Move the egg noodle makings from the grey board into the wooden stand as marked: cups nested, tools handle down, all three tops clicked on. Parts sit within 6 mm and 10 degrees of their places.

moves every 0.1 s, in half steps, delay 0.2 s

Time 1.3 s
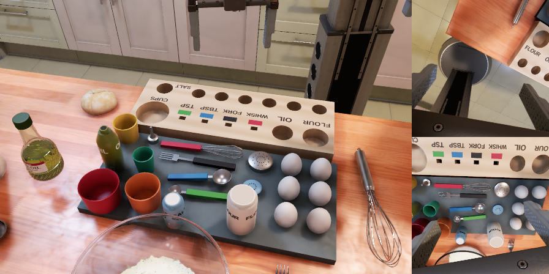C546 R507591394500600500600500503110e484503449 L602587411500600500400500498110e658487431

hold
R500494500 L500494500
R500482500e500482500 L500482500e500482500
R501466502e500464500 L501466502e500464500
R501450502e500452500 L501452502e500452500
R501442502e503448503 L501444502e503448503
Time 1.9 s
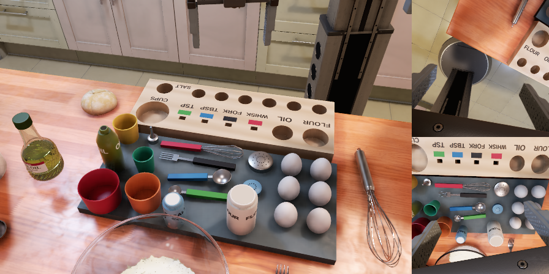C546 R507586394500600500600500503110e484499450 L602582411500600500400500498110e658483431

R500444500e503450503 L501444502e503450503
R500450500e501452502 L500450500e501452502
R500456500e500456500 L500456500e500456500
R502458499e499456498 L499458498e500456500
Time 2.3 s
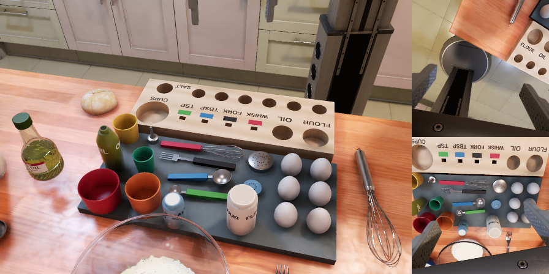C546 R507576394500600500600500503110e485489450 L602572411500600500400500498110e658473432

R502462499e499460498 L500462500e500458497
R501472502e496464495 L502472499e498464494
R501486502 L503486500
hold
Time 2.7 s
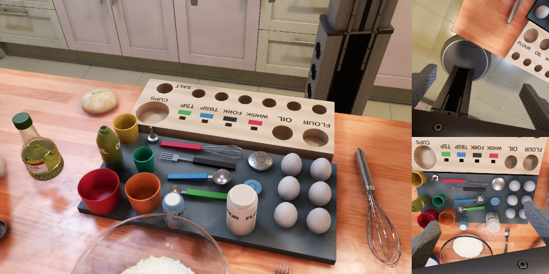C546 R507568394500600500600500503110e485481450 L602565411500600500400500498110e658465431

R500500500
hold
hold
hold
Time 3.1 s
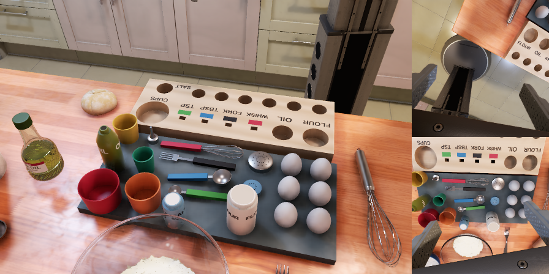C546 R507568394500600500600500503110e484480449 L602564411500600500400500498110e658464431

R500498500
R497498500
R489496499499500498500
R480496501495498497500
R473494502493498495500
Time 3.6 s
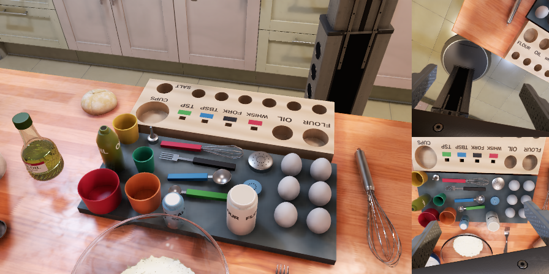C546 R506568394500600500600500503110e484480450 L602564411500600500400500498110e658464431

R466494502492498494500e480506532
R457494501491496492500e479506538
R453496502489494493500e473514543
R448498503486494493500e468522549
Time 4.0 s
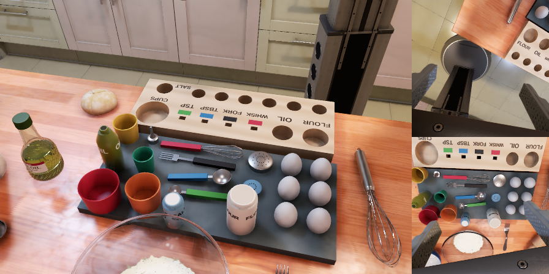C546 R500567394504600495600496504110e480482456 L602564411500600500400500498110e658464431

R443500506485494491500e465528555
R439506508483492488500e463534556
R439512508483488488500e462542557 L498498501
R441520507480486488500e462552554
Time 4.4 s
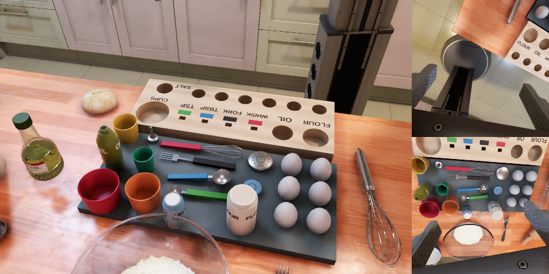C546 R490567395511598486599491509110e473488467 L602564411500600500400500498110e658464431

R444528504478484489500e463560553
R450536502476482489500e465568549
R458546499476480489500
R467556494474478490500
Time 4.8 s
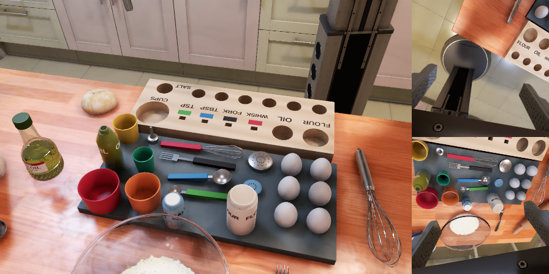C546 R477572396523593472596484523110e465499478 L602564411500600500400500498110e658464431

R477564485472474492500e474594522
R490570475471470493500e479596506
R505574465471468496500e485598494
R522574454467464498500e492596481
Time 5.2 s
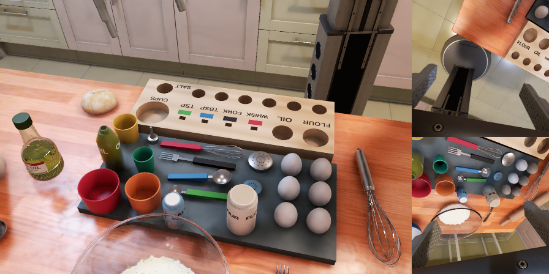C546 R472583394534586462590483540110e460518482 L602564411500600500400500498110e658464431

R537574441467460501500
R550568431465458505500e504588451
R565564424465456508500e511578437
R575550415462454510500e517562429
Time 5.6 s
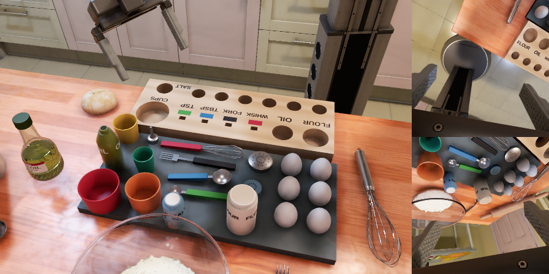C546 R476598384546576454576493565110e459537475 L601564411500600500400500498110e658464431

R586542409460450514500e523552414
R591530405460450520500e529536409
R595518404461448524500e538526404
R593510414463450528500e538512404
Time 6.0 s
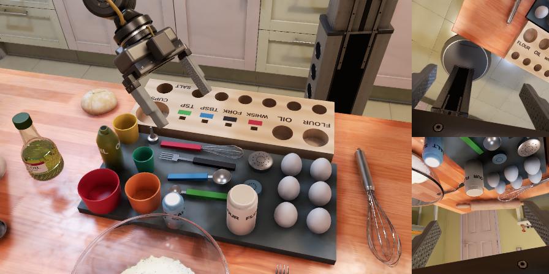C546 R492608367556568453549518585110e464548459 L601564411500600500400500498110e658464431

R589504425467448529500e542494406
R577504442474450534500e542480412
R559506465484452537500e542466425
R538510487492456540500e536458434
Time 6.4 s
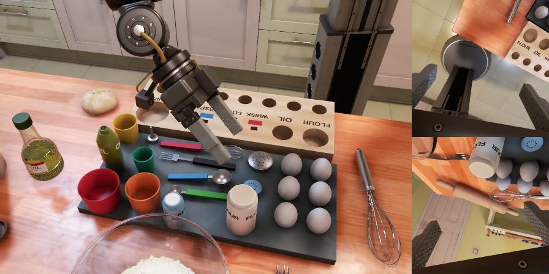C546 R510610350560568457511546588110e472548440 L602564411500600500400500498110e658464431

R517510505500458541500e537450444
R495510519506464542500e529448453
R477506526510468541500e527446460
R463500530512472540500e523444468
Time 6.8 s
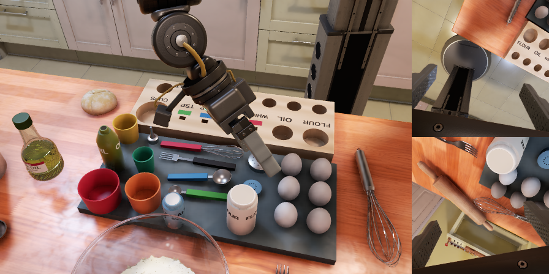C546 R517612348551581472471547583110e479539428 L602564411500600500400500498110e658464431

R453490531512474537500e523444474
R447482530511478535500e520444481
R446480529512480534500e520448484
R446476526511484532500e518452488
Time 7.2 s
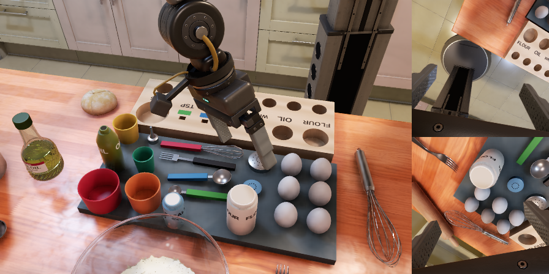C546 R509612354532594486445530578110e484528423 L602564411500600500400500498110e658464431

R449472523510486528500
R454470520509490524500
R457474520509492521500
R463476515507494518500e512470496
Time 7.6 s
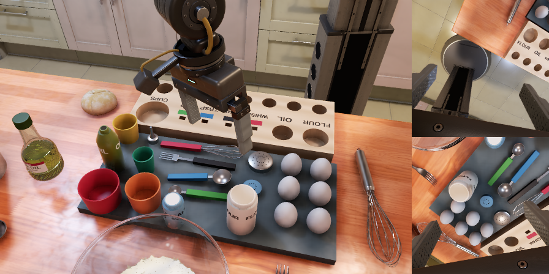C546 R498607359513599495432512572110e487520421 L602564411500600500400500498110e658464431

R470480511506494513500
R481484508503496510500
R489490506
hold
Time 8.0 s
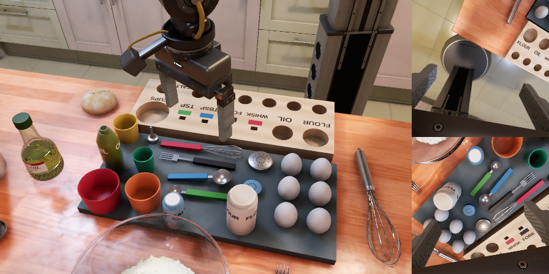C546 R491602361502600500428501569110e488515421 L602564411500600500400500498110e658464431

hold
hold
hold
hold
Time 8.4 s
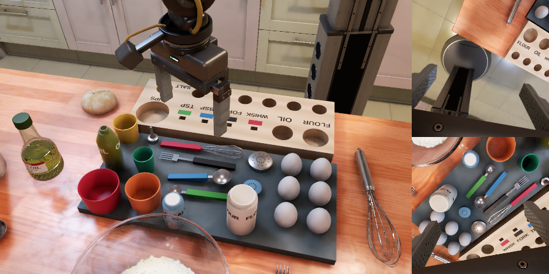C546 R490602362500600500428500569110e488515421 L602564411500600500400500498110e658464431

hold
R476514499497500503483
R449530501495500504500
R422552502494500508500
R409564502492500509500e476550515
R403572502492500509500e474562516
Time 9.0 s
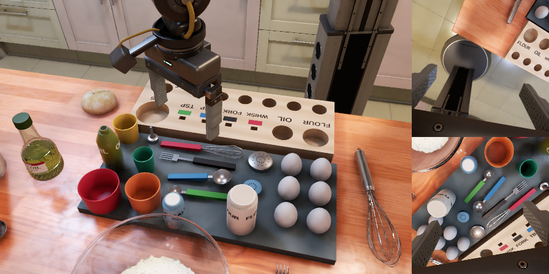C546 R484605362498600498428500569094e486518422 L602564411500600500400500498110e658464431

R403572502491500508500e479568512
R403574502491500508500e489568506
R405572500490500510500
R408574501490500510500
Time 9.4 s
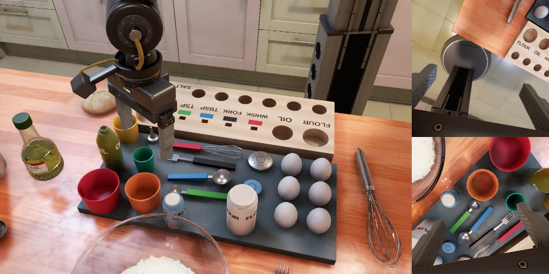C546 R464620362493599492428500569093e483531424 L601564411500600500400500498110e658464431

R416570499491500508500
R438562497492500506500
R464550493
R486530496
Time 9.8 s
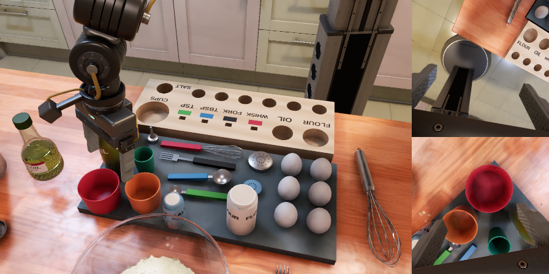C546 R447634362487598487428500569093e486544421 L602564411500600500400500498110e658464431

hold
R502500499
hold
hold
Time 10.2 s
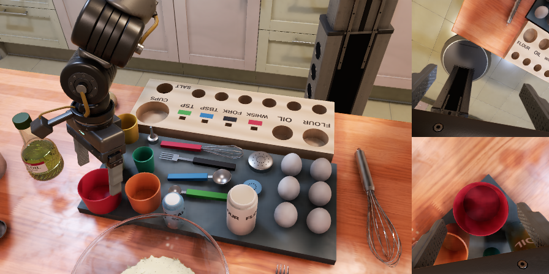C546 R444640361486598485428500569093e489549420 L602564411500600500400500498110e658464431

R496516498
R493532495498500501500
R493538495
R495528494
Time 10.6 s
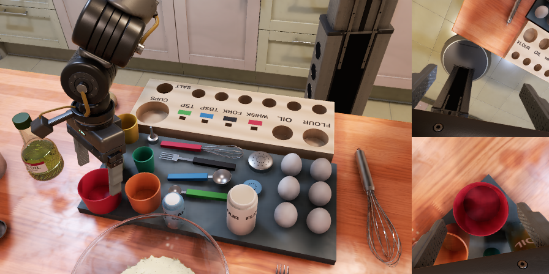C546 R443641361486598485428500569093e491553418 L602564411500600500400500498110e658464431

R499514496
hold
R498500501
hold
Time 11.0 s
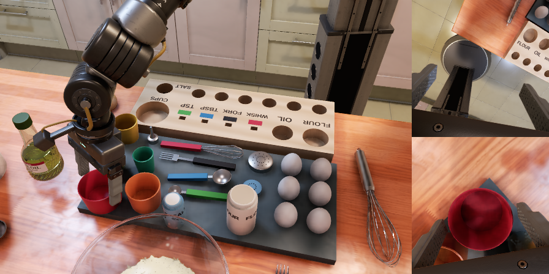C546 R442646360486598485428500569093e496559416 L602564411500600500400500498110e658464431

hold
R500500500500500500497
hold
hold
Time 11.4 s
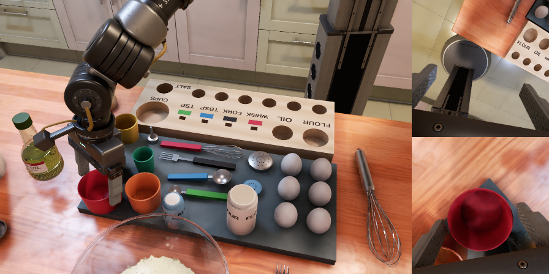C546 R442647360486598485428500569093e496559416 L602564411500600500400500498110e658464431

hold
R500498500500500500497
hold
R502500499500500500497
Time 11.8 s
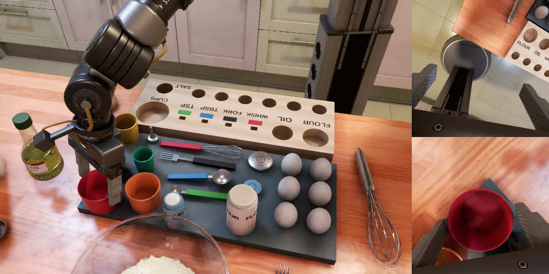C546 R442647360486598485428500569087e496559416 L602564411500600500400500498110e658464431

R503500500
R503500500500500500497
hold
R498498501500500500497
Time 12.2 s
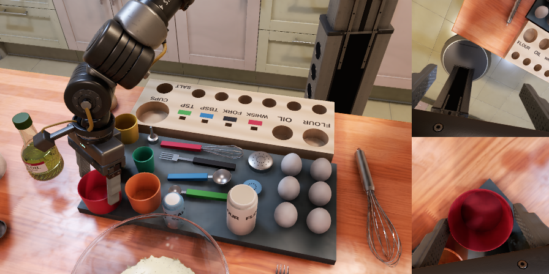C546 R442647360486598485428500569081e496559416 L602564411500600500400500498110e658464431

hold
R500500500500500500497
hold
R503500500500500500497
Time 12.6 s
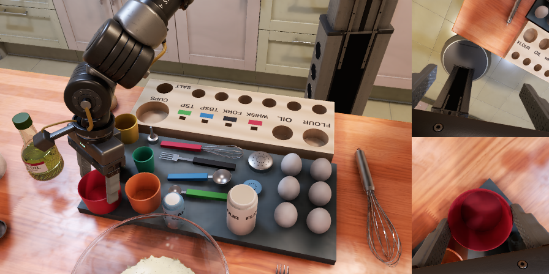C546 R442646360486598485428500569077e496559416 L602564411500600500400500498110e658464431

hold
R500498500
R500492503
R501482504
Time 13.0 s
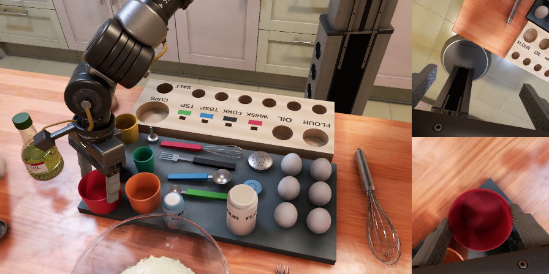C546 R442646360486598485428500569076e496559416 L602564411500600500400500498110e658464431

R506454508500496500500
R514422511500490500500
R518398516500486500500
R519390520500484500500
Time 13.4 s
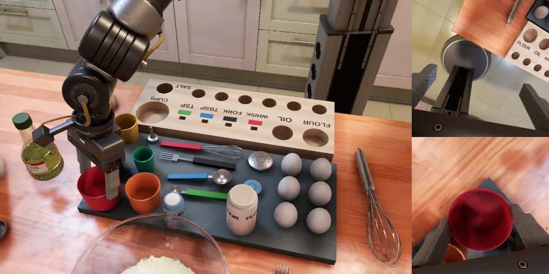C546 R443638361486598484426500567076e487548421 L602564411500600500400500498110e658464431

R520392525502484499500
R521400532502482499500
R522422546502482499500
R523448563502482499500
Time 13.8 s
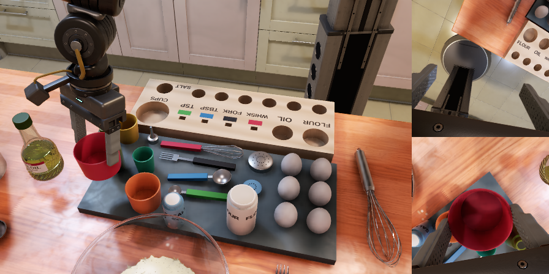C546 R447619365487598483420500559076e475531434 L602564411500600500400500498110e658464431

R526482585502482499500
R526508598502484499500
R526526605502484499500
R528532604499484498500
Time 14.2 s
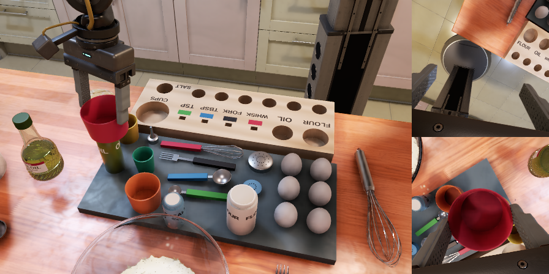C546 R451611379489598482413499549076e465529453 L602564411500600500400500498110e658464431

R528538601499486498500
R527540602502486499500
R526544598502484499500
R525552593502482499500
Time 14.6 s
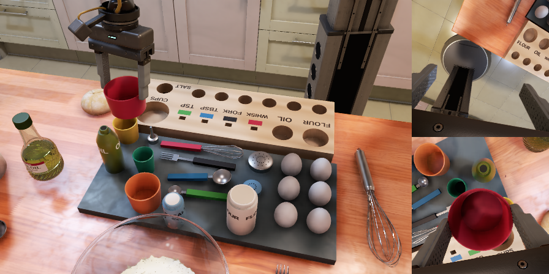C546 R457618402491598480407499538076e459534474 L602564411500600500400500498110e658464431

R519568577502484499500e500524567
R515580560502484499500e500518541
R508578532499488498500e499508508
R504564515500492500500
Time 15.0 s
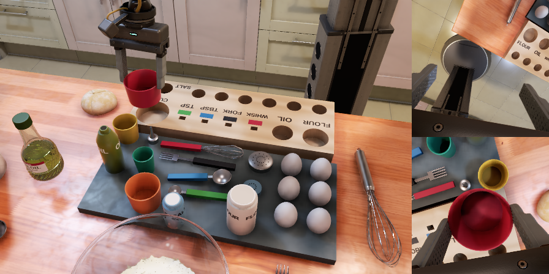C546 R461629417494598480404499528076e458538487 L602564411500600500400500498110e658464431

R501538504
hold
hold
hold
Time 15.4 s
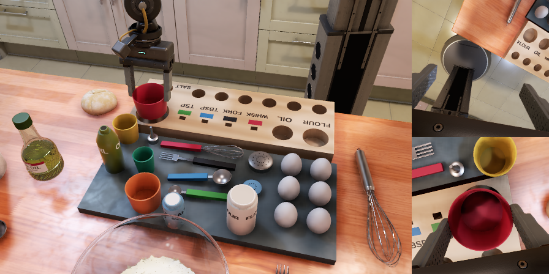C546 R461640420495598480403499524076e458538485 L602564411500600500400500498110e658464431

hold
hold
R500508497
R500518497
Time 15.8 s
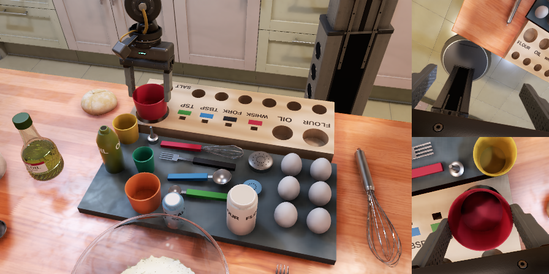C546 R461640420495598480403500524076e458538485 L602564411500600500400500498110e658464431

R500528497
R500532500
R500532500
R501528502
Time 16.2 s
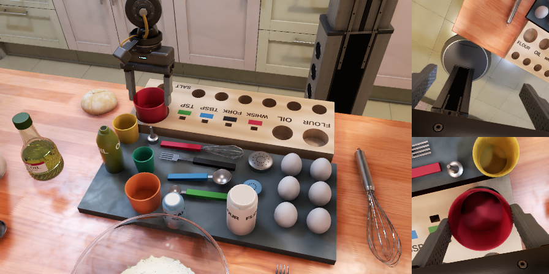C546 R461644419495598480403500524076e459538481 L602564411500600500400500498110e658464431

R500516500
R501506502500500500512
hold
hold
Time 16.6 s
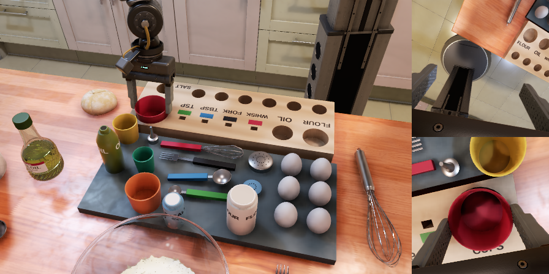C546 R461649420495598480403500524076e459538479 L602564411500600500400500498110e658464431

hold
hold
hold
R502482499
R502464496500500500497
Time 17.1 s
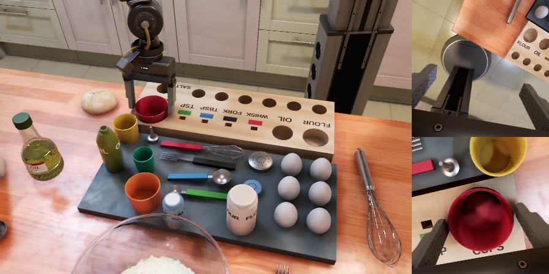C546 R461649420495598480403500524088e459538479 L602564411500600500400500498110e658464431

R509454485502498499500
R516456469504494499500
R531466436509492498497
R539478409512492498500
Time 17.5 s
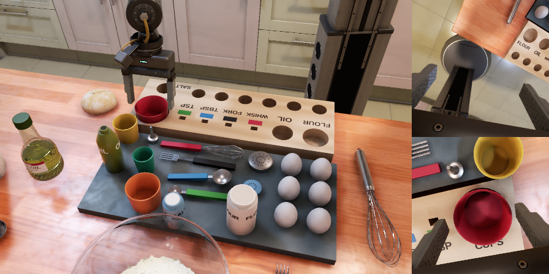C546 R462642418495598480403500523085e459538480 L602564411500600500400500498110e658464431

R539488390512492498496
R531492387510492500500
R520490385510492500500
R506488387510492500500
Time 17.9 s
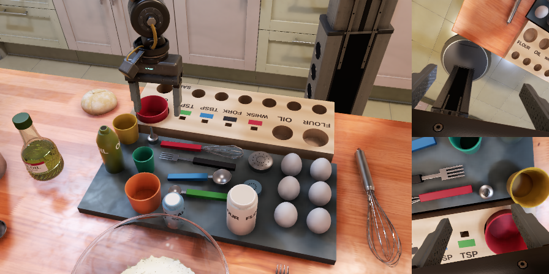C546 R469638400498599487401500517079e463536457 L602564411500600500400500498110e658464431

R491490388510492500500
R480492390510492500500
R475494399509492498500
R470498413507494499500e604526384
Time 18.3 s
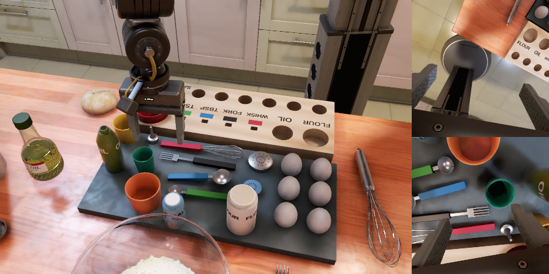C546 R470636377499600494401500511079e477537431 L602564411500600500400500498110e658464431

R473504432506494501500e608542401
R480516454e594564431
R489520478e565566462
R494514492e531538485
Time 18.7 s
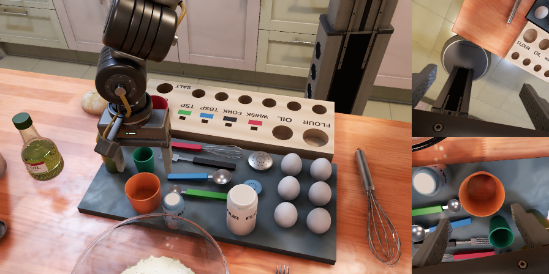C546 R465637361501600500400501507079e497546412 L602564411500600500400500498110e658464431

Re509512495
hold
hold
R498510501
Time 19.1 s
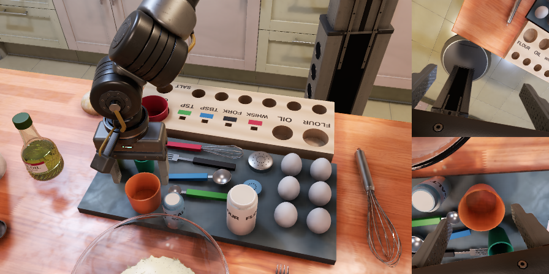C546 R464639359500600500400500507079e502551410 L602564411500600500400500498110e658464431

R500522500501498502500
R500526500
R500520500
R498512501
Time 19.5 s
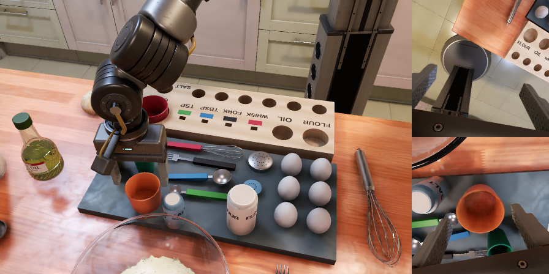C546 R464642359500600500400500506079e503554409 L602564411500600500400500498110e658464431

R500504500
hold
hold
R500500500500500500497
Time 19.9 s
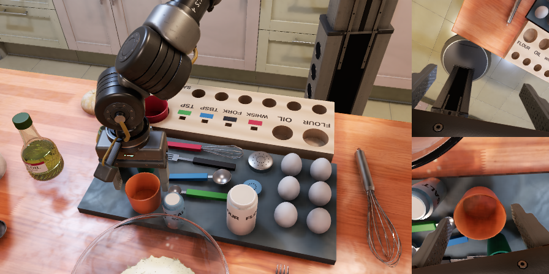C546 R464644359500600500400500506079e504556409 L602564411500600500400500498110e658464431

R500500500
R501500502500500500497
hold
R500498500500500500497
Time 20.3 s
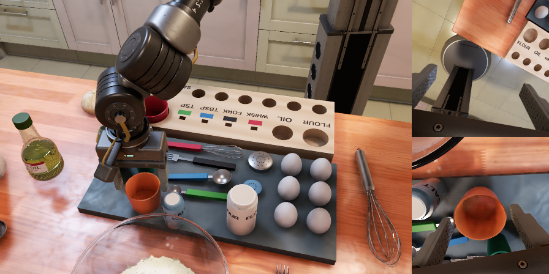C546 R464644359500600500400500506073e504556410 L602564411500600500400500498110e658464431

hold
R500500500500500500497
hold
R501500502500500500497
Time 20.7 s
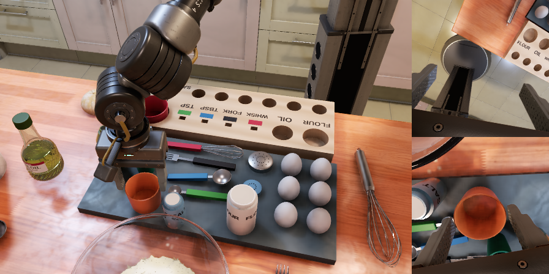C546 R464644359500600500400500506067e504556410 L602564411500600500400500498110e658464431

hold
R500498500
R500492500
R500480500500502500500
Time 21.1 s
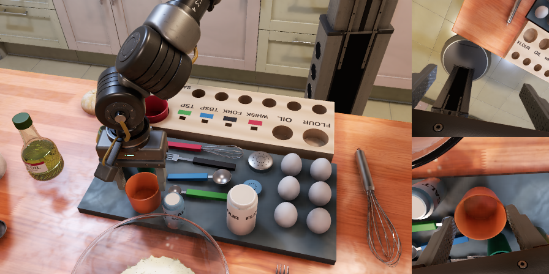C546 R464644359500600500400500506067e504556410 L602564411500600500400500498110e658464431

R499450508500504500500
R499422521500506500500
R499416550500508500500
R498428577502508499500
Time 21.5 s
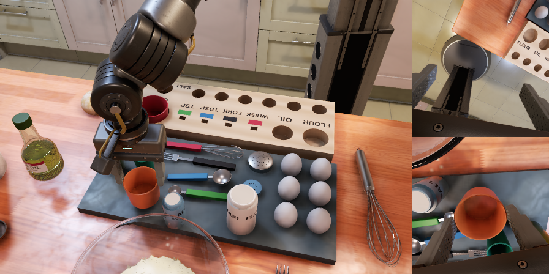C546 R463636360499600500400499508067e498546411 L602564411500600500400500498110e658464431

R495454602499508498500e383438622
R496482615499508498500e399464626 Le500500500
R496498622500510500500
R499510625502508499500
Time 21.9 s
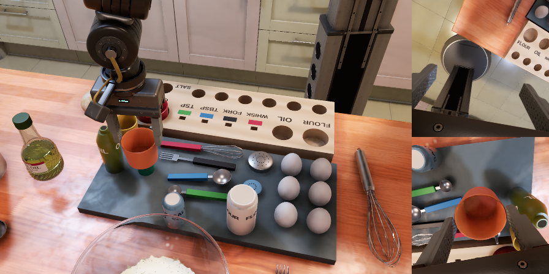C546 R462626378499600499401499514067e475532434 L601564411500600500400500498110e657463430

R499504622502508499500
R498506623502508499500
R497508619502508499500
R496512609500508497500
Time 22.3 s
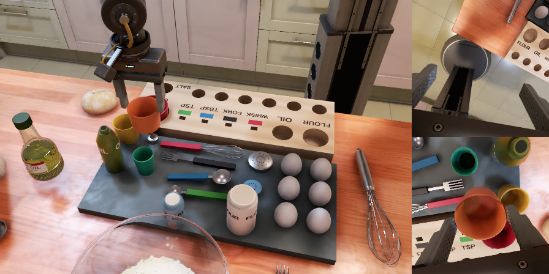C546 R462627403499600500402499519067e463534458 L602564411500600500400500498110e658464431

R498522579
R500530544500504500500
R500524516
hold
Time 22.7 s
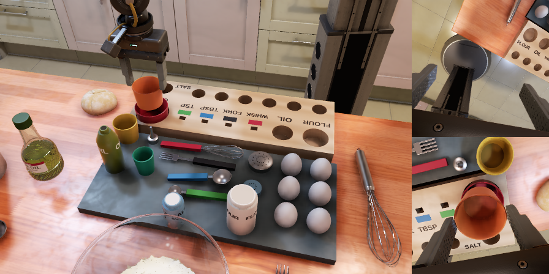C546 R461631420500600499403500523067e459536474 L601564412500600500400500498110e658464431

hold
hold
hold
R501500502
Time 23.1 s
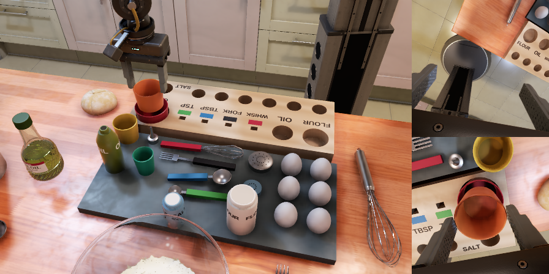C546 R461633420500600500403500524067e459536474 L602564411500600500400500498110e658464431

R500502500
R502518499
R502534499
R500546500
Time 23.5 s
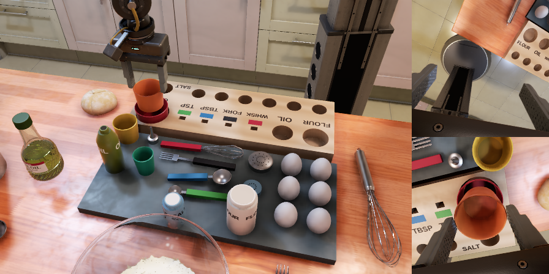C546 R461634420500600500403500524067e459536474 L602564411500600500400500498110e658464431

R498550501
R500544500
R500532500
R500516500
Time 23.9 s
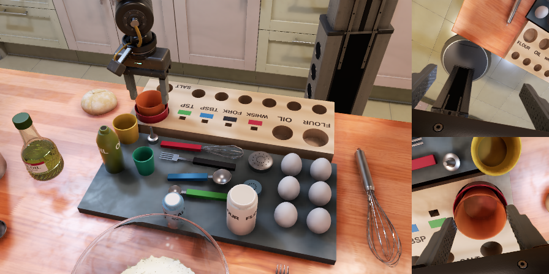C546 R461643420500600500403500524067e460538469 L602564411500600500400500498110e658464431

R501506502500500500510
R501500502
hold
hold
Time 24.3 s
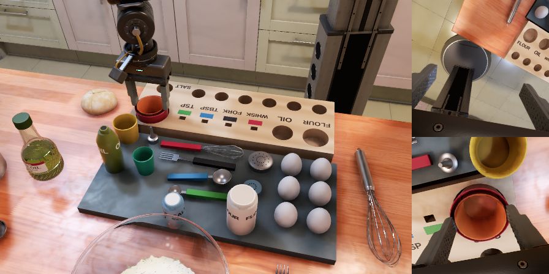C546 R461646420500600500403500524071e460538468 L602564411500600500400500498110e658464431

hold
hold
hold
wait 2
R502498499
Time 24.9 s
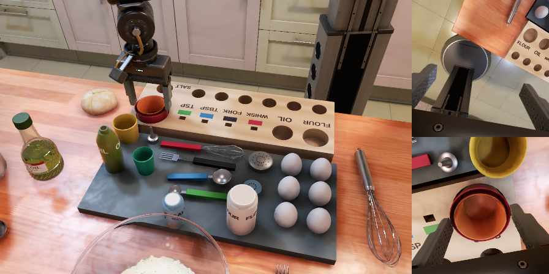C546 R461645420500600500403500524077e460539468 L602564411500600500400500498110e658464431

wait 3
R500492500
R497484497500500500497
R482472478
R465464457
R447462435500500500497
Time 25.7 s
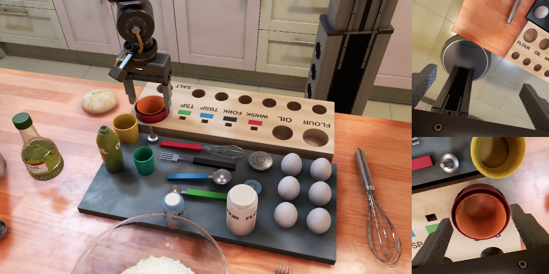C546 R461643419500600500403500524077e460538468 L602564411500600500400500498110e658464431

R443468427
R456492443500500500497
R475512466
R488516489
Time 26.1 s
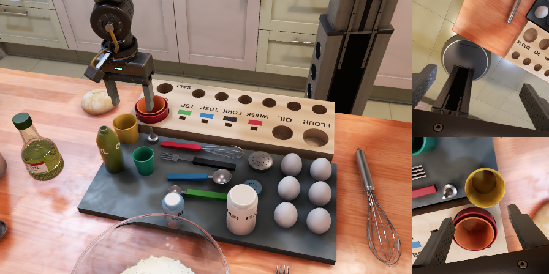C546 R451637407500600500403500524068e463537458 L602564411500600500400500498110e658464431

hold
R501500502
hold
hold
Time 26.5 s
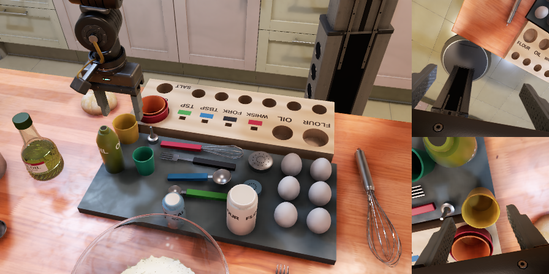C546 R448639404500600500403500524068e464539455 L602564411500600500400500498110e658464431

hold
R500512500
R500522500
R498526501
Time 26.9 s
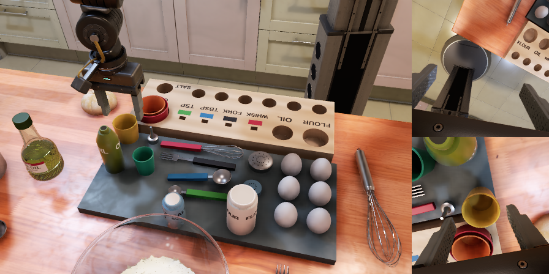C546 R448639404500600500403500524068e464539455 L602564411500600500400500498110e658464431

R500520500
R500512500
R502504499
Re501492494
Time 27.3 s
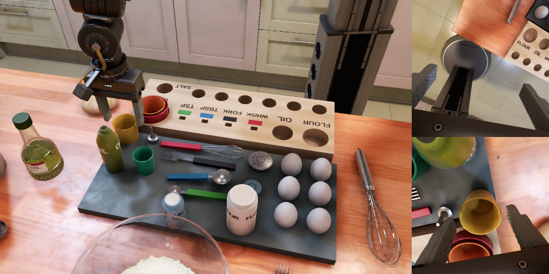C546 R448644404500600500403500524068e465541453 L602564411500600500400500498110e658464431

hold
hold
R501500502501500502497
hold
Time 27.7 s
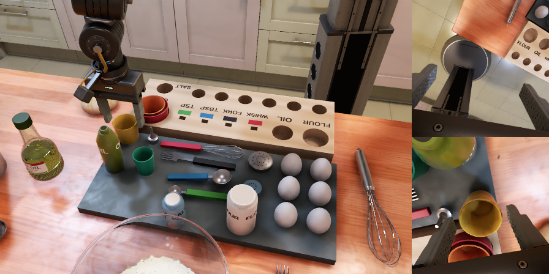C546 R448644404500600500403500524068e465540452 L602564411500600500400500498110e658464431

R500500500
R500498500500500500497
hold
R500498500500500500497
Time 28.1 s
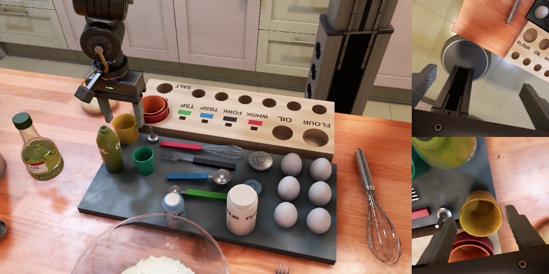C546 R448644404500600500403500524062e465540452 L602564411500600500400500498110e658464431

hold
R500500500500500500497
hold
R501500502500500500497
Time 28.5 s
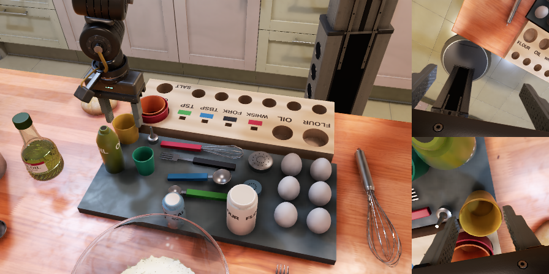C546 R448644404500600500403500524056e465540452 L602564411500600500400500498110e658464431

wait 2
R500498500
R500492500
R500480500
R504454502
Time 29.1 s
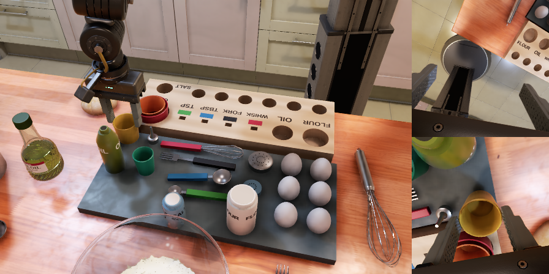C546 R448644404500600500403500524055e465539452 L602564411500600500400500498110e658464431

R508432506
R514424517
R522430526
R532452539
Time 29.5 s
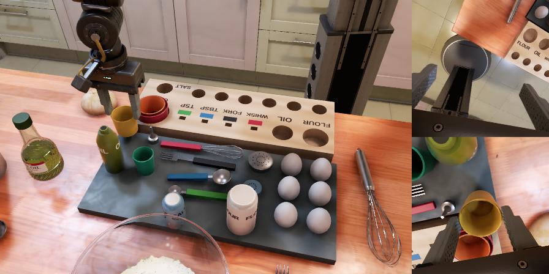C546 R449634405500600500403500524055e463535458 L601564411500600500400500498110e658464431

R542476548
R547500557
R546512556
R532524539
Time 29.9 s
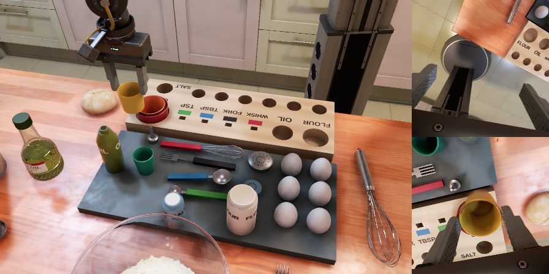C546 R457626414499600500403499524055e460535470 L602564411500600500400500498110e658464431

R516530520
R507524505
R503510500
hold
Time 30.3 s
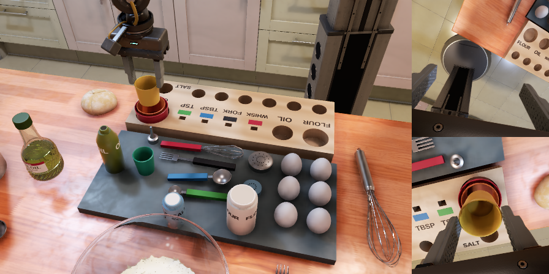C546 R461631420499600500403499524055e459536474 L602564411500600500400500498110e658464431

hold
hold
hold
R500516500
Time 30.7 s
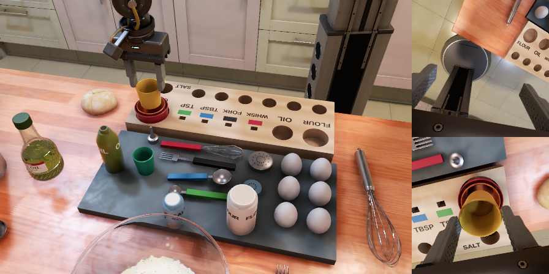C546 R461632420500600500403500524055e459536474 L602564411500600500400500498110e658464431

R499536498
R499548498
R500550500
R500542500
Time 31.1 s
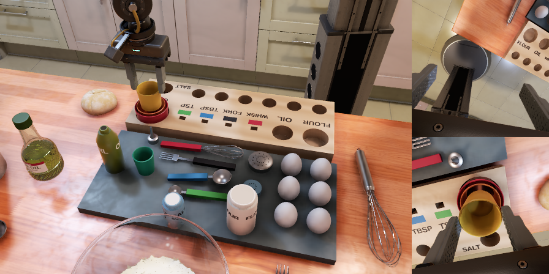C546 R461636420500600500403500524055e460537472 L602564411500600500400500498110e658464431

R501532502
R501518502
R501506502499498498510
R500500500
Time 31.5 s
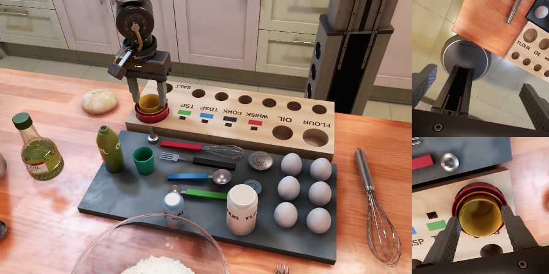C546 R461644420500600500403500524055e460538469 L602564411500600500400500498110e658464431

R500498500500500500500
hold
hold
hold
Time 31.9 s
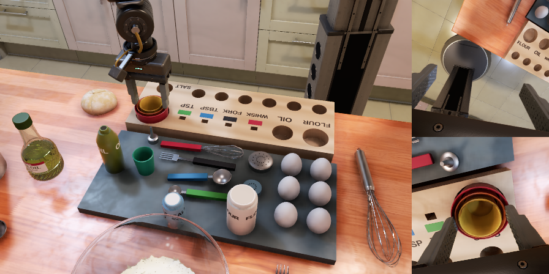C546 R461644420500600500403500523065e460538469 L602564411500600500400500498110e658464431

R500494500
R500486497500502500497
R501480479500512500500
R501480458500524500500
R502480433500534500500
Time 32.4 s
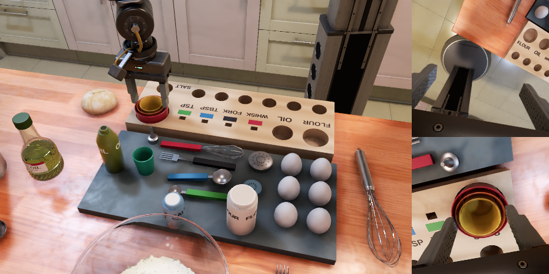C546 R461643419500600500403500525065e460538468 L602564411500600500400500498110e658464431

R503482418500538500500
R502484413501540502500
R500486412500540500497
R502486413500540500500e534496415
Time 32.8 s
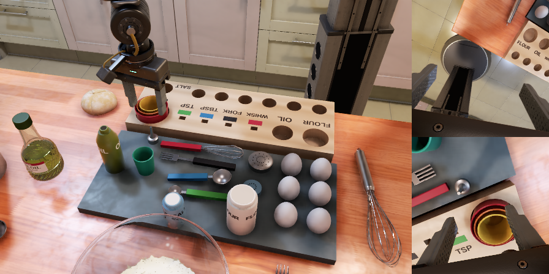C546 R461639406501600500411500546062e464538456 L602564411500600500400500498110e658464431

R502486413498540501497
R501488416500540503500
R502496426500538500500
R501510450500526500500
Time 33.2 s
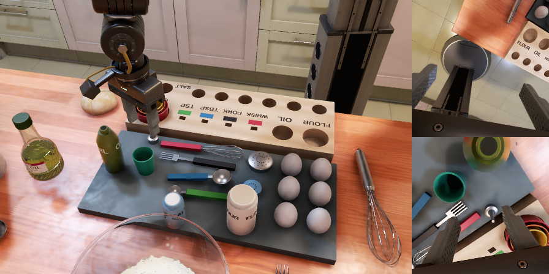C546 R461636388500600500428500569056e471538439 L602564411500600500400500498110e658464431

R500522474498514501500
R499518493498506501500
hold
R500500500
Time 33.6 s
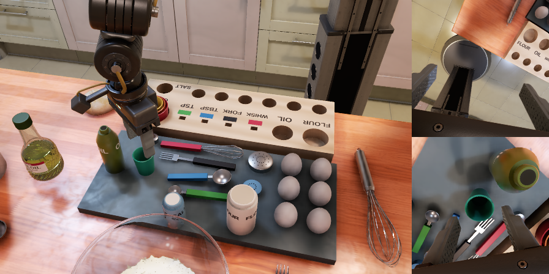C546 R462639379500600500440500580056e476541432 L602564411500600500400500498110e658464431

hold
hold
R500510500
R501522502
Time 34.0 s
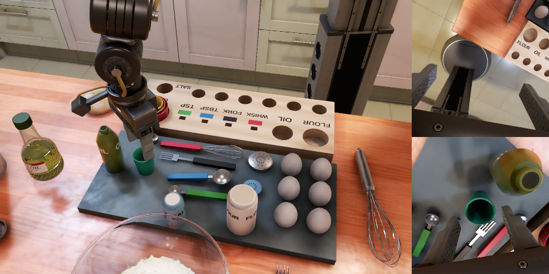C546 R461639379500600500441500581056e477541432 L602564411500600500400500498110e658464431

R501526502
R500520500
R500512500
hold
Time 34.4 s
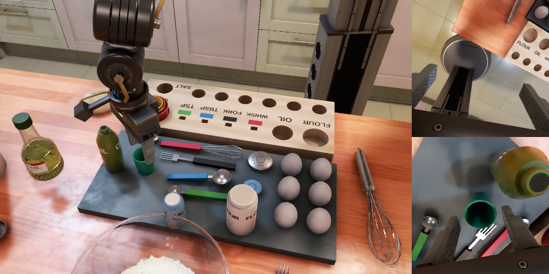C546 R462643379500600500441500580056e478544431 L602564411500600500400500498110e658464431

hold
hold
R500498500500500500497
hold
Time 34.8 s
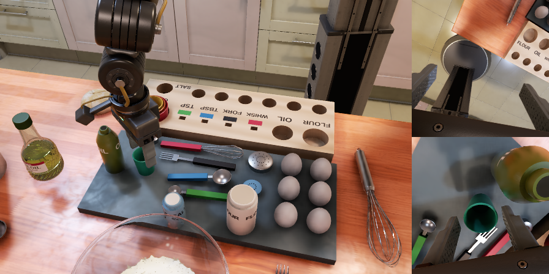C546 R462644379500600500441500580056e478544431 L602564411500600500400500498110e658464431

hold
R500500500501500502497
hold
R501498502500500500497
hold
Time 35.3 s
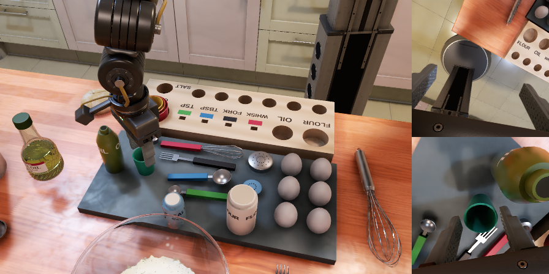C546 R461644379500600500441500580051e478544430 L602564411500600500400500498110e658464431

R500498500500500500497
R500500500
R500500500500500500497
hold
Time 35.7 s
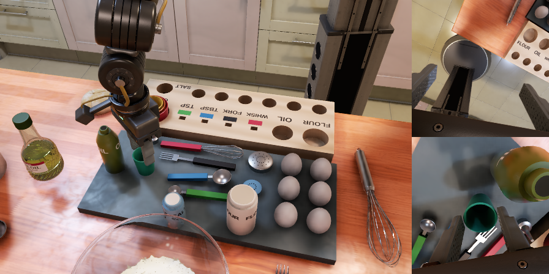C546 R461644379500600500441500580045e478544431 L602564411500600500400500498110e658464431

hold
R501496502500500500497
R501488502
R501470504500494500500
R500448513500484500500
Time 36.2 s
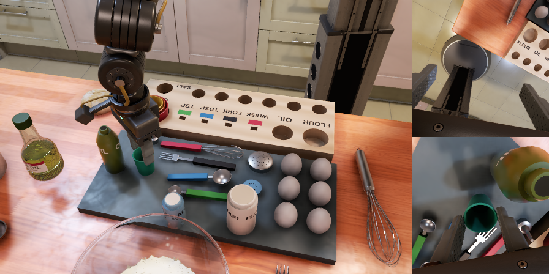C546 R462643379500600500441500580043e478544431 L602564411500600500400500498110e658464431

R500436531500476500500
R502438556500470500500
R501450580500468500500
R499468594500468500500
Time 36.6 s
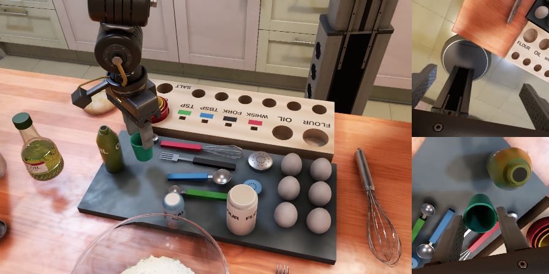C546 R462632385500600500429500571043e471536440 L602564411500600500400500498110e658464431

R500482601502470499500
R499488604502470499500
R501492600502472499500
R501496592500474500500
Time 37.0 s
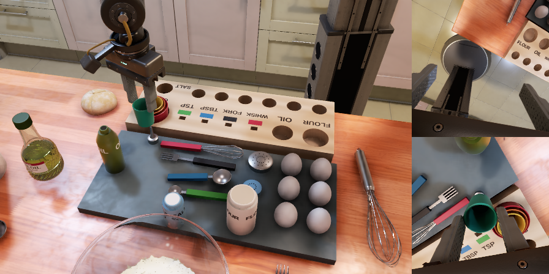C546 R461627405500600500416500554043e462534460 L601564411500600500400500498110e658464431

R501506571500480500500
R501520543502486499500
R501524517
hold
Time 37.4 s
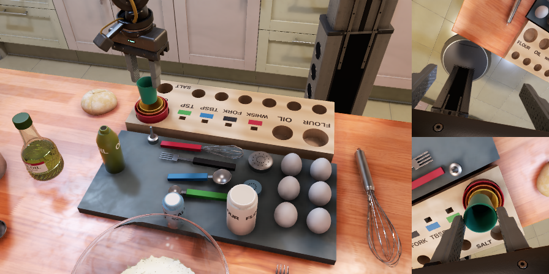C546 R461629420500600500408500540043e459536475 L602564412500600500400500498110e658464431

hold
hold
hold
hold
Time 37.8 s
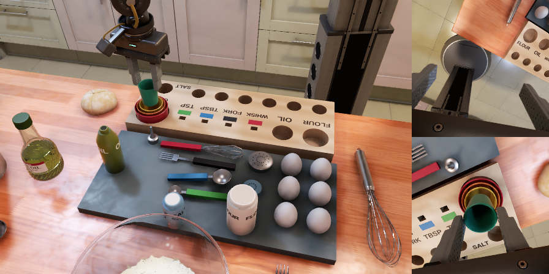C546 R461630420500600501408500540043e459536474 L602564411500600500400500498110e658464431

hold
R500518500
R500538500
R498550501
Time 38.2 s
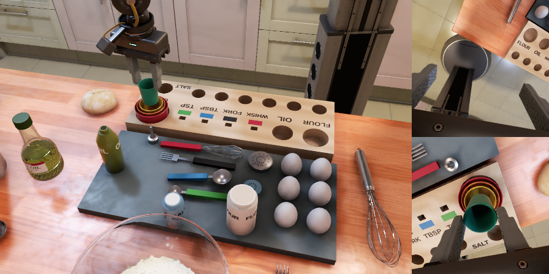C546 R461631420500600500408500540043e459536474 L602564411500600500400500498110e658464431

R498550501
R500542500
R501532502
R501516502
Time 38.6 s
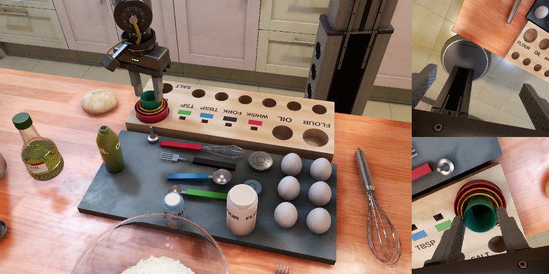C546 R461641420500600501408500540043e460538470 L602564411500600500400500498110e658464431

R501506502498500501510
hold
hold
R502498499
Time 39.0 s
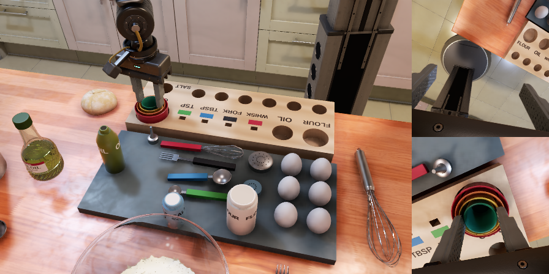C546 R461644420500600500408500540051e460538470 L602564411500600500400500498110e658464431

hold
hold
hold
R500494500
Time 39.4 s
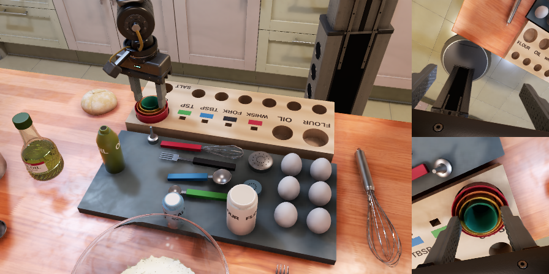C546 R461643420500600500408500540053e460538469 L602564411500600500400500498110e658464431

R503484497
R514472486500506500500
R530466470500514500500
R552472447500520500500
R571482426500522500500e517490426
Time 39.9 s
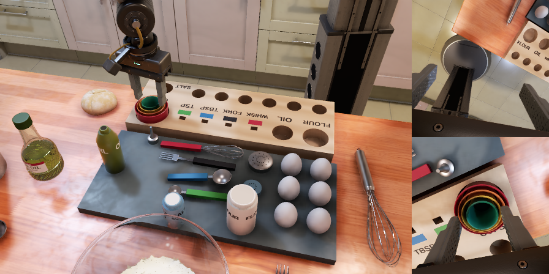C546 R464639417500600500410500544053e460537469 L601564411500600500400500498110e658464431

R581492416500522500500e528490410
R583494415500522500500
R582498417502522499500
R583498415500522500500
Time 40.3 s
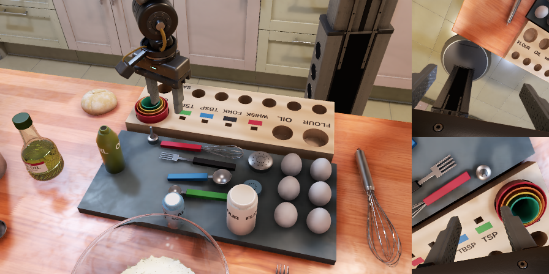C546 R477636404500600500417500556053e465536452 L602564411500600500400500498110e658464431

R583498415500522500500
R583498415500522500500
R582498417500522500500
R583498415500522500500e570500415
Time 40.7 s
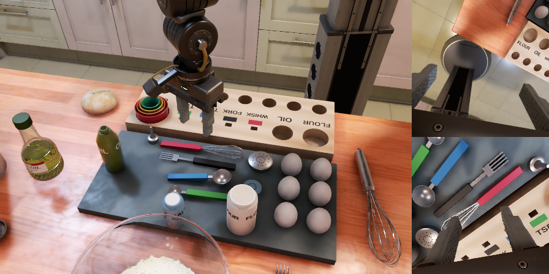C546 R493636387500600500426500568053e475537434 L601564411500600500400500498110e658464431

R582498417500522500500
R581496416498522501500
R583496415497522500500
R581500416500522500500
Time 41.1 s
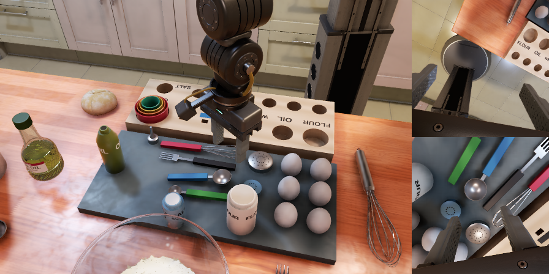C546 R510636370500600501438499578053e490538417 L602564411500600500400500498110e658465431

R579502420500520500500
R573506428498518501500
R551516448498514501500
R527526473498510501500
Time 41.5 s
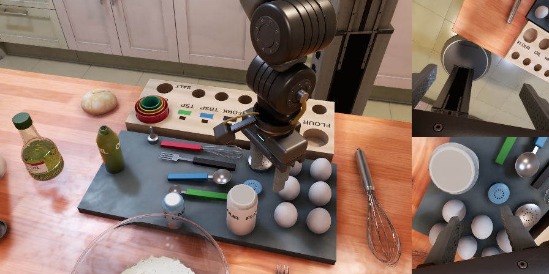C546 R527636352500600501452500587053e509541404 L602564411500600500400500498110e658465431

R508522491
R500508497
hold
hold
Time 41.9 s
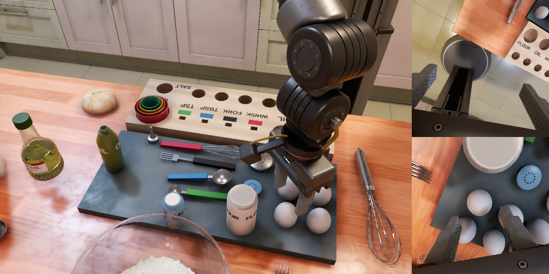C546 R531640348500600500456500590053e516545401 L602564411500600500400500498110e658465431

hold
R503520500
R503542500
R501556502
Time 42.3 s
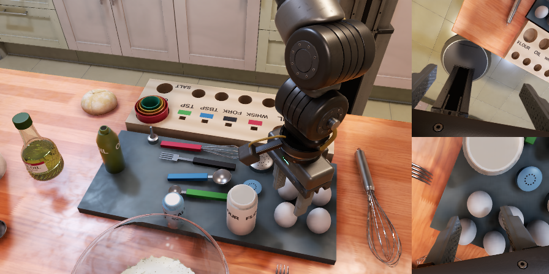C546 R531640348500600500456500590053e516545401 L602564411500600500400500498110e658465431

R499552498
R499544498
R500530500
R500514500
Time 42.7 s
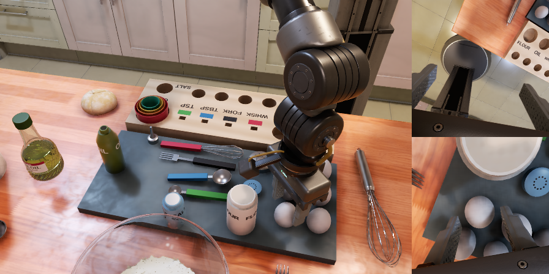C546 R531651348500600500455500590053e520553400 L602564411500600500400500498110e658465431

R501504502
hold
R500500500500500500497
hold
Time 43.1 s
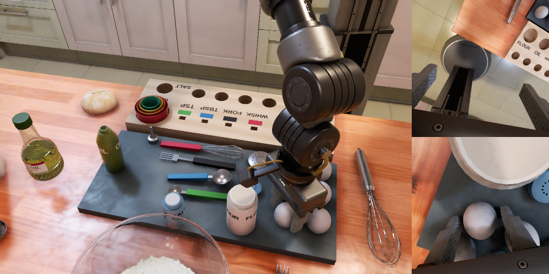C546 R531654348500600500455500590053e521554400 L602564411500600500400500498110e658465431

hold
R501500502500500500497
hold
R500498500500500500497
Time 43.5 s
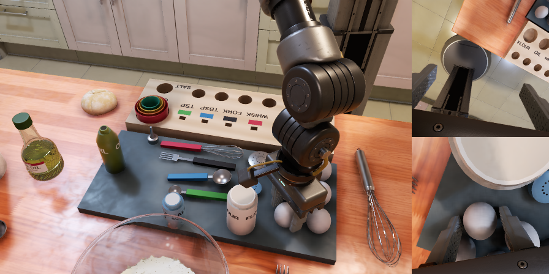C546 R531654348500600500455500590048e521554400 L602564411500600500400500498110e658465431

hold
R500498500500500500497
hold
R501500502500500500497
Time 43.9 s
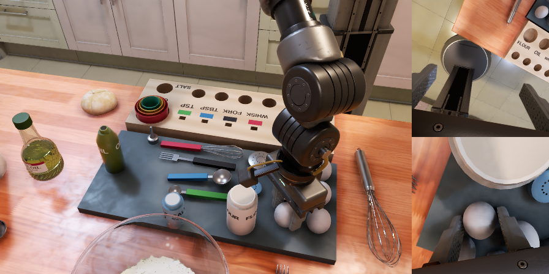C546 R531653348500600500455500590042e521554400 L602564411500600500400500498110e658465431

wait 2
R501498502
R501484502
R498464504
R493446514499494498500
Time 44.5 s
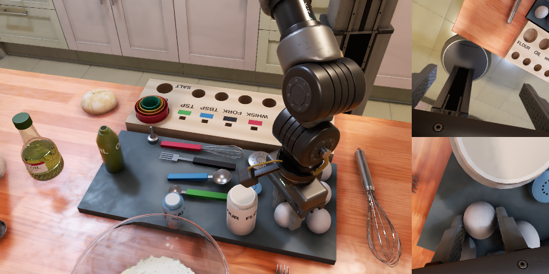C546 R531653348500600500455500590041e521553400 L602564411500600500400500498110e658465431

R484442531500490500500
R471452560502486499500e418452533
R460466584502482499500
R451482602502482499500
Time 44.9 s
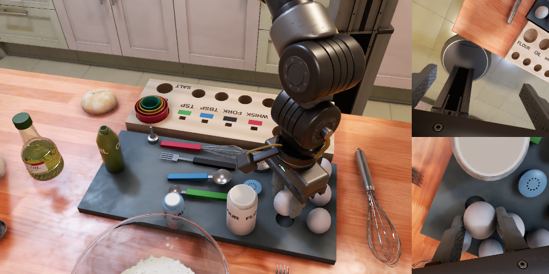C546 R528642353500600500450500587041e509545404 L602564411500600500400500498110e658464431

R449494609500482500500
R449498609500484500500
R451500607502484499500
R451498607502484499500
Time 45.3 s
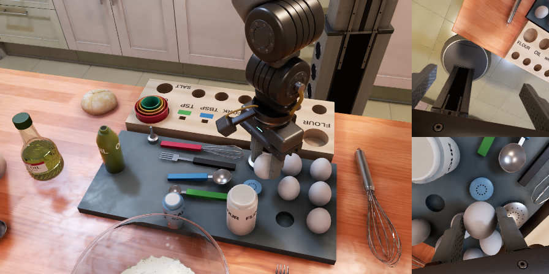C546 R520640372500600499441500581041e489541418 L601564411500600500400500498110e658464431

R451498607502484499500
R451500607500484500500
R449500609501484502500e443490588
R451500607501484502500e448488591
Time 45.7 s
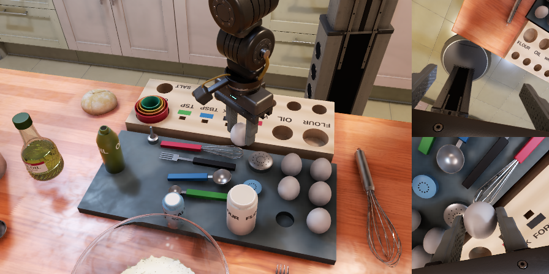C546 R508640396500600499431501573041e474540436 L602564411500600500400500498110e658464431

R451498607502484499500
R451498607502484499500
R450500606500484500500
R453502603500484500500
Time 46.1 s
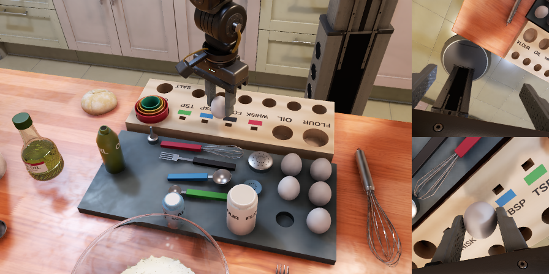C546 R498640417500600500424500564041e464539456 L602564411500600500400500498110e658464431

R458506594500484500500
R471516565500488500500
R484526537503494500500
R495522512503498500500
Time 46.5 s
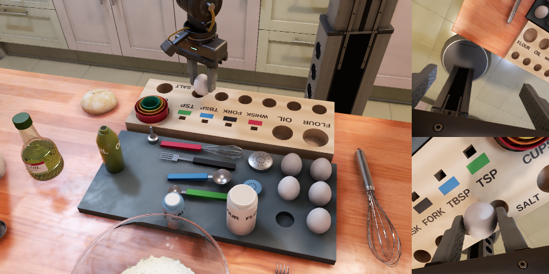C546 R490642435500600499417501556041e459538476 L601564411500600500400500498110e658464431

R498510501
hold
hold
hold
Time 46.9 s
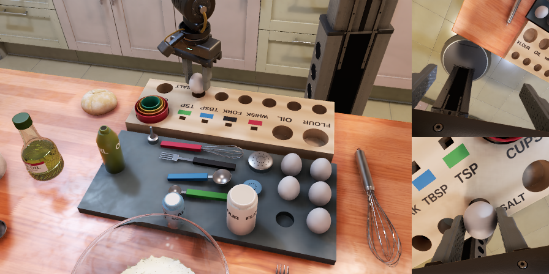C546 R489645437500600501417500555041e459539476 L602564411500600500400500498110e658464431

hold
R502506499
R502514499
R503518500
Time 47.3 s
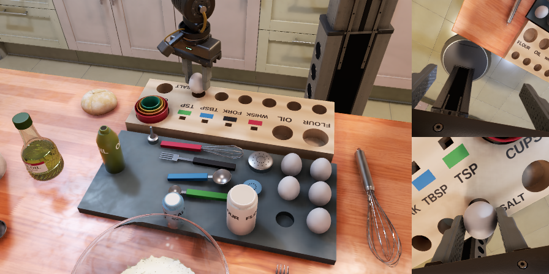C546 R489644437500600500417500555041e459539476 L602564411500600500400500498110e658464431

R501516502
R501510502
R501504502498500501511
hold
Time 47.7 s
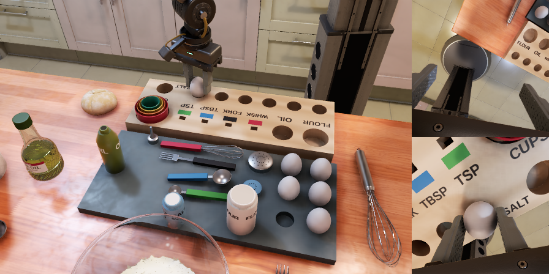C546 R489648437500600501417500555041e459540474 L602564411500600500400500498110e658464431

hold
hold
hold
hold
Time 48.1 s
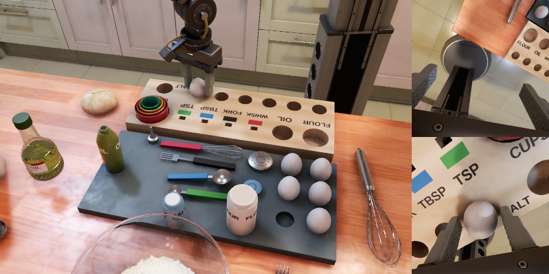C546 R489648437500600500417500555052e459540474 L602564411500600500400500498110e658464431

hold
R500482500
R500464500
R500452500
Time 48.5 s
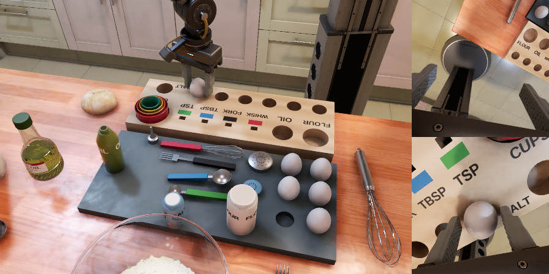C546 R489647437500600500417500555052e459539474 L602564411500600500400500498110e658464431

R503448497
R511452486502506499500
R522460464502512499500
R539474437500516500500
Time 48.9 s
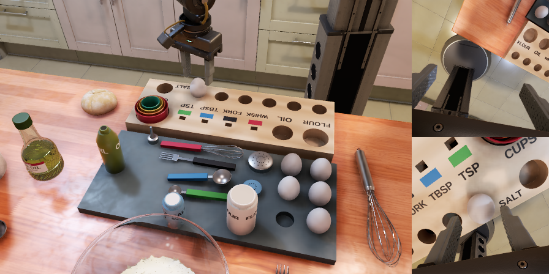C546 R490637436500600500417500556052e459537478 L602564411500600500400500498110e658464431

R553486413500518500500e519498394
R560496402500518500500
R561500398500518500500
R562502403500518500500
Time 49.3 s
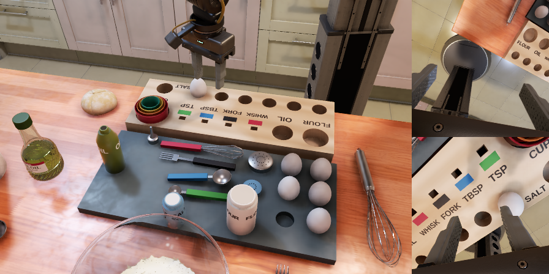C546 R499634420500600500425500566052e462537460 L601564411500600500400500498110e658464431

R562502403500520500500
R561502404500520500500
R560504402500518500500e563498400
R560502399500518500500e566498407
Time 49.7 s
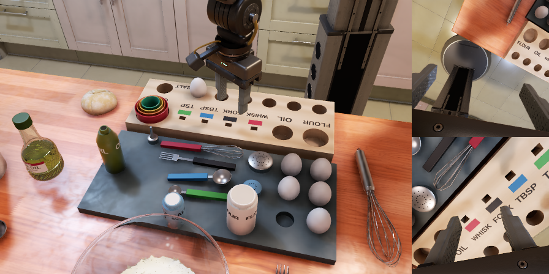C546 R511634401500600500434500575052e472538438 L602564411500600500400500498110e658464431

R560502399498518501500
R563502400498518501500
R562504403498518501500
R559504408499518498500
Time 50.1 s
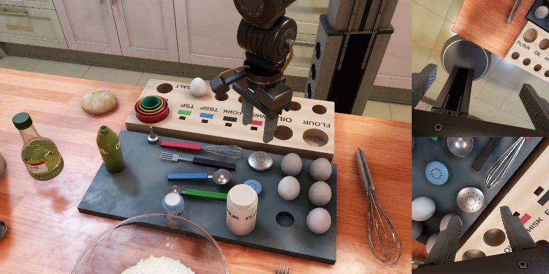C546 R523635381500600500444500583052e487539420 L602564411500600500400500498110e658465431

R553508416499518498500
R537520438498512501500
R521528465498508501500
R507522489
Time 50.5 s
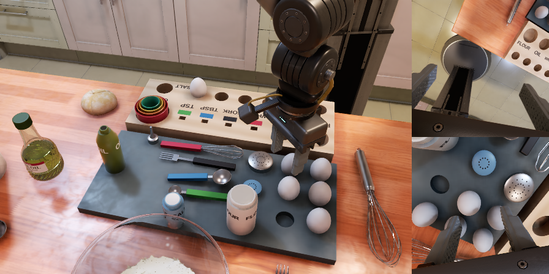C546 R534637364500600500454500589052e502542408 L602564411500600500400500498110e658465431

hold
hold
R498500501
hold
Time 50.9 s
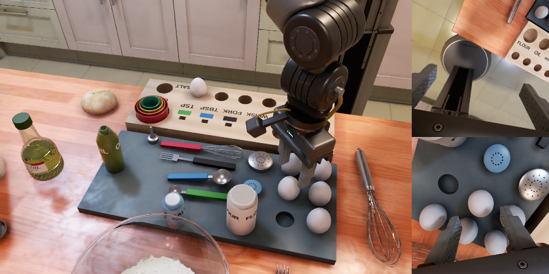C546 R535640363500600500456500590052e504544407 L601564411500600500400500498110e658465431

R500512500
R501530502
R501546502
R500554500
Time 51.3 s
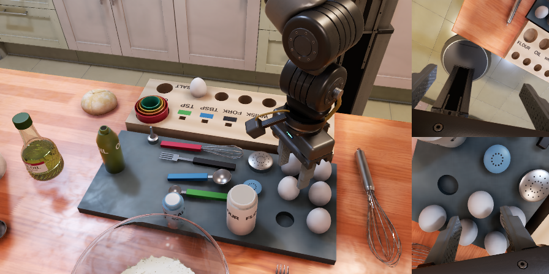C546 R535643363500600500456500590052e504546407 L602564411500600500400500498110e658465431

R500550500e516524495
R500538500
R500520500
R501508502
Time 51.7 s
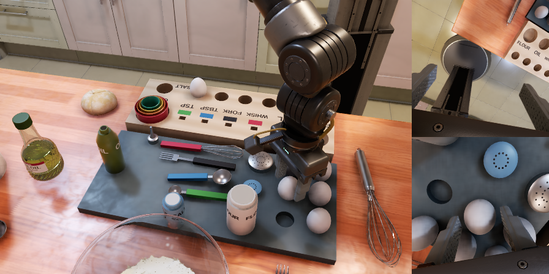C546 R535652362500600500456500590052e507551406 L601564411500600500400500498110e658464431

R501502502
hold
R500500500500500500497
hold
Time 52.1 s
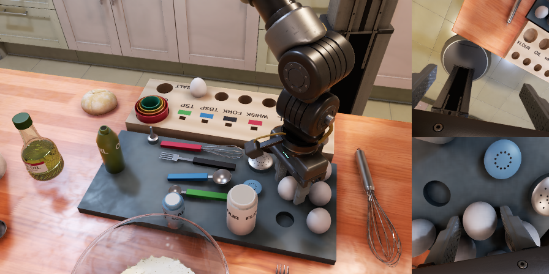C546 R535654363500600500456500590052e507551406 L602564411500600500400500498110e658465431

hold
hold
R500498500500500500497
hold
R500500500500500500497
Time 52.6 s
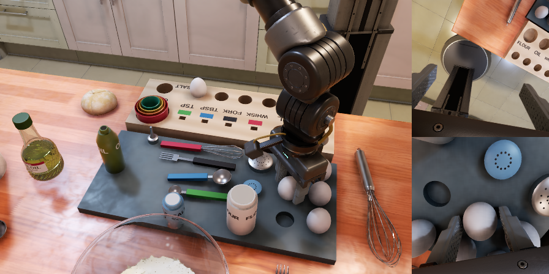C546 R535654363500600500456500590046e507551406 L602564411500600500400500498110e658465431

hold
R501500502500500500497
hold
R500500500500500500497
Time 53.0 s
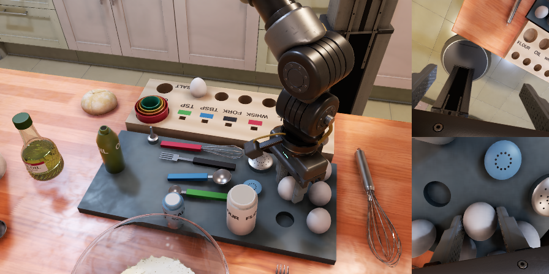C546 R535654363500600500456500590041e507551406 L602564411500600500400500498110e658465431

hold
R501490502
R501474502
R498454507
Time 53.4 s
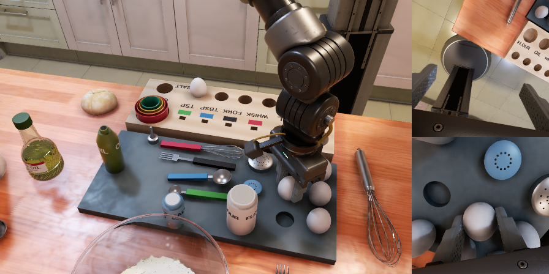C546 R535653363500600500456500590040e507551406 L602564411500600500400500498110e658465431

R491442520
R478444546
R465458578
R456476601
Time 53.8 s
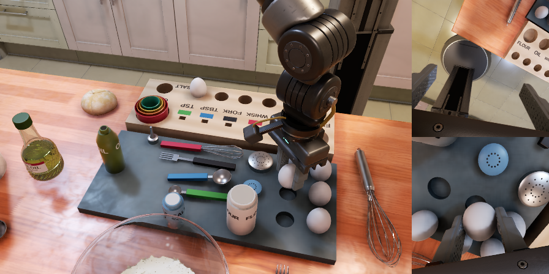C546 R532642369500600500456500590040e500545409 L602564411500600500400500498110e658465431

R452488609
R449496611e421490577
R451500610e430492578
R453498610e433494583
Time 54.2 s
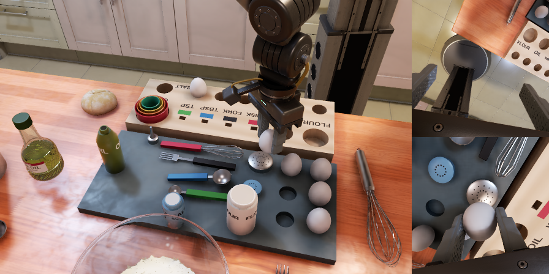C546 R524640387500600499456501590040e484543423 L601564411500600500400500498110e658464431

R453500610e436494589
R452498612
R452498612
R452500609
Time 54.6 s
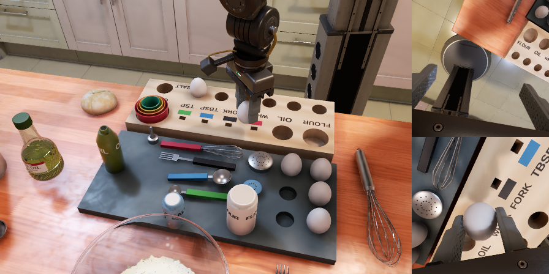C546 R514640410500600499456501590040e471541441 L602564411500600500400500498110e658464431

R454504605
R463512584
R478524552
R489524524
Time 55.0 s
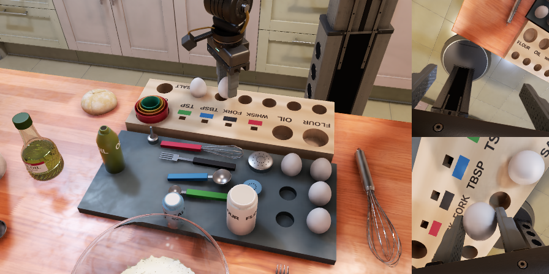C546 R505641430500600499456501590040e462541461 L601564411500600500400500498110e658464431

R496514508
hold
hold
hold
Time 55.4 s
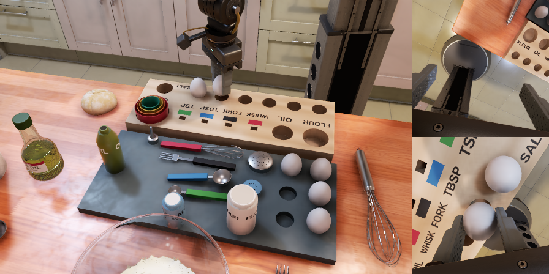C546 R503644433500600500456500590040e462542464 L602564411500600500400500498110e658464431

R501508502
R501518502
R500522500
R500518500
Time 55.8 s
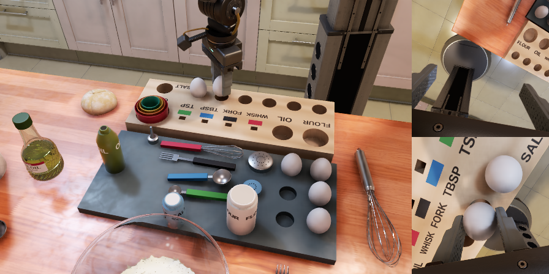C546 R503646433500600500456500590040e462542463 L602564411500600500400500498110e658464431

R503512500
R501504502500500500512
hold
hold
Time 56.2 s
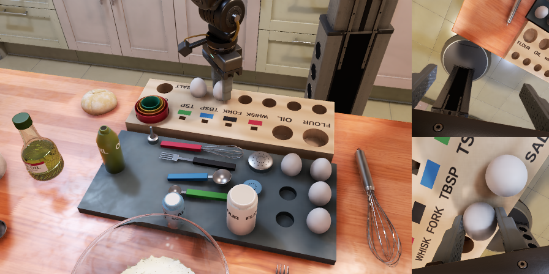C546 R503649433500600500456500590043e462543462 L602564411500600500400500498110e658464431

hold
hold
hold
hold
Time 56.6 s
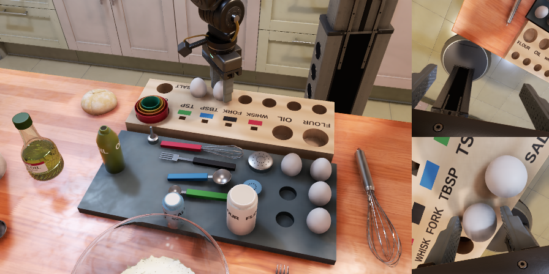C546 R503649433500600500456500590052e462543462 L602564411500600500400500498110e658464431

R500480500
R500462500
R502448499
R502446499
R509448482500494500500
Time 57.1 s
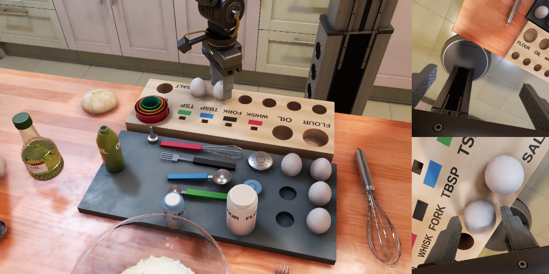C546 R503644433500600500456500590052e461541464 L602564411500600500400500498110e658464431

R518458462500490500500
R532474432500486500500e523490424
R545486409503484500500e536496396
R549494395501482502500e545500388
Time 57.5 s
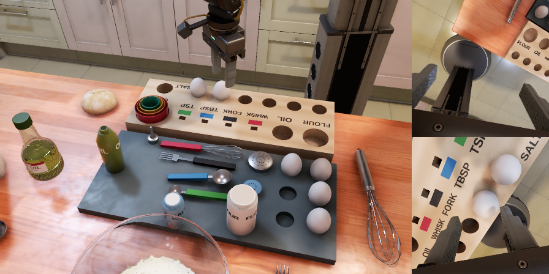C546 R505635429500600499452501588052e463539459 L602564411500600500400500498110e658464431

R550500394500482500500e552500393
R550502394500484500500e554500402
R550502394500484500500e557504409
R550502397500484500500e564504411
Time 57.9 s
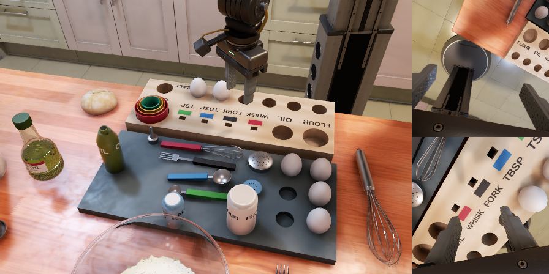C546 R515634408500600500441500581052e473539438 L602564411500600500400500498110e658465431

R550504397498482501500e567500417
R549502395497482500500
R550500394499484498500
R549502395500484500500
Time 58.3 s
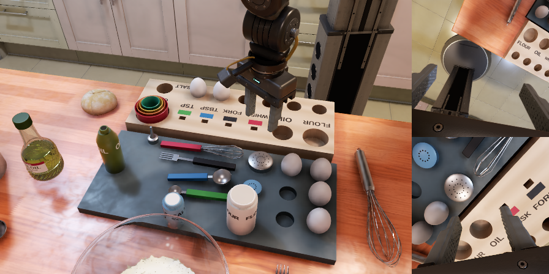C546 R525635387500600500432500574052e486539421 L601564411500600500400500498110e658465431

R550502394498484501500
R550502397498484501500
R550502397498484501500
R546506401498484501500
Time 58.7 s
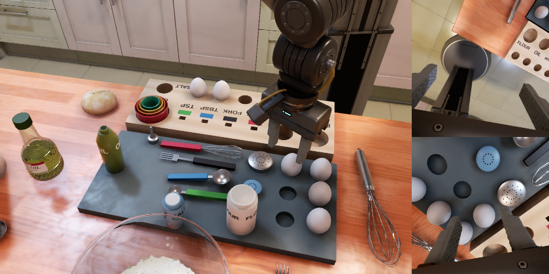C546 R535635366500600500425500566052e504540407 L602564411500600500400500498110e658465431

R542510409497484500500
R529520438497488500500
R516528466
R503524487500498500500
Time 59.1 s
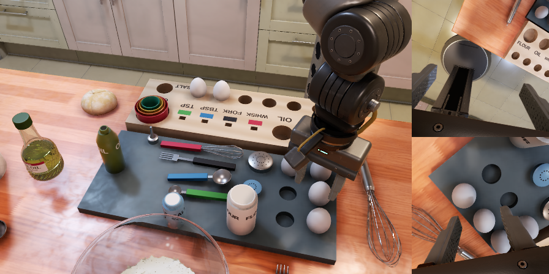C546 R544636347500600500418500557052e524543398 L602564411500600500400500498110e658465431

hold
hold
R500500500
hold
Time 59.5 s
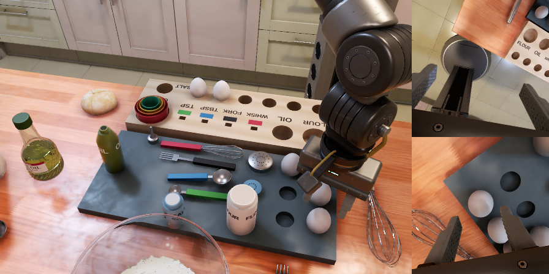C546 R545640344501600500417500555052e528545397 L601564411500600500400500498110e658465431

hold
R501520502
R501540502
R501554502
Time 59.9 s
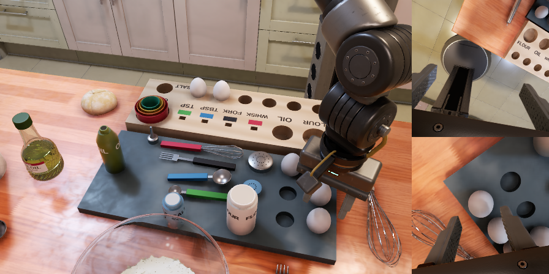C546 R546641344500600500417500555052e528546397 L602564411500600500400500498110e658465431

R500554500
R500544500
R500530500
R500514500498500501500
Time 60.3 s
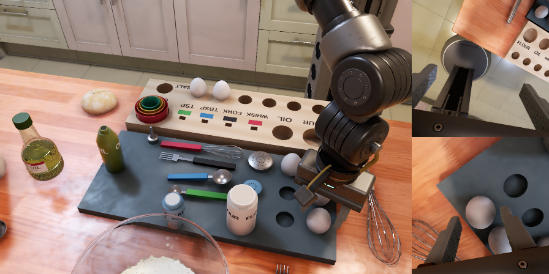C546 R546651344500600500417500555052e532554397 L602564411500600500400500498110e658465431

R501506502
hold
R500500500500500500497
hold
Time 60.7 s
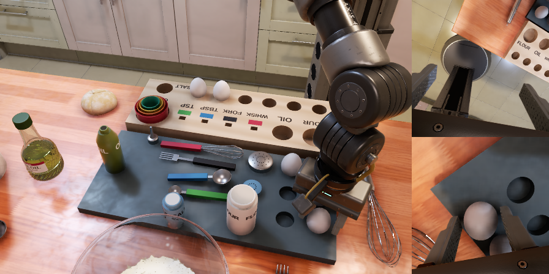C546 R546654344500600500417500555052e533555397 L602564411500600500400500498110e658465431

hold
R500498500500500500497
hold
R500498500500500500497
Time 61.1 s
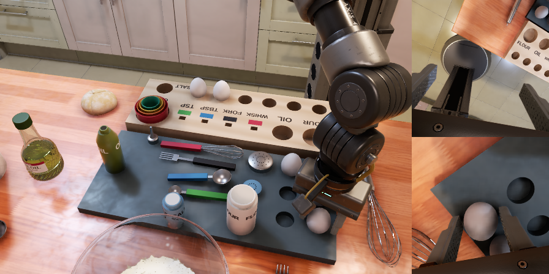C546 R546654344500600500417500555046e533555397 L602564411500600500400500498110e658465431

R501500502
R501500502500500500497
hold
R500500500500500500497
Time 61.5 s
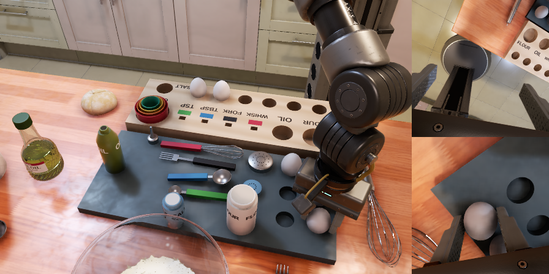C546 R546654344500600500417500555041e533555397 L602564411500600500400500498110e658465431

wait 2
R500496500
R500482500
R501464502
R498442510500506500500e463452502
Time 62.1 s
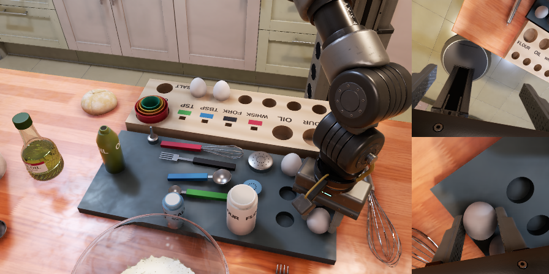C546 R546653344500600500417500555040e533554397 L602564411500600500400500498110e658465431

R492430525500512500500e441444507
R482434551500516500500e411450524
R475450577500518500500e394464538
R469470595502518499500e395480545
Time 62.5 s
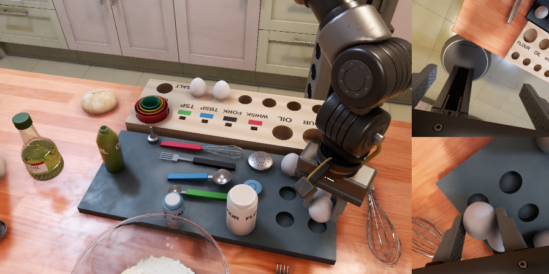C546 R545642347500600500420500560040e521545399 L602564411500600500400500498110e658464431

R465488606502518499500e401490550
R465498609502516499500
R466500610502516499500
R466500610502516499500
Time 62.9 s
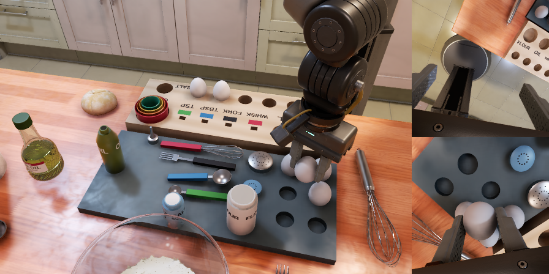C546 R538637366500600499428500569040e500542409 L601564411500600500400500498110e658465431

R465500612500516500500
R465500612500516500500
R465500612503516500500
R465500609503516500500e447498564
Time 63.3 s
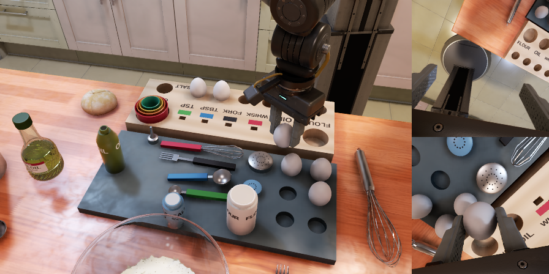C546 R531636388500600499436501577040e485543422 L602564411500600500400500498110e658465431

R465500609503516500500e448498569
R466502610502516499500e448500576
R465504609500516500500e449504580
R469512598500516500500e459504573
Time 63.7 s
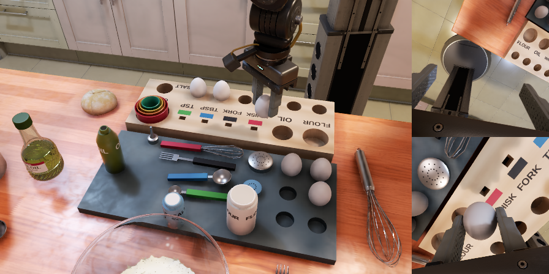C546 R524637410500600500445500583040e474543436 L602564411500600500400500498110e658464431

R475522583500514500500e471508560
R483534552502510499500
R492540525503506500500
R499528506
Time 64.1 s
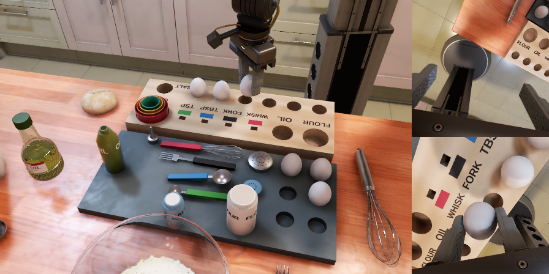C546 R518640428500600499454501589040e467544449 L601564411500600500400500498110e658464431

hold
R502500499
hold
hold
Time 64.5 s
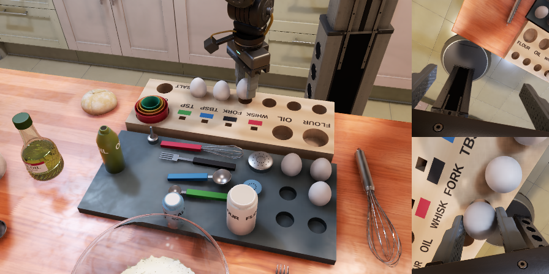C546 R518645430500600501455499589040e468546448 L602564411500600500400500498110e658464431

R501508502
R501516502
R500520500
R499516498
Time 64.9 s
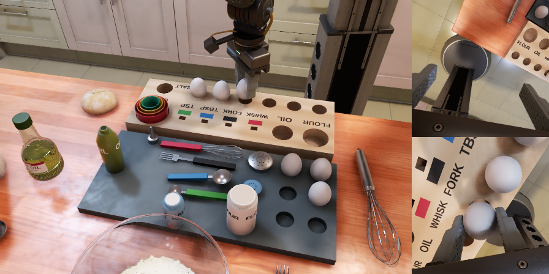C546 R518646430500600501455499589040e468547448 L602564411500600500400500498110e658464431

R500510500
R501504502497500500512
hold
R500500500500500500500
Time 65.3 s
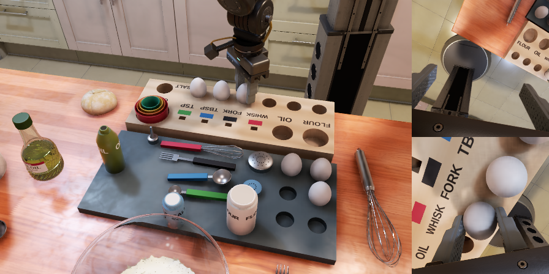C546 R518648430500600500455500589040e468548448 L602564411500600500400500498110e658464431

hold
hold
hold
hold
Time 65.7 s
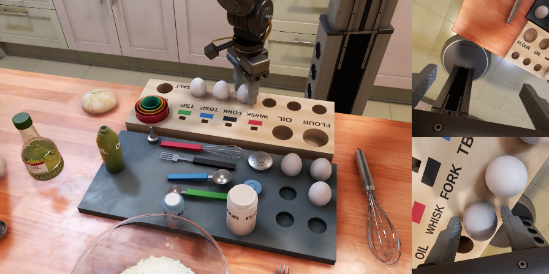C546 R518649430500600500455500589052e468548448 L602564411500600500400500498110e658464431

R501482502
R501462502
R500448500
R500446497
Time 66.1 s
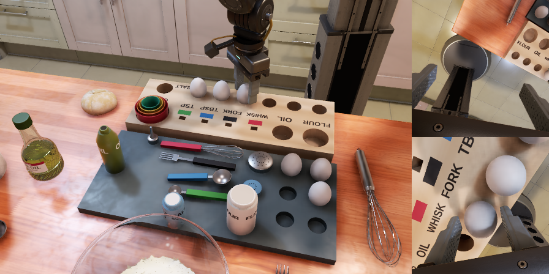C546 R518645430500600500455500589052e468547449 L602564411500600500400500498110e658464431

R508452481
R517460458
R530474423
R539488399e545492416
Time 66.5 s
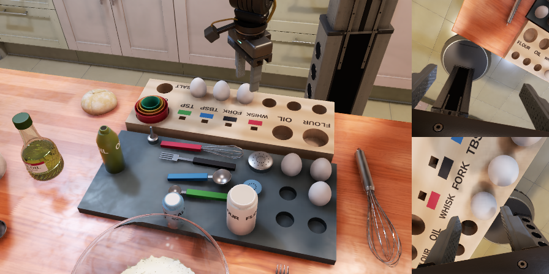C546 R519635426500600500455500589052e468542447 L602564411500600500400500498110e658464431

R546500385e556494408
R546504385e558494414
R546504385
R544504386
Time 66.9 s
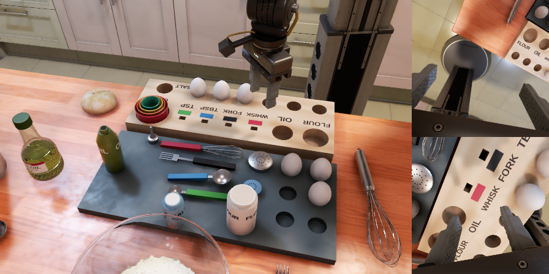C546 R527635405500600500455500589052e478541430 L602564411500600500400500498110e658464431

R544506389
R540510397
R529522428
R517530458
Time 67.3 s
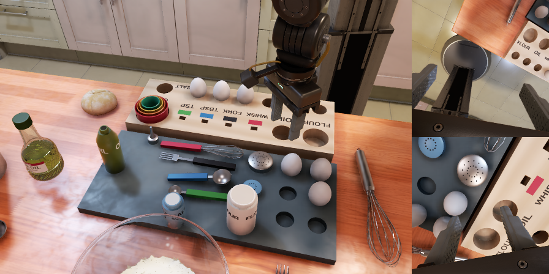C546 R537636381500600501455499589052e492542415 L602564411500600500400500498110e658464431

R506524485
hold
hold
hold
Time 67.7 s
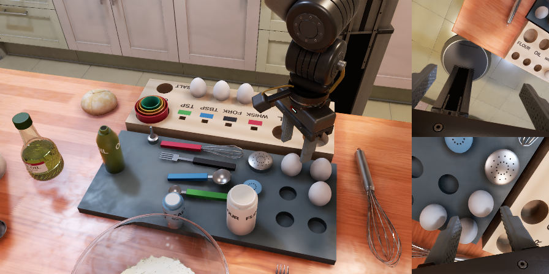C546 R538640377500600500455500589052e497545412 L602564411500600500400500498110e658465431

hold
R500520500
R501542502
R500554503
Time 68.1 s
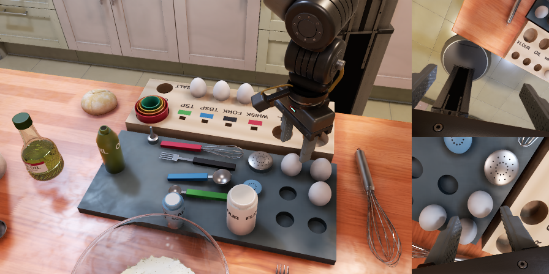C546 R538641377500600500455500589052e497546412 L602564411500600500400500498110e658465431

R501552502
R500542500
R500532500
R500516500e504504499
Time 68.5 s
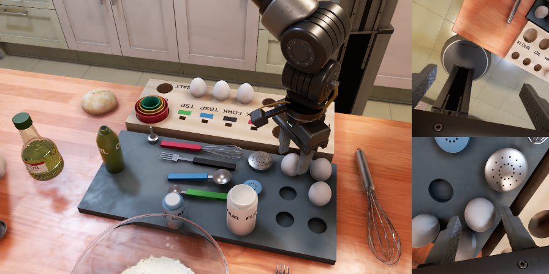C546 R538651378500600500455500589052e499552412 L601564411500600500400500498110e658465431

Re502498499
hold
R501500502500502500497
hold
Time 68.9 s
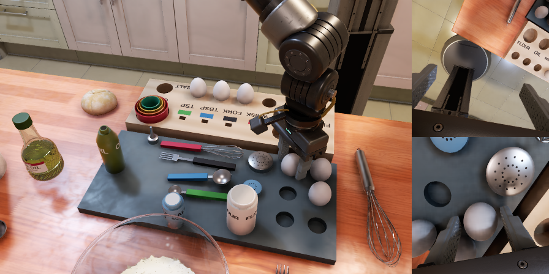C546 R538654377500600500455500589052e499553412 L602564411500600500400500498110e658465431

R500500500500500500497
hold
R500500500500500500497
hold
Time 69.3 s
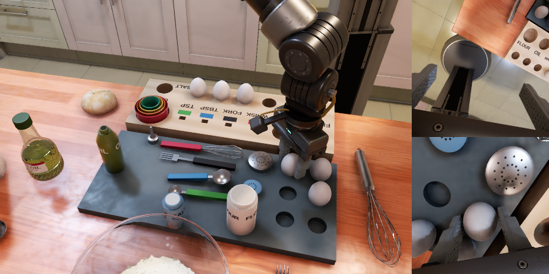C546 R538654377500600500455500590046e499553412 L602564411500600500400500498110e658464431

R501500502500500500497
hold
R501498502500500500497
hold
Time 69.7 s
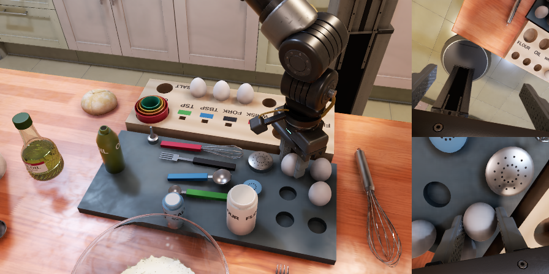C546 R538654378500600500456500590041e499553412 L602564411500600500400500498110e658464431

R500496500
R500482500
R500464503
R499448514
R498442530
R494452562
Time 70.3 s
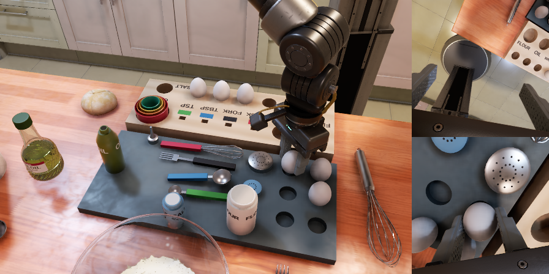C546 R538649378500600500456500590041e497549412 L602564411500600500400500498110e658464431

R490466589
R485482608e447488546
R486492612e453496546
R487498617e455500547
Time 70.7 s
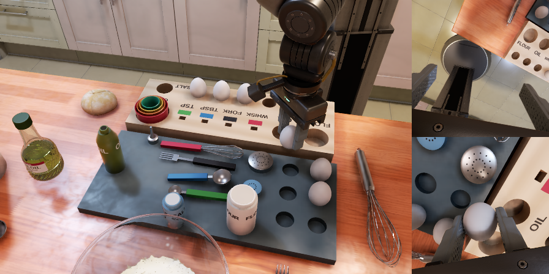C546 R536640394500600499456500590041e488546420 L602564411500600500400500498110e658464431

R489500613
R488502608
R489506597
R492516569
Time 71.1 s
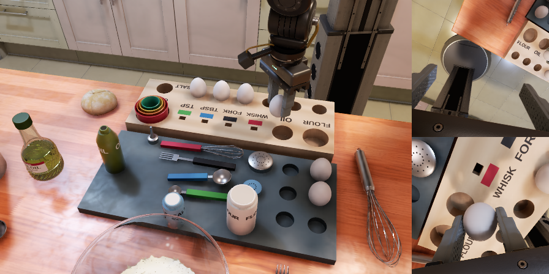C546 R534640414500600499456500590041e480547429 L602564411500600500400500498110e658464431

R496526539
R499522514
hold
R502500499
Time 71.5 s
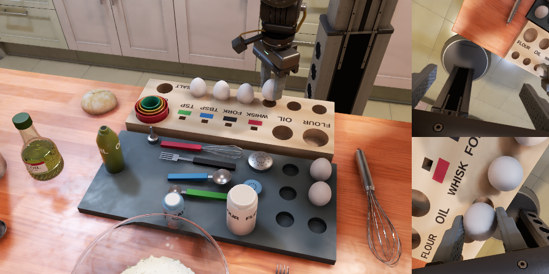C546 R532644426500600500456500590041e477550433 L601564411500600500400500498110e658464431

hold
hold
hold
R500508500
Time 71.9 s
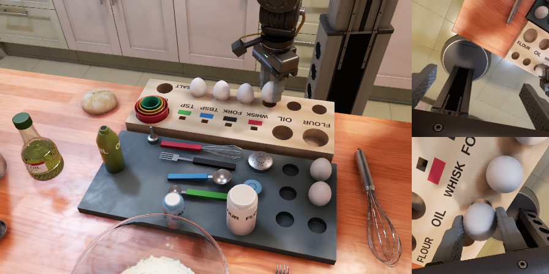C546 R532644426500600500456500590041e477550433 L602564411500600500400500498110e658464431

R498516501
R500520503
R501518502
hold
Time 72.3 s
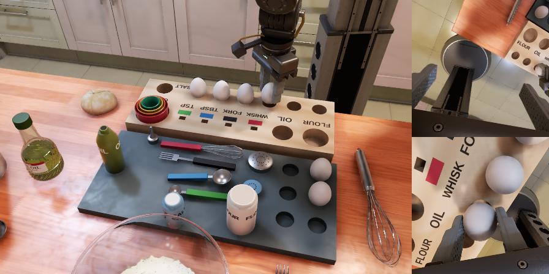C546 R532647426500600500456500590041e477552433 L602564411500600500400500498110e658464431

R500504500500500500511
hold
hold
hold
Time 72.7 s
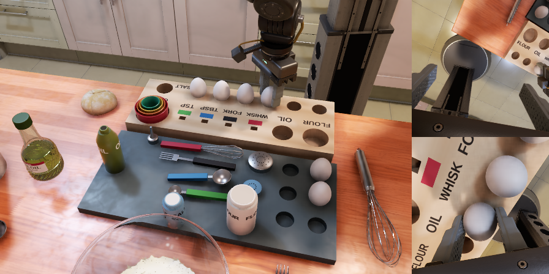C546 R532649426500600500456500590046e478553433 L602564411500600500400500498110e658464431

hold
hold
R501480502
R501462502
R500448500
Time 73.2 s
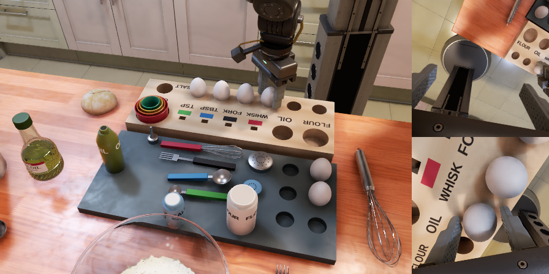C546 R532648426500600500456500590052e477552433 L602564411500600500400500498110e658464431

R500446497500498500500e498462494
R506450482500494500500e501462486
R509460464500488500500e515462475
R518476436500482500500e524460460
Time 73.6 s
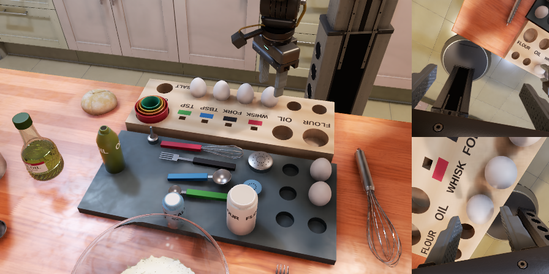C546 R532637425500600500454500589052e477545432 L602564411500600500400500498110e658464431

R523486411500478500500
R526494396500478500500
R526500393500478500500
R528504395500478500500
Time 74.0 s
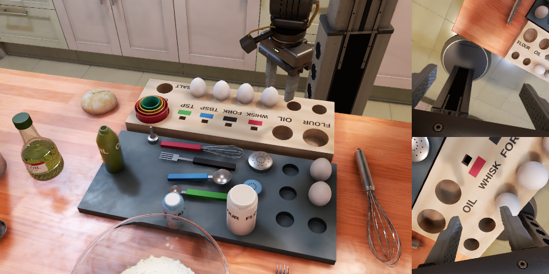C546 R537634407500600500441500581052e483540424 L602564411500600500400500498110e658464431

R528504395500478500500
R526502396498478501500e559496449
R526502396498480501500e560494451
R528504395497480500500e561492455
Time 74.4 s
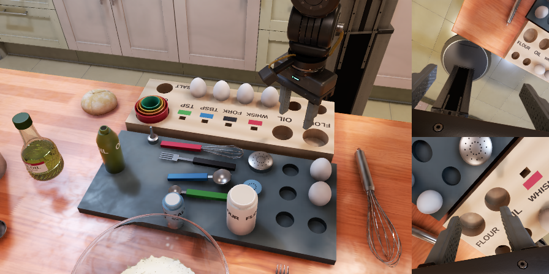C546 R542634386500600500429500571052e494540414 L602564411500600500400500498110e658464431

R526504396499478498500
R524504400498478501500
R522512413498480501500
R516520440498486501500
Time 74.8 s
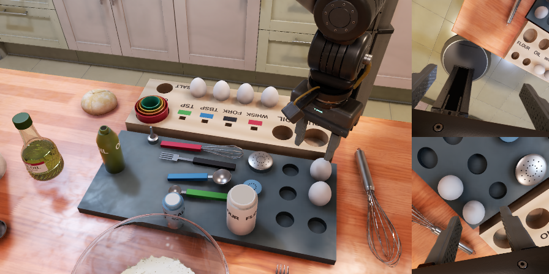C546 R547636365500600500420500559052e507539404 L602564411500600500400500498110e658464431

R507528468
R501522489
R499510498
hold
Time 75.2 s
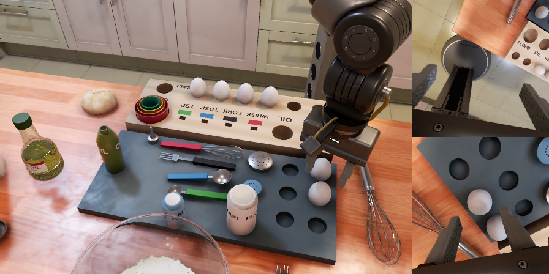C546 R549640359500600500417500556052e516542401 L602564411500600500400500498110e658464431

hold
hold
R503520500500498500500
R503540500
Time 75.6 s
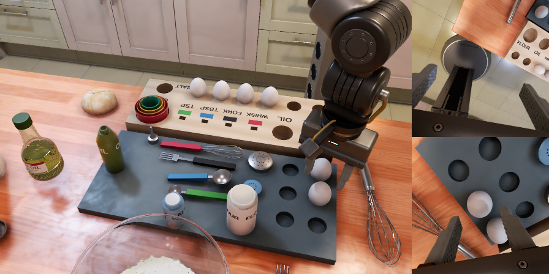C546 R549640359500600500417500556052e515542401 L602564411500600500400500498110e658464431

R501554502
R500554500
R500544500
R500530500
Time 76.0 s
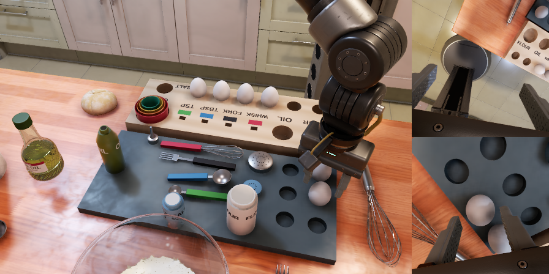C546 R549649359500600500416500555052e518548401 L602564411500600500400500498110e658464431

R500514500
hold
hold
R500500500500500500497
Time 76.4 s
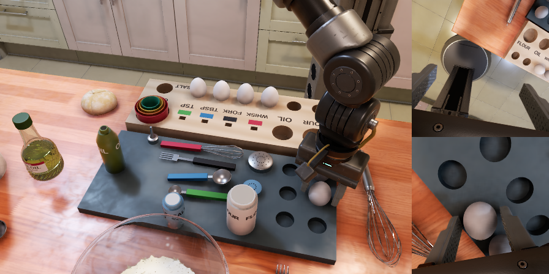C546 R549653359500600500417500555052e519551401 L602564411500600500400500498110e658464431

hold
hold
R501498502500500500497
hold
R500498500500500500497
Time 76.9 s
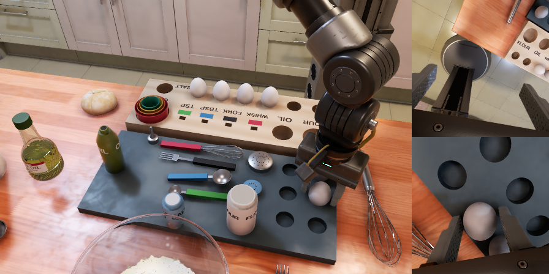C546 R549654359500600500417500555046e519551401 L602564411500600500400500498110e658464431

hold
R500500500500500500497
hold
R500500500500500500497
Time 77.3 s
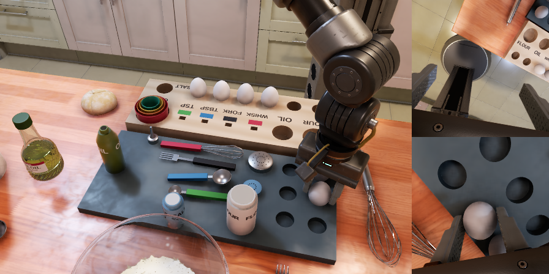C546 R549653359500600500417500555040e519551401 L602564411500600500400500498110e658464431

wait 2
R500498500
R500484500
R501464502500502500500
R500442510500508500500
R499432524500514500500
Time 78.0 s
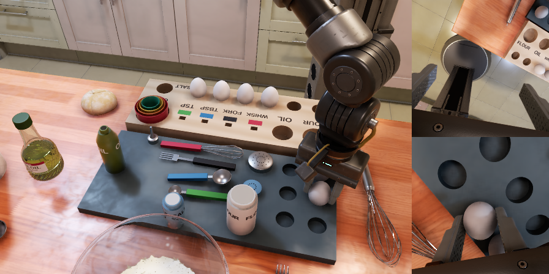C546 R549652359500600500417500555040e518549401 L602564411500600500400500498110e658464431

R498434548500520500500e450460518
R497450575500522500500e440468528
R496470596500524500500e437482533
R495486605502522499500e443498534
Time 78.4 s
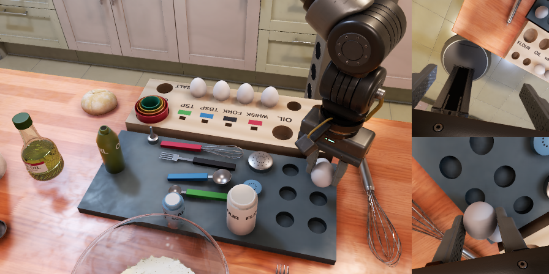C546 R549639366500600500423500564040e509542404 L602564411500600500400500498110e658464431

R496498612502522499500e450508533
R497498611502520499500e454506532
R497500611500520500500
R497500611500520500500
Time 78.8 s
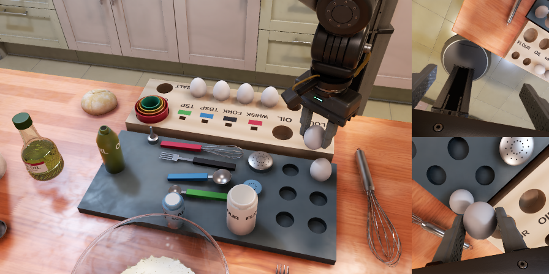C546 R548636387500600499434501575040e498542411 L601564411500600500400500498110e658464431

R496500612502522499500e473508524
R496506609503522500500e486500511
R496514596503520500500e494502505
R498522579503518500500
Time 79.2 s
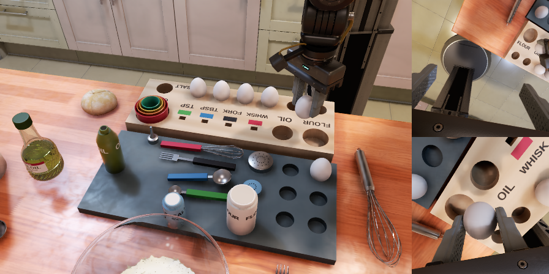C546 R547637409500600499445501584040e492543415 L602564411500600500400500498110e658464431

R499534550502514499500
R499540524500508500500
R498528507
hold
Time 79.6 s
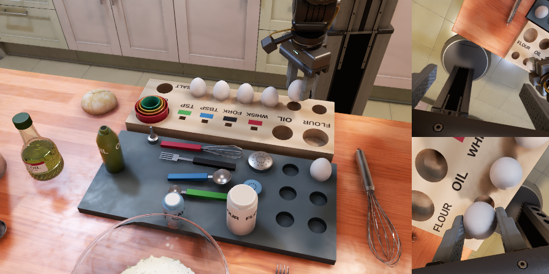C546 R547642422500600500455500589040e491548417 L602564411500600500400500498110e658464431

R502500499
hold
hold
R501506502
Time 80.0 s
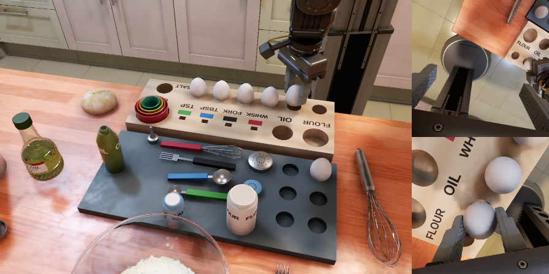C546 R546644423500600500456500590040e492549417 L602564411500600500400500498110e658464431

R503514500
R503520500
R500518500
R500510500
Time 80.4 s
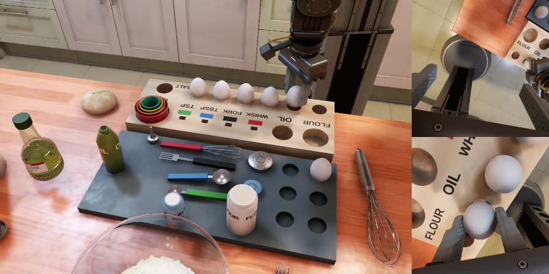C546 R547647423500600500456500590040e492551417 L602564411500600500400500498110e658464431

R500504500500500500512
hold
hold
hold
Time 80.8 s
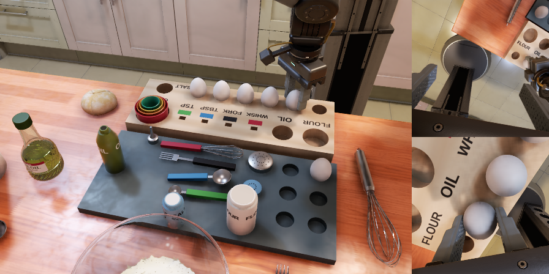C546 R547648423500600500456500590051e492552417 L602564411500600500400500498110e658464431

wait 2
R501482502
R501462502
R500448500
R500446497500498500500
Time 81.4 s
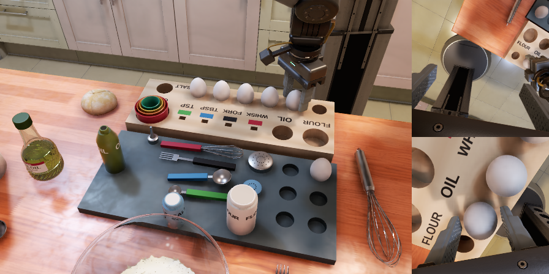C546 R547646423500600500456500590052e492550417 L602564411500600500400500498110e658464431

R503452482500492500500
R505462462500482500500e508456488
R508476431501474502500e513468484
R511488406501470502500e516476482
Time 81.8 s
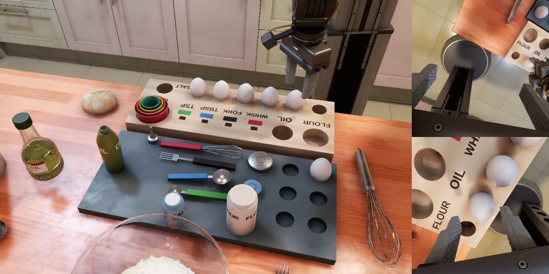C546 R547636421500600499452501588052e492542415 L602564411500600500400500498110e658464431

R514498393500470500500e526486478
R513502389500470500500
R514506391500470500500
R514506393500470500500
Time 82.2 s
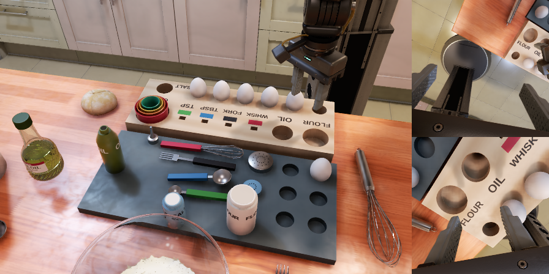C546 R549634402500600500435500576052e497538411 L602564411500600500400500498110e658465431

R513508396497470500500
R511510406497472500500
R508522434497480500500
R505530465500488500500
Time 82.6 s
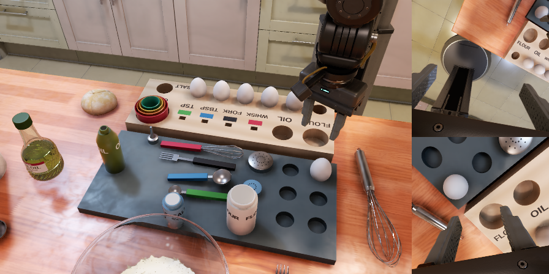C546 R552636379500600500420500560052e506539405 L602564411500600500400500498110e658464431

R501524489
hold
hold
hold
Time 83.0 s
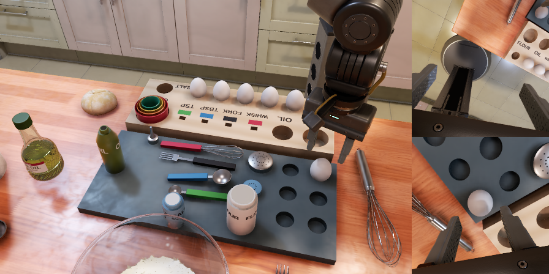C546 R553640374500600501417500555052e509541404 L602564411500600500400500498110e658465431

hold
hold
R500520500e506506498
R501540502
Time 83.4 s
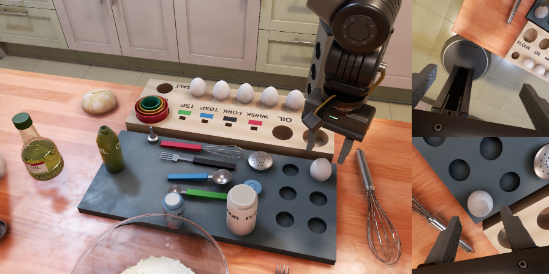C546 R553640374500600500417500555052e509541404 L602564411500600500400500498110e658465431

R501554502
R500552500
R500544500
R500530500
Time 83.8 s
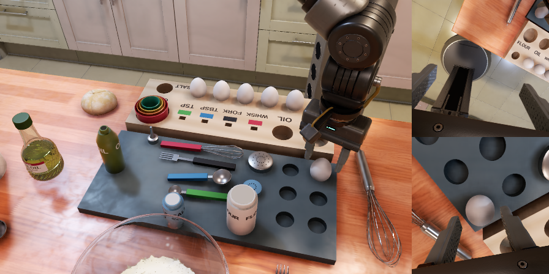C546 R553649374500600501417500555052e511547403 L602564411500600500400500498110e658464431

R501516502
hold
hold
R500500500498500501497
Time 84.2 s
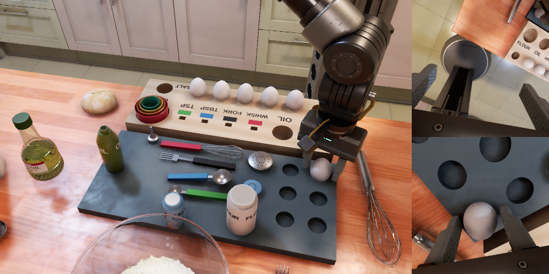C546 R553654374500600500417500555052e512550403 L602564411500600500400500498110e658464431

hold
R500500500500500500500
R500500500500500500497
hold
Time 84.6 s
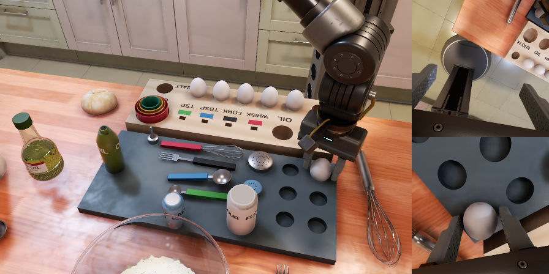C546 R553654374500600500417500555049e512550403 L602564411500600500400500498110e658464431

R500498500500500500497
hold
R500500500500500500497
hold
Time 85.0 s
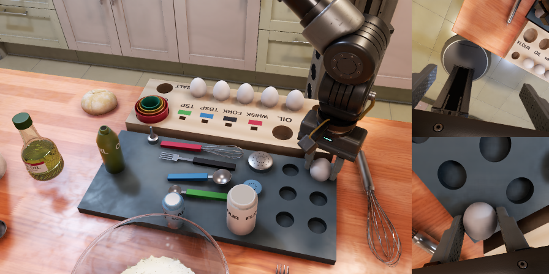C546 R553653374500600500417500555043e512549403 L602564411500600500400500498110e658464431

hold
R501498502
R501482502
R501464502500502500500
R502448512500510500500
R507444528500518500500
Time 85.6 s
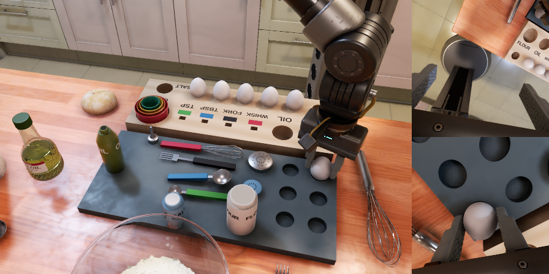C546 R553650374500600500417500556042e511548403 L602564411500600500400500498110e658464431

R511452558500526500500
R515464581500532500500e470482514
R518480601502532499500
R520492607502532499500
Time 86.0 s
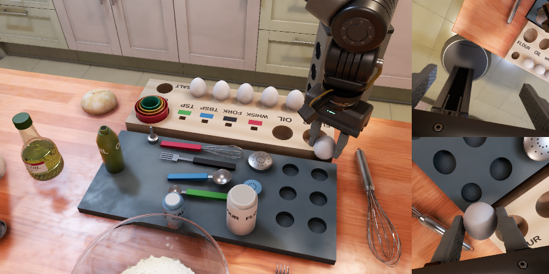C546 R555641384500600499427500568042e506543406 L602564411500600500400500498110e658464431

R522498609500530500500
R520500607501528502500
R519502603503528500500
R518506591502526499500e521518494
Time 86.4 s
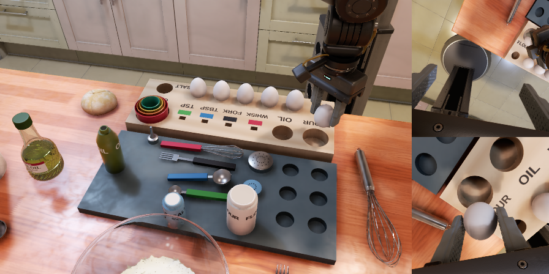C546 R558640405500600499443501582042e504546407 L602564411500600500400500498110e658465431

R512518562500520500500
R507526533500512500500
R502522512
hold
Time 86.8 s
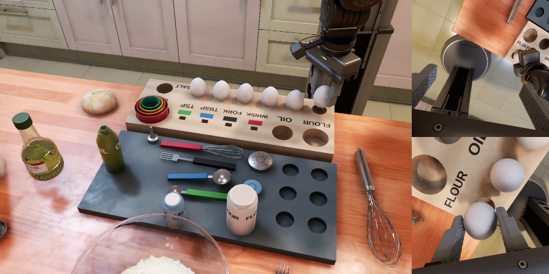C546 R561643419500600499455501589042e507550406 L602564411500600500400500498110e658464431

R500500500
hold
hold
R501508502
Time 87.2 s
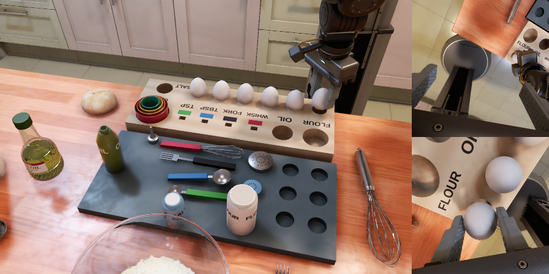C546 R561644419500600500456500590042e507551406 L602564411500600500400500498110e658464431

R500516500
R500520500
R500516500
R501510502
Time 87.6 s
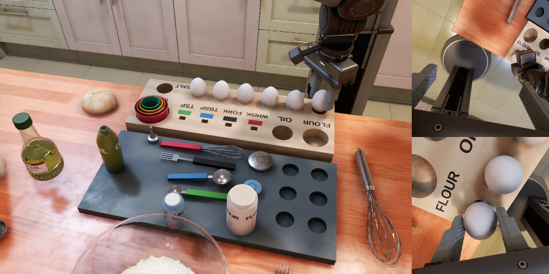C546 R561647419500600500456500590042e507554407 L602564411500600500400500498110e658464431

R501504502500500500510
hold
hold
hold
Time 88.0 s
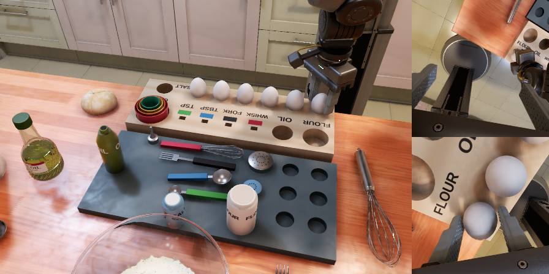C546 R561648419500600500456500590052e507555407 L602564411500600500400500498110e658464431

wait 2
R500482500
R500462500
R500448500e504446486
R497448497e506436485
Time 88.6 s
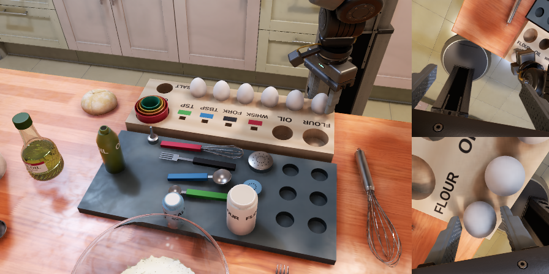C546 R561644419500600500456501590052e507552407 L602564411500600500400500498110e658464431

R476458481500494503500e486440499
R453474458498490504500
R427484439498486504500
R413490429495484504500
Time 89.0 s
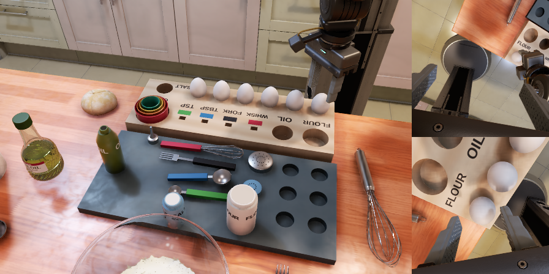C546 R555636414498600499451500587052e504541407 L602564411500600500400500498110e658465431

R407492424495484504500
R408494423495484507500
R411492423495484507500
R411492423495482507500
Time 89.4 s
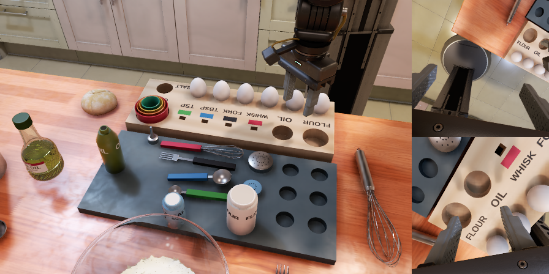C546 R539635401496600496443501582052e490537416 L601564411500600500400500498110e658464431

R410492421494482505500
R408492423494482505500
R408492423494484505500
R408494423495484507500
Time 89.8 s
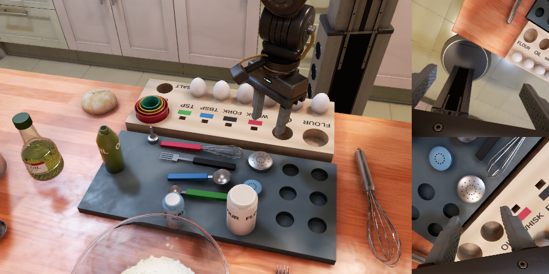C546 R518633383493599492433502574052e484535423 L602564411500600500400500498110e658464431

R408494423495484507500
R411492423495482507500
R411492423494482505500e508490491
R411492423494484505500
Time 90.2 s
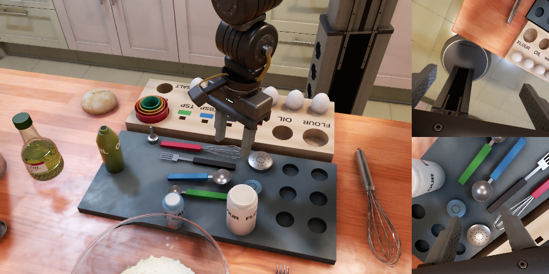C546 R502632369491599488426501567052e483535424 L602564411500600500400500498110e658464431

R412494424495484507500
R422500430495484507500
R443514446497488505500
R468524467497492503500
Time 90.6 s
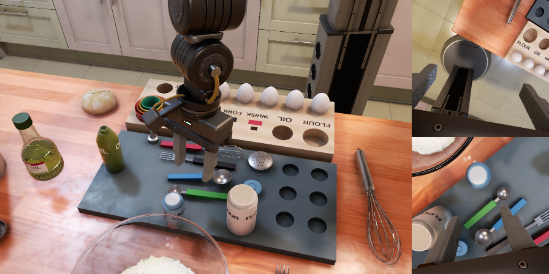C546 R483632353489598484418500557052e487535419 L601564411500600500400500498110e658464431

R489522486
hold
hold
hold
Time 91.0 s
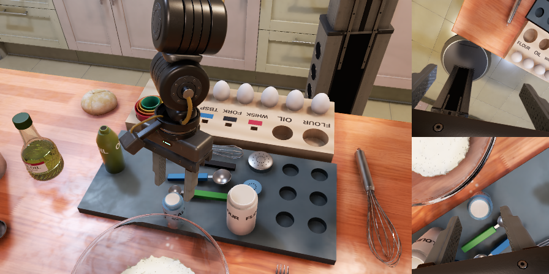C546 R480635350489598483417500555052e490538417 L602564411500600500400500498110e658464431

hold
R498526494
R497550490
R495556491
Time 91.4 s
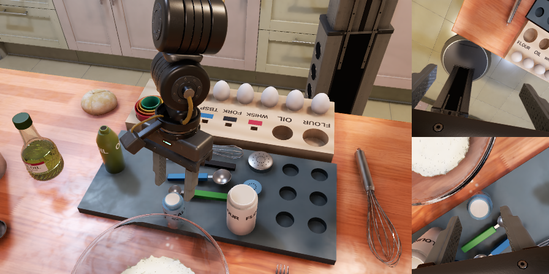C546 R480636350489598482417500555052e491539416 L602564411500600500400500498110e658464431

R495542491
R499522496
R500508500
hold
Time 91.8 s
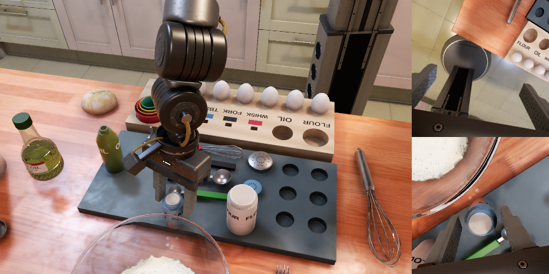C546 R479646348489598483417500555052e495546413 L602564411500600500400500498110e658464431

R501498502500500500495
hold
R500500500
R500500500500500500495
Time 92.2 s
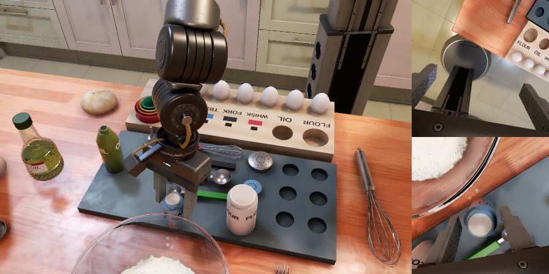C546 R479645348489598483417500555050e495546413 L602564411500600500400500498110e658464431

R500500500498500501495
R500498500498500501495
R500498500500500500495
R500500500500500500495
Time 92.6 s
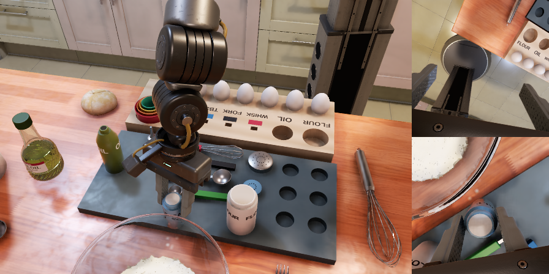C546 R479645348488598482417500555040e495546414 L602564411500600500400500498110e658464431

hold
hold
R501498502500500500495
R501492502
R502482506
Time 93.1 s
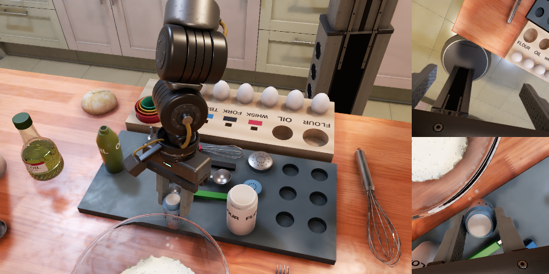C546 R479645348488598482417500555038e495546414 L602564411500600500400500498110e658464431

R503462523500496500500
R501444546500494500500
R497446575502490499500
R490460601502488499500
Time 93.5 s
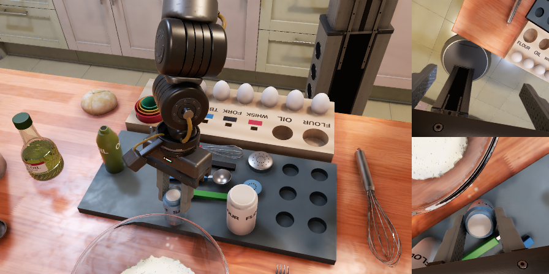C546 R480641351488598482416500554038e488540419 L602564411500600500400500498110e658464431

R486476615502488499500e420468601
R484484616502490499500e429478602
R485490618502490499500e434492608
R484492616500490500500e443506616
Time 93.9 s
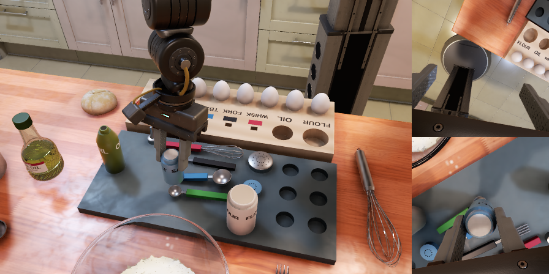C546 R478633370490598481412500547038e472533438 L601564411500600500400500498110e658464431

R484490616500490500500
R482488618500490500500
R482490618502488499500
R484492619502488499500
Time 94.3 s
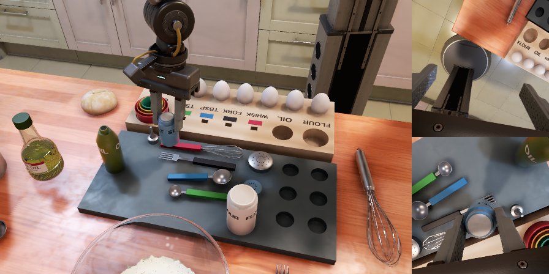C546 R474631393491598480409500541038e462535461 L602564411500600500400500498110e658465431

R484490616502490499500
R484490616500490500500
R484494616500490500500
R484500616500488500500e514518631
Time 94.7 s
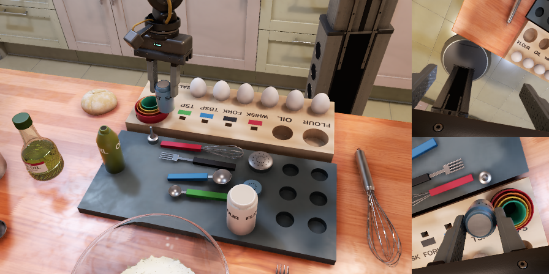C546 R470629420493598480406500533038e458538487 L601564411500600500400500498110e658465431

R487514598500488500500e518516607
R491532577500490500500e518514576
R494548546503494500500e508510535
R497552518502496499500
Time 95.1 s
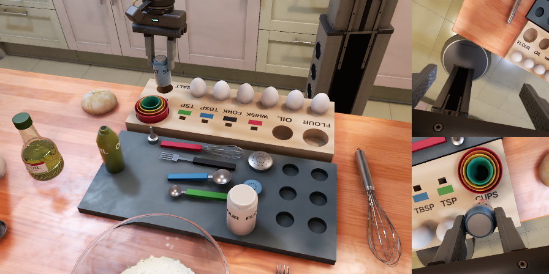C546 R468630438495598479403500526038e461541510 L602564411500600500400500498110e658464431

R500534503
R500512500
hold
R501498502
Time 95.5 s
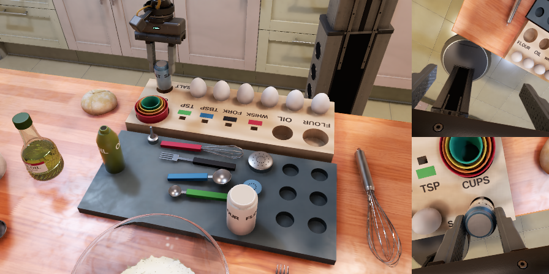C546 R467639442496598480403501524038e461542510 L601564411500600500400500498110e658465431

hold
R500504500
R500512497
R500522497
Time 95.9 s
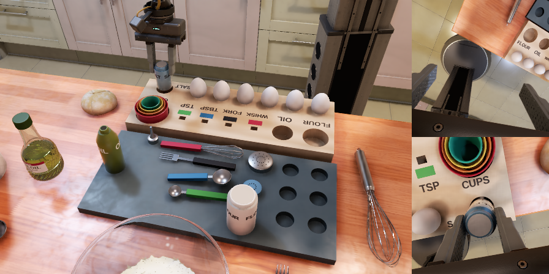C546 R467639443496598480403501524038e461542510 L602564411500600500400500498110e658465431

R500532500
R500534503498500501500e496496480
R501530502e495492475
R500522500e496494480
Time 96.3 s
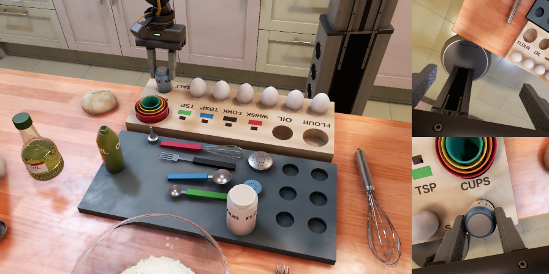C546 R467644442496598480403500524038e461542507 L602564411500600500400500498110e658464431

Re497494487
hold
hold
hold
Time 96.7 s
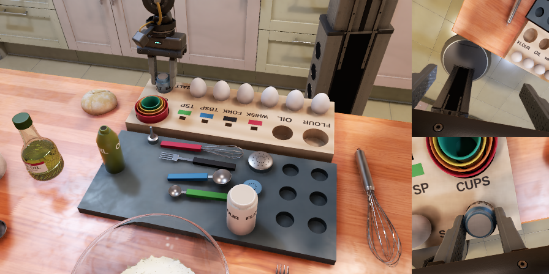C546 R467648442495598479403500524038e460540504 L602564411500600500400500498110e658464431

R501502502500500500511
hold
hold
hold
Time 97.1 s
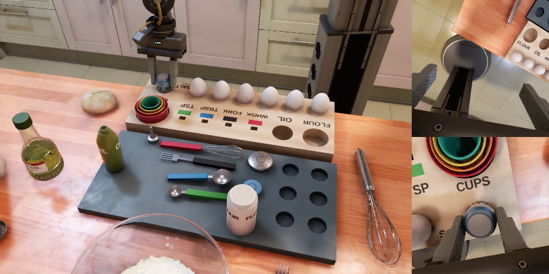C546 R467648443495598479403500524049e460540504 L602564411500600500400500498110e658464431

R500492500
R500478500
R501466502e503488510
R501460502
R497458484503500500507
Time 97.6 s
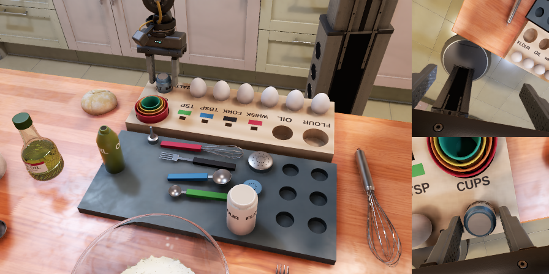C546 R467644443495598479403500524049e460539506 L602564411500600500400500498110e658464431

R486458457504500499500
R475462428509500498500
R465464407510500497500
R462464397510500497500
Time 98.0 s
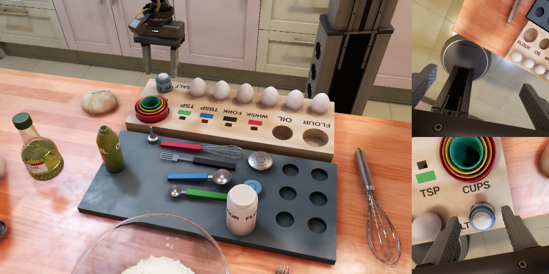C546 R465637438495598481403500524056e459537500 L602564411500600500400500498110e658464431

R462464394509500498500
R464464395510500500500
R465464397510500500500
R464462395510500500500
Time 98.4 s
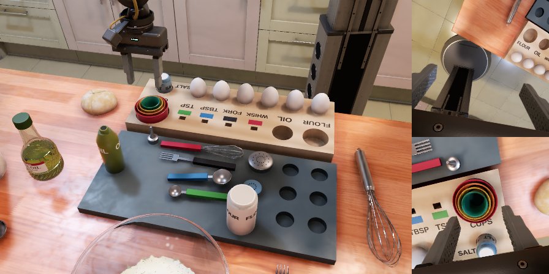C546 R456629415498599489403501524056e459536478 L601564411500600500400500498110e658464431

R461464395510500500500e533484370
R462466397510500500500
R462468399510500500500
R470484419507500499500
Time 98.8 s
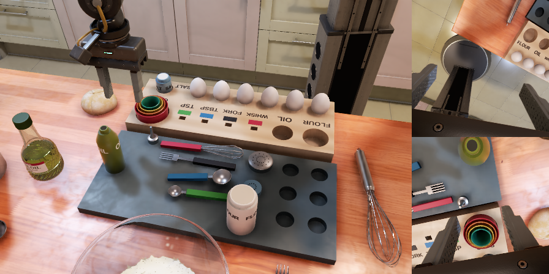C546 R449622394499600496403500524056e465533452 L601564411500600500400500498110e658464431

R482506450e555506409
R488516476501500502500e534508449 Le500500500
R492512494
hold
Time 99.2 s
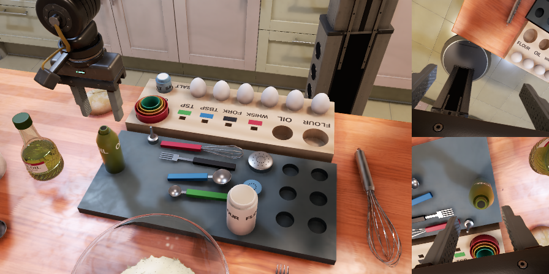C546 R445621382501600499403501524056e476534432 L602564411500600500400500498110e658463430

hold
hold
hold
hold
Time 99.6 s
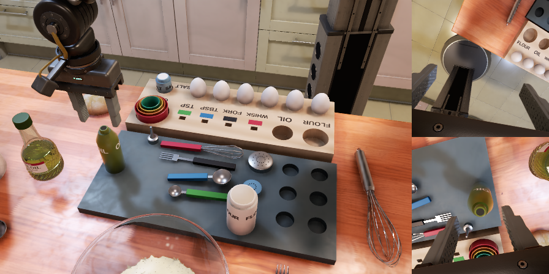C546 R444622382500600499403500524056e476534432 L601564411500600500400500498110e658464431

R500502500
hold
hold
hold
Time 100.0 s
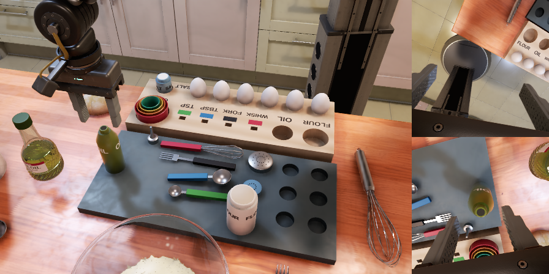C546 R445623382500600500403500524056e477535431 L602564411500600500400500498110e658464431

hold
R503530500
R503560500
R500582500
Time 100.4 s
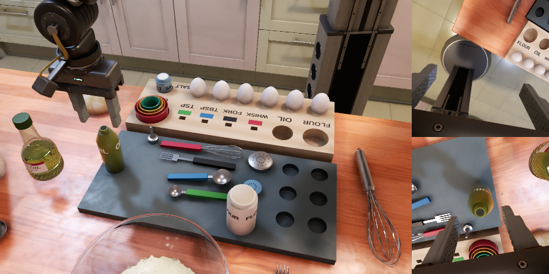C546 R445624382500600499403500524056e477535431 L602564411500600500400500498110e658464431

R499584498
R500570500
R501548502
R500522500
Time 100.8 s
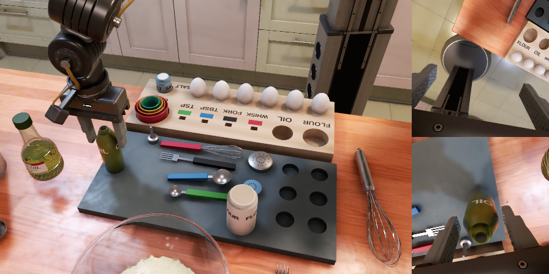C546 R445641382500600500403500524056e481546428 L601564411500600500400500498110e658464431

hold
hold
R500498500500500500494
hold
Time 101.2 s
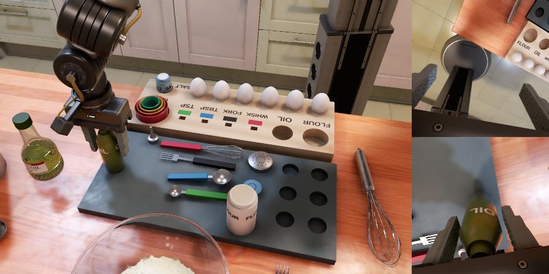C546 R445643382500600499403500524056e482549427 L602564411500600500400500498110e658464431

hold
hold
R501500502500500500494
hold
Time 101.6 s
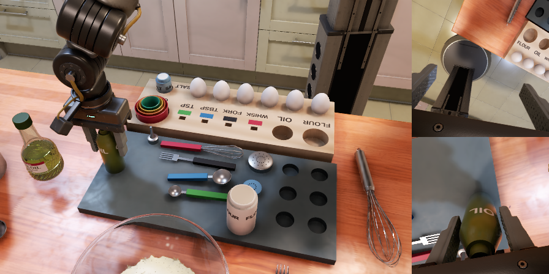C546 R445643382500600500403500524050e482549427 L602564411500600500400500498110e658464431

R501500502501500502494
hold
R500498500500500500494
R500492500
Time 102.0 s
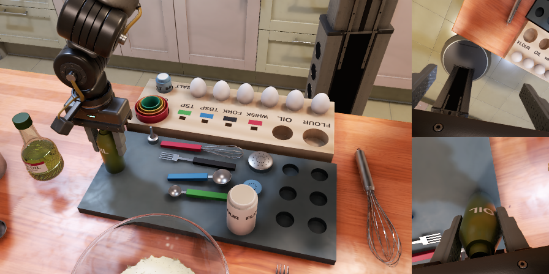C546 R445643382500600500403500524043e482549427 L602564411500600500400500498110e658464431

R503482500
R515462503
R532448507
R561450515
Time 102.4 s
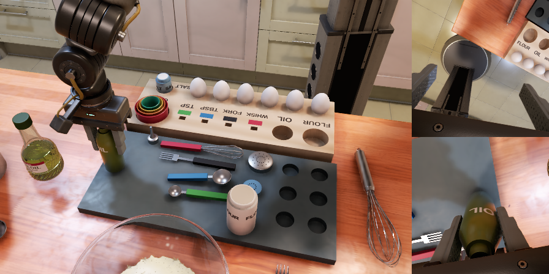C546 R446639382500600500403500524043e480545429 L601564411500600500400500498110e658464431

R588462519
R606478522
R613490521
R613498521
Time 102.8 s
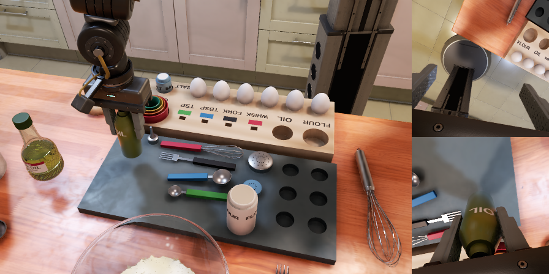C546 R461632385499600499403499524043e471538440 L601564411500600500400500498110e658464431

R616500522e495494507
R614500523
R614498523
R613498524
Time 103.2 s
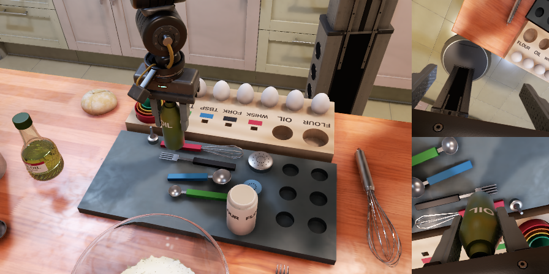C546 R483632389499600499403499524043e470537443 L601564411500600500400500498110e658464431

R613498524
R614500523
R614498523e529500453
R611498523e535504448
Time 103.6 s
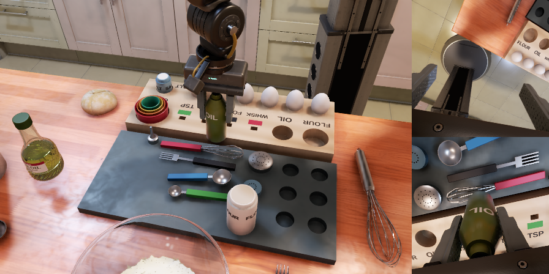C546 R505632394500600499403500524043e472538438 L602564411500600500400500498110e658464431

R611498523e541504443
R609502522
R596506520e550504441
R568516514e542500453
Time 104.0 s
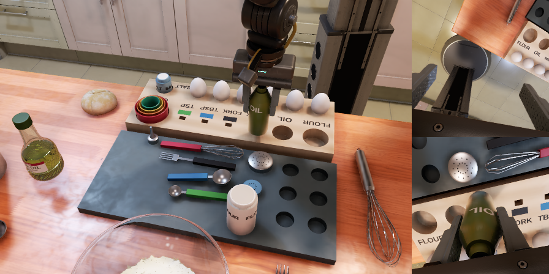C546 R527632398499600499403500524043e480539427 L602564411500600500400500498110e658464431

R538526508e530506470
R514520504e511506488
hold
R498500501
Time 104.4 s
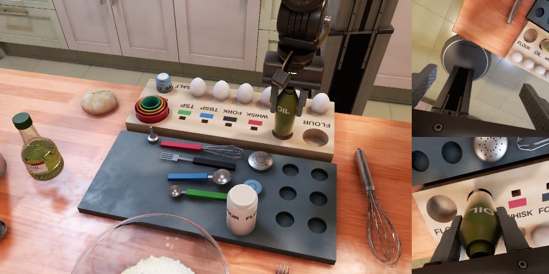C546 R537636400500600500403500524043e487540420 L602564411500600500400500498110e658464431

hold
hold
R502506499
R500518497
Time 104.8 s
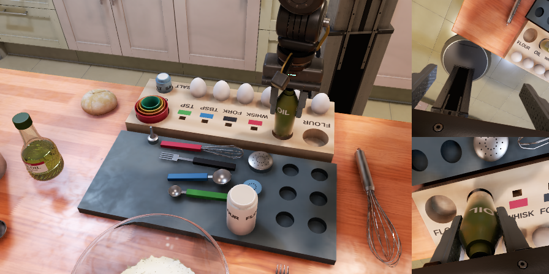C546 R537636401500600500403500524043e487540420 L602564411500600500400500498110e658465431

R499528498
R500534500
R500532500
R501528502
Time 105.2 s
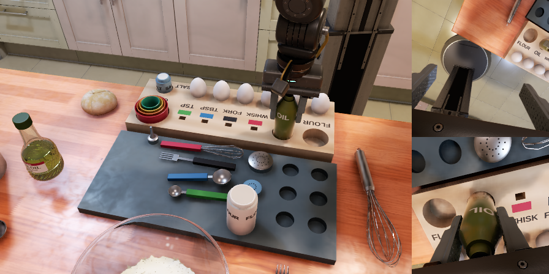C546 R537642400500600500403500524043e487544420 L602564411500600500400500498110e658465431

hold
R500506503
hold
hold
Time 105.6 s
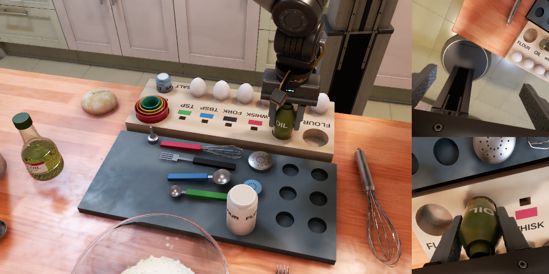C546 R537645400500600500403500524043e488546420 L602564411500600500400500498110e658465431

R500500500500500500510
hold
hold
hold
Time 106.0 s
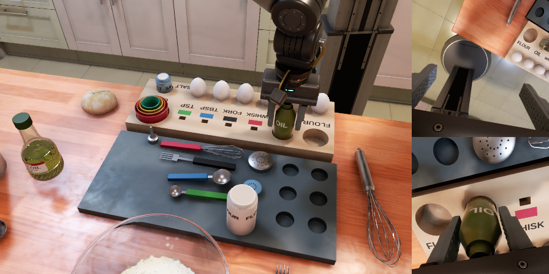C546 R537646400500600499403500524053e488546420 L602564411500600500400500498110e658465431

R501490502
R500470500
R500452500
R500442500
R501438502
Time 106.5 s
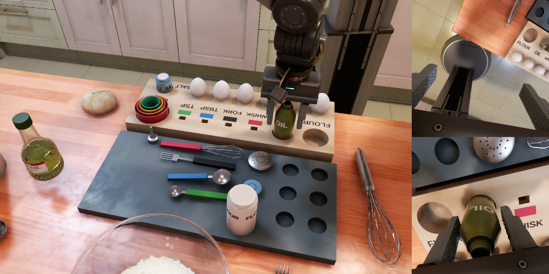C546 R537641400500600499403500524053e487543420 L602564411500600500400500498110e658465431

R501438502
R494448487501500502513
R482466463
R469482437e505478496
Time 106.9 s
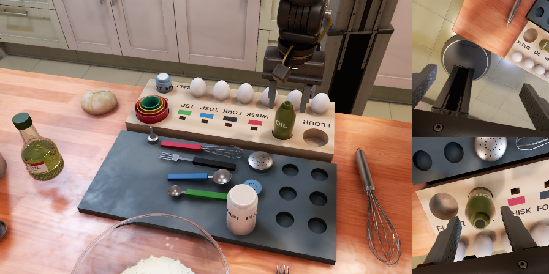C546 R537630400500600499403500524053e485536421 L602564411500600500400500498110e658465431

R460490416
R454492406
R453496404
R454496406
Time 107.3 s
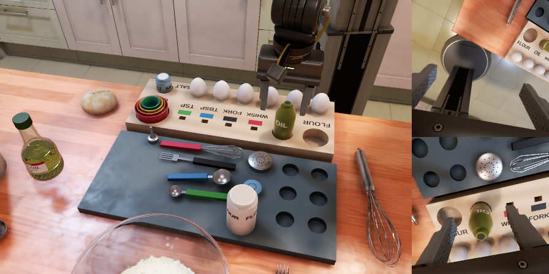C546 R530626387500600500403500524066e487533420 L602564411500600500400500498110e658464431

R454496406
R456494405
R454496403
R454498406
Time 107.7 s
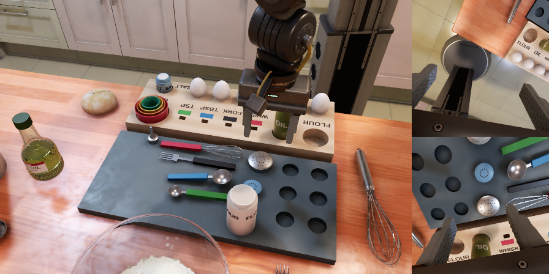C546 R521625368500600500403500524066e493533414 L602564411500600500400500498110e658464431

R456502412
R467510431
R481522458
R492524484
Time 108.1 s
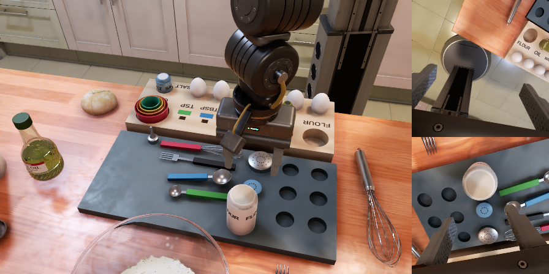C546 R512625349500600500403500524066e506535405 L602564411500600500400500498110e658464431

R496514495
hold
hold
hold
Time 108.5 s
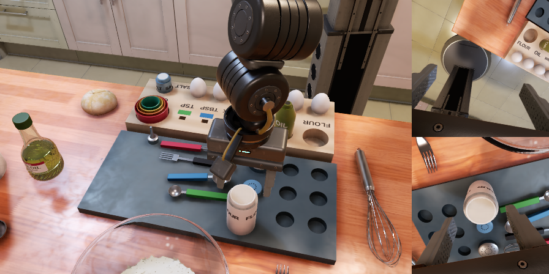C546 R510629346500600500403500524066e510538403 L602564411500600500400500498110e658464431

R502520499
R503542500
R501556502
R500554500
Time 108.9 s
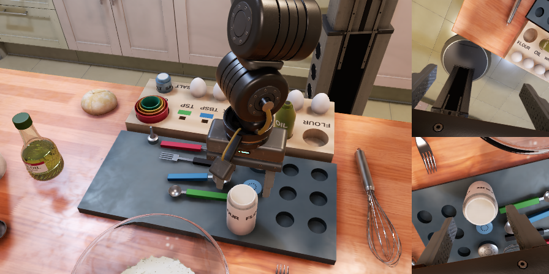C546 R510631346500600500403500524066e511540403 L602564411500600500400500498110e658464431

R500544500
R500530500
R501516502
hold
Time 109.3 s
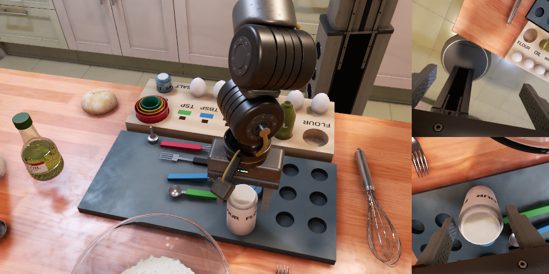C546 R510641346500600500403500524066e514547402 L602564411500600500400500498110e658464431

hold
R500500500500500500494
hold
hold
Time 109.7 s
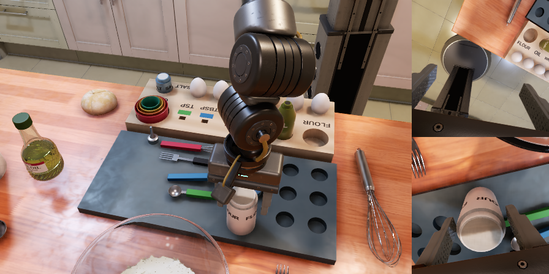C546 R510642346500600500403500524066e514547402 L602564411500600500400500498110e658464431

R500500500500500500494
hold
R501498502500500500494
hold
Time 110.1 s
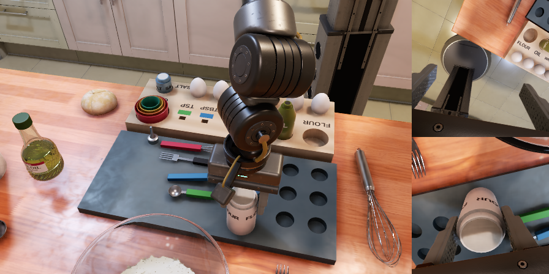C546 R510642346500600500403500524054e514547402 L602564411500600500400500498110e658464431

hold
hold
R500492500500500500494
R503482503
R511468514500508500500
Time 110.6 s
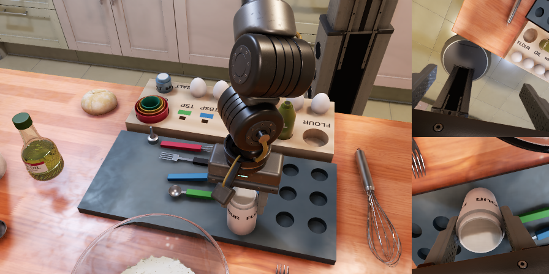C546 R510642346500600500403500524053e514547402 L602564411500600500400500498110e658464431

R526458528500516500500
R545456551499524498500e434462530
R561464569499528498500e434470536
R571474581502530499500e447486533
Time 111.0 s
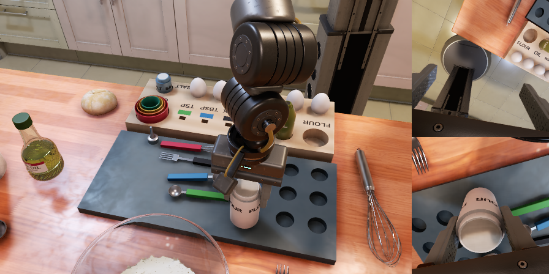C546 R513637349499600500405499531052e505541406 L601564411500600500400500498110e658464431

R574482584502530499500e459498529
R574482581502528499500e471500521
R576486583502528499500e483492511
R576486583502528499500e496486501
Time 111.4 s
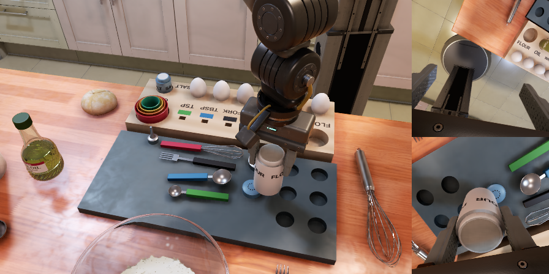C546 R527632365500600499413500549052e496540412 L601564411500600500400500498110e658464431

R574486584500528500500e505476493
R574486584500530500500e511478491
R574490584502530499500e520488484
R566500575502528499500e524504483
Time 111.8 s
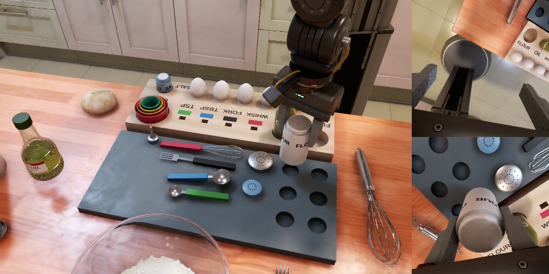C546 R541630381500600499424500565052e496536412 L601564411500600500400500498110e658465431

R553514562502526499500e523514484
R534528539502520499500
R515536519503512500500
R504524505
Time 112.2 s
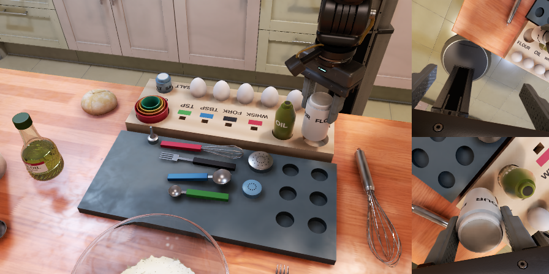C546 R553631395500600499438501578052e500538409 L602564411500600500400500498110e658465431

hold
hold
hold
hold
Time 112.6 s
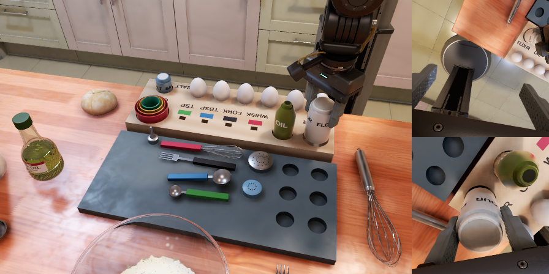C546 R554636396500600500441500580052e501541408 L601564411500600500400500498110e658465431

hold
hold
R501496502
hold
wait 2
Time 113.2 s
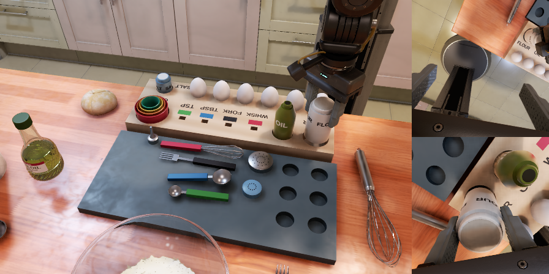C546 R554636396500600500441500580052e501541408 L602564411500600500400500498110e658465431

R500504500
R498514501
R498526501
R500532500
R500532500
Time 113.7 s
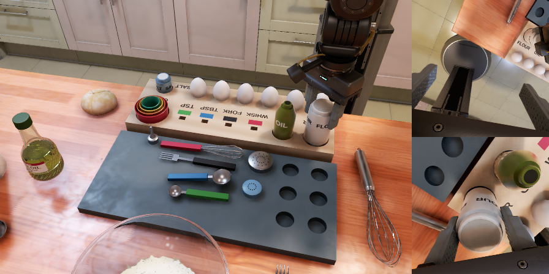C546 R554639396500600500440500580052e501543408 L602564411500600500400500498110e658465431

R500526503
R501512502
R501502502
hold
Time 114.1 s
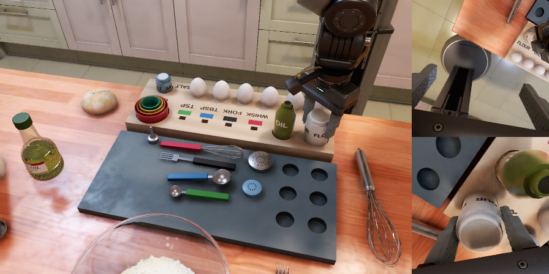C546 R554644396500600500441500580052e502547409 L602564411500600500400500498110e658465431

hold
R500500500500500500510
hold
hold
hold
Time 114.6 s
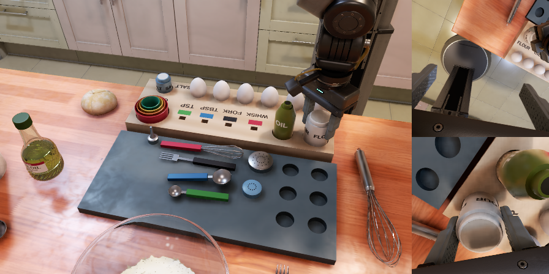C546 R554644396500600500441500580062e502547409 L602564411500600500400500498110e658465431

R500490503
R501472502
R500456500
R500446500
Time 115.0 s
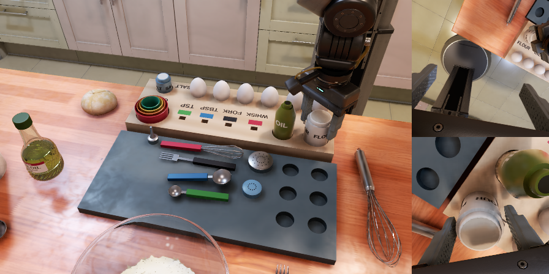C546 R554642396500600500440500580062e502546409 L602564411500600500400500498110e658465431

R493446488500500500494
R481448467
R461466446
R440488433500500500494e477480516
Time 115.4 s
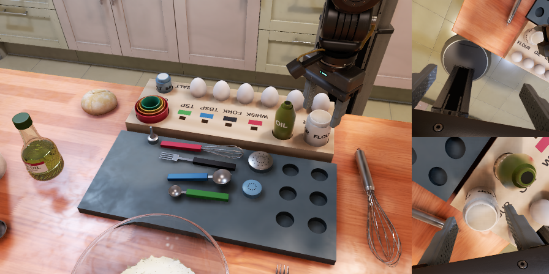C546 R552632394500600500441500580057e500539409 L602564411500600500400500498110e658465431

R423512431e477496516
R416528432e478504518
R414540439
R414542439
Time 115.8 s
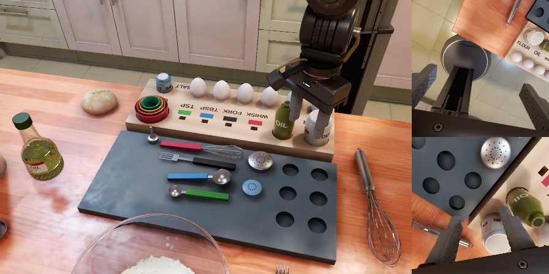C546 R539633380500600501441500580051e495537412 L602564411500600500400500498110e658464431

R418544441
R422546445
R438546455
R462546472
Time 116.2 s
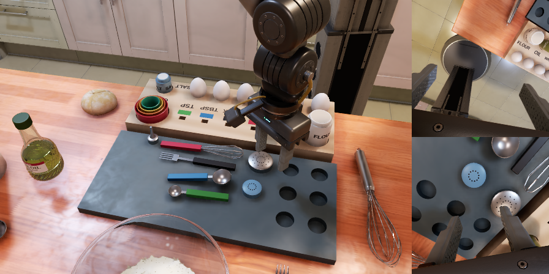C546 R522641368500600501441500580051e495542413 L602564411500600500400500498110e658464431

R484536487
R496518498
hold
hold
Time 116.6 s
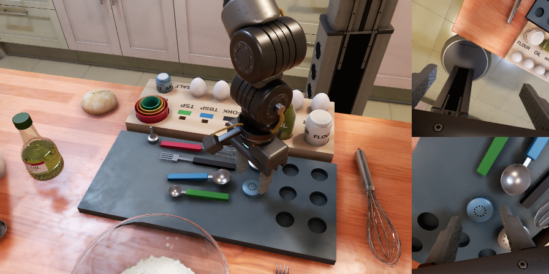C546 R517648364500600501441500580051e497546412 L602564411500600500400500498110e658464431

hold
R502516499
R502532499
R503536500
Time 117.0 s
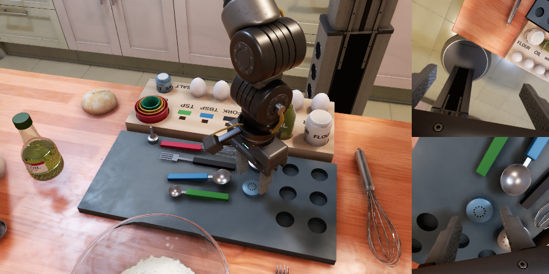C546 R517649364500600500441500580051e497547412 L602564411500600500400500498110e658464431

R503528500
R501516502
hold
hold
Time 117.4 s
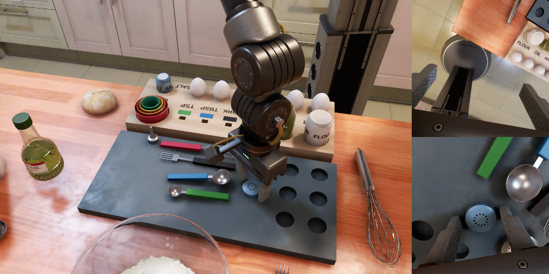C546 R517655364500600500441500580051e499551411 L602564411500600500400500498110e658464431

R500498500500500500472
hold
hold
hold
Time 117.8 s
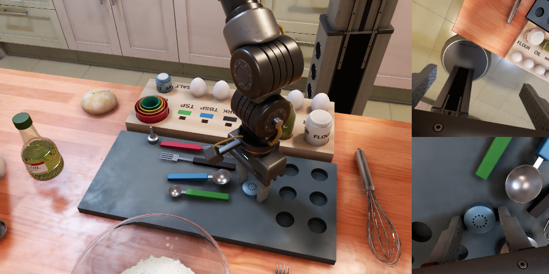C546 R517655364500600500441500580038e499551411 L602564411500600500400500498110e658464431

hold
R500492500
R500482503
R493462514500494500500
R483448527500490500500
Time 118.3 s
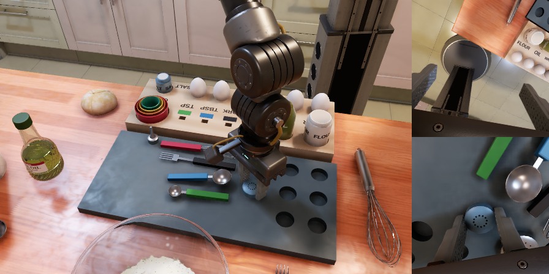C546 R517654365500600500441500580038e499550412 L602564411500600500400500498110e658464431

R468448549500486500500e442454542
R453458575500482500500e429458558
R443470591500482500500
R441480595500482500500
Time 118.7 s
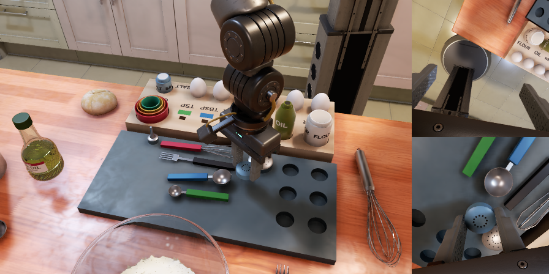C546 R511644374500600500433500574038e488542419 L602564411500600500400500498110e658464431

R441488595502484499500
R442488594502484499500
R441488595502484499500
R441488595500484500500
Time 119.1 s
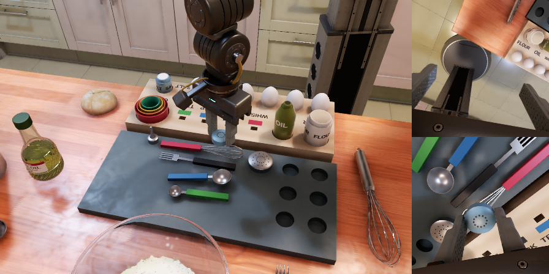C546 R499641392500600500425500566038e473538437 L601564411500600500400500498110e658464431

R441488595500484500500
R441488595500484500500
R441488595500484500500
R442488594501484502500
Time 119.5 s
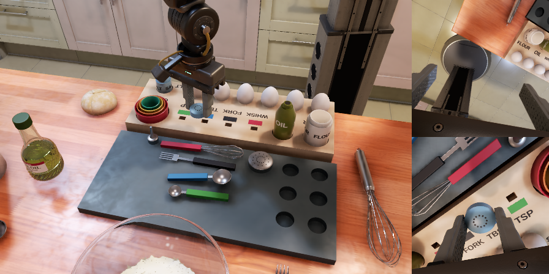C546 R487638411500600499418501557038e463537458 L602564411500600500400500498110e658464431

R441488595501484502500
R441490592500484500500
R443492591502484499500e496508612
R448496581500486500500
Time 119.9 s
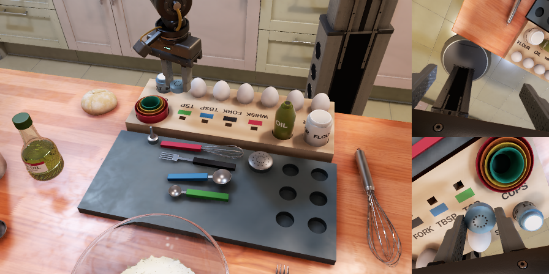C546 R475636430500600499412500547038e459537481 L602564411500600500400500498110e658464431

R466512556500490500500
R481524531501494502500
R493520511
hold
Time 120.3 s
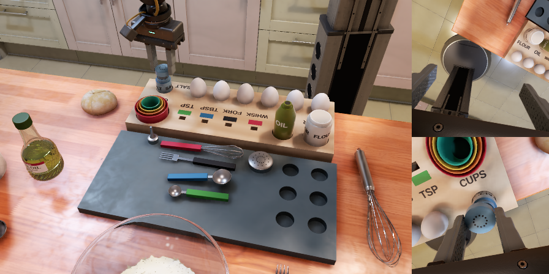C546 R467638443500600500409500541038e459538494 L601564412500600500400500498110e658464431

hold
hold
hold
R501506502
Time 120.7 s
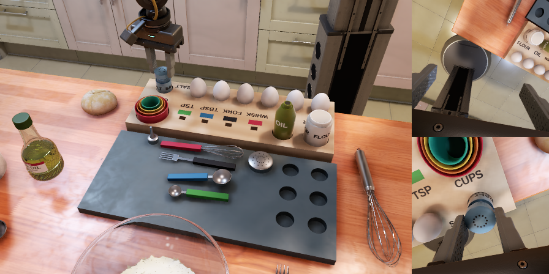C546 R467639443500600500408500540038e459538494 L602564411500600500400500498110e658464431

R502512499
R502516499
R500514500
R500508500
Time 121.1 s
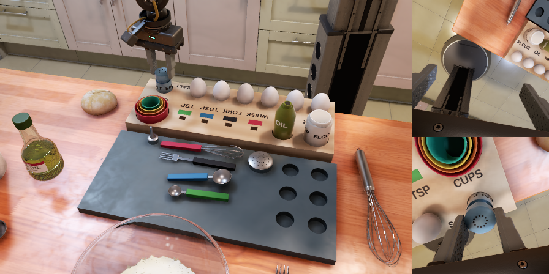C546 R467641443500600500409500540038e459538493 L602564411500600500400500498110e658464431

hold
hold
hold
hold
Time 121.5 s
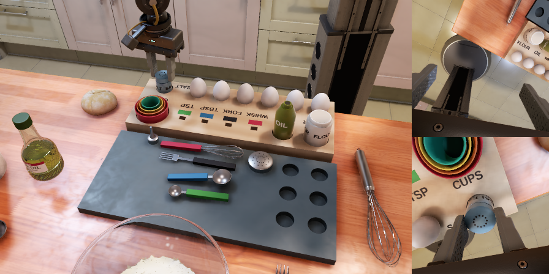C546 R467642443500600500409500540038e458538492 L602564411500600500400500498110e658464431

R500508500
R500518500
R501524502
R500532503
R498532501
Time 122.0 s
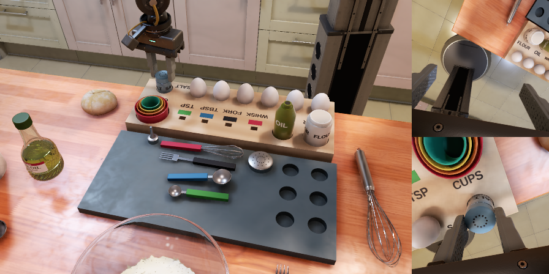C546 R467642443499600500409499541038e458538491 L602564412500600500400500498110e658464431

R498528501502498496500
R498514501
R500500500
R500488500
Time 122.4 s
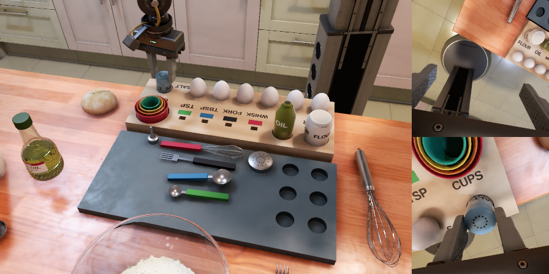C546 R467643443499600499408499540038e458538491 L602564411500600500400500498110e658465431

R501476502
R503478500
R504488502
hold
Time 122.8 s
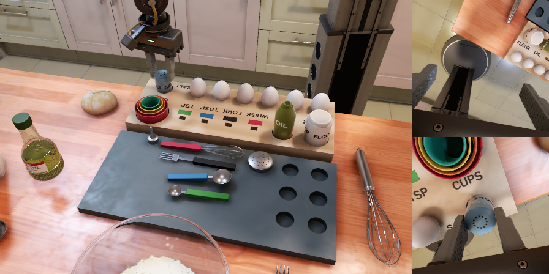C546 R467641443500600500408500540038e459538493 L601564411500600500400500498110e658464431

hold
hold
hold
hold
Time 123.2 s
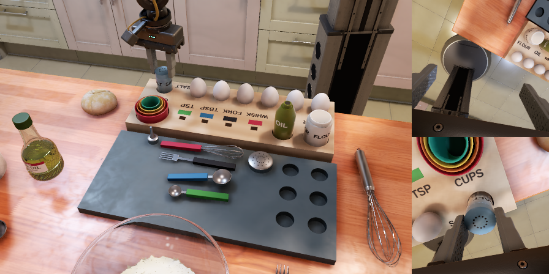C546 R467640443500600500408500540038e459538493 L602564411500600500400500498110e658464431

hold
hold
hold
hold
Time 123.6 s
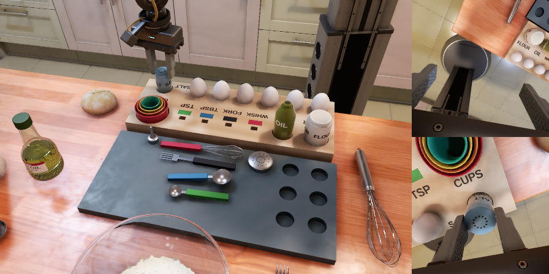C546 R467640443500600500408500540038e459538493 L602564411500600500400500498110e658464431

R500506500
R500512500
R500516500
R500514500
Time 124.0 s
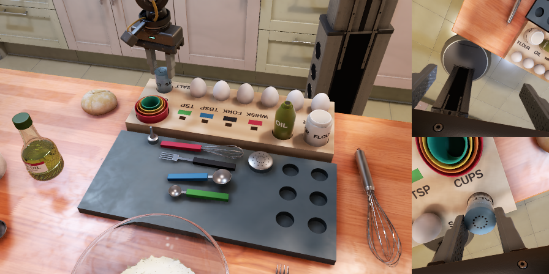C546 R467641443500600500408500540038e458538493 L601564411500600500400500498110e658464431

hold
R501502502500500500511
R501502502
hold
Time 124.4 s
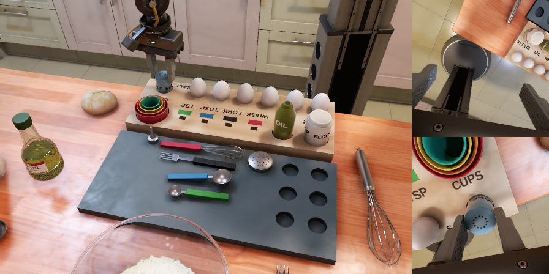C546 R467643443500600500408500540038e458538491 L602564411500600500400500498110e658464431

hold
R502496499
R502482499
R500466497500498500488
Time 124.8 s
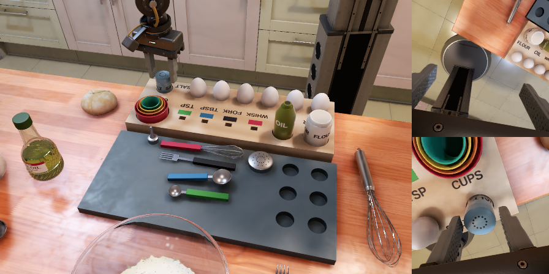C546 R467643443500600500408500540049e458538491 L602564411500600500400500498110e658464431

R499462486500488500500
R497468468500476500500
R496480441500468500500
R492492421500462500500
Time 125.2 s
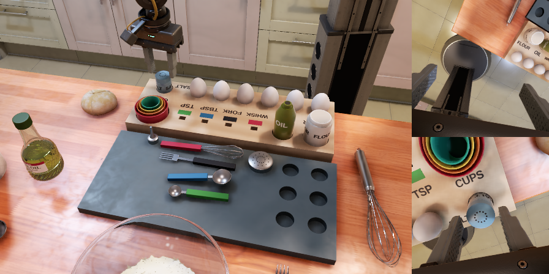C546 R467637440500600500405500532037e458537492 L602564411500600500400500498110e658464431

R492502408500460500500
R491508404500460500500
R493510403500458500500
R493512403498458501500
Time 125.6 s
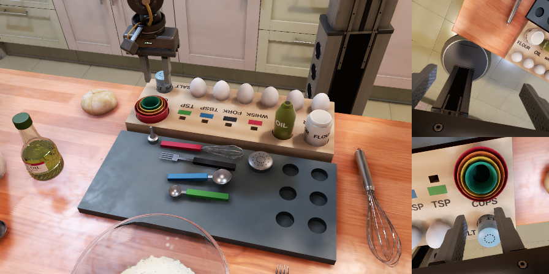C546 R465636425500600500400500509037e459537476 L602564411500600500400500498110e658464431

R494512407498460501500e522500404
R493516418498464501500
R494524443498474501500
R497532471501486502500
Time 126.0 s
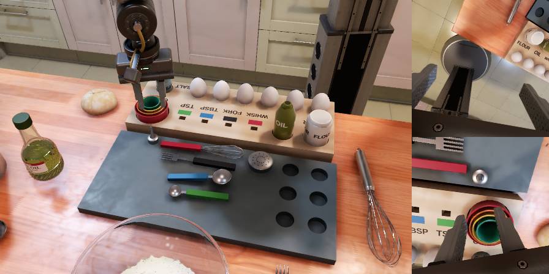C546 R464639406501600500402500481037e464538457 L602564411500600500400500498110e658464431

R499522493500494500500
hold
hold
R500498500
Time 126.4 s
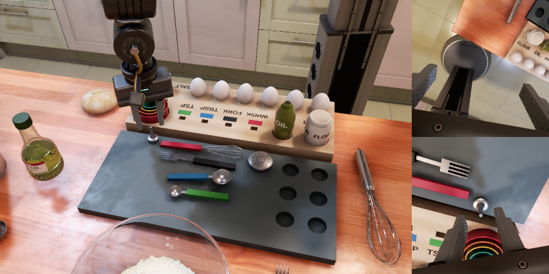C546 R463644400500600500404500471037e466540451 L602564411500600500400500498110e658464431

hold
hold
hold
R501518502
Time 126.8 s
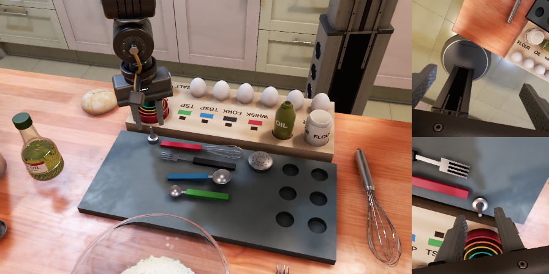C546 R463644401500600500404500471037e466539452 L602564411500600500400500498110e658464431

R503534500
R503546500
R502544499
R500536500
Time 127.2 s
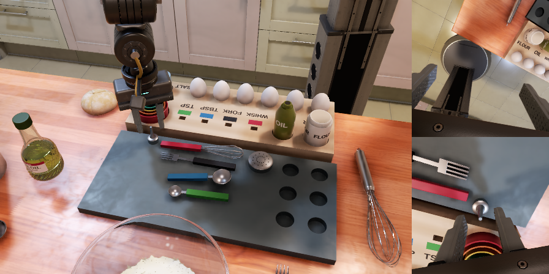C546 R463648401500600500404500472037e467542449 L602564411500600500400500498110e658464431

R500526500
hold
R501504502
hold
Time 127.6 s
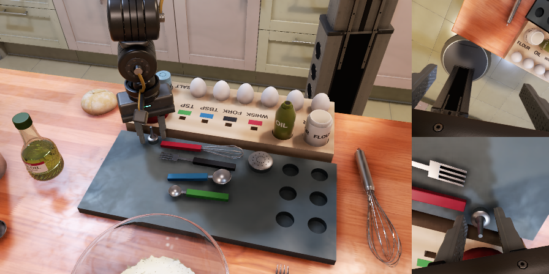C546 R463655400501600500404500471037e468545447 L602564411500600500400500498110e658464431

R500500500501500502473
hold
R500498500500500500500
hold
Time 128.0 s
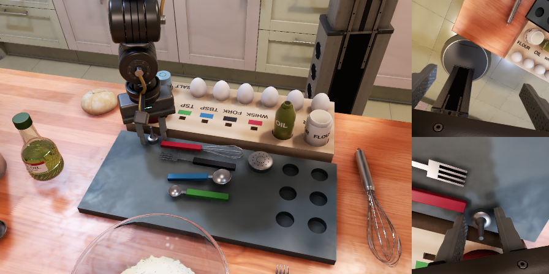C546 R463655401500600500404500471034e468545447 L602564411500600500400500498110e658464431

hold
hold
R500496500
R502488499
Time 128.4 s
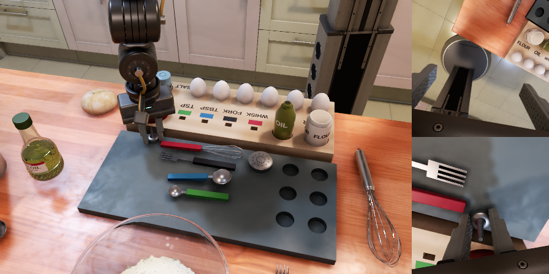C546 R463655401500600500404500472024e468545447 L602564411500600500400500498110e658464431

R510470500500504500500
R527446501500512500500
R552434501500518500500
R581434501500522500500
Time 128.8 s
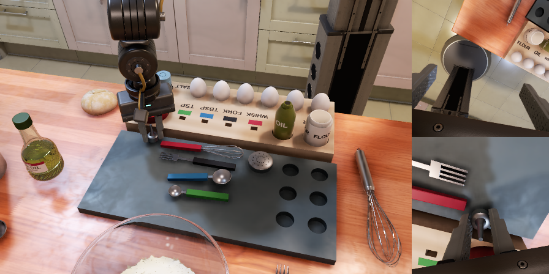C546 R464651400500600500404500473024e467542450 L601564411500600500400500498110e658464431

R602446499500522500500
R611456500502520499500e506484482
R615464499502520499500e513486466
R614466500502520499500
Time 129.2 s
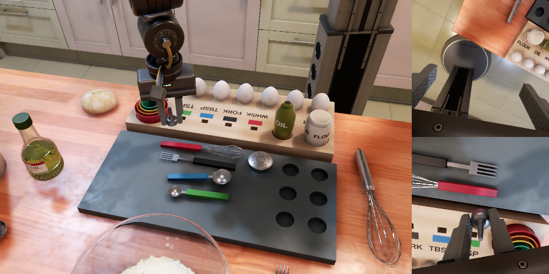C546 R484638401500600499401500489024e466538450 L602564411500600500400500498110e658464431

R615466499500522500500
R615464499500522500500
R617466500502520499500
R617466500502520499500e544484428
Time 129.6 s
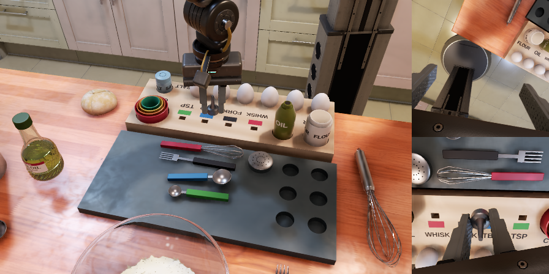C546 R504632400500600499400500502024e470536441 L602564411500600500400500498110e658464431

R615468499502520499500e555468422 Le499500498
R610470498500522500500e562468421 Le498500501
R588484500500518500500e552484437
R557506500502512499500
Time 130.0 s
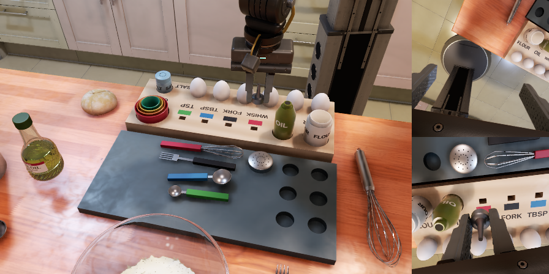C546 R527625400500600499401500516024e481532426 L602564411500600500400500498110e658464431

R527518501502506499500
R508514501
hold
hold
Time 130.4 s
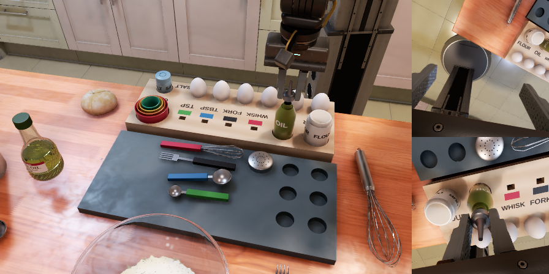C546 R537626400500600500403500523024e486533420 L602564411500600500400500498110e658464431

hold
R500506500
R499514498
R497518500
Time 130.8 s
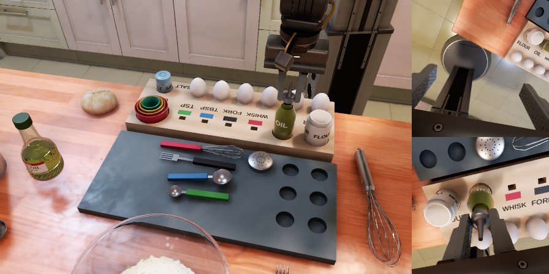C546 R537626400500600500403500523024e486533421 L602564411500600500400500498110e658464431

R498516501
hold
hold
R502500499
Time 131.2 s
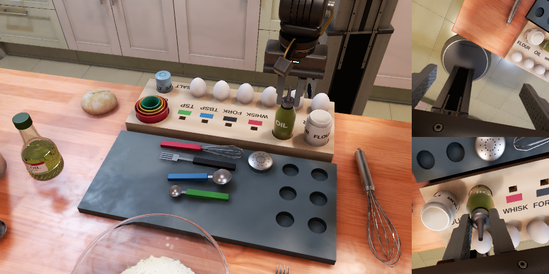C546 R537630400500600500403500523024e486535420 L601564411500600500400500498110e658464431

hold
R500500500
R500504500
R500512500
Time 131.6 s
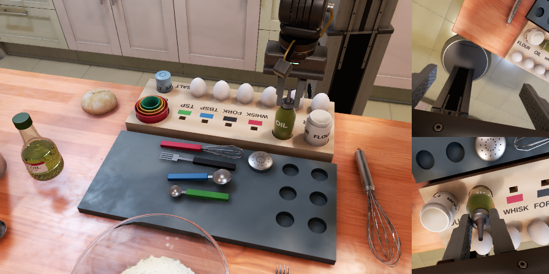C546 R537630400500600500403500523024e486535420 L602564411500600500400500498110e658464431

R500520500
R500526500
R500530500
hold
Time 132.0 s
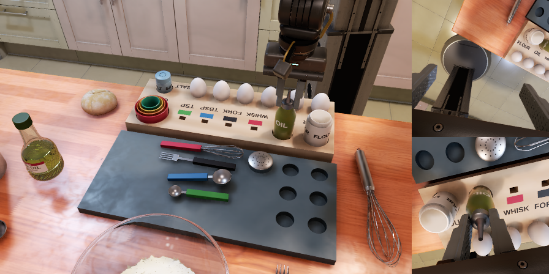C546 R537630400500600499403500523024e486536420 L602564412500600500400500498110e658464431

R498520501502500499500
R498504501
R498490501
R500478500
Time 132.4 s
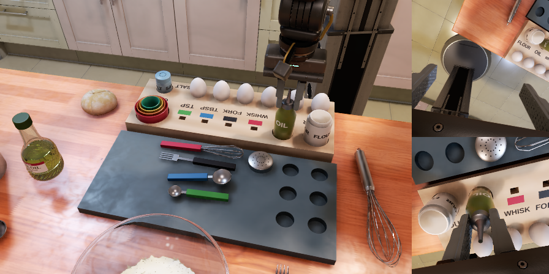C546 R537631400500600499403500524024e486536420 L602564412500600500400500498110e658464431

R501472502
hold
hold
R501498502
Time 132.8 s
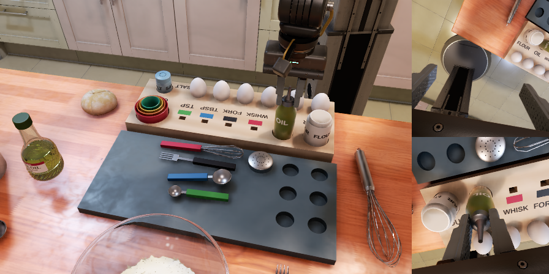C546 R537628400500600500403500524024e486534421 L601564411500600500400500498110e658464431

hold
hold
R500504500
R501510502
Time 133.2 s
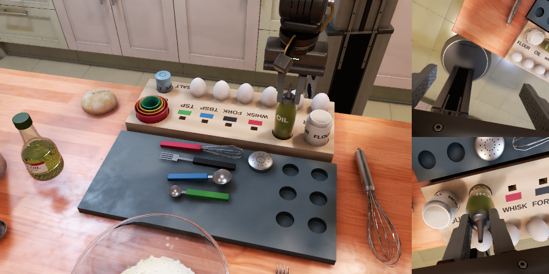C546 R537628400500600500403500524024e486534421 L602564411500600500400500498110e658464431

R501514502
R502514499
R500510500
R500506500500500500511
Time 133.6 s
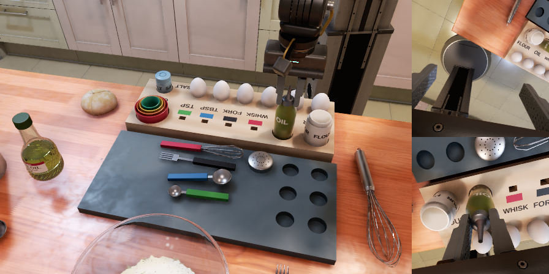C546 R537630400500600500403500523024e486536421 L602564411500600500400500498110e658464431

hold
hold
hold
R500498500
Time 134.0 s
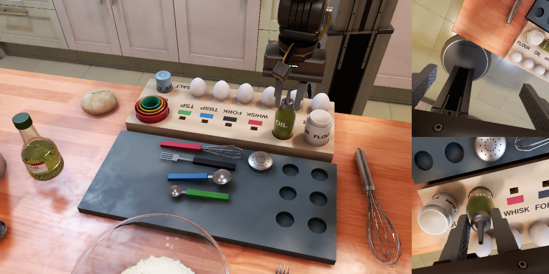C546 R537631400500600500403500523035e486536421 L602564411500600500400500498110e658464431

R500490500
R501482502
R501476502e499480498
R500478503
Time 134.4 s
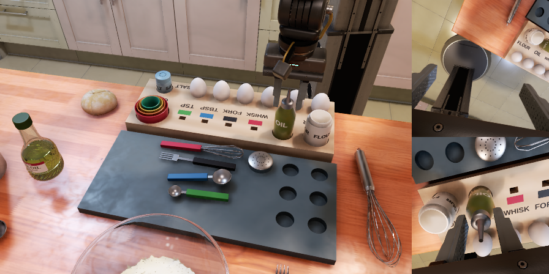C546 R537630400500600500403500523035e486535421 L602564411500600500400500498110e658464431

R501484502
hold
hold
R500502500500500500481
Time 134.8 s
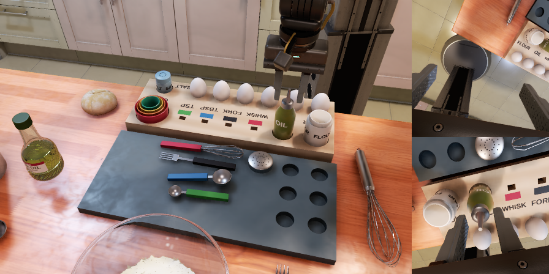C546 R537626401500600500403500523035e486533421 L602564411500600500400500498110e658464431

hold
R500500500
hold
R500500500
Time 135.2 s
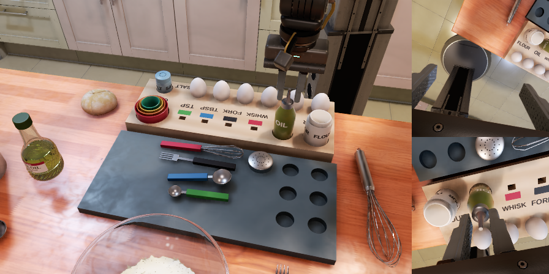C546 R537626400500600500403500523016e486533421 L602564411500600500400500498110e658464431

R500506500
R500514500
R500518500
R501518502
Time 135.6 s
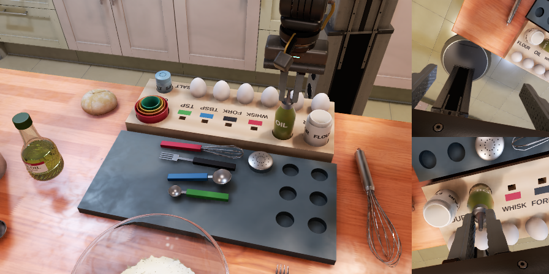C546 R537627400500600500403500523016e486534421 L602564411500600500400500498110e658464431

R501524502
R500528500
R500530500
R500528500
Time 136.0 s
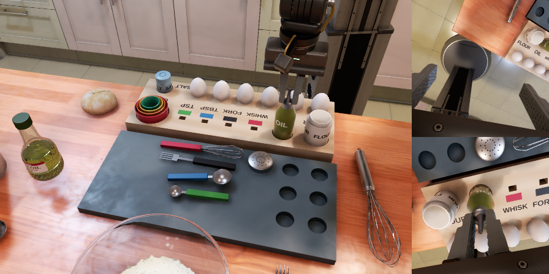C546 R537628400500600499403500524016e486534421 L602564412500600500400500498110e658464431

R501518502
R501508502
R501498502
R500490503
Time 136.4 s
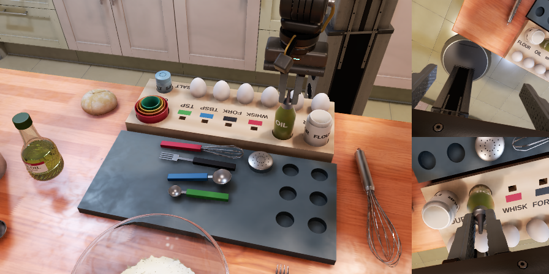C546 R537628400500600499403500523016e486534421 L602564411500600500400500498110e658464431

R501488502
hold
R501496502
hold
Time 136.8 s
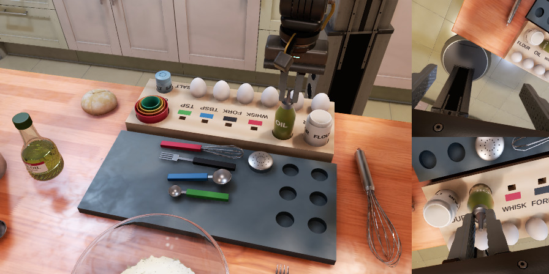C546 R537626401500600500403500523016e486533421 L602564411500600500400500498110e658464431

hold
hold
R500500500
R500500500
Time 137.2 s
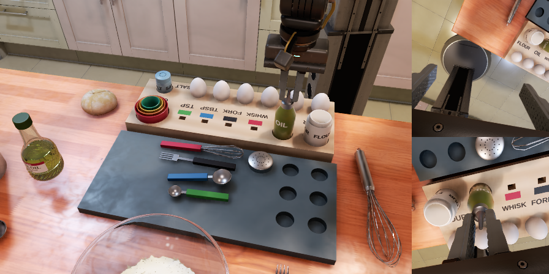C546 R537626400500600500403500523016e485533421 L602564411500600500400500498110e658464431

hold
hold
hold
R500502500500500500519
hold
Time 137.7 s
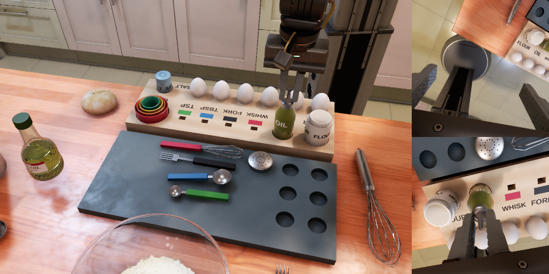C546 R537626400500600500403500523016e485533421 L602564411500600500400500498110e658464431

R500500500
hold
R500504500
R500512500
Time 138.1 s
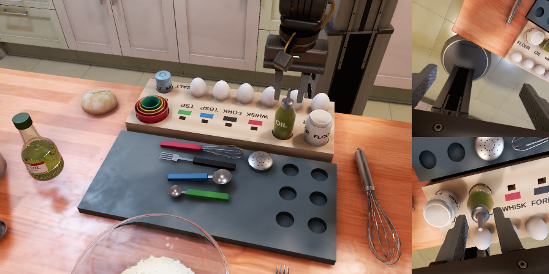C546 R537626400500600500403500523035e485533421 L602564411500600500400500498110e658464431

R500518500
R501520502
R501516502
hold
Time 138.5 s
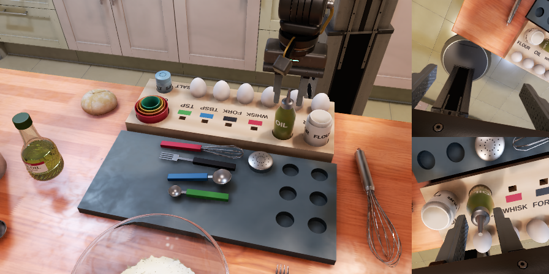C546 R537629400500600500403500523035e486535421 L602564411500600500400500498110e658464431

hold
hold
R500500500500500500475
hold
hold
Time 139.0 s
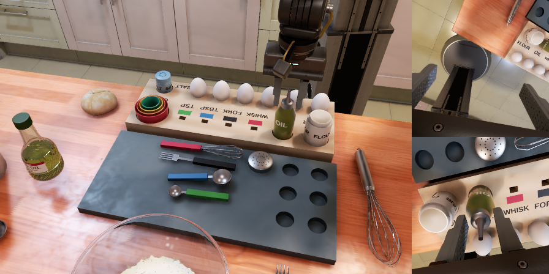C546 R537630400500600500403500523035e486536421 L602564411500600500400500498110e658464431

hold
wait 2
R500494500
R500482500
R500478500
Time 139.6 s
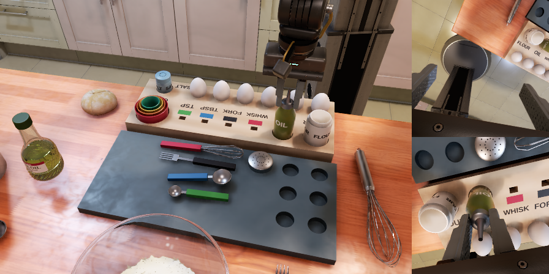C546 R537630400500600500403500523024e486536421 L602564411500600500400500498110e658464431

hold
R501494502
hold
hold
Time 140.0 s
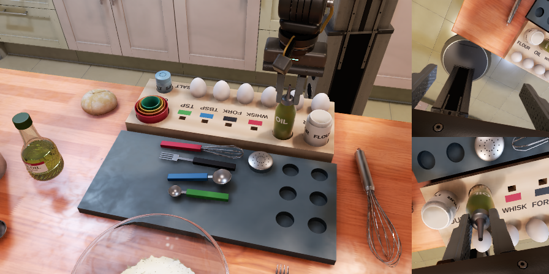C546 R537628400500600500403500523024e485534421 L602564411500600500400500498110e658464431

hold
R500504500
R501510502
R501514502
R502512499
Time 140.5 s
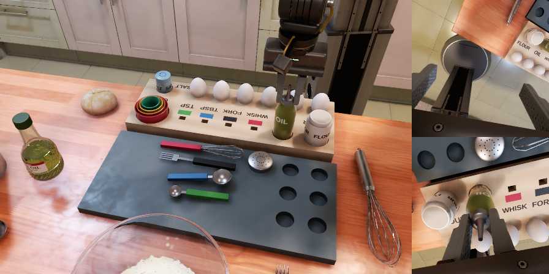C546 R537629400500600500403500523024e485535421 L602564411500600500400500498110e658464431

hold
R500502500500500500510
hold
hold
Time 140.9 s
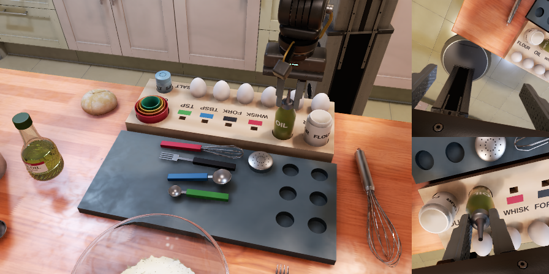C546 R537630400500600500403500523028e486536421 L602564411500600500400500498110e658464431

hold
R501496502
R501478502e499478498
R499460498500498500532
R491466479500486500500
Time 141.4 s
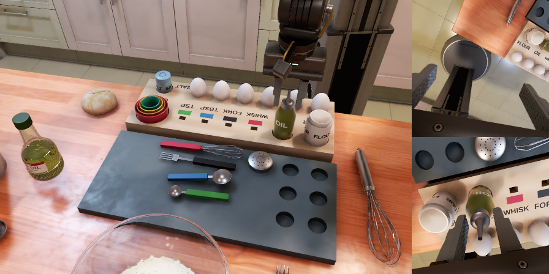C546 R537630400500600500403500523034e486535421 L602564411500600500400500498110e658464431

R484486461500474500500
R475510451500466500500
R468524448500462500500
R462536454500460500500
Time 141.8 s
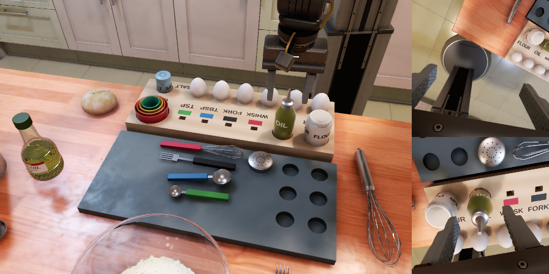C546 R535625396500600500401500512066e485532421 L602564411500600500400500498110e658464431

R461542459500460500500
R464548465498460501500
R470552470498460501500
R478554479498462501500
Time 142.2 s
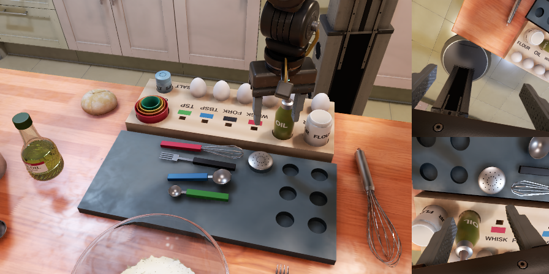C546 R527632386500600500401501484066e486536420 L602564411500600500400500498110e658464431

R485556484500464500500
R491554492500474500500
R497546497498484501500
R500528500
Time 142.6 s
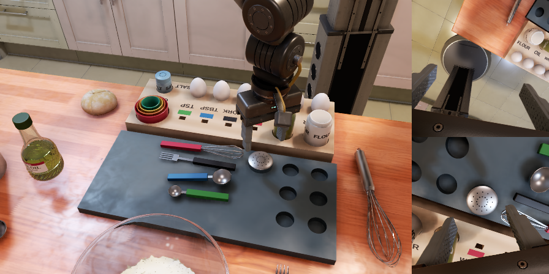C546 R523644382500600501409500460066e488541419 L602564411500600500400500498110e658464431

hold
R501500502499500498500
hold
hold
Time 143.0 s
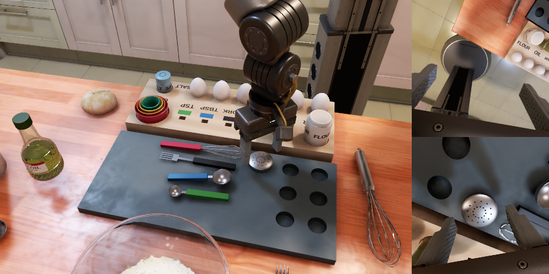C546 R523648382500600500410500455066e489544418 L602564411500600500400500498110e658464431

R500516500e506506495
R501532502e512512490
R501538502e511520494
R502528499e507518496
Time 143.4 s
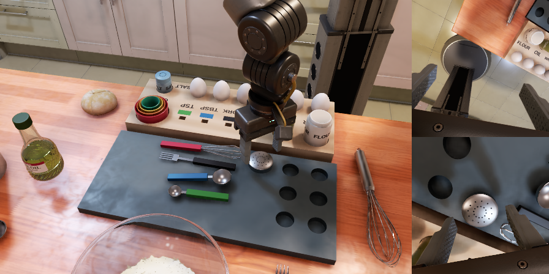C546 R523650382500600500410500455066e490545418 L602564411500600500400500498110e658464431

R502516499
hold
hold
R501498502500500500472
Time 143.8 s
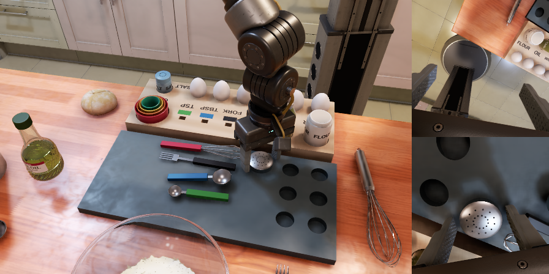C546 R523656382500600500410500456066e491547417 L602564411500600500400500498110e658464431

hold
hold
hold
hold
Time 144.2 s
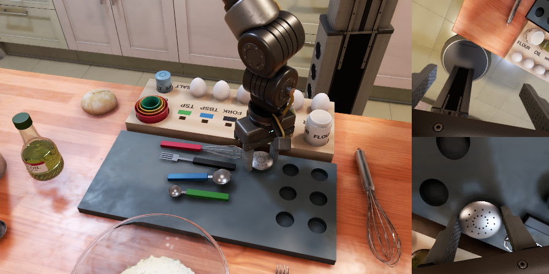C546 R523655382500600500410500456052e491547417 L602564411500600500400500498110e658464431

R500492500
R501480502
R507454502500504500500
R517432505500508500500
R537420511500510500500
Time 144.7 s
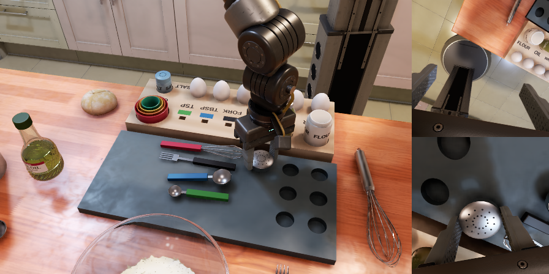C546 R523653382500600500410500456052e490545418 L602564411500600500400500498110e658464431

R557422516501510502500
R573432520501510502500
R582442521502510499500
R587454527502510499500e539472466
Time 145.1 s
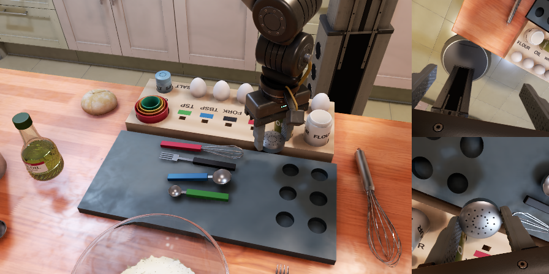C546 R531638384500600499408499462052e491537416 L601564411500600500400500498110e658464431

R586464533502510499500
R574480540500508500500
R558498543500508500500
R533518535
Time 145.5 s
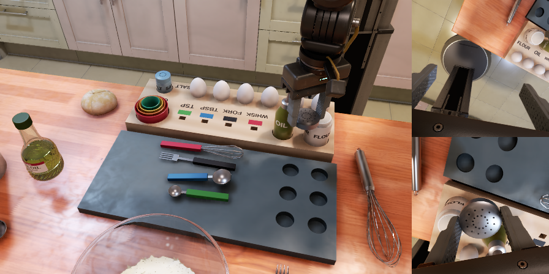C546 R548629390500600499405500468052e498533410 L602564411500600500400500498110e658464431

R515530521502504499500
R505524509
hold
hold
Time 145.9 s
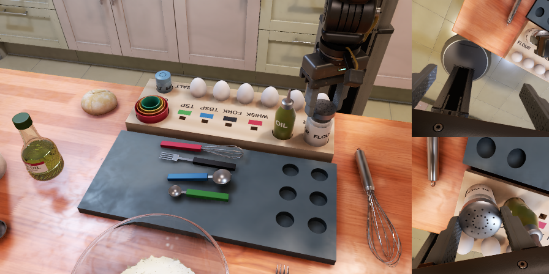C546 R554633396500600500404500472052e501537408 L602564411500600500400500498110e658464431

hold
hold
hold
R500506500
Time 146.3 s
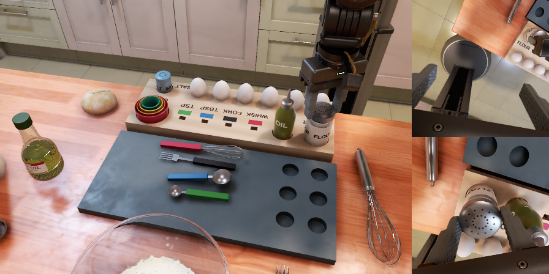C546 R554633396500600500404500472052e501537408 L602564411500600500400500498110e658464431

R498514501
R500516500
R500514500
hold
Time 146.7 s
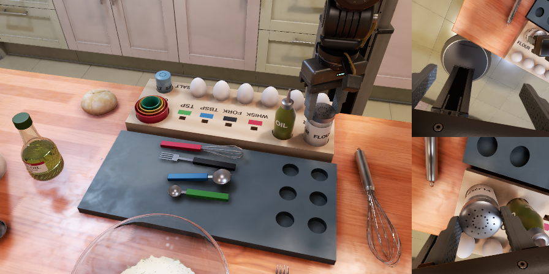C546 R554635396500600500404500472052e501539408 L602564411500600500400500498110e658464431

hold
R500500500
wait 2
R500508500
R500518500
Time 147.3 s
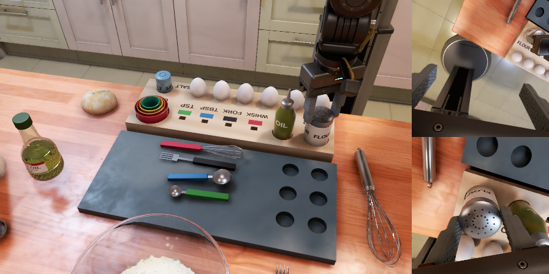C546 R554636396500600500404500472052e501539408 L602564411500600500400500498110e658464431

R501522502
R501530502
R500532500
R500526500
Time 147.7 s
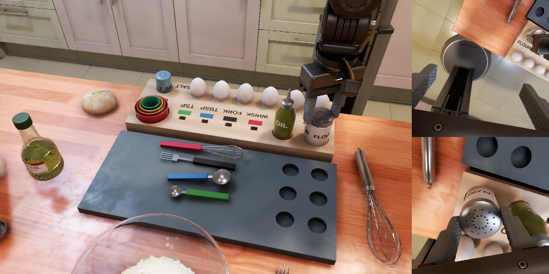C546 R554637396500600499404500472052e502540408 L602564412500600500400500498110e658464431

R500512500
R500498500
R501486502
R501474502
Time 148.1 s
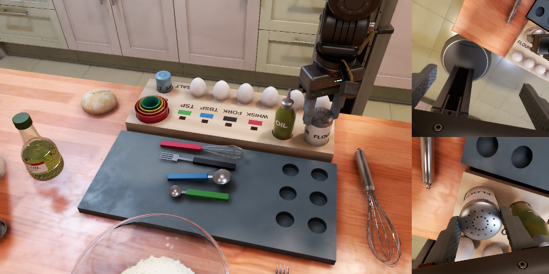C546 R554637396500600499404500472052e501541408 L602564411500600500400500498110e658464431

R501474502
R501484502498500501500
hold
R500494500
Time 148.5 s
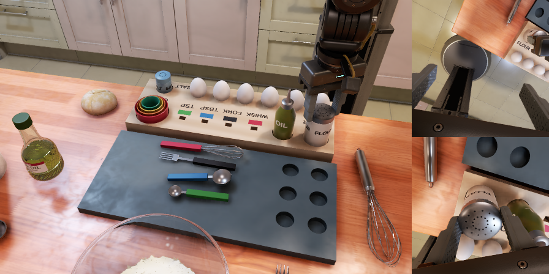C546 R554634396500600500404500472052e501538408 L602564411500600500400500498110e658464431

R502496499
hold
R501498502
hold
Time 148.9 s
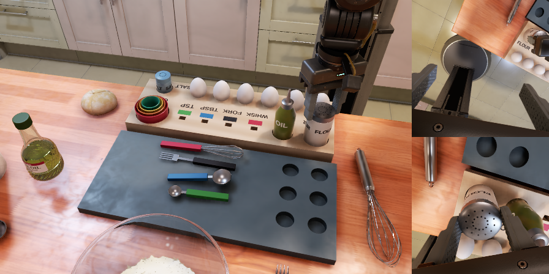C546 R554634396500600500404500472052e502538408 L601564411500600500400500498110e658464431

R500498503
R500504500
R500512500
R500514500
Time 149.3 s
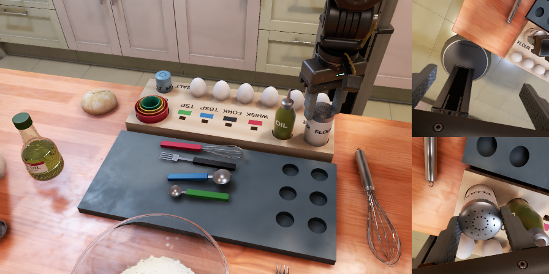C546 R554634396500600500404500472052e501539408 L602564411500600500400500498110e658464431

R501512502
hold
R501502502500500500511
hold
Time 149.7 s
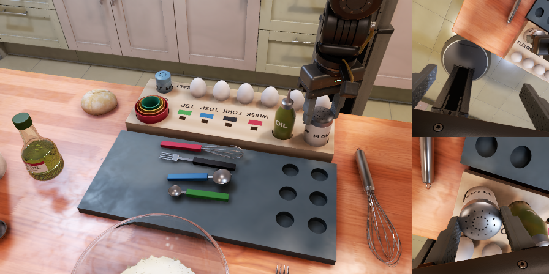C546 R554637396500600500404500472052e502541408 L602564411500600500400500498110e658464431

hold
hold
R500496500
R500482500
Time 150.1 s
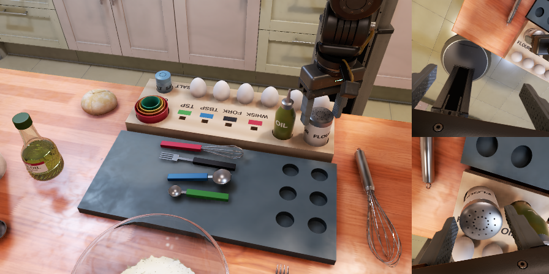C546 R554637396500600500404500472063e502541408 L602564411500600500400500498110e658464431

R501468502e499472498
R501462502
R501466502
R500480500
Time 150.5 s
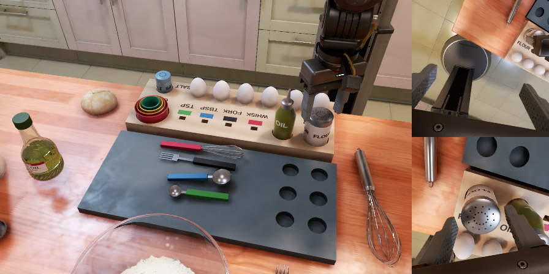C546 R554631396500600500404500472063e501536408 L602564411500600500400500498110e658464431

hold
hold
hold
hold
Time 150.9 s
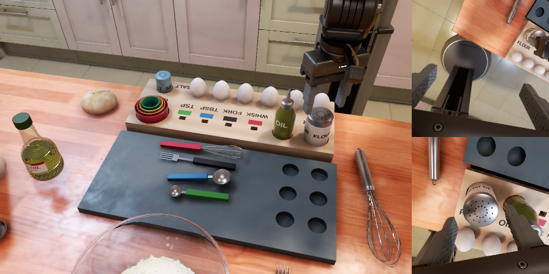C546 R554630396500600500404500472063e501535408 L602564411500600500400500498110e658464431

R500500503 B500500501
R498500504 L503500500 B500500503
R495500504 L506500501500498500500 B500500506
R495500504500502500500 L507500499 B501500509
R492500506 L509500498500498500500 B501500511
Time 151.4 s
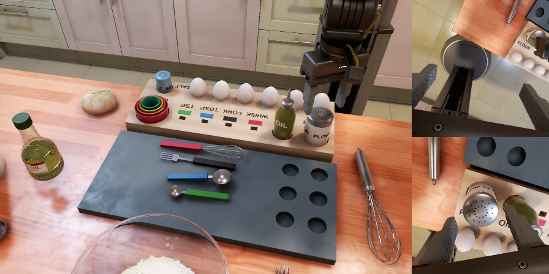C546 R554630396500600500404500471063e501535408 L602564411500600500400500497110e659464431

R489500509500504500500 L510500497500498500500 B501500513
R483500511500504500500 L510500500 B501500516
R480498514500506500500 L508498501500498500500 B501500518
R477498516500506500500 L507498499500498500500 B501500519
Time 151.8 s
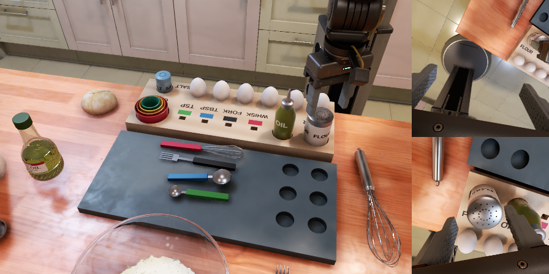C546 R556630395500600500405500470063e503535404 L607564410500600500400500492110e663464432

R474500519500506500500 L507500499500498500500 B501500520
R470500520500508500500 L506500501500498500500 B501500522
R468500521500508500500 L506500501 B501500523
R466500522500508500500 B501500523
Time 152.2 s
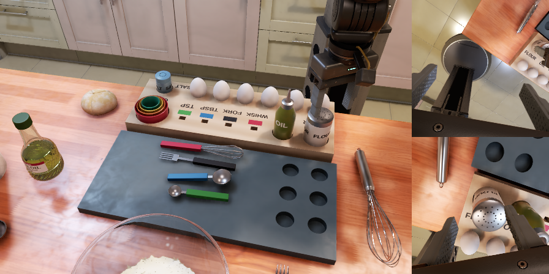C546 R558630394500600500405500468063e504535400 L615564409500600500401500484110e669464435

R465500523500510500500 B501500523
R463500525501510502500 B502500523
R461500524501510502500 L500500500500498500500 B502500523
R462500523500510500500 B501500522
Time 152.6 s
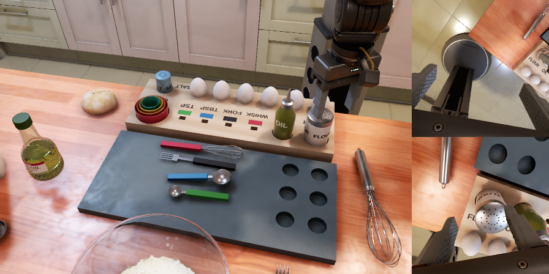C546 R559630394500600499405500468063e504535396 L622564409500600500403500477110e674464438

R462500523500510500500 L500500500500500500500 B501500521
R465500523500510500500 L497500503 B501500520
R466500522500508500500 B501500518
R468500521500508500500 L496500501500502500500 B501500516
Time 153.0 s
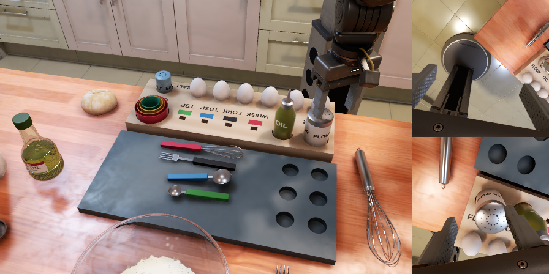C546 R559630394500600500405500468063e504536394 L628564408500600500404500471110e678464441

R470500520500508500500 L494500499 B501500514
R473500517500506500500 L493500498500502500500 B501500512
R477500513500506500500e480494516 L493500498500502500500 B500500509
R480500514500506500500 L492500499 B500500507
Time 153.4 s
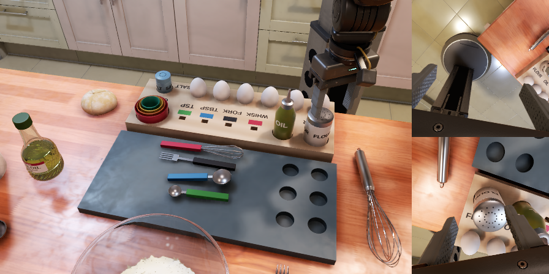C546 R558630394500600500405500469063e502536394 L632564408500600500406500467110e680464443

R483498511 L493498501500502500500 B500500504
R486498509500502500500 L493498501500502500500
R491500505500502500500 L492500499500504500500
R493500504
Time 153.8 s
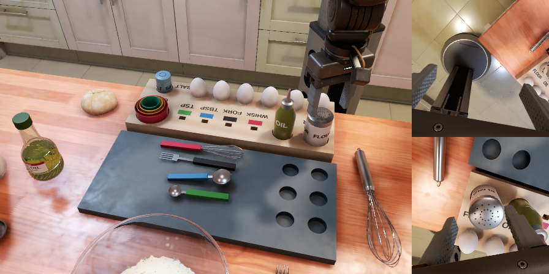C546 R556630396500600499404500470063e500536395 L632564408500600500406500467110e680464444

R495500504501502502500 L496500498
hold
R501500502500500500500
L501500502
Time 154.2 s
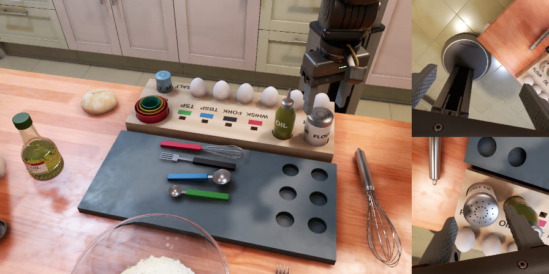C546 R554630396500600500404500472063e500536395 L631564408500600500405500468110e679465444

R500500500
hold
hold
hold
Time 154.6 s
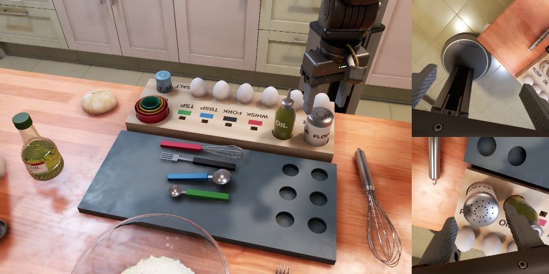C546 R554630396500600500404500472063e499536396 L631564408500600500405500468110e679465444

R488498492496492495460
R473496483492484491500
R454500473490476488500
R441506466487470485500
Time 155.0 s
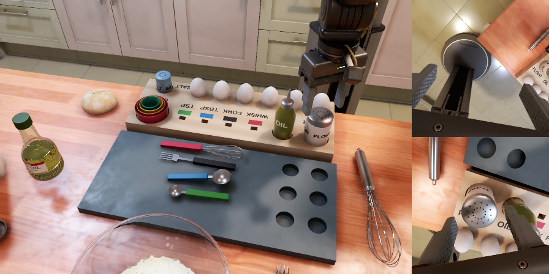C546 R552629395503600498406502467056e495536400 L631564408500600500405500468110e679465444

R433510462486468483500
R432510460483468483500
R434510461483468483500
R434512461485466484500
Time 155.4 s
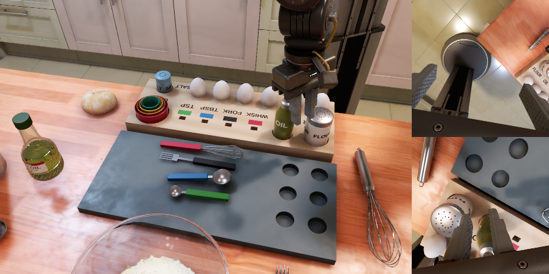C546 R539631387515598491415508447023e480537419 L631564408500600500405500468110e679465444

R433510459485466484500
R433510459485466484500
R432510460485468481500
R432512460485468481500
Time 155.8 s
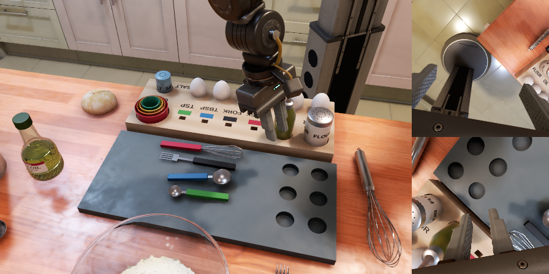C546 R524634378531594485433511427023e474537432 L631564408500600500405500468110e679465444

R433512462485466484500
R433510462485466484500
R434510464485468484500
R434512464486468483500
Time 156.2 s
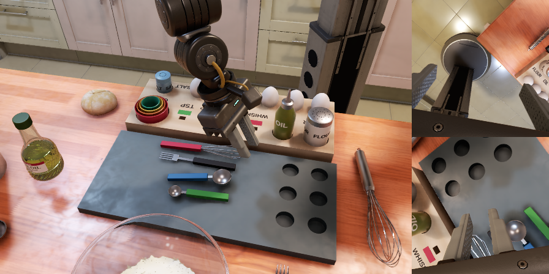C546 R512636371544589485450510414023e473538433 L631564408500600500405500468110e679465444

R438514465486468483500
R441516466485468484500
R446522469485468484500
R457528476486470486500
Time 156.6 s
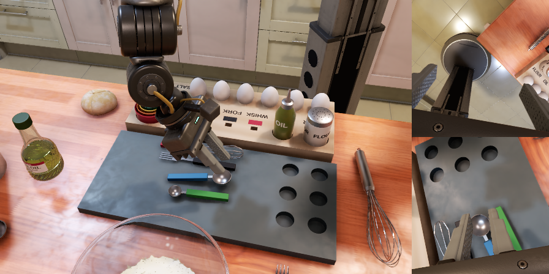C546 R499638364557581488471506404023e478541424 L631564408500600500405500468110e679465444

R474536487491478489500
R489536496495488494500
R497526500
hold
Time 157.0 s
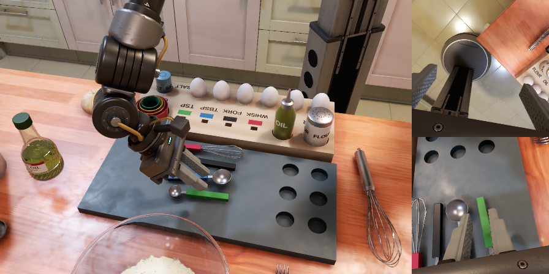C546 R493645361565575492488501401023e485551414 L631564408500600500405500468110e679465444

hold
R501498502
hold
R500510500
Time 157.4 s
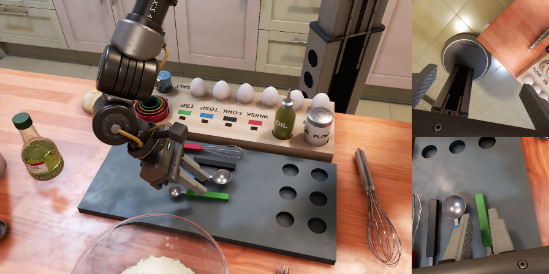C546 R493646361565575492488500401023e486552414 L631564408500600500405500468110e679465444

R499526498498502501500
R500538500
R500534500
R503524500
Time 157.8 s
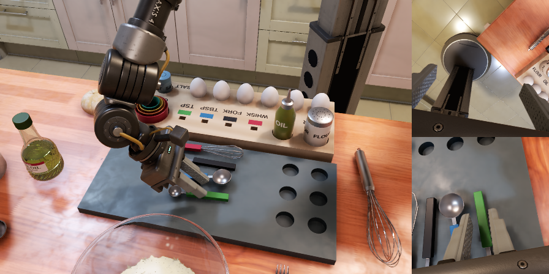C546 R493651361565576491487500401023e487556413 L631564408500600500405500468110e679465444

hold
hold
hold
R498500501500500500477
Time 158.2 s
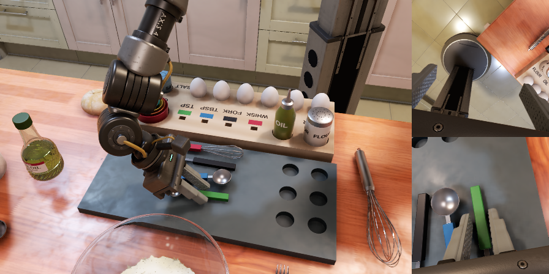C546 R493654361565576491487500401023e488559413 L631564408500600500405500468110e679465444

hold
R500500500
hold
R502494499
R500484500
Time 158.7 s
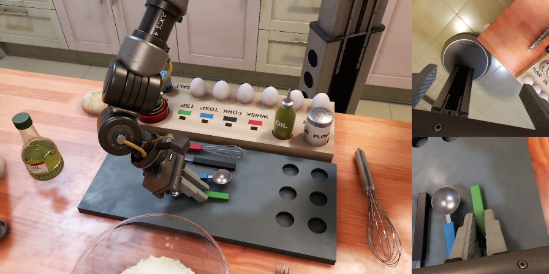C546 R493654361565576491487500401013e488559413 L631564408500600500405500468110e679465444

R500472500505506503500
R498466501512514508500
R497464505521520514500
R495466509525522515500
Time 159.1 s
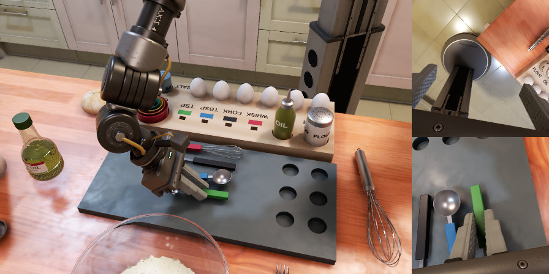C546 R493650361564577491484502401013e486553414 L631564408500600500405500468110e679465444

R495468512527524517500
R494470515525524518500
R494470518528524518500
R494472521527524517500
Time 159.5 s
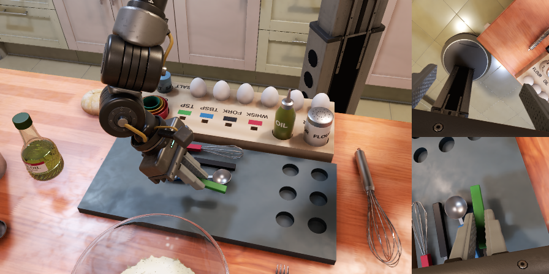C546 R492644362554584495467515407013e483544415 L631564408500600500405500468110e679465444

R492476522527524517500
R493480526527526517500
R494482528528526518500
R493484532528524518500
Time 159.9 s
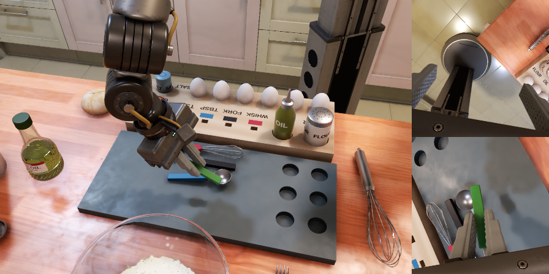C546 R490639367543590503450526418013e482540416 L631564408500600500405500468110e679465444

R489488534525524518500
R490490539525524518500
R490492542527526517500
R490494544527526517500
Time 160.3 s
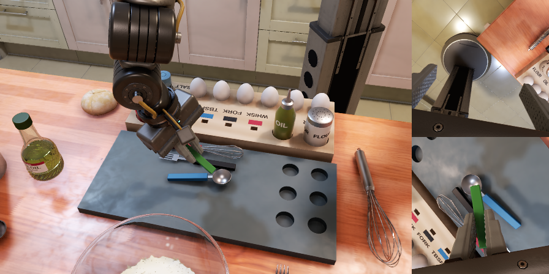C546 R489636373532594513433532433013e482538416 L631564408500600500405500468110e679465444

R490498544527524517500
R490498547527524517500
R491498549527524517500
R489498550525524518500
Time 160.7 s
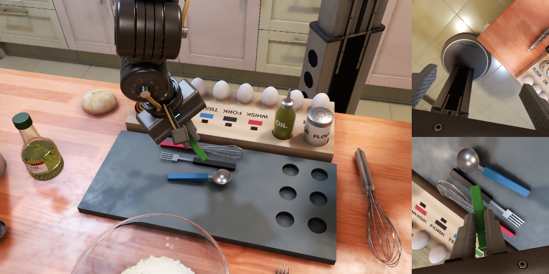C546 R486635382524594525419534453013e482538416 L631564408500600500405500468110e679465444

R491498549525524518500
R489498550528526518500
R491498549527526517500
R491498549527524517500
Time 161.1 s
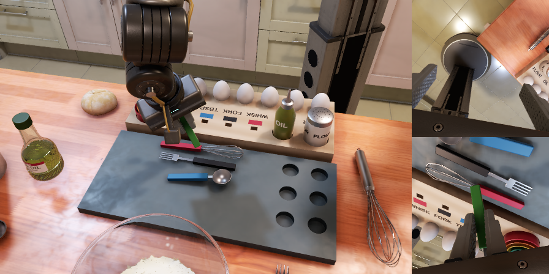C546 R484635392518591538408530474013e483539415 L631564408500600500405500468110e679465444

R491498549525524518500
R492498548525524518500
R491498549528526518500
R491496546527526517500
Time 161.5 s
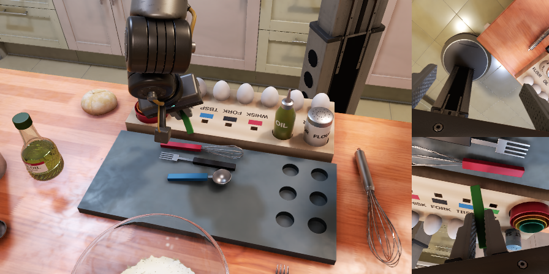C546 R482634402515585551402521495013e484540413 L631564408500600500405500468110e679465444

R493498542525524518500
R494500541525524518500
R495508532521520514500
R496520521515514509500
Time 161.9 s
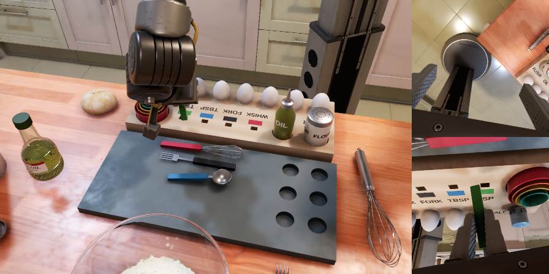C546 R480634411515576563401507515013e488541408 L631564408500600500405500468110e679465444

R499524511507506505500
hold
hold
hold
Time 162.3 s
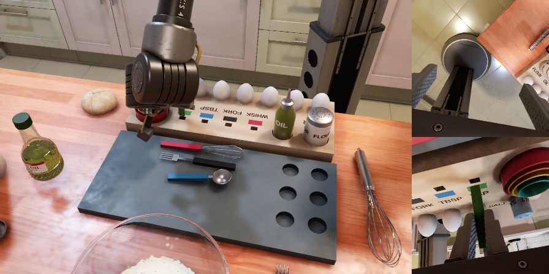C546 R480638415517571569403500524013e491545405 L631564408500600500405500468110e679465444

hold
hold
R500508497
R500518497
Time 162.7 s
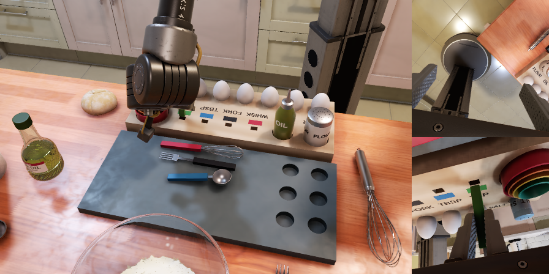C546 R480638415517571568403500524013e491545405 L631564408500600500405500468110e679465444

R500530497
R502534499
R500534500
R500528500
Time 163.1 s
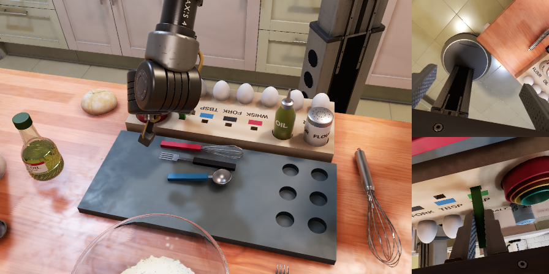C546 R480642414517571569403500524013e494549403 L631564408500600500405500468110e679465444

R500518500
hold
hold
hold
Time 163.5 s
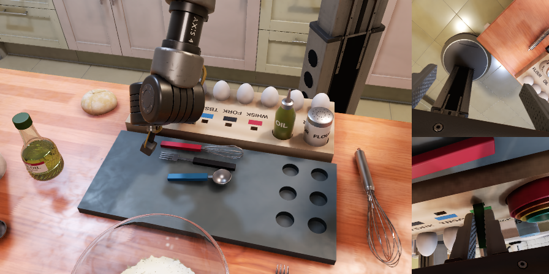C546 R480647414517571569403500524013e495553402 L631564408500600500405500468110e679465444

hold
R500502500500500500513
hold
hold
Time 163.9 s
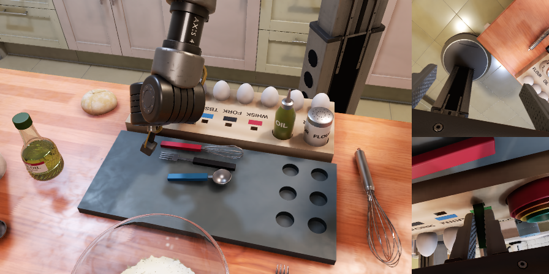C546 R480647414517571569403500524015e495553402 L631564408500600500405500468110e679465444

hold
R499496496
R497490487
R495484475
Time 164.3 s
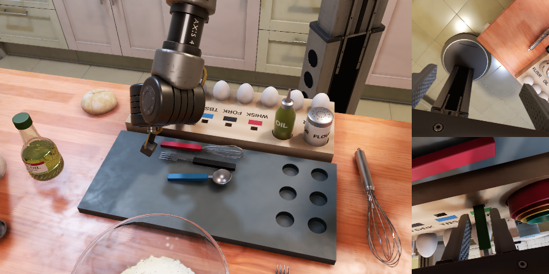C546 R480647414517571569403500524026e496553402 L631564408500600500405500468110e679465444

R495480468
R496484473497504505497
R499490483491512515500
R501496494486520521500
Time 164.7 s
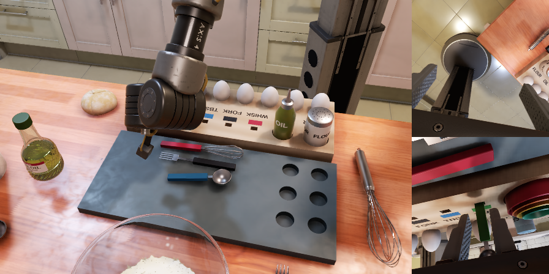C546 R479644408516572568403499524026e499553398 L631564408500600500405500468110e679465444

R501498494483524527500
R502498490482526528500
R505500488482526528500
R507500486482526528500
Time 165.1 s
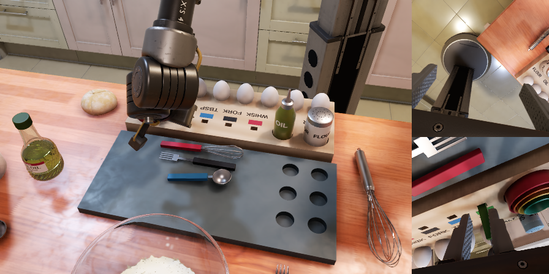C546 R479643407513581558409486540023e489545408 L631564408500600500405500468110e679465444

R504500486482524528500
R503500487483524530500
R504502489483526530500
R504502489482526528500
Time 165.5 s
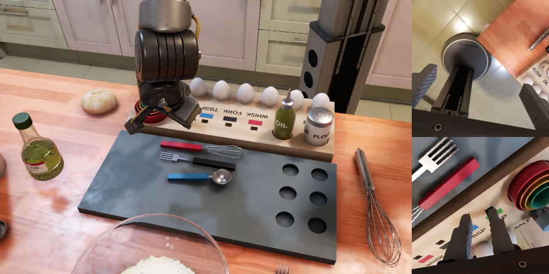C546 R480643404505589546421475557023e481541417 L631564408500600500405500468110e679465444

R504500489482526528500
R503500487483526527500
R503500487484526528500
R503500487483524530500
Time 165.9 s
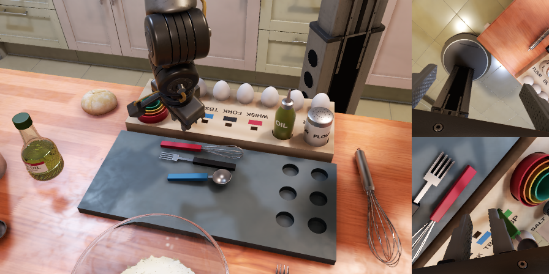C546 R480644401493594533441469575023e478539423 L631564408500600500405500468110e679465444

R504500489483524530500
R504500489482524528500
R504498489482526528500
R501498489482526528500
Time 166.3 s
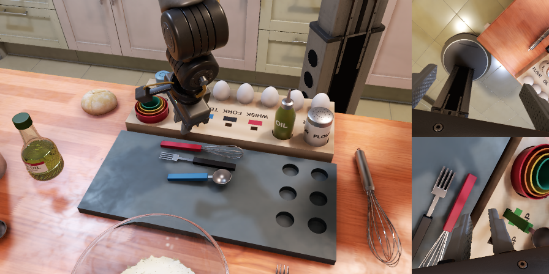C546 R481644399480595525459469586023e478539424 L631564408500600500405500468110e679465444

R501498489484526528500
R502500490484524528500
R504500489483524530500e519502464
R501498492483524530500e524502460
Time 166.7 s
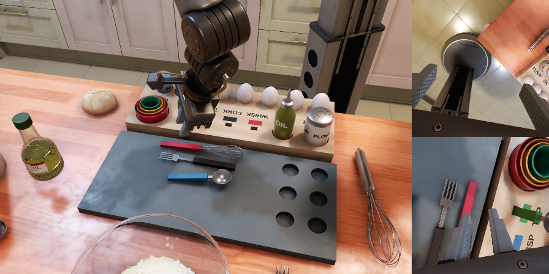C546 R481643397465592518481474595023e479540421 L631564408500600500405500468110e679465444

R502496490482526528500
R502498493482526528500
R502500493483524530500
R501500494484524528500
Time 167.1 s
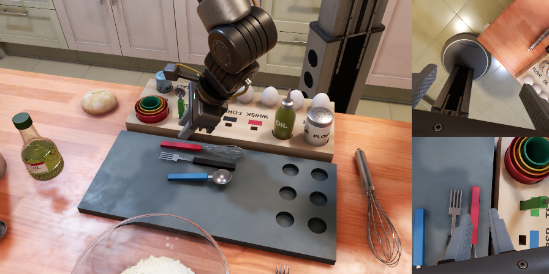C546 R481643395449585514504486599023e485541413 L631564408500600500405500468110e679465444

R501500494484524528500
R499506496486522524500e542514453
R499518498490514516500
R500520500494508508500
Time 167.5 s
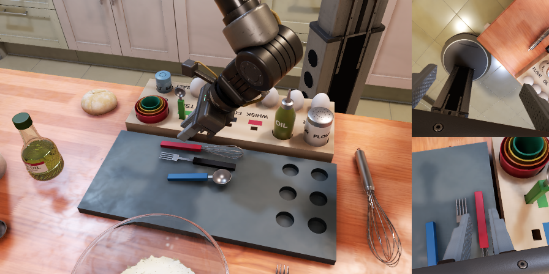C546 R481644394438577515520497598023e493545403 L631564408500600500405500468110e679465444

hold
R500504500500500500500
R500500500
hold
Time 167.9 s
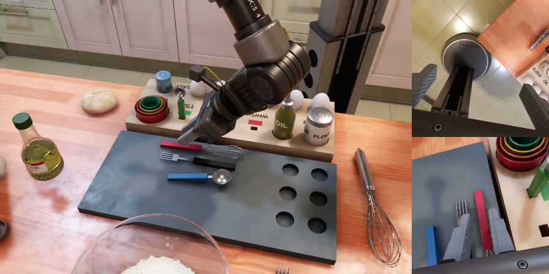C546 R481647394435575515523500597023e495547400 L631564408500600500405500468110e679465444

hold
hold
R501518502
R503534500
R502538499
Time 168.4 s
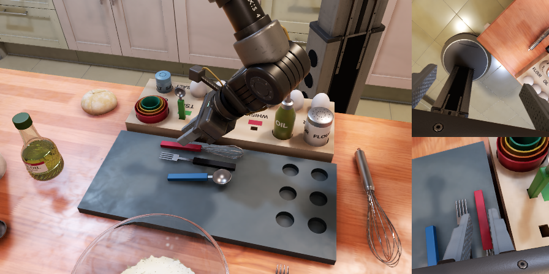C546 R481648394435575515523500597023e496547400 L631564408500600500405500468110e679465444

R502530499500498500500
R500518500
hold
hold
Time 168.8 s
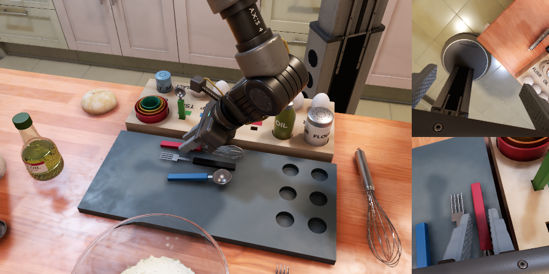C546 R481654394435575515522500598023e499551398 L631564408500600500405500468110e679465444

hold
R500498500500500500477
hold
hold
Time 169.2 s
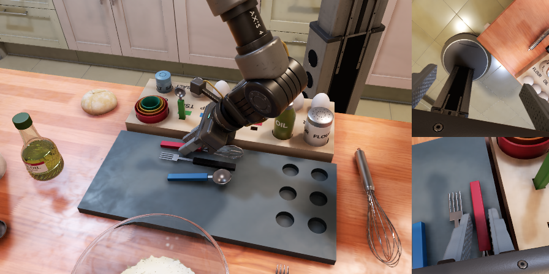C546 R481654394435575515522500598023e498551399 L631564408500600500405500468110e679465444

hold
hold
hold
R503494500
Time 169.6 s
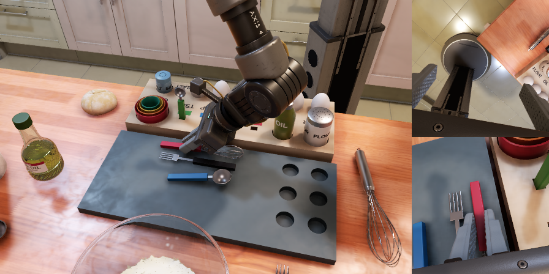C546 R481654394435575515522500598013e498551399 L631564408500600500405500468110e679465444

R503484500
R503476500503496495500
R507476502509488485500
R513478503514482479500
R519480505517478473500
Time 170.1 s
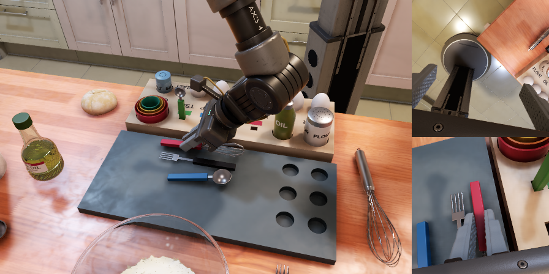C546 R482651394437576514520498598013e495548401 L631564408500600500405500468110e679465444

R524480504518476472500
R527482504517474470500
R529482504516474472500
R532484507517476470500
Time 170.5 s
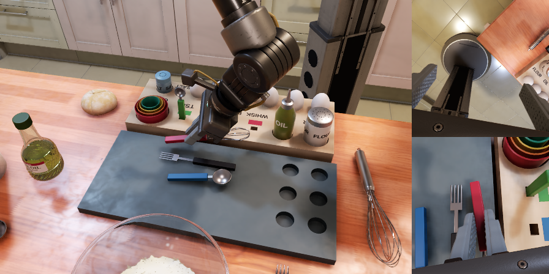C546 R486647394449585515503484599013e488543408 L631564408500600500405500468110e679465444

R532484507518476472500
R532484507518476472500
R533484506518476472500
R535484508517476470500
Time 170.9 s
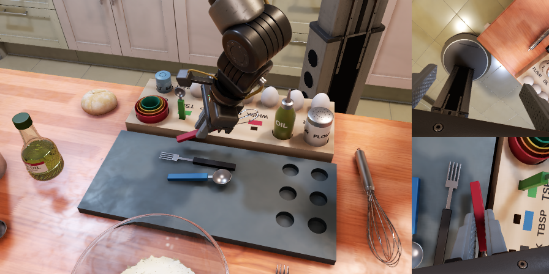C546 R492643396464592518481474595013e484540414 L631564408500600500405500468110e679465444

R535484508517476470500
R536484509517476470500
R536484509517476473500
R536484509517474473500e502490496
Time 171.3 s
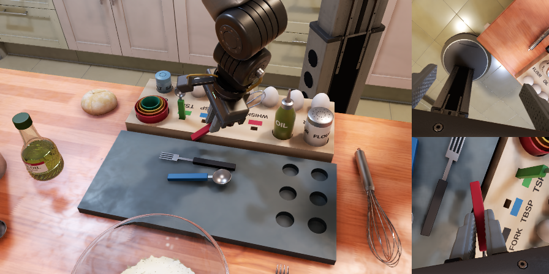C546 R499640397479595525460469586013e482539416 L631564408500600500405500468110e679465444

R536484509518474472500e506490492
R535484508517476470500
R533484509517476470500
R533484509517476470500
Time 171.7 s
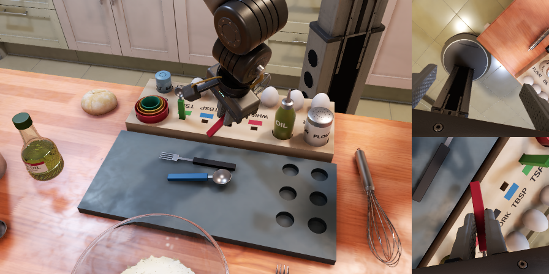C546 R506637399492594533440469573013e483537415 L631564408500600500405500468110e679464444

R532484510518476472500
R532486510518476472500
R532488510518476472500
R530490509518474472500
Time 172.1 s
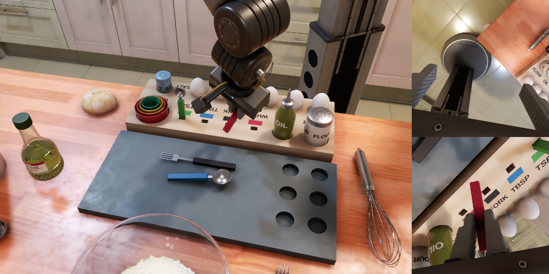C546 R513634401506589546421476556013e485537412 L631564408500600500405500468110e679464444

R526490510518474472500
R523492509517476470500
R522498508517476470500
R519504508517476473500e538508461
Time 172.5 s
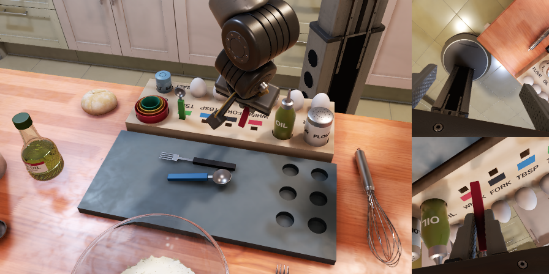C546 R518632403512581557410485541013e489538406 L631564408500600500405500468110e679464444

R514512507514480479500
R508522504509486485500
R501524502504494492500
R498514501502498496500
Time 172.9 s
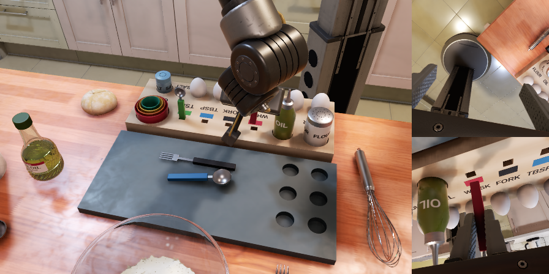C546 R521634404516572567403498526013e496541399 L631564408500600500405500468110e679464444

R498504501
hold
hold
hold
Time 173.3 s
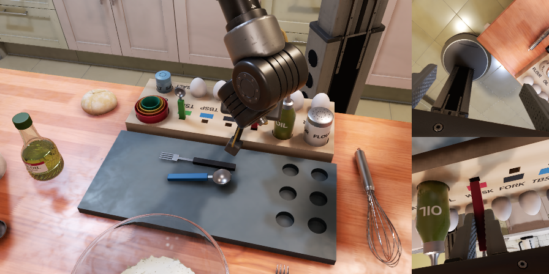C546 R521636404517571568403500524013e497542398 L631564408500600500405500468110e679464444

hold
R500508500
R500518500
R500528500
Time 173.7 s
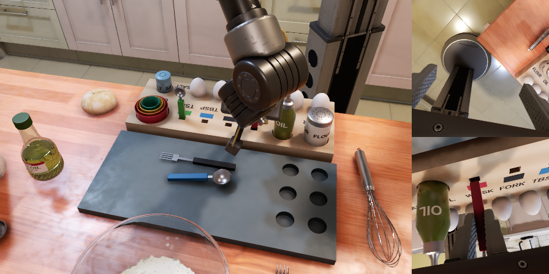C546 R521636404517571568403500524013e497543398 L631564408500600500405500468110e679464444

R500534500
R500534500
R500528500
R501516502
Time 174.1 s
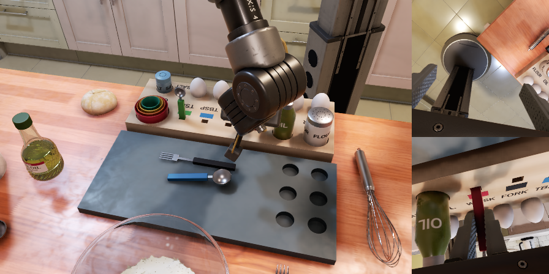C546 R521643404517571569403500524013e500547396 L631564408500600500405500468110e679464444

hold
hold
R500500500500500500513
hold
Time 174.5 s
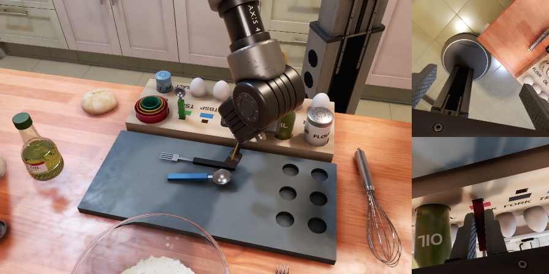C546 R521645404517571568403500524013e501548396 L631564408500600500405500468110e679464444

hold
hold
hold
R498494491
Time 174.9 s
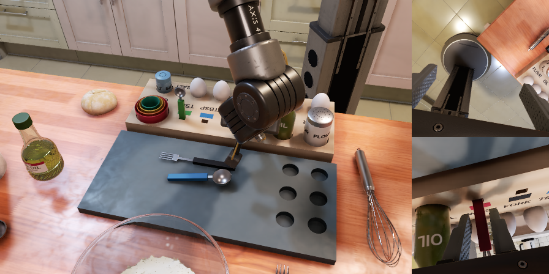C546 R521645404517571569403500524026e501548396 L631564408500600500405500468110e679464444

R496488480
R494482471
R493482469497498500497
R491486476491492495500
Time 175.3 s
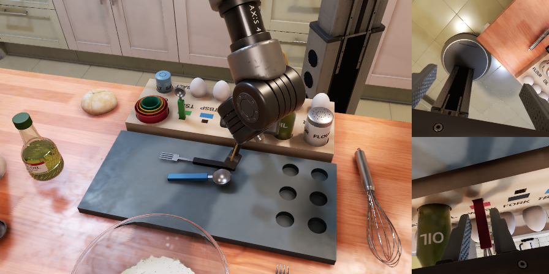C546 R520644402517571568403500524026e503547394 L631564408500600500405500468110e679464444

R490492488482484491500
R486498493476480486500
R485500491473478483500
R484500490472476482500
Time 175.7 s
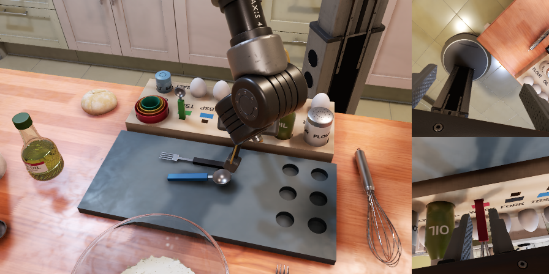C546 R519641397515575564402506517023e499544397 L631564408500600500405500468110e679464444

R484502487470476483500
R484502487472478484500
R483502488473478483500
R484502490473478483500
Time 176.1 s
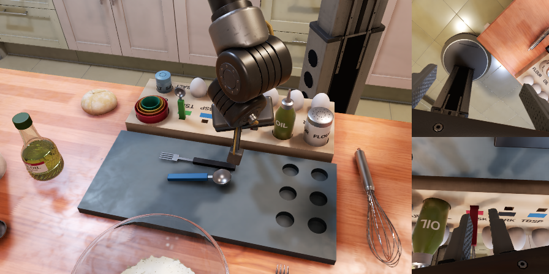C546 R515642395516585551402520498023e491540405 L631564408500600500405500468110e679464444

R483502488470476483500
R483502488470476483500
R483502488473478483500
R484502487473478483500
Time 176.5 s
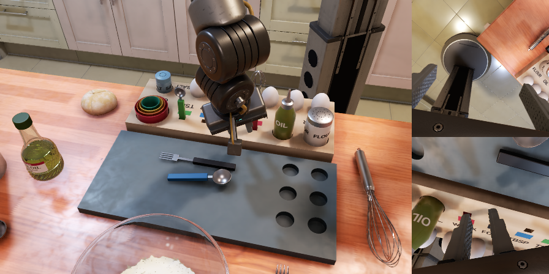C546 R512642393519591536407529478023e484539414 L631564408500600500405500468110e679464444

R484502487472476484500
R484502487472476484500
R484500487470478483500
R484500487472478482500
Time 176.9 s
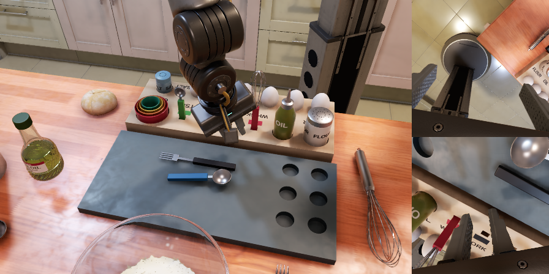C546 R509643390525594522416533457023e478538423 L631564408500600500405500468110e679464444

R484500490473478483500
R486500489473478483500
R486500489472478484500
R486500489470478483500
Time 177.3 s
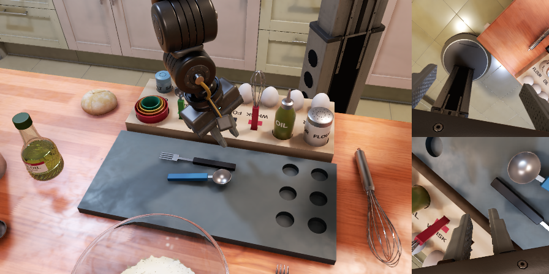C546 R505643388534594509428532439023e474538431 L631564408500600500405500468110e679464444

R486500489470476483500
R485500491472476482500
R485498491473478483500
R487500490473478483500
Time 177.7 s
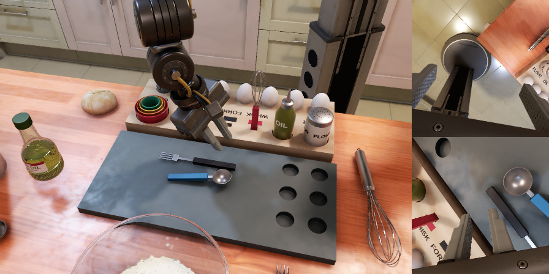C546 R502643385545589497443526422023e473538436 L631564408500600500405500468110e679464444

R488500489472478484500
R488500489472478484500
R488498492473478483500
R489500493473478483500
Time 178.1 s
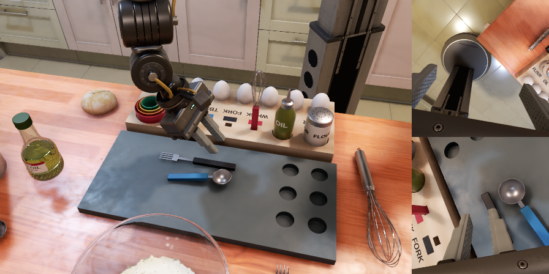C546 R500643383556582489459516410023e472539437 L631564408500600500405500468110e679464444

R491504495475480485500
R493514495480484488500
R497522497489490493500e513518474
R500518500495496497500e509514485
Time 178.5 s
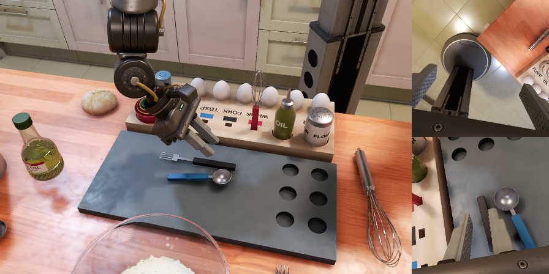C546 R497643382567573484473503404023e474540433 L631564408500600500405500468110e679464444

Re503506497
R503498500
hold
hold
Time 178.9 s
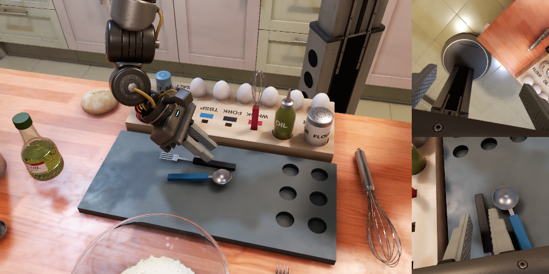C546 R497646381569571483476500403023e475543431 L631564408500600500405500468110e679465444

R499518498
R499536498
R498540501
R501530502
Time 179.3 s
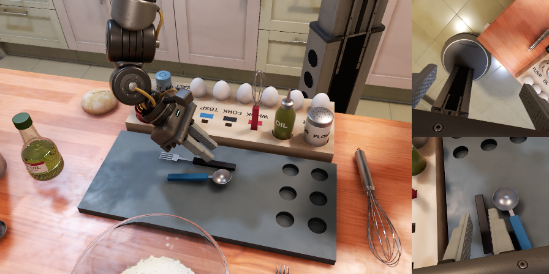C546 R497648381569571483476500403023e476545428 L631564408500600500405500468110e679465444

R501516502
hold
hold
hold
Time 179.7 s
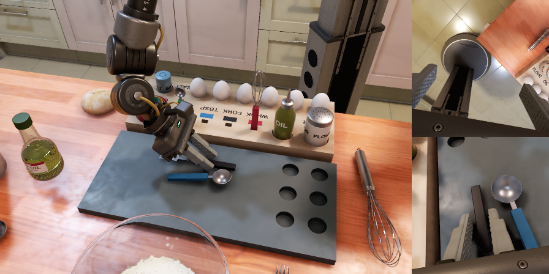C546 R497654381569570483476500403023e478549425 L631564408500600500405500468110e679465444

R500500500500498500477
hold
hold
hold
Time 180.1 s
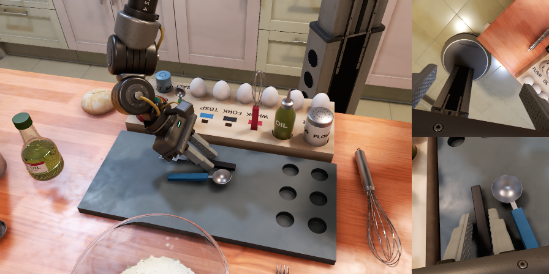C546 R497654381569570484477500403015e478549425 L631564408500600500405500468110e679465444

hold
hold
R500494500
R500484500e490482516
R500478500505506503500
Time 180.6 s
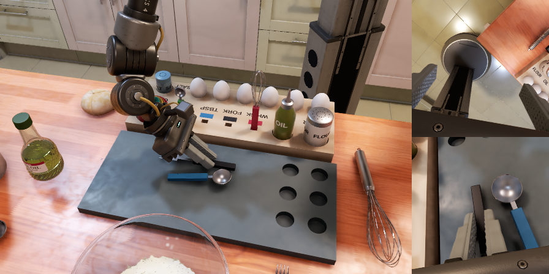C546 R497654382569571484477500403013e478549425 L631564408500600500405500468110e679465444

R500478503513512510500
R501480507521518514500
R502482512527522517500
R502484512530522517500
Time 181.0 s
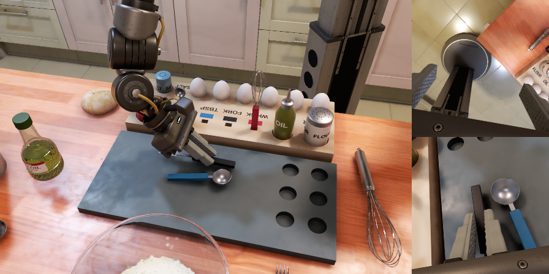C546 R497650382565574484472504404013e475543430 L631564408500600500405500468110e679465444

R503484513530522517500
R504484515530522517500
R505484516530524517500
R507484518528522516500
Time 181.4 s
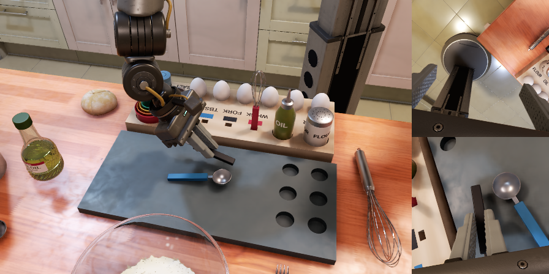C546 R498646384552585491454519414013e473539435 L631564408500600500405500468110e679465444

R506484521528522516500
R508484519527522517500
R508486519528524518500
R508486519528524518500
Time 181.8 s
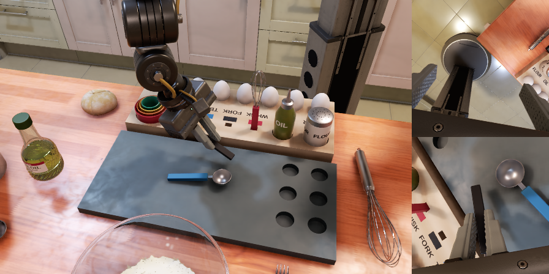C546 R499643388543590499440528425013e472538436 L631564408500600500405500468110e679465444

R508484519530522517500
R509484521528522516500
R511486522528522516500
R509486524530524517500
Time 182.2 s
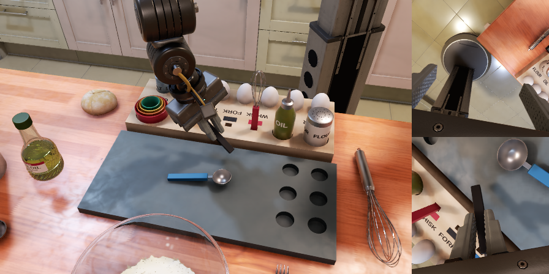C546 R500640391532594511425532442013e473538433 L631564408500600500405500468110e679465444

R509484521530524517500
R509484521527522517500
R509486521527522517500
R509486521528522516500
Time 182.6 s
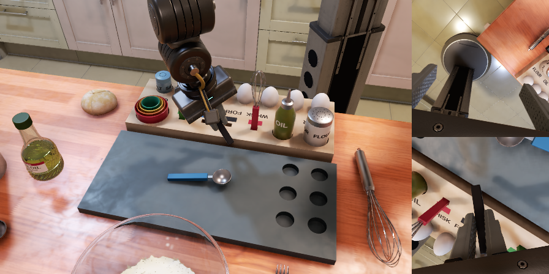C546 R502638396524594525413533462013e476539428 L631564408500600500405500468110e679465444

R511486520530522517500
R509488521530524517500
R509490521527524517500
R511492520528522516500e524502460
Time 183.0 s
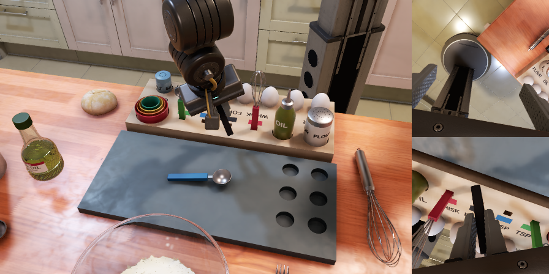C546 R503635400518590539405527482013e479540421 L631564408500600500405500468110e679465444

R510492518528522516500e528496452
R508492516528522518500e532490453
R507494515528522518500e533496452
R506498513527522517500e535498451
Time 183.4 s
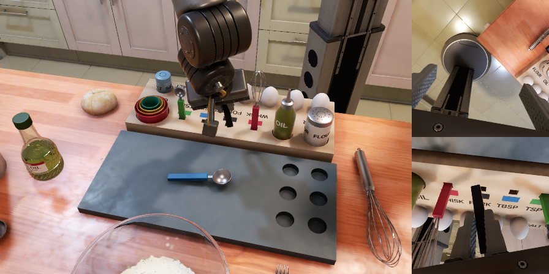C546 R505633404516583553402518502013e484539413 L631564408500600500405500468110e679465444

R504502512527522517500e539504453
R504512507521518514500e537512460
R502522506515512509500
R503524503
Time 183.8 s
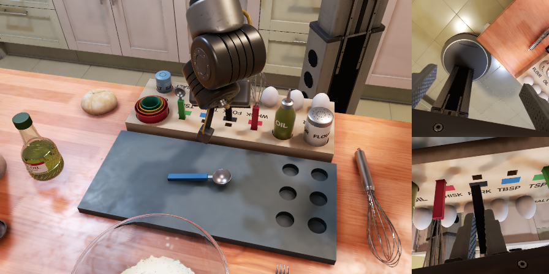C546 R506634407516573567402502521013e492540404 L631564408500600500405500468110e679465444

R501514502501502502500
R500504500
hold
hold
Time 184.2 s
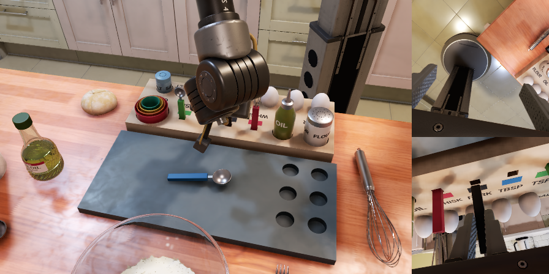C546 R507637407517571569403500524013e494543401 L631564408500600500405500468110e679465444

R501508502
R500518500
R500528500
R500534500
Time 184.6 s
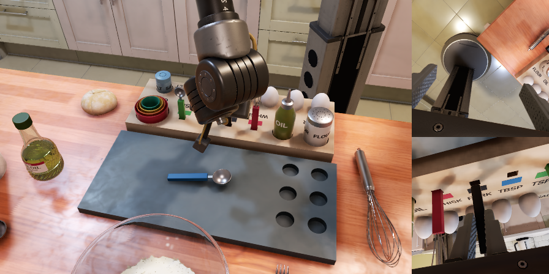C546 R507638407517571568403500524013e495544401 L631564408500600500405500468110e679465444

R500534500
R500530500
R500516500
R501506502
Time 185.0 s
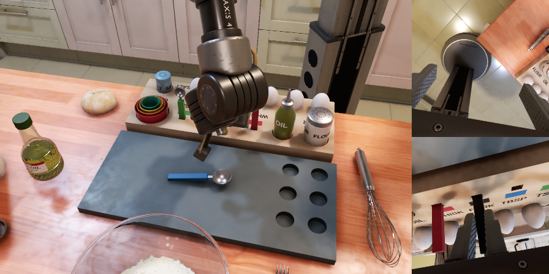C546 R506645407517571569403500524013e497548399 L631564408500600500405500468110e679465444

hold
hold
R500500500500500500513
hold
hold
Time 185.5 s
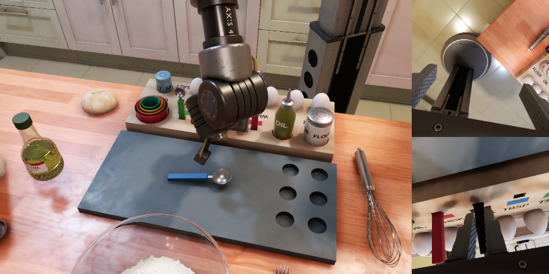C546 R506646407517571568403500524013e497548399 L631564408500600500405500468110e679465444

hold
hold
hold
R501496494
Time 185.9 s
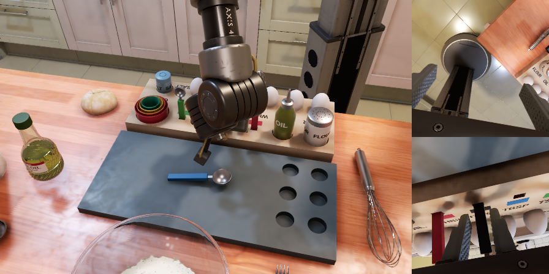C546 R506646407517571568403500524026e497548399 L631564408500600500405500468110e679465444

R499490486
R495484475
R493482469
R493484472498504504497
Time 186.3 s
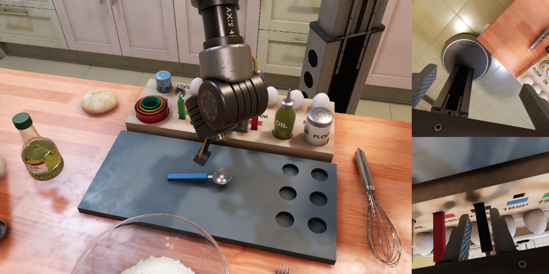C546 R506645404517571568403500524026e499548397 L631564408500600500405500468110e679465444

R494490479492512512500
R492494484486518521500
R490498485482522525500
R489500480480524526500
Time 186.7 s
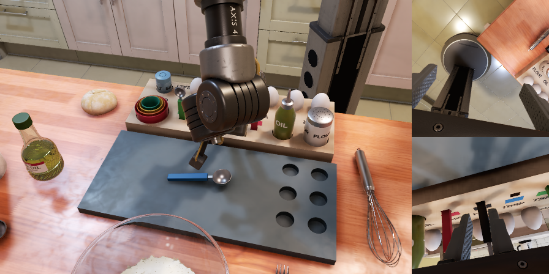C546 R505642400516574565404496529023e497545398 L631564408500600500405500468110e679465444

R488500479480524526500
R489502478482524525500
R488502476482524525500
R487502477482524525500
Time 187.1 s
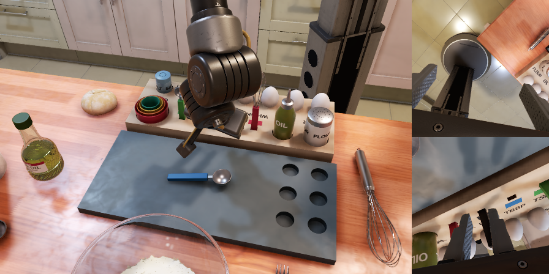C546 R502642396511584553412484545023e490542405 L631564408500600500405500468110e679465444

R485502479480524526500
R485500479480524526500
R485500479482522525500
R485500476482522525500
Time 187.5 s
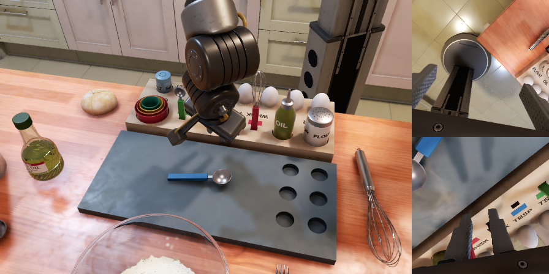C546 R499643391502592538427475564023e486540410 L631564408500600500405500468110e679465444

R485502476483524527500
R485500476483524527500
R485500479482524528500
R484500480480522526500
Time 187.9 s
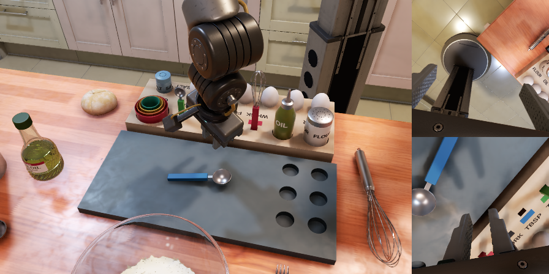C546 R496643386492595529441472576023e485540411 L631564408500600500405500468110e679465444

R484500480482522525500e503494495
R484500480482524525500
R484500477480524526500
R485500479482524528500
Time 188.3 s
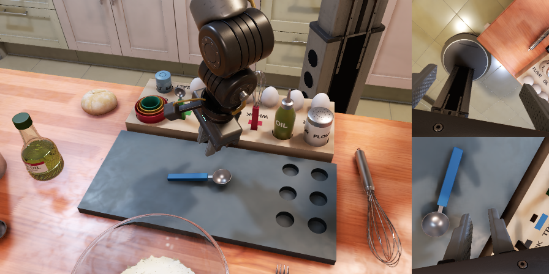C546 R493643382478596519459474587023e486539410 L631564408500600500405500468110e679465444

R485498479483522527500
R484498480483522527500
R484498480482522525500
R485500481480524526500
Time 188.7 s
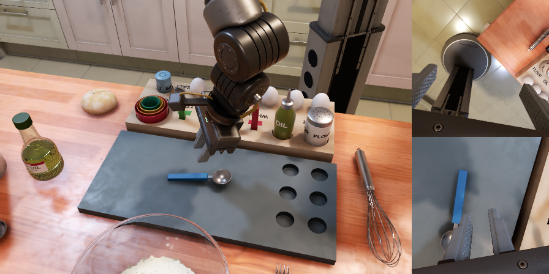C546 R489643377461592511481481596023e489540406 L631564408500600500405500468110e679465444

R486500483480524526500
R486500483483524527500
R486500486483522527500
R490508488486518521500
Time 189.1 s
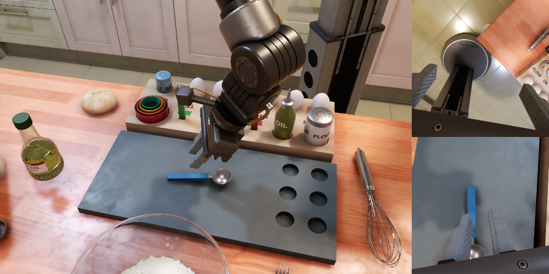C546 R486643374447584507500492600023e495543401 L631564408500600500405500468110e679465444

R495518494490512513500
R496520498495506507500
R498512501
hold
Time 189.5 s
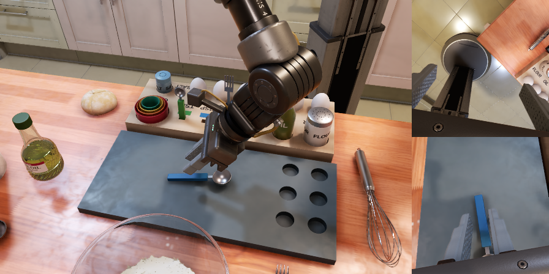C546 R485645372439579507510499600023e500547396 L631564408500600500405500468110e679465444

hold
hold
hold
hold
R502518499
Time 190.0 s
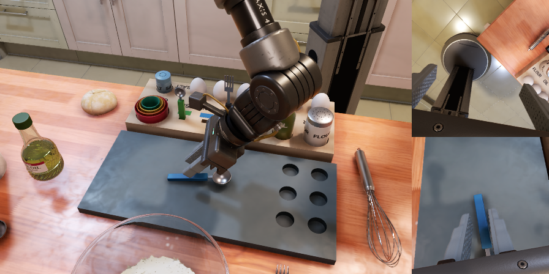C546 R485646372439579506510500599023e500547396 L631564408500600500405500468110e679465444

R502536499500498500500e518516488
R503540500
R503530500
R501516502
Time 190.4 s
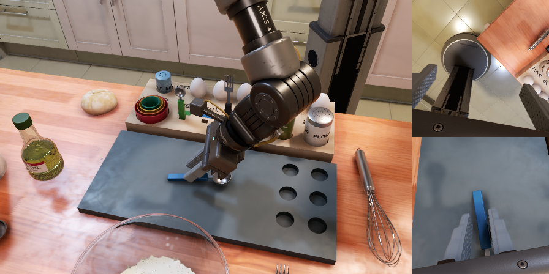C546 R485652372438579506509500600023e503550394 L631564408500600500405500468110e679465444

hold
R500500500
R500500500500500500477
hold
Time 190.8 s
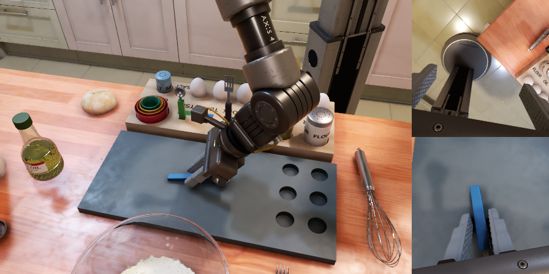C546 R485654372439579506509500600023e504551394 L631564408500600500405500468110e679465444

hold
hold
R500496500
R500488500
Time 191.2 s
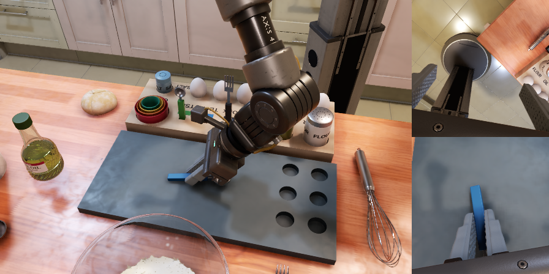C546 R485654372439579506509500600013e504551394 L631564408500600500405500468110e679465444

R501478502500498500500
R503474503505492491500
R504476505512486483500
R506478508515480477500
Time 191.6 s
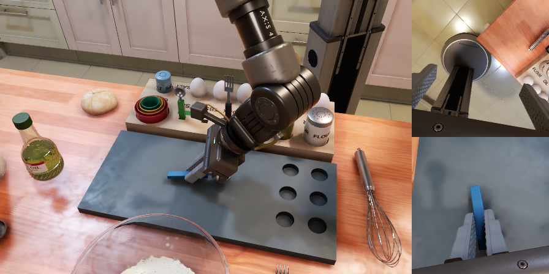C546 R485650372441581506506497600013e501548395 L631564408500600500405500468110e679465444

R506480511518478475500
R505482516520476474500
R507482518518476475500
R508484522518476475500
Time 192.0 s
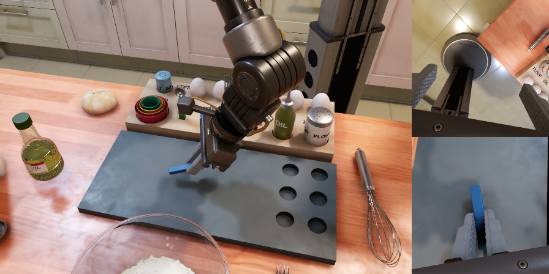C546 R486647374453588508491486599013e493543402 L631564408500600500405500468110e679465444

R509486524517478473500
R507486525518478472500
R506488526520478474500
R507488528518476475500
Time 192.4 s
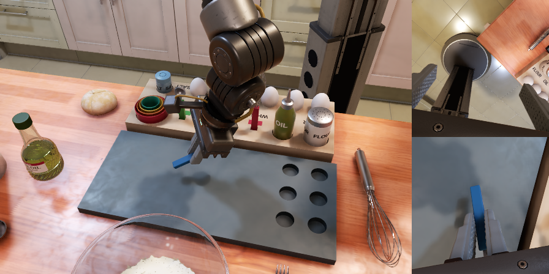C546 R488644378468594513472478593013e487540409 L631564408500600500405500468110e679465444

R508488529518476475500
R508490532518478475500
R507490533520478474500
R508490535520478474500
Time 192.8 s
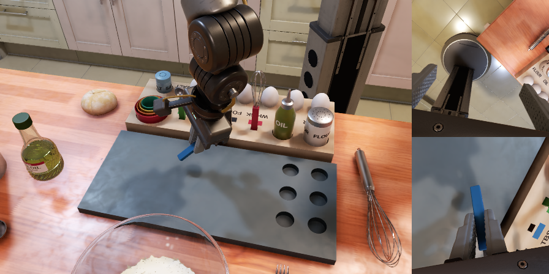C546 R489642384482596521453473584013e483539414 L631564408500600500405500468110e679465444

R508490535520476474500
R506490536518476475500
R506492536518476475500
R506492536518478475500
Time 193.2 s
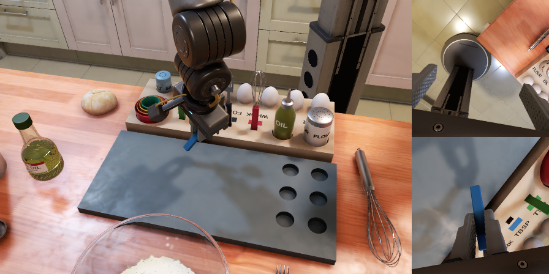C546 R490640391495595532435473571013e482539416 L631564408500600500405500468110e679465444

R508490538520478474500
R506490536518478475500
R505490537518476475500
R505490537520476474500e513500484
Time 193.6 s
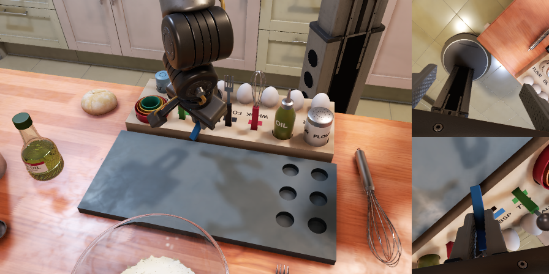C546 R492638399506590544420478556013e482539416 L631564408500600500405500468110e679465444

R506490536520478474500e515500475
R505492532518478475500
R504492533518476475500
R504492533518476475500
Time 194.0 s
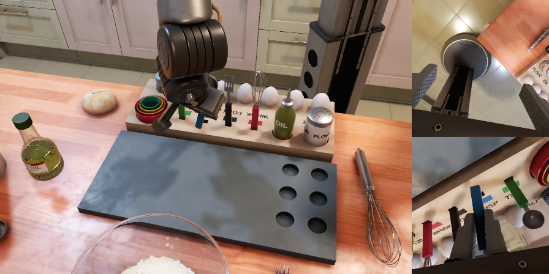C546 R493636406514581557409487540013e485540412 L631564408500600500405500468110e679465444

R504496530517478476500
R502510519513486484500e529510466
R500522510508492491500
R500516503
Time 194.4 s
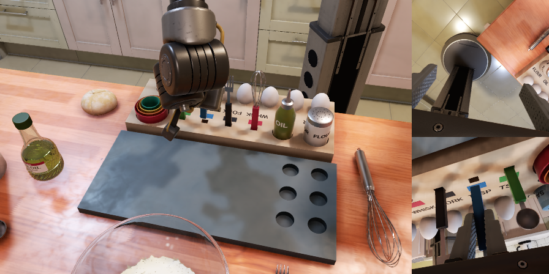C546 R493637412517571568403499525013e489542406 L631564408500600500405500468110e679465444

R500506503502498499500
hold
hold
hold
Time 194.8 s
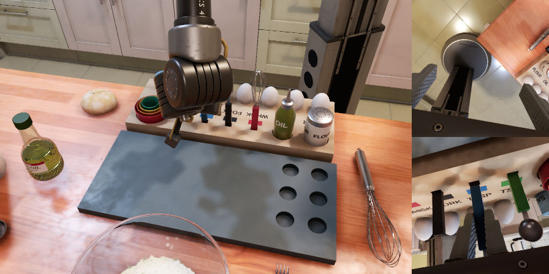C546 R493639412517570569403500524013e492543404 L631564408500600500405500468110e679465444

hold
R502508499
R502518499
R500530500
R500534500
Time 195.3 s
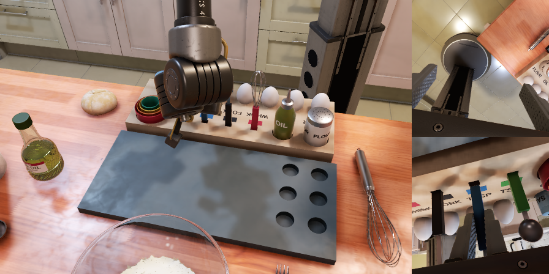C546 R493640412517570569403500524013e492544403 L631564408500600500405500468110e679465444

R500534500
R501528502
R501518502
hold
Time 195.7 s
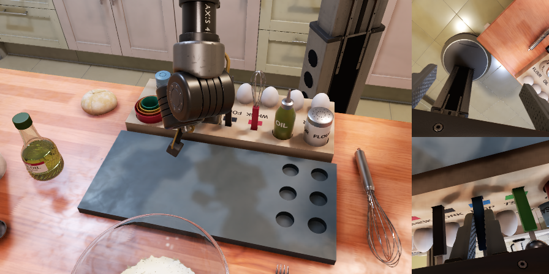C546 R493647412517570569403500524013e495549401 L631564408500600500405500468110e679465444

R500502500497500500500
hold
R500502500
hold
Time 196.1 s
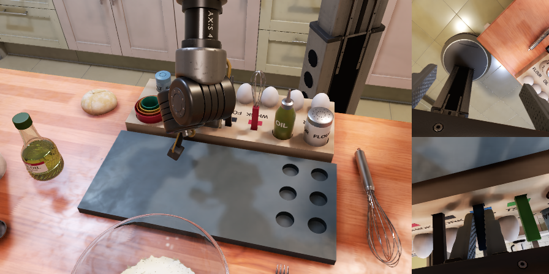C546 R493647412517571569403500524013e495549401 L631564408500600500405500468110e679465444

R500502500500500500513
hold
hold
hold
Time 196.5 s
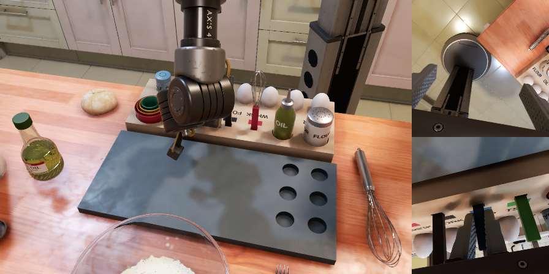C546 R493647412517571569403500524020e495549401 L631564408500600500405500468110e679465444

hold
hold
R499496496
R499490486
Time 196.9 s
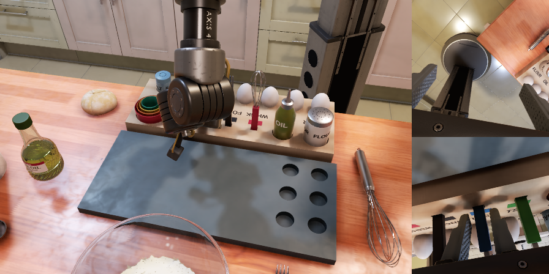C546 R493648412517571569403500524026e495549401 L631564408500600500405500468110e679465444

R495484475
R493482469
R493478467496500501500
R492474465487500503500
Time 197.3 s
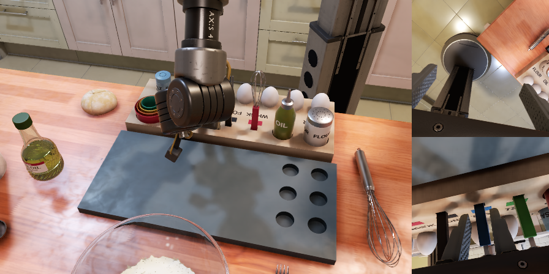C546 R492645408517571569403500524026e498549399 L631564408500600500405500468110e679465444

R488468460477500506500
R486464452471500508500
R486462442468500508540
R485462437468500508540
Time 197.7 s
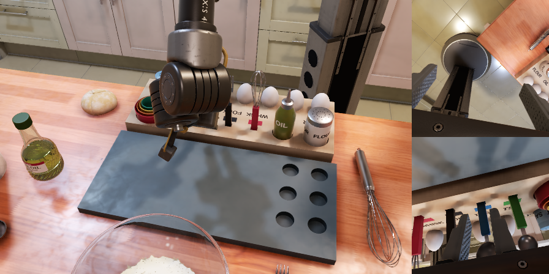C546 R490639399514580558403500524026e492542403 L631564408500600500405500468110e679465444

R486462439468500508540
R487462443471500508540
R491462458477500506528
R495462475487500503500
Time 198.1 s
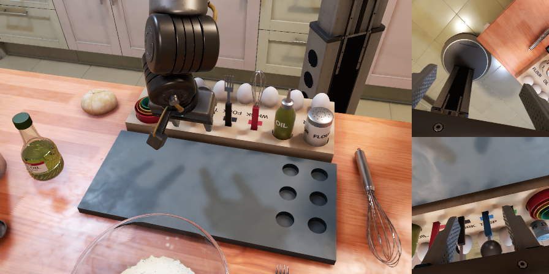C546 R487632387509591539403500524072e485535411 L631564408500600500405500468110e679465444

R498470491493500501500
hold
hold
hold
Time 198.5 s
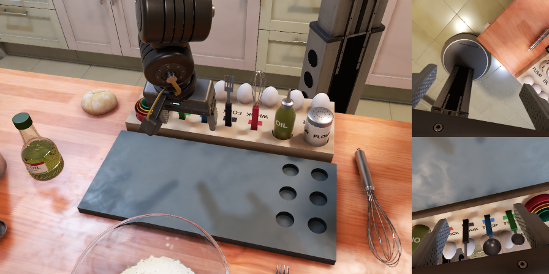C546 R486626384508594533403500524085e483533415 L631564408500600500405500468110e679465444

hold
hold
hold
hold
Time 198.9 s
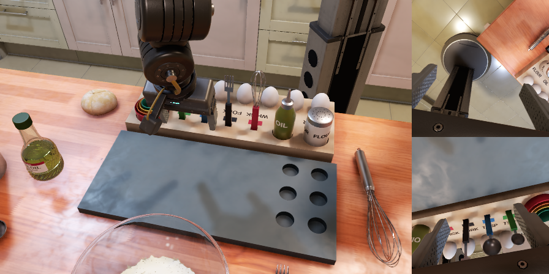C546 R486626384508594533403500524085e483533415 L631564408500600500405500468110e679465444

hold
hold
hold
hold
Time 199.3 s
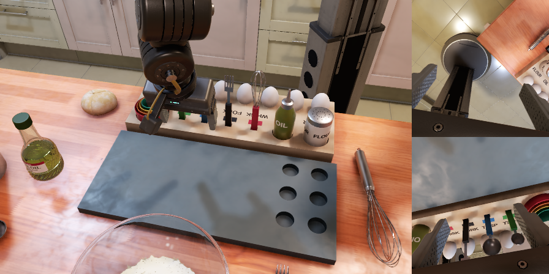C546 R486626384508594533403500524085e483533415 L631564408500600500405500468110e679465444

hold
hold
hold
hold
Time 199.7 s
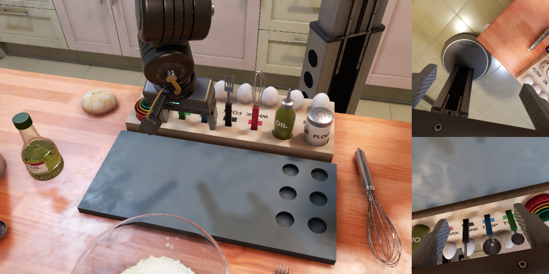C546 R486626384508594533403500524085e483533415 L631564408500600500405500468110e679465444

done
